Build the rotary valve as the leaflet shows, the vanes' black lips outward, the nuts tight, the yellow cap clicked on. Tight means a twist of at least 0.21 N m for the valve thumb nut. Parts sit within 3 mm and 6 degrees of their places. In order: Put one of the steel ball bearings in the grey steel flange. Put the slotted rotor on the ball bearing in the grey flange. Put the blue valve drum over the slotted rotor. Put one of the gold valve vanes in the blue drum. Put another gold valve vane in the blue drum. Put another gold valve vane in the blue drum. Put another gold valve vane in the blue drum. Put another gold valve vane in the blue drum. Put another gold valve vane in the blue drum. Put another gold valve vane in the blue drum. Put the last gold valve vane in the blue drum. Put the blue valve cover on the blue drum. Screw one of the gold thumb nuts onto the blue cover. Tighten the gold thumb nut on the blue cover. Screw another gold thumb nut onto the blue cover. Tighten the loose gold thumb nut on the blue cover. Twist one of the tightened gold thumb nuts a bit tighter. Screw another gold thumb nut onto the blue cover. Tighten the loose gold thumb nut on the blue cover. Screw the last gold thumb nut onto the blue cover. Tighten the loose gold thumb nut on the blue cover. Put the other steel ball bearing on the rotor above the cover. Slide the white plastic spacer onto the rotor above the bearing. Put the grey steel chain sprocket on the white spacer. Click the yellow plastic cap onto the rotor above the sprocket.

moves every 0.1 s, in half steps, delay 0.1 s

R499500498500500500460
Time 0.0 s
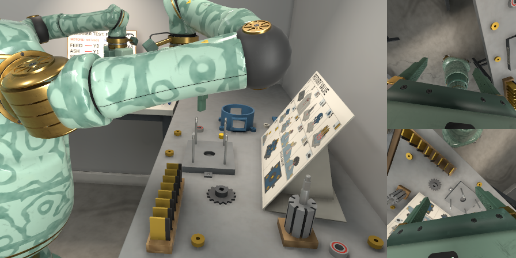C524 R498556423501600500426501567110e527515357 L440567503501600500574499433110e369523515

R503498497500506500460
R508498493500514500462 L499498498
R518496487500530500500
R530494476500550500500
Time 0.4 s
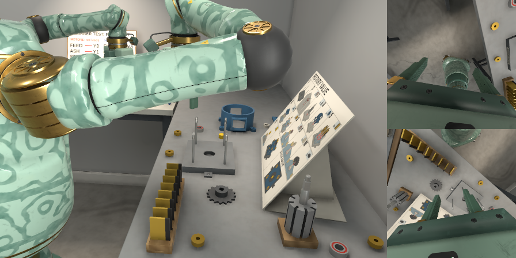C524 R499556422501600500431501572054e527515356 L440567503501600500574499433110e369523515

R540492470500566500500
R545492466500574500500
R549492465500576500500
R549492465500576500500
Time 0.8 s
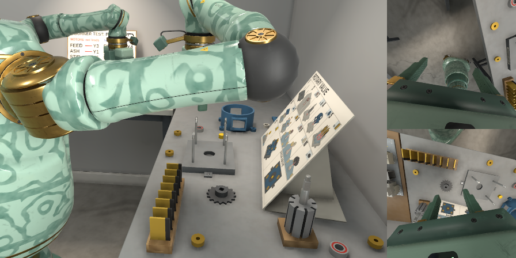C524 R508554416500600500473500596054e527517348 L440567503501600500574499433110e369523515

R549492465499576498500
R546492464499578498500
R547490465500578500500
R549490465500578500500
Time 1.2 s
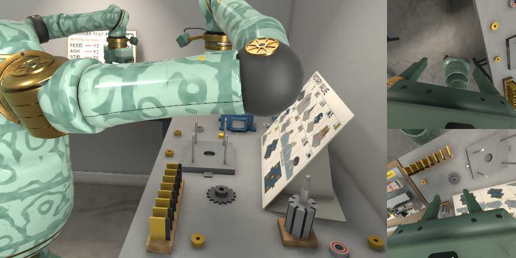C524 R518553408501600500529500596054e525519339 L440567503501600500574499433110e369523515

R549492465500578500500
R547492465499576498500
R547492465497576499500
R549492465498578501500
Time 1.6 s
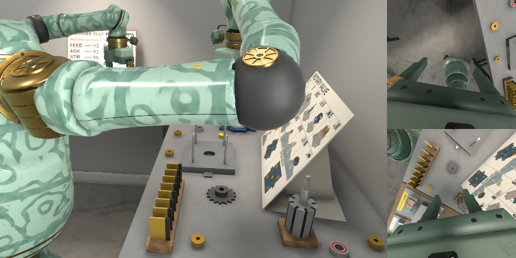C524 R529551401501600500577499564054e524520333 L440567503501600500574499433110e369523515

R549492465500578500500
R547492465499576498500
R547492465499576498500
R547492465500576500500
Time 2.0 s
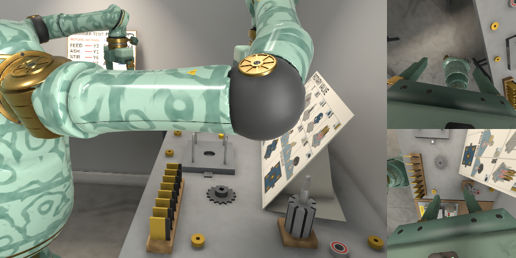C524 R539549394500600500599500513054e522521328 L440566503501600500574499433110e369523515

R547492465500576500500
R547492465500578500500e493492488 Le500500500
R549492465499578498500e494490489
R549490465499576498500e496490495
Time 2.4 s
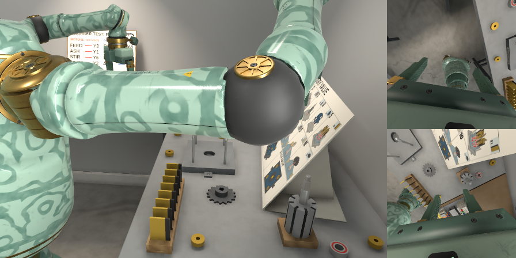C524 R550548386500600501590500456054e521521325 L440567503501600500574499433110e369523515

R547492465498576501500e493490494
R547492465500578500500e497486499
R547492465500578500500e497488499
R547492465500576500500e499486503
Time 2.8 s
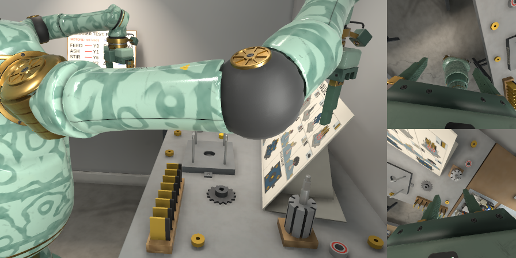C524 R560546379500600500552501415054e520519324 L440567503501600500574499433110e369523515

R547492465497576499500e500488506
R549492467497576499500e502482512
R549496467498576501500
R547502465499576498500
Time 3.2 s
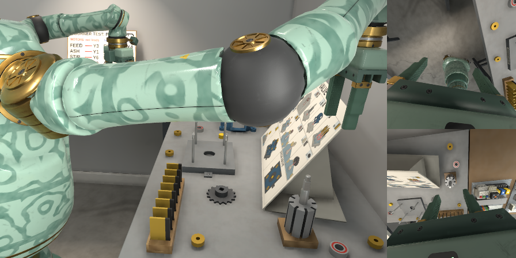C524 R571544372499600500498500400054e520516325 L440567503501600500574499433110e369523515

R541524467499570498500
R536548471499560498500
R526566479500544500500
R516572485500528500500
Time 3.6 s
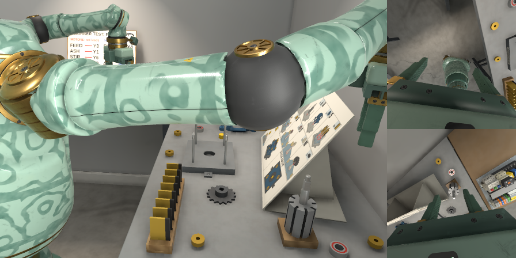C524 R579551366500600500452500412054e521518327 L440567503501600500574499433110e369523515

R506572493499514498500
R501570497
R499566498
R499566498500500500500
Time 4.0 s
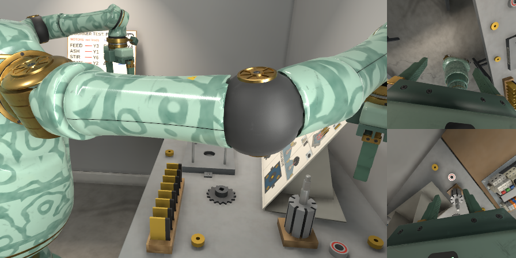C524 R581567365500600500444500417054e521524325 L440566503501600500574499433110e369523515

R499566498
R499566498
R499564498
R498564501
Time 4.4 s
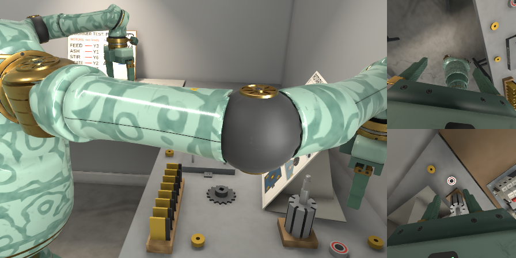C524 R581582364500600500444499417054e521529323 L440566503501600500574499433110e369523515

R498566501
R500566500
R499556498
R499540498
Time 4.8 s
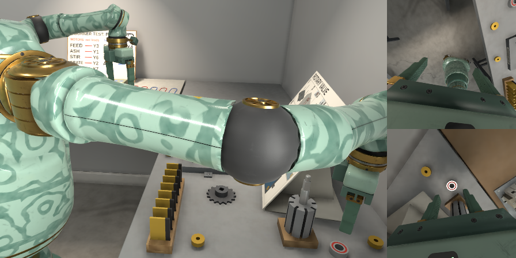C524 R581596364500600500445499417054e521532323 L440567503501600500574499433110e369523515

R499524498
hold
hold
hold
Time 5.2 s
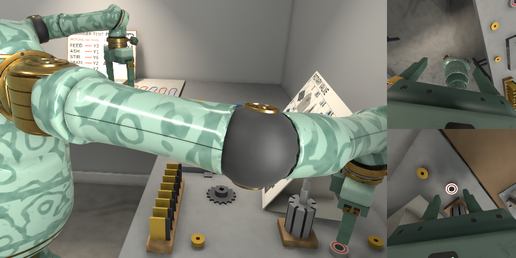C524 R581600364500600500445500417054e521534324 L440567503501600500574499433110e369523515

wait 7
R498508501500502500500
R497520499
R497538499
R496550501
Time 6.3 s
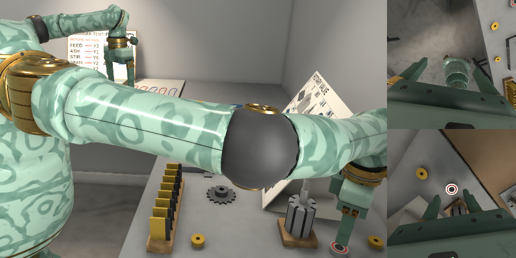C524 R581602364500600500444500417054e521534324 L440567503501600500574499433110e369523515

R496544501
R498530501
R499514498
hold
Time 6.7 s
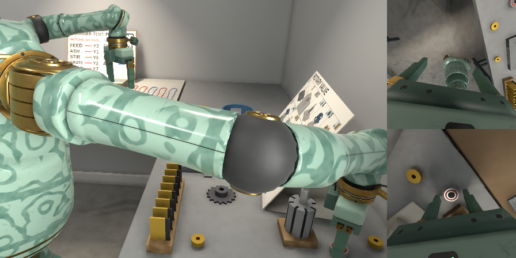C524 R580611365500600500444500417054e522537325 L440567503501600500574499433110e369523515

hold
hold
R500498500502500499460
R500498500502500499460
R500500500500500500460
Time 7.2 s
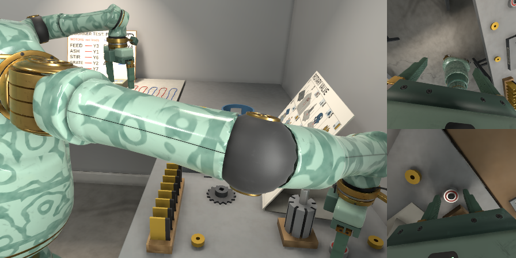C524 R580612365500600500444500417046e522537325 L440567503501600500574499433110e369523515

R498500501500500500490
R497500499500500500490
R499500498500500500490
hold
hold
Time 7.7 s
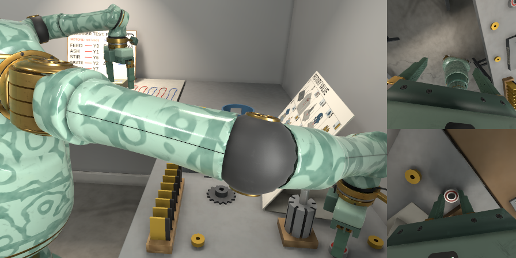C524 R580612365500600501444500417034e522537325 L440567503501600500574499433110e369523515

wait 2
R500486500
R500470500
R498442501
R498418501
R498402501
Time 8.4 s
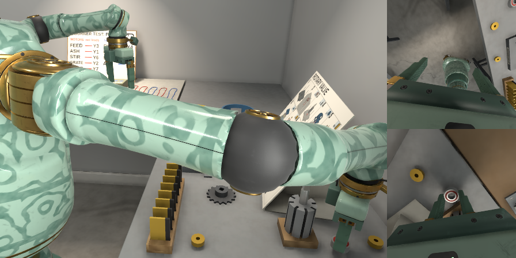C524 R580606365500600501444501417034e521535324 L440567503501600500574499433110e369523515

R498396501
R494402502
R485412506498498501500
R464420513498494501500
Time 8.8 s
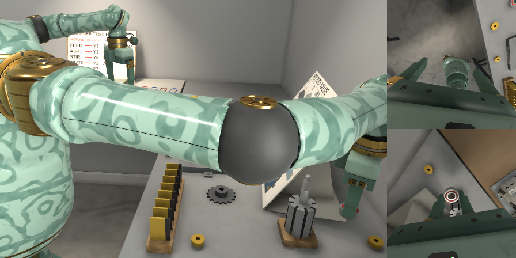C524 R580585365500600501444501417034e520531322 L440567503501600500574499433110e369523515

R442428522500492500500
R424446531501490502500
R416466538501490502500
R412488546499488503500
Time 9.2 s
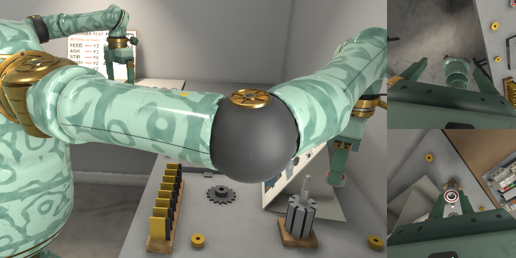C524 R569570369501600500448501415034e518528318 L440566503501600500574499433110e369523515

R411508548499488503500
R419534547501488502500
R433560542501490502500
R445580540501492502500
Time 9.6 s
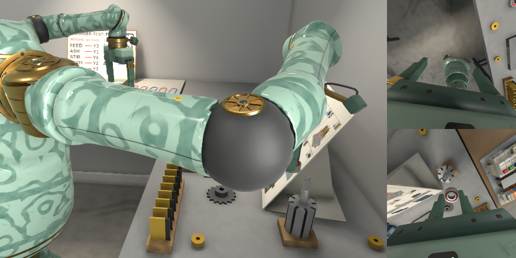C524 R552571378501600500455500411034e516529315 L440567503501600500574499433110e369523515

R450590538501494502500
R451592540503492501500
R448588545503492501500e515508524
R446570555500492500500
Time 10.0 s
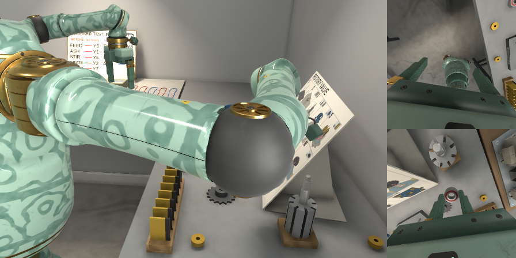C524 R541589386500600500460500408034e518532317 L440567503501600500574499433110e369523515

R443546564500490500500
R439526576501488502500
R440510586503488501500
R446500595502486499500
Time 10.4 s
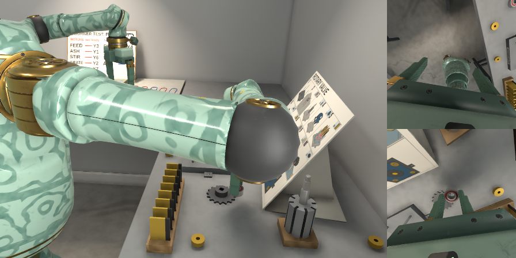C524 R530600400500600499467500406034e523533328 L440566503501600500574499433110e369523515

R454498600500486500500e525500602
R464498603501486502500e518498606
R473498606503488501500
R481498608502488499500
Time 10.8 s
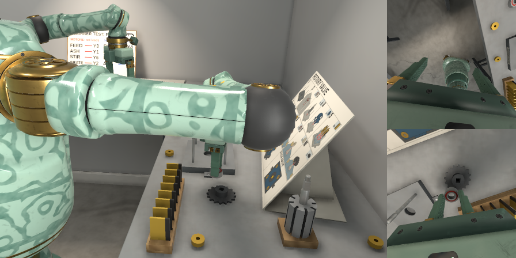C524 R520600421500600499477499403034e528534349 L440567503501600500574499433110e369523515

R489500609502486499500
R498500610502486499500
R505500605502488499500
R508502589502490499500
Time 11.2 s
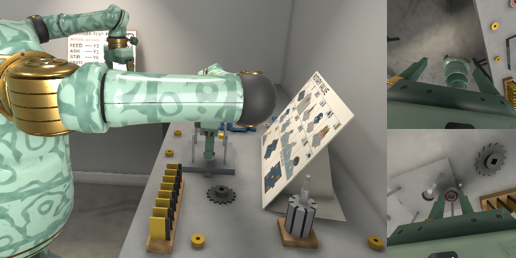C524 R517600444500600500486500401034e527535372 L440567503501600500574499433110e369523515

R508506567502492499500
R508514540502494499500
R506520517
R503514503
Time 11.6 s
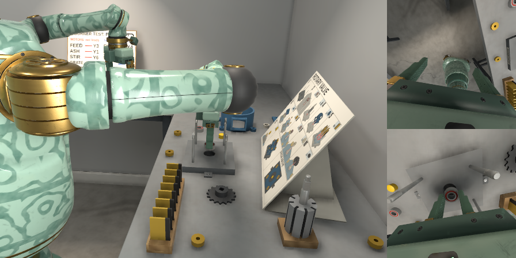C524 R518602459500600500492500400034e523536386 L440567503501600500574499433110e369523515

R500504500
hold
hold
hold
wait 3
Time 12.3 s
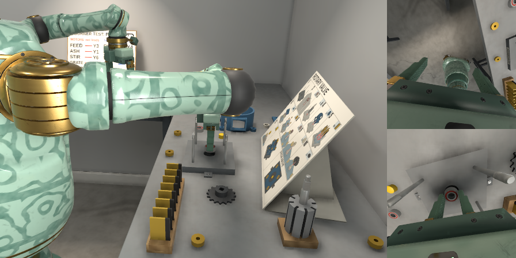C524 R518604459500600500493500400034e522537387 L440567503501600500574499433110e369523515

hold
R499502498
R497506499
R497508499
R497510499
R499510498
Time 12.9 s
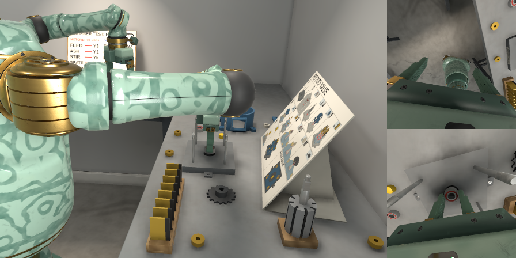C524 R518605459500600500493500400034e522538387 L440567503501600500574499433110e369523515

R499510498
R499510498
R499512498
hold
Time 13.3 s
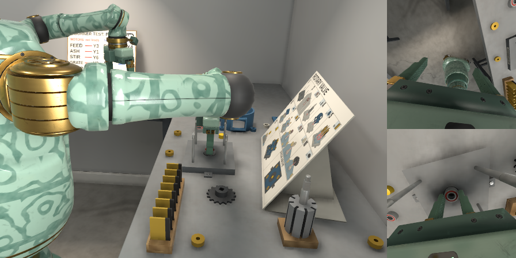C524 R518607459500600501493501400034e522539387 L440566503501600500574499433110e369523515

R500500500500500500500
R502498499
hold
hold
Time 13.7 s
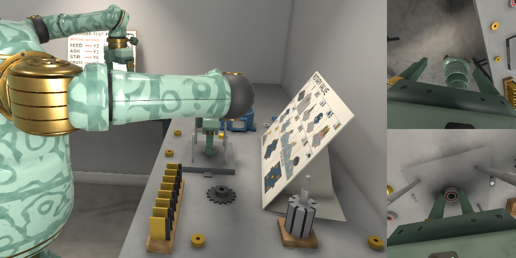C524 R518607459500600501493501400034e522539387 L440567503501600500574499433110e369523515

hold
hold
hold
R500500500498500501500
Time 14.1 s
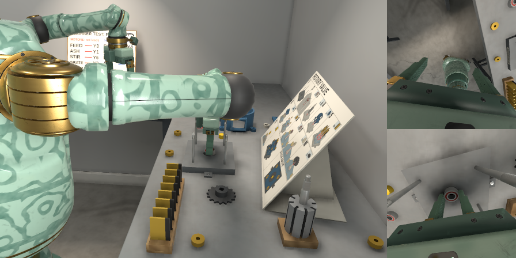C524 R518607459500600501493501400034e522539387 L440567503501600500574499433110e369523515

R499504498
R499506498
R499508498
hold
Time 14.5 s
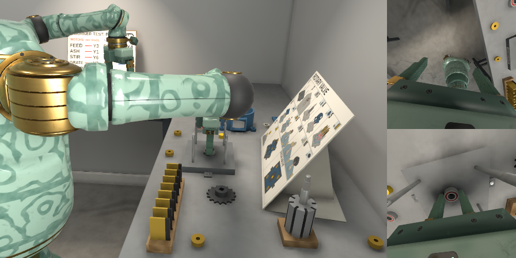C524 R518607459500600500493500400034e522539387 L440566503501600500574499433110e369523515

hold
R502506499
R504506499
R501506497
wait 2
R499506498
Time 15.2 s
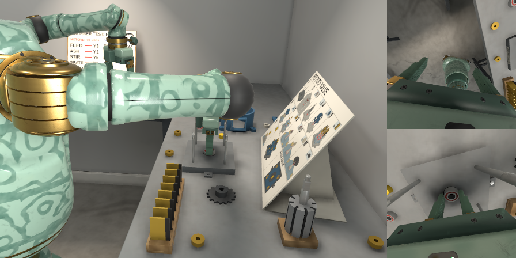C524 R518607459500600500493500400034e522539387 L440567503501600500574499433110e369523515

hold
hold
R501504497
R501504497
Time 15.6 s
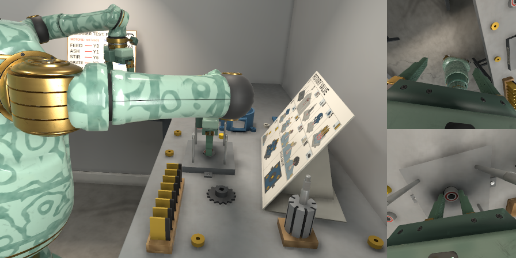C524 R517608459500600500493500400034e522539387 L440567503501600500574499433110e369523515

R501506497501500497500
hold
R501508497
R499510498502500499500
hold
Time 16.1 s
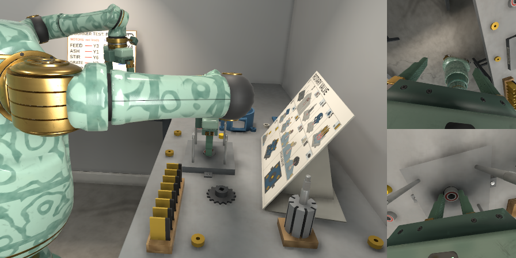C524 R517608459501600501493501400034e522539387 L440566503501600500574499433110e369523515

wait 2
R499508498
R501506497
hold
R499506496
hold
R497506499
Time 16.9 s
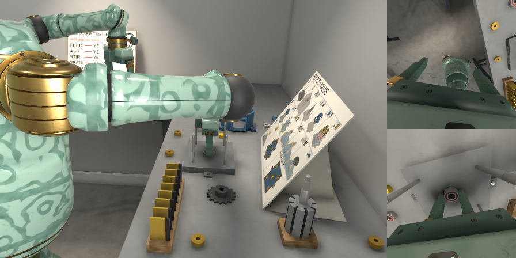C524 R517608459501600502493502400034e522540386 L440567503501600500574499433110e369523515

hold
R498506501
hold
R500506500
R501506502
R503506501
R504506499
hold
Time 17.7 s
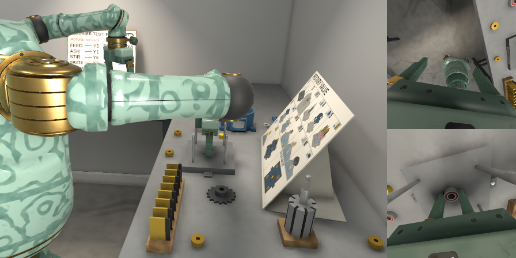C524 R517608459501600502493502400034e522540387 L440566503501600500574499433110e369523515

hold
R503506497
R502506495
hold
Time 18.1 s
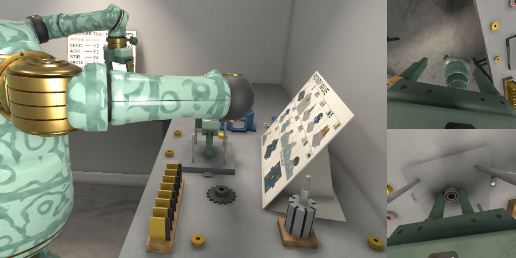C524 R517608459500600502493502400034e522540386 L440566503501600500574499433110e369523515

hold
R500506494
R498506494
hold
R496506495
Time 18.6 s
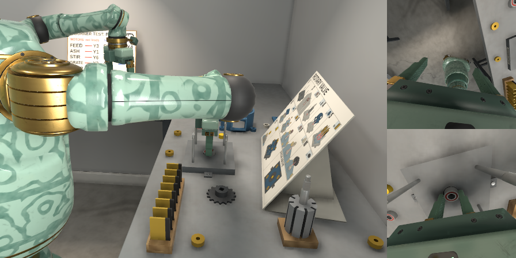C524 R517608459501600503493503400034e522540386 L440567503501600500574499433110e369523515

R494508496
hold
R495506498
R494506500
hold
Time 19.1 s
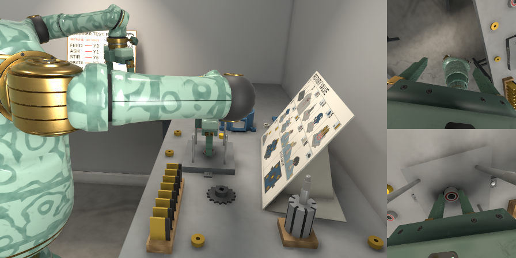C524 R517608459501600502493503400034e522540386 L440567503501600500574499433110e369523515

R494506502
R495506504
R498506505
hold
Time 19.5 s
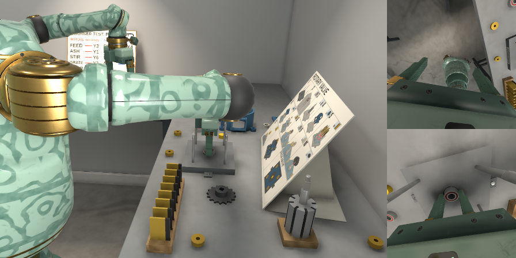C524 R517608459501600501493502400034e522539387 L440566503501600500574499433110e369523515

R500506506
R500504506
R502504506
R505504507
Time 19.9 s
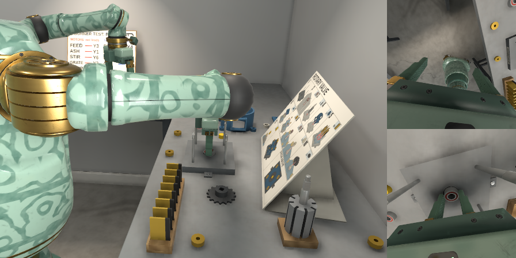C524 R517608459501600501493501400034e522539387 L440566503501600500574499433110e369523515

R506504504
hold
R501500502500500500500
hold
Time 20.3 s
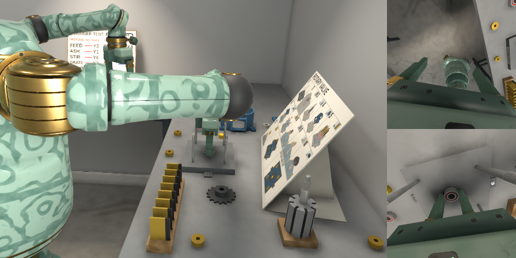C524 R517608459500600501493501400034e522539387 L440566503501600500574499433110e369523515

hold
hold
hold
R500500500500500500500
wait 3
R500500500500500500513
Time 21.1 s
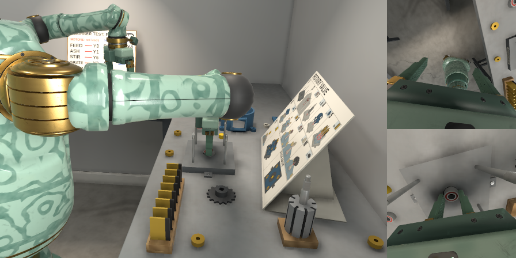C524 R517608459500600500493500400034e522539387 L440566503501600500574499433110e369523515

hold
hold
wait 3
R500488500
R500472500502500499500
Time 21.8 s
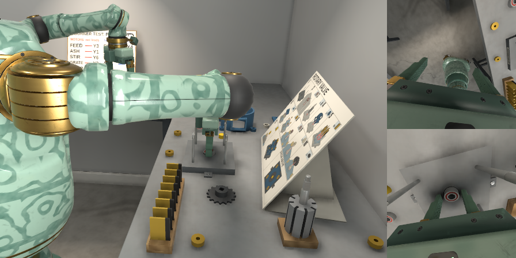C524 R517608459500600500493500400047e522539388 L440566503501600500574499433110e369523515

R501446497
R503426490
R509410479
R517408466500500500483
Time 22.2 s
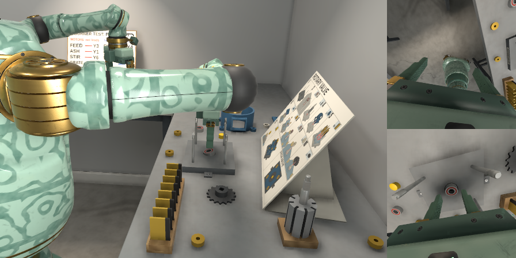C524 R518598459500600501493501400047e523534386 L440567503501600500574499433110e369523515

R525418448
R534432432
R541448421
R544462413
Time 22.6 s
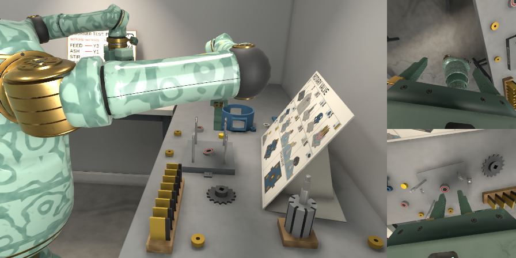C524 R523581448501600501493501400030e526524375 L440567503501600500574499433110e369523515

R547470410
R549474407
R547476408
R547476408
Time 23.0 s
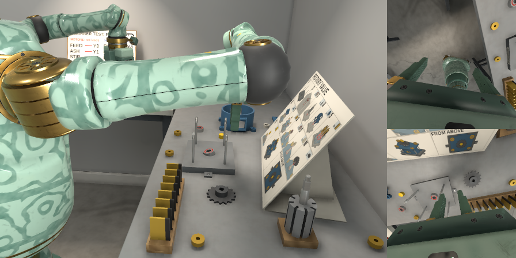C524 R533574430500600501493501400030e528521356 L440567503501600500574499433110e369523515

R549476407
R549478407
R549476409
R547476410
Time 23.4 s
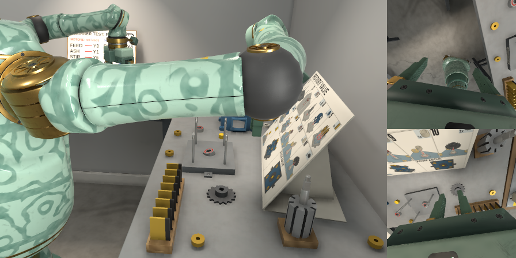C524 R544569411500600501493501400030e526520339 L440567503501600500574499433110e369523515

R547476410
R549478409
R547478410
R545484415
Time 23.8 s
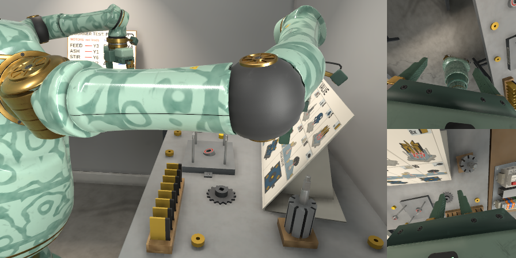C524 R554564392500600501493501400030e522522327 L440567503501600500574499433110e369523515

R536510431
R526534450
R515540473
R507530489
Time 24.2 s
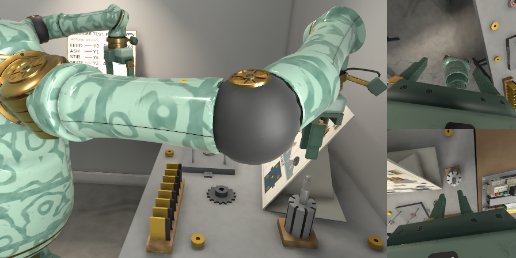C524 R562565377500600501493501400030e519525319 L440566503501600500574499433110e369523515

R499516498
hold
hold
hold
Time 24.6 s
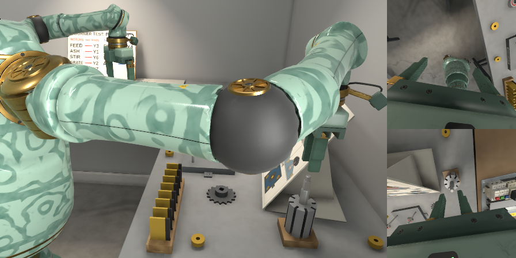C524 R562570376500600500493500400030e518526318 L440567503501600500574499433110e369523515

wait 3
R500508500
R501518497
R501528497
R499536498
R499538498
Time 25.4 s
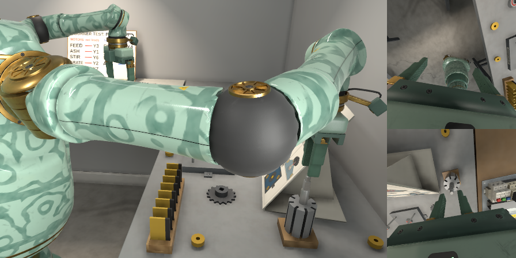C524 R563573376500600500493500400030e518527318 L440567503501600500574499433110e369523515

R499534498
R499526498
R498520501
hold
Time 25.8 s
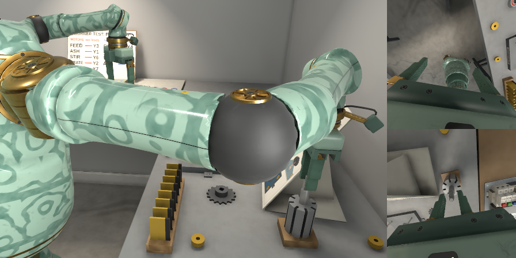C524 R563580376500600500493500400030e518528318 L440567503501600500574499433110e369523515

R500502500
hold
hold
R499498498500500500470
hold
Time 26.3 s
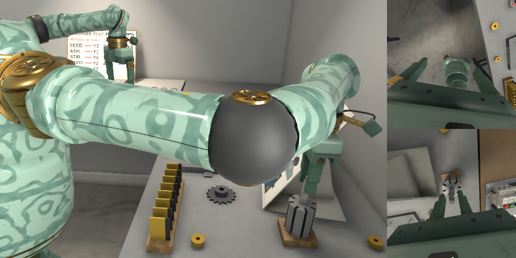C524 R563582376500600500493500400030e518529318 L440566503501600500574499433110e369523515

hold
R498500501
hold
hold
R500488500
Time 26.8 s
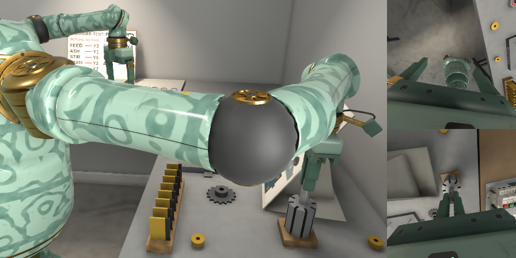C524 R563582376500600500493500400011e518528318 L440566503501600500574499433110e369523515

R500474500
R500458500
R494454500
R476458505
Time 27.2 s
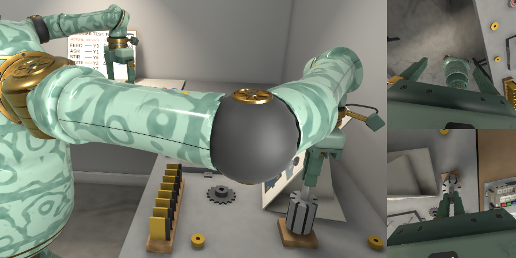C524 R563578375500600500493500400011e518528318 L441567503501600500574499433110e369523515

R456470508
R431484515
R413492524
R403494538
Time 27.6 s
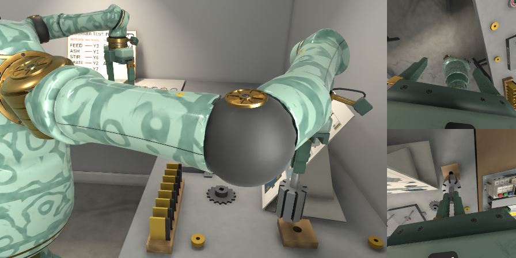C524 R555573377500600500493500400011e516528315 L440567503501600500574499433110e369523515

R404496551
R411496565e518480530 Le498500501
R421496574e526472548
R433494585e532468567
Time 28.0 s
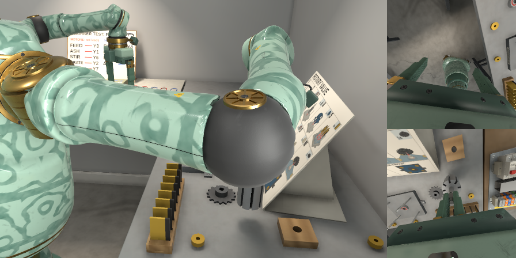C524 R535573387500600500493500400011e517527317 L440566503501600500574499433110e369523515

R443496592e535470583
R454494599e534472596
R461490602e529474605
R471474599e520472599
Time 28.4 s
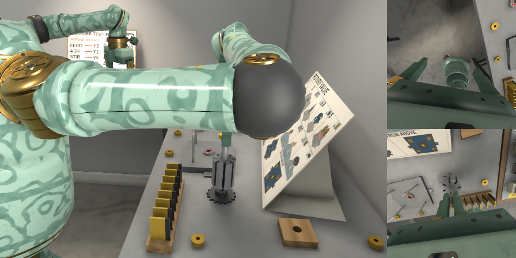C524 R523572406500600500493500400011e524521333 L440567503501600500574499433110e369523515

R479456593e510466595
R487436584
R490422576
R495424577
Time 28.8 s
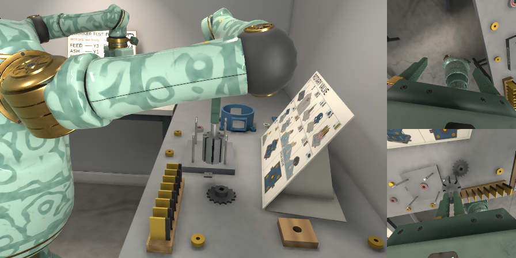C524 R518565425500600500493500400011e526514353 L440567503501600500574499433110e369522515

R495436579
R498468580
R499502577
R501542570
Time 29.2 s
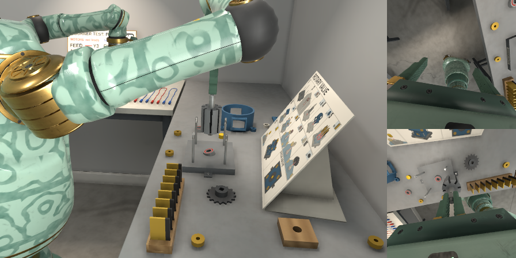C524 R517553442500600500493500400011e523507369 L440567503501600500574499433110e369523515

R502566563
R503578552
R502576540
R501558521
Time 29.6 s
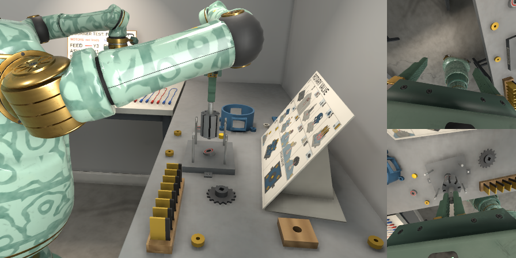C524 R517565456500600501493501400011e522513383 L440567503501600500574499433110e369523515

R500536506
R499516498
hold
hold
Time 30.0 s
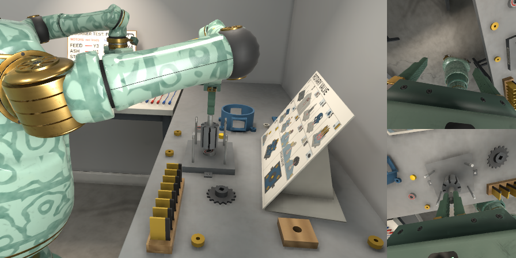C524 R518575459500600501493501400011e522519386 L440567503501600500574499433110e369523515

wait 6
R499498498
R501502497
R501504497
R502504499
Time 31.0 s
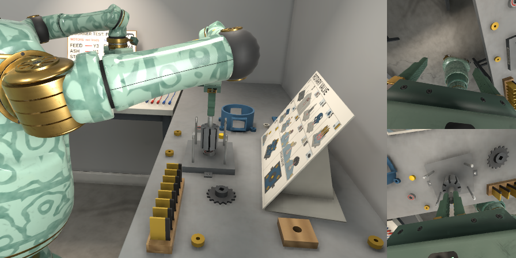C524 R518576459500600501493501400011e522519385 L440567503501600500574499433110e369523515

R502504499499500498500
R502506499
R499506498
R497506499
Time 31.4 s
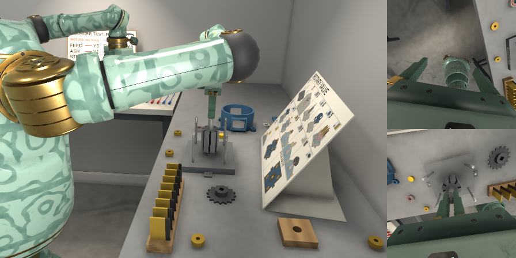C524 R518578459500600500493500400011e522520386 L440567503501600500574499433110e369523515

R497506499
R499506498
R499506498
R499504498
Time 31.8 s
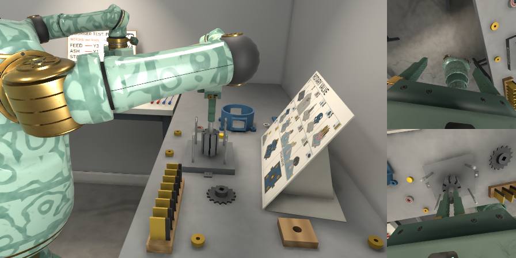C524 R518580459500600500493500400011e522522386 L440567503501600500574499433110e369523515

hold
hold
R497500499500500500513
hold
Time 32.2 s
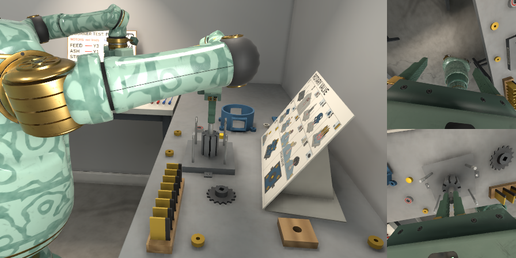C524 R518581459501600500493500400011e522522386 L440567503501600500574499433110e369523515

hold
hold
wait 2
R499486498
R499472498
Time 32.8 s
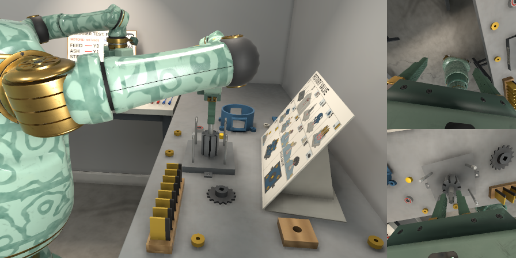C524 R518581459500600500493500400024e522522386 L440567503501600500574499433110e369523515

R501454497
R506448493
R519458478
R536476459
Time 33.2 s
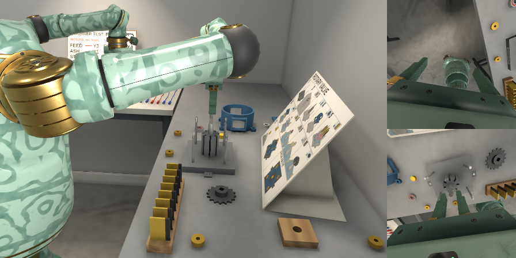C524 R519572458501600500493500400024e522518385 L440567503501600500574499433110e369523515

R552486440
R564488427
R569488423
R569490421
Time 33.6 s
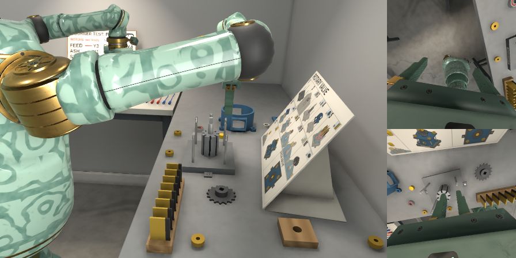C524 R531569445500600500493500400024e525516374 L440567503501600500574499433110e369523515

R566490426
R558492433498500501500
R542494452
R526496471
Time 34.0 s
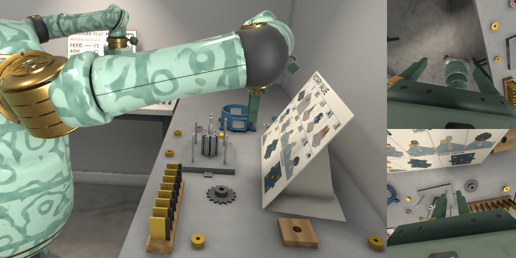C524 R544568430500600500493500400024e527515360 L440567503501600500574499433110e369523515

R511498485
hold
hold
hold
B501502498
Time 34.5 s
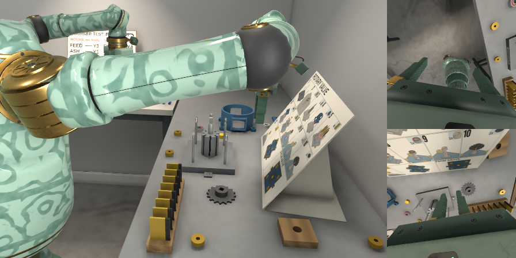C524 R547567428500600499493499400024e527515357 L440567503501600500574499433110e369523515

B503507491
B506514480
B509522469
B512530459
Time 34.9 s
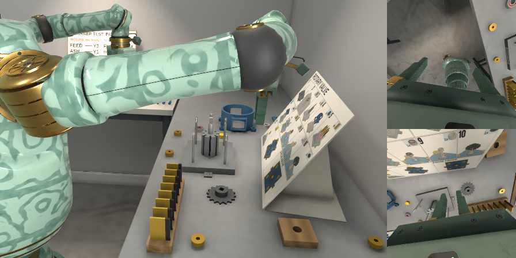C524 R547567425500600500489500401024e525515357 L443566505501600500571499430110e371523519

B515537450
B517542441
B520547434
B523551428
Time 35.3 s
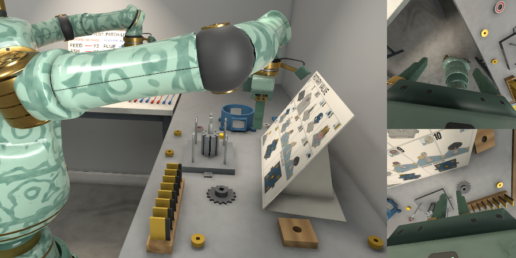C524 R544567417500600500474499404024e513515353 L454567512501600500560499420110e384523535

B524555424
B525557420
B526558418
B527558418
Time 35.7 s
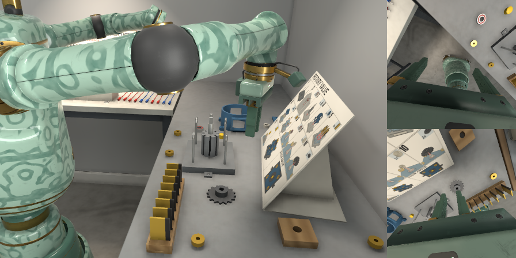C524 R538567406500600500453500412024e494515350 L472566519501600500540499408110e409523556

R502500499 B526557420
B525556422
B524553425
B522549431
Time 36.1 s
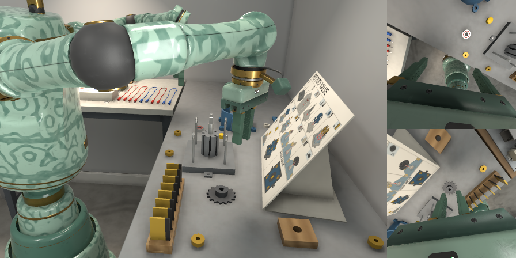C524 R530567396500600500433499425024e474515352 L492567521500600499517499402110e440523573

B519544438
B516539446
B513533454
B510526464
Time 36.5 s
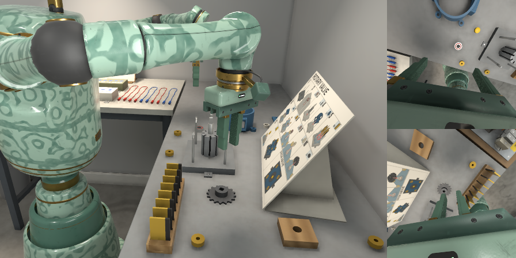C524 R523567390500600500421499438024e459515357 L507567520500600499500499400110e466523580

B507519475
B505511486
hold
hold
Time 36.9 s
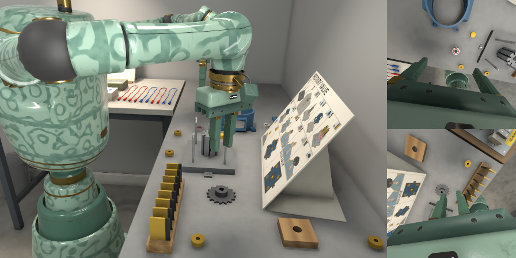C524 R520567388500600500417499444024e452515360 L513567519500600499493499400110e478523582

hold
hold
hold
hold
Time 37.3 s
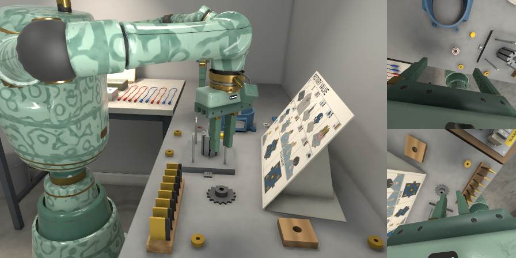C524 R520567388500600500417499444024e452515360 L513567518500600499493499400110e478523582

hold
L503500501500508500460
L508502505500520500460
L516506509500538500460
L524510512500554500460
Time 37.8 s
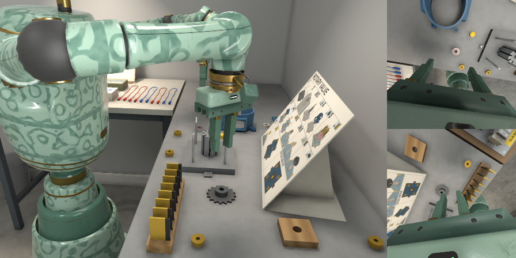C524 R520567388500600500417499444024e452515360 L514567519500600499487499401070e478523582

L532512516500566500466
L535512519500572500500
L535512519502574499500
L534514517502576499500e508540486
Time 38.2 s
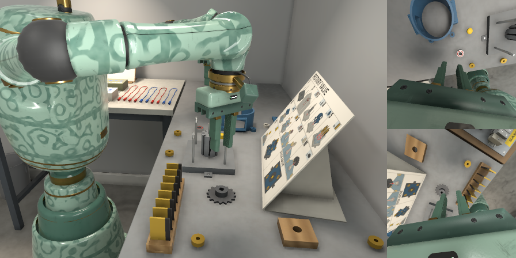C524 R520567388500600500417499444024e452515360 L520569522500600499445499417025e479529581

L536514516500576500500e507542485
L536514516500576500500e505538485
L534512517500576500500e506534483
L532518516500572500500
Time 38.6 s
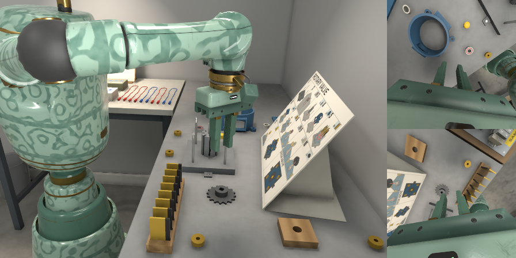C524 R520567388500600500417499444024e452515360 L528572526500600500409499459025e481537577

L526536514501558497500
L519554510501542497500
L508552505500524500500
L503536501
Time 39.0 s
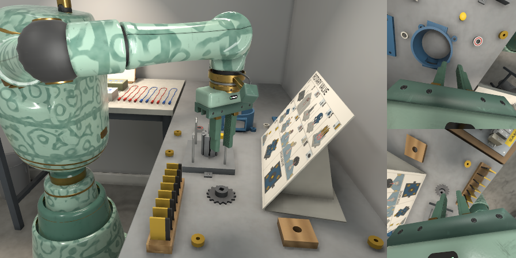C524 R520567388500600500417499444024e452515360 L534579529500600500400500500025e481546574

L498516501
hold
hold
hold
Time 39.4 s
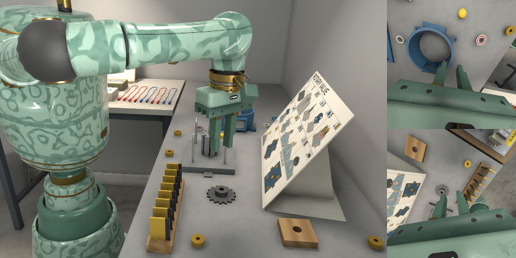C524 R520567388500600500417499444024e452515360 L534584529500600500400500504025e481550574

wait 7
L497506499
L497518499
L499536496
L499548496e490540491
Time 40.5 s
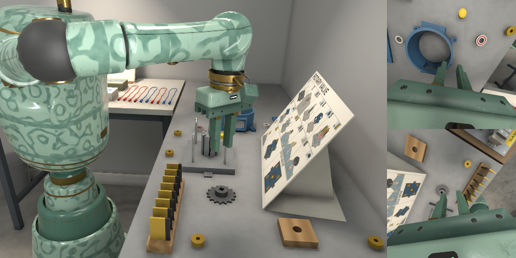C524 R520567388500600500417499444024e452515360 L534586529500600500400500504025e480551574

L497550497
L497544499
L498532501
L498522501
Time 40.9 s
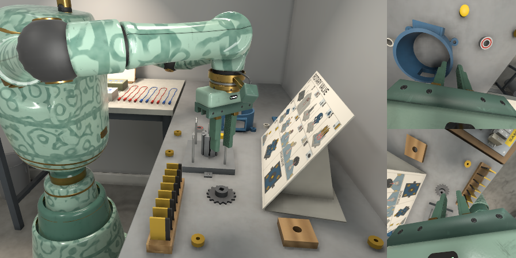C524 R520567388500600500417499444024e452515360 L534596528500600500400500504025e479558572

L499510498
hold
hold
L498500501
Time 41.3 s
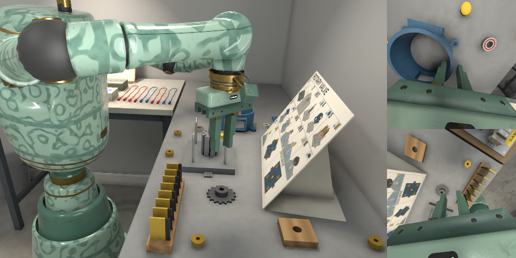C524 R520567388500600500417499444024e452515360 L534599528500600500400500504025e478560571

L498500501502500499476
hold
hold
hold
hold
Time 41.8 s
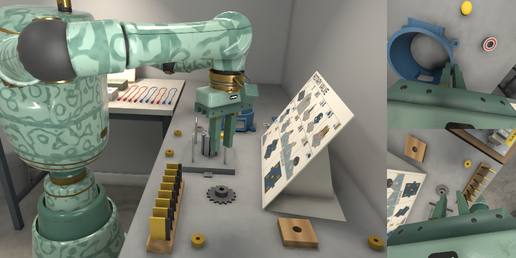C524 R520567388499600500417499444024e452515360 L534599528500600501400500504007e478560571

L498498501500502500500
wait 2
L499486498
L500474496500502500500
L505456485499510498500
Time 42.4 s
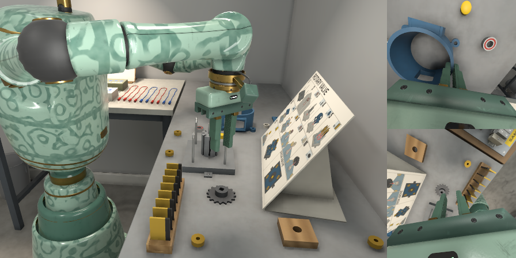C524 R520567388499600500417499444024e452515360 L534599528500600501400500504007e478560571

L507442472499522496500
L508428452499536498500
L511420438499546498500
L510418430499552496500
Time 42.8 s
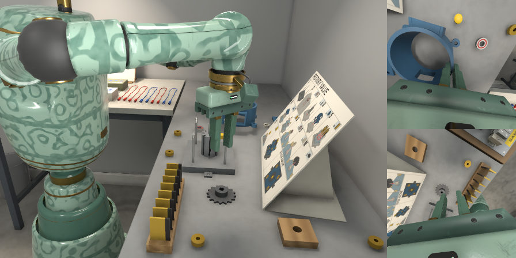C524 R520567388499600500417499444024e452515360 L535589522499600500402499520007e482553568

L506420430499552496500e526438454
L501420429499554496500e523430453
L495424425499556498500e517432449
L487432419499560498500e512446442
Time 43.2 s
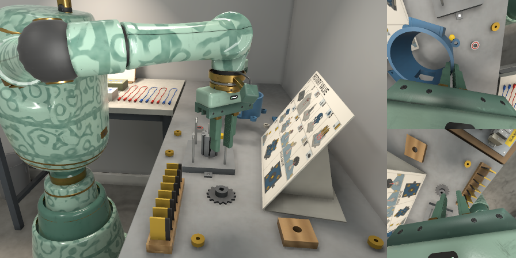C524 R520567388499600500417499444024e452515360 L536572508499600501417499556007e488540556

L480438418497564497500e509448445
L471442417497566497500e504456447
L462448420497566499500e501460451
L452472424497568499500e500480460
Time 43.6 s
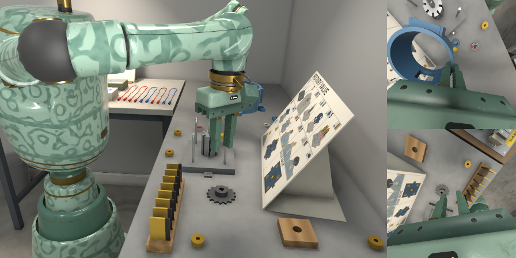C524 R520567388499600500417499444024e452515360 L533560490500600501452499588007e490529544

L445502429497566499500e500500470
L451528444497554499500e500522478
L460540462498540501500e500536487
L476536481498522501500e500538494
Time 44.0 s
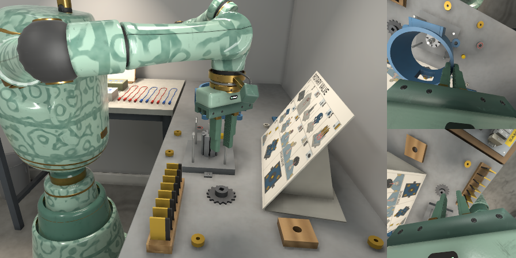C524 R520567388499600500417499444024e452515360 L522560476500600501497499600007e490528536

L488526492e499526503
L497512499496502500500
L498502501
hold
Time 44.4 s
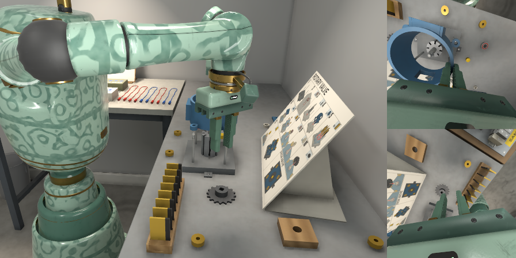C524 R520567388499600500417499444024e452515360 L519567473501600501507499600007e490533535

hold
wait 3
L497496499496498501500
L497498499496498500500
L496502501496496500500
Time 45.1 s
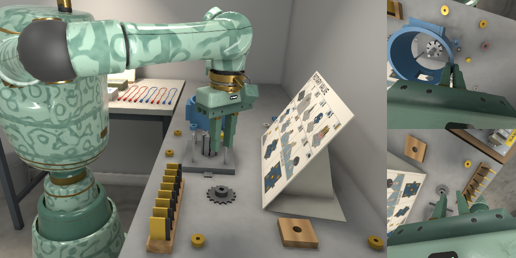C524 R520567388499600500417499444024e452515360 L519567473500600500507500600007e490534536

L494502502496496500500
L494504502496498500500
L496506500
L498508501
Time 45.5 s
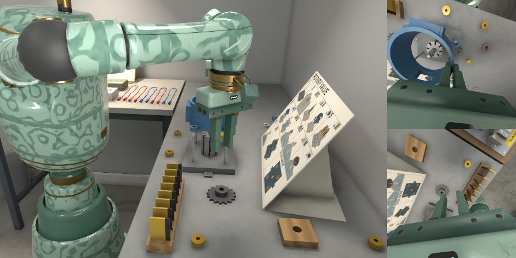C524 R520567388499600500417499444024e452515360 L519568473501600499505501600007e490535537

L500506500
L498506501
L497504499
hold
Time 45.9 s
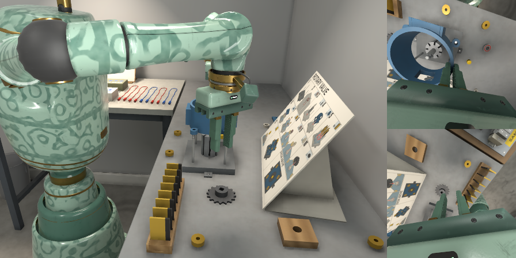C524 R520567388499600500417499444024e452515360 L519571473501600499505501600007e490537537

hold
L498496501
hold
L498500501
L497512499
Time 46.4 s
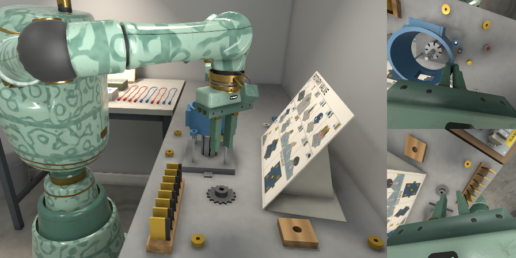C524 R520567388499600500417499444024e452515360 L519571473501600499505501600007e490538537

L497526499
L497536499
L497544499
L497546499
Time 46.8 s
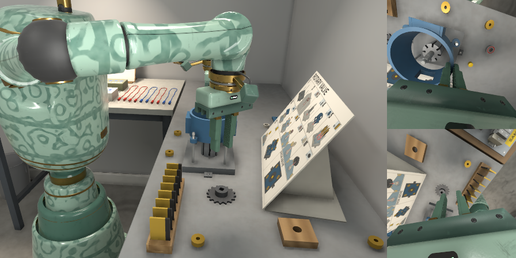C524 R520567388499600500417499444024e452515360 L519578473501600499505501600007e490542537

L496546500
L496546501
L498544501
L497536499
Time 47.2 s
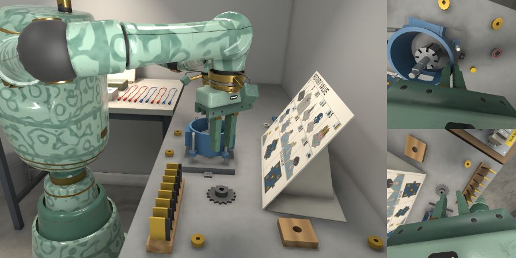C524 R520567388499600500417499444024e452515360 L519589473501600499505501600007e488551538

L497524499
hold
L498502501498500501511
L498498501500500500500
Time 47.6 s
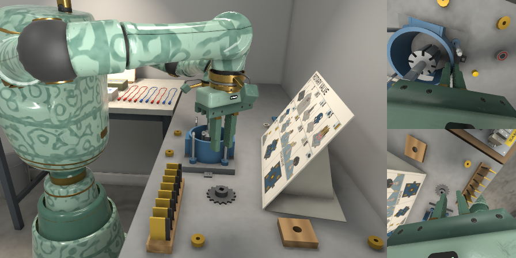C524 R520567388499600500417499444024e452515360 L519594473501600498505501600008e487555538

hold
hold
hold
hold
R489502493500492500492 L498488501
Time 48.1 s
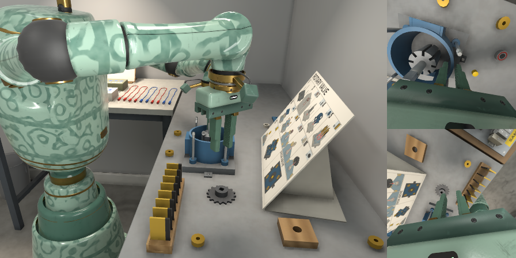C524 R520567388499600500417499444024e452515360 L519594473501600498505501600018e487555538

R477506485500482500500 L498472501
R456514469500464500500 L500452506
R438520455502448499500 L500440517e509464514
R424526445501436497500 L501442542
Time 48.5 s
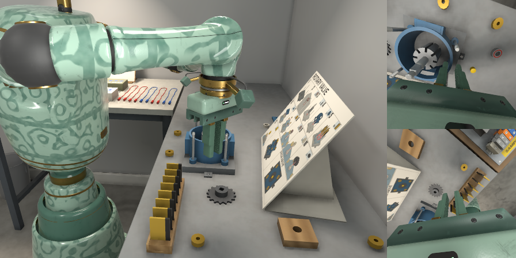C524 R514570383499600500430499429016e448516357 L519587474501600498505502600018e488551538

R417530444499432498500 L502452568
R417532444500430500500 L504462590
R422534446500432500500 L504468601501500502500
R439548457500448500500 L503472604
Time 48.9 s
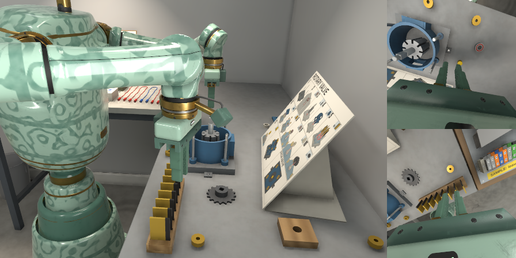C524 R497576371500600500472500404016e430521347 L519578489502600498505502600018e489545550

R460558472500468500500 L503472604
R481552488501484502500 L505472605501500504500e476484579
R494536496 L505472605e473478576
R500518500 L502476597e471470571
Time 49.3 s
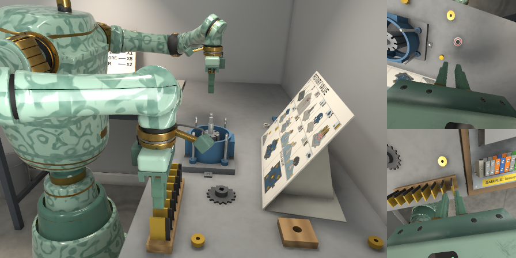C524 R490587365500600500494500400016e420526343 L520572511500600498505502600018e485541568

L502478585
L500482562
L500488539
L501494519
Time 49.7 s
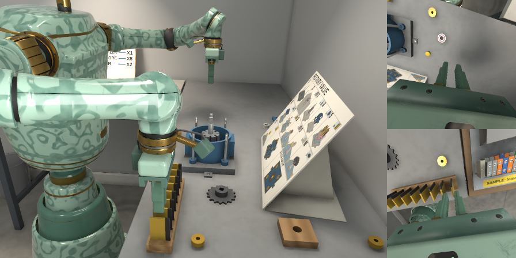C524 R490589366500600500493500400016e420527343 L521568527500600499505501600018e479536581

hold
hold
hold
R499508498
R501518497499502498500
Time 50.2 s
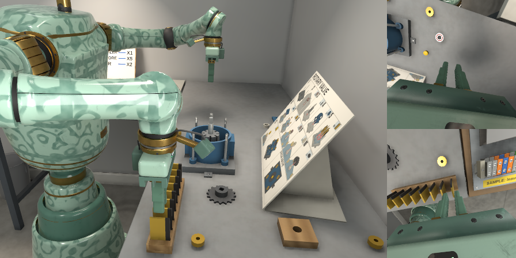C524 R490589365500600500493500400016e421527343 L521567528500600499505501600018e478536582

R501532497
R501538497
R499534498
R499524498
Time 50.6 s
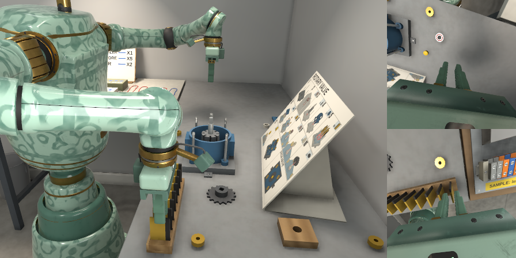C524 R490596365500600500493500400016e421528343 L521567528500600499505501600018e478536582

R498512501
hold
hold
R499498498500500500484
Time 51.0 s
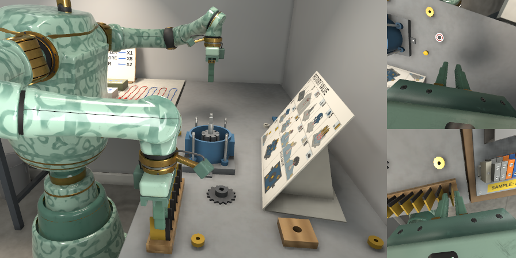C524 R490598365500600500493500400016e421529343 L521567528500600499505501600018e478536582

hold
hold
hold
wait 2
R498486501
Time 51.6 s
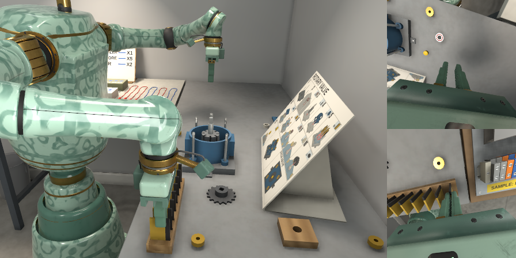C524 R490598365500600500493500400003e421529343 L521567528500600499505501600018e478536582

R498472501
R501454502
R501442502
R511434507
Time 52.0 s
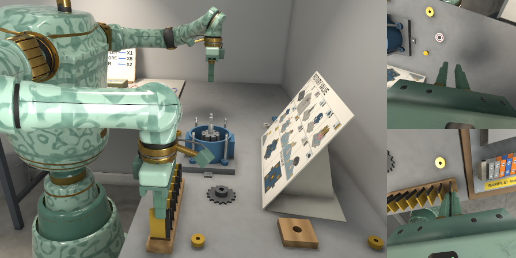C524 R490591365501600500492500400003e421528343 L521567528500600499505501600018e478536582

R526434512
R548442525e552466515 L500500500
R566454539e572464526
R576474555e585470534
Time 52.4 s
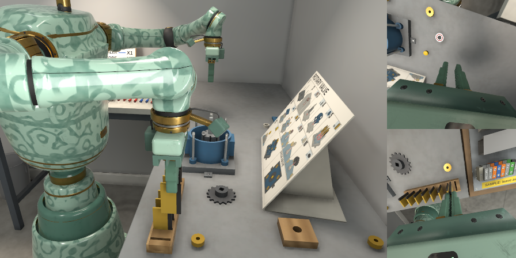C524 R498578369500600500492500400003e426523345 L521567528500600499505501600018e478536582

R577490567e588478542
R574498579
R567500588
R557500594
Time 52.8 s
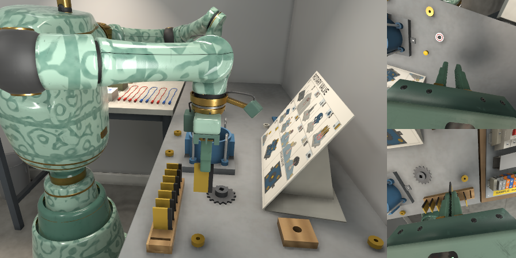C524 R513576384500600500492500400003e444518354 L521568528500600499505501600018e478536582

R547498598
R540498602
R533500605500500500500
R527498607
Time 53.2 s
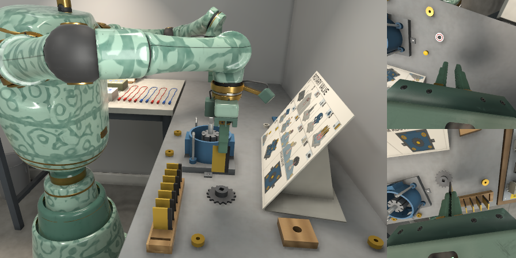C524 R523576405500600500493500400003e459517366 L521568528500600499505501600018e478536582

R520494606
R516476599
R511460592
R508450589
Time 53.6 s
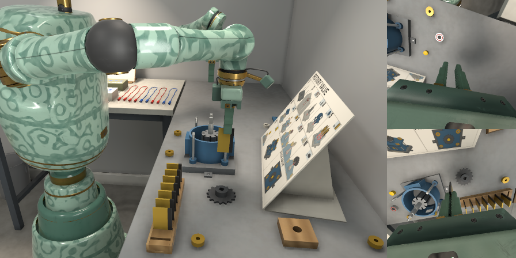C524 R528574426500600500492500400003e469516379 L521568528500600499505501600018e478536582

R505452588
R502476591
R501502594
R499524584
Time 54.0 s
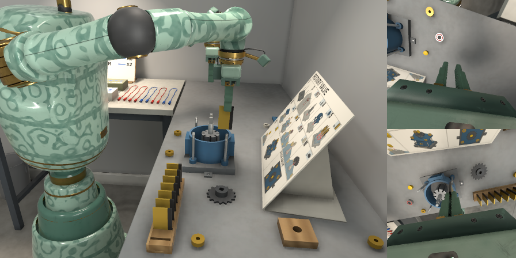C524 R528567446500600499492499400003e475512393 L521568528500600499505501600018e478536582

R499532566
R498532539
R498526518
R500516504
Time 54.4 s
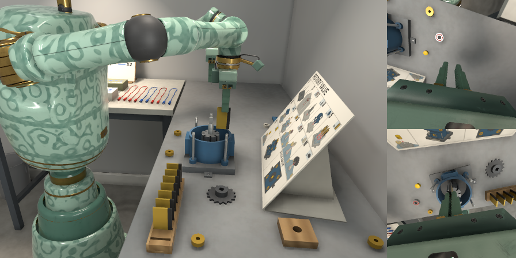C524 R528573458500600500492500400003e479515404 L521568528500600499505501600018e478536582

hold
hold
R497498499
hold
hold
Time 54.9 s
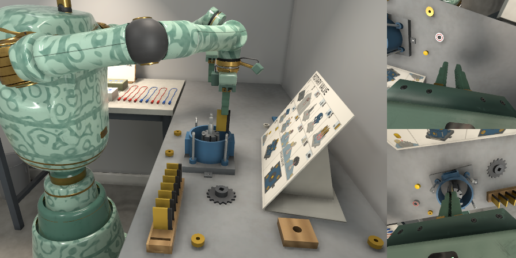C524 R528575458500600500492500400003e479517404 L521568528500600499505501600018e478536582

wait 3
R500498500501500502500
R500500500500500504500
R501502497500500506500
R501504497502500510500
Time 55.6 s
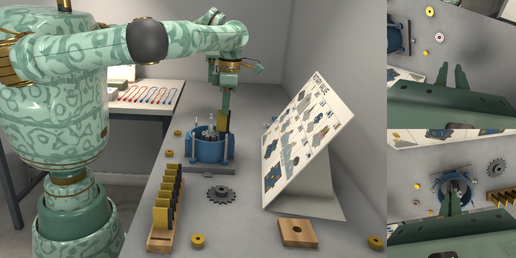C524 R529575458498600500492500400003e480517404 L521568528500600499505501600018e478536582

R504506499502500510500
R502508499500500506500
R500506500500500504500
R498504501
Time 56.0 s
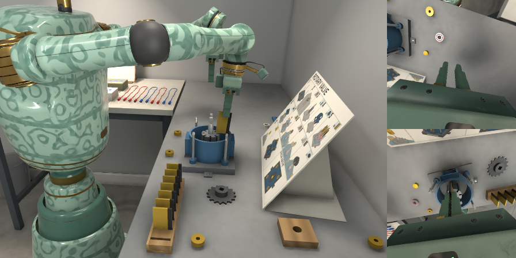C524 R529577458492600500492500400003e480518407 L521568528500600499505501600018e478536582

R500502500
hold
hold
R500500500
hold
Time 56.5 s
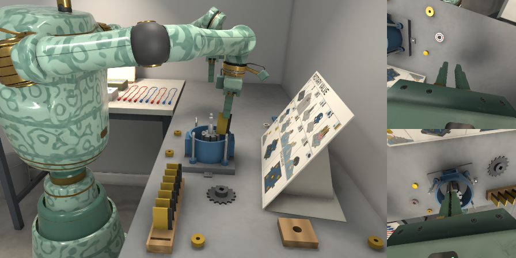C524 R529577458491600500493500400003e480519408 L521568528500600499505501600018e478536582

R502498499
R502498499
hold
hold
R498500501499500498500
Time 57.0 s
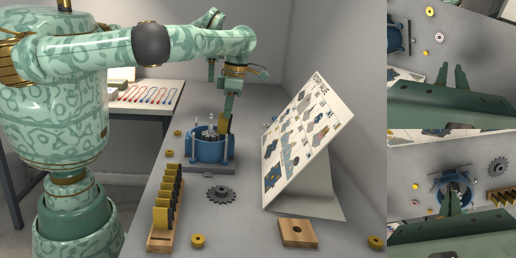C524 R530577458491600500493500400003e481519408 L521568528500600499505501600018e478536582

R497502499
R497504499501500497500
R496504500500500494500
R494504500499500492500
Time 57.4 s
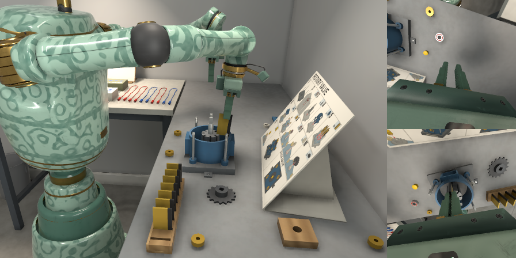C524 R530578458493600500492500400003e480519407 L521568528500600499505501600018e478536582

R492504501498500490500
R494504500499500492500
hold
hold
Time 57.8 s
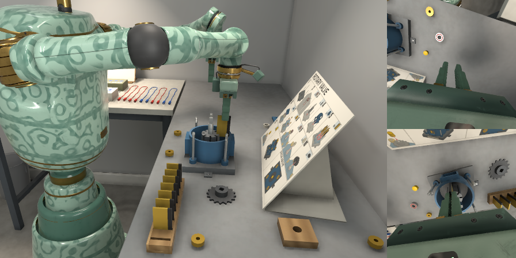C524 R529579458500600500492500400003e480519404 L521568528500600499505501600018e478536582

R498498501500500500500
hold
hold
R497510499
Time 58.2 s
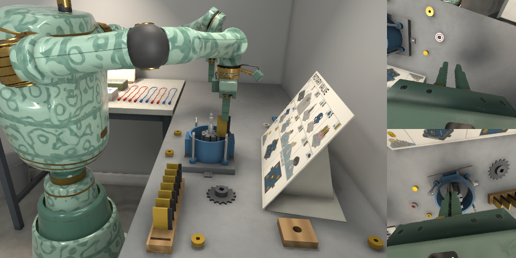C524 R529579458500600500493500400003e480519404 L521568528500600499505501600018e478536582

R497522499
R497534499
R496540501
R496546501
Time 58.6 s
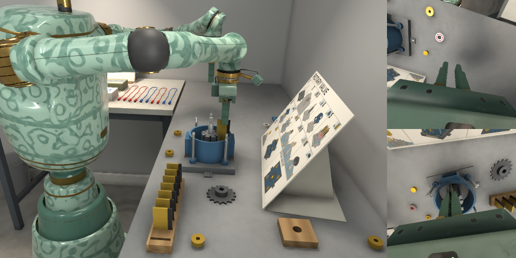C524 R529584458500600500493500400003e480522403 L521568528500600499505501600018e478536582

R496544501
R497536499
R497526499
R498514501
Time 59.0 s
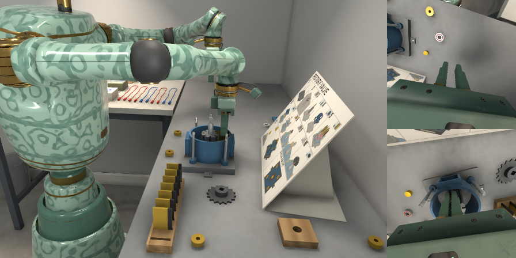C524 R529593458500600500493500400003e481527404 L521568528500600499505501600018e478536582

R498506501500500500511
hold
R497500499
hold
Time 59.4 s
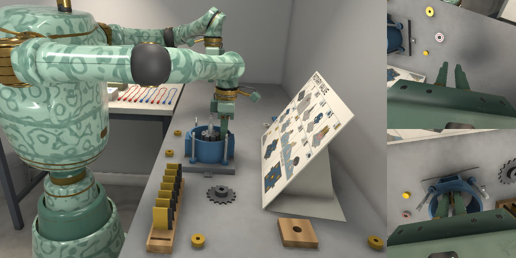C524 R529595458500600500493500400014e481528404 L521568528500600499505501600018e478536582

hold
hold
R500484500
R499468498
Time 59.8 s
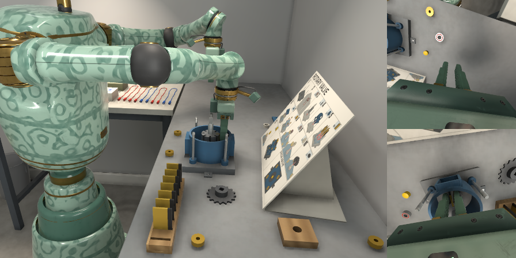C524 R528595458500600500493500400014e481528404 L521568528500600499505501600018e478536582

R495442491
R487426477
R475436445
R461464419
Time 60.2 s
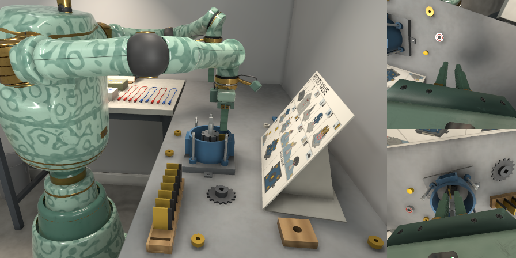C524 R528584456501600500493500400014e479522401 L521568528500600499505501600018e478536582

R455488402
R451502397
R451508397
R451510399
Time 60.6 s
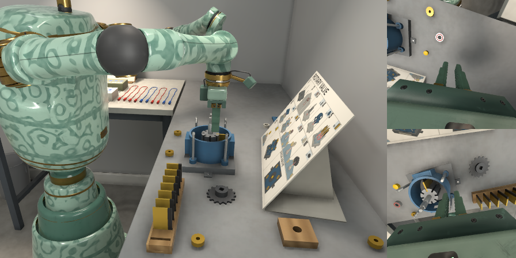C524 R519580436501600500492500400014e471518381 L521568528500600499505501600018e478536582

R453510396
R453510396
R451510397
R451510397
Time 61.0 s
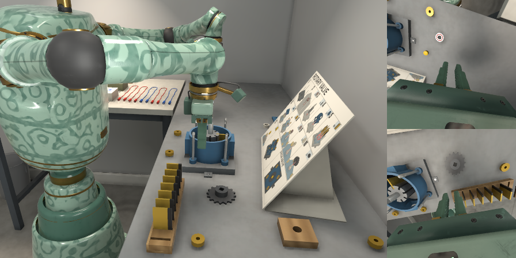C524 R510582415501600500492500400014e457519363 L521568528500600499505501600018e478536582

R453510398
R453510398501498502500
R451508399
R452508400
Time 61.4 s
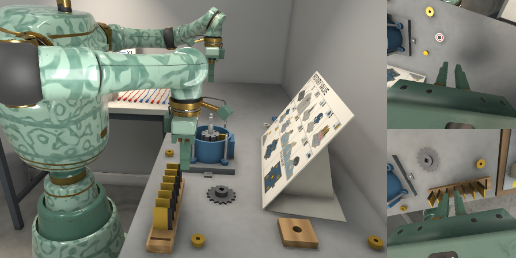C524 R500584393500600501493501400014e440522351 L521568528500600499505501600018e478536582

R460508415498500501500
R469508435
R481512460
R493518481
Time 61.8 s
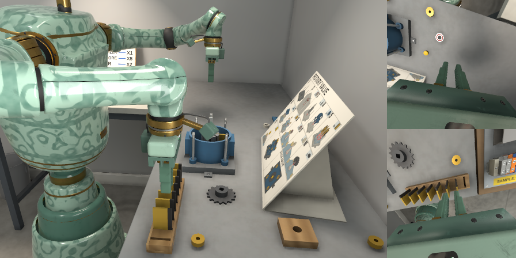C524 R491586375500600501493501400014e425526344 L521568528500600499505501600018e478536582

R498514494
hold
hold
hold
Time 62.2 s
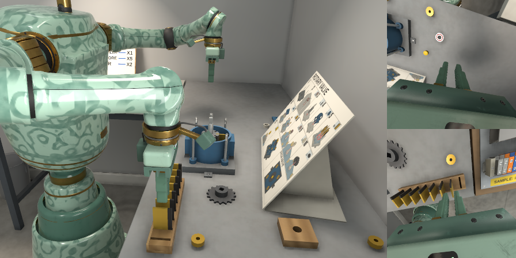C524 R491588372500600500493500400014e424527344 L521568528500600499505501600018e478536582

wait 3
R500508500
R500520500
R498534501
R498540501499502498500
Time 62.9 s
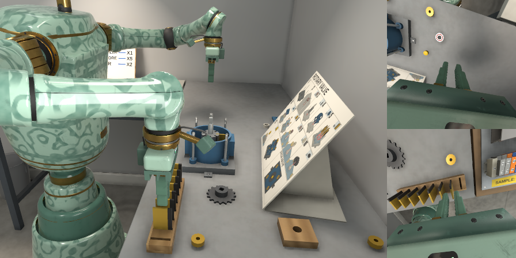C524 R491591373500600500493500400014e424527344 L521568528500600499505501600018e478536582

R500536500
R500526500
R498512501
R498504501
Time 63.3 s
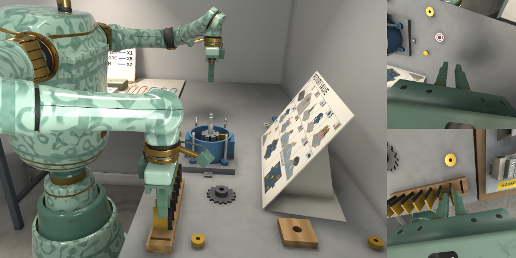C524 R491598373500600500492500400014e425529344 L521568528500600499505501600018e478536582

hold
hold
R500498500500500500486
hold
hold
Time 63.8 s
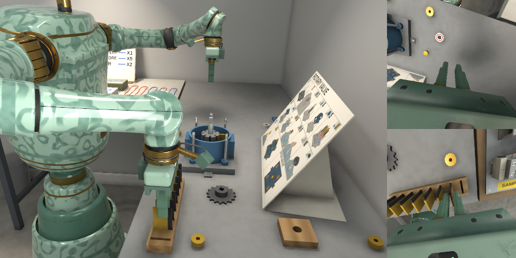C524 R491599373500600500492500400003e425529344 L521568528500600499505501600018e478536582

hold
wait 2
R498486501
R498472501
R500454500e497480499
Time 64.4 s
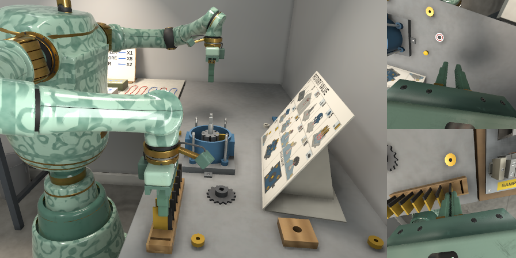C524 R491598373500600500492500400003e425529344 L521568528500600499505501600018e478536582

R503442501e498478501
R510434505500502500500
R524434512501506502500
R548440527501514502500
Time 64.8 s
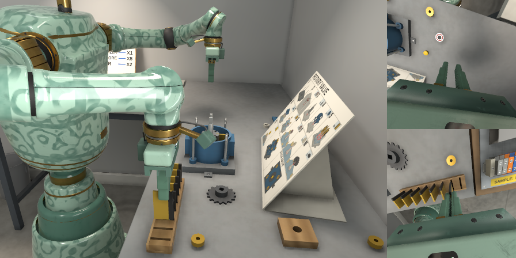C524 R492586373501600500492500400003e424525344 L521568528500600499505501600018e478536582

R570452540500520500500
R579474558500524500500
R576490572500526500500
R568498584499528498500
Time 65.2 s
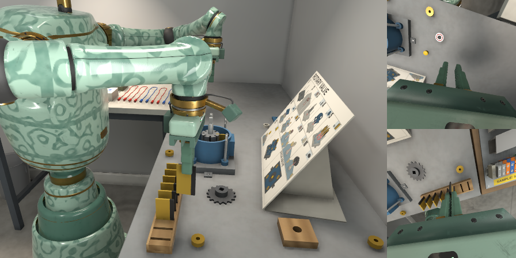C524 R505577381500600500479500402003e438520350 L521568528500600499505501600018e478536582

R560500593499528498500
R550500599499528498500
R542500602500528500500
R533500605500526500500
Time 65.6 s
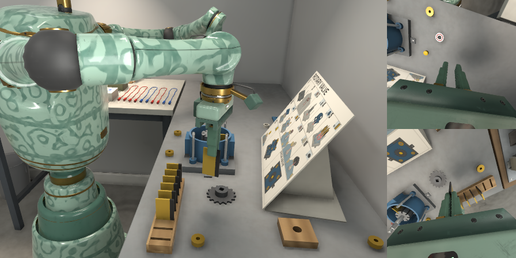C524 R518576400500600500459499409003e456519362 L521568528500600499505501600018e478536582

R527498605500526500500
R520486604501526497500
R514470599501526497500
R508454591500522500500
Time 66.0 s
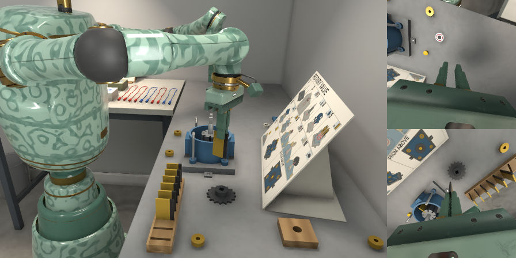C524 R524576423500600500442500418003e468519376 L521568528500600499505501600018e478536582

R506448585500520500500
R504464584500520500500
R502490580500520500500
R502516561500516500500
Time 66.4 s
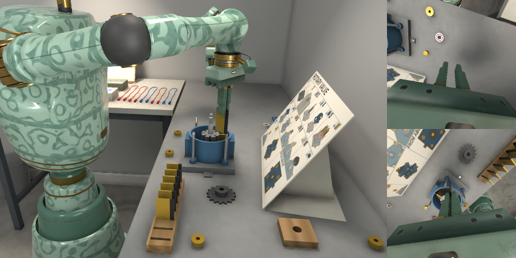C524 R525567441500600499430500429003e474514389 L521568528500600499505501600018e478536582

R499532537502510499500
R499536515
R498530505
R498518501
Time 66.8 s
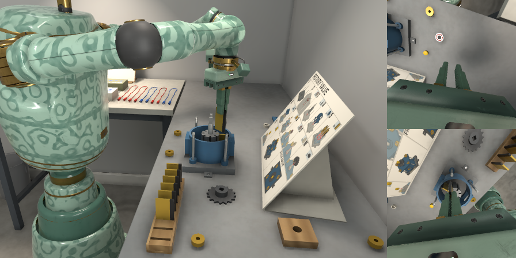C524 R525572451500600500424500435003e477518395 L521568528500600499505501600018e478536582

hold
hold
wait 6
R498500501
R498504501
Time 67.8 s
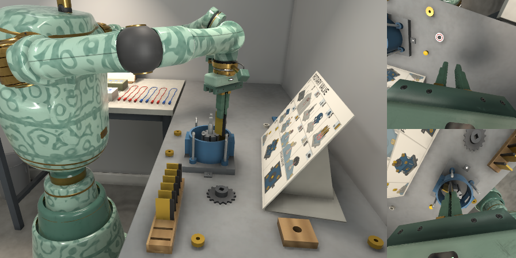C524 R525575451500600500424500435003e478519395 L521568528500600499505501600018e478536582

R498508501
R498510501500502500500
R498510501
R497510499
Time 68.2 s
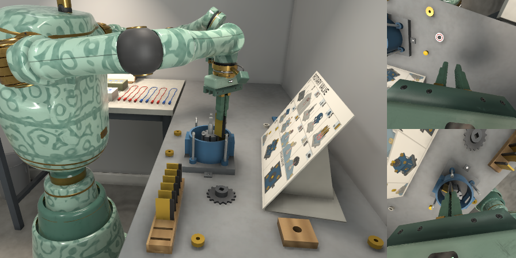C524 R525576451500600500424500435003e478520395 L521568528500600499505501600018e478536582

R497510499
R498510501
R500508500
hold
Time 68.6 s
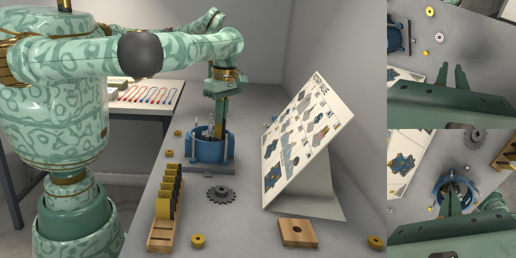C524 R525579451500600500424500435003e478522395 L521568528500600499505501600018e478536582

hold
hold
R498508501
R498522501
R498534501
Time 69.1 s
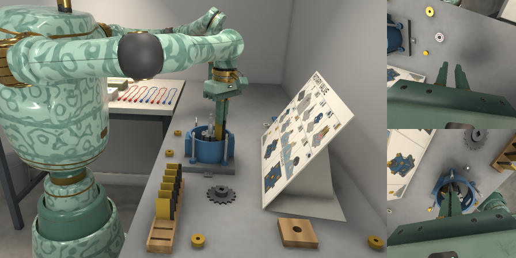C524 R525580451500600500424500435003e478523395 L521568528500600499505501600018e478536582

R498540501
R498544501
R497544499
R497538499500498500500
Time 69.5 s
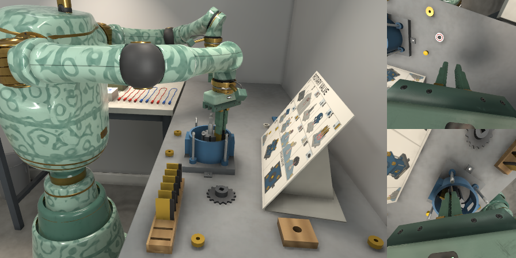C524 R525589451500600500424500435003e478527395 L521568528500600499505501600018e478536582

R498528501
R498514501
R498502501500500500511
hold
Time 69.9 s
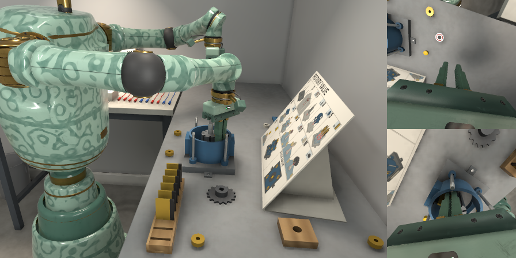C524 R525595451500600500424500434003e479531395 L521568528500600499505501600018e478536582

hold
hold
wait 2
R500486500
R499470498
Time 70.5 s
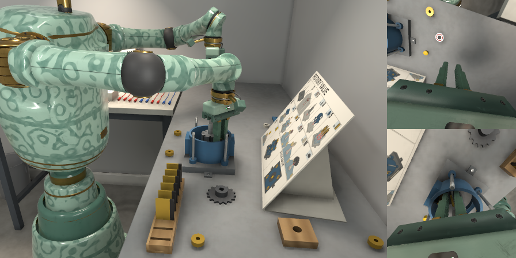C524 R525595451500600500424500435014e479531395 L521568528500600499505501600018e478536582

R494450489500496500500
R484440474500492500500
R473452446500484500500
R460474423500476500500
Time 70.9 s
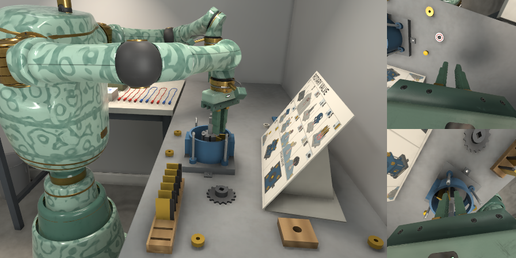C524 R523584447500600500427500431014e477526392 L521568528500600499505501600018e478536582

R452488407500470500500
R450490401500468500500
R448492400500468500500
R448492400498468501500
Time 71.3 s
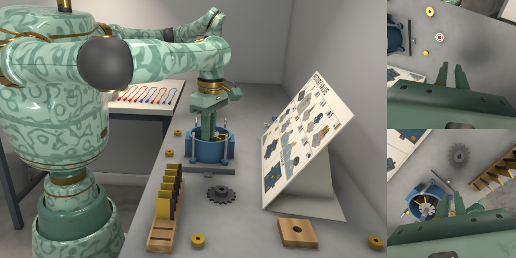C524 R514582428501600500444501417014e467522374 L521568528500600499505501600018e478536582

R449494399498466501500
R449492399501466502500
R449492397501468502500
R449492397498468501500
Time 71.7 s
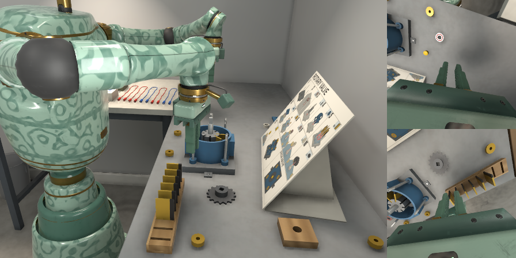C524 R504580406500600501465501406014e452521358 L521568528500600499505501600018e478536582

R450494401498468501500e413498451
R452500407498470501500
R460520423500474500500
R470542443500482500500
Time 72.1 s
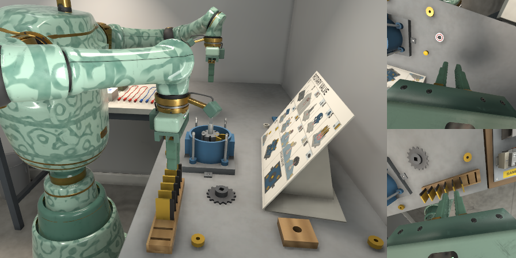C524 R494580386501600500486500401014e434521348 L521568528500600499505501600018e478536582

R484544468498490501500
R493534488
R499518498
R500506500
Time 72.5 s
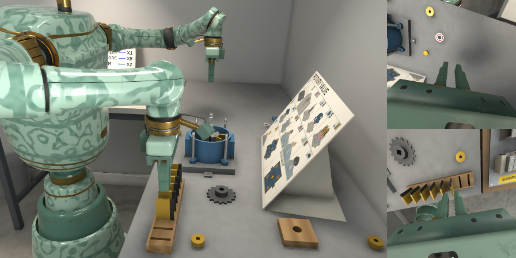C524 R491588380500600500493500400014e427525345 L521568528500600499505501600018e478536582

hold
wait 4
R500508500
R500520500501500502500
R500534500
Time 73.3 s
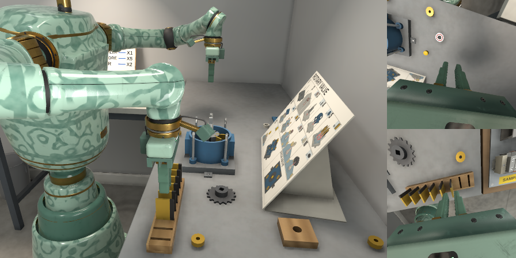C524 R491589380500600500493500400014e427526345 L521568528500600499505501600018e478536582

R500540500502502499500
R500536500
R498526501
R498512501
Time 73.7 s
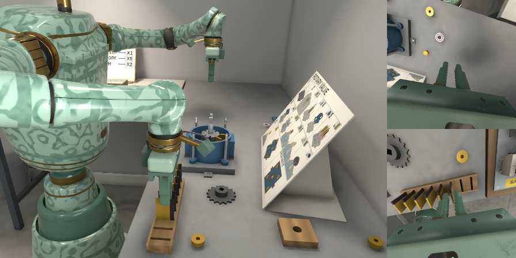C524 R491597380500600501492501400014e428528345 L521568528500600499505501600018e478536582

hold
hold
R500498500500500500486
hold
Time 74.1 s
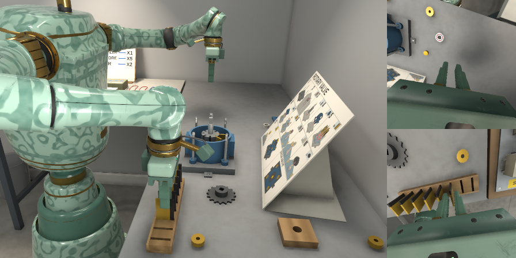C524 R491598380500600501492501400014e428529345 L521568528500600499505501600018e478536582

hold
hold
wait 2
R498488501
R498474501
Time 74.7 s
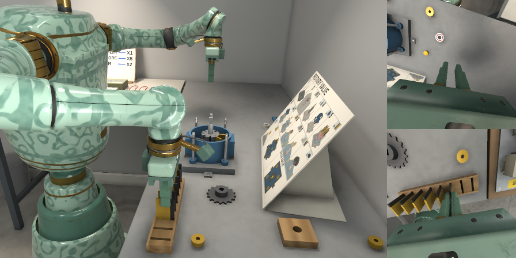C524 R491598380500600500492500400003e429528345 L521568528500600499505501600018e478536582

R500458500
R500446500
R503436503500498500500
R507434508
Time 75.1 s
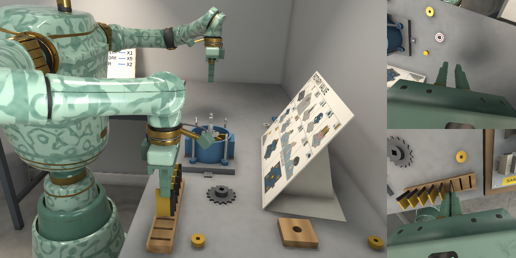C524 R491591380500600501492501400003e427527345 L521568528500600499505501600018e478536582

R522442524500492500500e530470512
R539454541500486500500e553468523
R554470559500482500500e573470535
R565484572500478500500
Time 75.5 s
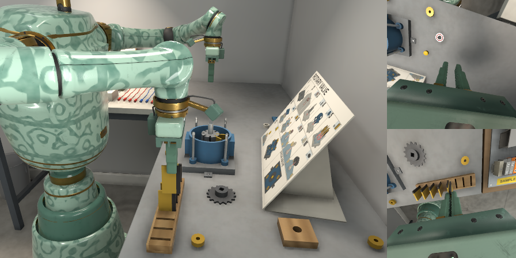C524 R496578385500600500498500400003e433521348 L521567528500600499505501600018e478536582

R568492579500476500500
R567498582500476500500
R565500582501476497500
R562500586501476497500
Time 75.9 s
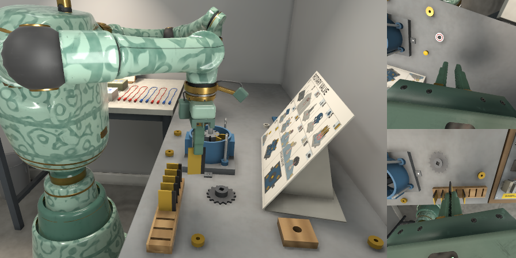C524 R510576401499600500514500401003e451517359 L521568528500600499505501600018e478536582

R558498587501476497500
R554494589502476499500
R549478584501478497500
R543462580499480498500
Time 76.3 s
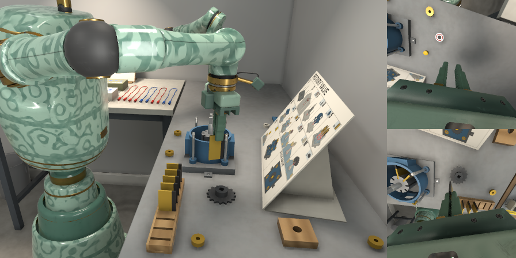C524 R522576419499600500532501405003e466516374 L521568528500600499505501600018e478536582

R534452579499480498500
R528452581502480499500
R521468590502480499500
R513492598500478500500
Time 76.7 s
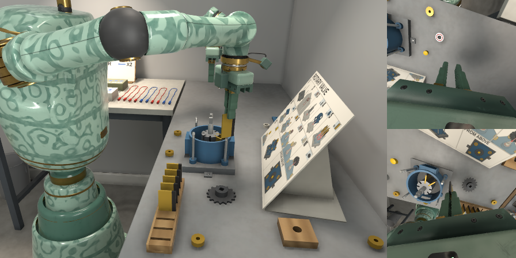C524 R530567437499600500545500411003e474511390 L521568528500600499505501600018e478536582

R499516599499476498500
R488530592501478497500
R477526575502482499500
R474518557502486499500
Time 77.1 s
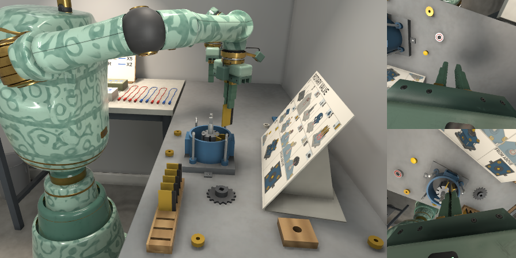C524 R530569457500600500559500420003e479513405 L521568528500600499505501600018e478536582

R480518533500492500500
R489520515500496500500
R495514504
R498504501
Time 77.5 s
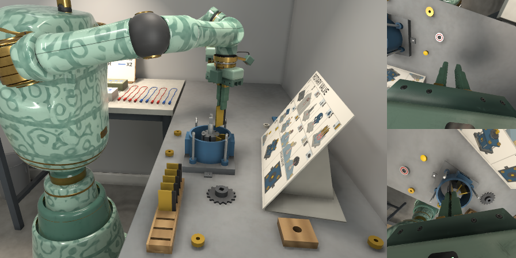C524 R526574465500600500565500424003e480515409 L521568528500600499505501600018e478536582

hold
hold
hold
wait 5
R500500500497500503500
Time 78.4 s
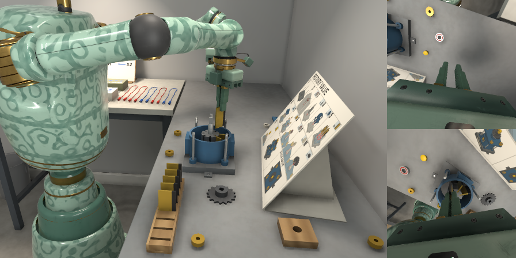C524 R526574466500600500565500424003e480515409 L521568528500600499505501600018e478536582

R500502500494500507500
R501504502490500508500
R500504500490500508500
R498504501492500507500
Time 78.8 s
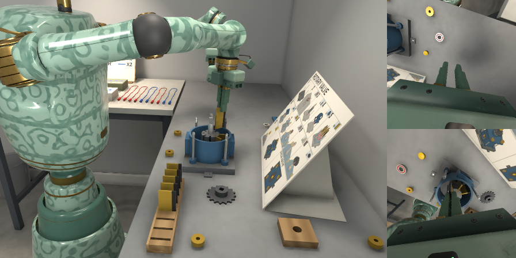C524 R527575466495600495565500424003e480515413 L521568528500600499505501600018e478536582

R498506501
R500506500
R500504500
hold
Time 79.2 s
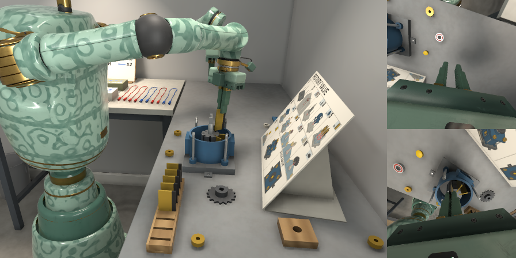C524 R527577466492599493565499424003e481516417 L521568528500600499505501600018e478536582

hold
hold
R501498502
hold
R501500502
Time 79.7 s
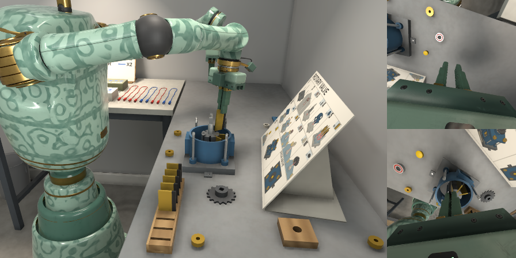C524 R527577466492599493565499424003e481516417 L521568528500600499505501600018e478536582

hold
hold
R497500499
R497502499
R497504499501500497500
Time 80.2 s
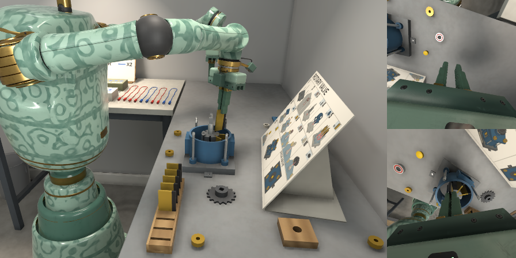C524 R527577466493599493565499424003e481516418 L521568528500600499505501600018e478536582

R497504497504500494500
R494504496506500493500
R494502496506500493500
R495502498506500493500
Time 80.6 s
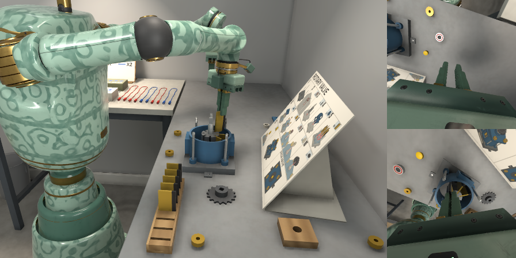C524 R527578466496600495565499424003e481517414 L521568528500600499505501600018e478536582

hold
hold
hold
R497510499
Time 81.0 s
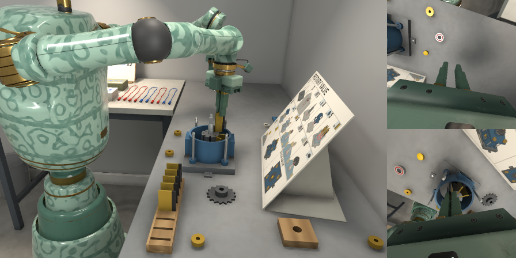C524 R526579465499600498565499424003e481517410 L521568528500600499505501600018e478536582

R497522499
R497534499
R498542501
R498546501
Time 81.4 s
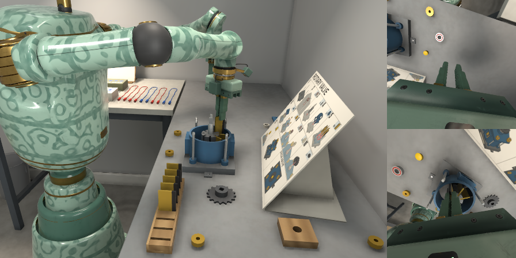C524 R526583465499600498565499424003e481520410 L521568528500600499505501600018e478536582

R498544501
R497536499
R497526499
R497514499
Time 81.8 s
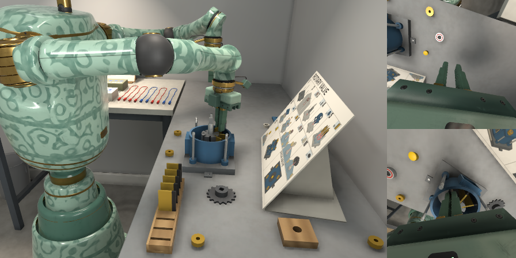C524 R526592465499600498565499424003e482525411 L521568528500600499505501600018e478536582

R498504501500500500511
hold
hold
hold
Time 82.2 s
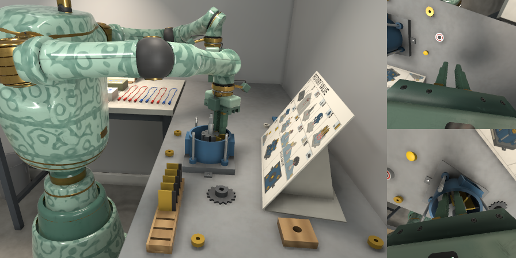C524 R526594466499600498565499424014e482526410 L521568528500600499505501600018e478536582

hold
hold
R499488498
R499472498
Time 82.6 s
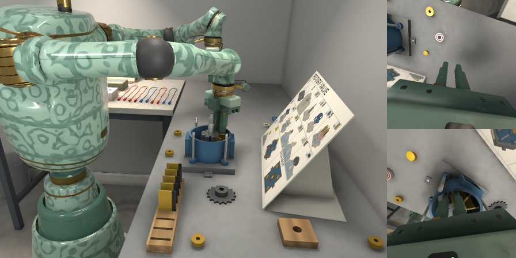C524 R526594466499600498565499424014e482526410 L521568528500600499505501600018e478536582

R499446498
R496424495
R491410482500504500500
R482410464500510500500
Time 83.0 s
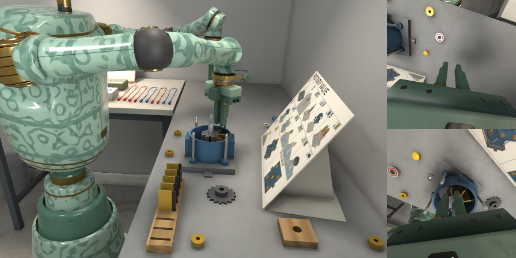C524 R526584465499600498565499424014e481520409 L521568528500600499505501600018e478536582

R471430440500518500500
R462454420500524500500
R457482409500526500500
R456502405500528500500
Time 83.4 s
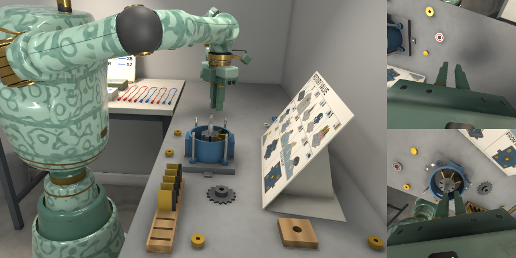C524 R521569453499600498556499417014e476511397 L521568528500600499505501600018e478536582

R455514404500528500500
R455516404500528500500
R455516404498528501500
R455516404499528503500
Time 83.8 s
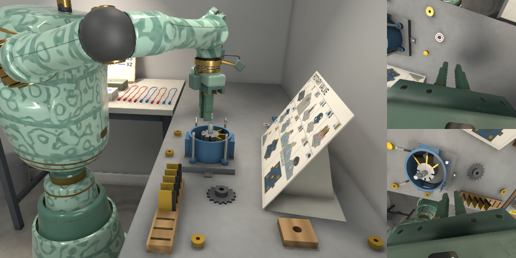C524 R512571434500600499538499408014e466512377 L521568528500600499505501600018e478536582

R455518404501528502500
R455518404500528500500
R453518404500528500500
R454516406500526500500
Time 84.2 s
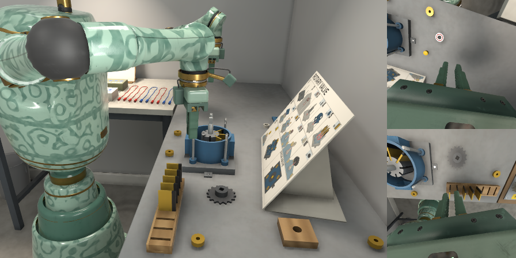C524 R503574413500600500518500402014e453515360 L521568528500600499505501600018e478536582

R457518407500526500500
R461522414498526501500
R469538435499520503500
R478554457499512503500
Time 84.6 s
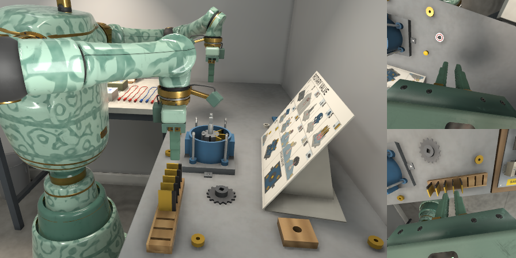C524 R494578394501600500499500400014e436520349 L521568528500600499505501600018e478536582

R489550476500506500500
R495534491
R498516501
hold
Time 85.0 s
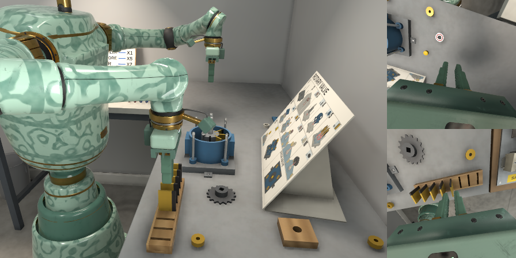C524 R492588387500600501493501400014e431525346 L521568528500600499505501600018e478536582

hold
hold
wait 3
R499508498
R499520498498502501500
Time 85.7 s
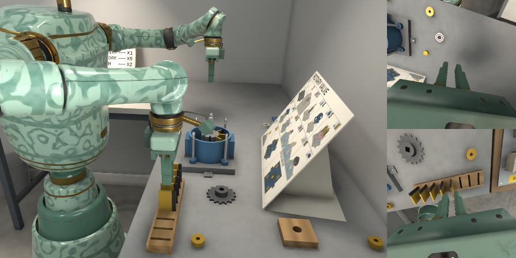C524 R492589388500600500493500400014e431525347 L521568528500600499505501600018e478536582

R499532498
R500538500
R498536501
R500524500
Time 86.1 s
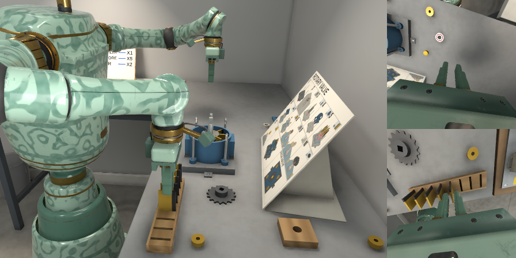C524 R492596387499600500493500400014e433527347 L521568528500600499505501600018e478536582

R500512500
hold
hold
R497498499500500500486
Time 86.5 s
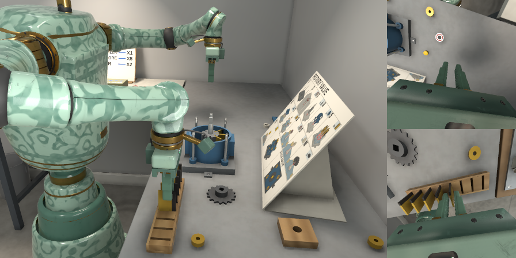C524 R492599387500600500493500400014e433528347 L521568528500600499505501600018e478536582

hold
hold
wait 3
R500486500
R500472500
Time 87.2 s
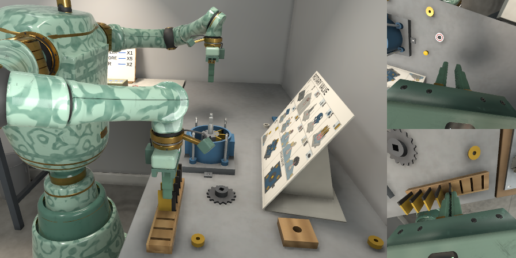C524 R492599387500600500493500400003e433528347 L521568528500600499505501600018e478536582

R500456500
R501444502
R502434506500498500500e501472502
R509432514500492500500
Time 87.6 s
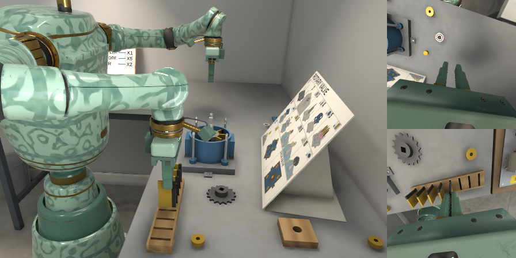C524 R492590387500600500492500400003e432526347 L521568528500600499505501600018e478536582

R527442533500480500500
R547454551500470500500
R562472569500460500500
R567488577500454500500
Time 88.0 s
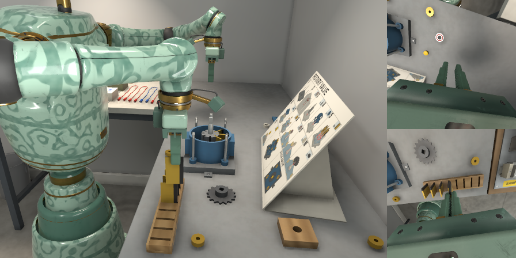C524 R497578394500600500506500400003e439519350 L521567528500600499505501600018e478536582

R569498583502452499500
R568498584501452497500
R566496586501452497500
R564488585501452497500
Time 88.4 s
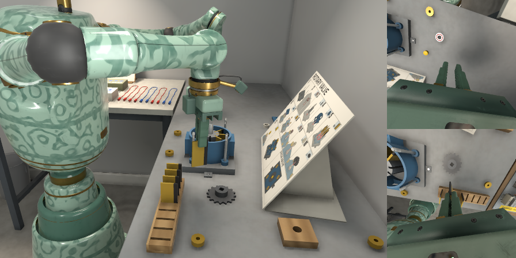C524 R512576411499600499539500408003e457516364 L521568528500600499505501600018e478536582

R558468581501454497500
R550450577501458497500
R545450581502458499500
R544464588500456500500
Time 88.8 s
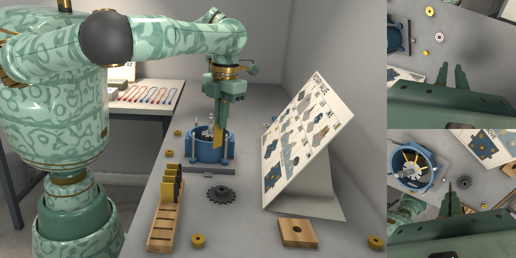C524 R524570428500600500567500426003e469512380 L521568528500600499505501600018e478536582

R538482597499454498500
R527494601501452497500
R506494602502452499500
R485486597502454499500
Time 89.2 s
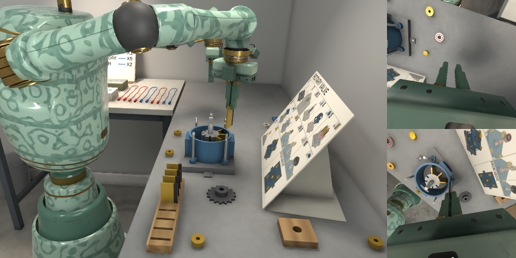C524 R532566448499600499588500452003e477510400 L521568528500600499505501600018e478536582

R462474581501456497500
R446470561501460497500
R446490539500470500500
R458516524501480502500
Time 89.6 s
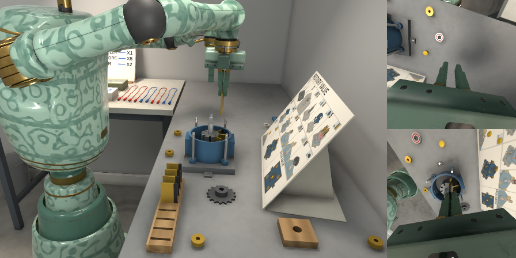C524 R525562466501600500598499482003e478506410 L521568528500600499505501600018e478536582

R476546511501490502500
R490562502
R497556499
R497536499500500500500
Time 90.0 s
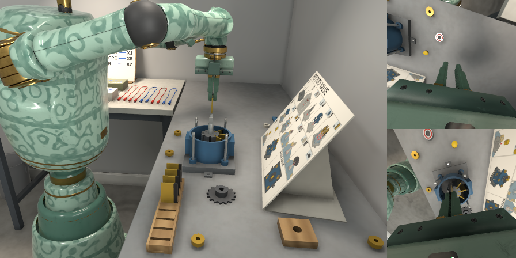C524 R519570469500600500600500492003e479510409 L521568528500600499505501600018e478536582

R497516499
hold
R500500500
hold
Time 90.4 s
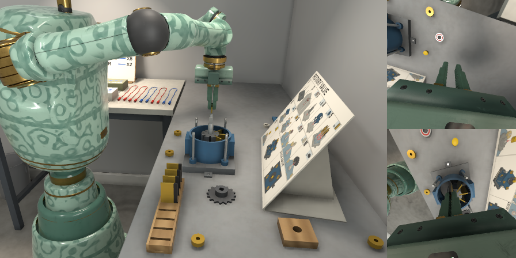C524 R519575469500600500600500492003e479513408 L521568528500600499505501600018e478536582

hold
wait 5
R497502499499500498500
R497504499497498499500
R497504499497498499500
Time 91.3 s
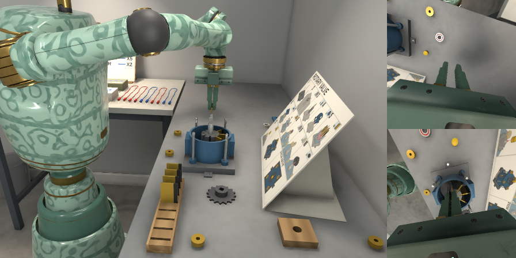C524 R519575469500600499600499492003e479513408 L521568528500600499505501600018e478536582

R498504501
R498508501
R497510499
R497510499
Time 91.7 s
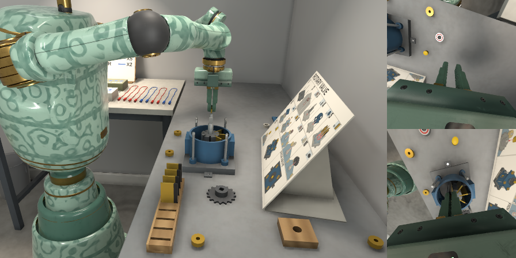C524 R519577469501600498600499493003e480513408 L521568528500600499505501600018e478536582

R498510501
R498510501
R500508500
hold
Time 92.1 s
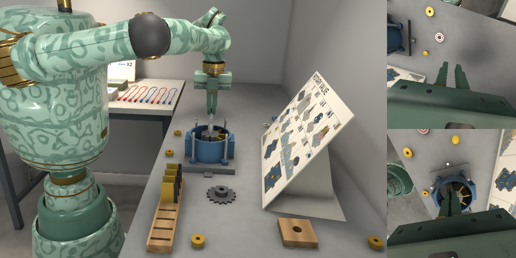C524 R519579469501600498600499493003e480515408 L521568528500600499505501600018e478536582

hold
hold
R497508499
R497520499
R498534501
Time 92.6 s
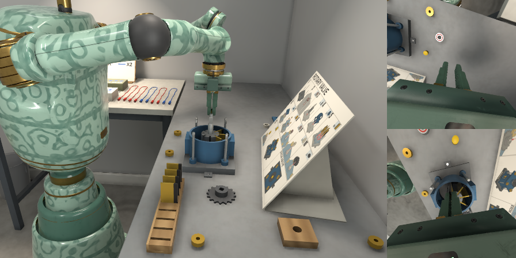C524 R519580469501600498600499493003e480516408 L521568528500600499505501600018e478536582

R498542501
R498546501
R498544501
R498536501
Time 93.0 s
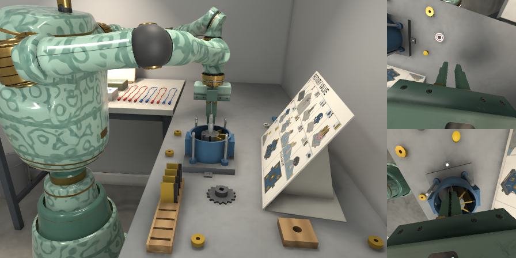C524 R519589469501600498600499493003e481521409 L521568528500600499505501600018e478536582

R498526501
R498514501
R497504499500500500511
hold
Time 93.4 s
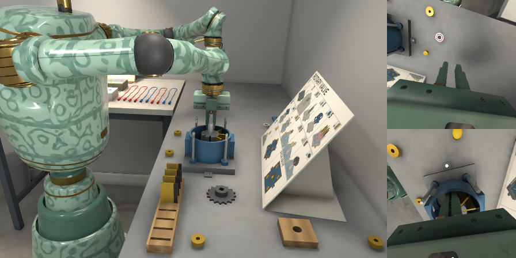C524 R519595469501600498600499493003e481524409 L521568528500600499505501600018e478536582

hold
R500498500
hold
hold
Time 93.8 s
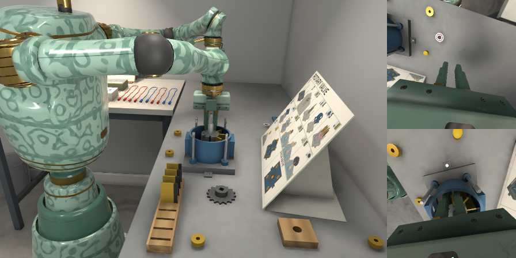C524 R519595469501600498600499493014e481524409 L521568528500600499505501600018e478536582

hold
R498486501
R500470500
R499442498
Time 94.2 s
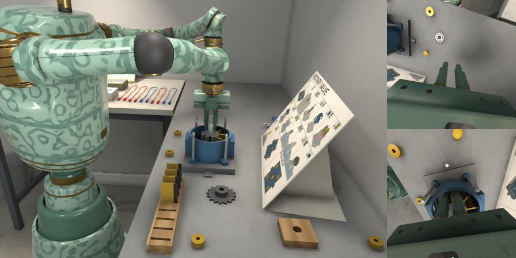C524 R519593469501600498600499493014e481524409 L521568528500600499505501600018e478536582

R498418494500504500500
R490404480500512500500
R483406461500522500500
R474430435500538500500
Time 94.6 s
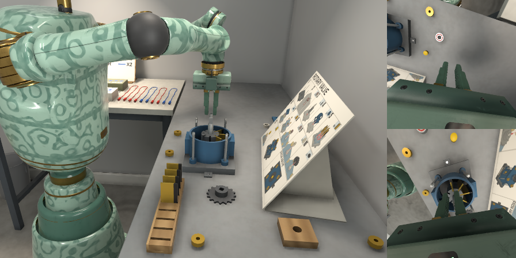C524 R518576466501600498599499487014e479514406 L521568528500600499505501600018e478536582

R468460414500552500500
R463490401500560500500
R461510397501564502500
R461518395501564502500
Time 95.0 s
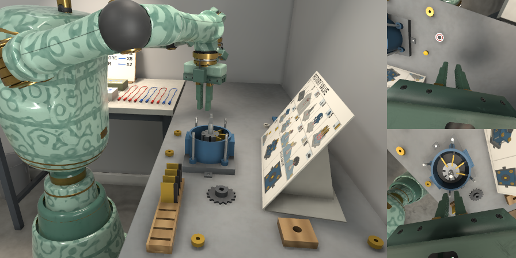C524 R511569448501600499587498451014e473509390 L521568528500600499505501600018e478536582

R461518395501564502500
R459518396500564500500
R459520396498564501500
R459520396499564503500
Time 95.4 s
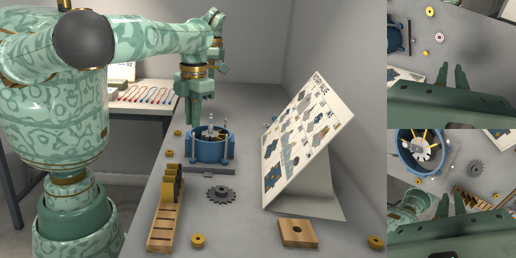C524 R504573426501600500556499417014e461512370 L521568528500600499505501600018e478536582

R461520397501562502500
R462520399501562502500
R464522403501560502500
R471540423498546501500
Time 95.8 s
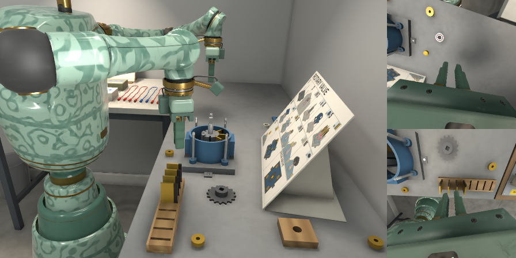C524 R496577404501600501514501401014e445518354 L521568528500600499505501600018e478536582

R478556448498532501500
R490552474498516501500
R496536491
R498518501
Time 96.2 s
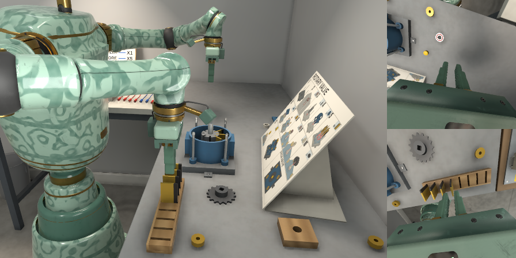C524 R493587395500600500494500400014e436524348 L521568528500600499505501600018e478536582

R498506501500500500500
hold
hold
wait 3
R499508503
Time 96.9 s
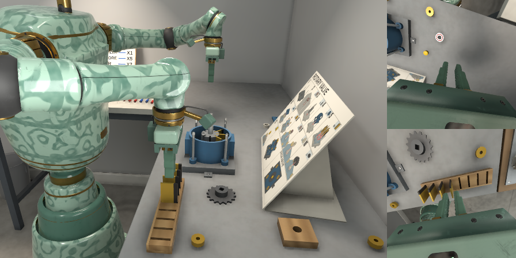C524 R492589395500600500494500400014e436525348 L521568528500600499505501600018e478536582

R499520503500502500500
R498532501
R500540500
R498536501
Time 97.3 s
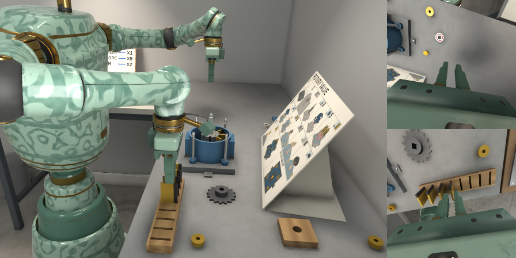C524 R492594395500600500493500400014e437526349 L521568528500600499505501600018e478536582

R498524501
R498512501500500500500
hold
hold
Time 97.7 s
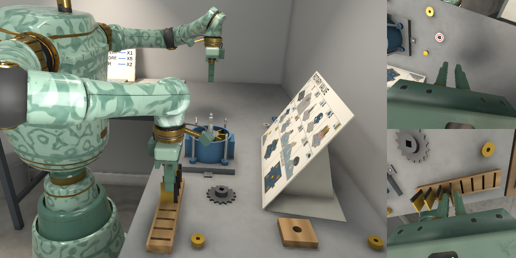C524 R492599395500600500493500400014e437529349 L521568528500600499505501600018e478536582

R500498500500500500486
hold
hold
hold
hold
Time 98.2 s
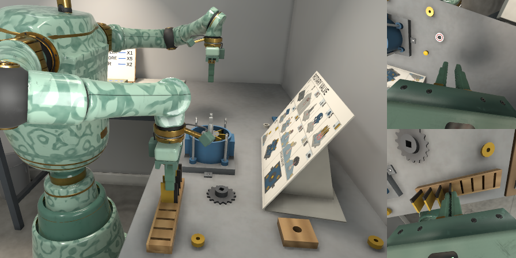C524 R492599395500600500493500400003e438529349 L521568528500600499505501600018e478536582

hold
R500486500
R500472500
R498458501
R498446501
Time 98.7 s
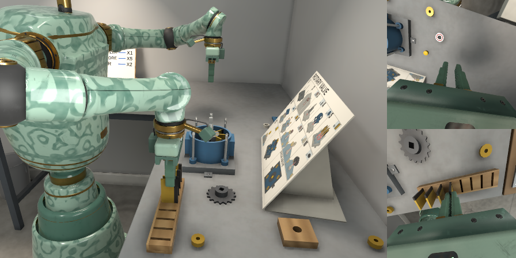C524 R492595395500600500493500400003e437528349 L521568528500600499505501600018e478536582

R499436503500498500500e499470503
R501436508500494500500
R501444525500480500500
R503456544500462500500
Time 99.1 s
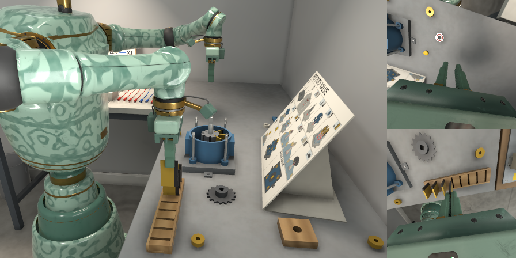C524 R492582396500600500496500400003e436522349 L521568528500600499505501600018e478536582

R505470564500444500500
R506482579500430500500
R507490587500426500500
R509496586502424499500
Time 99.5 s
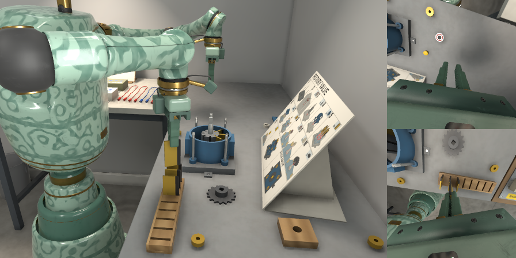C524 R494577411500600499539499408003e445518354 L521568528500600499505501600018e478536582

R509500586502424499500
R511500586502424499500
R511496586502426499500
R513490585502426499500
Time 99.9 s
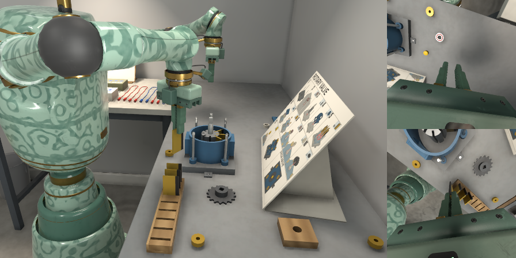C524 R496577429500600499582500443003e458514365 L521568528500600499505501600018e478536582

R514482584502424499500
R517476585502424499500
R519480585502424499500
R523490583502424499500
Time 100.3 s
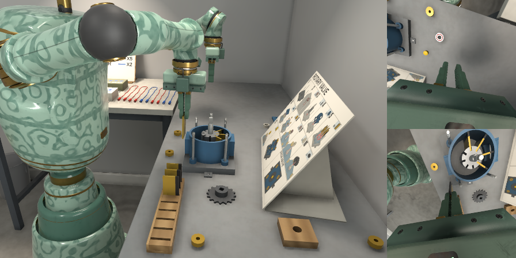C524 R499573447500600500600500494003e468511379 L521568528500600499505501600018e478536582

R529496579502426499500
R537498571502428499500
R544496554502434499500
R544498533501446497500
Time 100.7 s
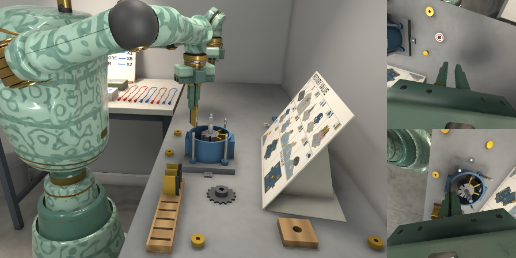C524 R506572463499600500589501546003e475509396 L521568528500600499505501600018e478536582

R531506514501466497500
R516516503502484499500
R506512500502494499500
R502504499
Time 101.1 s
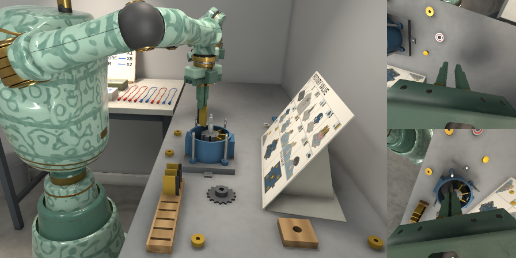C524 R512574466499600500576500565003e477510402 L521568528500600499505501600018e478536582

hold
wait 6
R497500499
R497502499497500499500
R497506499497498497500
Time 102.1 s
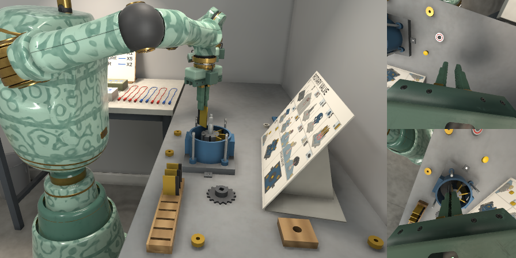C524 R512575466500600500576500565003e477510402 L521568528500600499505501600018e478536582

R498506501497498497500
R500506500
R500508500
R497510499
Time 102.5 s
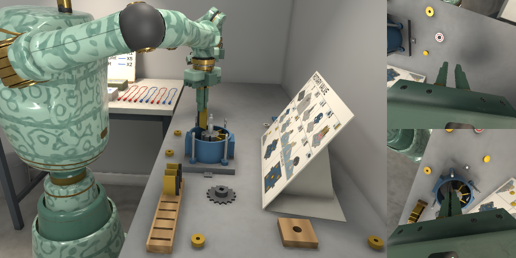C524 R512576466501600498575500566003e478510403 L521568528500600499505501600018e478536582

R497510499
R498510501
R498510501
R498508501
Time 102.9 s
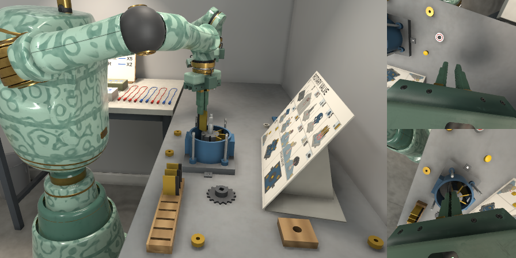C524 R512578466501600498575500566003e478512403 L521568528500600499505501600018e478536582

hold
hold
hold
R500510500
R499522498
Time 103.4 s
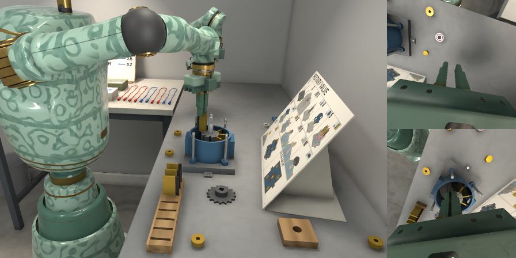C524 R511580466501600498575500566003e478512403 L521568528500600499505501600018e478536582

R499534498
R497540499
R498544501498500501500
R498544501
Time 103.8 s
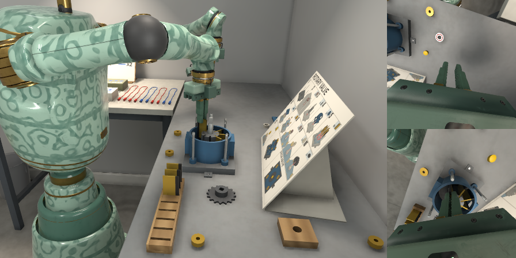C524 R512586466501600498575500566003e479516403 L521568528500600499505501600018e478536582

R498538501
R498528501
R499514498
R499504498500500500511
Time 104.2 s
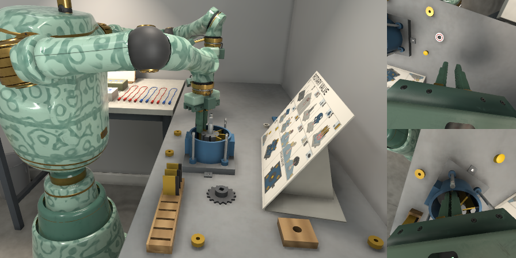C524 R512595466501600498575501566003e480521404 L521568528500600499505501600018e478536582

hold
R498500501
hold
hold
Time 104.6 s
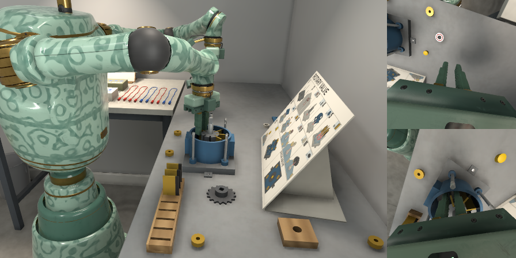C524 R512595466501600498575501566014e480521404 L521568528500600499505501600018e478536582

hold
R500486500
R500470500
R499442496500504500500
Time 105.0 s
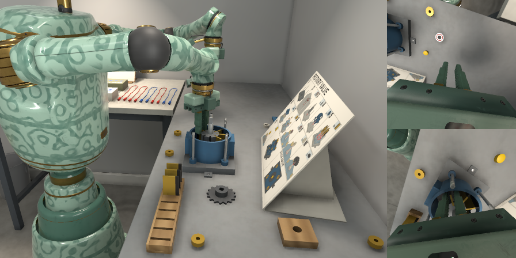C524 R512593466501600498575501566014e480521404 L521568528500600499505501600018e478536582

R496422491500510500500
R491412476502526499500
R484420457502546499500
R481450439500562500500
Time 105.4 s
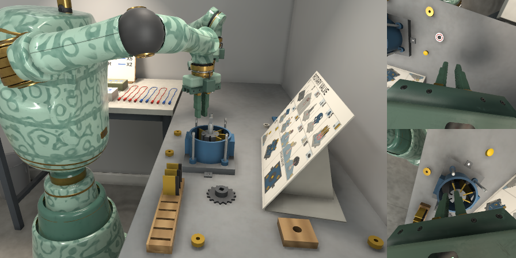C524 R511578463501600498584500555014e478512401 L521568528500600499505501600018e478536582

R478482431500572500500
R477500427500578500500
R476504426500578500500
R476506426501578502500
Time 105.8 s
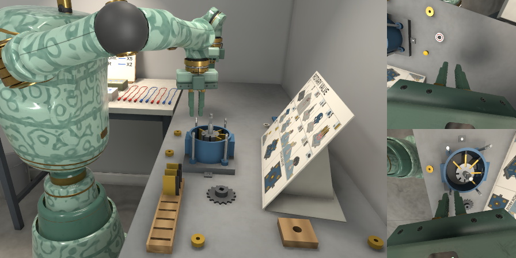C524 R506574448502600499600499505014e472509387 L521568528500600499505501600018e478536582

R477508427501578502500
R477508427498578501500
R475506428498576501500
R475506428500576500500
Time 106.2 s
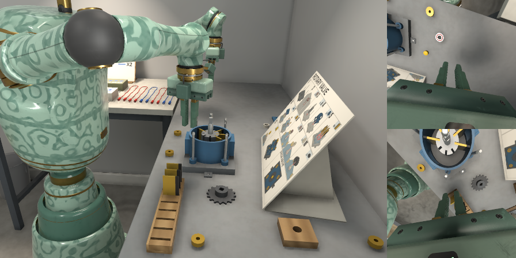C524 R502575433501600499587499450014e464512373 L521568528500600499505501600018e478536582

R475506428500578500500
R477506427501578502500
R477506427501576502500
R478508429498576501500
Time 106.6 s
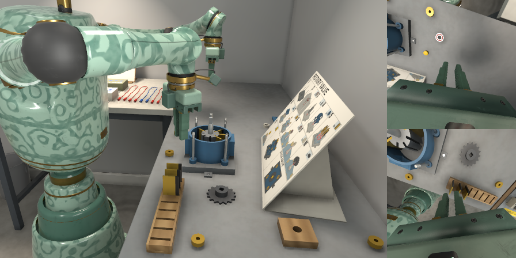C524 R497577417500600500546500411014e453516361 L521568528500600499505501600018e478536582

R477512432498574501500
R482530445498560501500e460516472
R487550460500542500500
R494548479500522500500
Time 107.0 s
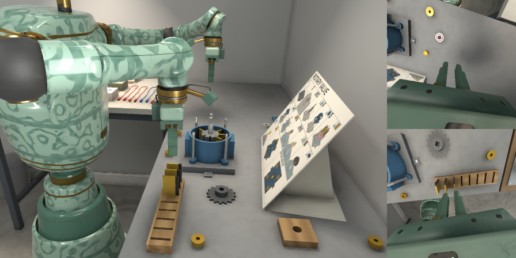C524 R493582404500600500499500400014e443520352 L521567528500600499505501600018e478536582

R497536493
R500518500
hold
hold
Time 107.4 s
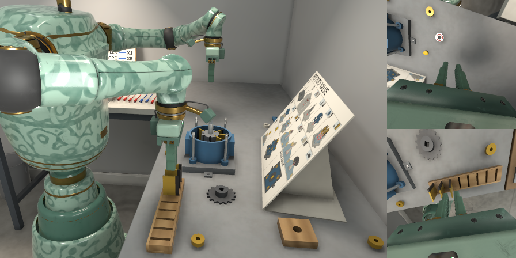C524 R493589402500600500493500400014e441524351 L521568528500600499505501600018e478536582

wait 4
R498508501
R499520503500502500500
R499534503
R501540502
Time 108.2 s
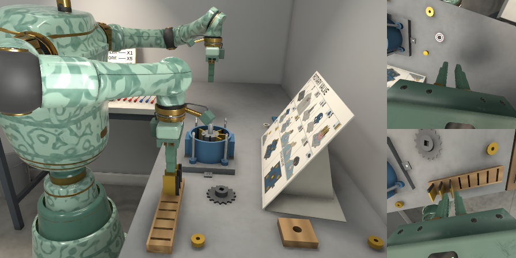C524 R493591402500600500493500400014e442525351 L521568528500600499505501600018e478536582

R500536500
R498526501
R498514501500500500500
hold
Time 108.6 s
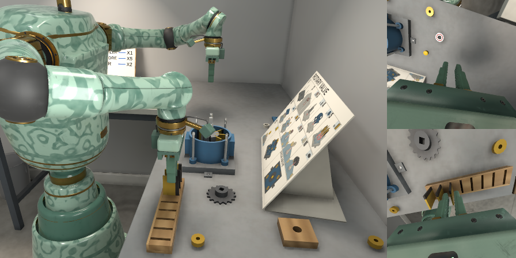C524 R493598403500600500493500400014e443528352 L521568528500600499505501600018e478536582

hold
R500498500500500500486
hold
hold
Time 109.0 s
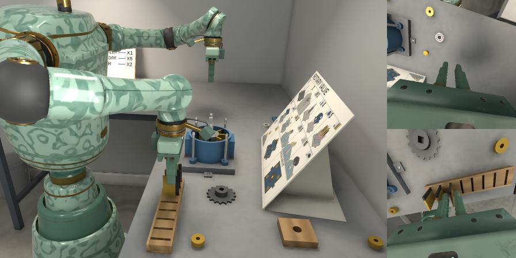C524 R493599403500600500493500400012e443528352 L521568528500600499505501600018e478536582

hold
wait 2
R498486501
R498474501
R498458501
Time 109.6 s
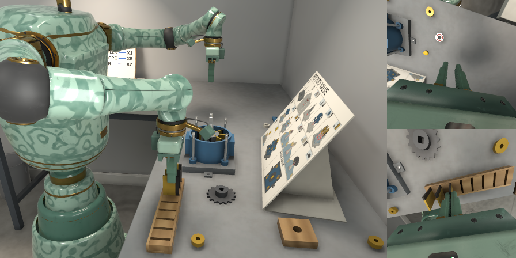C524 R493598403500600500493500400003e443528352 L521568528500600499505501600018e478536582

R500446500
R506438500500506500500
R518438502500514500500
R540442511500532500500
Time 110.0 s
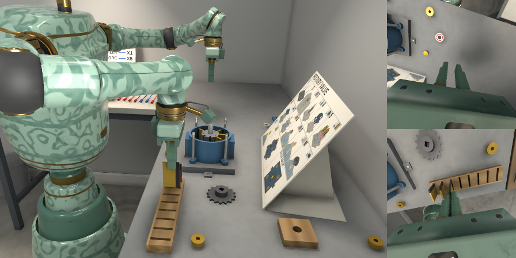C524 R493587403500600500491500400003e442524351 L521568528500600499505501600018e478536582

R563448521500550500500
R573466537499564503500
R573484552498572501500
R562494569497574499500e567494560
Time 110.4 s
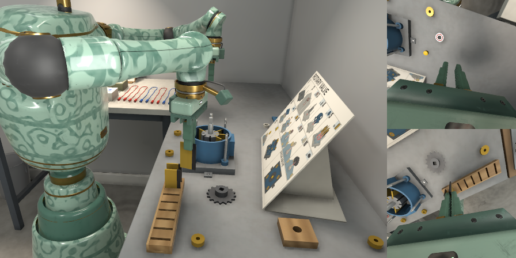C524 R505577407499600500459500409003e451520358 L521568528500600499505501600018e478536582

R549496580499576498500
R537488587499576498500
R526480593500574500500
R514478595500574500500
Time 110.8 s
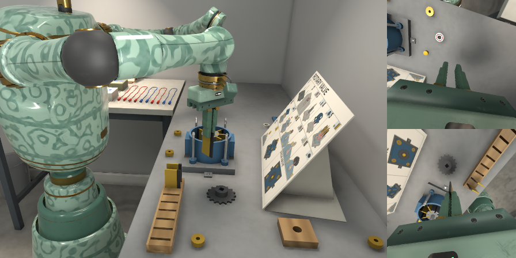C524 R516575423499600499417499444003e465519371 L521568528500600499505501600018e478536582

R507484593500572500500
R502490580500564500500
R499496565500550500500
R498508539500532500500
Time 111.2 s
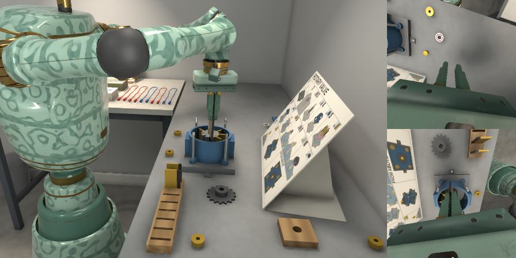C524 R518572442499600499400499492003e473519385 L521568528500600499505501600018e478536582

R496516518500516500500
R498512505
hold
hold
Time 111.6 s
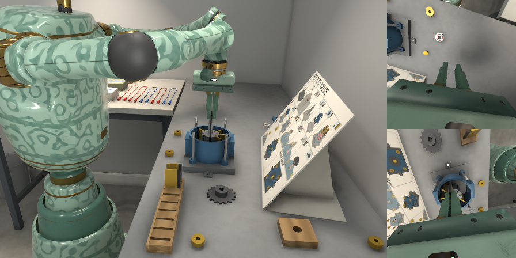C524 R518574448499600500400499507003e475522389 L521568528500600499505501600018e478536582

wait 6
R501502502
R499506503
R499510503
R499510503
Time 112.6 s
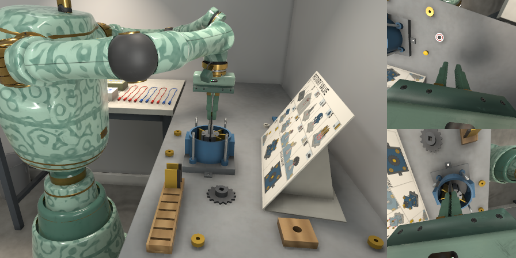C524 R518575448499600500400499507003e476522389 L521568528500600499505501600018e478536582

R500510500
R500510500
R498510501
R498510501
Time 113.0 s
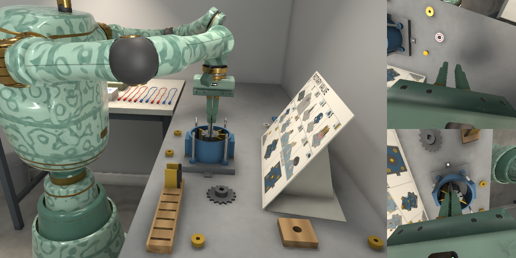C524 R518578448499600500400499507003e476524389 L521568528500600499505501600018e478536582

R498508501
hold
hold
hold
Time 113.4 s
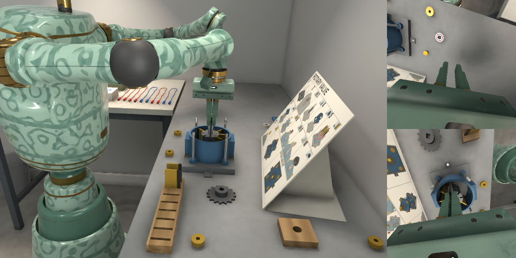C524 R518580449499600500400499507003e476525389 L521568528500600499505501600018e478536582

R499510498
R500522500
R498534501
R498540501
R498546501
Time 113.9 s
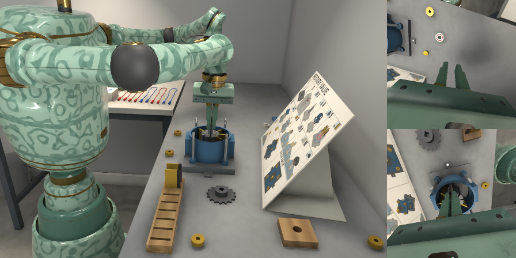C524 R518584449499600500400499507003e476527389 L521568528500600499505501600018e478536582

R498544501
R499536503
R499526503
R498514501501502497500
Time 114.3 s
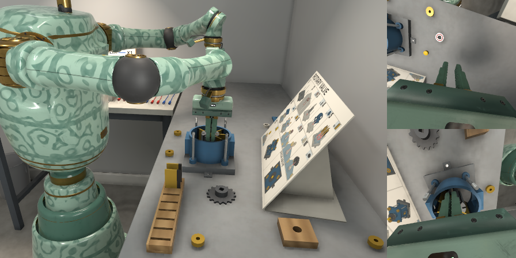C524 R518593449499600500400499507003e476533389 L521568528500600499505501600018e478536582

R500504500502502499511
R500500500500500500500
hold
hold
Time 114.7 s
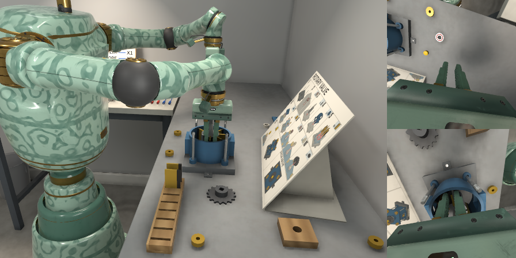C524 R518595449500600500400500508014e476534389 L521568528500600499505501600018e478536582

hold
hold
R498486501
R498470501
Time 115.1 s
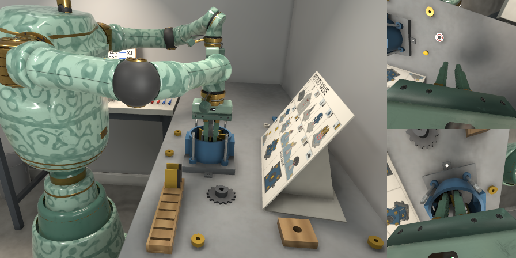C524 R518595449500600500400500507014e476534389 L521568528500600499505501600018e478536582

R496446495500496500500
R491430488500486500500
R480436469500464500500
R467458451500442500500
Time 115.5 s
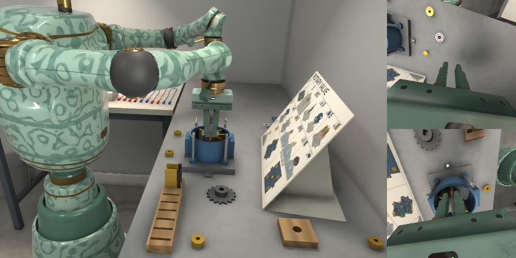C524 R517585448500600500400500503014e475528388 L521568528500600499505501600018e478536582

R460482438502430499500
R457498437502426499500
R457506437500424500500
R455508438500424500500
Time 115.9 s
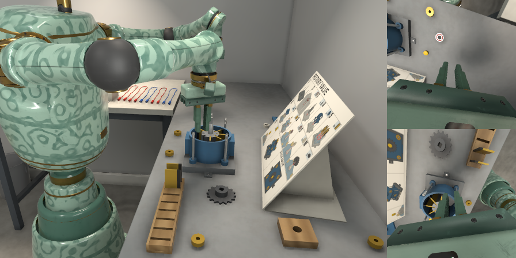C524 R510580436501600501410501457014e468523375 L521568528500600499505501600018e478536582

R457508437500424500500
R456508435500424500500
R457508437500424500500
R459508441500428500500
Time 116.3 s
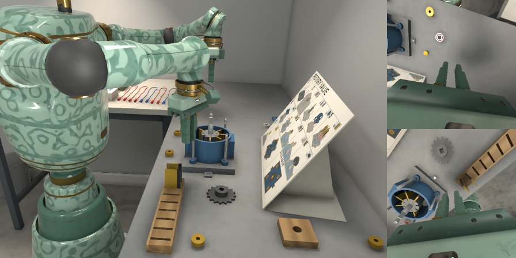C524 R501582422500600501446501416014e457522363 L521568528500600499505501600018e478536582

R466516449500438500500
R475522460500452500500
R485526478500472500500
R493526492
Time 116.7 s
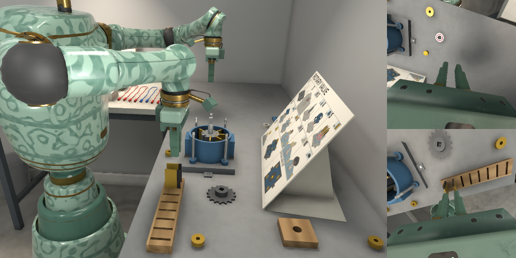C524 R494585411500600501489501401014e447523355 L521568528500600499505501600018e478536582

R497516499
hold
hold
hold
hold
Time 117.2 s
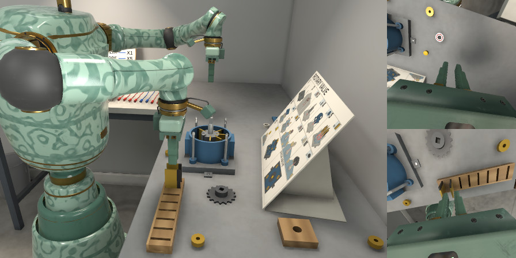C524 R493589410500600501493501400014e446524354 L521568528500600499505501600018e478536582

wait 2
R498508501
R500520500497500499500
R500532500
R501538502
R498534501
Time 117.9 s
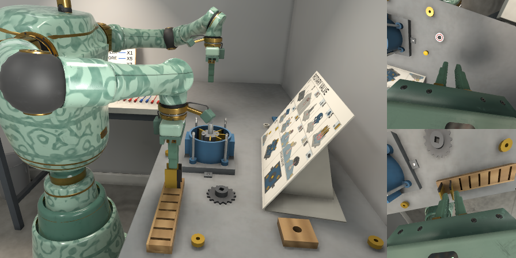C524 R493593410500600500493500400014e447526355 L521568528500600499505501600018e478536582

R498524501
R500512500
R500504500
hold
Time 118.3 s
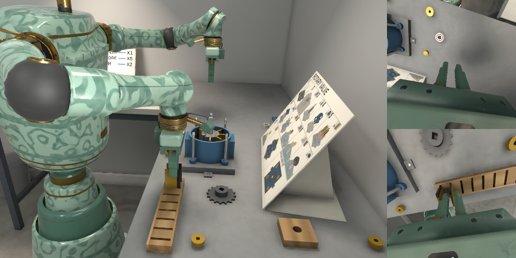C524 R493599410501600500493500400014e448528355 L521568528500600499505501600018e478536582

R497500499500500500486
hold
hold
hold
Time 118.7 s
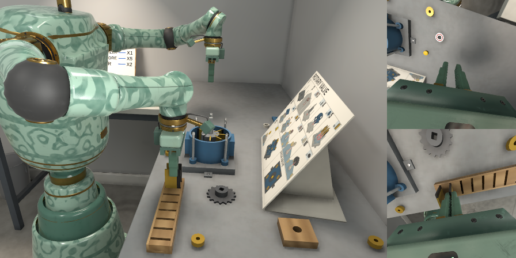C524 R493599410501600500493500400003e448528355 L521568528500600499505501600018e478536582

R500498500
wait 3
R498486501e501486502
R498470501
R501452502
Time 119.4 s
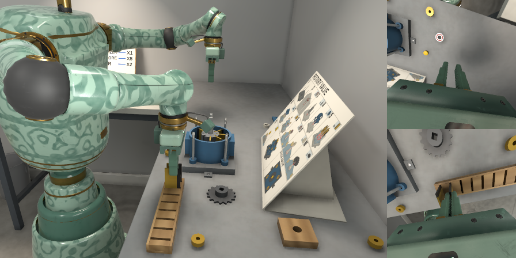C524 R493597410501600500493500400003e448528355 L521568528500600499505501600018e478536582

R501442502500498500500
R512442504500480500500
R523444511500458500500
R534450517500438500500
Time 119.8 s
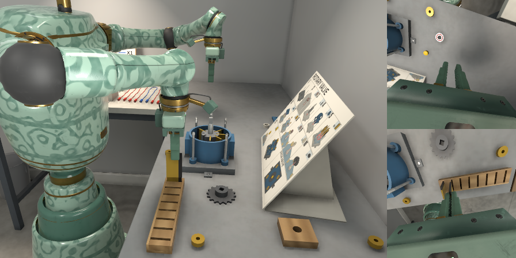C524 R495586411501600500503500400003e447522355 L521568528500600499505501600018e478536582

R541456523500426500500
R543468529500422500500
R540478532500420500500
R533488537502418499500
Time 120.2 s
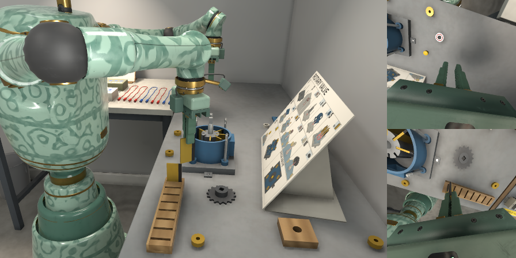C524 R504578416500600499553500415003e454516361 L521568528500600499505501600018e478536582

R528492541502418499500
R525492544501420497500
R519486546501420497500
R514474548499420498500
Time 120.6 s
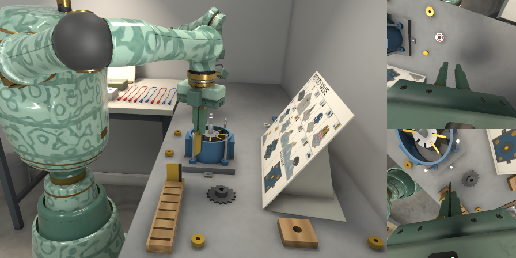C524 R510576425500600500592500460003e461513369 L521568528500600499505501600018e478536582

R510462550500420500500
R506460551502420499500
R502464551502418499500
R499476549500418500500
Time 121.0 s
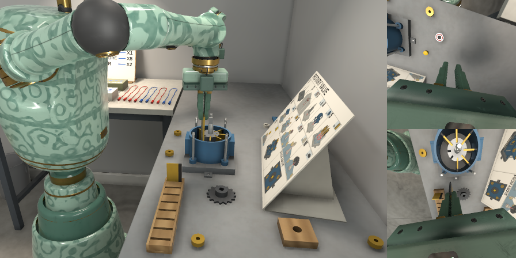C524 R512569436500600500598500517003e466508378 L521568528500600499505501600018e478536582

R497488550500420500500
R496502551502420499500
R492512552502420499500
R489518551500420500500
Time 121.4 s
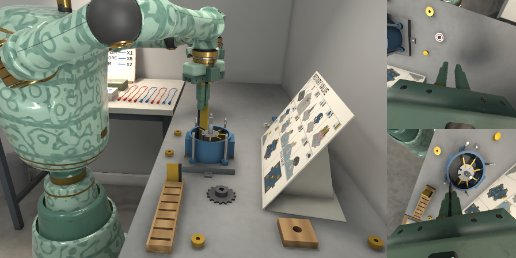C524 R511567446500600500572500570003e469505385 L521568528500600499505501600018e478536582

R489518549500420500500
R489518545502424499500
R489516538502434499500
R491518527502454499500
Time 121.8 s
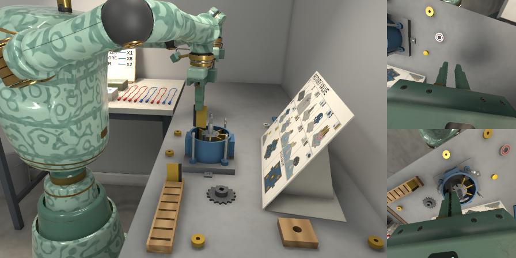C524 R509571456500600500523500597003e473506393 L521568528500600499505501600018e478536582

R493520515500476500500
R496514506500490500500
R499504503
hold
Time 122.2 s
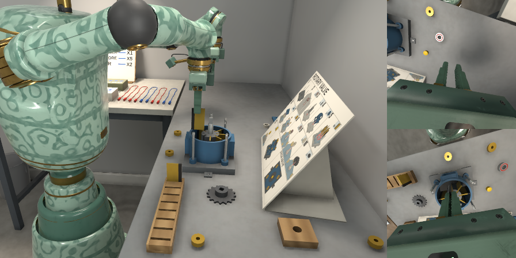C524 R508575459500600500506500600003e475508396 L521568528500600499505501600018e478536582

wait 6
R499502498
R500506496500498500500
R500510496
R499510498
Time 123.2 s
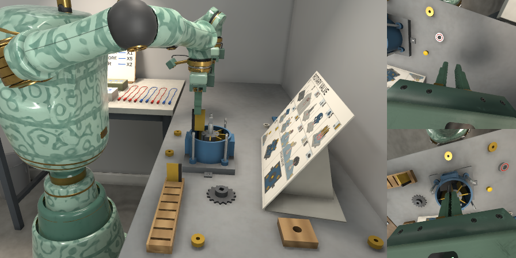C524 R508576459500600500506500600003e475508395 L521568528500600499505501600018e478536582

R497510499
R498510501
R498510501
R500510500
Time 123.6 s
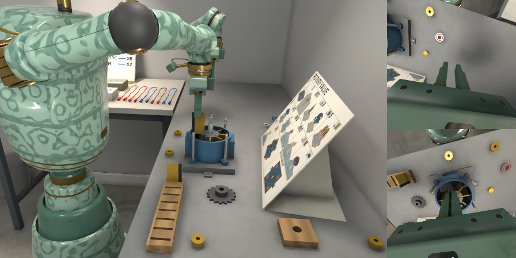C524 R508578459500600500506500600003e475510395 L521568528500600499505501600018e478536582

R500508500
hold
hold
R497498499
hold
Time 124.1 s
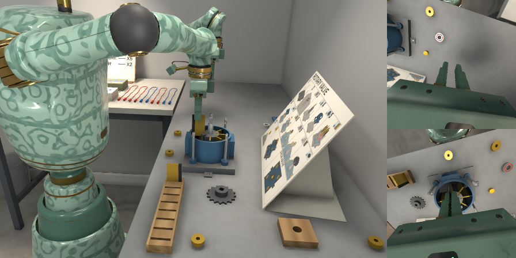C524 R508580459500600500506500600003e476511395 L521568528500600499505501600018e478536582

R498504501
R498514501
R500526500
R500536500500502500500
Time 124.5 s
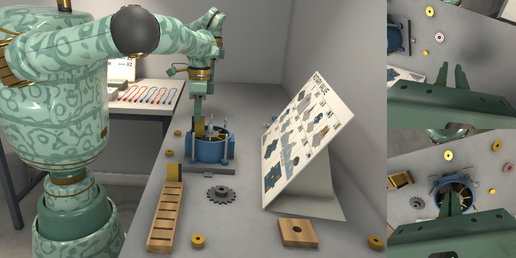C524 R508582459500600500506500600003e476511395 L521568528500600499505501600018e478536582

R500542500
R498544501
R500542500499502498500
R500534500
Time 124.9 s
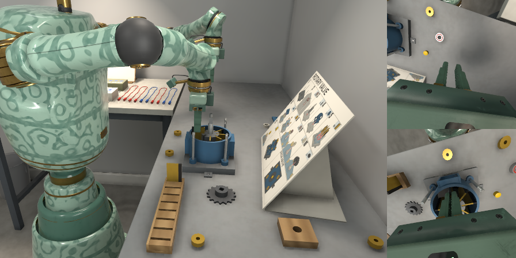C524 R508591459500600500507500600003e477516396 L521568528500600499505501600018e478536582

R500522500
R500510500
R500502500500500500511
hold
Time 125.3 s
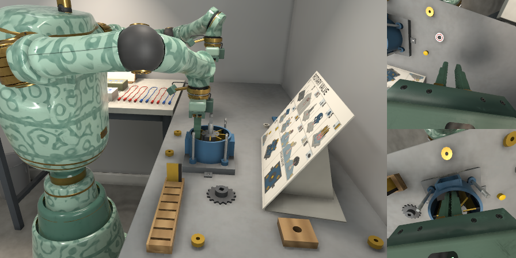C524 R508595459500600499507501600003e478519396 L521568528500600499505501600018e478536582

hold
hold
hold
hold
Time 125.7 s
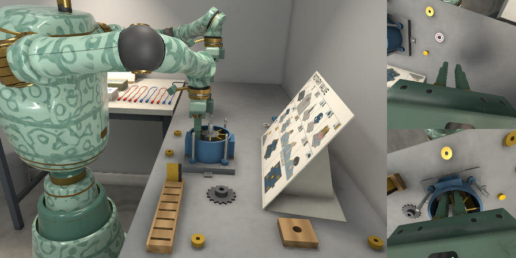C524 R508595459500600499507501600014e478519396 L521568528500600499505501600018e478536582

hold
hold
R498488501
R497474499
R498452494
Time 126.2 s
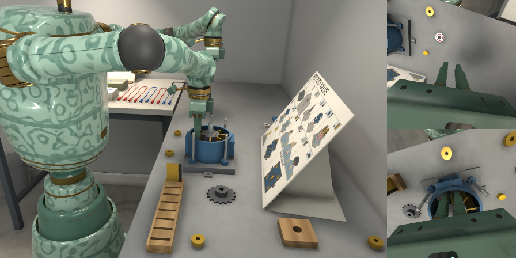C524 R508595459500600499507501600014e478519396 L521568528500600499505501600018e478536582

R495436487
R487432464
R478442440
R470466419
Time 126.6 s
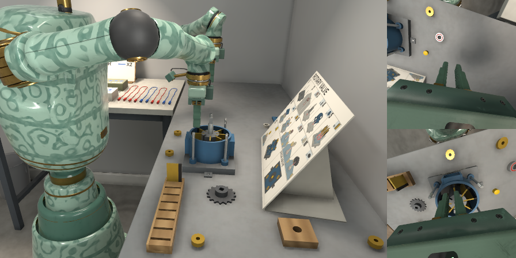C524 R507583456501600499507501600014e475512392 L521568528500600499505501600018e478536582

R466488410
R465498406
R465502406
R466506408500498500500
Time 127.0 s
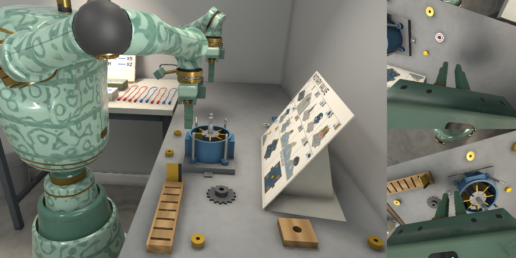C524 R501578437501600500507500600014e465509376 L521568528500600499505501600018e478536582

R468512414
R475530434
R484546457
R492546479
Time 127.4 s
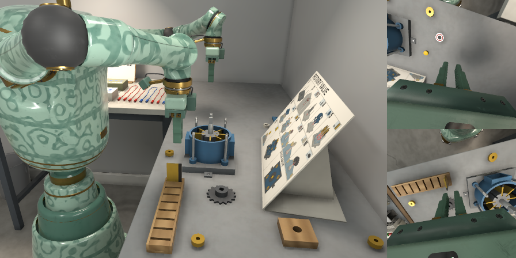C524 R495581420501600500506500600014e453512362 L521567528500600499505501600018e478536582

R497532493
R497516499
hold
hold
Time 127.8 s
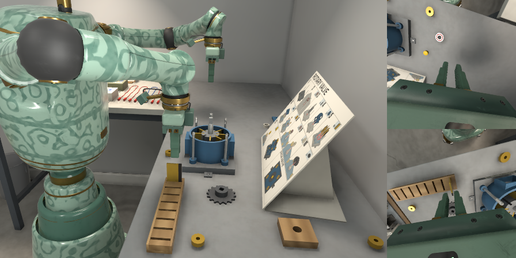C524 R494589417501600500506500600014e452515360 L521568528500600499505501600018e478536582

hold
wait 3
R500508500e503498503
R500520500501502502500e506502504
R498532501
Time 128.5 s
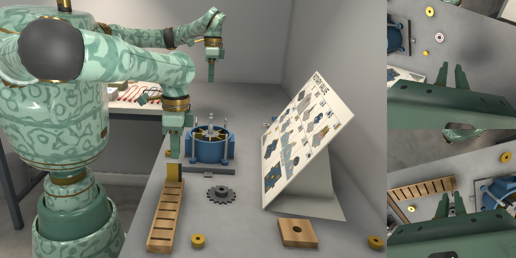C524 R494590417500600500506500600014e453515360 L521568528500600499505501600018e478536582

R498540501500502500500
R500534500
R497524499
R498512501
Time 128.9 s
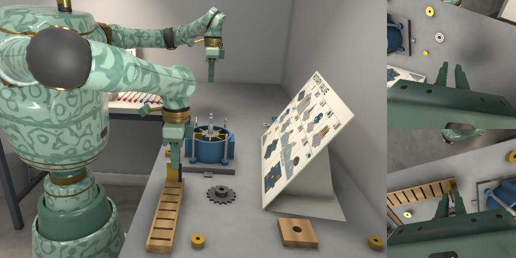C524 R494597417500600500508500600014e454518361 L521568528500600499505501600018e478536582

R498504501
hold
R500498500500500500486
hold
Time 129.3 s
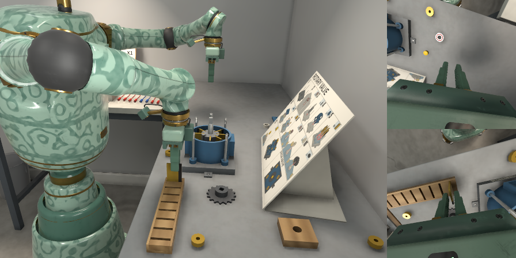C524 R494599417500600500508500600014e455519361 L521568528500600499505501600018e478536582

hold
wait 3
R498488501
R498476501
R500464500
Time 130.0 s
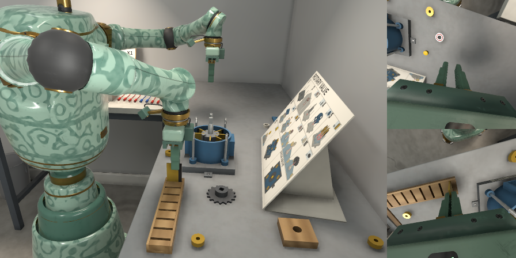C524 R494598417500600500508500600003e454519361 L521568528500600499505501600018e478536582

R502458499500504500500
R508464505500520500500
R520474514500538500500
R529480521499554503500
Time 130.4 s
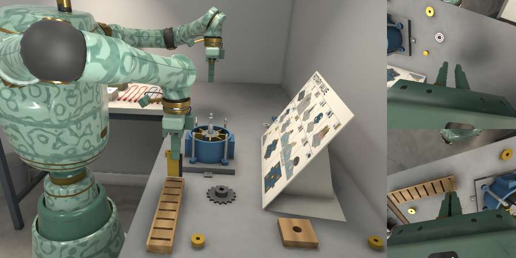C524 R495590418500600500513500599003e453515361 L521568528500600499505501600018e478536582

R533482526499566503500
R537474529500572500500
R537464529499574498500
R535454532499574498500
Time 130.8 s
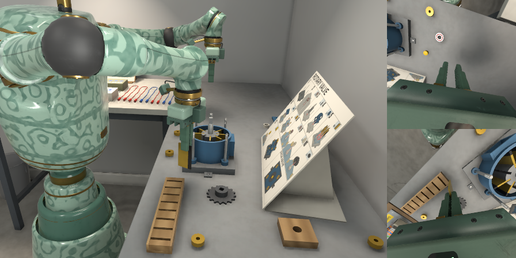C524 R502586423499600500556501583003e459515366 L521568528500600499505501600018e478536582

R534450534500574500500
R530454536500574500500
R529462536500574500500
R525472540500574500500
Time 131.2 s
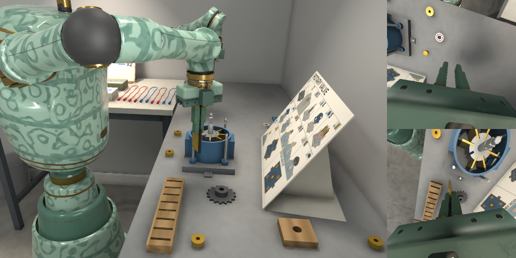C524 R509576430500600500591500542003e464512373 L521568528500600499505501600018e478536582

R522484541500574500500
R516492543498574501500
R511496545498574501500
R500496547500574500500
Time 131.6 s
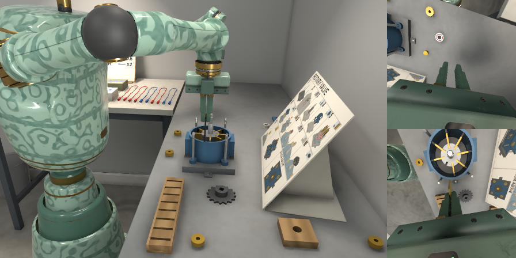C524 R514572439499600500599501489003e469511381 L521568528500600499505501600018e478536582

R493496543500574500500
R487498539500568500500
R485502533500558500500
R487508522500540500500
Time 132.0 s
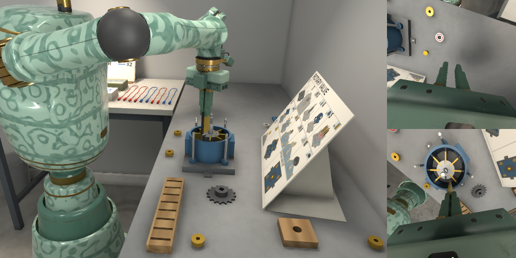C524 R513572448500600500580500440003e473512387 L521568528500600499505501600018e478536582

R492514512500522500500
R495512504500510500500
hold
hold
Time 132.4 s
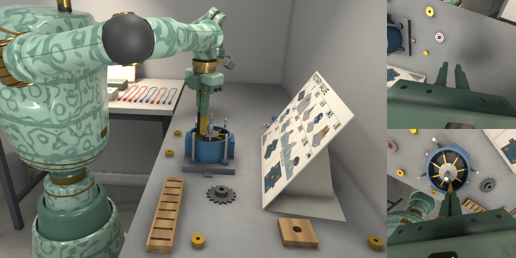C524 R511575451500600500566500425003e474514389 L521568528500600499505501600018e478536582

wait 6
R498502501
R496506500
R496508500
R496510500
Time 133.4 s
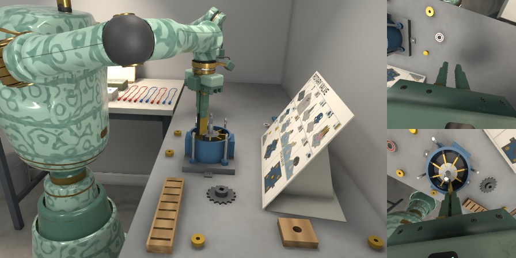C524 R511575451500600500566500425003e474515388 L521568528500600499505501600018e478536582

R498510501
R498512501
R498510501
R497510499
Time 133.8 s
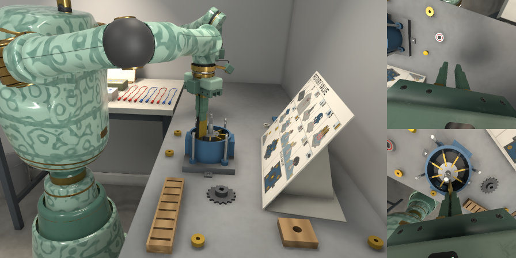C524 R511578451500600500566500425003e474516388 L521568528500600499505501600018e478536582

R499508498
R500504500
hold
hold
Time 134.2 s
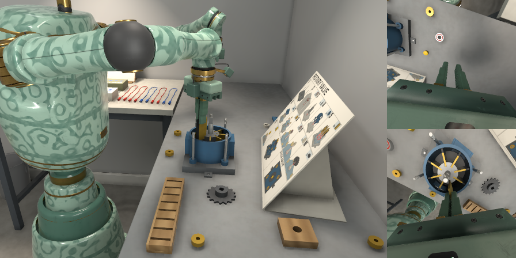C524 R511580451500600500566500425003e474517388 L521568528500600499505501600018e478536582

hold
R498510501
R498522501
R498534501
R498540501
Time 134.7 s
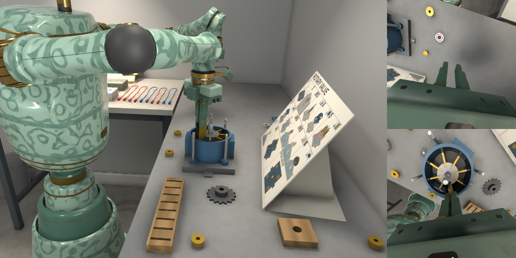C524 R511583452500600500566500425003e475518388 L521568528500600499505501600018e478536582

R500544500500502500500
R498544501
R498538501
R498528501
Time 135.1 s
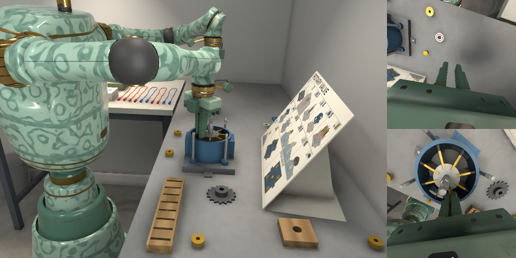C524 R511592452499600500565500424003e476524389 L521568528500600499505501600018e478536582

R498514501
R498504501500500500511
hold
hold
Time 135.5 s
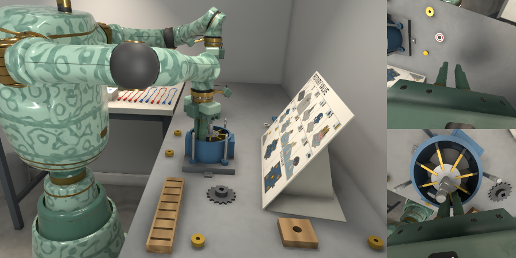C524 R511595452500600500566500425014e476526389 L521568528500600499505501600018e478536582

hold
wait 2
R500484500
R500466500
R500440500
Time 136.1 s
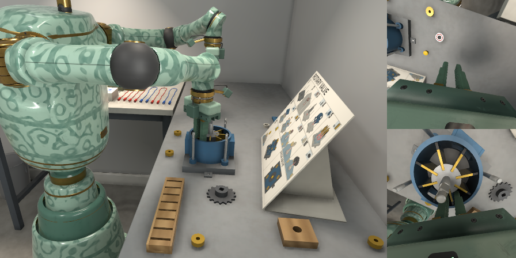C524 R511594452500600500566500425014e476526389 L521568528500600499505501600018e478536582

R500418500
R498404501
R498406501
R500428500
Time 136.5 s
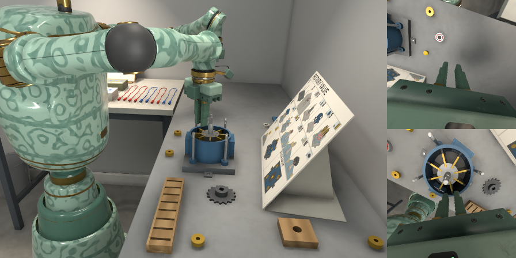C524 R511579452500600500566500424014e474517389 L521568528500600499505501600018e478536582

R500456500
R500480500
hold
hold
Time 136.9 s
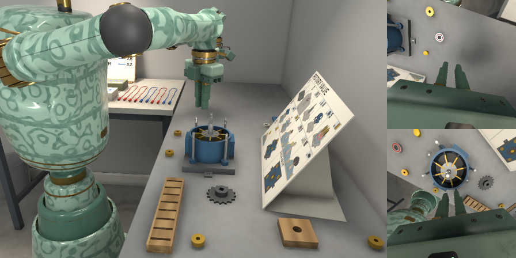C524 R511568452500600500566500424014e473510389 L521568528500600499505501600018e478536582

hold
B500500497
B502502489
R497498499 B504504477
B506506464
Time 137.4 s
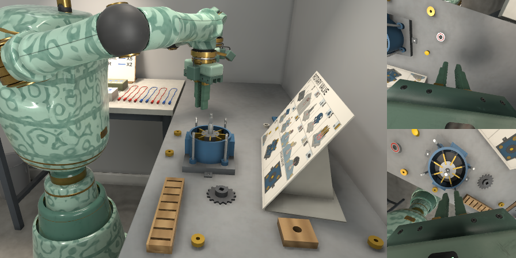C524 R510568450500600500564500423014e472510388 L522567526500600499507501600018e480536581

B508508452
B510510442
B511511434
B513512427
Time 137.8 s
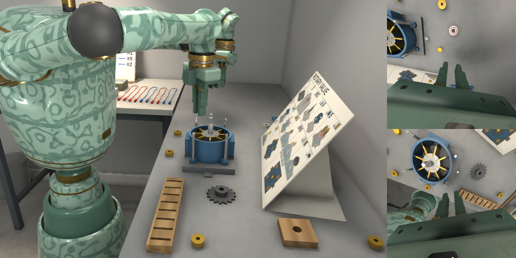C524 R508568435500600500552500414014e463510381 L531568509500600499522501598018e496536572

B514513423
B514513421
B513512421
B513512423
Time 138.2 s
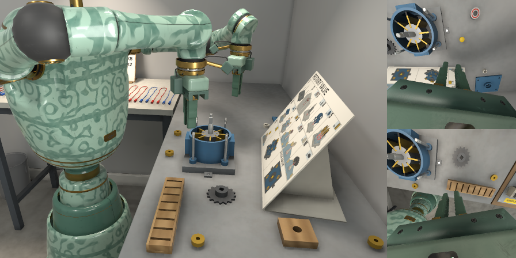C524 R501568415499600500531500405014e445510372 L540568481499600499543501590018e519536551

B512512428
B511511434
B510509443
B509508452
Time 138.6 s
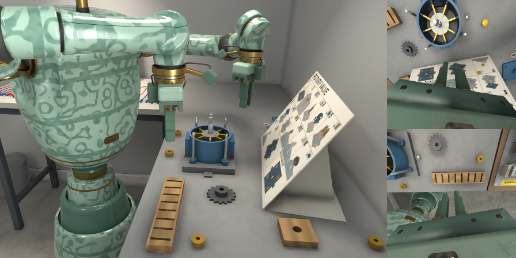C524 R491568397500600500511500401014e426510367 L542568454499600499561501579018e537536526

B506506464
B504504476
R499498503 B502502489
hold
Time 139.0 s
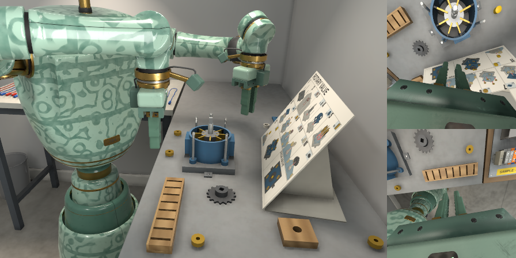C524 R485568390500600500501500400014e416510366 L542568442499600500568501573018e544536511

hold
hold
hold
L502502512500490500540
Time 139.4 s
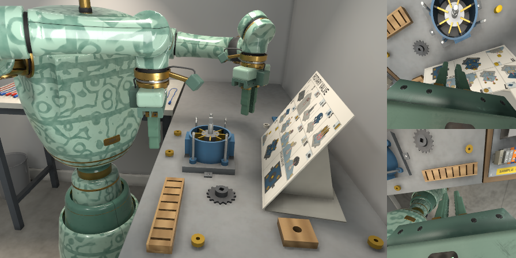C524 R485568390500600500501500400014e416510366 L542568442499600499568501573018e544536511

L509504529500478500540
L518508555500460500540
L525512578500442500513
L531514593502428499500
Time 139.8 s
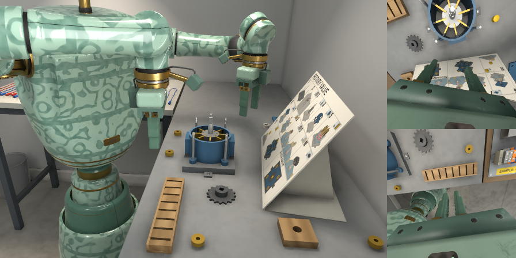C524 R485568390500600500501500400014e416510366 L544569450499600499551501586070e545536517

L533516601502422499500
L532516603500420500500
L534518603500422500500
L538516601503422501500
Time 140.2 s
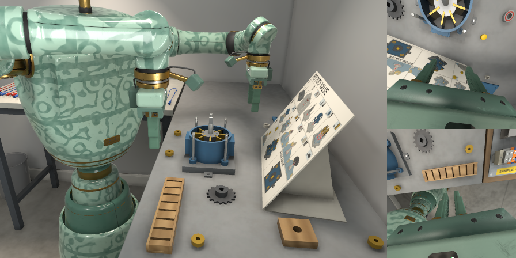C524 R485568390500600500501500400014e416510366 L552573471500600499496501600070e543534539

L543516597503420501500
L550516592502420499500
L554518587502422499500
L559518585502422499500
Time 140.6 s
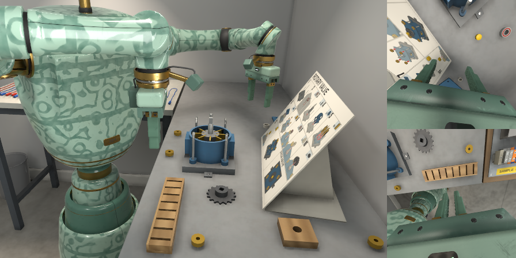C524 R485568390500600500501500400014e416510366 L561577491500600499441500581070e536533556

L564518581502422499500
L571516576502420499500
L575516570501420497500
L581518568501422497500
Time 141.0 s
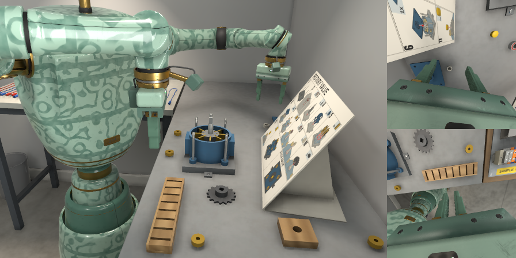C524 R485568390500600500501500400014e416510366 L576580507499600500406499535070e532532564

L586518564501422497500
L587516561501422497500
L585518562501422497500
L579530556501428497500
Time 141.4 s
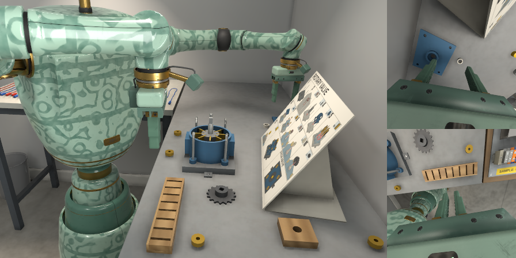C524 R485568390500600500501500400014e416510366 L594584521499600500403499478070e533533562

L568544549501438497500
L546558532501460497500
L525566516501478497500
L510556505501492497500
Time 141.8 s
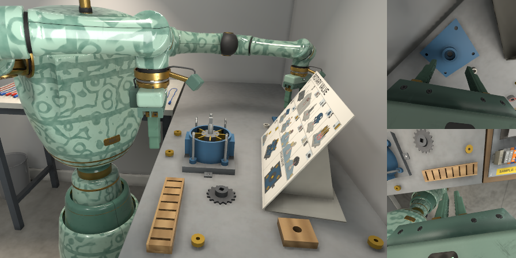C524 R485568390500600500501500400014e416510366 L606595530499600500419499442070e537537554

L504538500
L501518497
L499506498
L497500499500500500500
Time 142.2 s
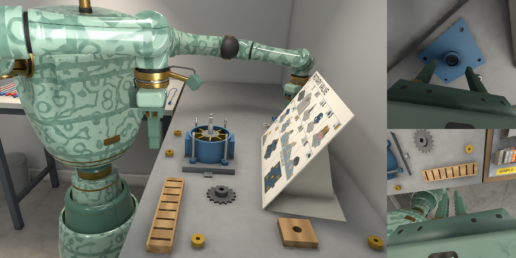C524 R485568390500600500501500400014e416510366 L607602531500600500420500440070e538540552

hold
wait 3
L499506498
L501516497
L501530497
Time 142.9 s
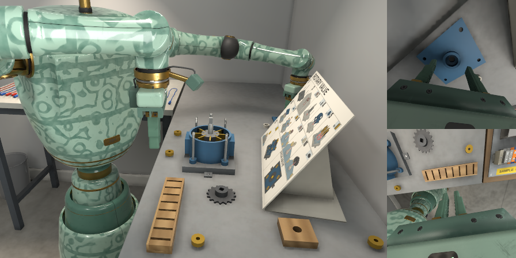C524 R485568390500600500501500400014e416510366 L607603530500600500420500440070e538540552

L501538497500502500500
L499534498
L499524498
hold
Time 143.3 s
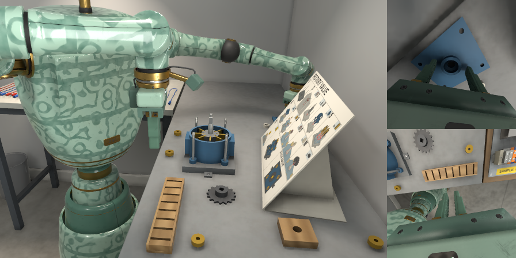C524 R485568390500600500501500400014e416510366 L607610530500600500419500441070e539543549

L500502500
hold
hold
L498498501500500500460
L498498501500500500460
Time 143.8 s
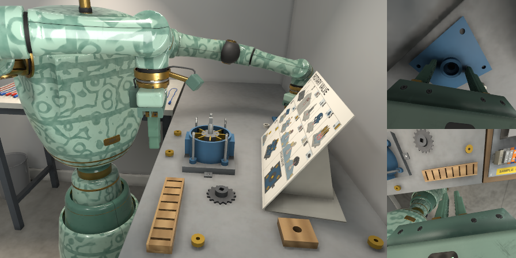C524 R485568390500600500501500400014e416510366 L608611530500600500419500441070e539543549

L498498501500500500460
L500500500500500500490
L500500500500500500490
L500500500500500500490
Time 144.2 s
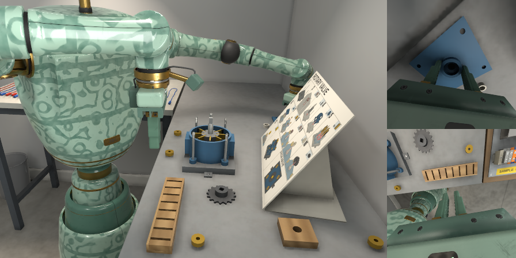C524 R485568390500600500501500400014e416510366 L607611530500600500420500441049e539543549

hold
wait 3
L500488500
L498474501
L486464503
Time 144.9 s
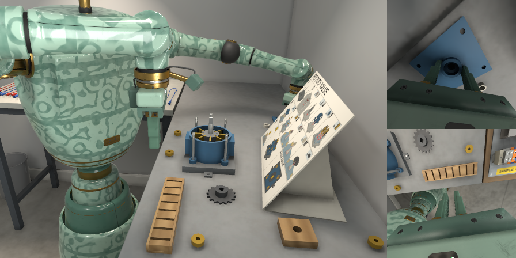C524 R485568390500600500501500400014e416510366 L608611530500600500420500441049e539543549

L471464507
L446470510
L423480512
L405488508
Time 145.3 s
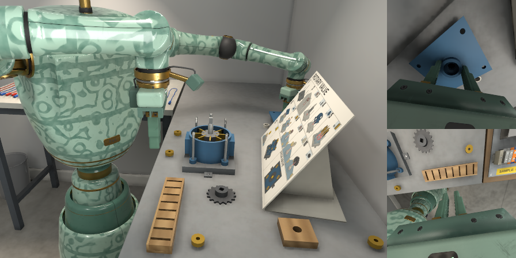C524 R485568390500600500501500400014e416510366 L602605531500600500420500441049e535539558

L395492499
L393490489
L397484481
L408464472
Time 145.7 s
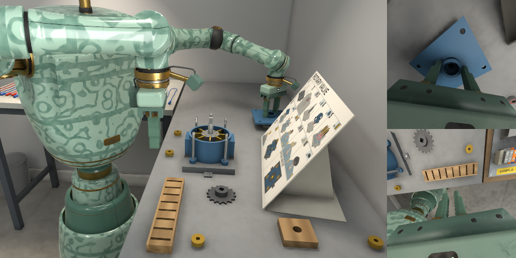C524 R485568390499600500501500400014e416510366 L581603530501600500420501441049e525532574

L419446466e474484527
L428438461e478492521
L430442456
L427462446500502500500
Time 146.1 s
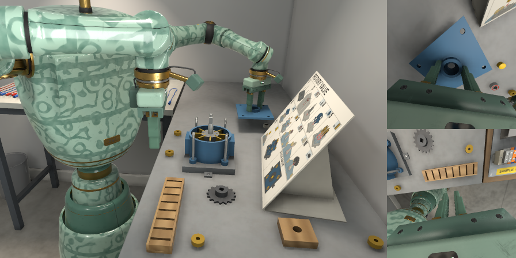C524 R485568390499600500501500400014e416510366 L564594524500600500420500441049e519528580

L424480434
L427484429
L432476427498500501500
L442456430
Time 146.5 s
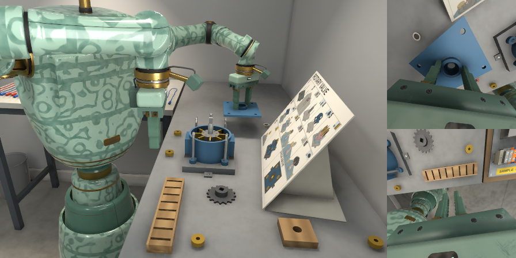C524 R485568390499600500501500400014e416510366 L549589511501600501419501441049e520529578

L449440432
L452438428
L449446421
L452446418e555504413
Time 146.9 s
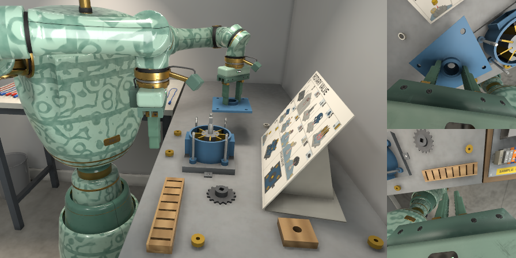C524 R485568390500600500501500400014e416510366 L537579497500600500419500441049e529532568

L455444419
L456454416
L454472412
L457484409
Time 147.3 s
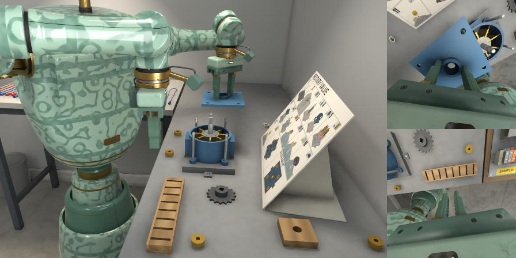C524 R485568390500600500501500400014e416510366 L527568480500600501419500441049e540532549

L461490412498502501500
L466492427
L475494445
L486504467
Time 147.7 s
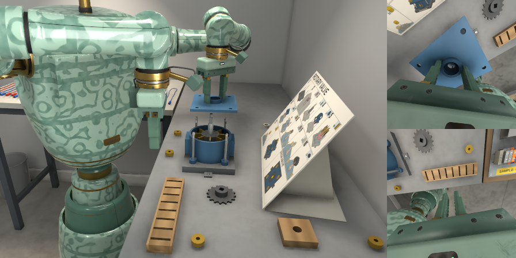C524 R485568390500600500501500400014e416510366 L519566462500600501419500442049e545530527

L494512485
L497510497
hold
L498496501
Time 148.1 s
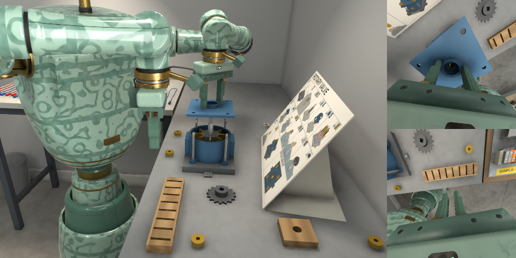C524 R485568390500600500501500400014e416510366 L518568457500600500419500442049e545531522

hold
hold
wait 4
L501500502502500499500
L501506502503498501500
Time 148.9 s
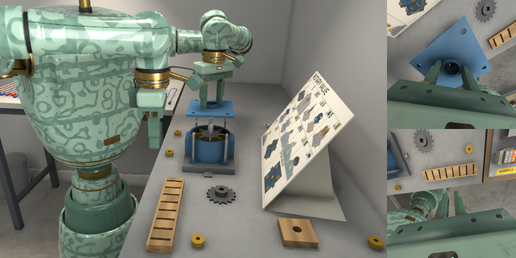C524 R485568390500600500501500400014e416510366 L517568457500600500419500442049e545531522

L501508502503498503500
L501508502503498501500
L501510502
L499516503502500499500
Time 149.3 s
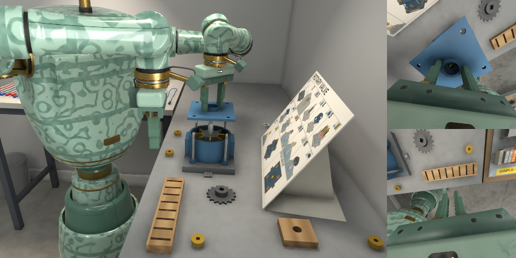C524 R485568390500600500501500400014e416510366 L518571458499600502420500441049e545532522

L499526503e500528500
L498534501e499534498
L498530501e499528503
L498520501e500516504
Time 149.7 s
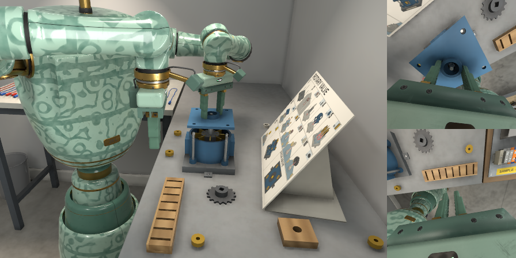C524 R485568390500600500501500400014e416510366 L518578458499600503419501441049e545537522

L498508501e500506504
hold
hold
hold
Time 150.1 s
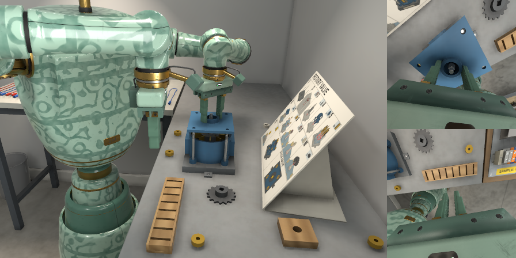C524 R485568390500600500501500400014e416510366 L518580458499600503419501441049e544539522

hold
L498500501
L499506503
L499508503
L500508500
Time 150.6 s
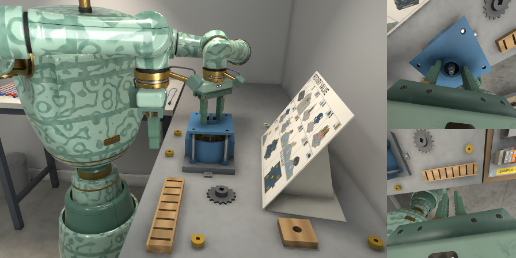C524 R485568390500600500501500400014e416510366 L518581458499600503419501441049e544540523

L498508501
L498504501
hold
hold
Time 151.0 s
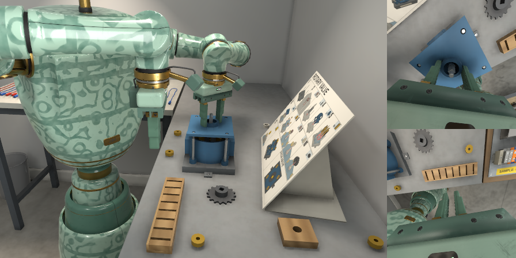C524 R485568390500600500501500400014e416510366 L518583458499600503419501441049e544541523

L498506501
L498516501
L498522501
L499520503
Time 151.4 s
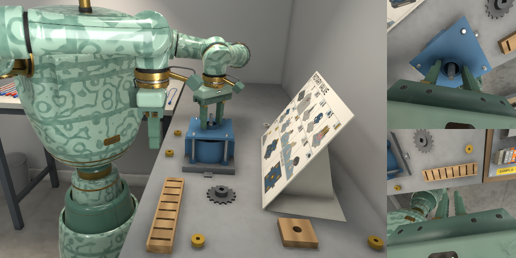C524 R485568390500600500501500400014e416510366 L518586458499600503419501441049e544542523

L499510503
L498504501500500500513
hold
hold
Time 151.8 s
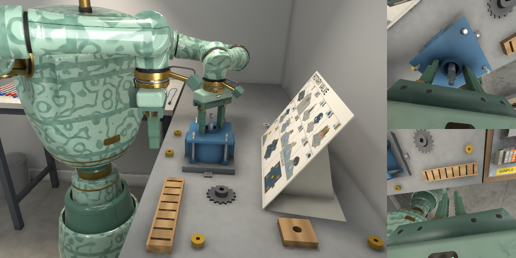C524 R485568390500600500501500400014e416510366 L518588458499600503419501441062e544545523

hold
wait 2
L498486501
L500470500
L501446502
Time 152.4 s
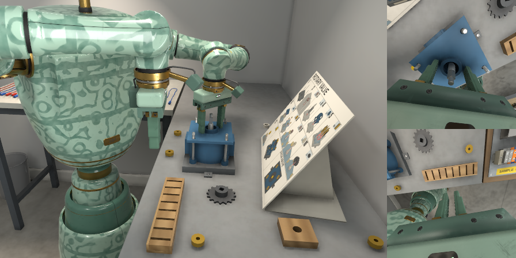C524 R485568390500600500501500400014e416510366 L518587458499600503419501441062e544544523

L505426509
L518422525497500499500
L531428544e499460554
L537446554497500499500e494476564
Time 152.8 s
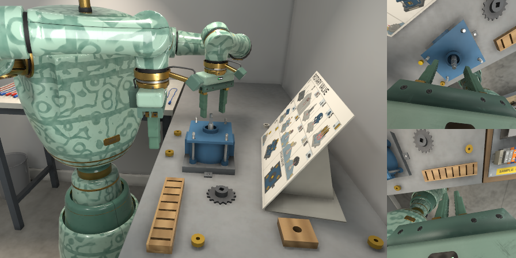C524 R485568390500600500501500400014e416510366 L520574460499600502419501441062e545534525

L536464551497500499500
L525490533
L513508518
hold
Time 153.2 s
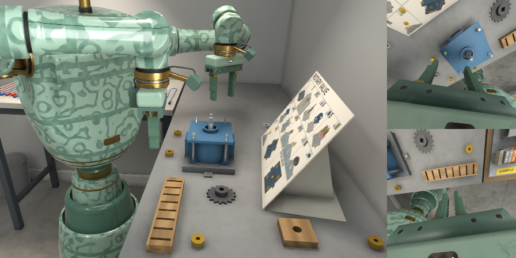C524 R485568390500600500501500400014e416510366 L527566470500600500419500441062e543531538

L501504504
hold
hold
hold
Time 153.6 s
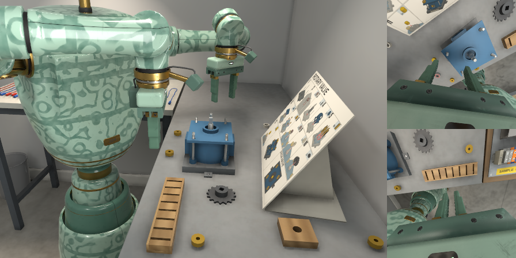C524 R485568390500600500501500400014e416510366 L527568471500600500419500441062e543532539

B500499503
B500497509
B500495517
B499493524
B499491530
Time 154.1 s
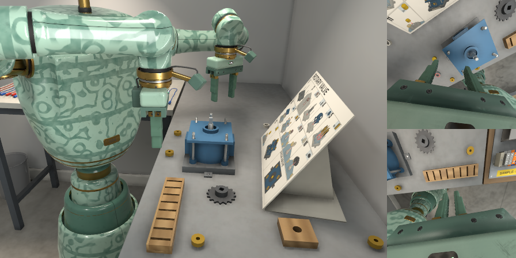C524 R486568391500600500504500400014e418510366 L527568473500600500421500439062e541532541

B500489537
B500487543
B499485549
B499484554
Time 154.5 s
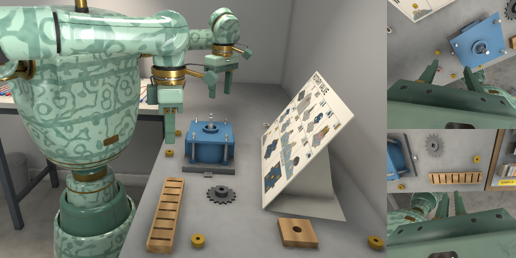C524 R493568396500600500514500401014e428510364 L525568482500600500428500431062e531531552

B500482560
B500481565
B500479569
B500478573
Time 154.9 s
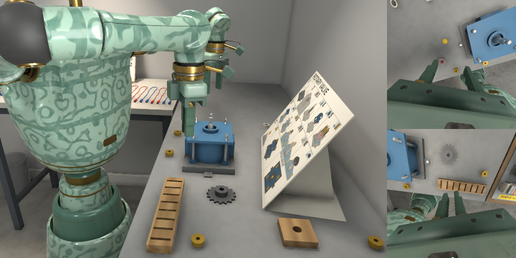C524 R503568407500600500531500405014e444510363 L520568496500600500441500419062e514532566

B500477577
B500476580
B500475583
B500475585
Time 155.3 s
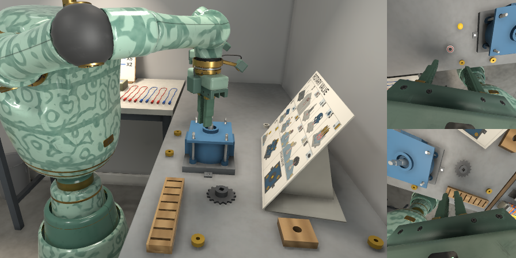C524 R513568422499600500552500414014e465510367 L509568513500600500461500408062e488532580

B500475586
B500474587
B500474587
L499498498 B500474587
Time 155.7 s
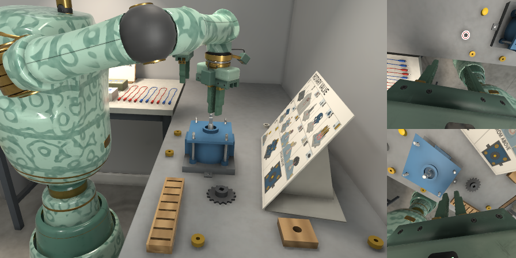C524 R520568442499600500572500430014e488510376 L493568529500600500485500401062e456532588

B500474585
B500475585
B500475583
B500476580
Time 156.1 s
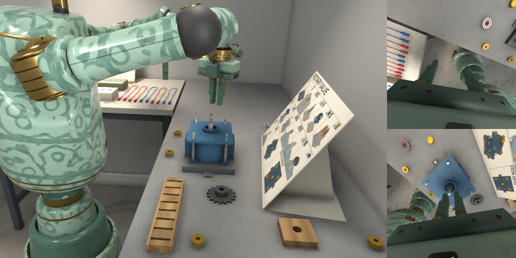C524 R522568462500600500587500450014e507510391 L474567540500600500510500401062e423531588

B500477577
B500478573
B499479569
B499481565
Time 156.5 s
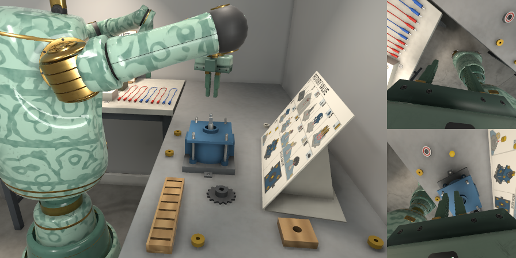C524 R519568481500600500596500471014e521510408 L454567546500600500533500405062e394531581

B500483560
B500484555
B500485549
B499487542
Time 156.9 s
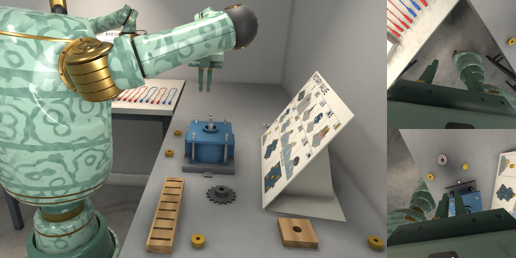C524 R513568495500600500599500489014e528510423 L438567547500600500549500413062e372531570

B499489536
B499491530
B500493524
B500495517
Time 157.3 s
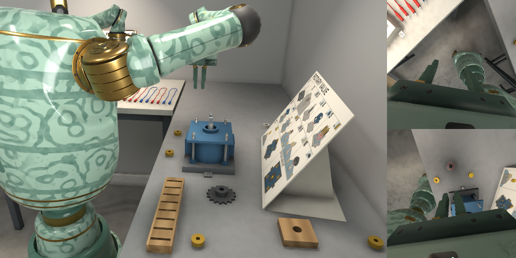C524 R509568502500600500600500500014e531510433 L428567546500600500558500419062e360531562

B500497509
hold
hold
hold
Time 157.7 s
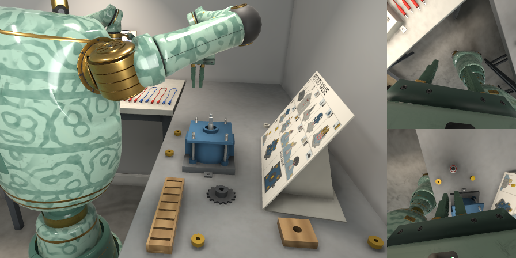C524 R507568505500600500600500504014e532510436 L426567546500600500561500421062e357531559

R495508498500496500534
R489520498500488500500
R480540497500478500500
R471556496500468500500
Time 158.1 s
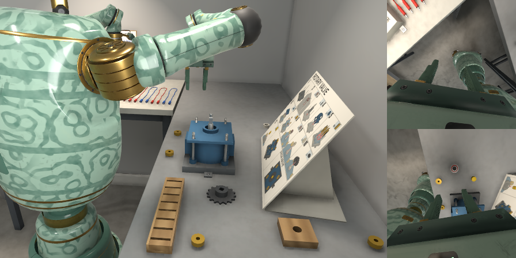C524 R506571504500600499600500509048e532511436 L426567546500600500561500421062e357531559

R463572492502462499500
R457582493502456499500
R455584493500454500500
R457582493501454502500
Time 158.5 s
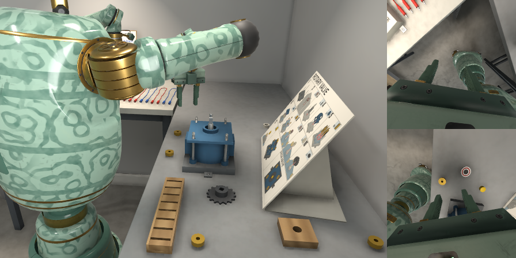C524 R498587503500600500593500538048e533518440 L426567546500600500561500421062e357531559

R463572492501460502500
R470560494503468501500
R482542496502482499500
R493526498
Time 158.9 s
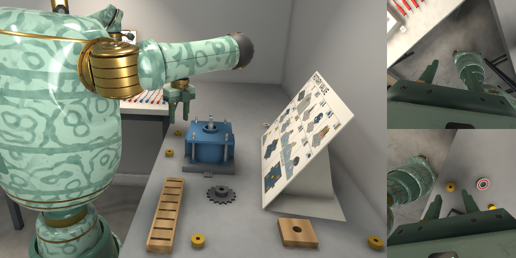C524 R491601502500600500579500561048e531527444 L426567546500600500561500421062e357531559

R499514498
R500504500500500500500
hold
hold
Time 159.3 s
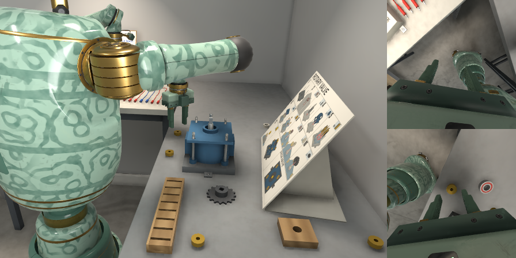C524 R490604502500600500578500562048e531529445 L426567546500600500561500421062e357531559

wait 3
R499508498
R498516501
R499530503
R499538503
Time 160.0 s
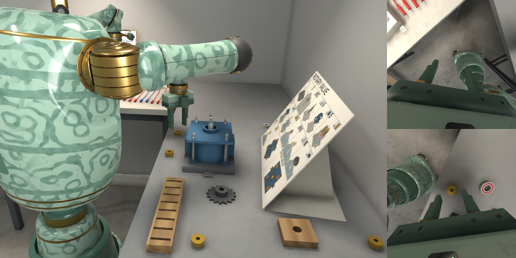C524 R490606502500600500579500562048e530530445 L426567546500600500561500421062e357531559

R498534501
R499522498501502502500
R499510498
R500502500500500500500
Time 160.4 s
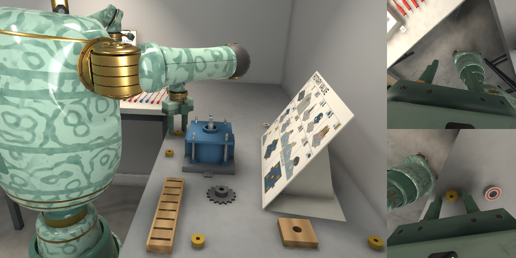C524 R490612503500600500579500562048e530534446 L426567546500600500561500421062e357531559

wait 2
R499500498500500500460
R499500498500500500460
R499500498500500500460
hold
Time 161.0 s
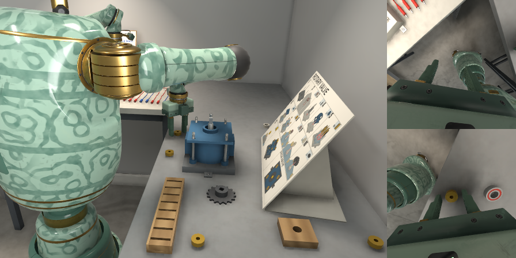C524 R490613503500600500579500562048e530534446 L426567546500600500561500421062e357531559

hold
R500498500
R500498500500500500466
hold
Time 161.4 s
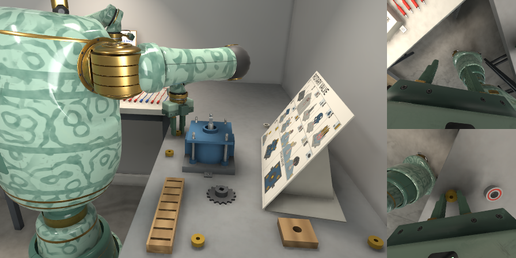C524 R490613503500600500579501562026e530534446 L426567546500600500561500421062e357531559

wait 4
R499486498
R503470497500498500500
R518454491500486500500
R534442483500472500500
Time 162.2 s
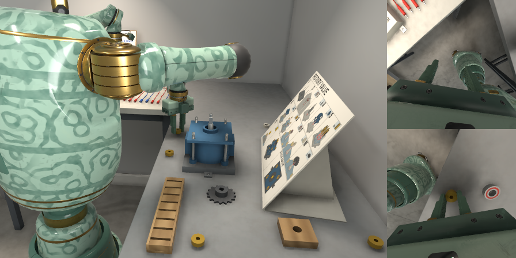C524 R490610503500600500578500562026e530533445 L426567546500600500561500421062e357531559

R552430472502458499500
R559422465500448500500
R561416458500446500500
R557416453500444500500
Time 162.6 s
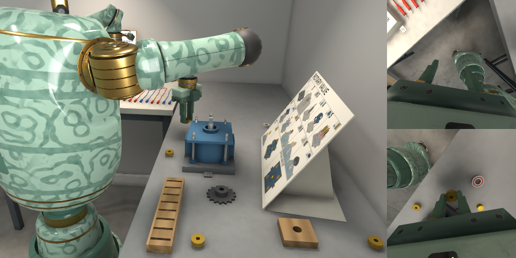C524 R500596497500600500558500581026e535522436 L426567546500600500561500421062e357531559

R552424438500438500500
R543436426500434500500
R521456424500438500500
R503476433498448501500
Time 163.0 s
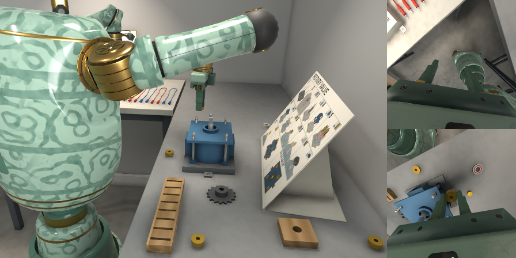C524 R511580485500600501517499598026e539511418 L426567546500600500561500421062e357531559

R494500455498466501500
R493514477500482500500
R495514491
hold
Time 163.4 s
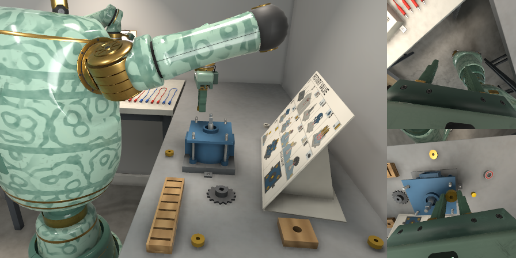C524 R511579475499600500490499600026e540510409 L426567546500600500561500421062e357531559

hold
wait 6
R497500499
R494502500
R489504500
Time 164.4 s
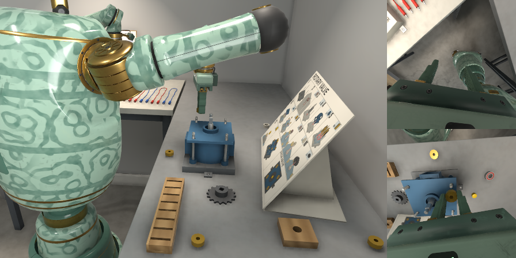C524 R511580475499600500490500599026e540510409 L426567546500600500561500421062e357531559

R489504500
R489504500
R489504500
R491506499
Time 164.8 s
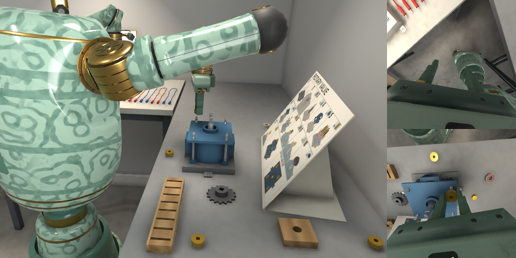C524 R509581475500600500490500599026e540511411 L426567546500600500561500421062e357531559

R496508500
R498510501
R500510500
R499510498
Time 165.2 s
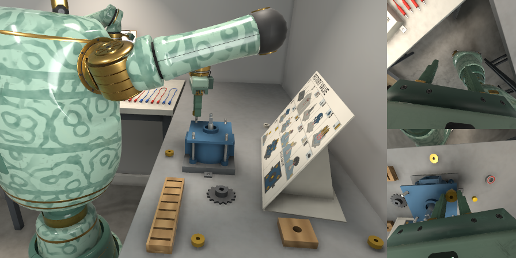C524 R508583475499600500490499599026e540512412 L426567546500600500561500421062e357531559

R499512498
R500512500
R500510500
R499510498
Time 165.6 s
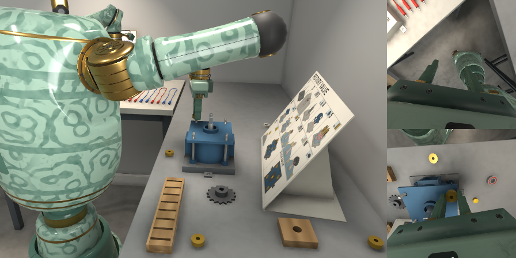C524 R508585475499600500490500599026e541513412 L426567546500600500561500421062e357531559

R499510498
hold
hold
R502502499497530499500
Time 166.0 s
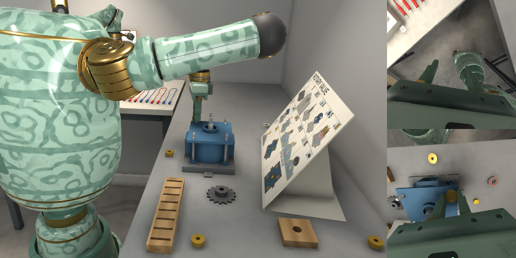C524 R508587475499600501490499599026e541514412 L426567546500600500561500421062e357531559

R502502499497562499500
R502502499498588501500
R502502499498604501500
R502502499498612501500
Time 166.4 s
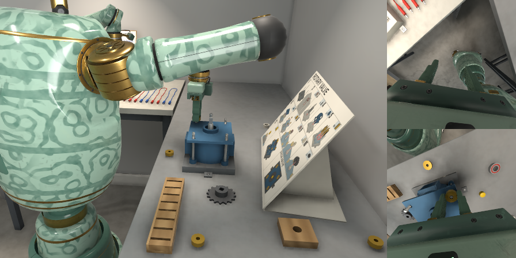C524 R508587475500600500527500596026e541515412 L426567545500600500561500421062e357531559

R502502499497614499500
R502502499498614501500
R503502501498614501500
R503502501498614501500
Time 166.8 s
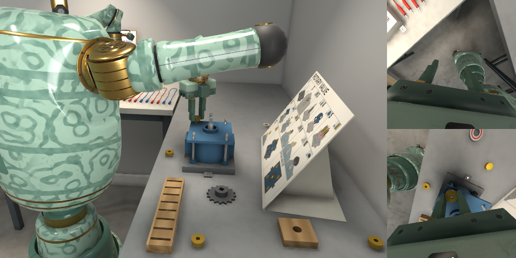C524 R507587475500600501589500546026e542519412 L426567546500600500561500421062e357531559

R504502500498616501500e502514499
R504502500498616501500
R504502500498616501500
R504502500498614501500
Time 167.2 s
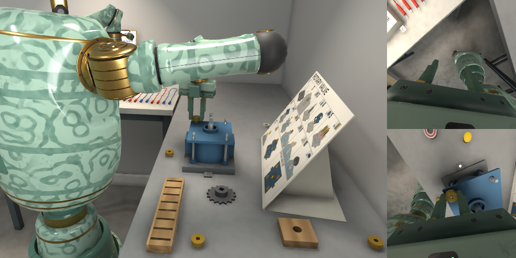C524 R507587475500600500594500466026e542522411 L426567546500600500561500421062e357532559

R506502500498614501500
R506502500497614499500
R506502500497614499500
R506502500497616499500
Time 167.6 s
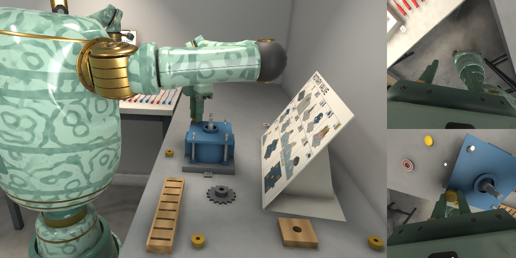C524 R507587475499600500540501408026e543527411 L425567546500600500561500421062e357531559

R508502499497616499500
R508502499497614499500
R507502497497614499500
R507502497496616500500
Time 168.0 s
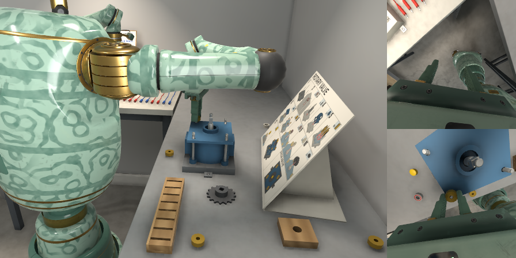C524 R507587475499600501460501408026e543532411 L425567546500600500561500421062e357531559

R507502497496614500500e499518503
R507502497497598499500e498514501
R507502497498578501500e499514498
R507502497498546501500
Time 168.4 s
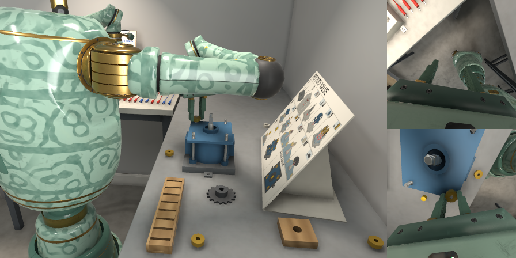C524 R507587476500600501407500463026e543537411 L425567546500600500561500421062e357531559

R507502497498520501500
hold
hold
R502500499500500500500
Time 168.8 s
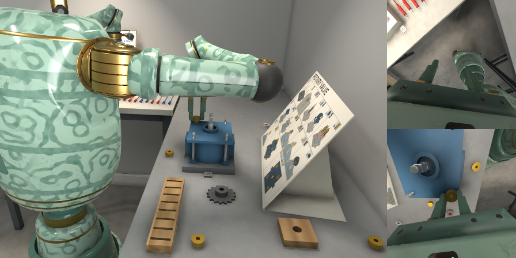C524 R507587476500600501401500483026e543538411 L425567546500600500561500421062e357531559

hold
hold
hold
R500500500
hold
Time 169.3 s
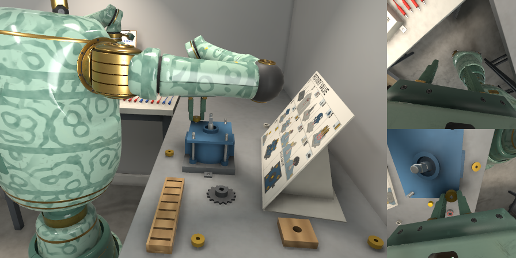C524 R507587476500600501401500483026e543538411 L426567546500600500561500421062e357531559

hold
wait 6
R504500499500468500510
R506502498500434500509
R503502497500406500500
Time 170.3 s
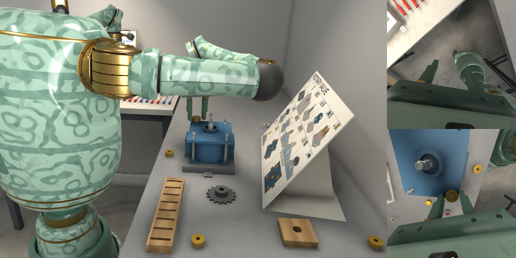C524 R508587476500600501405500468036e543537411 L426567546500600500561500421062e357531559

R501500497500388500500
R499500498500380500500
R499498498502378499500
R498498501503378501500
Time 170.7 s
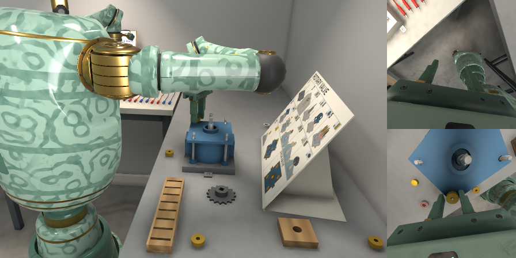C524 R508587475500600500458500409035e543533411 L426567546500600500561500421062e357531559

R498498501503376501500
R500500500502378499500
R499498498502378499500
R499498498502378499500e498472501
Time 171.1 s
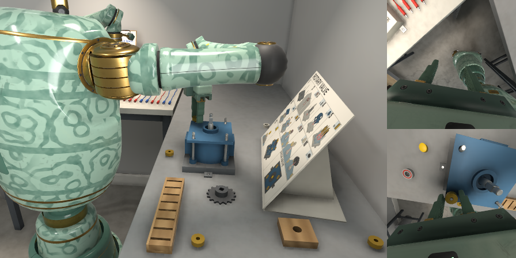C524 R508587475500600500544500410035e543528411 L426567546500600500561500421062e357531559

R497498499502376499500
R498498501500376500500
R500498500501378502500
R500500500503378501500
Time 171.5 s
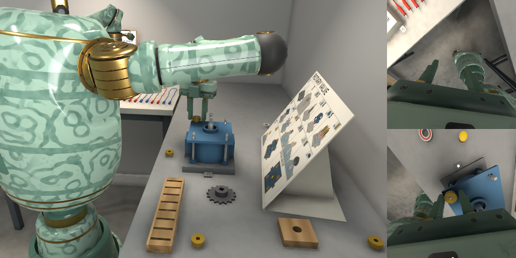C524 R508587475500600499598500479035e542523412 L426567546500600500561500421062e357532559

R499500498503378501500
R497498499502378499500
R500498500502378499500e495476504
R500500500503378501500
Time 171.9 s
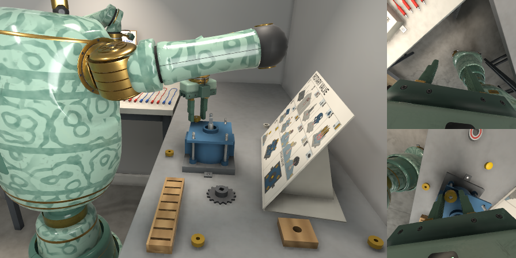C524 R508587475500600500578500563035e542519412 L426567546500600500561500421062e357532559

R500498500503376501500
R499498498502376499500
R497498499502378499500
R498498501502378499500
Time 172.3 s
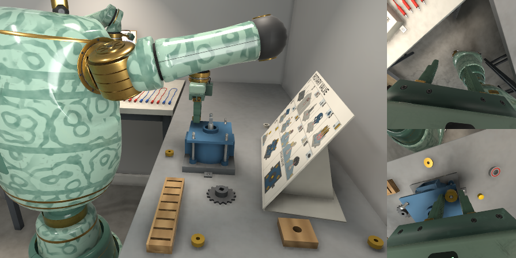C524 R508587475500600500499500600035e541515412 L426567546500600500561500421062e357531559

R500500500500380500500
R499500498500396500500
R499500498502422499486
R499498498500482500500
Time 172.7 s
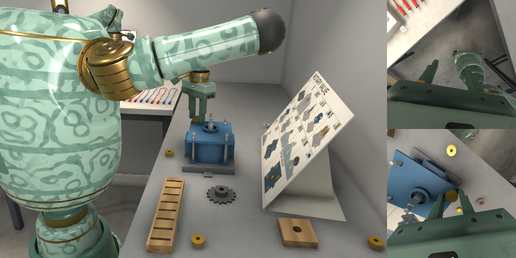C524 R508587475500600500428500569035e540512413 L426567546500600500561500421062e357531559

R500498500498546501500e500498500
R502498499498592501500
R502498499498614501500
R502498499497622499500
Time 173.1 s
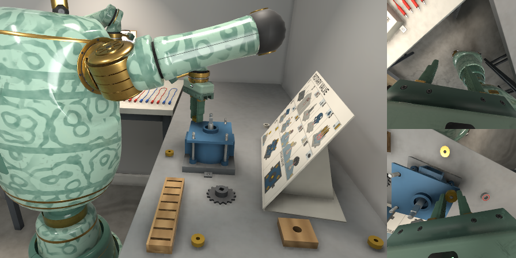C524 R508587475499600500457500590026e540512413 L426567546500600500561500421062e357531559

R502498499497624499500
R502498499497624499500
R502498499497624499500
R502498499497624499500
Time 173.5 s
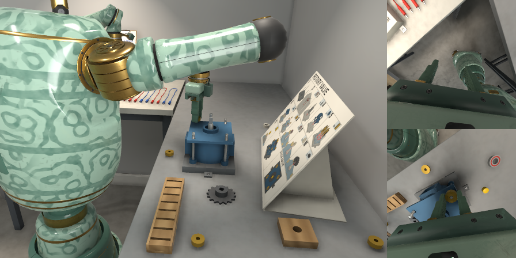C524 R508587475500600500544500590026e541516412 L426567546500600500561500421062e357531559

R503498501498624501500
R503498501498624501500
R503498501498624501500
R503498501497624499500e502510499
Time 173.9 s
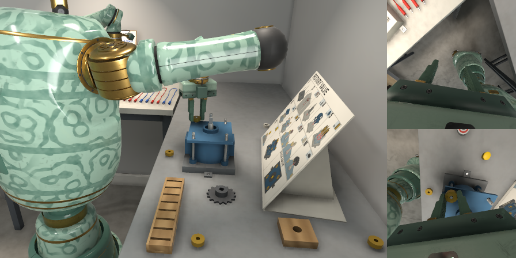C524 R507587475500600500597500522026e542520412 L426567545500600500561500421062e357531559

R504498500497624499500
R505498502497624499500
R505498502497624499500
R505498502499624498500
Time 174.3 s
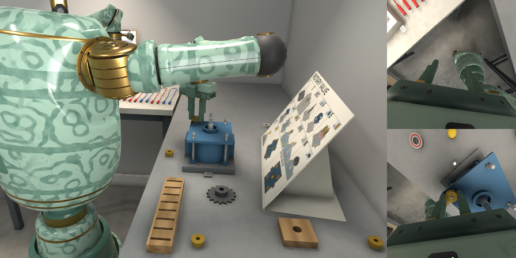C524 R507587475499600500579500438026e543523412 L426567546500600500561500421062e357531559

R506498500499626498500
R506498500499626498500
R506498500497624499500
R506498500497624499500
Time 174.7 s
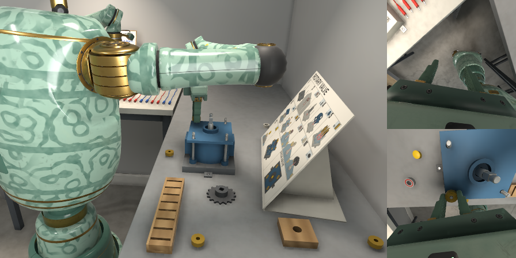C524 R507587475499600501501501400026e543529411 L426567546500600500561500421062e357531559

R508498499497624499500
R508498499497626499500
R507498497496622500500
R507496497496608500500
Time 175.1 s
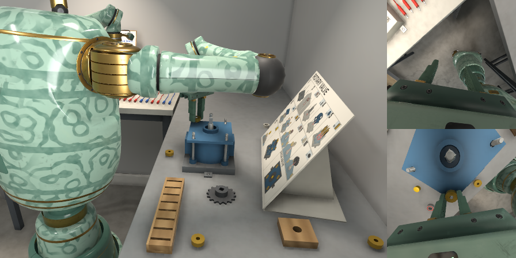C524 R507587476499600501423500437026e543535411 L425567546500600500561500421062e357531559

R507496497497586499500e501508502
R507496497499550498500
R506496498499520498500
hold
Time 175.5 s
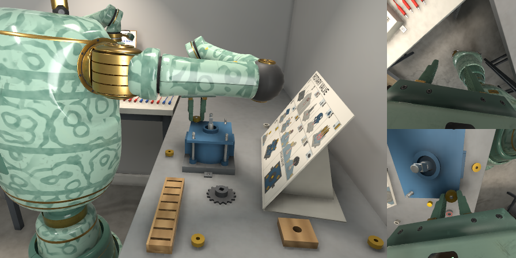C524 R507587476499600501402499482026e543538411 L426567546500600500561500421062e357532560

hold
R501500497500500500500
hold
hold
hold
R499500498
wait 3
R501500497500494500510
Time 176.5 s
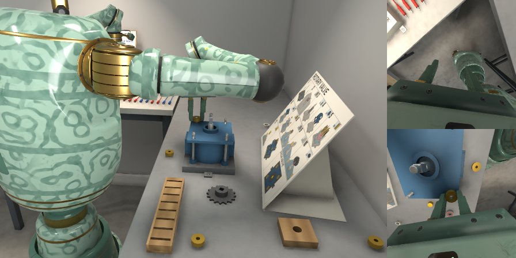C524 R507587476499600501402499483026e543538411 L426567546500600500561500421062e357532560

R503498497499468498508
R506496498499438498500
R504496499500408500500
R500498500501388502500
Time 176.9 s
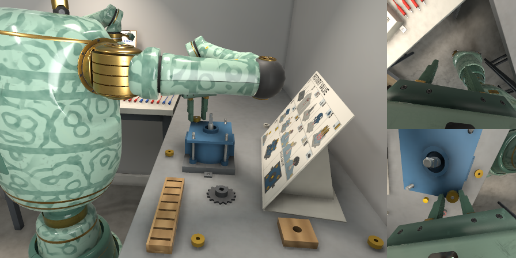C524 R508587475500600500412500453034e543536411 L426567546500600500561500421062e357532560

R500498500503378501500
R500498500502378499500
R499500498502378499500
R497500499502378499500
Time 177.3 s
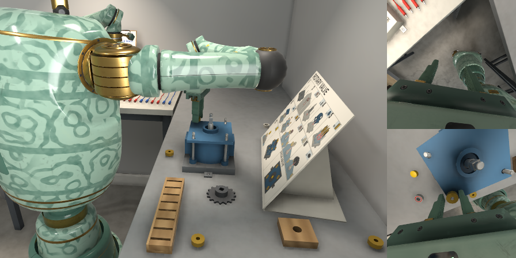C524 R508587475500600500479500402034e543531411 L426567546500600500561500421062e357532560

R498498501502378499500
R500498500500376500500e499470503
R499498498501378502500
R499498498503378501500
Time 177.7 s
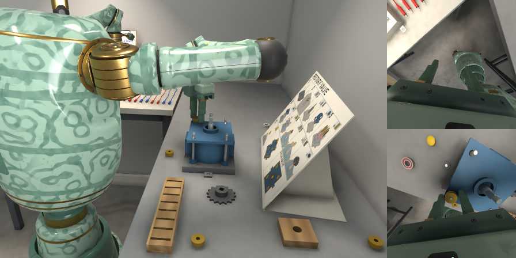C524 R508587475500600500564500423034e543526412 L426567546500600500561500421062e357532560

R499500498503378501500
R498500501502378499500
R498498501502378499500
R499498498502376499500
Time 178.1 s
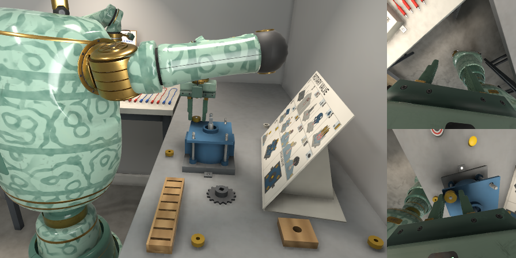C524 R508587475500600500600500501034e542522412 L426567546500600500561500421062e357532560

R500498500503376501500e496478501
R500500500501378502500
R500500500502378499500
R499498498502378499500
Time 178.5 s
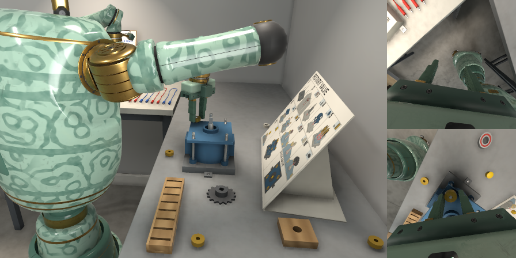C524 R508587475500600500562500579034e542517412 L426567546500600500561500421062e357532560

R497498499502378499500
R498498501503378501500
R500500500501378502500e493478505
R500500500502380499500
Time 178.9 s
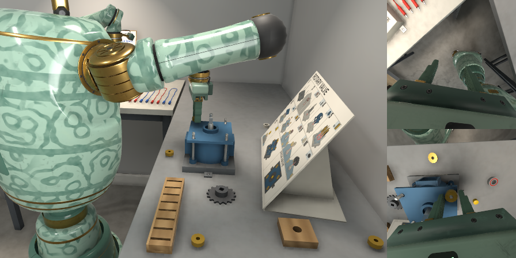C524 R508587475499600500477500597034e541514413 L426567546500600500561500421062e357532560

R499498498502394499500
R499500498500422500487
R500500500500484500500
R501500497500546500500
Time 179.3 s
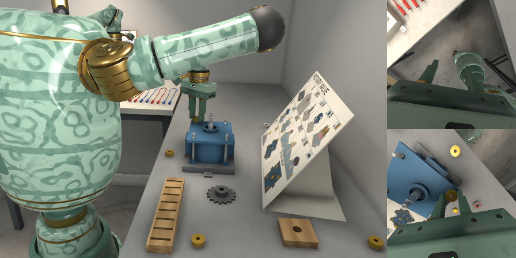C524 R508587476500600500423500563027e540511413 L426567546500600500561500421062e357532560

R501500497498590501500
R499500498497614499493
R499500498497622499504
R499500498498622501500
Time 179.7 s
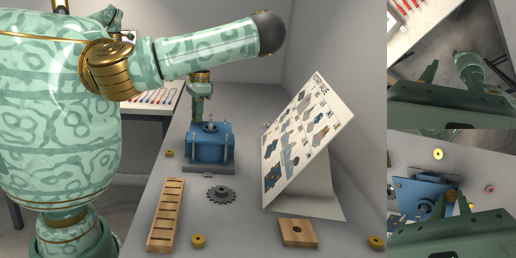C524 R508587475500600500479500598027e541513413 L426567546500600500561500421062e357532560

R500500500498624501500
R500500500498624501500
R500498500497622499500
R501498502497622499500
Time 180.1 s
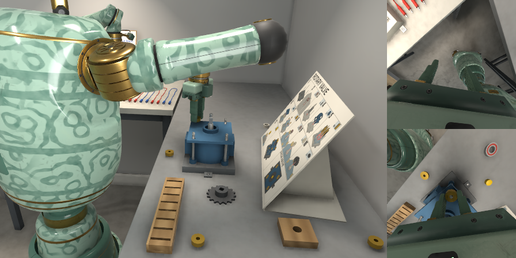C524 R508587475499600500563500578027e542517412 L426567545500600500561500421062e357532560

R501498502499622498500e503510497
R503498501500624500500
R503498501500624500504
R504498500499624498500
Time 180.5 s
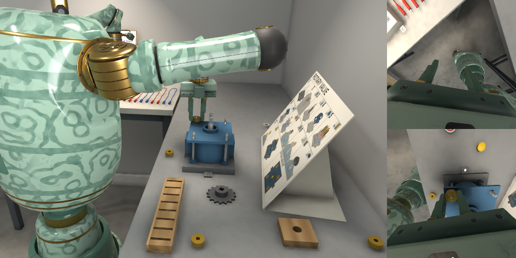C524 R507587475499600500600501499026e542520412 L426567545500600500561500421062e357531559

R504498500497622499500
R505498502497622499500
R505498502497622499500
R506498500499624498500
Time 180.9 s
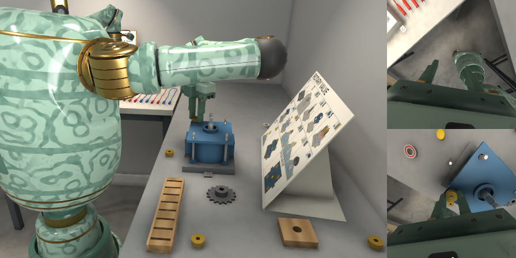C524 R507587475499600500562501422026e543525411 L426567546500600500561500421062e357532559

R506498500497624499500
R506498500497624497500
R506498500497622497500e501514502
R508498499497622499500
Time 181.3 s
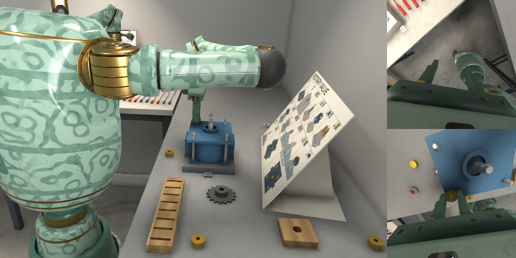C524 R507587475499600500478500402026e543530411 L426567546500600500561500421062e357532559

R508498499497624499500
R507498497497622499500
R507498497497606499500
R507498497497584499500
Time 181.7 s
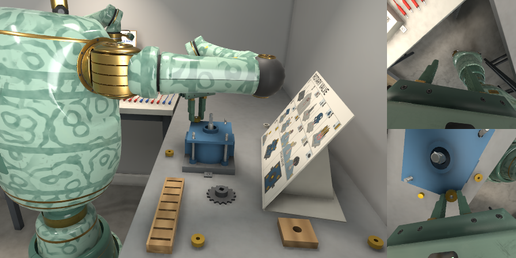C524 R507587476499600501411500454026e543535411 L426567546500600500561500421062e357532559

R507498497497550499500
hold
hold
hold
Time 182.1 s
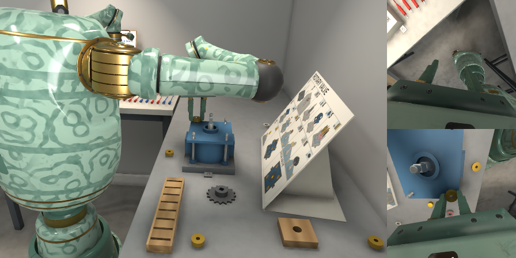C524 R507587476499600500401499483026e543538411 L426567546500600500561500421062e357531559

R501500497500500500500
hold
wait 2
R499500498500500500500
hold
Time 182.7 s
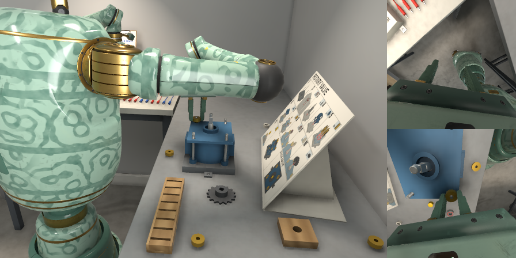C524 R507587476499600501401500484026e543538411 L426567546500600500561500421062e357532559

hold
hold
R503498497500466500510
R506498498500430500508
R506498498500404500500
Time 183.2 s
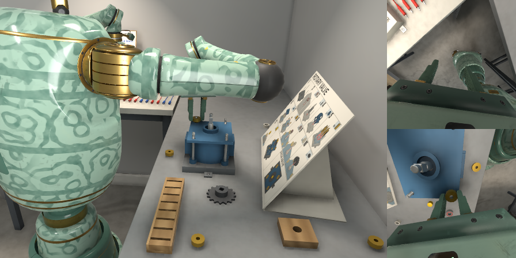C524 R507587475499600500403500476036e543537411 L426567546500600500561500421062e357532559

R502498499502388499500
R499498498502378499500
R497498499502376499500
R498498501502378499500
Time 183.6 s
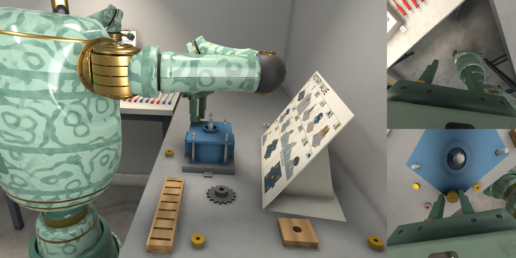C524 R508587475500600500448500414034e543532411 L426567546500600500561500421062e357532559

R498500501500378500500
R500500500500378500500
R499498498503378501500
R499498498503378501500e497472499
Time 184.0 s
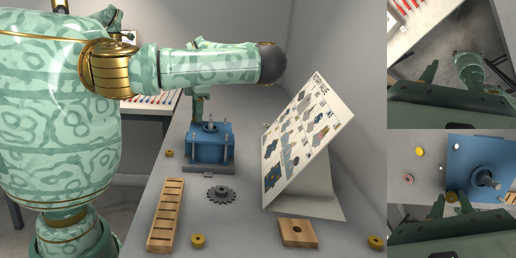C524 R508587475500600500534500406034e543527412 L426567546500600500561500421062e357532559

R499498498503378501500
R498498501502378499500
R498500501502376499500
R500500500502376499500
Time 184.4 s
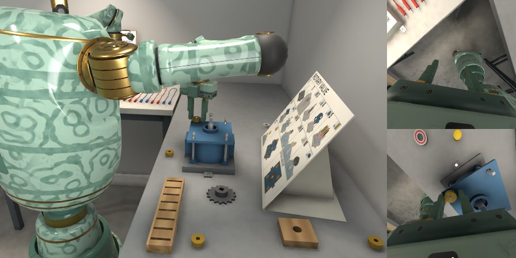C524 R508587475500600500595500468034e542522411 L426567546500600500561500421062e357531559

R499498498501378502500
R499498498501378502500
R500498500503378501500
R500500500502378499500
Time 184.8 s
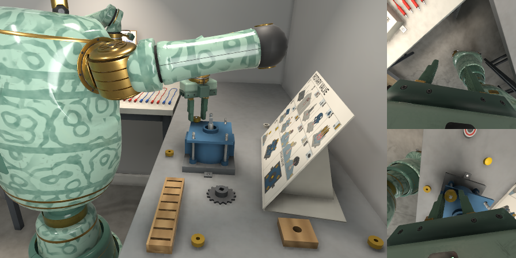C524 R508587475499600500584501554034e542518412 L426567546500600500561500421062e357531559

R497500499502378499500e495474504
R497500499502378499500
R500498500503378501500
R500498500503378501500
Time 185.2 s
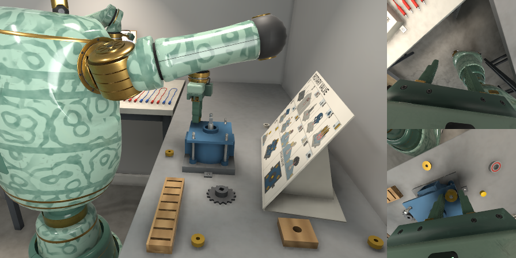C524 R508587475500600500510500599034e541514413 L426567546500600500561500421062e357531559

R500498500502380499500
R499500498502394499500
R499500498500422500487
R500498500500484500500
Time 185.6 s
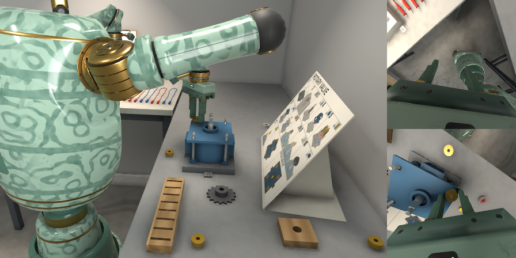C524 R508587475500600500432500574034e540511413 L426567546500600500561500421062e357531559

R501498497497546499500
R501498497498592501500
R501498497498614501493
R501498497497622499504
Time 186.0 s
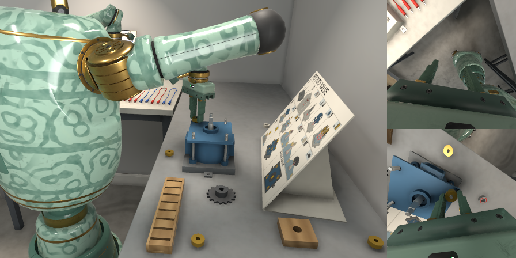C524 R508587475499600500448500585027e540512413 L426567546500600500561500421062e357531559

R500498500497624499500
R500498500497624499500
R500498500498624501500e502510499
R500498500498624501500
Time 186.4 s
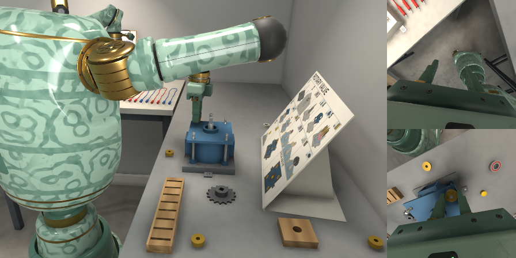C524 R508587475500600500534500594027e541516412 L426567545500600500561500421062e357531559

R501498502497622499500
R503498501497622499500
R503498501500622500500
R503498501500624500500
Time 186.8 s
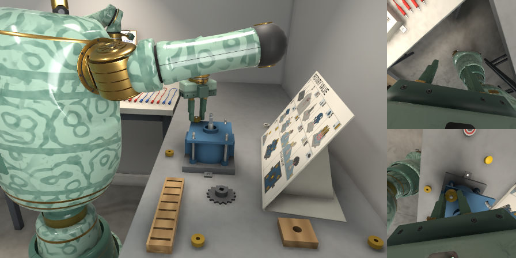C524 R507587475500600499595501533027e542519412 L426567545500600500561500421062e357532559

R503498503499624498500
R505498502499622498500
R504498500499624498500
R504498499497624499504
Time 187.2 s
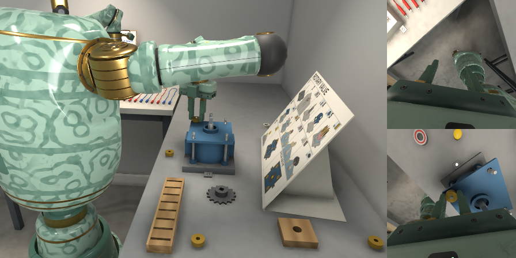C524 R507587475499600500585500447026e543524412 L426567546500600500561500421062e357532559

R504498499497622499500
R504498499497622499500
R504498499497624499500
R506498498497624499500e500516500
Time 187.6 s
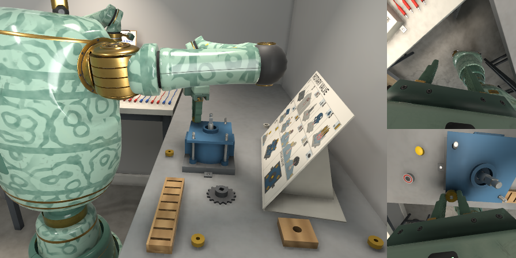C524 R507587475499600500512500401026e543529411 L426567546500600500561500421062e357532559

R506498498497624499500
R506498498497624499500
R506498498497620499500
R506498500497606499500
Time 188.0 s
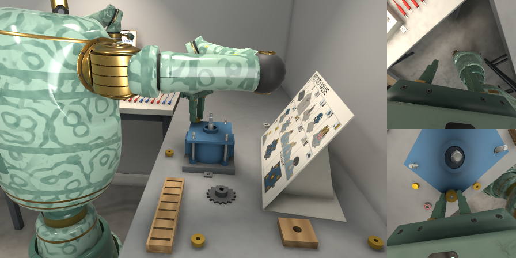C524 R507587475500600501429500429026e543534411 L426567546500600500561500421062e357532559

R506498500498584501500
R506498500498550501500
hold
hold
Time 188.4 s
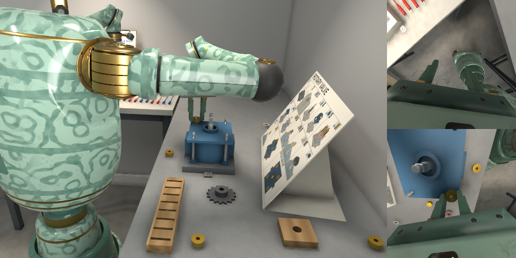C524 R507587475499600500402499482026e543538411 L426567546500600500561500421062e357532559

hold
R502500499500500500500
hold
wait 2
R500500500500500500500
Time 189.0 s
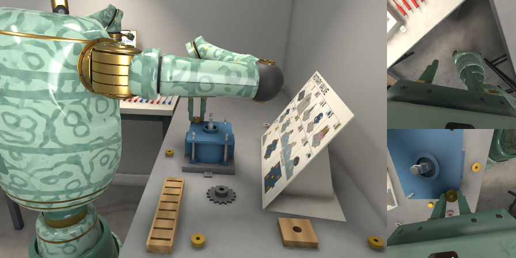C524 R507587475499600500401499484026e543538411 L426567546500600500561500421062e357532559

hold
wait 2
R504498499502468499510
R506498498502434499508
R506498498502406499500
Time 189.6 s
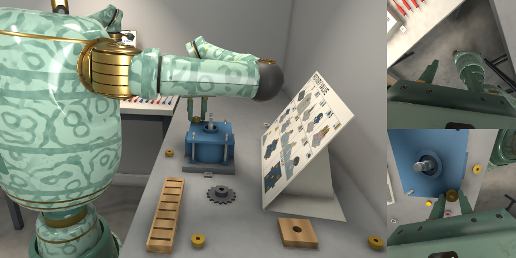C524 R507587475500600500405500469036e543537411 L426567546500600500561500421062e357532559

R500498500500390500500
R498498501500384500500
R500498500502382499500
R499498498503382501500
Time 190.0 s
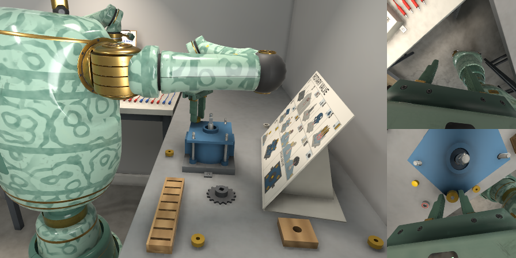C524 R508587476500600500455500411034e543533411 L426567546500600500561500421062e357532559

R499498498503382501500
R500500500502382499500
R498500501502382499500e499474503
R497498499502382499500
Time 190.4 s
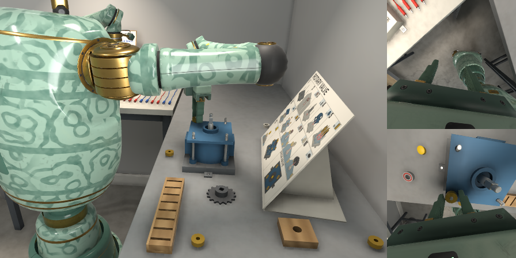C524 R508587475500600500539500408034e543528411 L426567546500600500561500421062e357532559

R499498498502382499500
R500498500502382499500
R500500500501384502500
R497500499501398502500
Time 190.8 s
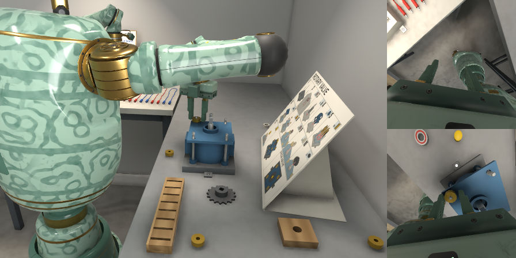C524 R508587475500600500595500469034e543523411 L426567546500600500561500421062e357532560

R498498501502424499487
R499498498500482500500
R499498498500540500500
R504498499500580500500e500504496
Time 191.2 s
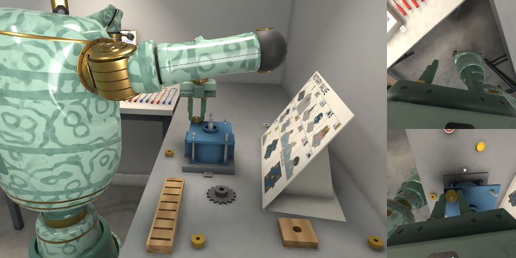C524 R507587475499600500600501504028e542521412 L426567546500600500561500421062e357532560

R504498499499600498500
R504498499497610499493
R504498499498612501500
R504498499497610499500
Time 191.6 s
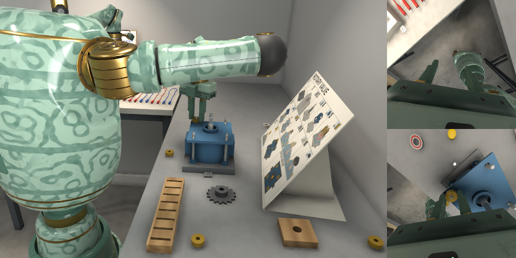C524 R507587475499600500579501438028e543523412 L426567546500600500561500421062e357531559

R504498499497612499500
R504498499497612499500
R504498499499612498504
R506498498499610498500
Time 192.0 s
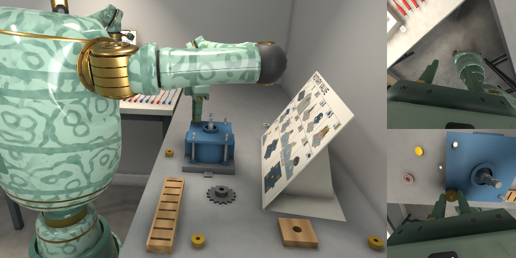C524 R507587475499600500512500401028e543528411 L426567546500600500561500421062e357531559

R506498498497610499500
R506498498497612499500
R504498500497610499500
R504498500499596498500
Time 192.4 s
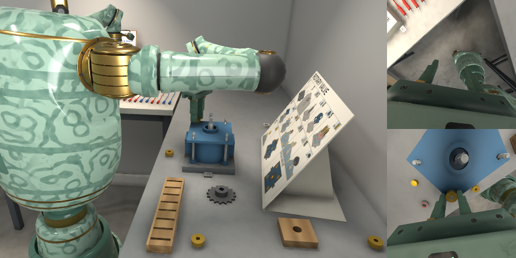C524 R507587475499600500438499421027e543533411 L426567546500600500561500421062e357531559

R503498501499576498500
R504498500500546500504
hold
hold
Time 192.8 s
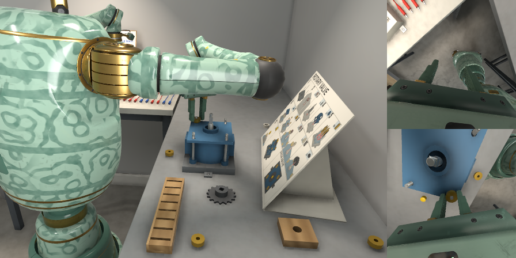C524 R507587475499600500411499455026e543536411 L426567546500600500561500421062e357531559

hold
hold
hold
R500500500500500500500
hold
hold
hold
R500500500500500500500
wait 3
R500500500500500500514
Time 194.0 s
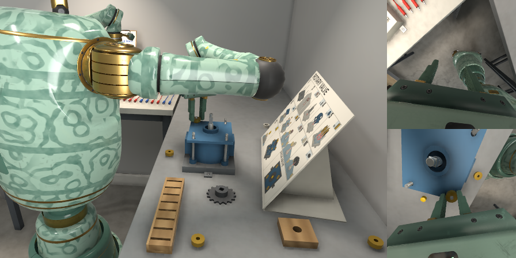C524 R507587475499600500411499455026e543536411 L426567546500600500561500421062e357531559

hold
hold
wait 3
R502486499502504499500
R504468500
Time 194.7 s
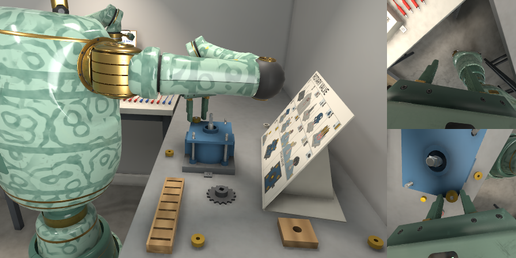C524 R507587475499600500411499455040e543536411 L426567546500600500561500421062e357531559

R504440499500500500500
R502420493499496498500
R505408474499488498500
R510410453500478500508
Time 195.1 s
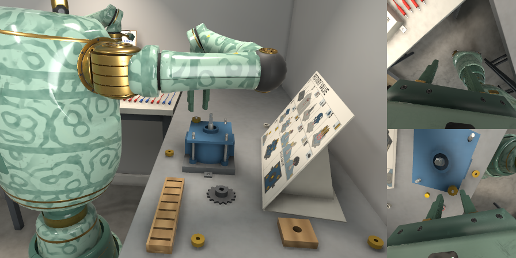C524 R508576475500600500411500455040e543530411 L426567546500600500561500421062e357531559

R518430429500466500500
R523456408500456500500
R527482396498450501500
R528498391498448501500
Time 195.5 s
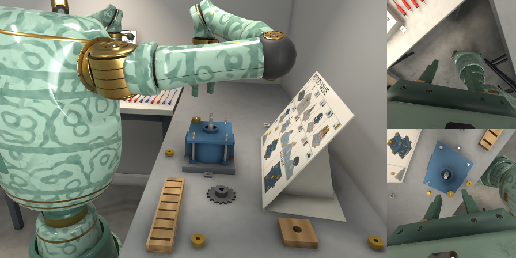C524 R512561461500600501423501436048e543522396 L426567546500600500561500421062e357531559

R526506392498448501500
R528508391500446500500
R528508391500446500500
R530506393499446498500
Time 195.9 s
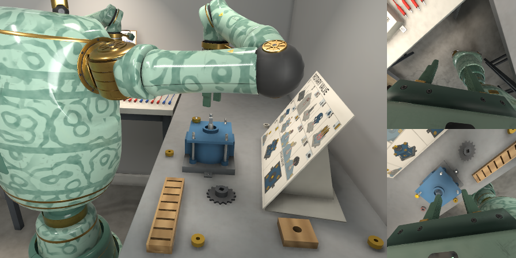C524 R518561439499600501452500412048e536524370 L426567546500600500561500421062e357531559

R535506393497446499500
R542506397497444499500
R551506402497444499500
R559506405497442499500e432522438
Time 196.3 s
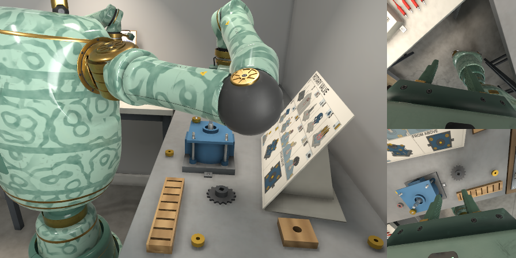C524 R526563417500600501490501400048e522531347 L426567546500600500561500421062e357531559

R570508412497442499500
R579508419499442498500
R588506427499442498500
R592504433497444499500e492482495
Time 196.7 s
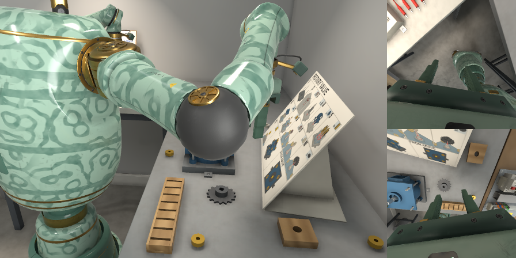C524 R540564399499600501532501405048e509533337 L426567545500600500561500421062e357531559

R598506442497444497500e508488505
R603506451499446496500
R604506453499446498500
R605506454499446498500
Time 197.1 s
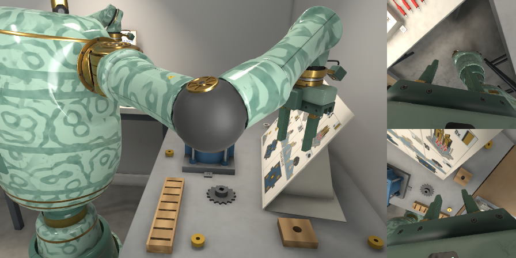C524 R560565387500600500566501425048e510529337 L426567546500600500561500421062e357531559

R605506456497448497500
R605508456497448497500
R603516455499448498500
R595526458499452498500
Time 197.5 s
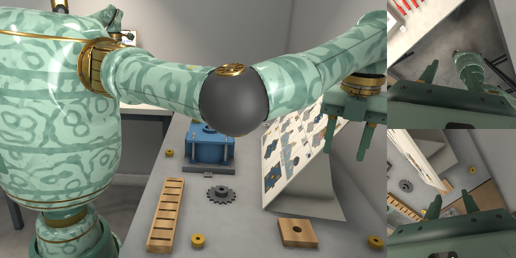C524 R581566378499600500590501455048e519527344 L426567546500600500561500421062e357531559

R579544466497460497500
R562560472497468497500
R544570479497478499500
R529574485499486498500
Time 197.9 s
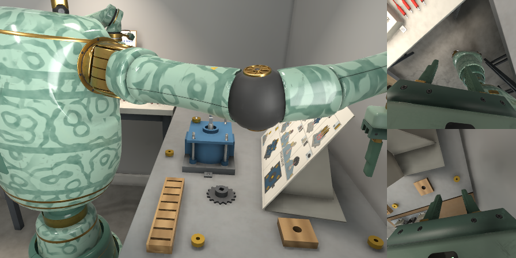C524 R598575371499600500599501484048e528530354 L426567546500600500561500421062e357531559

R516574492
R509572495
R503570497497498499500
R501566497
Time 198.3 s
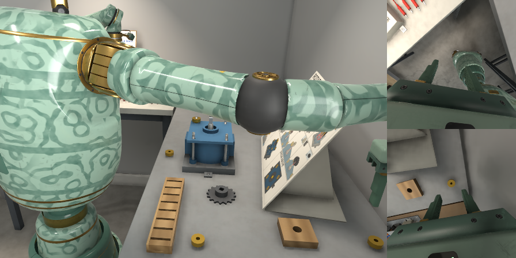C524 R602590369500600500600500490048e530533358 L426567545500600500561500421062e357531559

R499552498499500498500
R499536498
R499518498
hold
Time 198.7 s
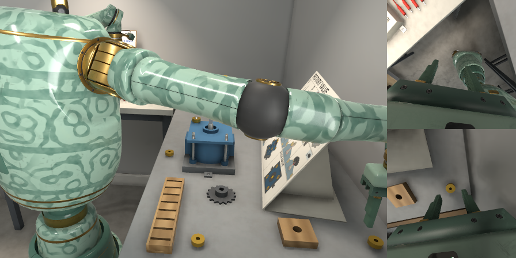C524 R602602369500600499600500491048e531536359 L426567546500600500561500421062e357531559

hold
hold
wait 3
R498508501
R496520501
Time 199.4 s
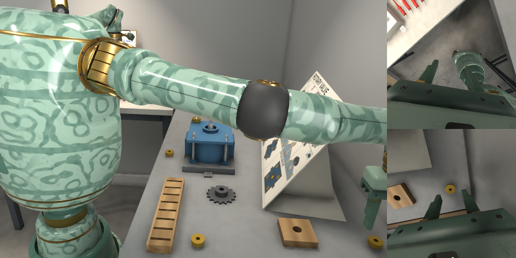C524 R602603369500600499600499491048e531536359 L426567546500600500561500421062e357531559

R496536501501502502500
R496546501
R498540501
R497526499
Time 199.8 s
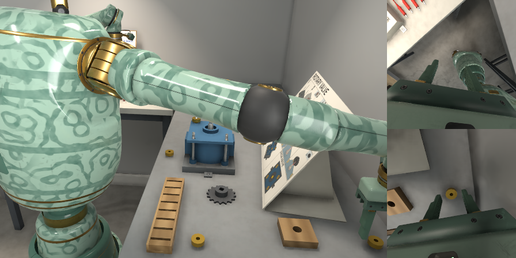C524 R602611370499600500599501490048e532538360 L426567546500600500561500421062e357531559

R497512499
hold
R500500500
hold
R500498500502502499460
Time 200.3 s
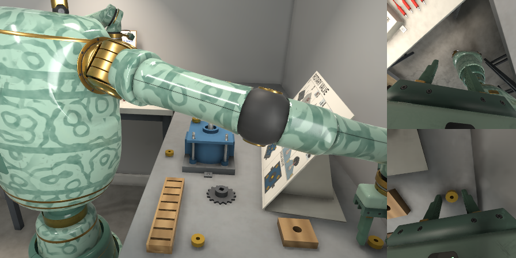C524 R601613369500600500599500490048e532539361 L426567546500600500561500421062e357531559

R500498500502502499460
R499498498500500500469
hold
hold
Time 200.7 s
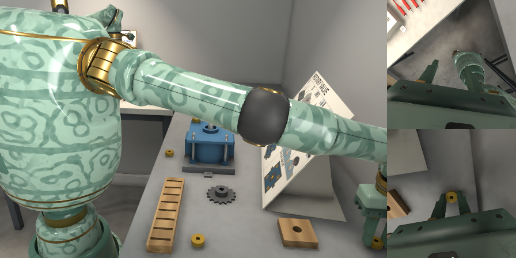C524 R602613369500600500599500489026e532539361 L426567546500600500561500421062e357531559

hold
R498486501
R498470501
R500444500
R500422500
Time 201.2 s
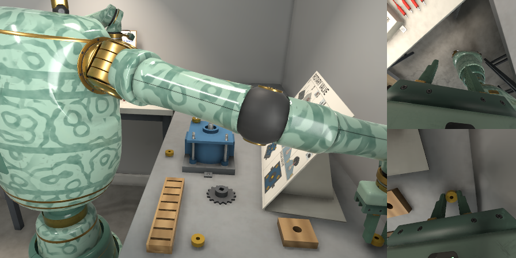C524 R602611369500600500599500489026e531538360 L426567546500600500561500421062e357531559

R500404500
R497398499
R493404498500498500500
R482416498500494500500
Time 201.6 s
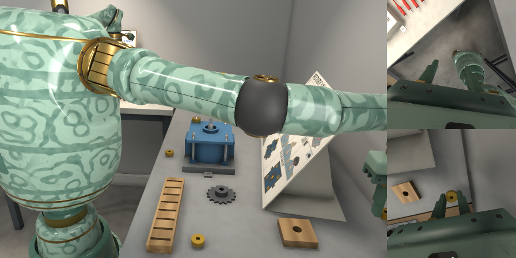C524 R602592369500600500599500489026e530533357 L426567546500600500561500421062e357531559

R460426496500486500500
R437432496501478502500e456476446
R416444499501470502500e443480438
R404456506501464502500e436486438
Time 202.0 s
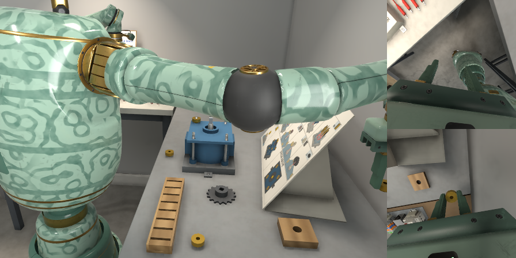C524 R594575369501600500600499499026e524528349 L426567546500600500561500421062e357531559

R404454517501464502500e441482450
R409452525501466502500e452480464
R413470537500466504500e460488472
R417496546500466504500
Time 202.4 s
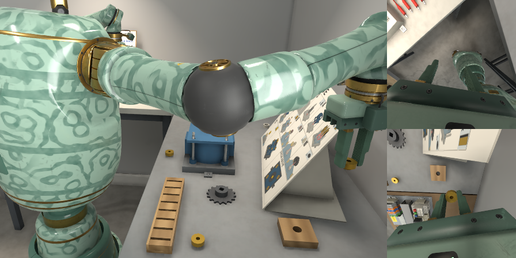C524 R575565371501600500597499524026e511525338 L426567545500600500561500421062e357532559

R422528553501466502500
R429548561503466501500
R434552569503466503500e494516496
R437546577501464504500e510518505
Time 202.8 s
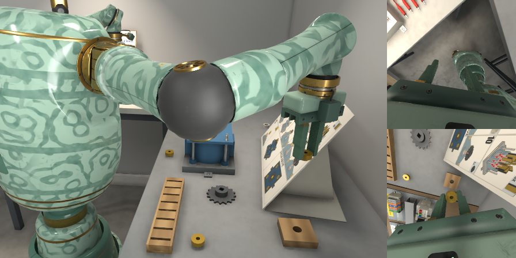C524 R559569382501600500589499547026e505525334 L426567545500600500561500421062e357531559

R440530586501462502500e528512517
R445514593501460502500e541508525
R449506598503460501500e552508536
R455502602503460501500
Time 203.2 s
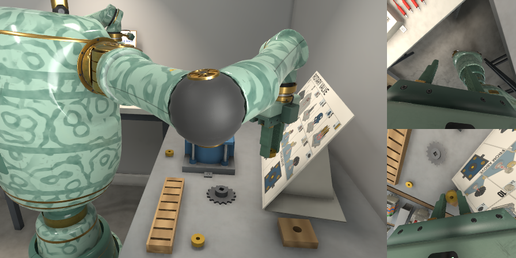C524 R547575399500600499573500568026e509528337 L426567545500600500561500421062e357531559

R462502604501460502500
R466500604501460502500
R469500606503460501500
R472500602502462499500
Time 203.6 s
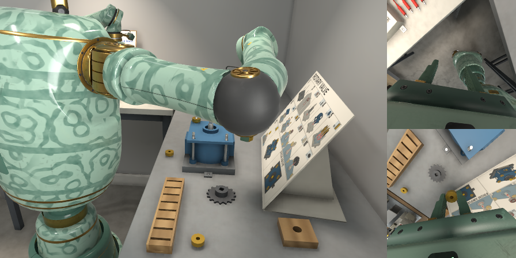C524 R538576421500600499550501587026e524529350 L426567546500600500561500421062e357531559

R479502587502466499500
R485506568501474502500
R490514542501484502500
R494520519
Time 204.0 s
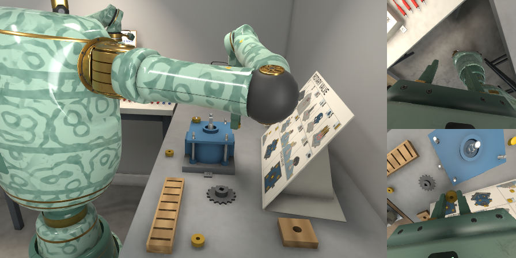C524 R533576439500600500528500596026e535532367 L426567546500600500561500421062e357531559

R498514505502498499500
hold
hold
hold
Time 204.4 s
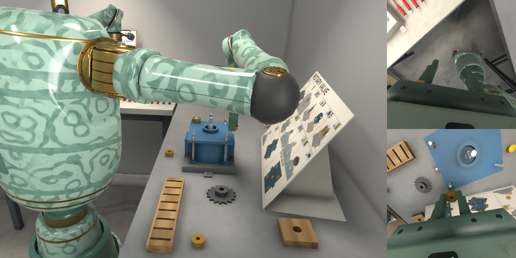C524 R533579442500600500525500597026e537533369 L426567545500600500561500421062e357531559

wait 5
R498500501
R493502503
R490504502
R488504502
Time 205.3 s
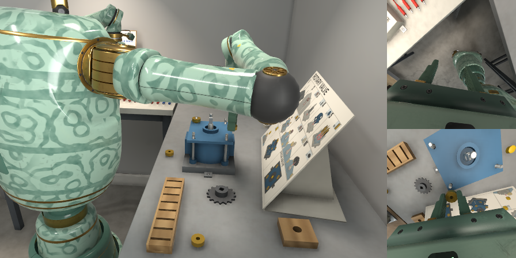C524 R532580442500600500525500597026e537533369 L426567546500600500561500421062e357531559

R488504502
R488504502
R490504502
R492506501
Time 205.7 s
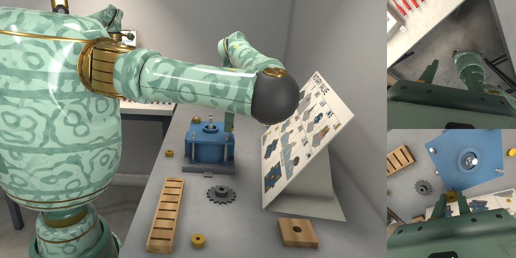C524 R530581443500600500525500597026e537534370 L426567546500600500561500421062e357531559

R496508500
R498510501
R500510500
R500510500
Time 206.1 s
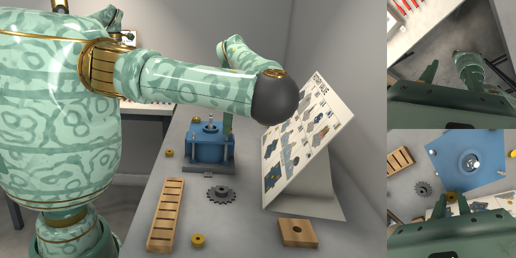C524 R529583443500600500525500597026e537534370 L426567546500600500561500421062e357531559

R499510498
R499510498
R500510500
R500510500
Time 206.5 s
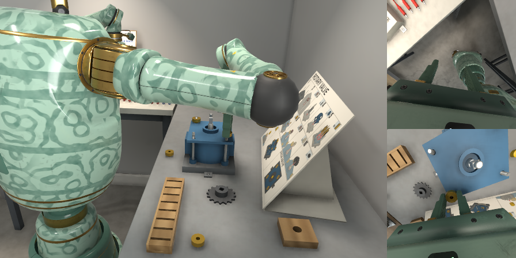C524 R529585443500600500525500597026e537535370 L426567546500600500561500421062e357531559

R500510500
hold
hold
R500502500500504500500
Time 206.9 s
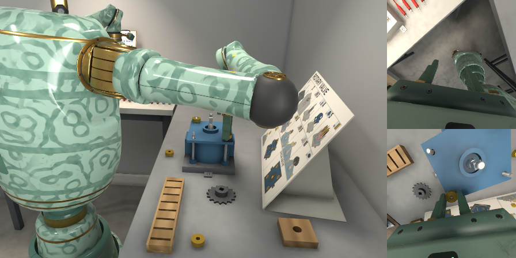C524 R529587443500600500525500597026e537536370 L426567546500600500561500421062e357531559

R500502500500530500500
R500502500500560500500
R500502500500586500500e500498500
R500502500500604500500
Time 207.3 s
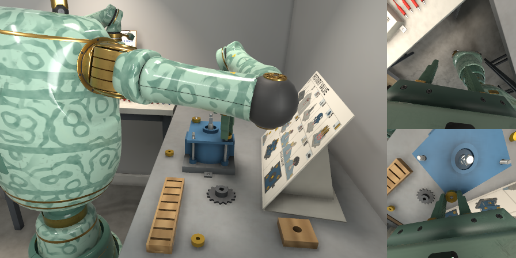C524 R529587443500600500551500586026e537536370 L426567545500600500561500421062e357531559

R502502499500612500500
R502502499498614501500
R502502499498616501500
R500502500498616501500
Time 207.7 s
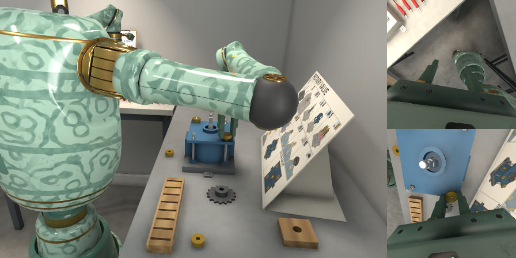C524 R529587443500600500597500523026e537536370 L426567546500600500561500421062e357532559

R500502500498616501500
R499502498498616501500
R499502498498616501500
R499502498498614501500
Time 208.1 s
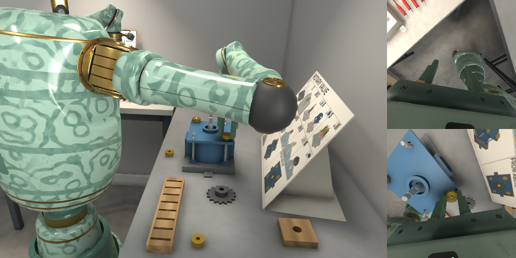C524 R529587443500600501582501443026e537538370 L426567546500600500561500421062e357532559

R500502500498614501500
R500502500500614500500
R500502500499614498500
R500502500498614501500
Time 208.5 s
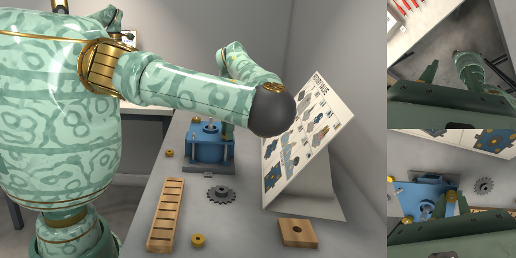C524 R529587443500600501513501401026e537540370 L426567545500600500561500421062e357532559

R500502500498614501500
R500502500500616500500
R500502500499616498500
R500502500498614501500
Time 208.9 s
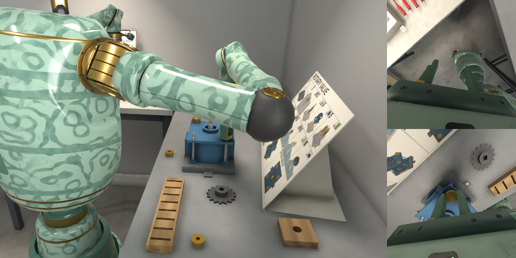C524 R529587443500600501436500424026e536542371 L426567545500600500561500421062e357532559

R500502500500614500500
R500502500500612500500
R502502499500598500500
R502502499500578500500
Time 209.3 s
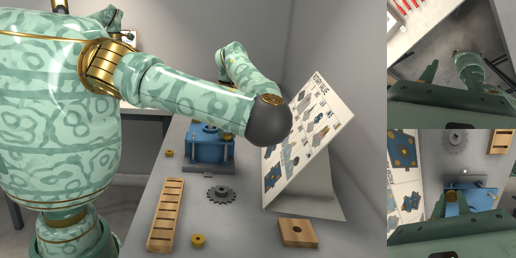C524 R529587443500600500400500494026e536545371 L426567546500600500561500421062e357532559

R502502499500546500500
R502502499500518500500
hold
hold
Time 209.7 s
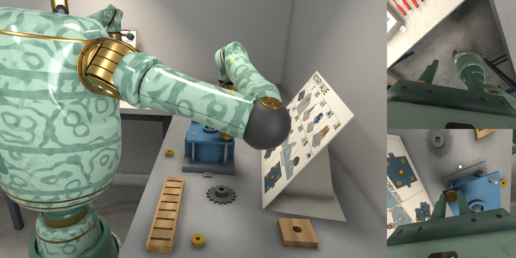C524 R529587443500600501402500522026e536547371 L426567546500600500561500421062e357531559

R500500500
hold
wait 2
R502500499500468500510
R502502499500434500509
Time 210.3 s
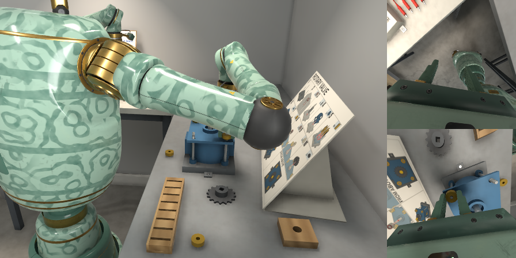C524 R529587443500600500402500522026e536547371 L426567546500600500561500421062e357532559

R500502500500404500500
R498500501500388500500
R499498498500380500500
R499498498500378500500
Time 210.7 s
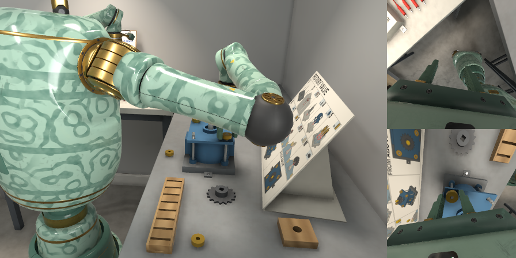C524 R529587443500600500408500460036e536545371 L426567546500600500561500421062e357531559

R499498498500378500500
R498500501500378500500
R500500500500376500500
R500498500500376500500
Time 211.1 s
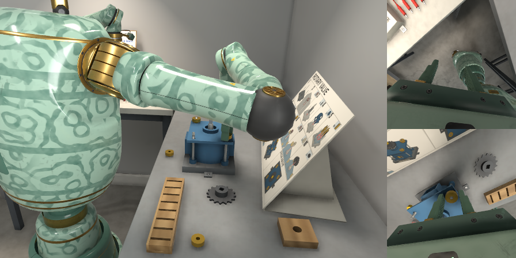C524 R529587443500600500474500404035e537542371 L426567546500600500561500421062e357531559

R500498500501378502500
R499500498501378502500
R499500498500378500500
R500498500502378499500
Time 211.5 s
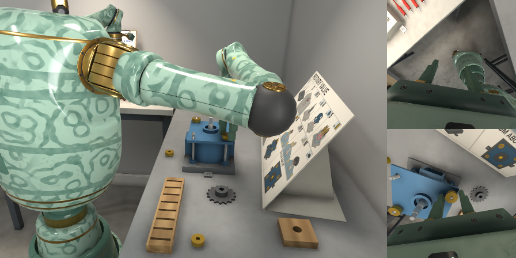C524 R529587443499600500559500419035e537540370 L426567546500600500561500421062e357531559

R498498501502378499500
R499500498500378500500
R499498498500378500500
R500498500501376502500
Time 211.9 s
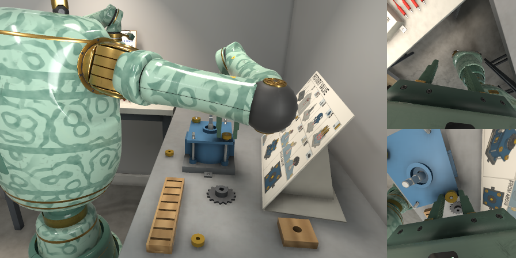C524 R529587443500600500600500495035e537538370 L426567546500600500561500421062e357531559

R498500501501376502500
R498500501500378500500
R500498500502378499500
R500498500503376501500
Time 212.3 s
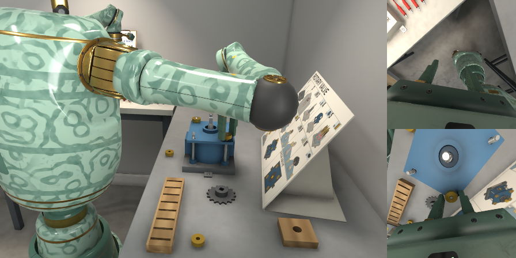C524 R529587443500600500566500575035e537537370 L426567546500600500561500421062e357532559

R499500498500378500500
R499500498500380500500e501488502
R500498500500394500500
R500498500500422500486
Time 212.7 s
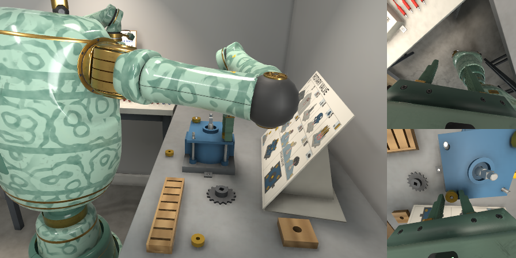C524 R529587443500600500483500599035e537535370 L426567546500600500561500421062e357531559

R497500499500484500500
R499500498500546500500
R500500500500592500500
R500500500500614500494
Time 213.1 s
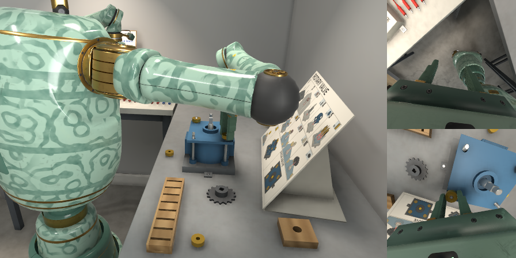C524 R529587443500600500466500594027e537534370 L426567546500600500561500421062e357531559

R500500500500622500500
R500498500500622500500
R500498500498622501500
R500498500498622501500
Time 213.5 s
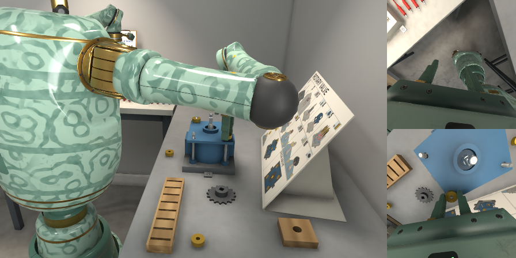C524 R529587443500600500549500587027e537536370 L426567546500600500561500421062e357531559

R500498500499622498500
R500498500499622498500
R500498500500624500500
R500498500500624500500
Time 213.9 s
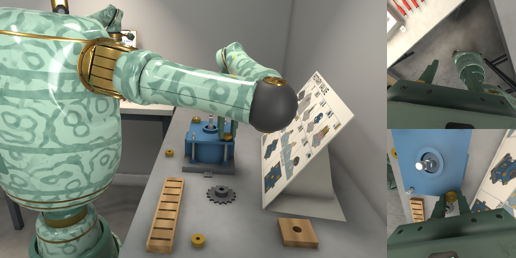C524 R529587443500600500599500517026e537538370 L426567546500600500561500421062e357531559

R500498500497622499500
R500498500498622501500e501502504
R502498499500624500500
R502498499499624498500
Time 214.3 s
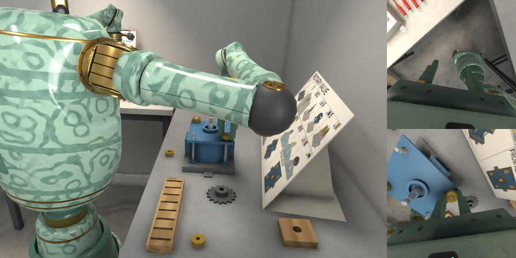C524 R529587443499600500575501433026e537539370 L426567545500600500561500421062e357532559

R502498499499622498500
R502498499499622498500
R502498499497624499500
R502498499498624501500
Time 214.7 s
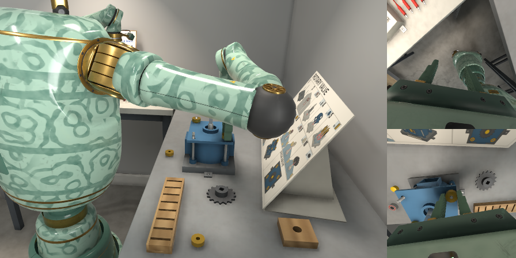C524 R529587443500600501495501400026e537541370 L426567546500600500561500421062e357532559

R502498499500622500500
R502498499499622498500
R502496499497624499500
R502496499500620500500
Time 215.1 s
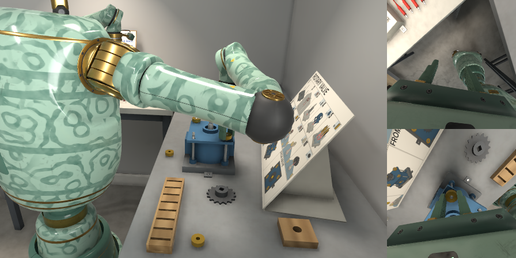C524 R529587443500600501419500442026e536544371 L426567546500600500561500421062e357532559

R502496499500604500500
R501496497500584500500
R501496497500550500500
hold
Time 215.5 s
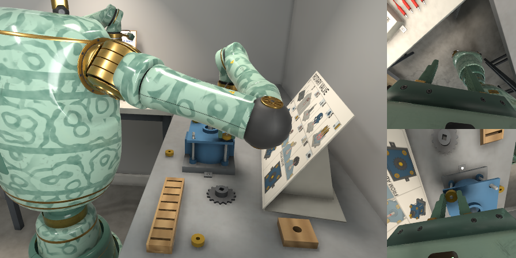C524 R529587443500600500401500514026e536547371 L426567546500600500561500421062e357532559

hold
hold
R499500498500500500500
hold
hold
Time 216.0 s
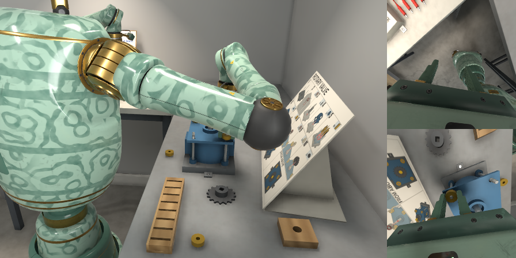C524 R529587443500600500403500522026e536547371 L426567546500600500561500421062e357532559

hold
R499500498500500500500
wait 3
R499498498500466500510
R501496497500432500508
R502496499500404500500
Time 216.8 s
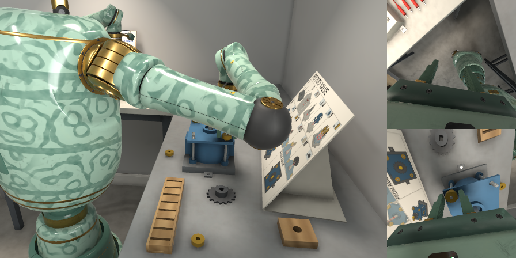C524 R529587443500600500400500507036e536547371 L426567546500600500561500421062e357532560

R500498500500388500500
R500500500500380500500
R497500499500378500500
R500500500500378500500
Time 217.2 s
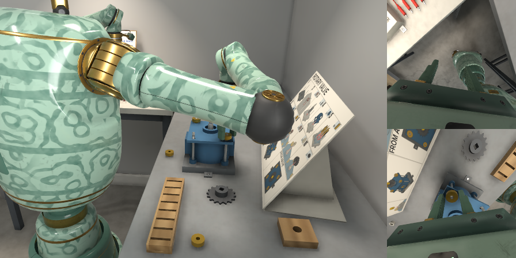C524 R529587443500600500427500432034e536544371 L426567546500600500561500421062e357532560

R500498500500376500500
R500498500501378502500
R497498499501378502500
R497500499502376499500
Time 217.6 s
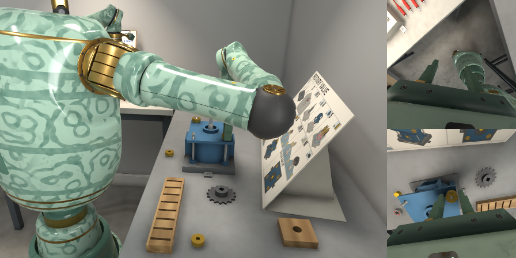C524 R529587443499600500507500400034e537541371 L426567546500600500561500421062e357532559

R500500500502378499500
R500500500500378500500
R500498500500378500500
R499498498501378502500
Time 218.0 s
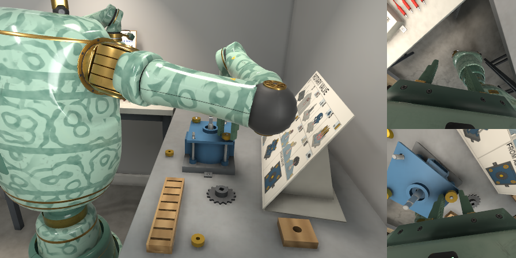C524 R529587443500600500583500444034e537539371 L426567546500600500561500421062e357532559

R499498498501378502500
R500500500502378499500
R498500501502378499500
R497500499500378500500
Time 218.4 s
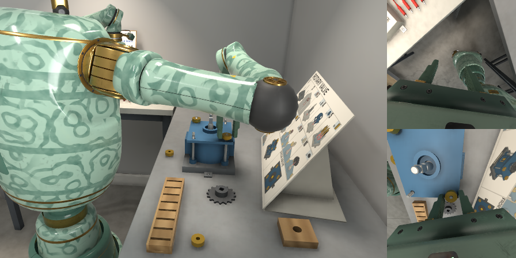C524 R529587443500600500596500529034e537538370 L426567546500600500561500421062e357532559

R500498500500376500500
R500498500501376502500
R500500500501378502500
R499500498500378500500
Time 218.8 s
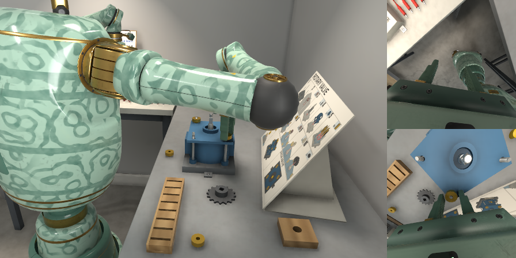C524 R529587443500600500537500593034e537536370 L426567546500600500561500421062e357532559

R499498498502382499500
R498498501502396499500e500488500
R500500500500422500487
R500500500500482500500
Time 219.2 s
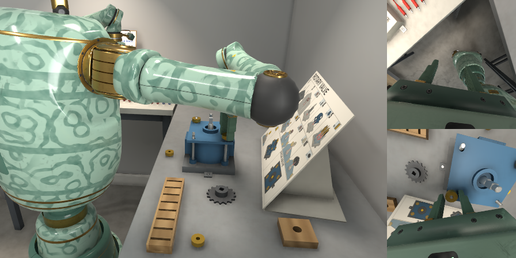C524 R529587443500600500459500591032e537535370 L426567546500600500561500421062e357532559

R500500500500546500500
R500500500500592500500
R500500500498612501493
R500500500498620501504
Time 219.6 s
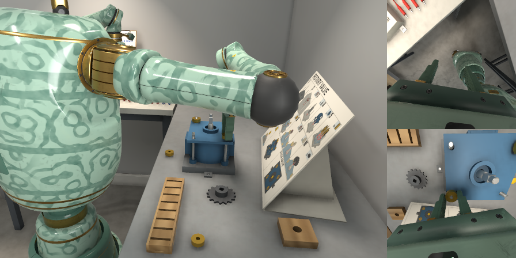C524 R529587443500600500496500600027e537535370 L426567545500600500561500421062e357532559

R500500500500622500500
R500498500499624498500
R500498500498622501500
R500498500500622500500
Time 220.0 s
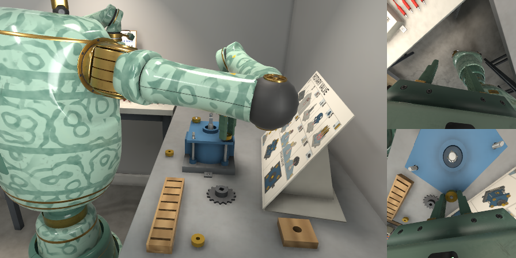C524 R529587443500600500575500566027e537536370 L426567546500600500561500421062e357532559

R500498500500622500500
R500498500499624498500
R500498500499624498500
R500498500500622500500
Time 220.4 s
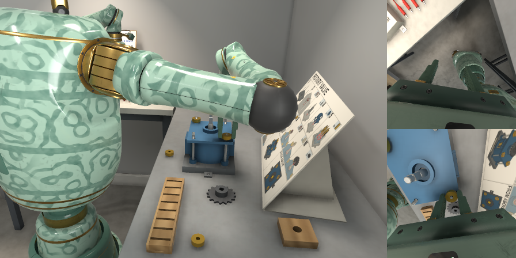C524 R529587443500600500598500482027e537538370 L426567546500600500561500421062e357532559

R500498500500622500500
R500498500500622500500
R502498499500622500500e500502504
R502498499498624501500
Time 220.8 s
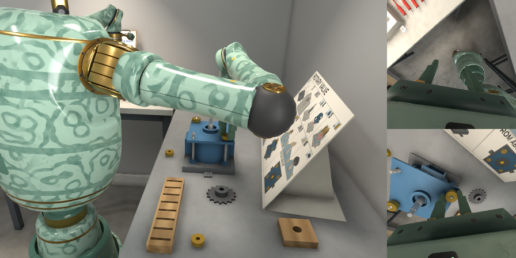C524 R529587443500600501548501412027e537540370 L426567546500600500561500421062e357532559

R502498499497624499500
R500498500499622498500
R500498500499622498500
R500498500500622500500
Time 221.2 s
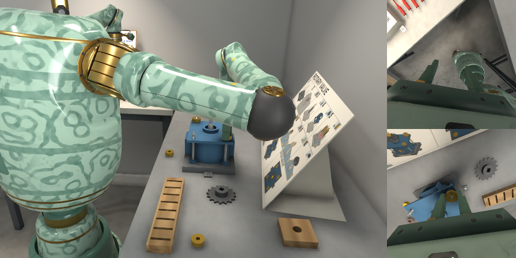C524 R529587443500600500462500408027e537542371 L426567546500600500561500421062e357532560

R500498500500624500500
R500498500500624500500
R500498500500620500500
R502498499500604500500
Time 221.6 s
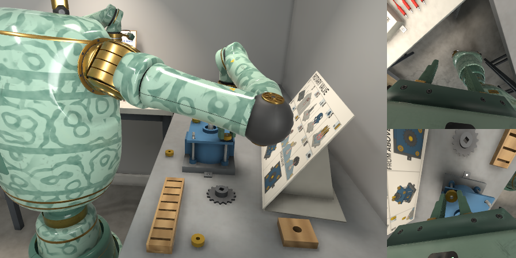C524 R529587443500600500404500472027e536545371 L426567546500600500561500421062e357532560

R502498499499582498500
R502496499499548498500
R502498499500518500500
hold
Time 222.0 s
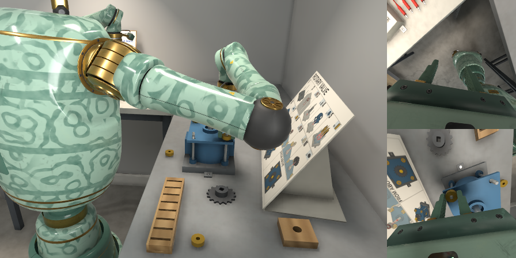C524 R529587443500600500402500521026e536547372 L426567546500600500561500421062e357532560

R502498499500500500504
R502498499500494500510
R502498499500468500508
R502498499500436500500
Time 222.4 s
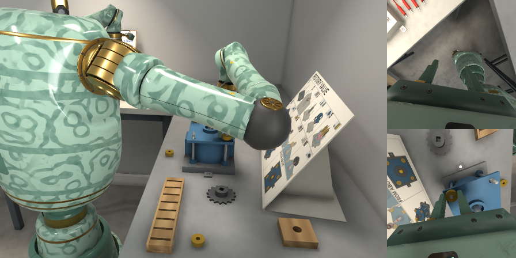C524 R529587443500600500402500518036e536547372 L426567546500600500561500421062e357532560

R499498498500406500500
R497498499501386502500
R497500499501378502500
R499500498500378500500
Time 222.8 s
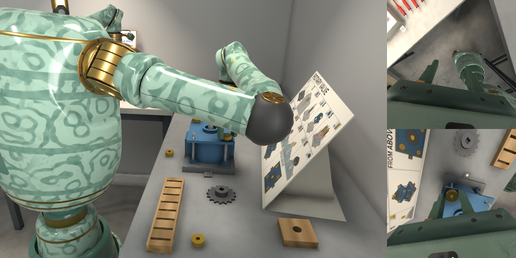C524 R529587443499600500414500450034e536545371 L426567546500600500561500421062e357532560

R500500500502378499500
R498498501500378500500
R498498501500378500500
R499500498500378500500
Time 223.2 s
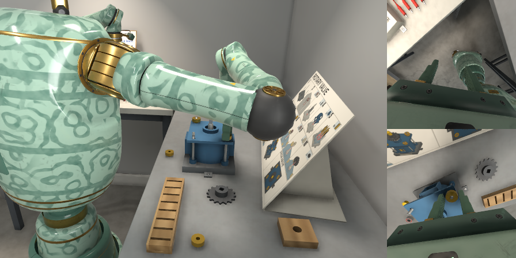C524 R529587443500600500485500401034e537542371 L426567546500600500561500421062e357532560

R499500498501376502500
R499498498501376502500
R500498500502378499500
R500500500502378499500
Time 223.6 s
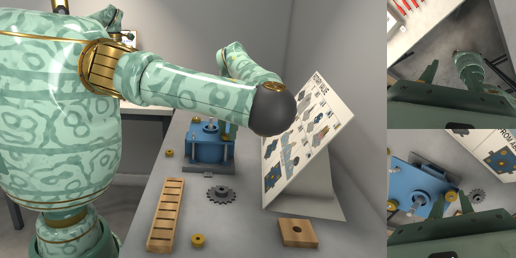C524 R529587443500600500568500427034e537540371 L426567546500600500561500421062e357532560

R498500501500378500500
R500500500500378500500
R500498500501378502500
R499498498501378502500
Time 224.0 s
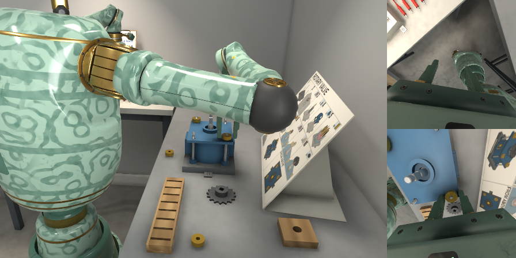C524 R529587443500600500600500507034e537538371 L426567546500600500561500421062e357532560

R497500499502378499500
R498500501502376499500
R500498500500376500500
R500498500500378500500e501488502
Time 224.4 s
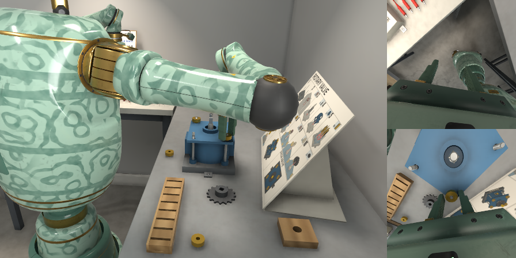C524 R529587443500600500557500582034e537537370 L426567546500600500561500421062e357532560

R499500498501378502500
R499500498501380502500
R499500498500394500500
R500498500502422499487
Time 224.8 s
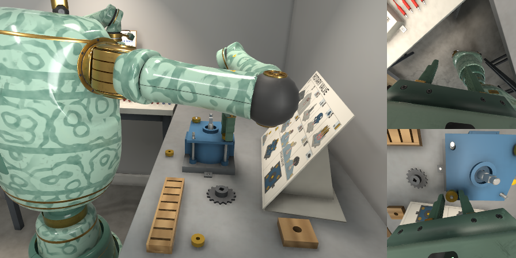C524 R529587443499600500474500596034e537535370 L426567546500600500561500421062e357532559

R498498501500484500500
R499500498500546500500
R500498500500590500500
R500498500500614500494
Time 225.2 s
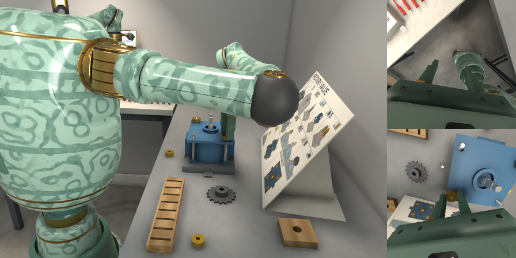C524 R529587443500600500474500597026e537535370 L426567546500600500561500421062e357532559

R500498500500622500500
R500498500498622501500
R500498500498624501500
R500498500498624501500
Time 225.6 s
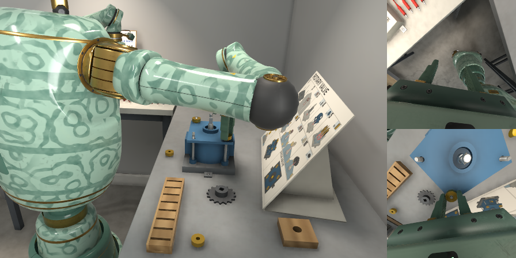C524 R529587443500600500558500581026e537536370 L426567545500600500561500421062e357532559

R500498500498622501500e501500502
R500498500498622501500
R500498500498622501500
R500498500497624499500
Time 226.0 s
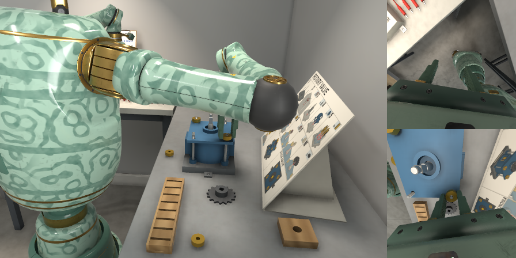C524 R529587443500600500600500505026e537537370 L426567545500600500561500421062e357531559

R500498500499624498500
R500498500499622498500
R500498500499622498500
R502498499499622498500
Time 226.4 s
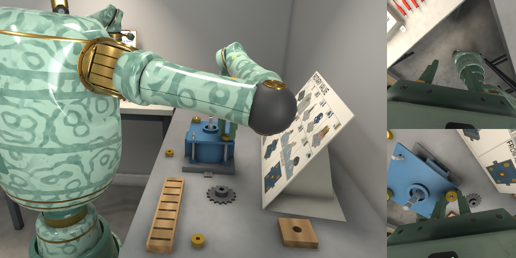C524 R529587443499600500567500425026e537539370 L426567545500600500561500421062e357531559

R502498499499622498500
R502498499499622498500
R502498499497624499500
R502496499498624501500
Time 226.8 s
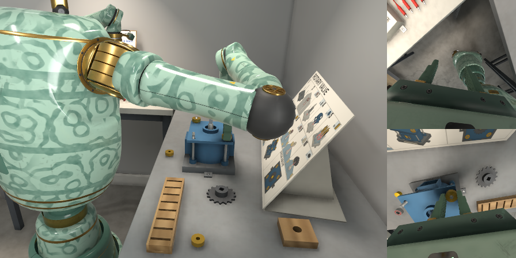C524 R529587443500600501483501401026e536541370 L426567546500600500561500421062e357531559

R502496499500622500500
R502496499499622498500
R502496499497622499500
R502496499499620498500
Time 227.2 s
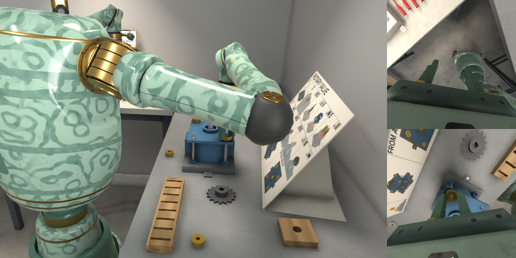C524 R529587443500600500413500451026e536544371 L426567546500600500561500421062e357531559

R502496499500606500500
R502496499500584500500e501504502
R502496499500548500500
R502496499500518500500
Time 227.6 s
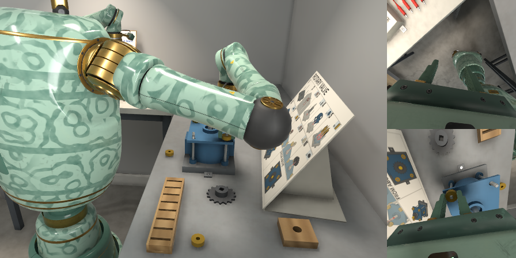C524 R529587443499600500402499519026e536547371 L426567545500600500561500421062e357532559

hold
hold
R500500500500500500500
hold
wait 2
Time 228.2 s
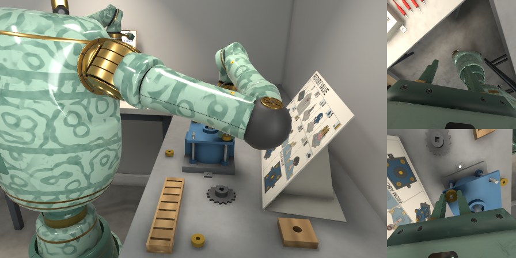C524 R529587443500600500403499523026e536547372 L426567545500600500561500421062e357532560

R500500500500500500500
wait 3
R500500500500494500510
R500498500500466500508
R501496497500434500500
R499496498500406500500
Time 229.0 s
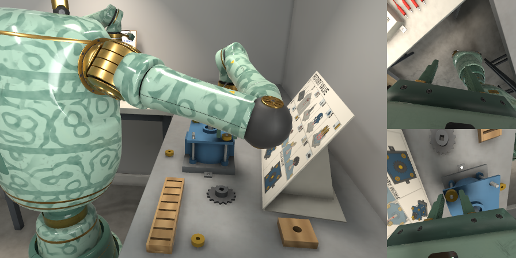C524 R529587443500600500400500506034e536547372 L426567546500600500561500421062e357532560

R499498498500388500500
R500500500500380500500
R500500500500378500500
R500498500501378502500
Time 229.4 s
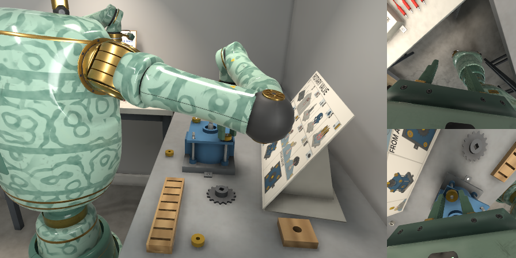C524 R529587443500600500427500432034e537543371 L426567546500600500561500421062e357532560

R497498499501378502500
R499500498502378499500
R500500500502376499500
R500498500500378500500
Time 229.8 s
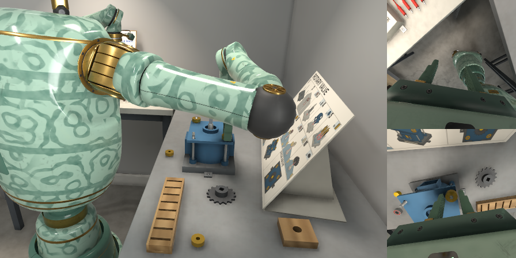C524 R529587443500600500507500400034e537541371 L426567546500600500561500421062e357532560

R498498501500378500500
R497500499501378502500
R499500498501378502500
R500498500502378499500
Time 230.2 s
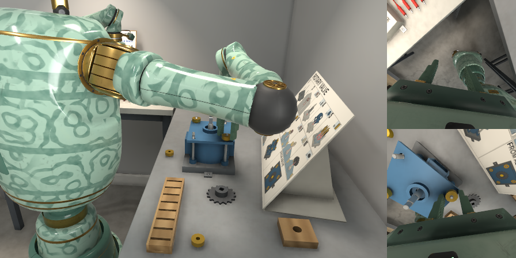C524 R529587443500600500582500443034e537539371 L426567546500600500561500421062e357532560

R500498500502376499500
R499500498500378500500
R500500500500378500500
R500498500501378502500
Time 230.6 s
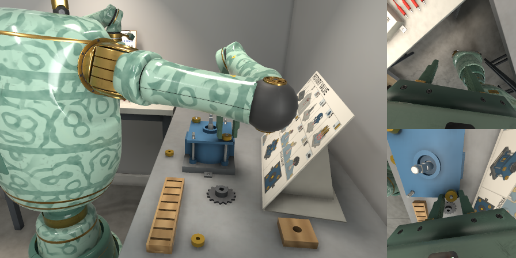C524 R529587443500600500596500529034e537538370 L426567546500600500561500421062e357532560

R498498501501378502500
R498500501502378499500
R499500498502378499500
R499498498500378500500
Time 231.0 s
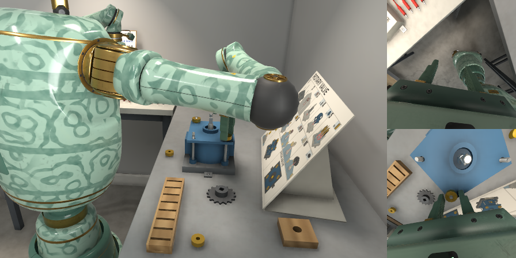C524 R529587443500600500537500593034e537536370 L426567546500600500561500421062e357532560

R500498500500380500500e501486504
R500500500500394500500
R499500498500422500487
R499500498500482500500
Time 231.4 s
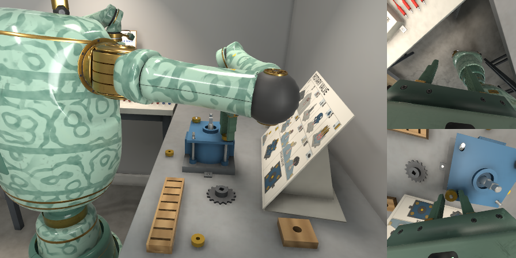C524 R529587443500600500459500591032e537534370 L426567546500600500561500421062e357532560

R500498500500542500500
R500498500500584500500
R500498500500604500494
R500498500500612500500
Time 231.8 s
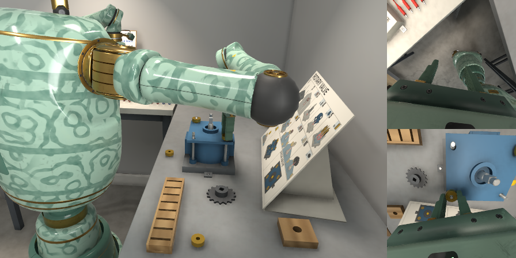C524 R529587443500600500492500600026e537535370 L426567546500600500561500421062e357532560

R500498500500614500500
R500498500498614501500
R500498500498614501500
R500498500500614500500
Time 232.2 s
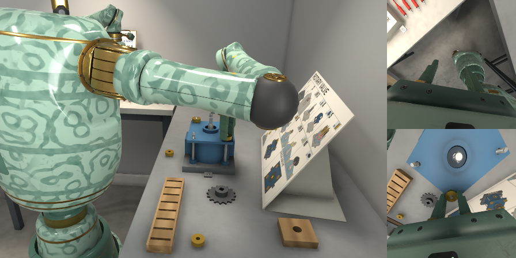C524 R529587443500600500568500573026e537536370 L426567545500600500561500421062e357532560

R500498500500614500500
R500498500500612500500
R500498500498612501500
R500498500498614501500
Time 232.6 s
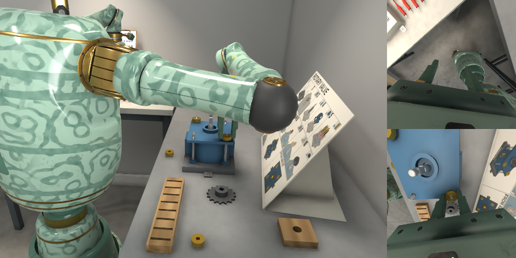C524 R529587443500600501600500500026e537538370 L426567546500600500561500421062e357532560

R500498500500614500500
R500498500499614498500
R500498500499610498500
R500496500499596498500
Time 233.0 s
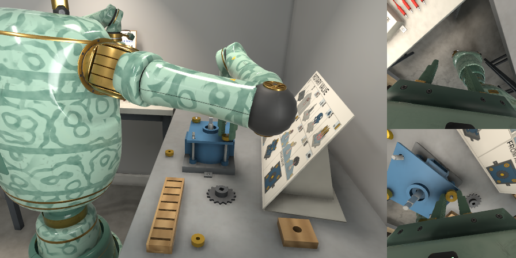C524 R529587443500600500567501426026e537540370 L426567545500600500561500421062e357532560

R502496499500578500500
R502496499500546500500
hold
hold
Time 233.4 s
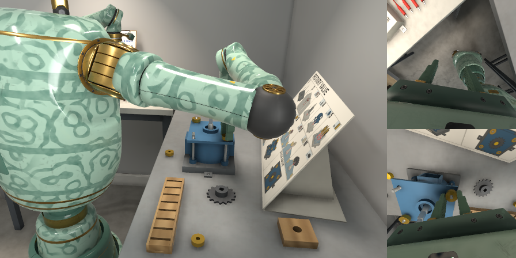C524 R529587443499600501527501404026e537541370 L426567546500600500561500421062e357532560

hold
R500500500500500500500
hold
hold
hold
R500500500500500500500
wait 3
R500498500499472498510
R502498499499444498508
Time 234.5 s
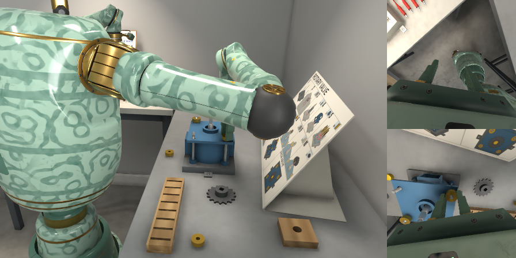C524 R529587443499600500528501404027e537541370 L426567545500600500561500421062e357532560

R500498500500422500500
R499498498501408502500
R499498498500400500500
R500498500500400500500
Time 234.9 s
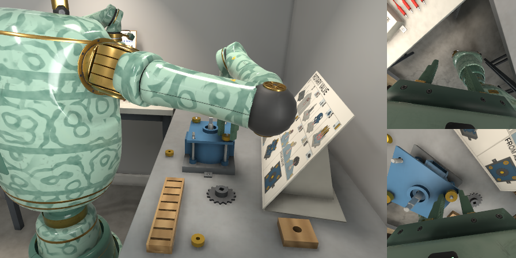C524 R529587443500600500577500437034e537540370 L426567546500600500561500421062e357532560

R498500501500400500500
R497500499500402500500
R499498498502414499500
R500498500501436502466
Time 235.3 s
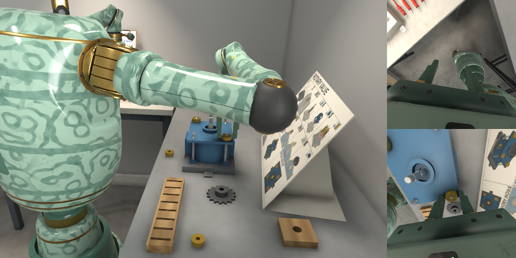C524 R529587443500600500600500503034e537538371 L426567546500600500561500421062e357532560

R500498500501486502500
R500500500500534500500
R500500500500558500500
R500500500500564500500
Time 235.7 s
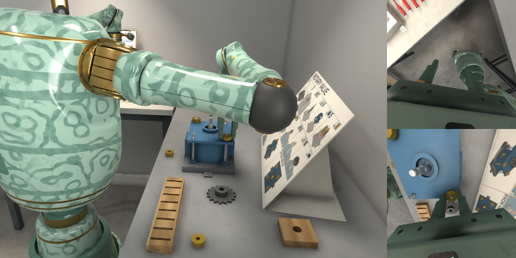C524 R529587443500600500600500505026e537538370 L426567546500600500561500421062e357532560

R500500500499564498500
R500500500500562500500
R500500500500562500500
R500500500499562498500
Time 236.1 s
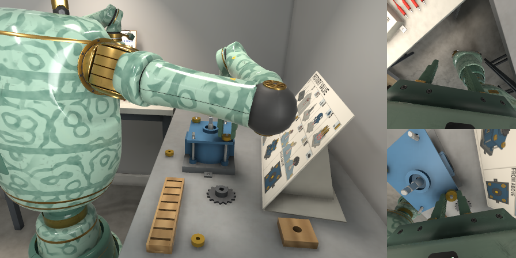C524 R529587443499600500592501460026e537539370 L426567545500600500561500421062e357532560

R500500500499564498500
R500500500500496500500
hold
hold
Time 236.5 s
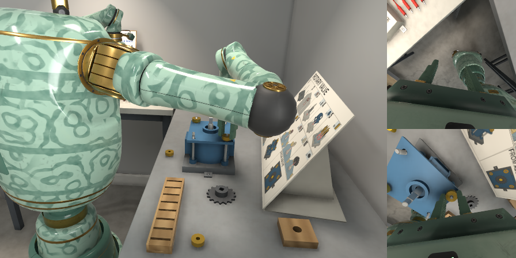C524 R529587443500600500584500445026e537540370 L426567546500600500561500421062e357532560

hold
hold
R499500498500496500514
hold
hold
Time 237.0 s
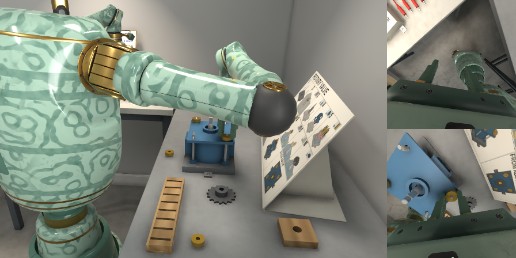C524 R529587443500600500585500447040e537540370 L426567546500600500561500421062e357532560

hold
hold
hold
R498486501
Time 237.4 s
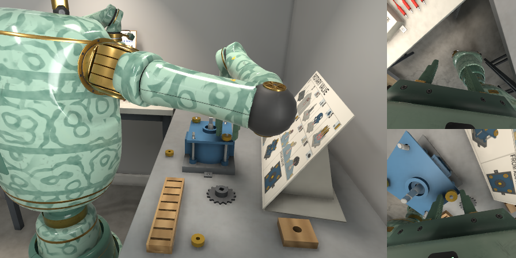C524 R529587443500600500585500448040e537540370 L426567546500600500561500421062e357532560

R498472501
R499448503500496500500
R496430506500488500503
R487424518500468500500
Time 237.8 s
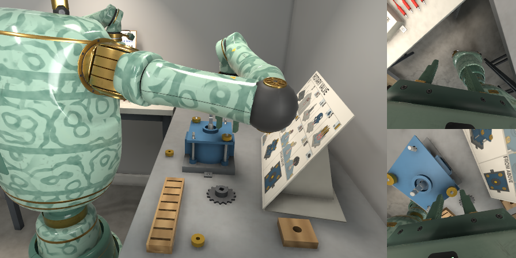C524 R529579443500600500586500450040e537538371 L426567546500600500561500421062e357532560

R480432527500448500500
R475456535500434500500
R472484538500430500500
R472502540500426500500
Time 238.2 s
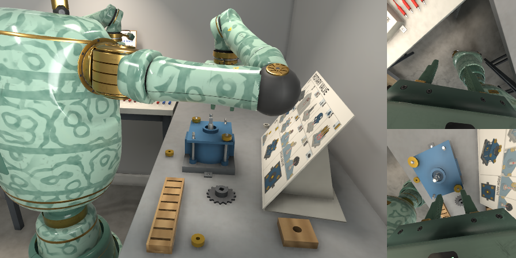C524 R524567449500600500599500487043e541534380 L426567546500600500561500421062e357532560

R472508540501426502500
R472508540501426502500
R472508540500426500500
R472508540502426499500
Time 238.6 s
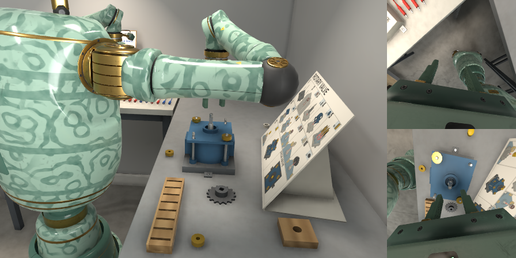C524 R519569458500600500592500540043e543533390 L426567546500600500561500421062e357532560

R472506540503426501500
R472506540503426501500
R472508538500426500500
R472508538500428500500
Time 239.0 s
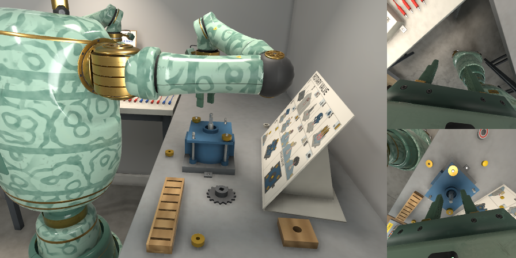C524 R513571466500600500558500582043e544531401 L426567546500600500561500421062e357532560

R474510538500432500500
R478526532503442501500
R482542522503456501500
R489542511500476500500
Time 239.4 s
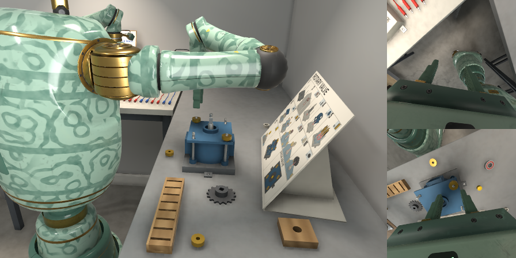C524 R507575474500600500515500599043e543530410 L426567546500600500561500421062e357532560

R495532504500492500500
R498516501
hold
hold
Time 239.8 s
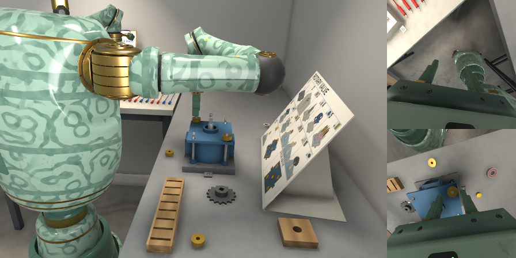C524 R507581475500600500508500600043e543534412 L426567546500600500561500421062e357532560

hold
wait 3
R503514501
R503526503500502500500
R503532501
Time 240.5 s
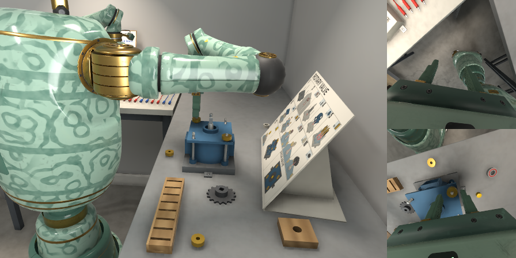C524 R507583475500600500508500600043e543534412 L426567546500600500561500421062e357532560

R500528500500502500460
R499516498500502500460
R499504498500500500466
R499502498
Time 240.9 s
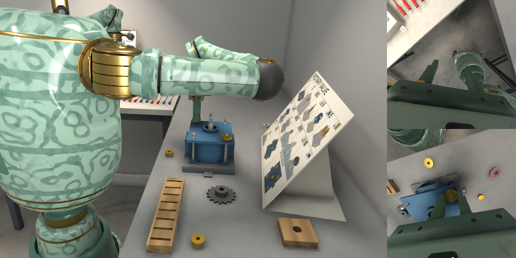C524 R507587475500600500510500600027e543537412 L426567546500600500561500421062e357532560

R499502498500502500500
R499502498500520500500
R499502498499538498500
R499502498499556498500e498520501
R500502500500566500500
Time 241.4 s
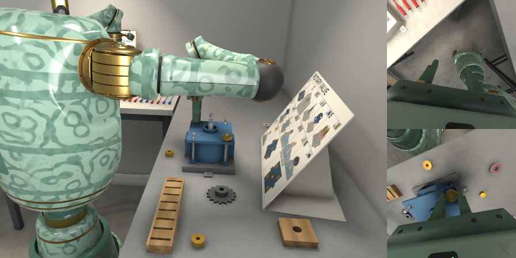C524 R507587475500600500523500597027e543538412 L426567546500600500561500421062e357532560

R500502500500564500500
R500502500500556500500
R500502500500554500500
R500502500500560500500
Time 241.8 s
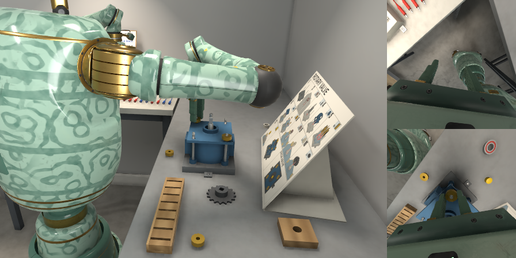C524 R507587475500600500562500579027e542541412 L426567545500600500561500421062e357532559

R500502500500564500500
R500502500500564500500
R502502499500562500500
R502502499500562500500e496524501
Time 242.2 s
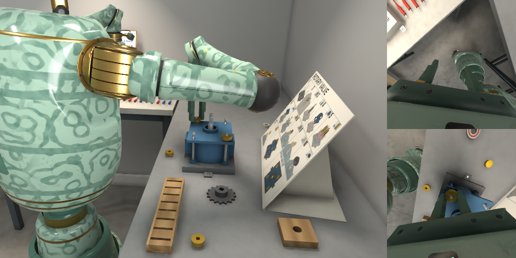C524 R507587475500600500589500545026e542544412 L426567545500600500561500421062e357532559

R502502499500564500500
R502502499500564500500
R502502499500564500500e498504501
R502502499500564500500
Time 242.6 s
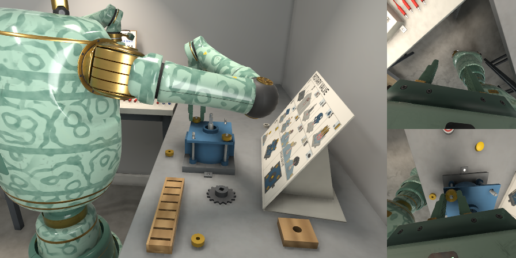C524 R507587475500600500600500503026e541548412 L426567546500600500561500421062e357532560

R500500500500486500500e500502500
hold
hold
hold
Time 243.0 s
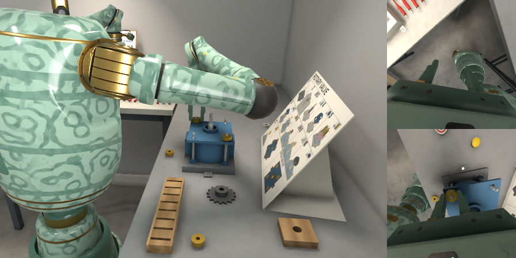C524 R507587475500600500600500497026e541548412 L426567546500600500561500421062e357532560

hold
R499500498500498500514
hold
hold
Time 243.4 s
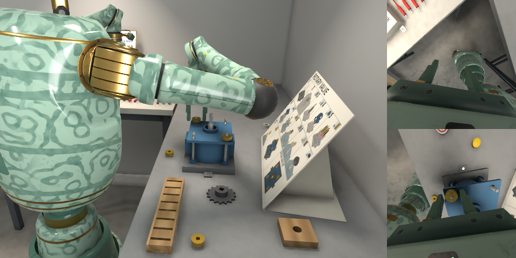C524 R507587475500600500600500497040e541548412 L426567546500600500561500421062e357532560

R500498500
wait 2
R500490500
R497476499
R491456499
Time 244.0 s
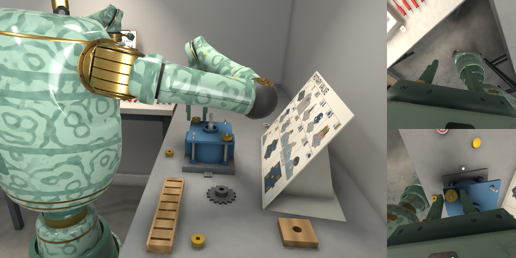C524 R507587475500600500600500498040e541548412 L426567546500600500561500421062e357532560

R483440500
R475432501
R471436502e500450528
R475452503
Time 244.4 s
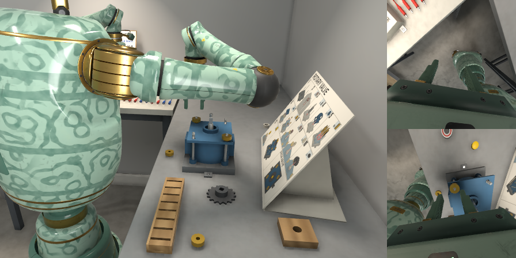C524 R504575475500600500600500498040e542541416 L426567546500600500561500421062e357532560

R485470499
R493486498
hold
hold
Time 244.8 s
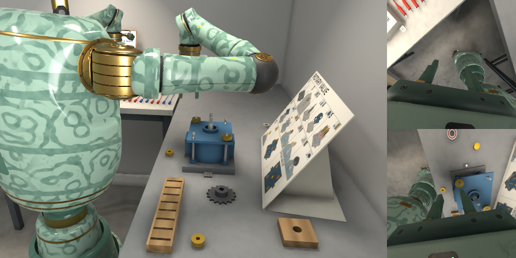C524 R500568476500600500600500498040e542535419 L426567546500600500561500421062e357532560

hold
B500501498
B501503492
B503507483
B505510473
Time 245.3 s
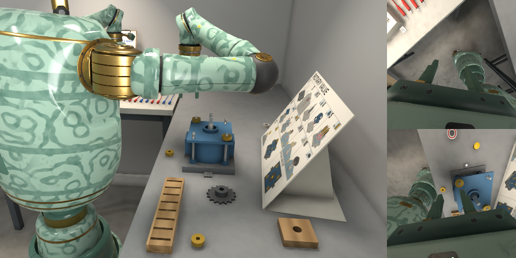C524 R500568475500600500600500497040e541535419 L427567546500600500560500420062e358532560

B506514464
B507517456
B508520449
B510522441
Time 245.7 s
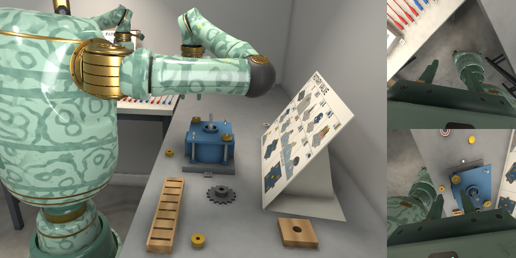C524 R502568471500600500599500487040e537535411 L436567549500600500552500415062e369532570

B512525435
B513527429
B513529425
B514530420
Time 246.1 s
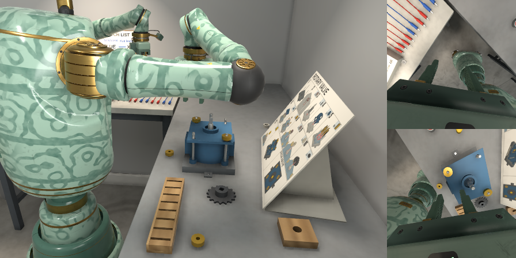C524 R505568464500600500595500469040e528535398 L454567552500600500535500406062e392532586

B515531418
B515531417
B515532416
B515532416
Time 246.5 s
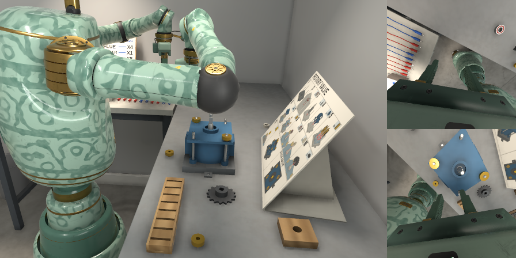C524 R505568454500600500585500447040e512535384 L477567552500600500512500401062e425532599

B515531418
B514530421
B513529425
B512527429
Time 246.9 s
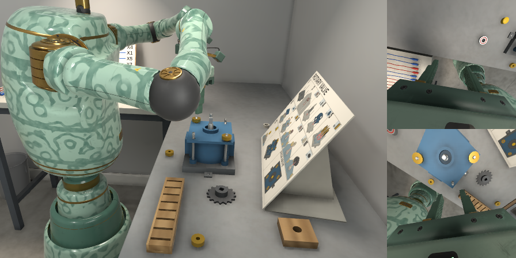C524 R504568443500600500570500428040e493535374 L500567545500600500488500401062e461532603

B511524435
B510522441
B509520449
B508517456
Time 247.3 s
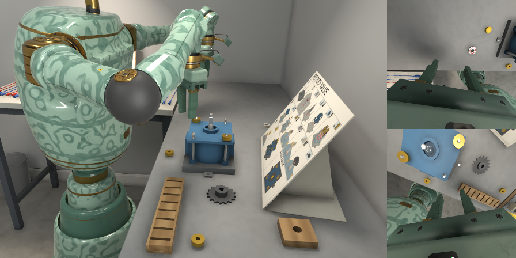C524 R500568435500600500554500416040e477535370 L516567536500600500469500405062e489532601

B506514465
B504510474
B503507483
B501503491
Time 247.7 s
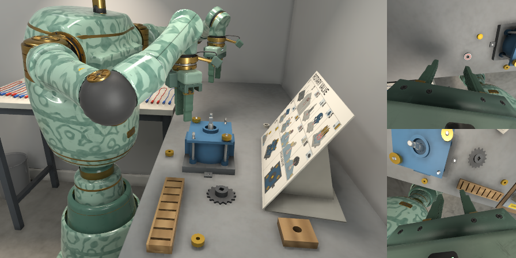C524 R498568432500600500545500411040e467535369 L525568530500600500459500409062e505532597

hold
hold
hold
hold
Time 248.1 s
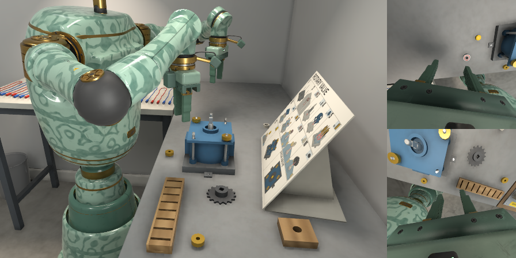C524 R497568431500600500544500410040e466535369 L526567529500600500457500410062e507532596

R496506508500502500508
R492514518500506500500
R485526535500512500500
R480540550500518500500e524524525
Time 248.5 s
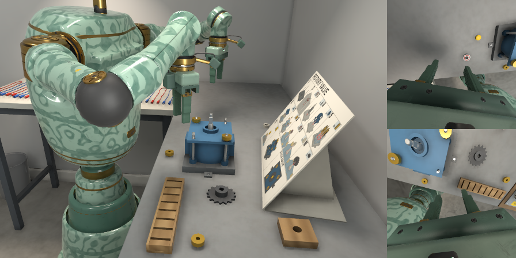C524 R497569433500600500542500409048e467537369 L526567529500600500457500410062e507532596

R477550564500524500500
R474556572500526500500e536538546
R472560574500526500500e536540551
R474560572500526500500e533542554
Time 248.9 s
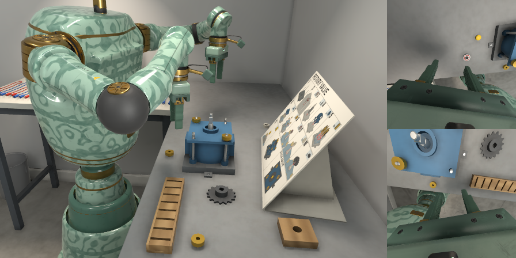C524 R492580445500600500527500404048e473543377 L526567529500600500457500410062e507532596

R474562567500524500500e530540551
R476564560500522500500e524532547
R484564542500516500500e512526532
R490560525502510499500e500530517
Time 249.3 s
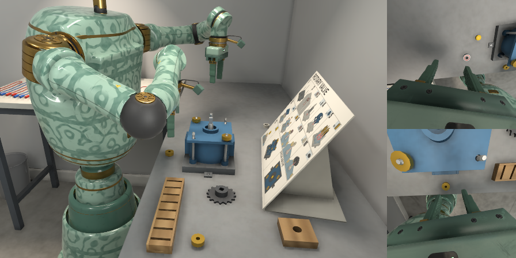C524 R487593459500600499509499400048e480551388 L526567529500600500457500410062e507532596

R495548510e495524504
R497532503e496512500
R500514500
hold
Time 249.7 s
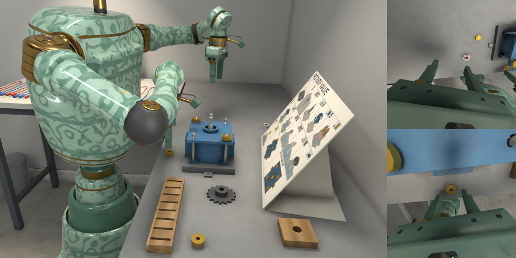C524 R486604463500600500505500400048e480556390 L526567529500600500457500410062e507532596

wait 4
R498500501
hold
hold
hold
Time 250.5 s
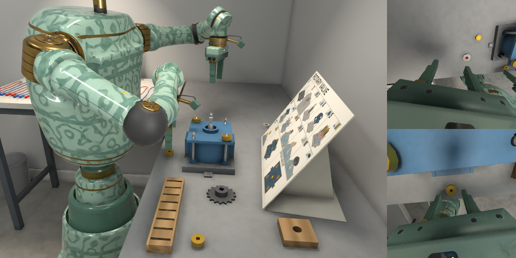C524 R486604463500600500505500400048e480556390 L526567529500600500457500410062e507532596

R500506500501502502500
R500516500
R500528500e498506501
R500536500500502500500e500502500
R500532500e498504501
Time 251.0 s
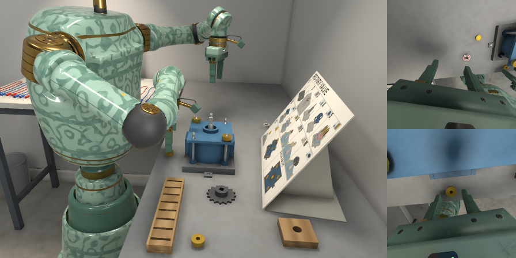C524 R486608463500600500504500400048e479557390 L526567529500600500457500410062e507532596

R498522501
R498510501
hold
hold
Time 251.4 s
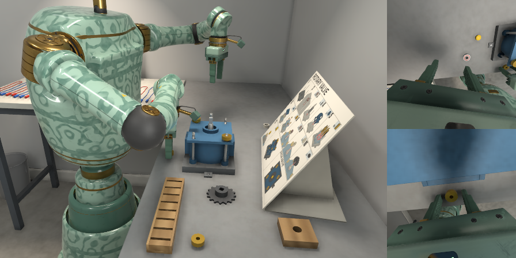C524 R486613463500600500504500400048e479558390 L526567529500600500457500410062e507532596

R500500500500500500460
R500500500500500500460
R498498501500500500467
hold
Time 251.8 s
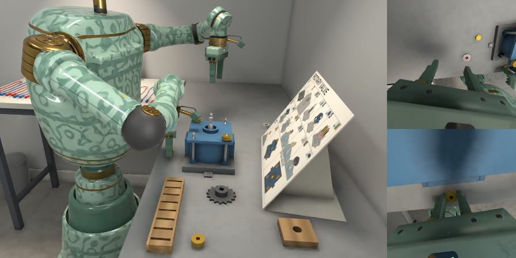C524 R486613463500600500503500400027e479558390 L526567529500600500457500410062e507532596

hold
R500500500
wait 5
R500486500
R500472500
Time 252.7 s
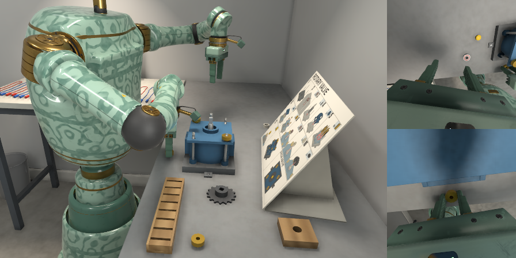C524 R486613463499600500503500400027e479558390 L526567529500600500457500410062e507532596

R500448500
R500428500
R501418502498498501500
R505422502498492501500
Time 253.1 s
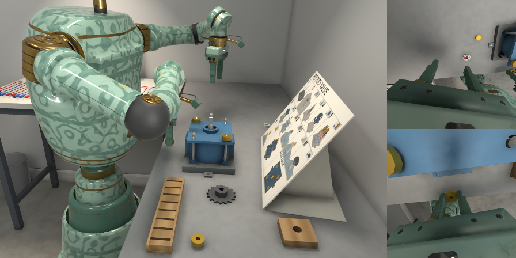C524 R486601463500600500504500400027e481552390 L526567529500600500457500410062e507532596

R522428507500474500500
R539432513502456499500
R556436519502440499500
R563444521500432500500
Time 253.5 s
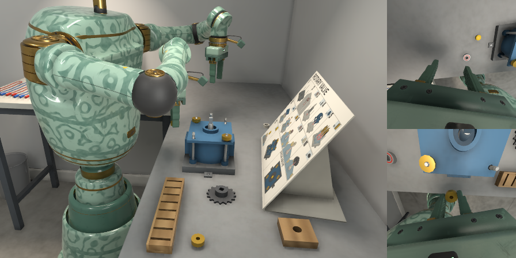C524 R492586465500600500527500404027e485540392 L526567529500600500457500410062e507532596

R568460522502426499500
R568478522502424499500e512466527
R567492520502424499500
R569498519501426497500
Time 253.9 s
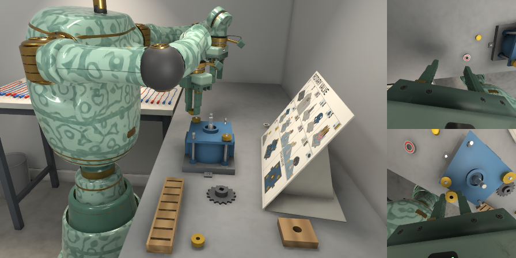C524 R506579470499600500572501431027e488529398 L526567529500600500457500410062e507532596

R568502515501426497500
R569502513501424497500
R569498508504424499500
R567494503502426499500
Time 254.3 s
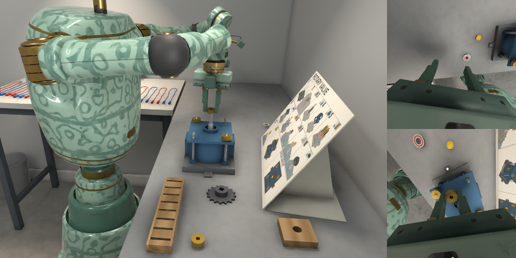C524 R521579473499600500598501479027e490523406 L526567529500600500457500410062e507532596

R557492492501436497500
R541494485501448497500
R523504483501466497500
R510514488500480500500
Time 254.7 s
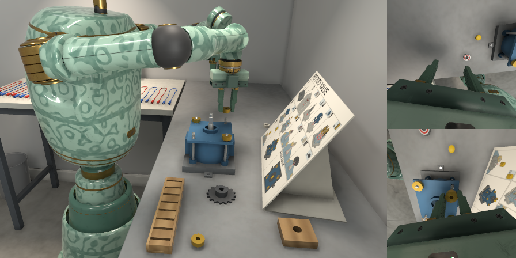C524 R532578471499600500598501521027e491520411 L526567529500600500457500410062e507532596

R502512495500492500500
hold
hold
R497498499
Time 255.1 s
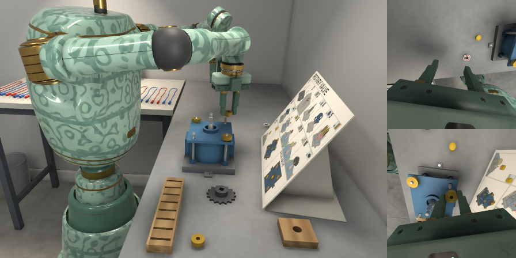C524 R533580470499600500596501527027e491521410 L526567529500600500457500410062e507532596

hold
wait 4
R499500503
R498502507
R495504510
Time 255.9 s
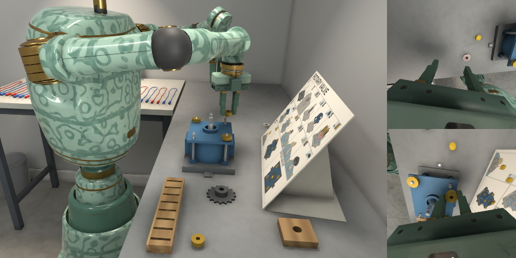C524 R532580470499600500596501527027e491521410 L526567529500600500457500410062e507532596

R495504510
R495504510
R497504510
R496506508
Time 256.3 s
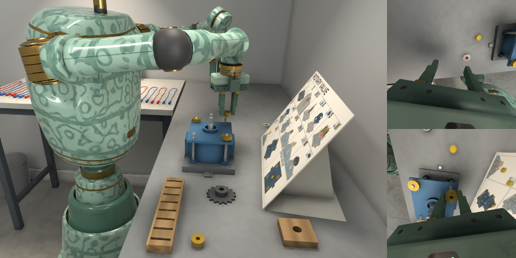C524 R532581472499600500596501527027e491522412 L526567529500600500457500410062e507532596

R497508503
R498510501
R499510498
R499510498
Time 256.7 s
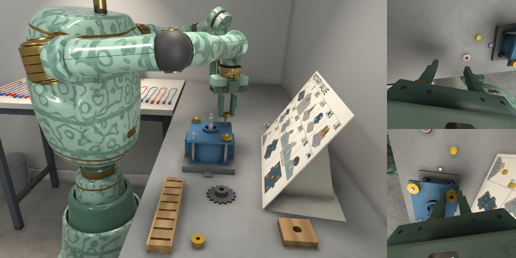C524 R531583473499600500596500527027e492523412 L526567529500600500457500410062e507532596

R498510501
R498510501
R498510501
R500510500
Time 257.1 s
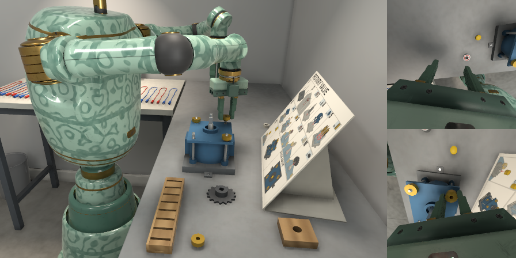C524 R531585473499600500596500527027e492524412 L526567529500600500457500410062e507532596

R500510500
hold
hold
R500502500500504500500
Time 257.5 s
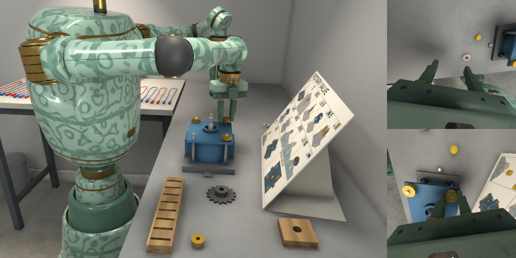C524 R531587473499600500596501527027e492525412 L526567529500600500457500410062e507532596

R500502500500530500500
R500502500500560500500e501518497
R500502500498588501500
R500502500498606501500
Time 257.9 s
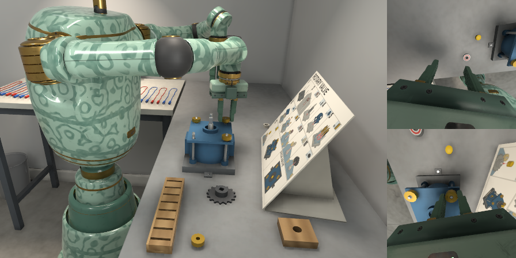C524 R531587473500600500600500506027e492526412 L526567529500600500457500410062e507532596

R500502500498614501500
R500502500498616501500
R502502499499616503500e500528500
R502502499499616503500
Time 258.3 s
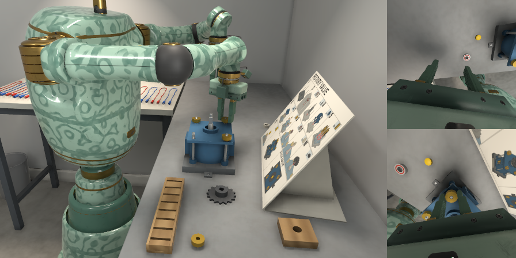C524 R531587473500600500575500433027e492530412 L526567529500600500457500410062e507532596

R502504499500616500500
R501504497500618500500
R501504497498618501500
R501502497499616503500e500530504
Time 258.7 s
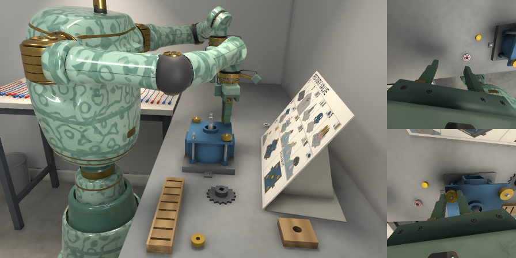C524 R531587473500600500500500400026e492535412 L526567529500600500457500410062e507532596

R501502497499616503500
R501502497498618501500
R501502497498618501500
R501502497499616503500e500512504
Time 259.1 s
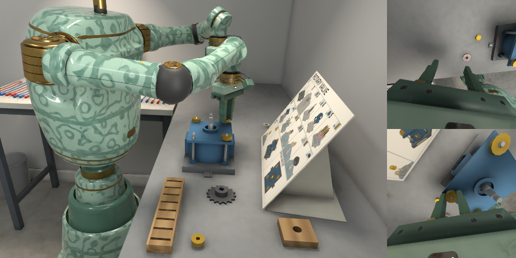C524 R531587474500600501426500433026e492541412 L526567529500600500457500410062e507532596

R501502497497616503500e499500503
R501502497497616503500e501496502
R501502497497618503500
R501502497499614503500
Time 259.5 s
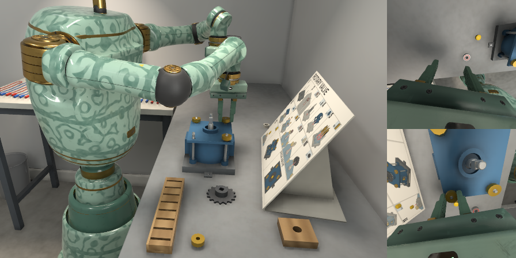C524 R531587474500600501401500510026e492542412 L526567529500600500457500410062e507532596

R501504497499600503500
R501504497499580503500
R501504497499548503500
hold
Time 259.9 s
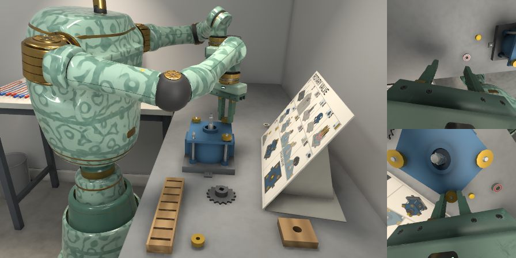C524 R531587474500600500431500573026e491546414 L526567529500600500457500410062e507532596

hold
hold
R500500500500500500500
hold
hold
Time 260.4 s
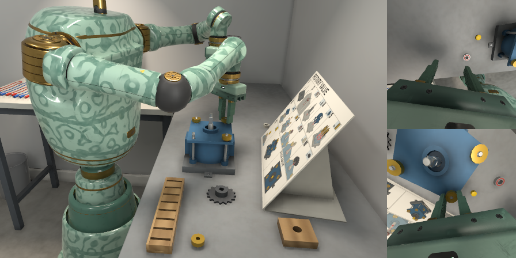C524 R531587474500600500437500578026e491546414 L526567529500600500457500410062e507532596

hold
R500498500
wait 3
R499502498500468500510
R501502497500434500509
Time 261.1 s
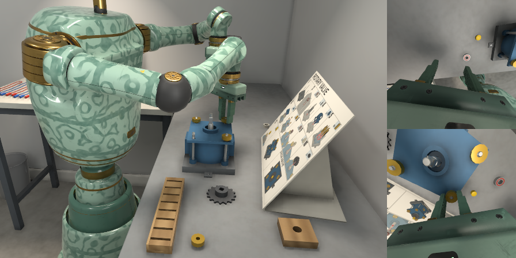C524 R531587474500600500436500576026e491546414 L526567529500600500457500410062e507532596

R501502497500406500500
R499500498502388499500
R497498499502380499500
R498498501502378499500
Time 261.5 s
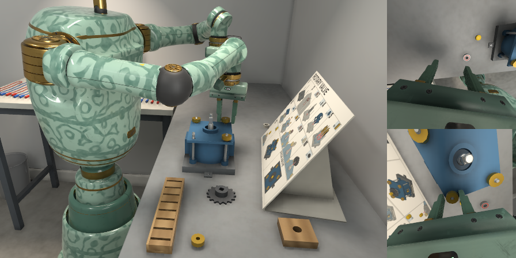C524 R531588473500600500401500515035e492542412 L526567529500600500457500410062e507532596

R499498503502378499500
R500498500502378499500
R499498498502376499500e501480497
R498500501502376499500
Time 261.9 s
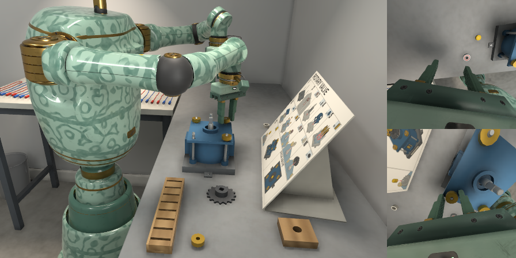C524 R532587473499600500426499432035e492535412 L526567529500600500457500410062e507532596

R498500501502378499500
R498498501502378499500
R498498501502378499500
R500498500501378497500
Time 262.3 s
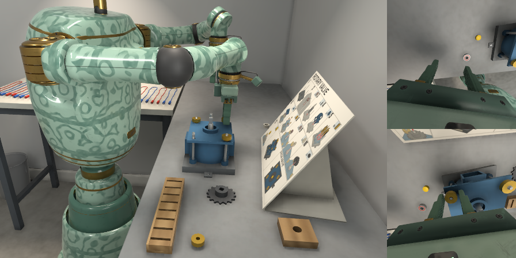C524 R531587473499600500507500400035e492531412 L526567529500600500457500410062e507532596

R500498500502378499500
R498498501502378499500
R498498501502376499500
R500498500504378499500e497488499
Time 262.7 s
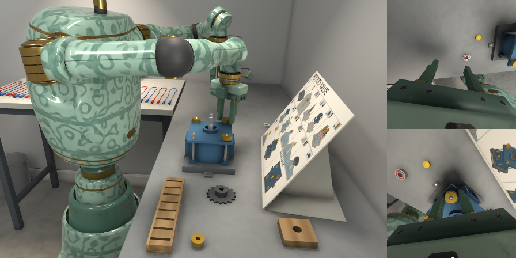C524 R531587473500600500582500443035e492526412 L526567529500600500457500410062e507532596

R500498500502378499500
R497500499502378499500
R498500501502378499500
R500498500502378499500
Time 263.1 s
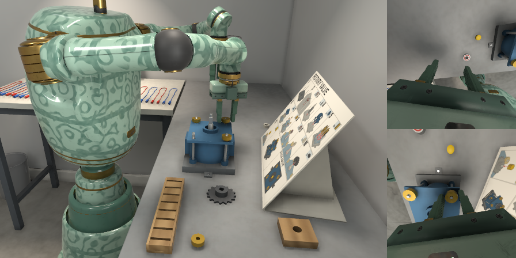C524 R531587473499600500596501528035e492522413 L526567529500600500457500410062e507532596

R500498500502378499500
R498498501502380499500
R498500501502396499500e500498500
R498498501502422499486
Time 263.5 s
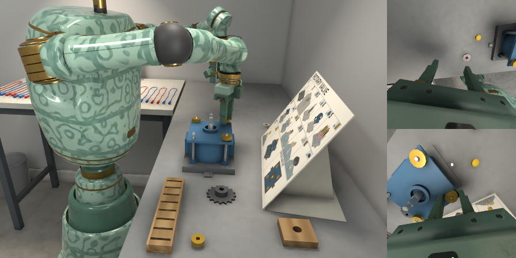C524 R531587473499600500540500592035e491519414 L526567529500600500457500410062e507532596

R499498498500482500500
R500498500500546500500
R500498500498592501500
R499498498498614501493
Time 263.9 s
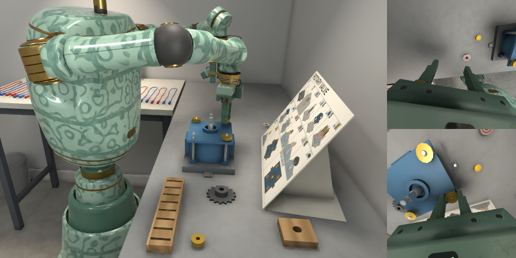C524 R531587473499600500541500591027e492520413 L526567529500600500457500410062e507532596

R499498498498622501504
R499498498498622501500
R499498498498622501500e500516496
R499498498498622501500
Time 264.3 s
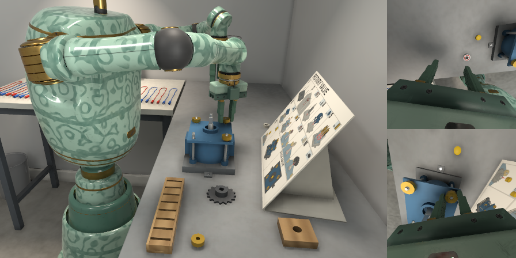C524 R531587473500600500596500527027e492522413 L526567529500600500457500410062e507532596

R499498498499622503500
R499498498499624503500
R499498498497624503500
R499498498498622501500e501520497
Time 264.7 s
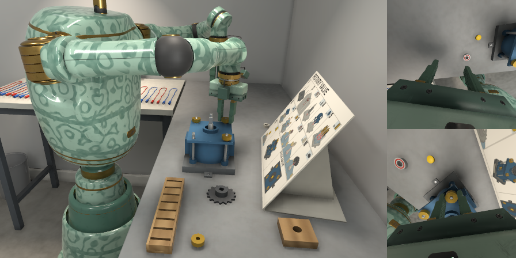C524 R531587473500600500581500441027e492525412 L526567529500600500457500410062e507532596

R499498498498622501500
R499498498498624501500
R499498498498624501500
R499498498498622501500
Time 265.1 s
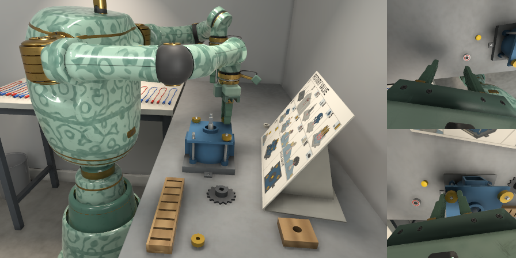C524 R531587473500600500505500400027e492529412 L526567529500600500457500410062e507532596

R501498497499622503500e501526502
R501498497499624503500
R499498498498622501500
R497498499496622501504
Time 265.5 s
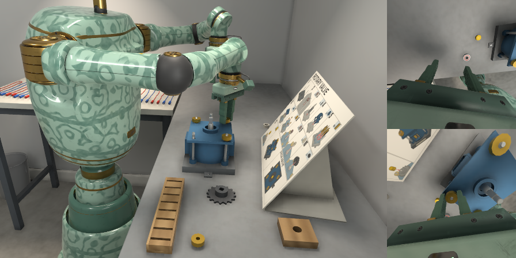C524 R531587473499600500425500434026e492534411 L526567529500600500457500410062e507532596

R500498500496622501500
R500498500498622501500e498532505
R500498500498622501500
R502498499498620501500
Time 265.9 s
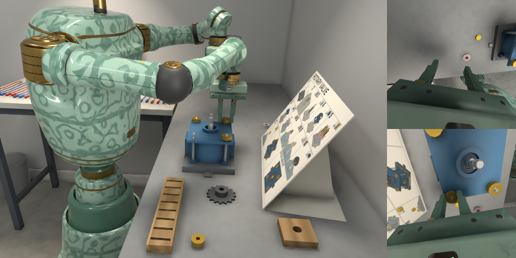C524 R531587473500600500401500517026e492540412 L526567529500600500457500410062e507532596

R502498499500606500500
R502498499500584500500
R504498499500548500500
R504498499500518500500
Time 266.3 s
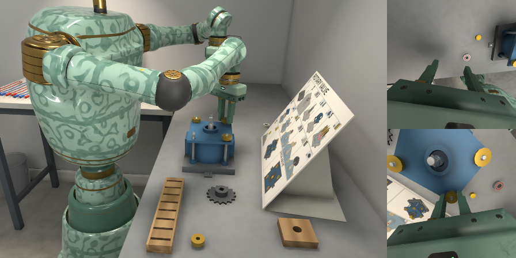C524 R531587473499600500435500576026e491545413 L526567529500600500457500410062e507532596

hold
hold
R500500500500500500500
hold
hold
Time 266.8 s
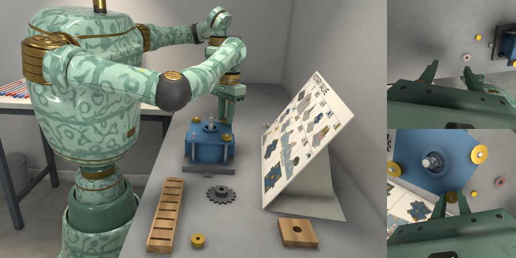C524 R531587473499600500438500579026e491546413 L526567529500600500457500410062e507532596

hold
R500500500500500500500
hold
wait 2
R500500500500492500510
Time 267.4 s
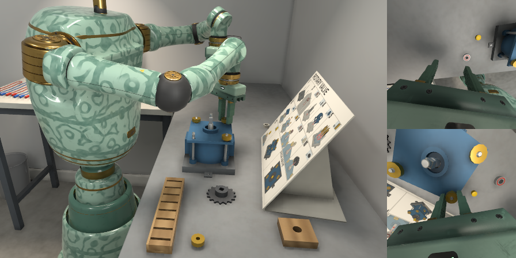C524 R531587473499600500439500579026e491546413 L526567529500600500457500410062e507532596

R502498499500464500508
R502498499502434499500
R502498499502406499500
R500498500502388499500
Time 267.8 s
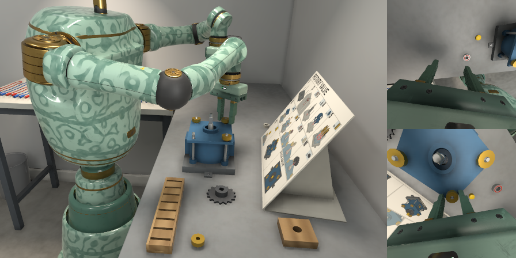C524 R531587473499600500422500562034e492544413 L526567529500600500457500410062e507532596

R498498501502380499500
R498498501502378499500
R498498501502378499500
R498498501502376499500
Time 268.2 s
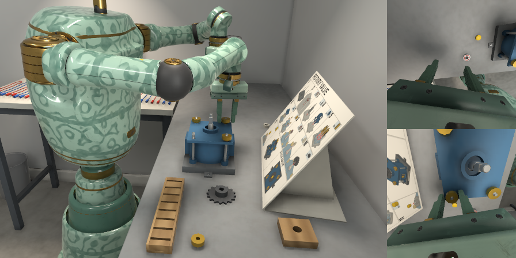C524 R531587473499600500402499482034e492537412 L526567529500600500457500410062e507532596

R498498501502376499500e499480498
R500498500501378497500
R500500500502378499500
R498498501502378499500
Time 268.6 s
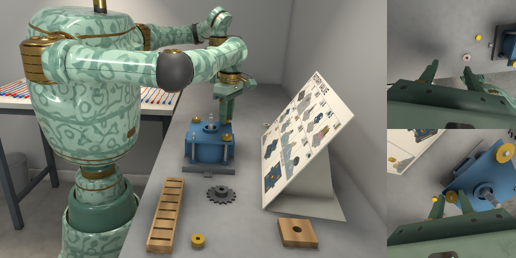C524 R531587473499600500453499412034e492532412 L526567529500600500457500410062e507532596

R498498501504378499500
R498498501504378499500
R500498500502378499500
R500498500501378497500
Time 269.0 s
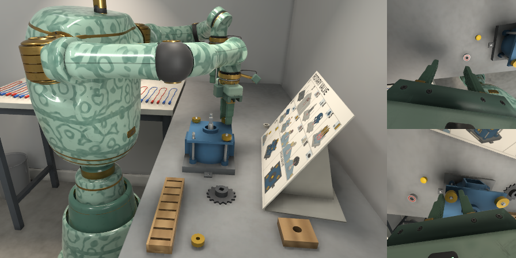C524 R531587473499600500539500408034e492527412 L526567529500600500457500410062e507532596

R498500501502378499500e497488499
R497498499502378499500
R500498500502378499500
R498498501502376499500
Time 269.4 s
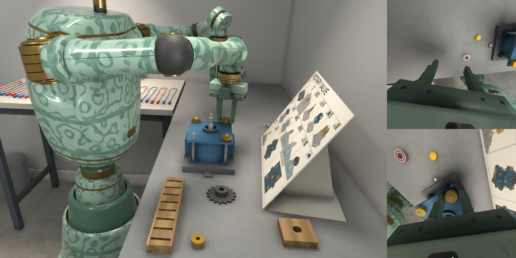C524 R531587473499600500596501473034e492524412 L526567529500600500457500410062e507532596

R498500501502378499500
R498500501502378499500
R500498500502378499500
R500498500502380499500
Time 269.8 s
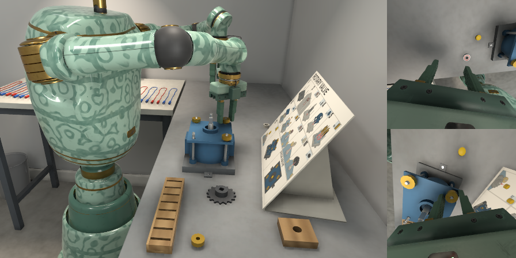C524 R531587473499600500581501558034e492520413 L526567529500600500457500410062e507532596

R500498500502394499500
R500498500502422499487
R498500501500484500500
R497500499500546500500e503512497
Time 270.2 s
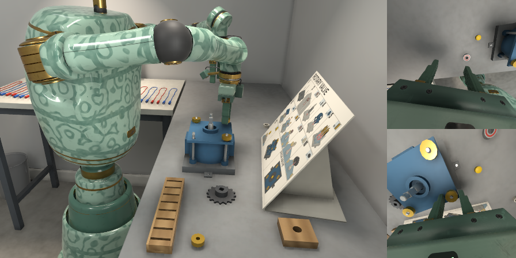C524 R532587473499600500520500598027e491518414 L526567529500600500457500410062e507532596

R497500499498590501500
R497500499498614501494
R498500501498622501500
R498500501498622501500
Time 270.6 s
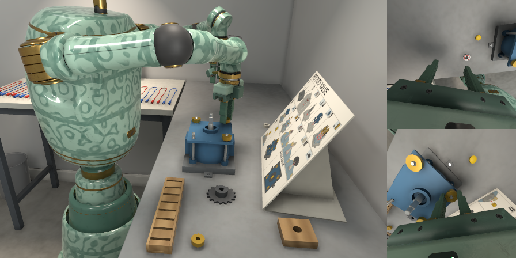C524 R532587473500600500568500574026e492520413 L526567529500600500457500410062e507532596

R498500501499622503500
R498500501499624503500e500518496
R500500500499624503500
R500500500499622503500
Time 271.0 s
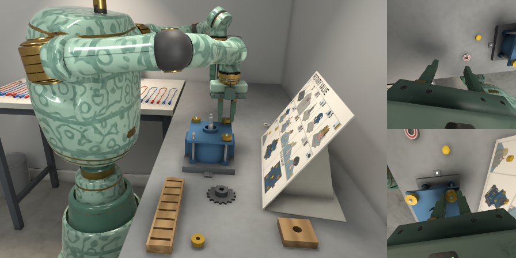C524 R531587473500600500600500493026e492523412 L526567529500600500457500410062e507532596

R500500500499622503500
R500500500499624503500e502522499
R502500499499624503500
R502500499499622503500
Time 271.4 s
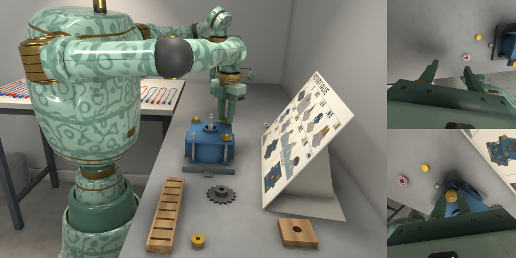C524 R531587473500600500557500418026e492527412 L526567529500600500457500410062e507532596

R502500499498622501500
R502498499498624501500
R501498497498624501500e499526498
R501498497496624501500
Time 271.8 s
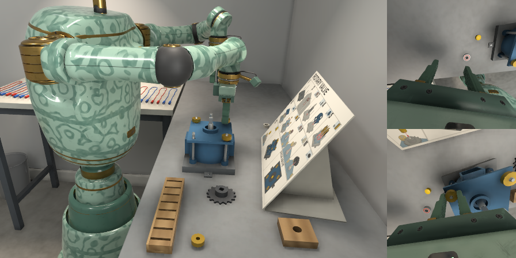C524 R531587473500600500472500404026e492531411 L526567529500600500457500410062e507532596

R503498497496624501500
R503500497498622501500
R500500496498622501500
R500500496499624503500
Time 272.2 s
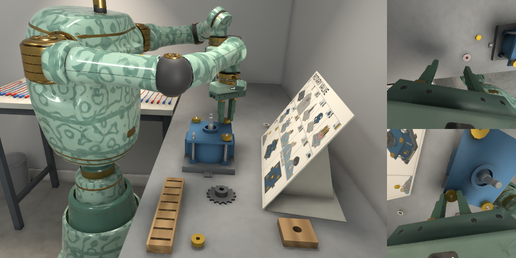C524 R531587474500600500408500462026e492536412 L526567529500600500457500410062e507532596

R500498496499624503500
R500498496497620503500e499530509
R500498496497606503500
R500498496499584503500
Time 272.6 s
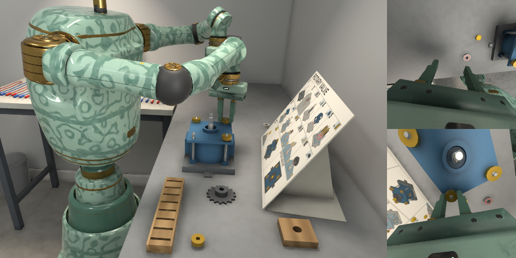C524 R531587474500600500412500548026e492542413 L526567529500600500457500410062e507532596

R500498496500548500500
R500498496500518500500
hold
hold
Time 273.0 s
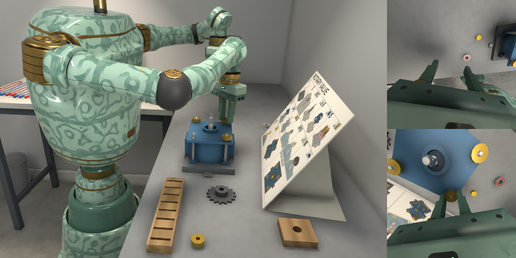C524 R531587474500600500437500578026e491545413 L526567529500600500457500410062e507532596

R499500498
hold
hold
hold
R500500500500500500500
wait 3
R499498498500468500510
R499498496500432500508
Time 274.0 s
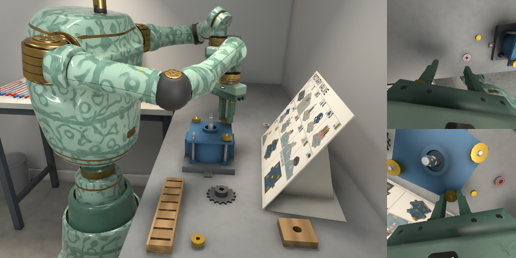C524 R531587474500600500438500578026e491545414 L526567529500600500457500410062e507532596

R499498496502404499500
R499498498502388499500
R498500501502380499500
R498498501502378499500
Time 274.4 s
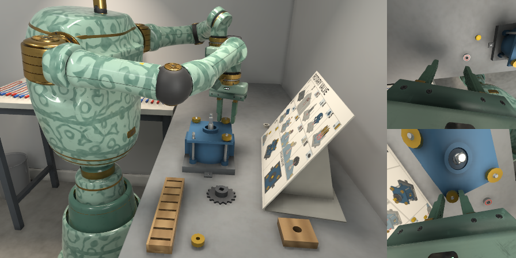C524 R531587473500600500403500526034e492540412 L526567529500600500457500410062e507532596

R498498501502376499500
R498498501502378499500
R500498500502378499500
R500498500501378497500e500482500
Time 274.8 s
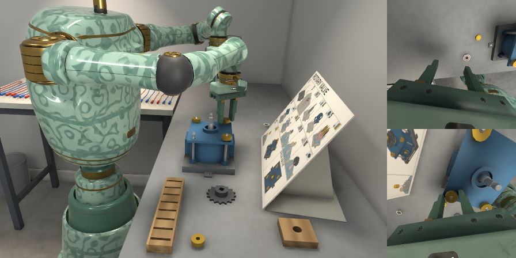C524 R531587473499600500419499441034e492534412 L526567529500600500457500410062e507532596

R498500501501378497500
R498500501502378499500
R498498501502378499500
R500498500502378499500
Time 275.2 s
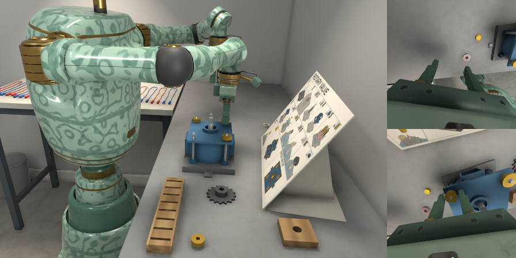C524 R531587473499600500496500400034e492530412 L526567529500600500457500410062e507532596

R498498501502378499500
R498498501502378499500
R498498501502376499500
R500500500502378499500
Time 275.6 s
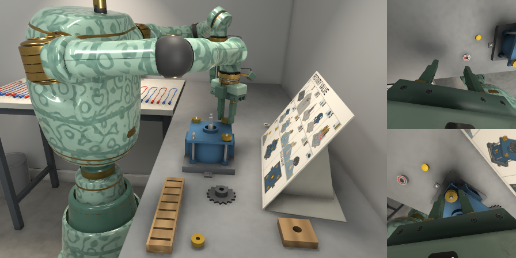C524 R531587473499600500575500434034e492525412 L526567529500600500457500410062e507532596

R500498500502378499500e498490501
R500498500502378499500
R498500501502376499500
R498500501502378499500
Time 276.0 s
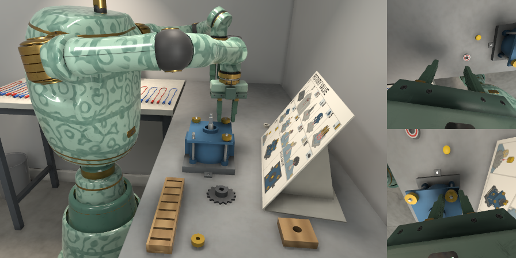C524 R532587473499600500598501518034e492522413 L526567529500600500457500410062e507532596

R498498501502378499500
R499498498502380499500
R500498500502396499500
R500498500502422499487
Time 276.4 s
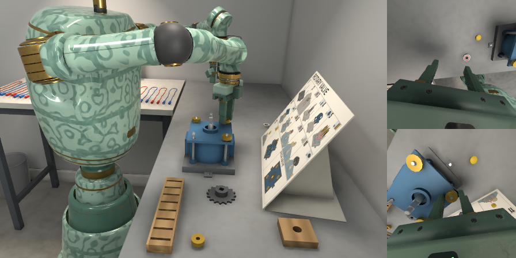C524 R531587473500600500548500587034e491519414 L526567529500600500457500410062e507532596

R498500501500484500500
R497500499500546500500
R497500499498590501500e503516497
R498500501499612503500
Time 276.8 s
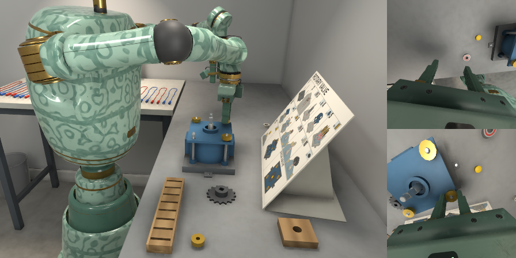C524 R532587473500600500533500594026e491518414 L526567529500600500457500410062e507532596

R498500501499622503494
R498500501498624501500
R498500501498624501500
R500500500499624503500
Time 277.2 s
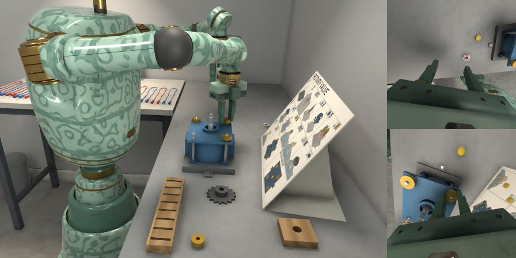C524 R531587473500600500593500538026e492521413 L526567529500600500457500410062e507532596

R500500500499624503500
R500498500499622503500
R500498500499622503500
R500498500499624503500e502524499
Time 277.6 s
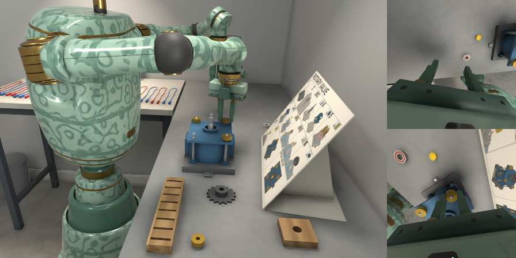C524 R531587473500600500587500451026e492524412 L526567529500600500457500410062e507532596

R502498499498624501500
R502498499498624501500
R502498499498622501500
R502498499498622501500
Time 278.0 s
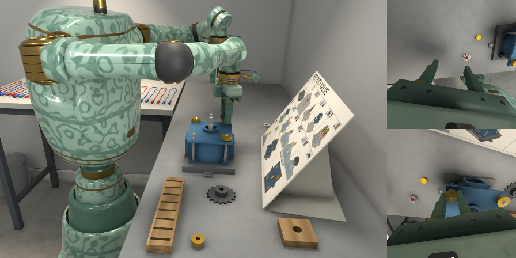C524 R531587473500600500516500401026e492529412 L526567529500600500457500410062e507532596

R501498497498624501500
R501498497496624501500
R501498497496622501500e502528506
R501498497498622501500
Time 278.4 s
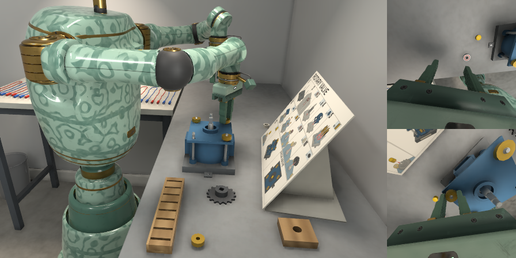C524 R531587474500600500433500426026e492533411 L526567529500600500457500410062e507532596

R501498497498624501500
R500498496499624503500
R500498496499624503500
R500498496499620503500
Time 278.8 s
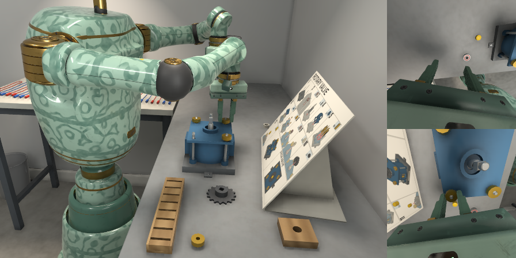C524 R531587474500600500400500506026e492539412 L526567529500600500457500410062e507532596

R500498496499606503500
R500498496499584503500
R500498496499548503500
R500498496498518501500
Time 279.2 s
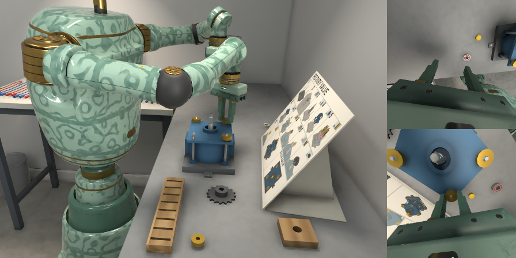C524 R531587474500600500432500573026e492543413 L526567529500600500457500410062e507532596

hold
hold
R499500498500500500500
hold
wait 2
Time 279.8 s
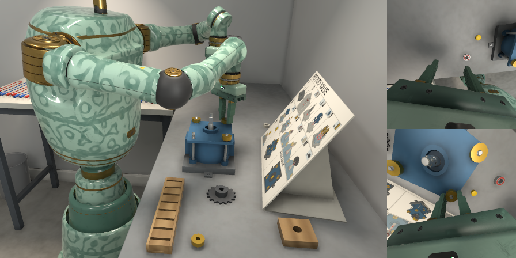C524 R531587474500600500438500579026e492544413 L526567529500600500457500410062e507532596

R500500500500500500500
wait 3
R499500498500494500510
R499498498500466500508
R499498498500434500500
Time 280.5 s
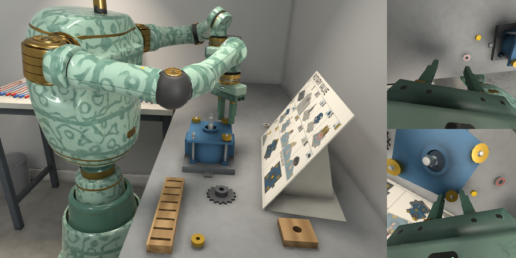C524 R531587473500600500435500576036e492544413 L526567529500600500457500410062e507532596

R499498498500406500500
R497498499502388499500
R498498501502378499500
R498498501502378499500
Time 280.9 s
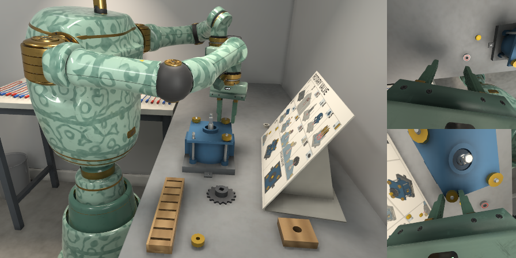C524 R531587473499600500401499515034e492539412 L526567529500600500457500410062e507532596

R500498500502378499500
R500498500502378499500
R498498501502378499500
R498498501502376499500e499484498
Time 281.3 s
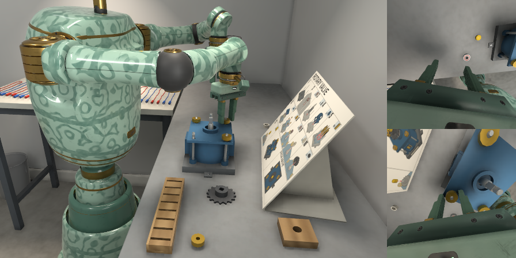C524 R532587473499600500426499432034e492533412 L526567529500600500457500410062e507532596

R498498501504376499500
R498500501504378499500
R500498500501378497500
R500498500501378497500
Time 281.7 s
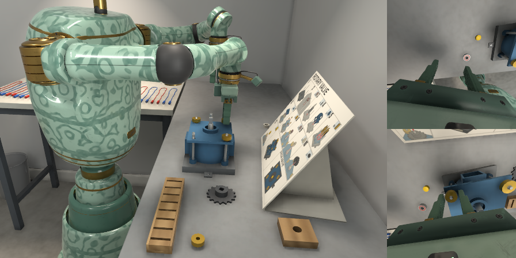C524 R531587473499600500507500400034e492529412 L526567529500600500457500410062e507532596

R498498501502378499500
R498500501502378499500
R500498500502378499500
R500498500502376499500
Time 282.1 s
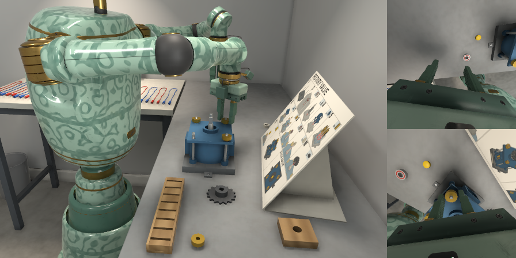C524 R531587473500600500582500443034e492524412 L526567529500600500457500410062e507532596

R498498501502378499500
R498500501502378499500
R499500498502378499500
R500498500502378499500
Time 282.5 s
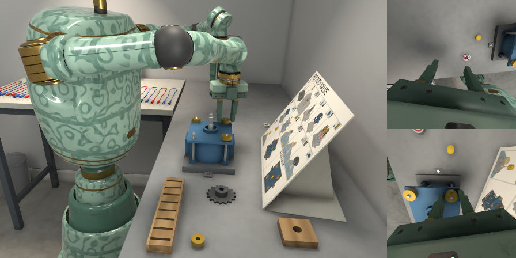C524 R531587473499600500596501528034e492521413 L526567529500600500457500410062e507532596

R500498500502376499500
R498498501502380499500e498494501
R497500499502396499500
R498500501502422499487
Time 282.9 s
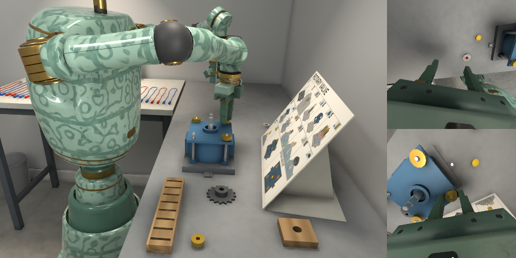C524 R531587473499600500540500592034e491519414 L526567529500600500457500410062e507532596

R500500500500480500500
R500498500500540500500
R500498500498584501500
R500498500498604501494
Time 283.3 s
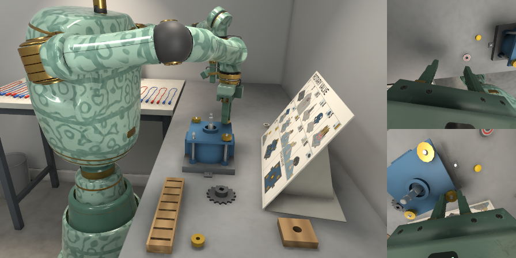C524 R531587473499600500538500592026e491518414 L526567529500600500457500410062e507532596

R500498500498610501500
R499498498498612501500
R499498498498612501500e502518495
R499498498498614501500
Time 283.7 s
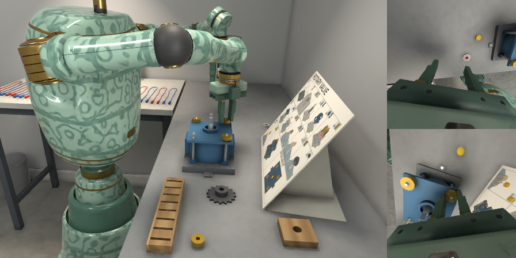C524 R531587473500600500593500537026e491520413 L526567529500600500457500410062e507532596

R500498500499614503500
R500498500499612503500
R500498500499612503500
R500498500499612503500
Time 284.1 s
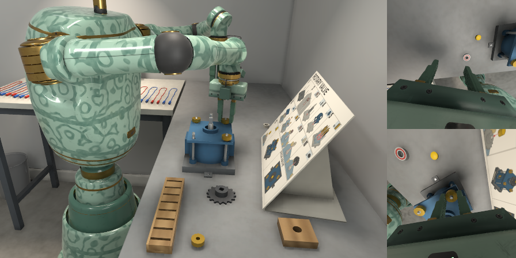C524 R531587473500600500590500457026e492524412 L526567529500600500457500410062e507532596

R499498498499612503500
R499498498499612503500
R499498498498614501500
R499498498498614501500e502522499
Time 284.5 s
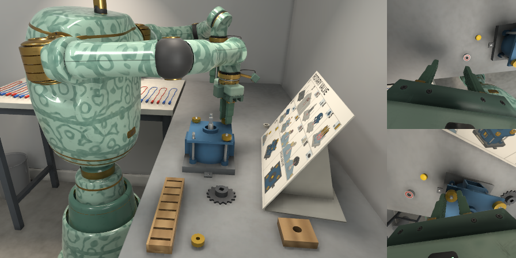C524 R531587473500600500530500405026e492526412 L526567529500600500457500410062e507532596

R501498497498612501500
R501498497499610503500
R501498497499596503500
R501498497498576501500
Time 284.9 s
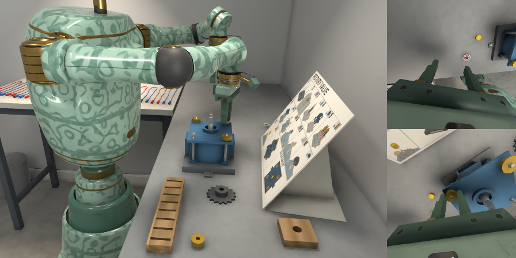C524 R531587473500600501452500412026e492531411 L526567529500600500457500410062e507532596

R501498497498546501500
hold
hold
hold
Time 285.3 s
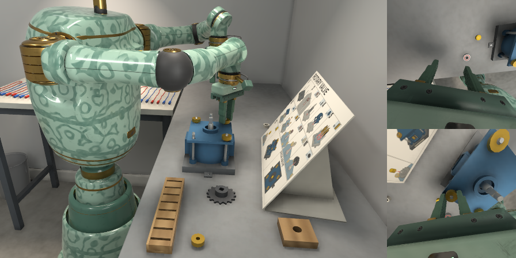C524 R531587473500600501430500429026e492533411 L526567529500600500457500410062e507532596

R500500500500500500500
hold
hold
hold
R500500500500500500500
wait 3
R499498498498472501510
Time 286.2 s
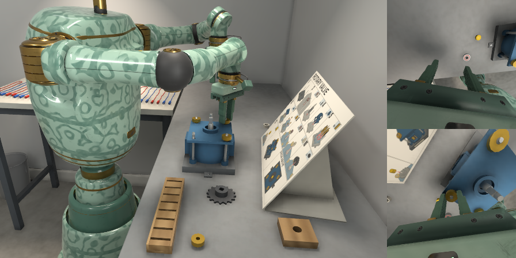C524 R531587473500600501429500429026e492533411 L526567529500600500457500410062e507532596

R501498497497442499508
R500498500499420498500
R498498501502408499500
R498498501502402499500
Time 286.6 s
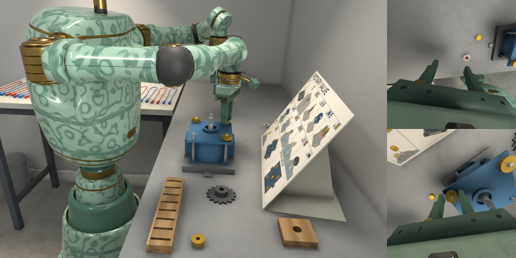C524 R532587473500600500466500406034e492530412 L526567529500600500457500410062e507532596

R498500501502400499500
R498498501502400499500
R498498501502402499500
R500498500502414499500
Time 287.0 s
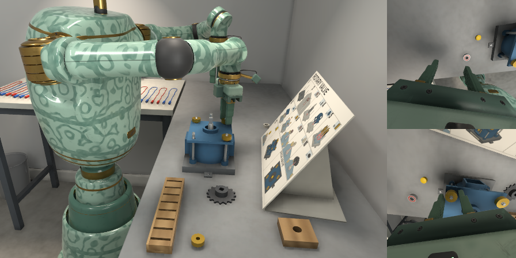C524 R531587473499600500537500407034e492526412 L526567529500600500457500410062e507532596

R499500498500436500466
R499500498500486500500
R498498501500534500500
R499498498500558500500
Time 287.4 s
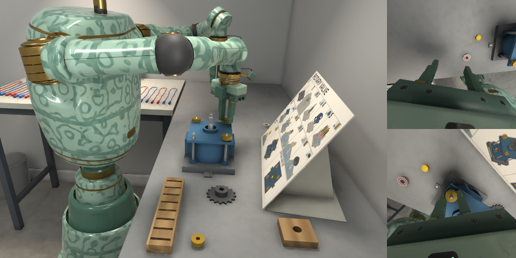C524 R531587473499600500562500422026e492524412 L526567529500600500457500410062e507532596

R499498498500562500500e501516497
R499498498498562501500
R499498498498562501500
R499498498498562501500
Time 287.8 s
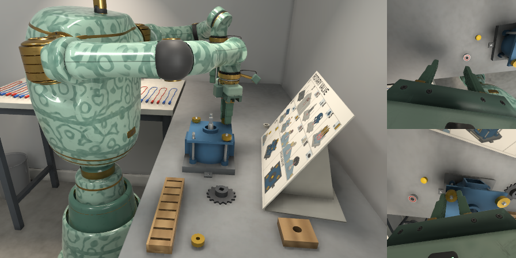C524 R531587473499600500522500403026e492527412 L526567529500600500457500410062e507532596

R499498498498562501500
R499498498498564501500
R499498498498562501500
R498498501500490500500
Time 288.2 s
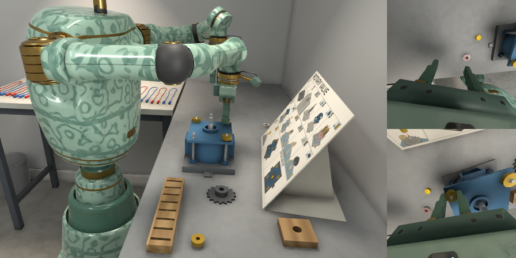C524 R531587473500600500479500402026e492529411 L526567529500600500457500410062e507532596

hold
hold
hold
hold
R497500499500496500514
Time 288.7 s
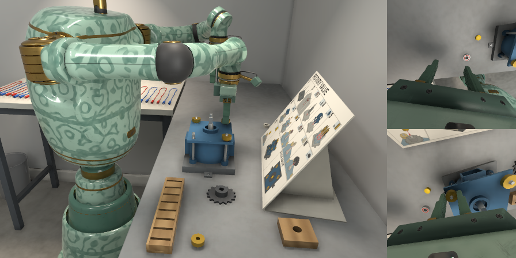C524 R531587473500600500487500401026e492528412 L526567529500600500457500410062e507532596

hold
hold
R500498500
hold
hold
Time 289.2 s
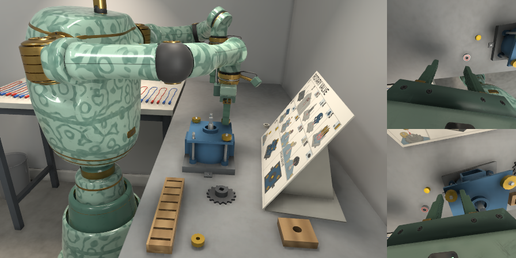C524 R531587473500600500488500401040e492528412 L526567529500600500457500410062e507532596

hold
R498488501
R497472499
R497446493
R496428482500496500508
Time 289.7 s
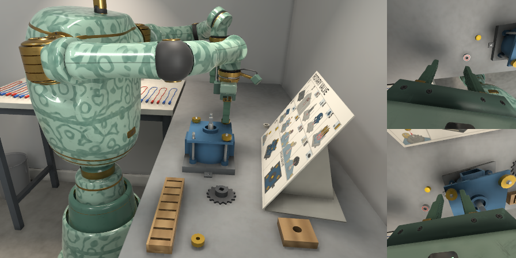C524 R531585473500600500489500401040e492527411 L526567529500600500457500410062e507532596

R490428457500492500500
R485442431500488500500
R482472411500484500500
R478498401500482500500
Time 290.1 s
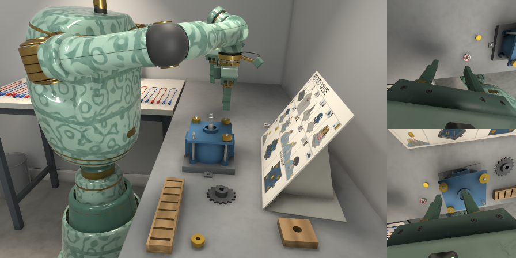C524 R530571465500600500494500400048e489518404 L526567529500600500457500410062e507532596

R477516398500482500500
R477520398500482500500
R477524398500482500500
R477522400500482500500
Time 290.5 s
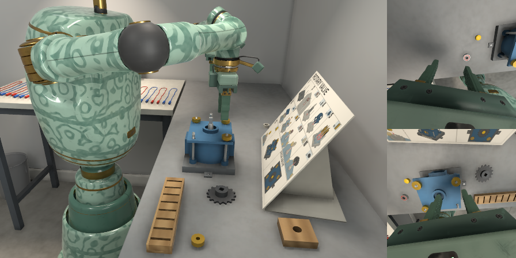C524 R525573443500600501507501400048e480518386 L526567529500600500457500410062e507532596

R477522400498482501500
R477522400498482501500
R477522400500482500500
R477522400500484500500
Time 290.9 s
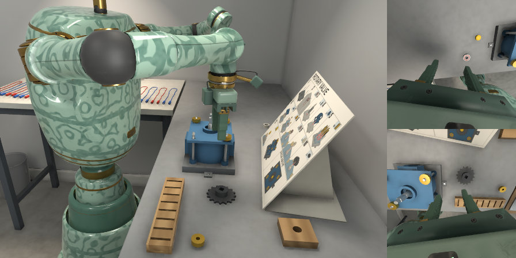C524 R521578422500600500520500402048e468520371 L526567529500600500457500410062e507532596

R477522400498484501500
R479520399498482501500
R479520399500482500500
R477522400499482498500
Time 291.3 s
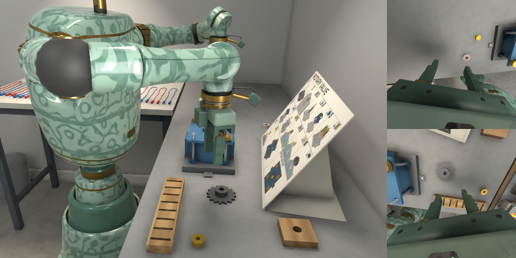C524 R517582400500600500533500406048e455522361 L526567529500600500457500410062e507532596

R478524401499482498500
R479526403498484501500
R483538415498486501500
R485550431498488501500
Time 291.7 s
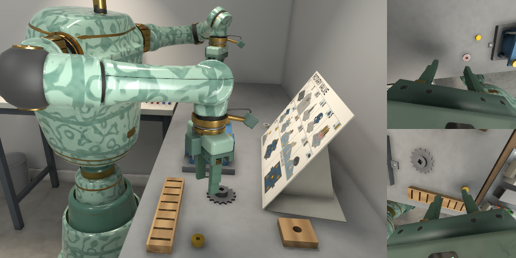C524 R512587379500600501545501410048e443524356 L526567529500600500457500410062e507532596

R489562453500492500500
R494562472499496498500
R496552489
R499534498
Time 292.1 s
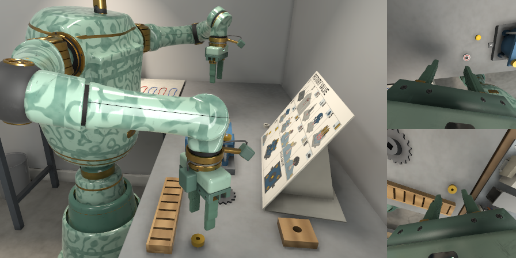C524 R510600368500600501550501414048e440530354 L526567529500600500457500410062e507532596

R500516500
hold
hold
R499498503500498500500
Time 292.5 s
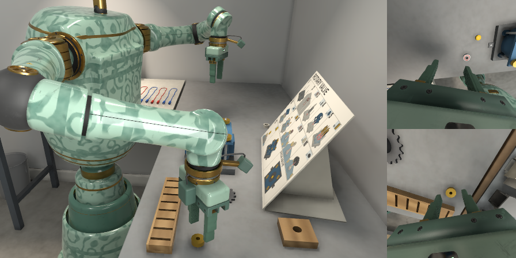C524 R510605368500600500550500414048e440532354 L526567529500600500457500410062e507532596

hold
R498498501500500500500
R500498500
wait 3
R496506500500502500500
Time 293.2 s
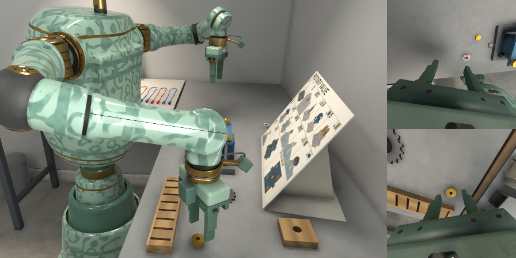C524 R510604368500600500551500414048e440531354 L526567529500600500457500410062e507532596

R494516500
R493526498500504500500
R493534498500504500500
R494530500
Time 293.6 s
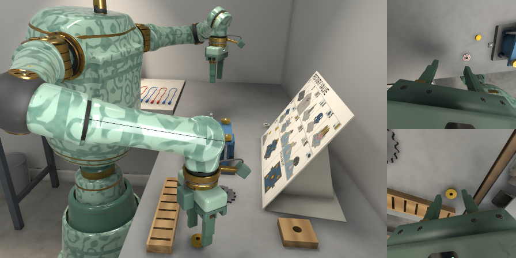C524 R509609368500600500549500413048e440533354 L526567529500600500457500410062e507532596

R496520501
R498510501
hold
hold
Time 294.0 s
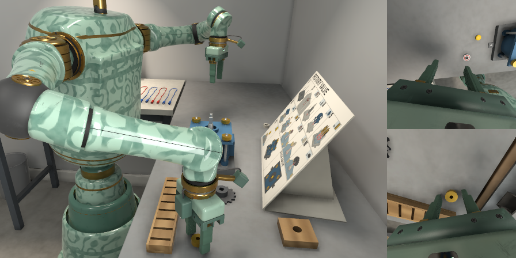C524 R509613368500600500549500413048e440535354 L526567529500600500457500410062e507532596

R500498500
R500498500500500500460
R500498500500500500460
R500500500500500500460
R500500500500500500490
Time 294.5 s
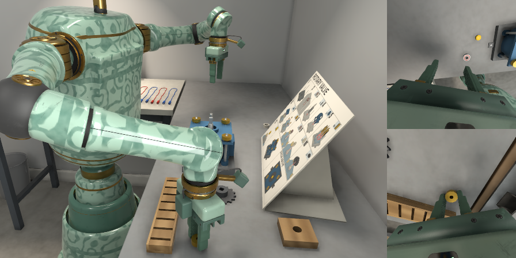C524 R509613368500600500549500413028e440535354 L526567529500600500457500410062e507532596

R498500501500500500490
R498500501500500500490
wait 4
R500486500
R501474504500498500500
R507472523500484500500
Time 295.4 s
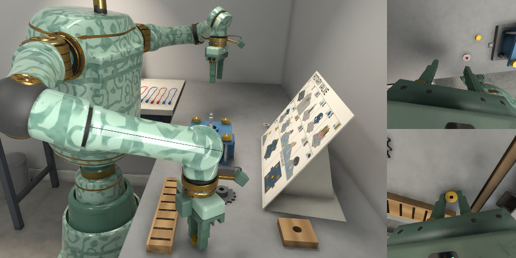C524 R509611367500600500549500413028e440535354 L526567529500600500457500410062e507532596

R513478546500468500500
R521488573500446500500
R524492593500432500500
R523490607500424500500
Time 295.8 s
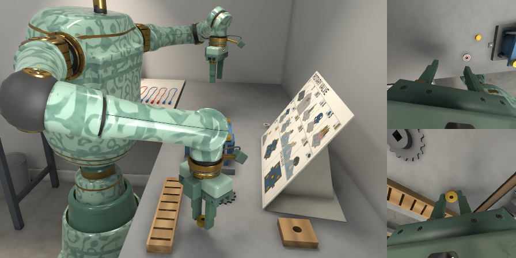C524 R512607379500600500572500430028e444533355 L526567529500600500457500410062e507532596

R517484609502422499500
R511480609502422499500
R506472607502424499500
R500458603502428499500
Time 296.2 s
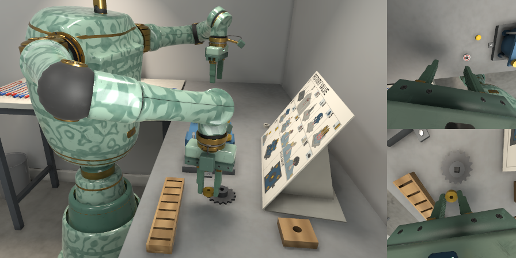C524 R515604402500600500598500480028e456530361 L526567529500600500457500410062e507532596

R495442594502434499500e540458532
R489430585502440499500
R485422578500444500500
R481424580500442500500
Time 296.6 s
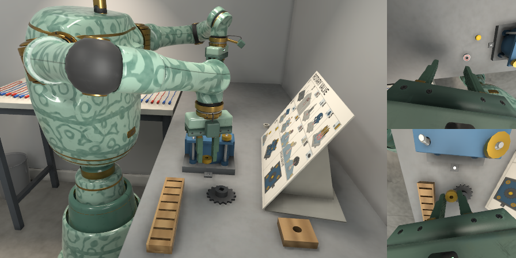C524 R514592422500600500596500528028e465522368 L526567529500600500457500410062e507532596

R477430581503442501500
R476446573503446501500
R477464560500454500500
R484490538500470500500
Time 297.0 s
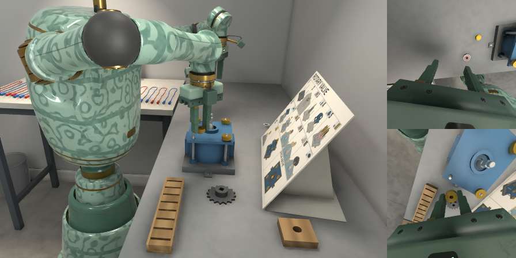C524 R509579437500600500577500564028e470513375 L526567529500600500457500410062e507532596

R491510521502486499500
hold
R498504501500498500500
hold
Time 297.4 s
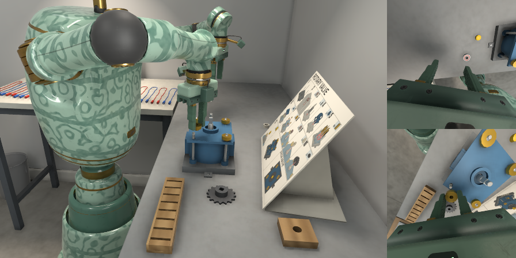C524 R508580441500600500570500571028e473512378 L526567529500600500457500410062e507532596

hold
hold
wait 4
R499500503
R496502506
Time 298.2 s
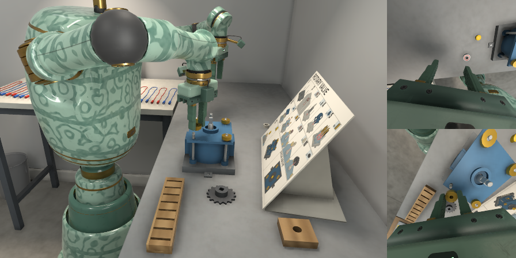C524 R508580441500600500570500572028e473512378 L526567529500600500457500410062e507532596

R492504507
R490504508
R492504507
R494504507
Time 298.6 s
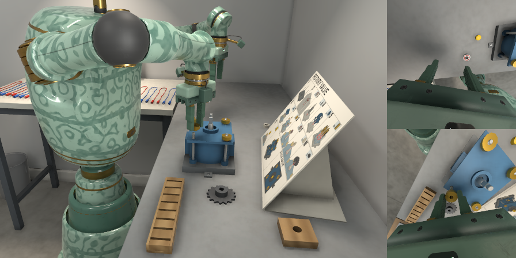C524 R506581443500600500570500572028e473513379 L526567529500600500457500410062e507532596

R496506506
R497508503
R498510501
R499512498
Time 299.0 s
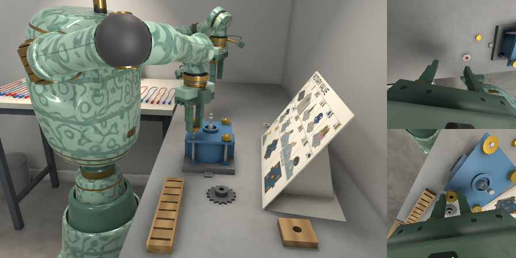C524 R506582444500600500570500572028e474514379 L526567529500600500457500410062e507532596

R500512500
R498510501
R498510501
R498510501
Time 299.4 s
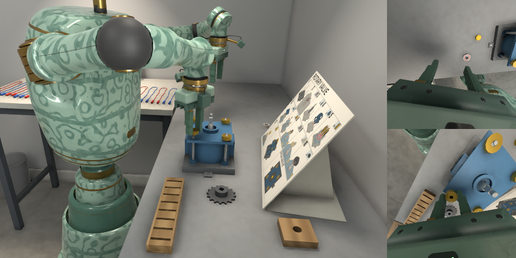C524 R506585444500600500570500572028e474515379 L526567529500600500457500410062e507532596

R500510500
R500508500
hold
hold
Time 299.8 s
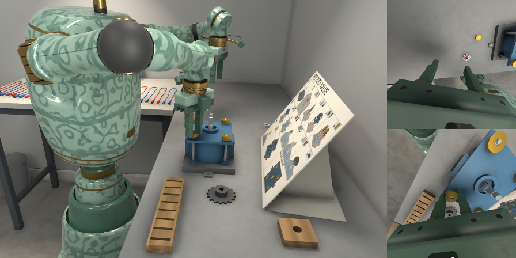C524 R506587444500600500570500572028e475516379 L526567529500600500457500410062e507532596

hold
R500502500500530500500
R500502500500562500500
R500502500500590500500
R500502500498606501500
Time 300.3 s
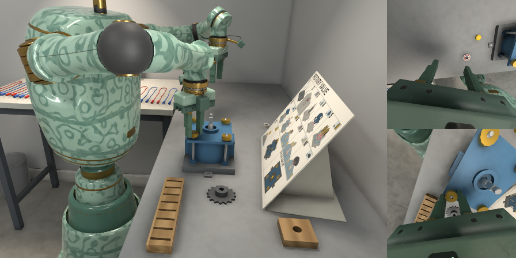C524 R506587444500600500583500556028e475517379 L526567529500600500457500410062e507532596

R500502500498614501500
R500502500499616503500
R502502499501616502500
R502502499501616502500
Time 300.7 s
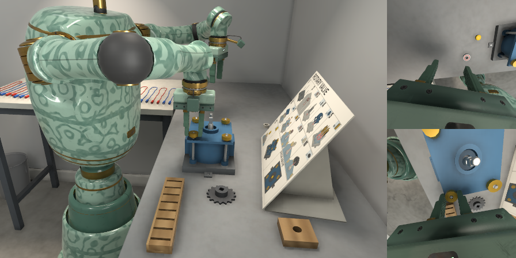C524 R505587444500600500598500480028e475521378 L526567529500600500457500410062e507532596

R502502499499616503500
R502502499499616503500
R502502499500616500500
R502502499500616500500
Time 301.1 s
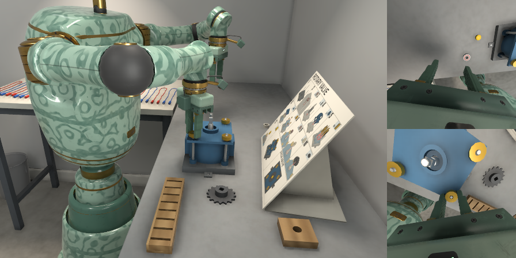C524 R505587444500600500551500414028e475526378 L526567529500600500457500410062e507532596

R502502499498616501500
R503502497498616501500
R503502497498616501500
R503502497498616501500
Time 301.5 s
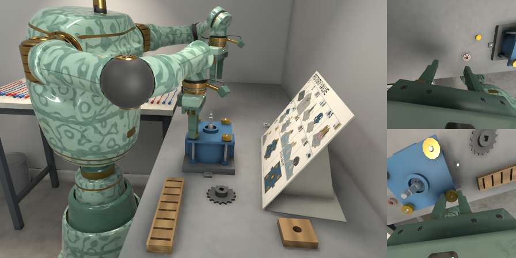C524 R505587444500600500471500404028e475532377 L526567529500600500457500410062e507532596

R503504497498616501500
R503504497498616501500
R502504495498616501500
R502504495498616501500
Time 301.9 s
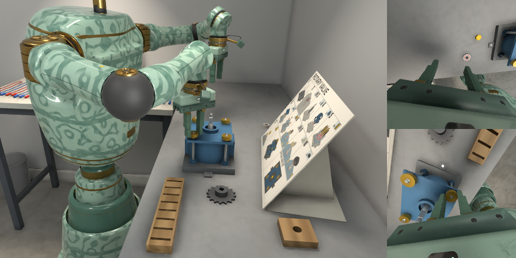C524 R505587444500600501410500457028e475538377 L526567529500600500457500410062e507532596

R502504495499616503500e501538508
R502504495499614503500
R502504495499602503500
R502504495498580501500
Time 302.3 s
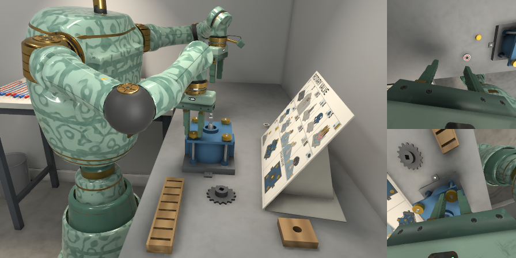C524 R505587444500600500407500537028e475545379 L526567529500600500457500410062e507532596

R500504496498546501500
R500504496500518500500
hold
hold
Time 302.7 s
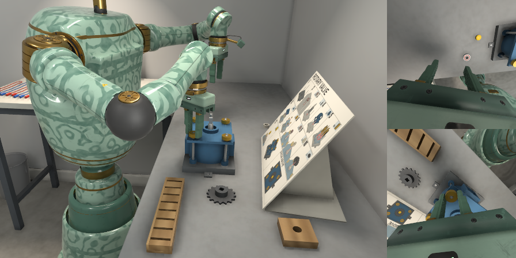C524 R505587444500600500427500569028e475548379 L526567529500600500457500410062e507532596

R499500498500500500500
hold
hold
hold
R500498500
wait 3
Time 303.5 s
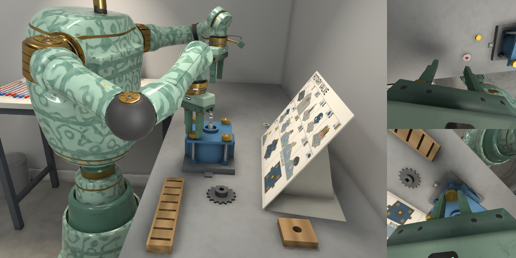C524 R505587444500600500427500569028e475548380 L526567529500600500457500410062e507532596

R499500498500496500510
R499502498500470500507
R501502497500438500500
R501500497500406500500
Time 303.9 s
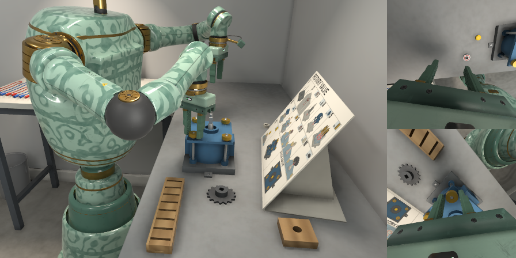C524 R506587444500600500418500557035e475547379 L526567529500600500457500410062e507532596

R499500498500388500500
R498500501500380500500
R498498501502378499500
R498498501502378499500
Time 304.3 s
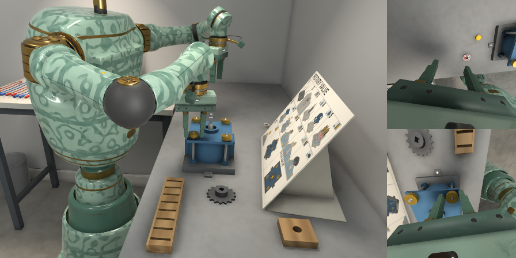C524 R506587444500600500402500480035e475540378 L526567529500600500457500410062e507532596

R498498501502378499500
R498498501502378499500
R500498500502378499500
R500500500501378497500
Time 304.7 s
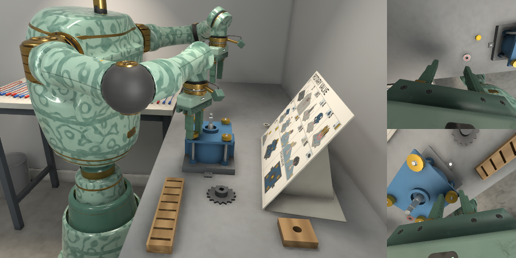C524 R506587444500600500454500411035e475533377 L526567529500600500457500410062e507532596

R498500501501378497500
R498498501500378500500
R500498500500376500500
R500498500502376499500
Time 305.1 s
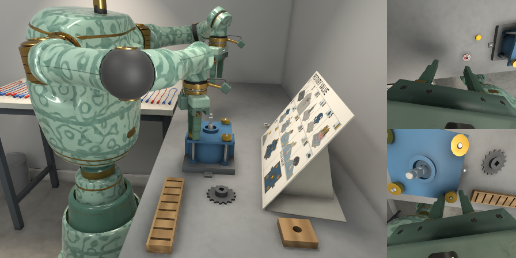C524 R506587444500600500541500409035e475527378 L526567529500600500457500410062e507532596

R498498501502378499500
R498498501502378499500
R498498501502378499500
R500498500502378499500
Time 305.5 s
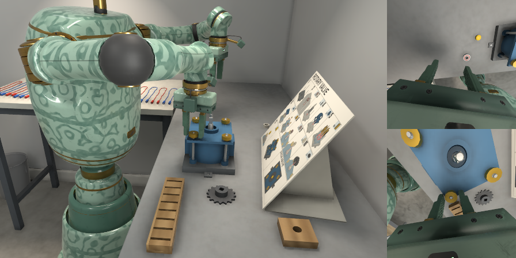C524 R506587444500600500597500475035e475521378 L526567529500600500457500410062e507532596

R500498500501376497500
R498500501502376499500
R498500501502378499500
R500498500502378499500
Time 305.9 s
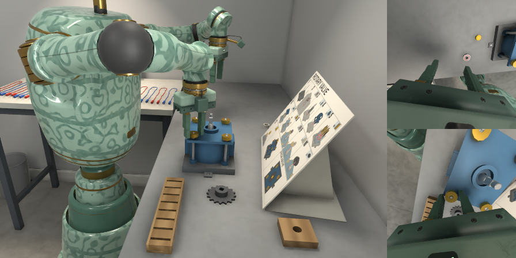C524 R505587444500600500580500560035e475517379 L526567529500600500457500410062e507532596

R500498500501380497500
R498498501501396497500
R498500501500422500486
R500500500500484500500
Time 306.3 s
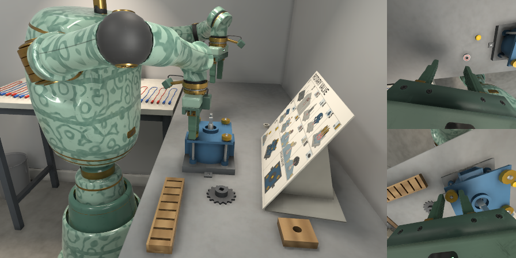C524 R506587444500600500513500599035e474513380 L526567529500600500457500410062e507532596

R500498500498546501500
R500498500498590501500
R500498500498612501500
R500498500500622500492
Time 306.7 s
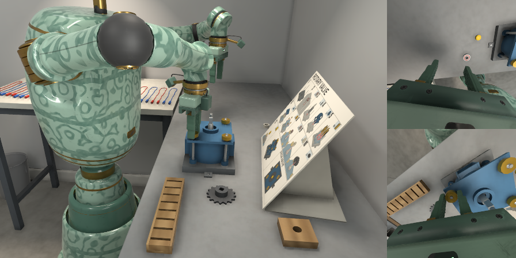C524 R506587444500600500548500588028e475514380 L526567529500600500457500410062e507532596

R500498500500624500500
R500498500498622501500
R500498500499622503500
R500498500499624503500
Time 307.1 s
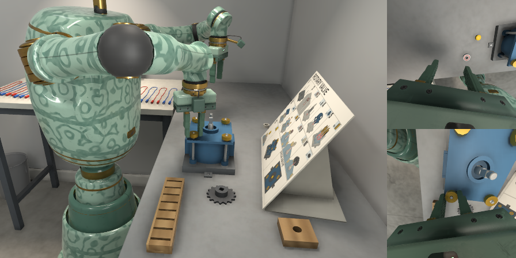C524 R505587444500600500598500518028e475518379 L526567529500600500457500410062e507532596

R502498499499624503500
R502498499498624501500
R502498499498622501500
R502498499500622500500
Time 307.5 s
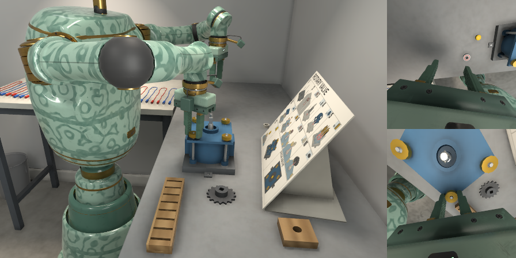C524 R505587444500600500575500434028e475522378 L526567529500600500457500410062e507532596

R502498499500624500500e501534497
R502498499498622501500
R501498497498622501500
R501498497500622500500
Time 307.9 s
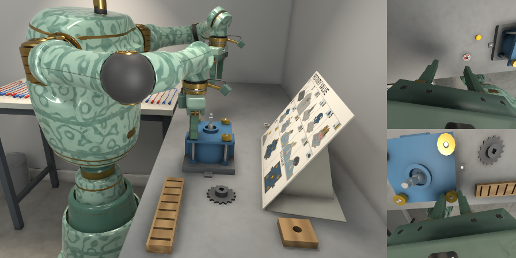C524 R505587444499600500496500400028e475529378 L526567529500600500457500410062e507532596

R501498497498624501500
R501498497498624501500
R501498497498624501500
R501498497498622501500
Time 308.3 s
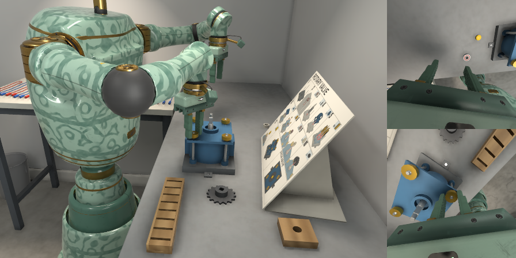C524 R505587444500600500419500441028e475535377 L526567529500600500457500410062e507532596

R503498497498622501500
R501498497498624501500
R501498497498620501500
R501498497498604501500
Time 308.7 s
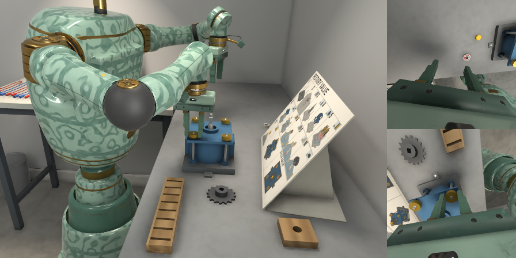C524 R505587444500600500403500526028e475542378 L526567529500600500457500410062e507532596

R501498497499584503500
R503498497501550502500
R503498497500518500500
R503498497500502500504
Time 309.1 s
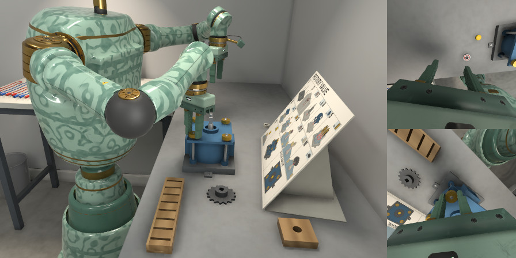C524 R505587444500600500428499569028e475546379 L526567529500600500457500410062e507532596

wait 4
R500500500500500500500
hold
hold
hold
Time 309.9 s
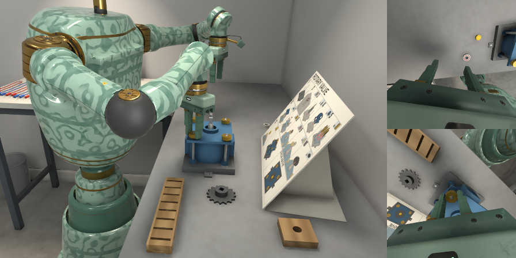C524 R505587444499600500429499570028e475547379 L526567529500600500457500410062e507532596

R500500500500500500500
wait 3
R502498499499466498510
R501498497499432498507
R501498497502404499500
R500498500502388499500
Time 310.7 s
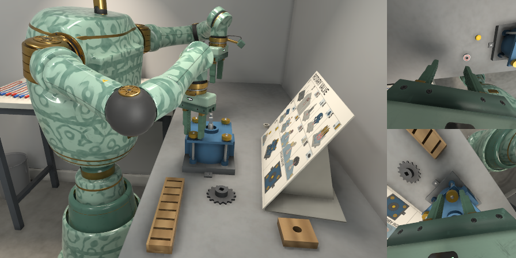C524 R506587444500600500414500551036e475544379 L526567529500600500457500410062e507532596

R498498501502378499500
R498498501500378500500
R498498501500378500500
R498500501502378499500
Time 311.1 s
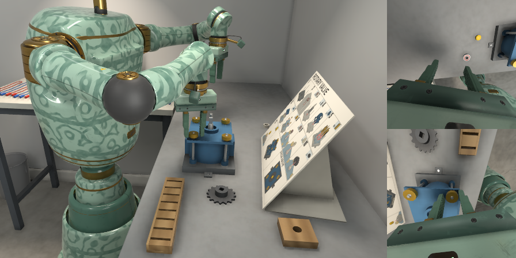C524 R506587444500600500405500469035e475537378 L526567529500600500457500410062e507532596

R500500500502376499500
R500498500502376499500
R498498501501378497500
R498498501501378497500
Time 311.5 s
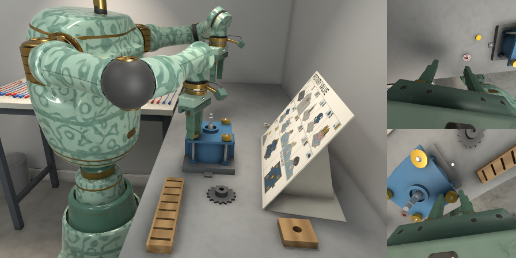C524 R506587444499600500465500406035e475530377 L526567529500600500457500410062e507532596

R498498501502378499500
R500498500502378499500
R500500500502378499500
R498498501502378499500
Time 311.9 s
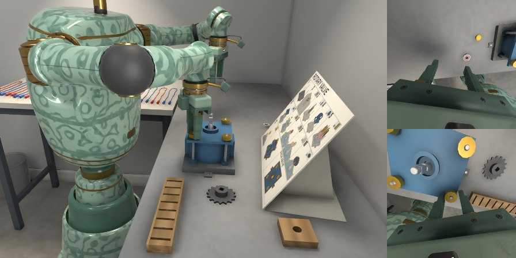C524 R506587444500600500551500414035e475525378 L526567529500600500457500410062e507532596

R498498501501378497500
R500498500501378497500
R500500500500378500500
R498500501500376500500
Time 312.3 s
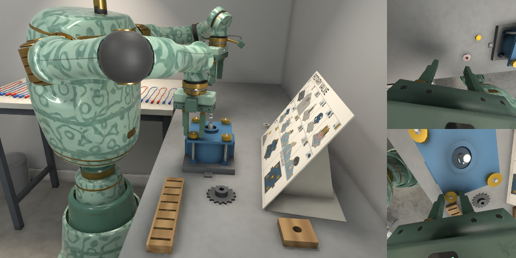C524 R506587444500600500599500486035e475520378 L526567529500600500457500410062e507532596

R498498501502378499500
R498498501502378499500
R500498500501378497500
R498500501501380497500
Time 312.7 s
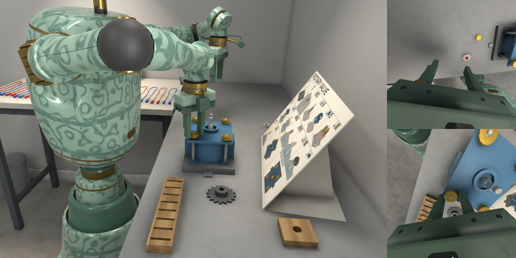C524 R506587444500600500573500568035e475515380 L526567529500600500457500410062e507532596

R500498500502394499500
R498500501500422500486
R500498500500484500500
R498500501500546500500
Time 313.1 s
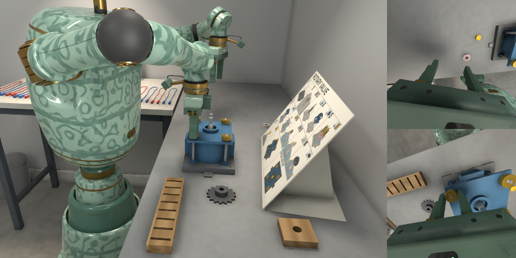C524 R506587444500600500507500600026e475512381 L526567529500600500457500410062e507532596

R498500501498590501500
R498500501499612503500
R498500501499622503500
R498500501498624501500
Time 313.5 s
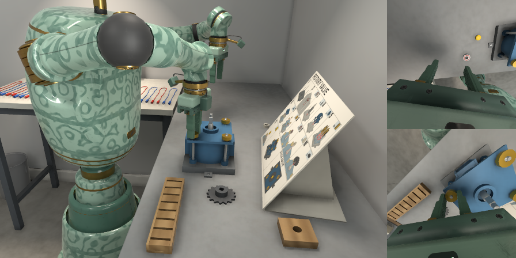C524 R506587444500600500557500582026e475514380 L526567529500600500457500410062e507532596

R500500500498624501500
R500500500499622503500
R501498502499622503500
R501498502498622501500
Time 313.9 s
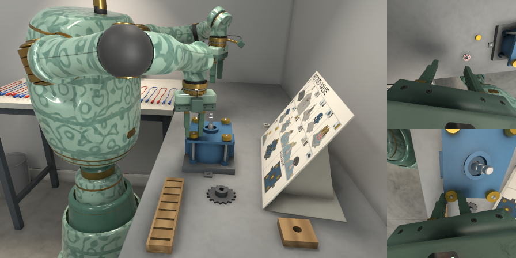C524 R505587444500600500600500506026e475518379 L526567529500600500457500410062e507532596

R501498502500624500500
R503498501500624500500
R502498499498622501500
R502498499498622501500
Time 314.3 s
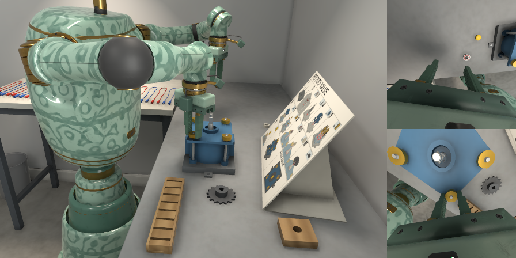C524 R505587444500600500567500426026e475523378 L526567529500600500457500410062e507532596

R502498499500624500500
R504498499500622500500
R504498499498622501500
R504498499498624501500
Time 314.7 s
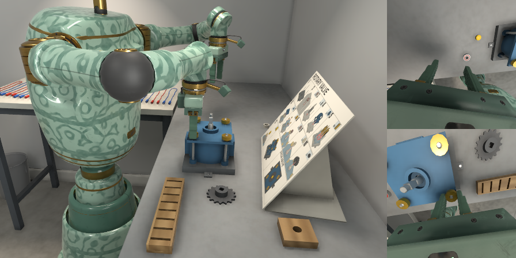C524 R505587444500600500485500401026e475529377 L526567529500600500457500410062e507532596

R503498497498624501500
R503498497498622501500e500536500
R503498497498622501500
R502498495498624501500
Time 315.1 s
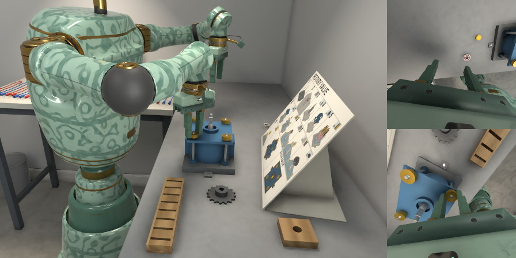C524 R505587444500600500413500450026e475535377 L526567529500600500457500410062e507532596

R502498495498624501500
R502498495498620501500
R502498495499606503500
R500498496499584503500
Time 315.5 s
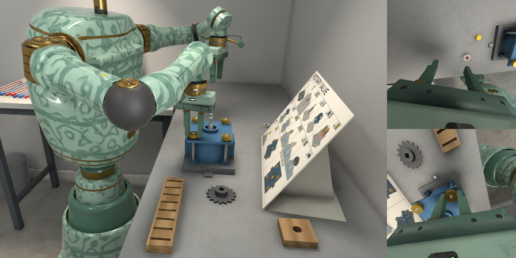C524 R505587444500600501406500535026e475543378 L526567529500600500457500410062e507532596

R500498496498550501500
hold
hold
hold
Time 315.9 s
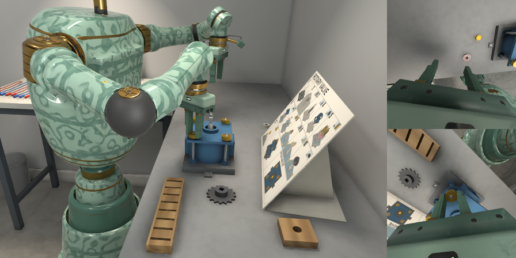C524 R505587444500600500428500569026e475546379 L526567529500600500457500410062e507532596

R499500498500500500500
hold
hold
hold
R500500500500500500500
hold
hold
hold
R500500500500500500500
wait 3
R499498498500466500510
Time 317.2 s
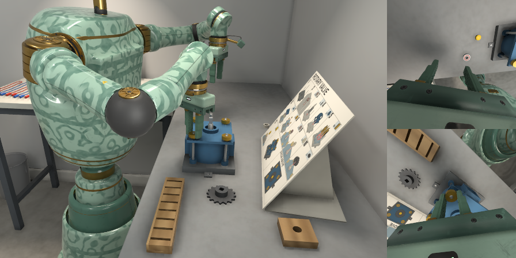C524 R505587444500600500429500570026e475546379 L526567529500600500457500410062e507532596

R500498496500430500508
R500498496500404500500
R499498498500388500500
R498498501502380499500
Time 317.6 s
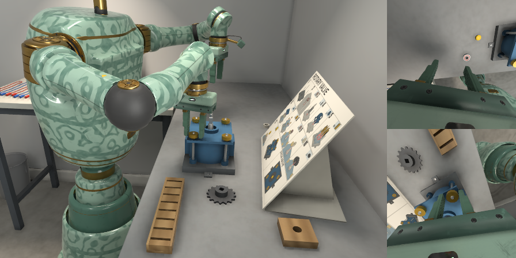C524 R506587444500600500403500524034e475542378 L526567529500600500457500410062e507532596

R498498501502378499500
R498498501501378497500
R500498500501378497500
R500500500502378499500
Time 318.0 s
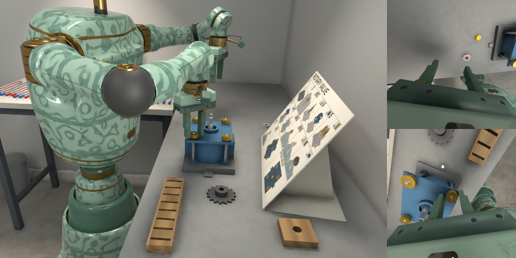C524 R506587444500600500420500439034e475535377 L526567529500600500457500410062e507532596

R498500501500378500500
R498498501499376498500
R499498503502376499500
R498498501502378499500
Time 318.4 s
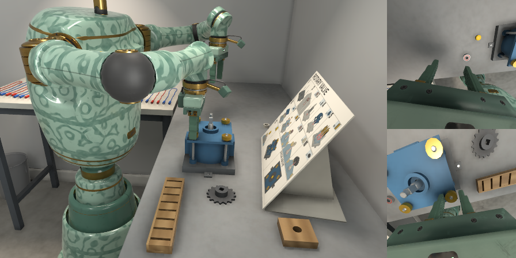C524 R506587444500600500498500400034e475528378 L526567529500600500457500410062e507532596

R500498500502378499500
R500500500502378499500
R500500500502378499500
R498498501501378497500
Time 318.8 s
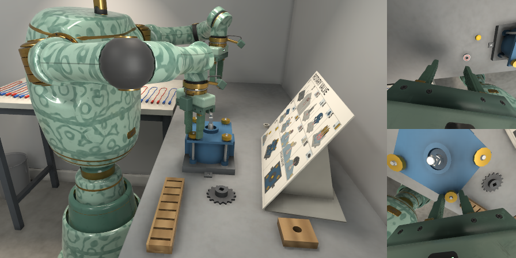C524 R506587444499600500577500436034e475523378 L526567529500600500457500410062e507532596

R498498501501378497500
R498498501502378499500
R500500500502378499500
R500500500502378499500
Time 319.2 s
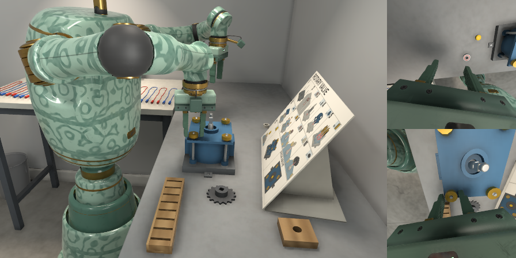C524 R506587444500600500598500519034e475518379 L526567529500600500457500410062e507532596

R498498501500376500500
R498498501499376498500
R500498500501380497500
R500500500502396499500
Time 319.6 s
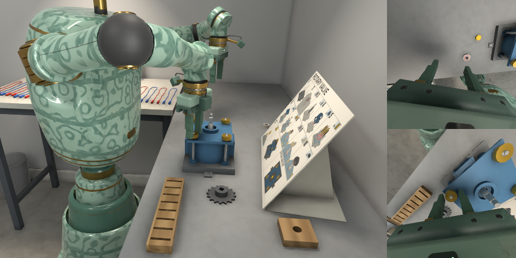C524 R506587444500600500546500589034e475514380 L526567529500600500457500410062e507532596

R500500500500422500487
R498498501500484500500
R498498501500546500500
R498498501500592500500
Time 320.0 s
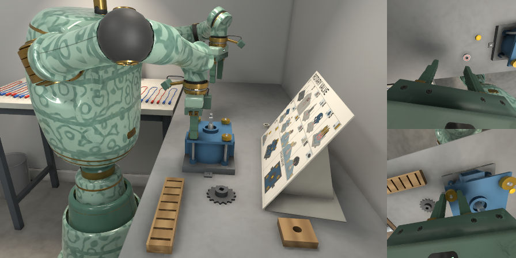C524 R506587444500600500514500599027e475512381 L526567529500600500457500410062e507532596

R498498501499612503500
R498498501499620503494
R498498501498624501500
R500498500498622501500
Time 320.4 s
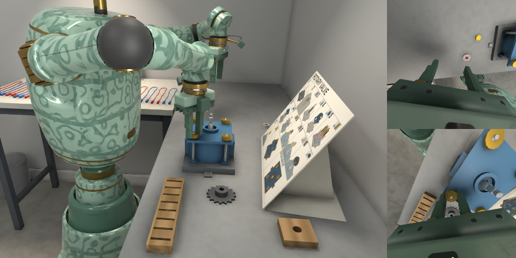C524 R506587444500600500581500558026e475515380 L526567529500600500457500410062e507532596

R501498502499622503500
R501498502499622503500
R501498502500622500500
R501498502500624500500
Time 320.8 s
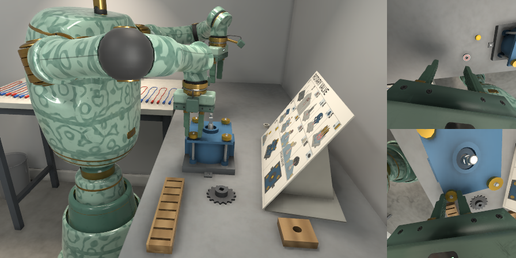C524 R505587444500600500596500474026e475519379 L526567529500600500457500410062e507532596

R503498501500624500500
R503498501498624501500
R503498501498622501500
R504498499498622501500
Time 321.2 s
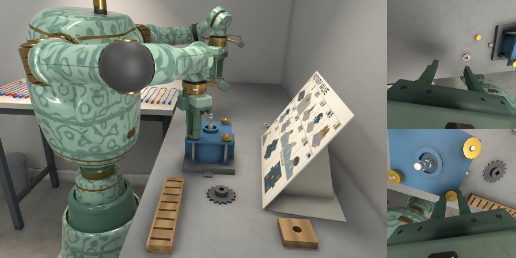C524 R505587444500600500539500408026e475524378 L526567529500600500457500410062e507532596

R504498499500624500500
R504498499498624501500
R504498499498624501500
R503498497498622501500
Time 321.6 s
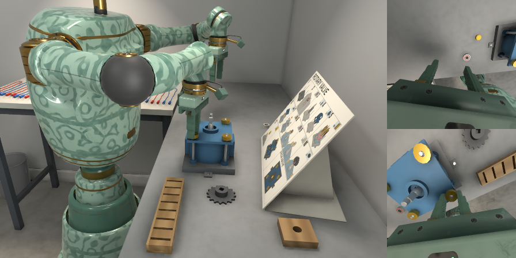C524 R505587444499600500453500412026e475530377 L526567529500600500457500410062e507532596

R503498497497622499500
R503498497498624501500
R503498497498624501500
R502498495498624501500
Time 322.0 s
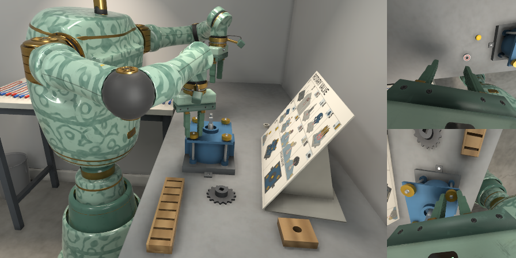C524 R505587444500600501402500482026e475536377 L526567529500600500457500410062e507532596

R502498495498620501500
R502498495499606503500
R500498496499584503500
R500498496498550501500
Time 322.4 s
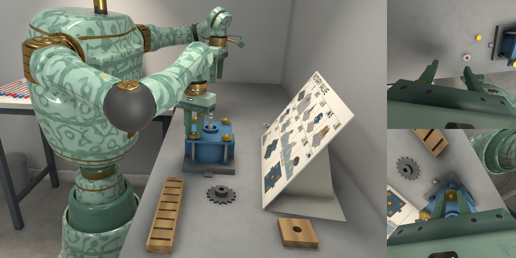C524 R505587444500600501419500558026e475543378 L526567529500600500457500410062e507532596

Re501510502
hold
hold
R499500498500500500500
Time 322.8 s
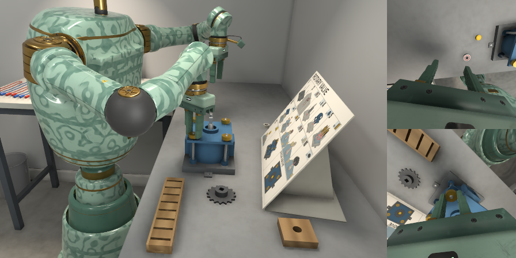C524 R505587444500600501428500570026e475545379 L526567529500600500457500410062e508532596

hold
hold
hold
R500500500500500500500
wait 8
R499498498500466500510
R500498496500432500508
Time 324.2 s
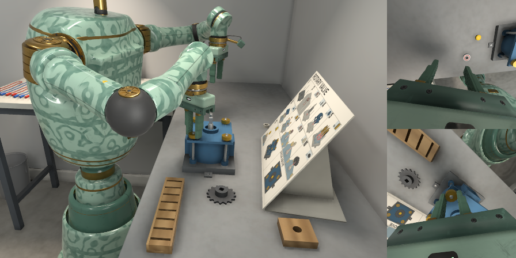C524 R505587444500600501428500570026e475545379 L526567529500600500457500410062e507532596

R500498496500404500500
R499498498500388500500
R498498501500380500500
R499498503502378499500
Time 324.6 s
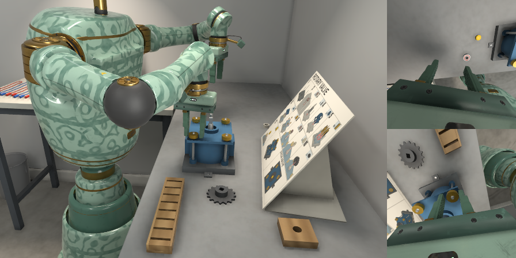C524 R506587444500600500401500513034e475540378 L526567529500600500457500410062e507532596

R498498501502376499500
R498498501501378497500
R498498501501378497500
R500498500502376499500
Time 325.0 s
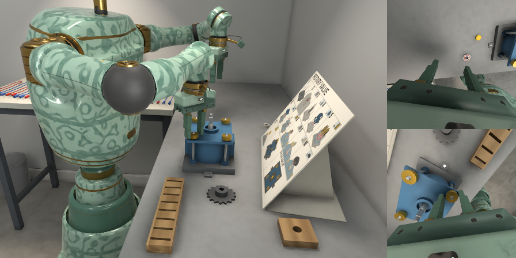C524 R506587444500600500428500431034e475533377 L526567529500600500457500410062e507532596

R500500500502378499500
R498500501502378499500
R498498501502378499500
R500498500501378497500
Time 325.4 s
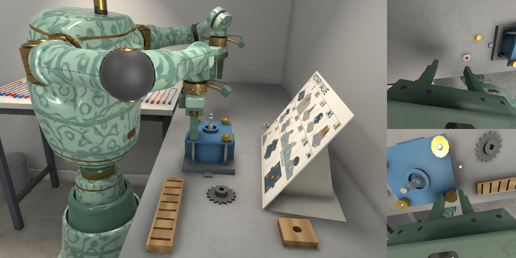C524 R506587444500600500509500400034e475527377 L526567529500600500457500410062e507532596

R500498500501378497500
R498500501502378499500
R498498501500376500500
R498498501501378497500
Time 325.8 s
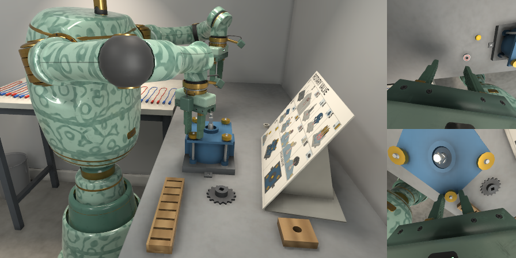C524 R506587444500600500583500444034e475521378 L526567529500600500457500410062e507532596

R498498501501378497500
R500500500502378499500
R500500500500376500500
R500498500500378500500
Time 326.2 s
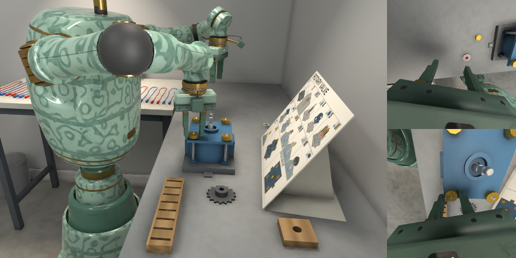C524 R506587444500600500595500530034e475517379 L526567529500600500457500410062e507532596

R498498501502378499500
R498498501502380499500
R498500501502396499500
R500500500501422497487
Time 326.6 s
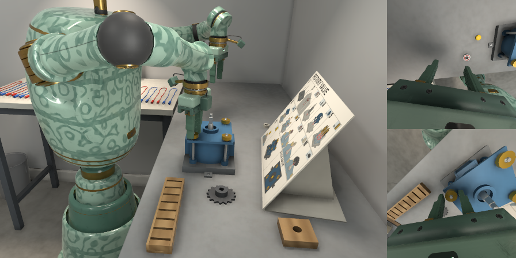C524 R506587444500600500537500593034e475513380 L526567529500600500457500410062e507532596

R500500500500480500500
R498498501498540501500
R498498501498584501500
R498498501498604501494
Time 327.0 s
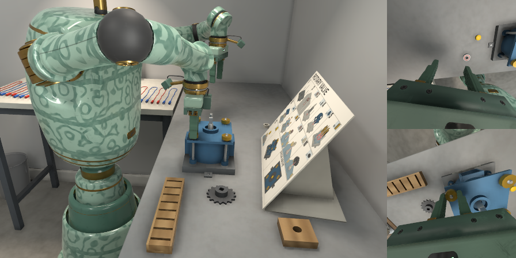C524 R506587444500600500518500598026e475512381 L526567529500600500457500410062e507532596

R498498501498612501500
R498498501499614503500
R500498500501614502500
R501498502500612500500
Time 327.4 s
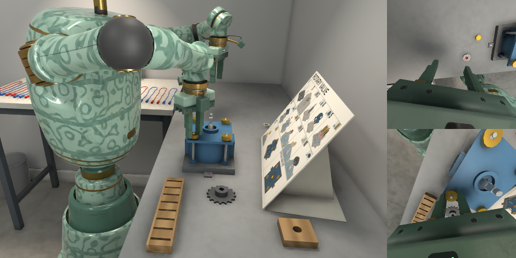C524 R506587444500600500583500556026e475515380 L526567529500600500457500410062e508532596

R501498502498612501500
R501498502498612501500
R501498502498614501500
R501498502500612500500
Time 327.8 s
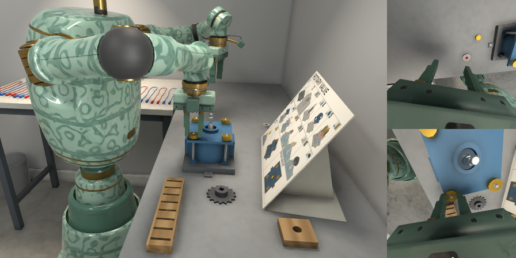C524 R505587444500600500597500478026e475519379 L526567529500600500457500410062e507532596

R503498501500612500500
R503498501500614500500
R503498501500614500500
R502498499500610500500
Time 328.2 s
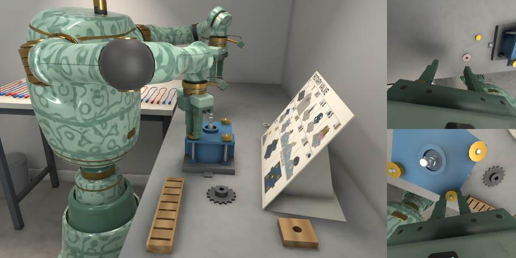C524 R505587444500600500550500413026e475524378 L526567529500600500457500410062e507532596

R504498499500596500500
R504498499500578500500
R504498499500546500500
hold
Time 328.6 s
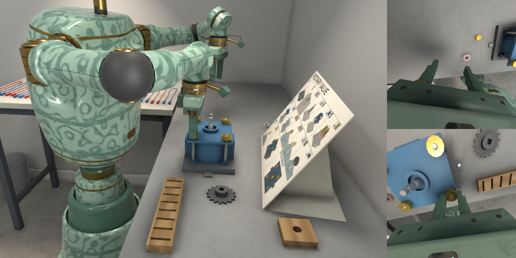C524 R505587444500600500483500402026e475528377 L526567529500600500457500410062e507532596

hold
hold
R500500500500500500500
hold
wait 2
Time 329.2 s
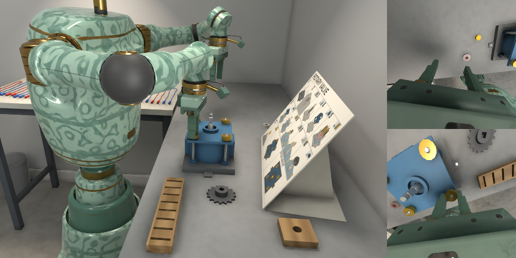C524 R505587444500600501475500403026e475529377 L526567529500600500457500410062e507532596

R500500500500500500500
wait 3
R502498499499472498510
R503498497499444498508
R501498497500420500500
R500498500500408500500
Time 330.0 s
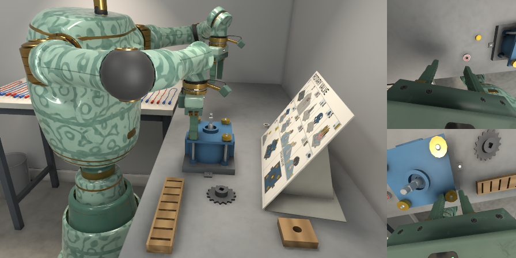C524 R506587444500600500501500400034e475527377 L526567529500600500457500410062e507532596

R498500501502402499500
R498498501502400499500
R498498501502400499500
R498498501501402497500
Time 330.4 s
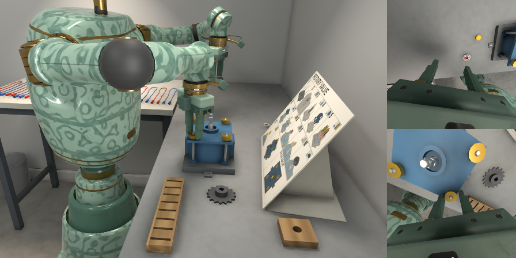C524 R506587444500600500567500425034e475523378 L526567529500600500457500410062e507532596

R500500500501414497500
R500500500500436500466
R500500500500486500500
R502498499500534500500
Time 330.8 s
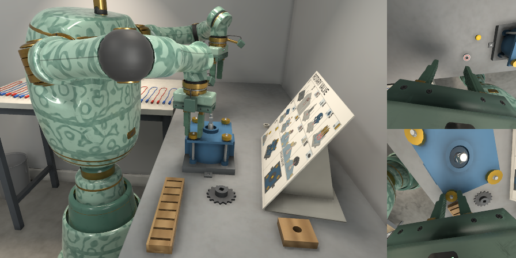C524 R505587444500600500595500470026e475520379 L526567529500600500457500410062e507532596

R502498499500558500500
R502498499500564500500
R502498499498566501500
R502498499498566501500
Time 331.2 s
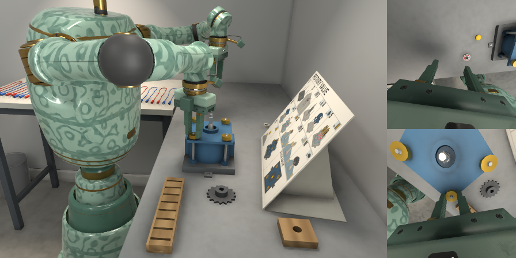C524 R505587444500600500577500436026e475521378 L526567529500600500457500410062e507532596

R502498499500564500500
R502498499500564500500
R501498497500566500500
R501498497500566500500
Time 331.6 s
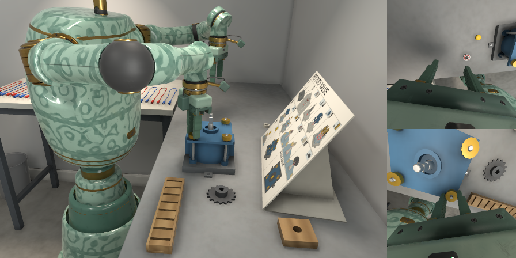C524 R505587444500600500541500409026e475524378 L526567529500600500457500410062e507532596

R501498497500566500500
R501498497498564501500
R500500500500480500500
hold
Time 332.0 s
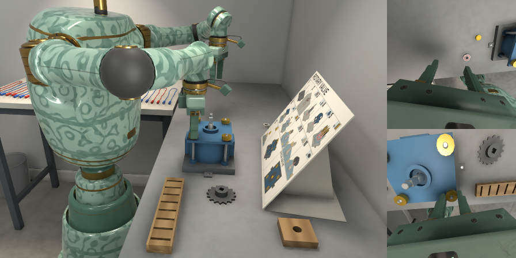C524 R506587444500600500506500400027e475526377 L526567529500600500457500410062e507532596

hold
hold
hold
R497500499500500500514
hold
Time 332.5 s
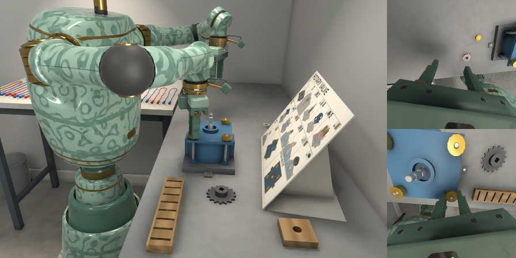C524 R506587444500600500523500403026e475525378 L526567529500600500457500410062e508532596

hold
hold
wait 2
R500488500 L493508494500502500493
R499474498 L487518488500504500500
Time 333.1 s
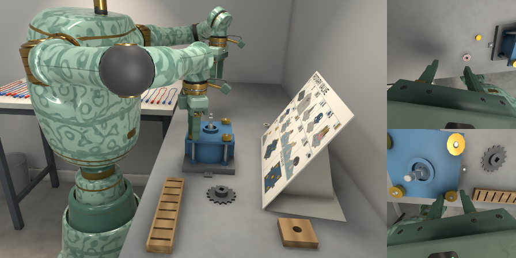C524 R505587444500600500523500403040e475525378 L526568529500600500457500410062e507532596

R496458489 L478538474500506500500
R491448476 L467554463500508500500
R482454451 L460566455500510500500
R474468431 L456572452500512500500
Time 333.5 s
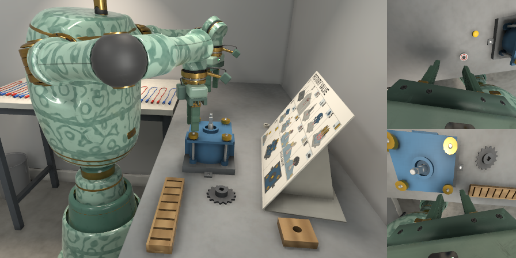C524 R504578440500600500523500403040e472521376 L521577523500600501453501412055e510536593

R468478416 L458578452498512501500
R468480409 L462578456497512499500e511564466
R466482408 L472576470e501564474
R466482410 L483568483500504500500e494556485
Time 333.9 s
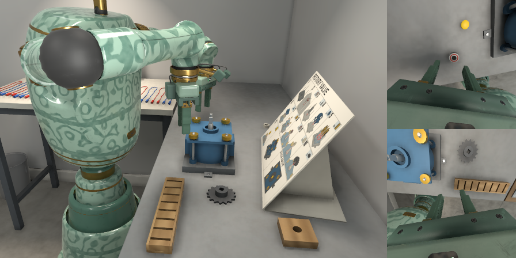C524 R498573422500600501523501403040e458518364 L513593513500600500445500416055e514547586

R466482408 L491552493
R468484409498500501500 L497534497
R470486415 L498516501
R473486427
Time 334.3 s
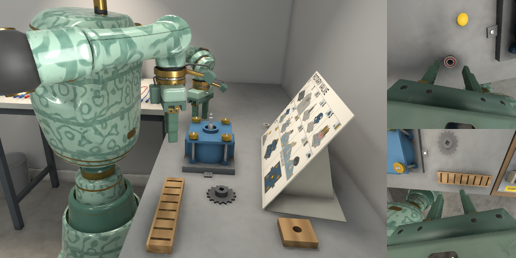C524 R492570403500600501523501403040e439519355 L511604512500600500445500417055e512556584

R480490448
R488494468
R496496484
hold
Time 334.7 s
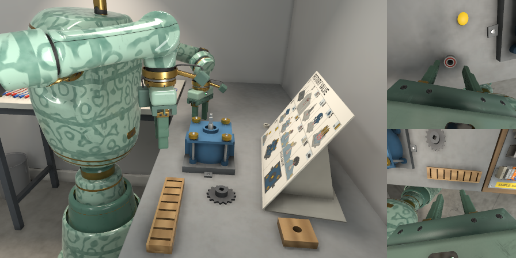C524 R488568393500600500523501403040e428520352 L511604512500600500445500417055e512557584

hold
R498500501499498498500
hold
R500500500500500500500
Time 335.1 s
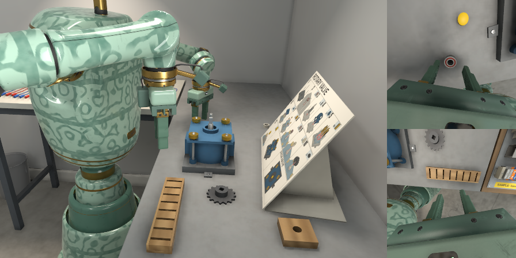C524 R488568393500600500524500403040e428520352 L511604512500600500445500417055e512557584

hold
hold
L501506502
L499514503500502500500
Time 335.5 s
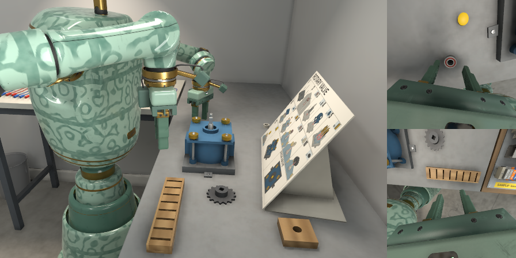C524 R488568393500600500524500403040e428520352 L511604512500600500445500417055e512557584

L497528503
L498536505
L499530503
L501520502
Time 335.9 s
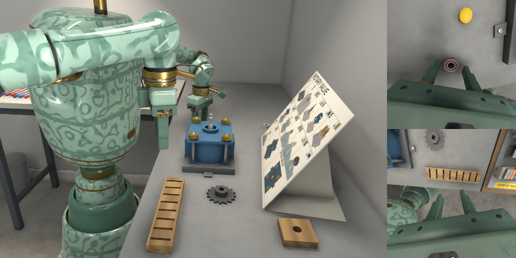C524 R488568393500600500524500403040e428520352 L511610513500600500444500417055e510560585

hold
L498502501
hold
hold
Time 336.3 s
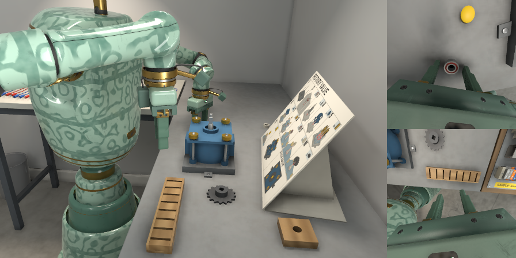C524 R488568393500600500524500403040e428520352 L511612513500600500444500417055e509562585

L500500500499500498460
L500500500499500498460
L500498500500500500460
L498498501500500500490
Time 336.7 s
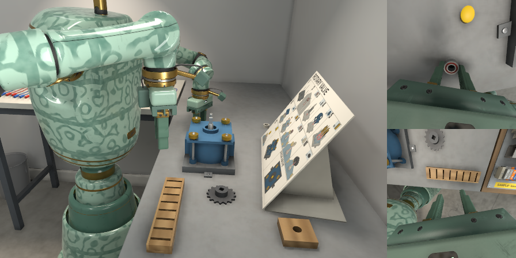C524 R488568393500600500524500403040e428520352 L511612513501600500444500417034e509562585

L500498500500500500490
L498500501500500500490
hold
hold
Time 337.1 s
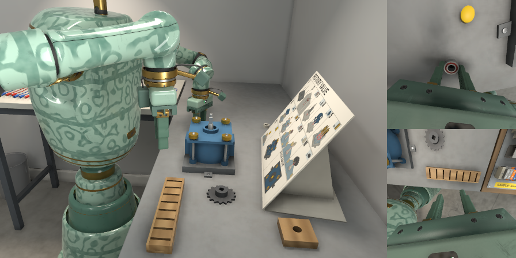C524 R488568393500600500524500403040e428520352 L511612513500600500444500417034e509562585

L500498500
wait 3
L500486500
L501474497
R498498501 L509468490
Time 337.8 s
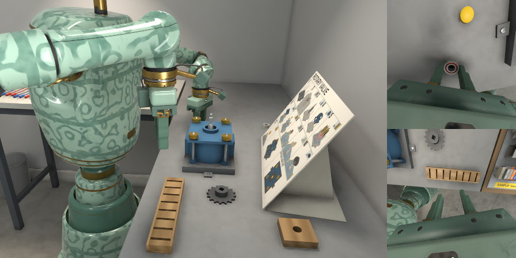C524 R488568393500600500524500403040e428520352 L511610513500600500444500417034e509561585

L520466480
L535460463
L545452449
L547438442e540468440
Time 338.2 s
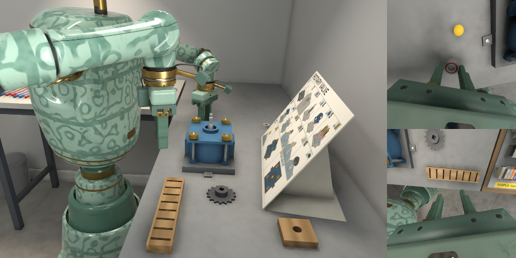C524 R488568393500600500524500403040e428520352 L516602507500600500444500417034e514557580

L541424440e538456437
L536418437e535446434
L532420432
L524432421
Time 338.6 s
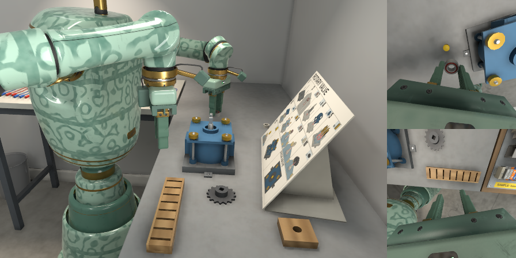C524 R488568393500600500524500403040e428520352 L525587494500600500444500417034e522547567

L516444413
L502446409
L489446408e505460406
L475450409
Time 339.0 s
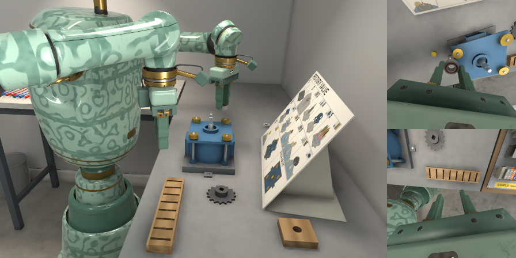C524 R488568393500600500524500403040e428520352 L528574476500600501444500417034e527536549

L467460416497502499500
L466474432
L468490450
L481506471
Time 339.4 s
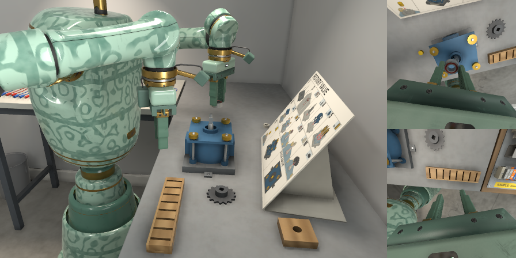C524 R488568393500600500524500403040e428520352 L521567459500600500443500418034e526528531

L491516486e498518488
L497512497e500518494
L498504501
hold
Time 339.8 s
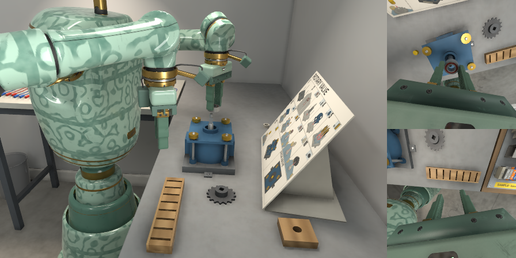C524 R488568393500600500524500403040e428520352 L519569456500600500443500418034e525530527

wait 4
L498498501
hold
hold
hold
L499500503
L496502506
L495504508
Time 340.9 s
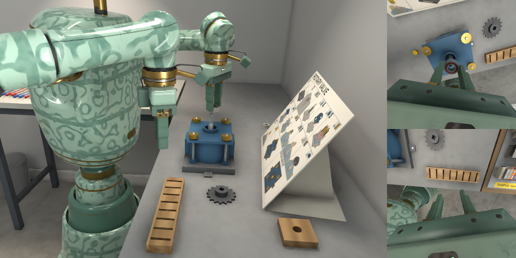C524 R488568393500600500524500403040e428520352 L519570457500600500443500418034e525530527

L493506509
L494506507
L497508503
L498510501
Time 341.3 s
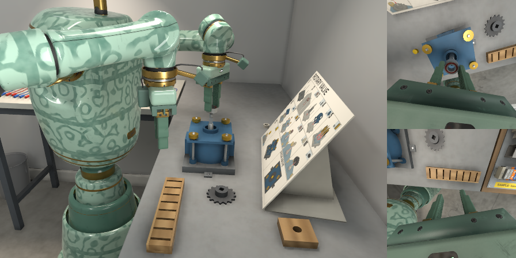C524 R488568393500600500524500403040e428520352 L518571458500600499443500418034e525531529

L498510501
L498510501
L498510501
L498510501
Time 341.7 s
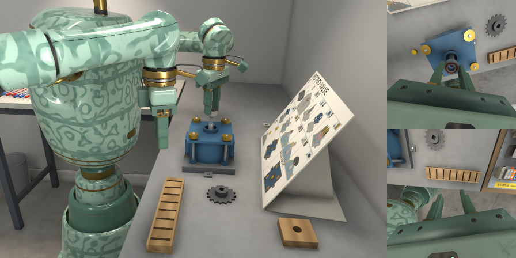C524 R488568393500600500524500403040e428520352 L518574458500600500443500418034e525533529

L500510500
L501512502
L499512503
L498510501
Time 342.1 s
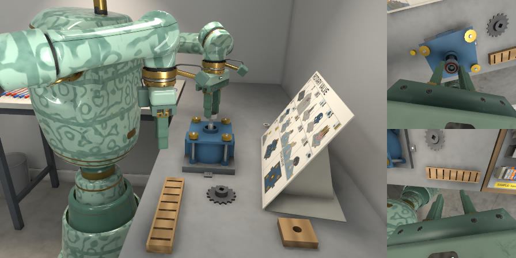C524 R488568393500600500524500403040e428520352 L518576458500600499443500418034e525535529

L498510501
L498512501
L499512503
L501510502
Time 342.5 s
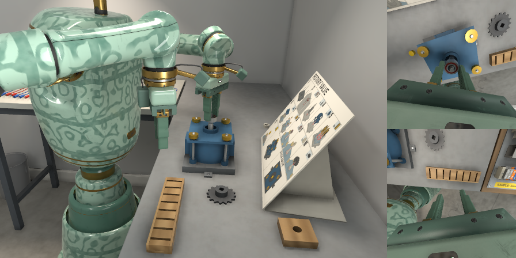C524 R488568393500600500524500403040e428520352 L518579458500600499443500418034e525537529

L500510500
L498510501
L498510501
L499510503
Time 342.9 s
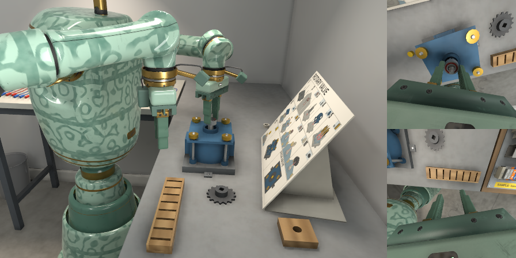C524 R488568393500600500524500403040e428520352 L518581458500600499443500418034e525538529

L499512503e497516499
L498512501
L498510501
L499510503
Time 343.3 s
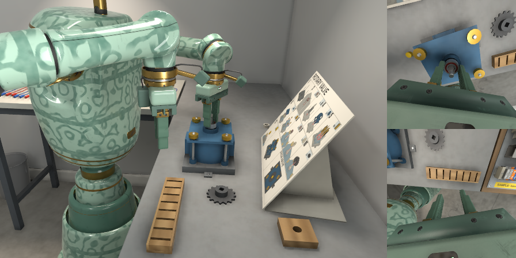C524 R488568393500600500524500403040e428520352 L518584458500600499443500418034e525541529

L499510503
L499514503
L498498501
hold
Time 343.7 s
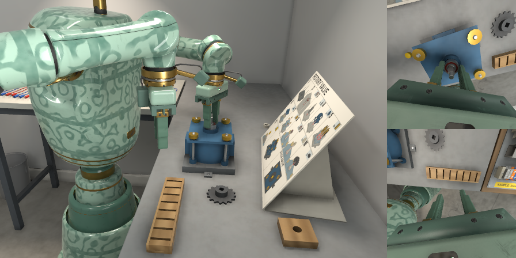C524 R488568393500600500524500403040e428520352 L518584458500600499443499418034e525542530

hold
L499498503
hold
hold
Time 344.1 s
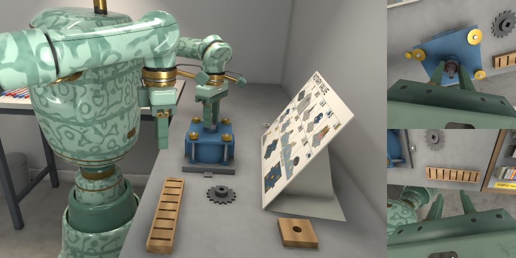C524 R488568393500600500524500403040e428520352 L518584458500600499443500418034e525541529

hold
L499502503
L499504503
L498506501
L498508501
hold
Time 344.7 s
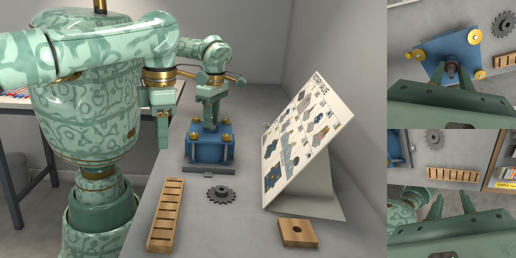C524 R488568393500600500524500403040e428520352 L518584458500600499443499418034e525542530

L499506503
L498506501
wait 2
L496506501
L497504503
L500506504
L501506502
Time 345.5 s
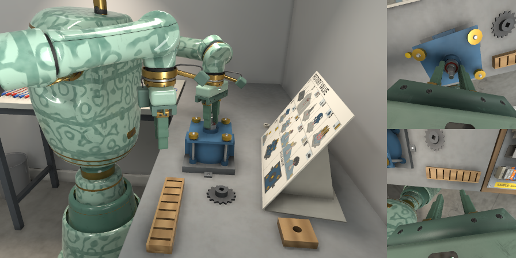C524 R488568393500600500524500403040e428520352 L518584458500600499443499418034e525542530

hold
hold
L502504499
L502506499
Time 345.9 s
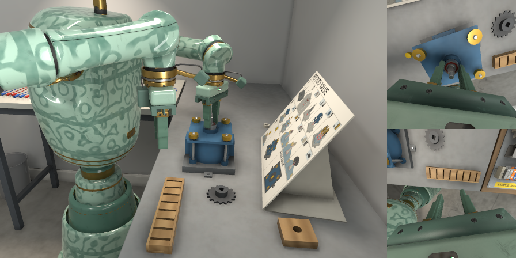C524 R488568393500600500524500403040e428520352 L518584458500600499443499418034e525542530

L499506498
L497506499
hold
L496504501
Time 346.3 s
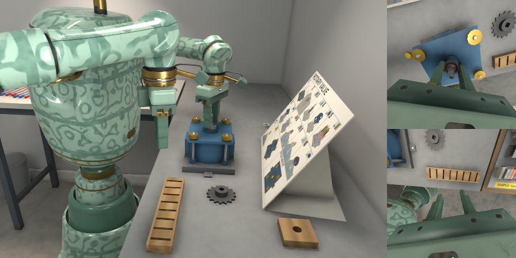C524 R488568393500600500524500403040e428520352 L518584458500600499443499418034e525542529

L494506500
L493506503
hold
L495504504
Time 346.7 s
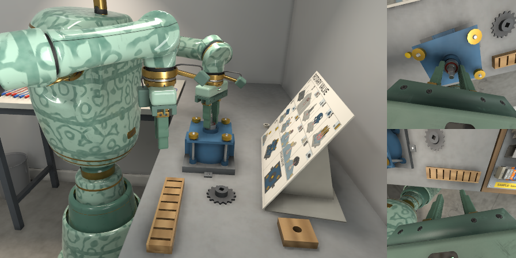C524 R488568393500600500524500403040e428520352 L518584458501600499443500418034e525541530

L494504507
L496506506
L496506508
hold
L499506509
L501506508
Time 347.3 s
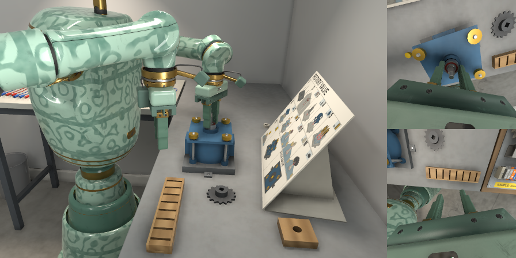C524 R488568393500600500524500403040e428520352 L518584458501600499443499418034e525541530

L502506506
L503506503
L503506501
L501506497502498499500
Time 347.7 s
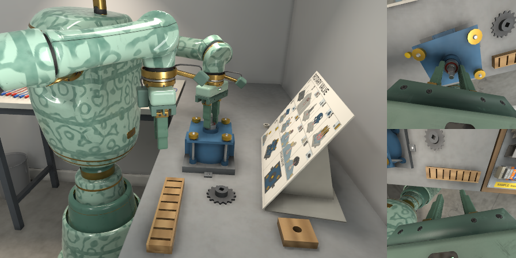C524 R488568393500600500524500403040e428520352 L518584458500600499443499418034e525542530

L500506500
L501504504
L500500504
L499502503
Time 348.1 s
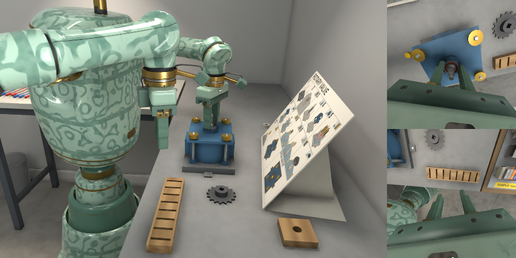C524 R488568393500600500524500403040e428520352 L518585458500600500444500417034e525542530

L499504503
L498506501
L500506500
L500506500
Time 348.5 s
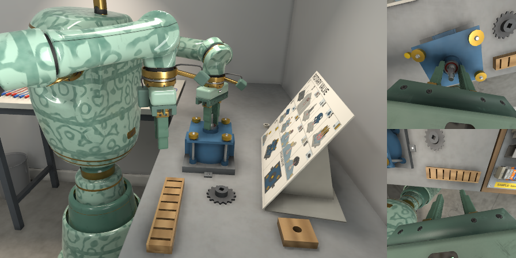C524 R488568393500600500524500403040e428520352 L518586458500600499444500417034e525542530

L501508502
hold
L499510503
L499508503501500502500
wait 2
L500508500
L500500500500500500500
hold
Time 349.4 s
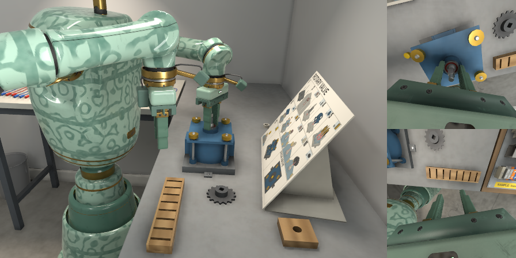C524 R488568393500600500524500403040e428520352 L518586458500600499444499417034e525542530

hold
hold
hold
L501500502500500500513
hold
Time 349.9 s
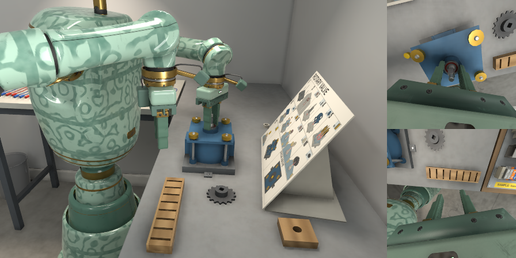C524 R488568393500600500524500403040e428520352 L518586458500600499444499417034e525542530

hold
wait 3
L497496499
L497492499
L498490501
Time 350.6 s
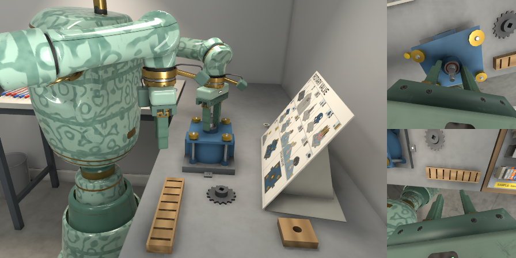C524 R488568393500600500524500403040e428520352 L518586458500600499444499417047e525542530

L498490501502500499500
hold
hold
hold
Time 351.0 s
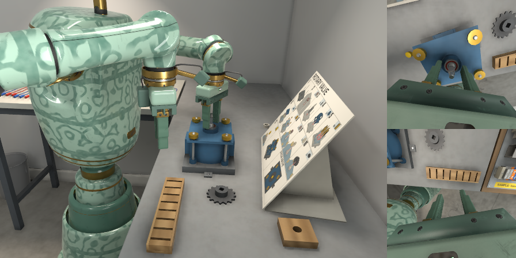C524 R488568393500600500524500403040e428520352 L518584458500600500444500417047e525540529

L498498501500500500476
hold
hold
L500500500
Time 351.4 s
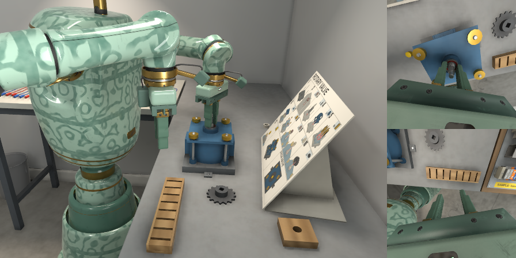C524 R488568393500600500524500403040e428520352 L518584458500600500444500417023e525540529

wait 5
L498502501
L498504501
L501504502
L501504502
L500504500
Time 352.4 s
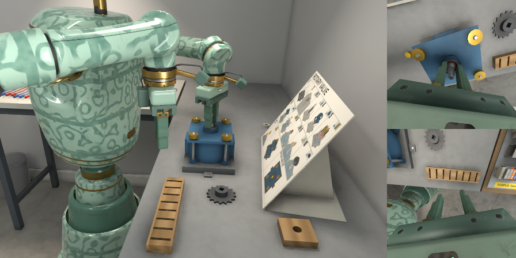C524 R488568393500600500524500403040e428520352 L518585458500600500444500417023e525541529

L498504501
L498504501
L498506501
hold
L500500500
hold
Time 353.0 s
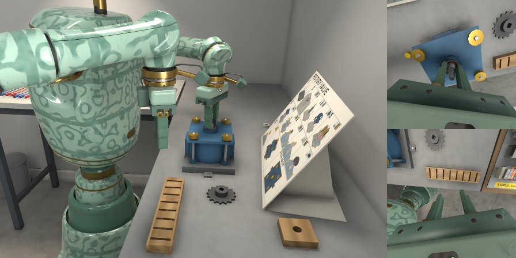C524 R488568393500600500524500403040e428520352 L518585458500600500444500417023e525541529

hold
L498500501
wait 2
L498488501
L498472501
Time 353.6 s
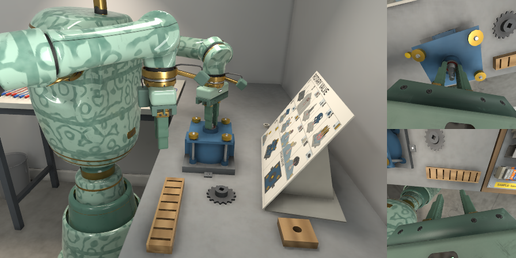C524 R488568393500600500524500403040e428520352 L518585458500600500444500417023e525541529

L500448500
L501430502
L511428511
L522442526e503464526
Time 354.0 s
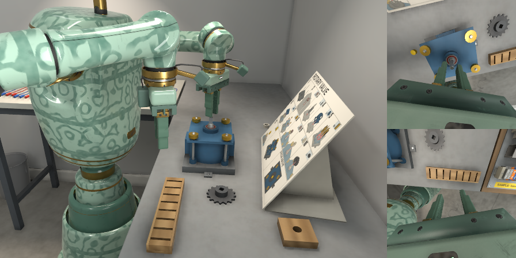C524 R488568393500600500524500403040e428520352 L518574458500600500444500417023e525533529

L540474545e507494540
L552506559500500500521
L562526569
L565530572
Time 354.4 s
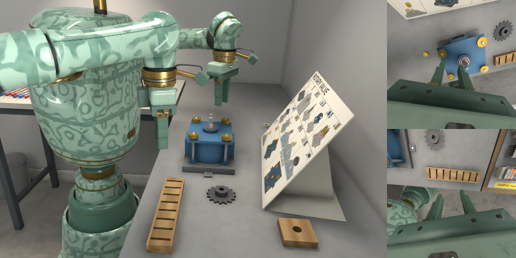C524 R488568393500600500524500403040e428520352 L527570468500600500444500417043e526530537

L566532574e499538565
L567532575501500502500e495540562
L567532575e493536556
L567532575e491536550
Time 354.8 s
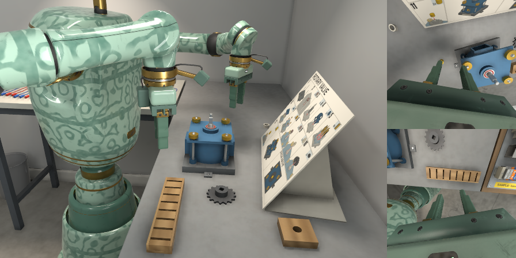C524 R488568393500600500524500403040e428520352 L542577484499600500444499417044e526537551

L566532574
L566532574
L566532574
L566530574
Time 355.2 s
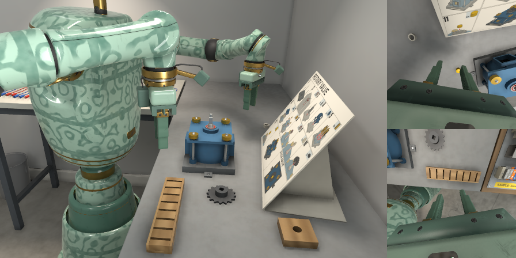C524 R488568393500600500524500403040e428520352 L556584499499600500444499417044e524544561

L566530574
L566532574
L565534572
L561538567
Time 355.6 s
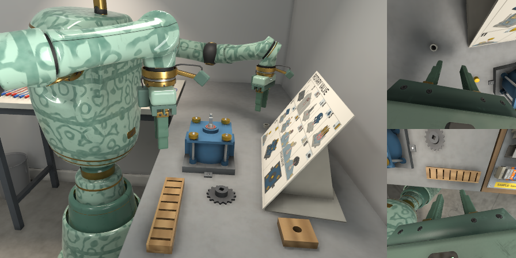C524 R488568393500600500524500403040e428520352 L570591515499600500444499417044e522549567

L544548550
L529558532e493534492
L514550514e494532489
L503534503
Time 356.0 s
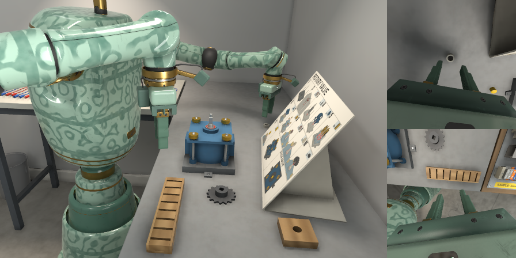C524 R488568393500600500524500403040e428520352 L579601525499600500444499417044e521554567

L499516498
hold
hold
hold
hold
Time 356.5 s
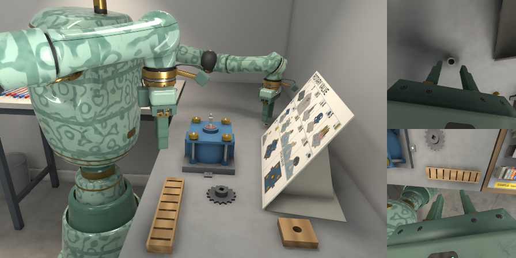C524 R488568393500600500524500403040e428520352 L579605525500600500444500417044e520557566

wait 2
L500506500
L502514499
L502526499
L501532497
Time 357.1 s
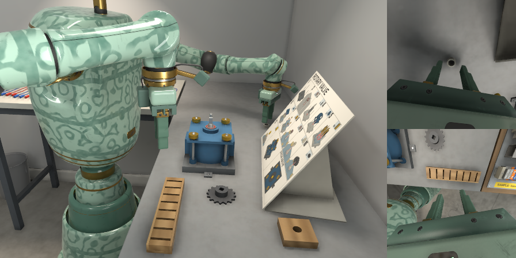C524 R488568393500600500524500403040e428520352 L580607525500600500444500417044e520558565

L500528500502500499500
L498520501
L498510501
hold
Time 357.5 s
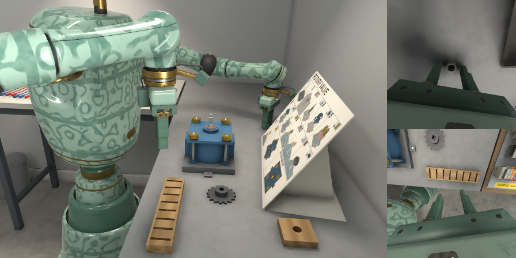C524 R488568393500600500524500403040e428520352 L580612525500600501444500417044e519560564

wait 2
L500498500500500500460
L500498500500500500460
L500498500500500500461
hold
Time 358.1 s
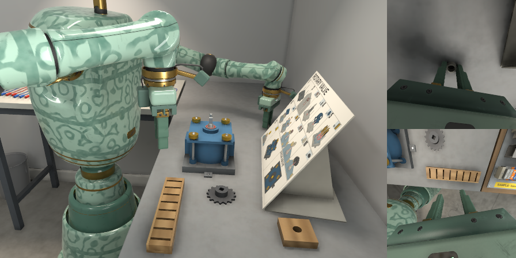C524 R488568393500600500524500403040e428520352 L580613524500600501444500417022e519560564

hold
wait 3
L498486501
L497474499
L488470485
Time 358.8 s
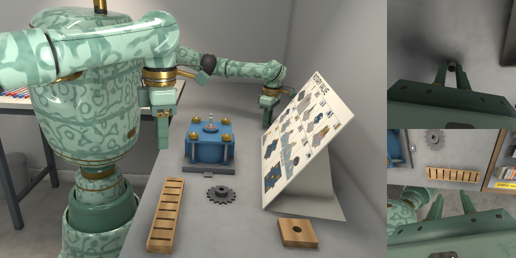C524 R488568393500600500524500403040e428520352 L580611524500600500444500417022e519560564

L478474470
L465472447
L453468432
L445468420
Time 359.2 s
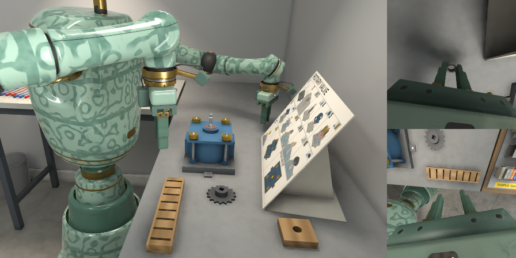C524 R488568393500600500524500403040e428520352 L575605516500600501444501417022e520558564

L438472414
L437480412
L439484416
L441468422498500501500
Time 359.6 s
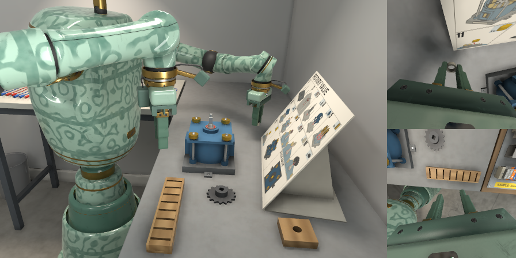C524 R488568393500600500524500403040e428520352 L562600499500600501444501417022e522556559

L446444430
L450426435
L451422437
L446430435e510450453
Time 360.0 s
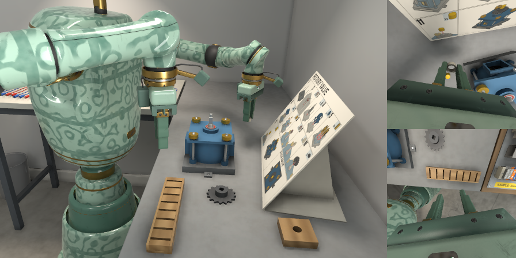C524 R488568393500600500524500403040e428520352 L551588484500600500444500417022e525549551

L441444433e506460449
L435458428
L430466426
L427458431
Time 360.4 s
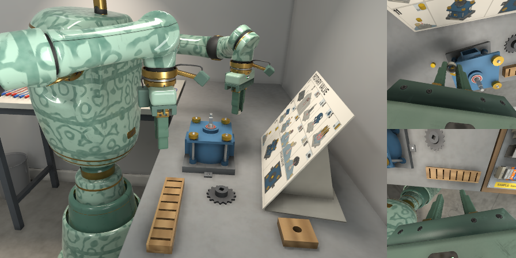C524 R488568393500600500524500403040e428520352 L538577469500600501444501417022e526539540

L428450439
L438460453e492468456
L449480466
L468502482
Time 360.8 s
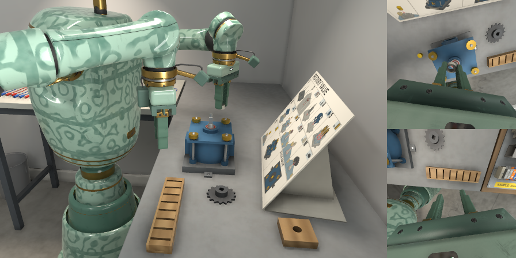C524 R488568393500600500524500403040e428520352 L524569457500600501444501417022e525530529

L485514493
L493514498
hold
hold
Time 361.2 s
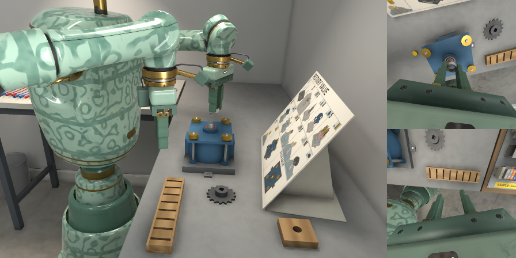C524 R488568393500600500524500403040e428520352 L520571456499600501444500417022e525531526

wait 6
L497500503
L493500505
L492500507
L490500508
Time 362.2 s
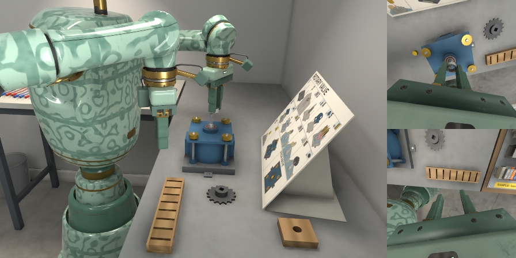C524 R488568393500600500524500403040e428520352 L520571456500600500444500417022e525531527

L491502510
L492502507
L495506504
L496510501
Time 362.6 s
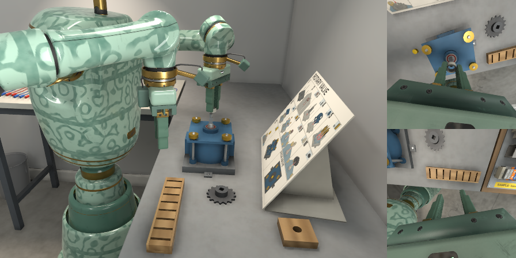C524 R488568393500600500524500403040e428520352 L518572458500600500444500417022e525531528

L498512501
L498510501
L500510500
L500510500
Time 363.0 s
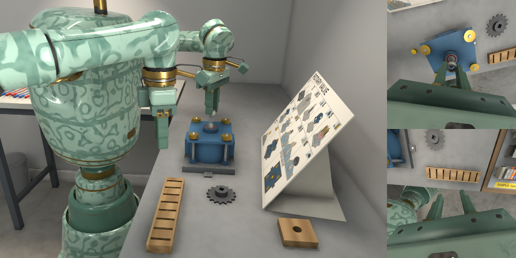C524 R488568393500600500524500403040e428520352 L518574458500600501444500417022e525532528

L500510500
L498510501
L499512503
L499512503
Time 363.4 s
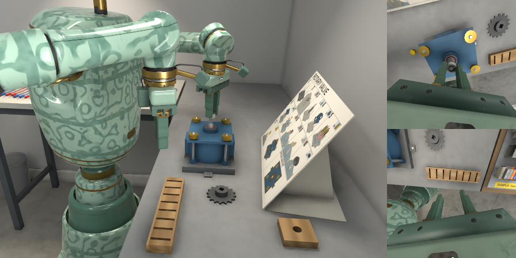C524 R488568393500600500524500403040e428520352 L518576458499600501444500417022e525534528

L500510500
L498510501
L498510501e498518501
L498512501e498518501
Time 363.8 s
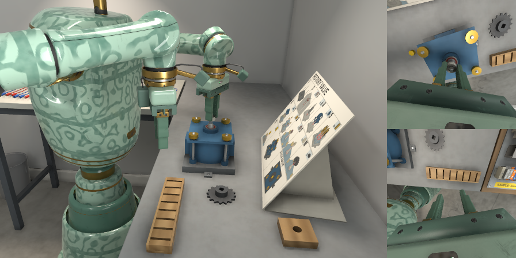C524 R488568393500600500524500403040e428520352 L518579458500600501444500417022e525536529

L500512500
L500512500
L500510500
L498510501
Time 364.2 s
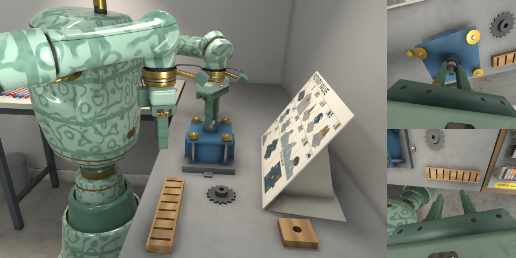C524 R488568393500600500524500403040e428520352 L518582458499600501444500417022e525539529

L498510501
L498510501
L498508501
hold
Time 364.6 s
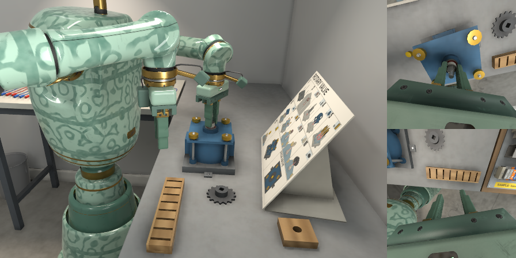C524 R488568393500600500524500403040e428520352 L518584458500600501444500417022e525541529

hold
L500500500500500500514
hold
hold
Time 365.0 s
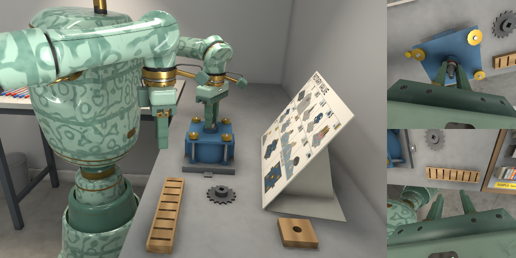C524 R488568393500600500524500403040e428520352 L518584458500600501444500417035e525541529

hold
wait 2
R508506505500496500514 L500486500
R519514510500490500500 L501470502
R539526519500480500500 L501446504
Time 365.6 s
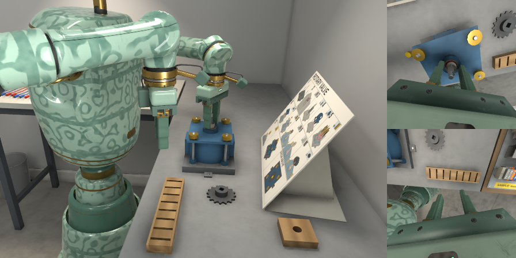C524 R489568393500600500525500403042e429520352 L518583458500600501444500417036e525540529

R557538526500472500500 L507430508e503450503
R570546534499466498500 L524438525
R576552538501462497500 L545456545
R581554538501460497500 L562476564
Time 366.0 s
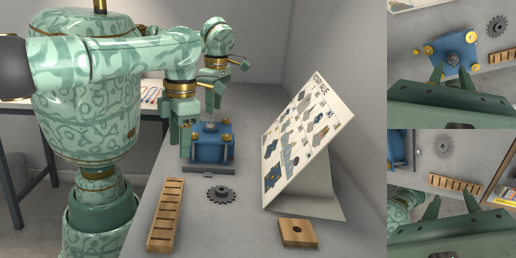C524 R499576398499600500542500409054e441520355 L520571460500600500444500417036e526531531

R581554538499460498500 L573492575e506508568
R578556537499462498500 L576498578e503518571
R571560535501466497500 L579500579500500500500e500516564
R552566525501474497500 L578498578e497512561
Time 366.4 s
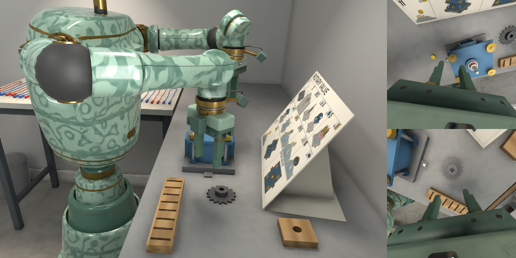C524 R516588406499600500566500425054e458524363 L535568475500600500444500417036e527531544

R531566514499484498500 L576498578e495510555
R515552505499492498500 L574498579e494510547
R505534502 L576498578e494510541
R501516502 L572498573e494512530
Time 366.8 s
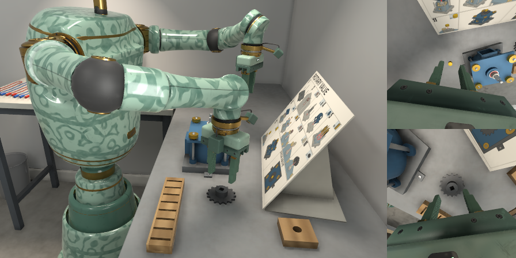C524 R524601410499600500576500435054e466530368 L551568491499600500444499417036e526534556

L565498565
L546496549
R497500499 L526498531
L513498512
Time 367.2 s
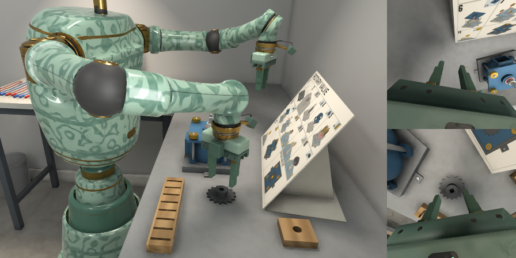C524 R524603410500600500576500435054e466531369 L565568505499600500444499417036e525535561

hold
hold
hold
hold
R500508500
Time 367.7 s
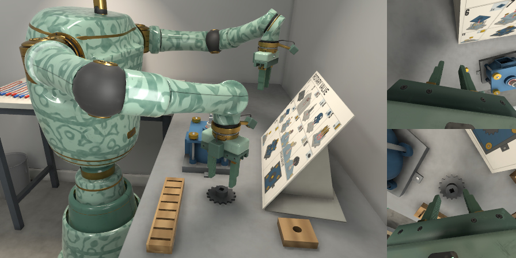C524 R524603410500600500576500435054e466531368 L567568506500600500444500417036e525535561

R500520500
R500532500
R500538500502502499500
R498534501
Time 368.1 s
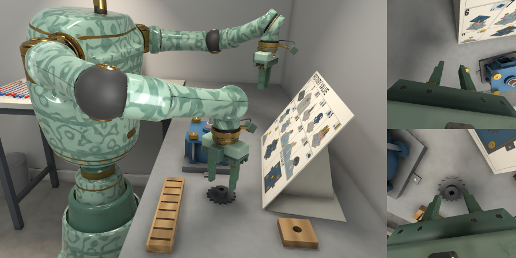C524 R524607410500600500576500435054e467534369 L567568506500600500444500417036e525535561

R497524499
R497512499
R500504500
hold
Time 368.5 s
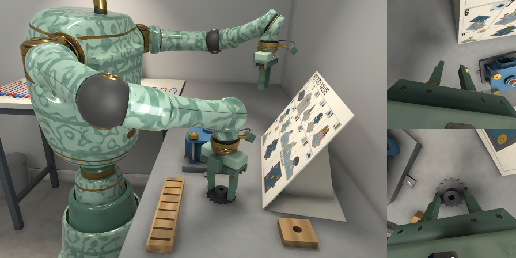C524 R524613410500600501575500434054e467537369 L567568506500600500444500417036e525535561

hold
R498498501500500500460
R498498501500500500460
R500498500500500500460
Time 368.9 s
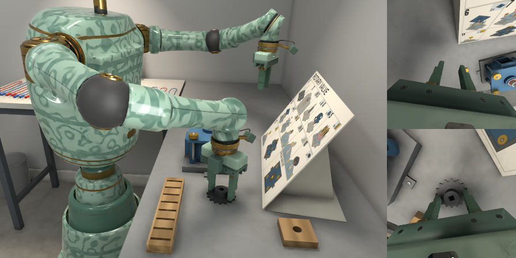C524 R524613410500600501575500434036e467537369 L567568506500600500444500417036e525535561

R500498500500500500490
R500498500500500500490
R498498501500500500490
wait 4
R500486500
R500472500
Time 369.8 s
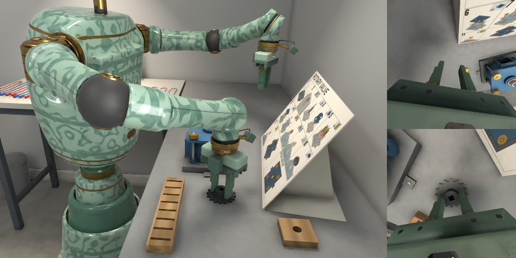C524 R524613410500600501575500434033e467537369 L567568506500600500444500417036e525535561

R500446500
R499426503
R508420510500496500500
R518426521500492500500
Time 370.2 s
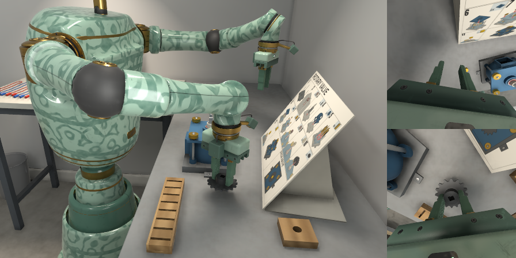C524 R525601410500600501575500434033e466532368 L567568506500600500444500417036e525535561

R530426536500488500500
R536422551500484500500
R531426565500482500500
R522436575499480498500
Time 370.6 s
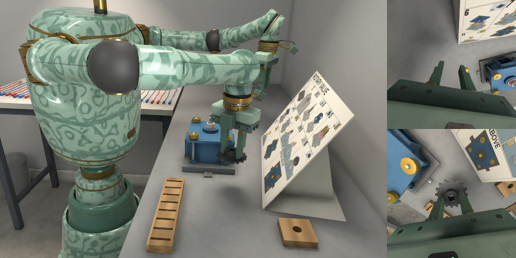C524 R531585419500600501581501442033e471523374 L567568506500600500444500417036e525535561

R506454583499478498500
R491464589500476500500
R479458587500476500500
R471448581500478500500
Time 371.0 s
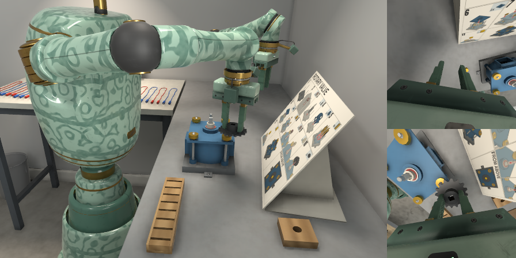C524 R531576436500600500590500456033e479517384 L567568506500600500444500417036e525535561

R459456579502478499500
R452472578502476499500
R455486564500480500500
R464496548500486500500
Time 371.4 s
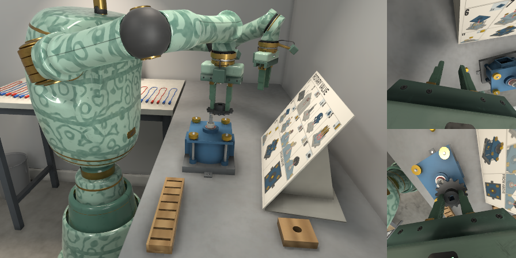C524 R523568453501600500596500472033e482512391 L567568506500600500444500417036e525535561

R476508528501492502500
R488514513501496502500
R493512505
hold
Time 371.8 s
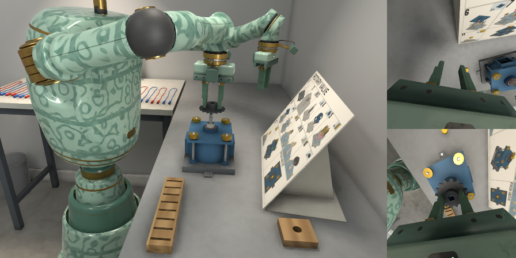C524 R519571458499600500597501477033e483512394 L567568506500600500444500417036e525535561

hold
R500496500
hold
hold
hold
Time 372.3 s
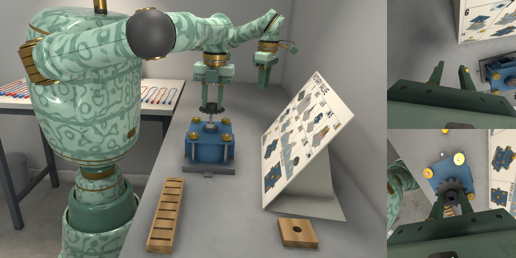C524 R519571458499600500597501477033e483512394 L567568506500600500444500417036e525535561

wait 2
R498500501
R497504503
R497508503500498500500
R497510503
R498510501
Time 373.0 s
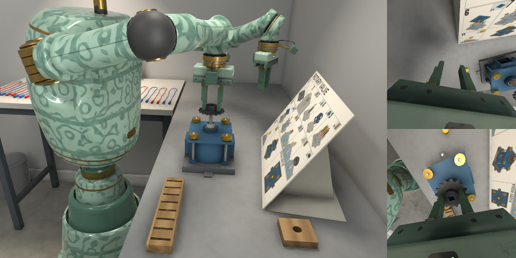C524 R518572459499600500597501478033e484513394 L567568506500600500444500417036e525535561

R498508501
R497508499
R498510501
R498510501
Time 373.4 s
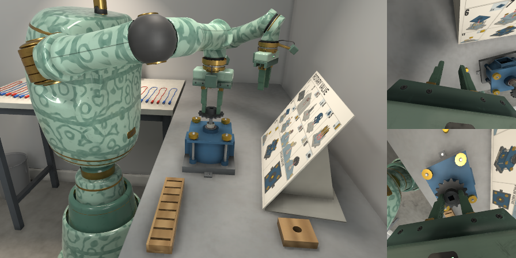C524 R518575459499600500597501478033e484514394 L567568506500600500444500417036e525535561

R498508501
R498508501
R500510500
R498510501
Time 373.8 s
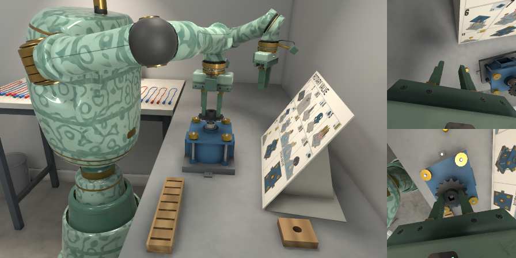C524 R518577459499600500597501478033e484516394 L567568506500600500444500417036e525535561

R498510501
R498510501
R500508500
R500508500
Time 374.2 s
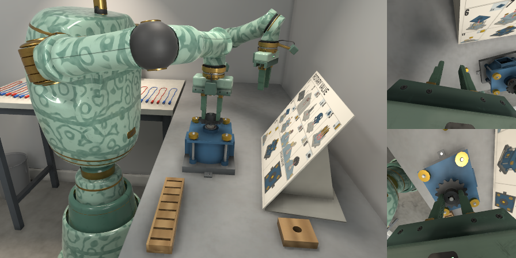C524 R518580459499600500597501478033e485517394 L567568506500600500444500417036e525535561

R498508501
hold
hold
R498500501500500500513
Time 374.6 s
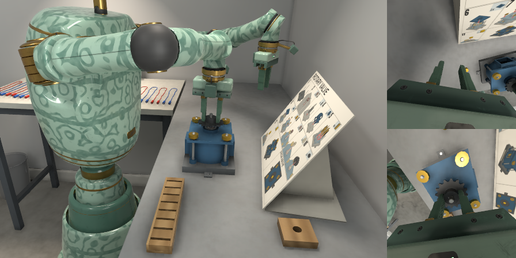C524 R518581459500600500597500478033e485518394 L567568506500600500444500417036e525535561

hold
hold
hold
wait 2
R498486501 L489506498500500500506
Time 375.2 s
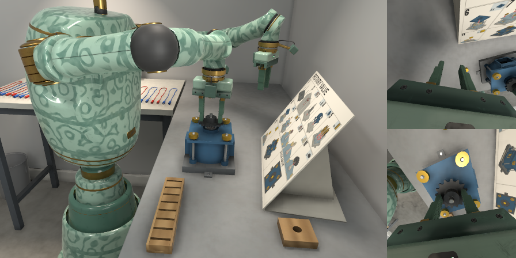C524 R518582459500600500597500478046e485518394 L567568506500600500444500417036e525535561

R500470500 L479514495
R500454496 L460526491
R501448487 L444536487
R506462464 L430548484
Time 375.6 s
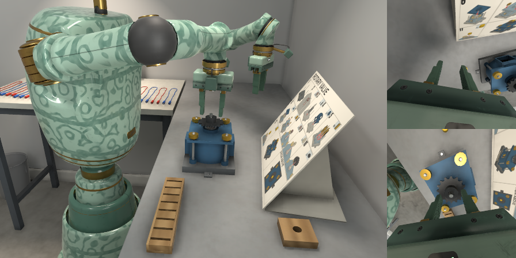C524 R518575458500600500597500478046e484515394 L561572505500600500444500417042e524537563

R514482439 L425554481
R519492414 L421558478e490542514
R522494398499500498500 L419558479e491544510
R524494393 L425560481e489542506
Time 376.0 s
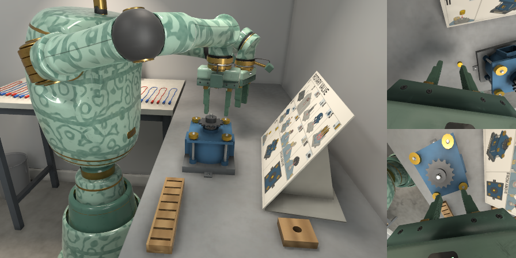C524 R522571444500600500597500478046e479512387 L545584501500600500444500417042e523544567

R524496393 L432560483e490542502
R524494393 L450564487
R523496391500500500500 L469564492500500500500
R525494390 L486548497
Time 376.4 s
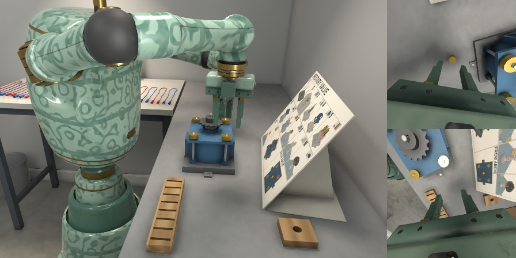C524 R527570421500600500598500478046e471512376 L533597497500600500444500417042e520554568

R524494393 L496530500
R522494398 L500514500
R519496409
R515496432
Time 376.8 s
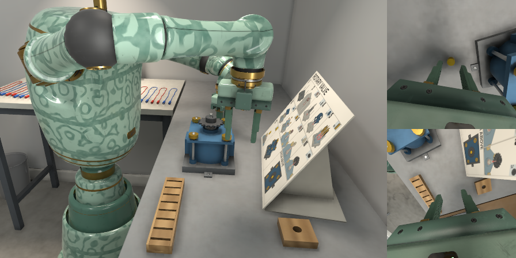C524 R532569398500600501597500478046e465512371 L532603497500600500444500417042e519559568

R510496458
R504498482 L499500503
hold
hold
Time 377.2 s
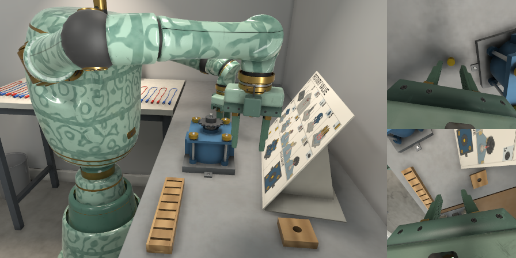C524 R534568390500600501598500478046e464512370 L532603497500600500444500417042e519559568

hold
L498506501
L499516503
L497530503
L497538503
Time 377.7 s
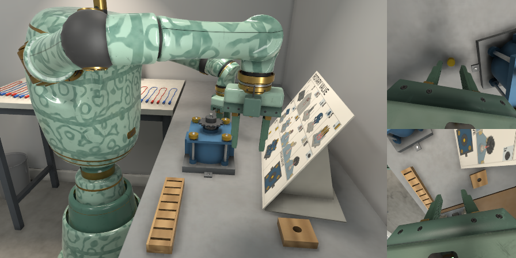C524 R534568391500600500597500478046e464512370 L532605497500600500444500417042e518560568

L497532503
L498522501
hold
hold
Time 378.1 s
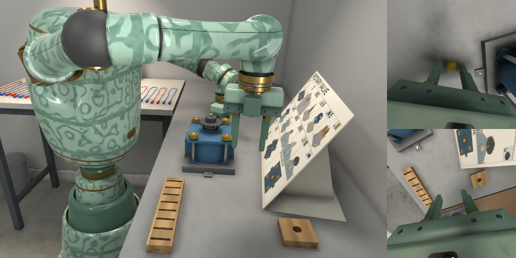C524 R534568391500600500597500478046e464512370 L532612498500600500444500417042e516564569

L500500500
hold
L498500501498500501460
L498498501498500501460
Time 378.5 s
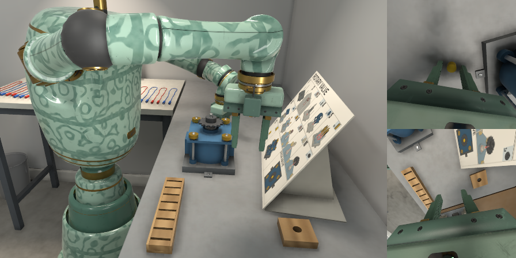C524 R534568391500600500597500478046e464512370 L532612498500600500444500417042e516564568

L498498501500500500475
hold
hold
hold
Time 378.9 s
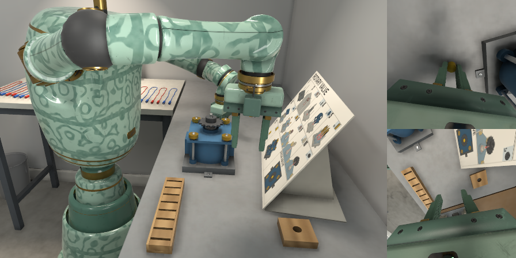C524 R534568391500600500597500478046e464512370 L532612498500600500444500417020e516564569

L500486500e501498497
L500468500
L500442500
L502422499
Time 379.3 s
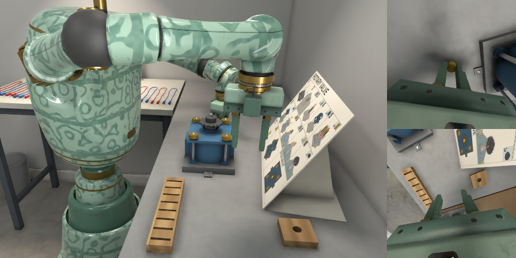C524 R534568391500600500597500478046e464512370 L532608498500600499444500417020e516563569

L507418491
L513424478
L523426459e526450454
L525424441e526450437
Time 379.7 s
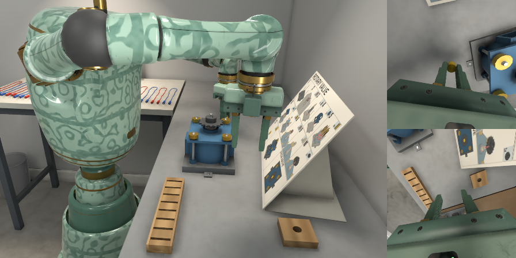C524 R534568391500600500597500478046e464512370 L534591495500600500444500417020e521551566

L516432423e522452421
L502444414e517454415
L481452409e510460413
L463456407e504462413
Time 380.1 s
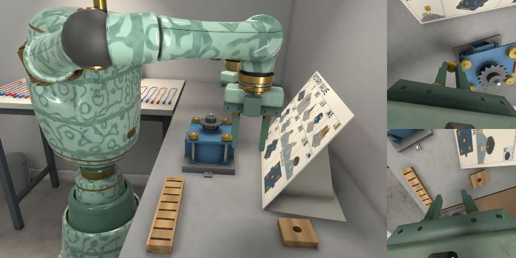C524 R534568391500600500597500478046e464512370 L536578478500600500444500417020e526541551

L450456412e498460420
L443458423e492460428
L446468441
L456482457
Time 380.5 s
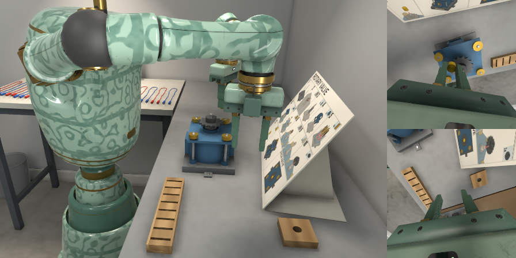C524 R534568391500600500597500478046e464512370 L526569461500600500444500417020e526532533

L471502474
L486514486
L494512496
hold
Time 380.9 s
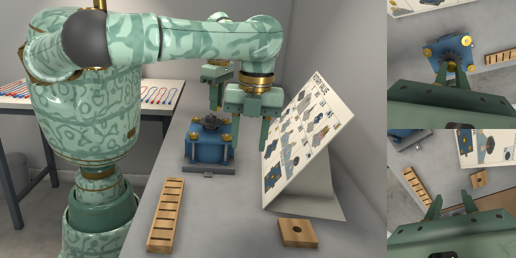C524 R534568391500600500597500478046e464512370 L521570456500600500444500417020e525530527

hold
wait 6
L496500501
L493502505
L492504507
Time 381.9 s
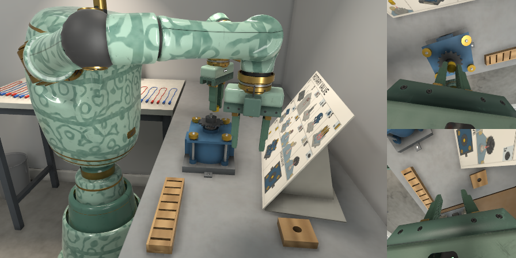C524 R534568391500600500597500478046e464512370 L520570456500600500444500417020e525531527

L490502508
L490502508
L490502508
L491504505
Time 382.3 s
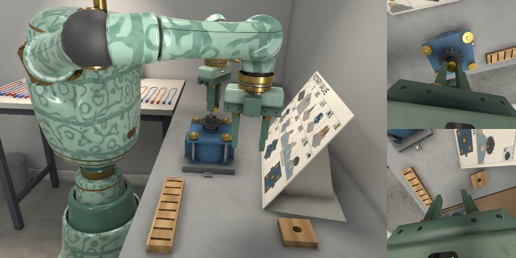C524 R534568391500600500597500478046e464512370 L519571457500600500444500417020e525531528

L494508502
L498510501
L498510501
L498510501
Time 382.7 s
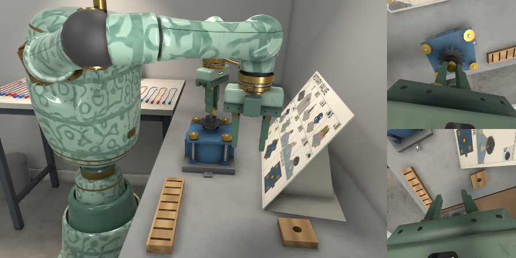C524 R534568391500600500597500478046e464512370 L518573458500600500444500417020e525532529

L498510501
hold
hold
hold
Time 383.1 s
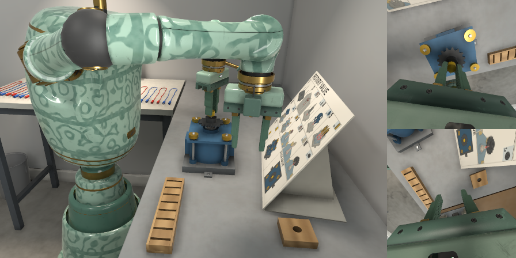C524 R534568391500600500597500478046e464512370 L518574458500600500444500417020e525533529

L500502500
L500506500e500514500
L498508501
L498510501
L498514501
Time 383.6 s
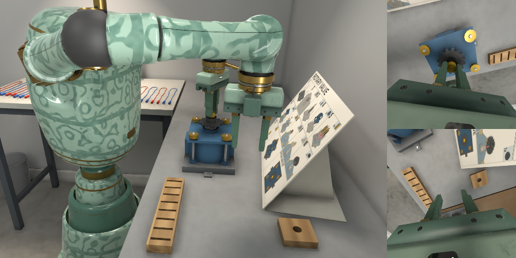C524 R534568391500600500597500478046e464512370 L518575458500600500444500417020e525535529

L498518501
L498522501
L498524501
hold
hold
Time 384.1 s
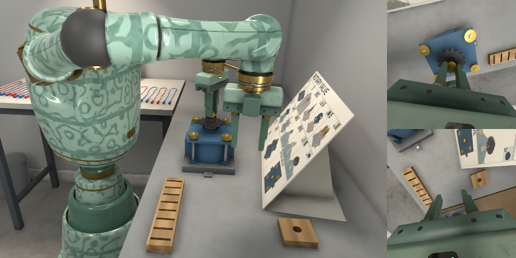C524 R534568391500600500597500478046e464512370 L518576458501600499444500417020e525535529

hold
L498520501
L498516501
L498510501
L498504501
L498500501
L498496501
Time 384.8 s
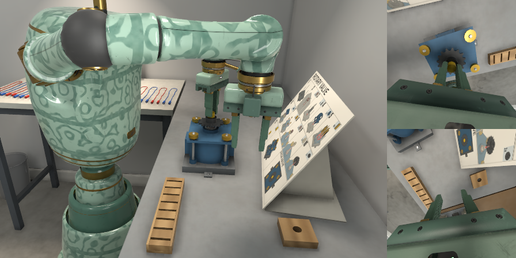C524 R534568391500600500597500478046e464512370 L518576458500600500444500417020e525535529

L498494501
hold
hold
hold
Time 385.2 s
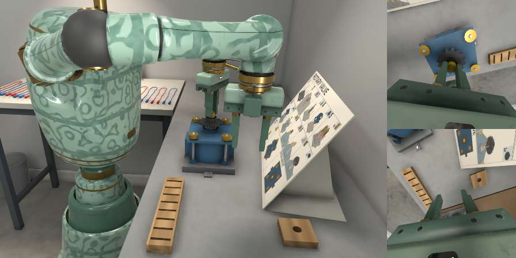C524 R534568391500600500597500478046e464512370 L518575458500600500444500417020e525535529

hold
L498498501
hold
L498498501
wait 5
L498498501500500500514
hold
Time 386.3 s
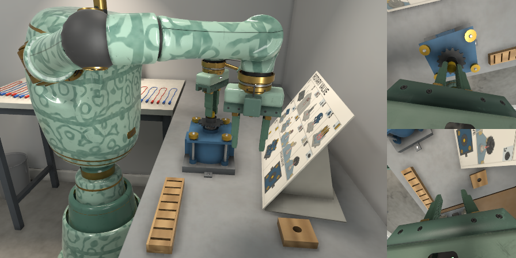C524 R534568391500600500597500478046e464512370 L518576458500600500444500417020e525535529

hold
hold
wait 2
L500484500
L501466502
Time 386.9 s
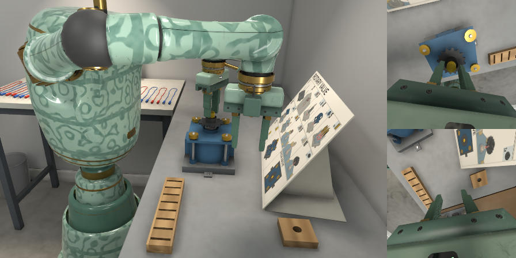C524 R534568391500600500597500478046e464512370 L518575458500600500444500417034e525534529

L498440507
L494426519
L490434548e503454544
L487454580500500500540
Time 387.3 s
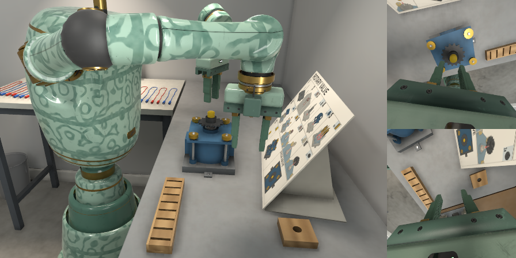C524 R534568390500600500597500478046e464512370 L517563461500600500444500417034e525525530

L485470602498500501540
L481480610500500500540
L480486606501500502537e492490599
L482488594e487492590
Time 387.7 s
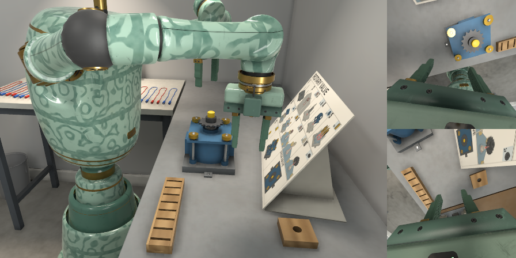C524 R534568391500600500597500478046e464512370 L514557482501600499444499417098e526519549

L486492571e487494567
L492494546e490498542
L496496523
hold
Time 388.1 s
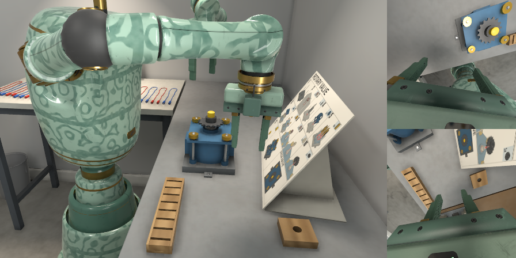C524 R534568391500600500597500478046e464512370 L511555495500600499444499417110e523518564

hold
hold
hold
hold
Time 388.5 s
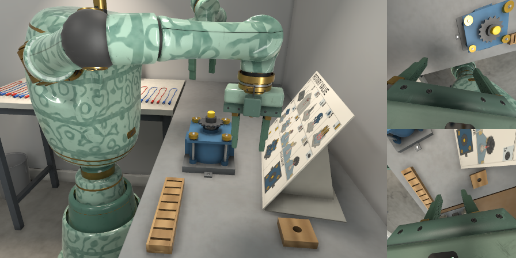C524 R534568391500600500597500478046e464512370 L511555495500600499444499417110e523518565

hold
hold
hold
hold
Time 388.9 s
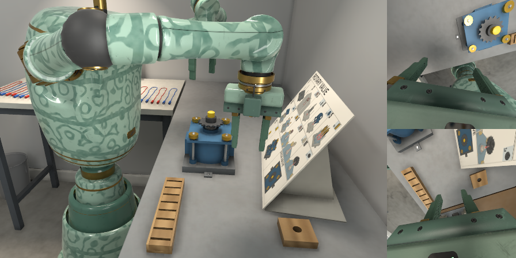C524 R534568391500600500597500478046e464512370 L511555495500600499444499417110e523518565

done
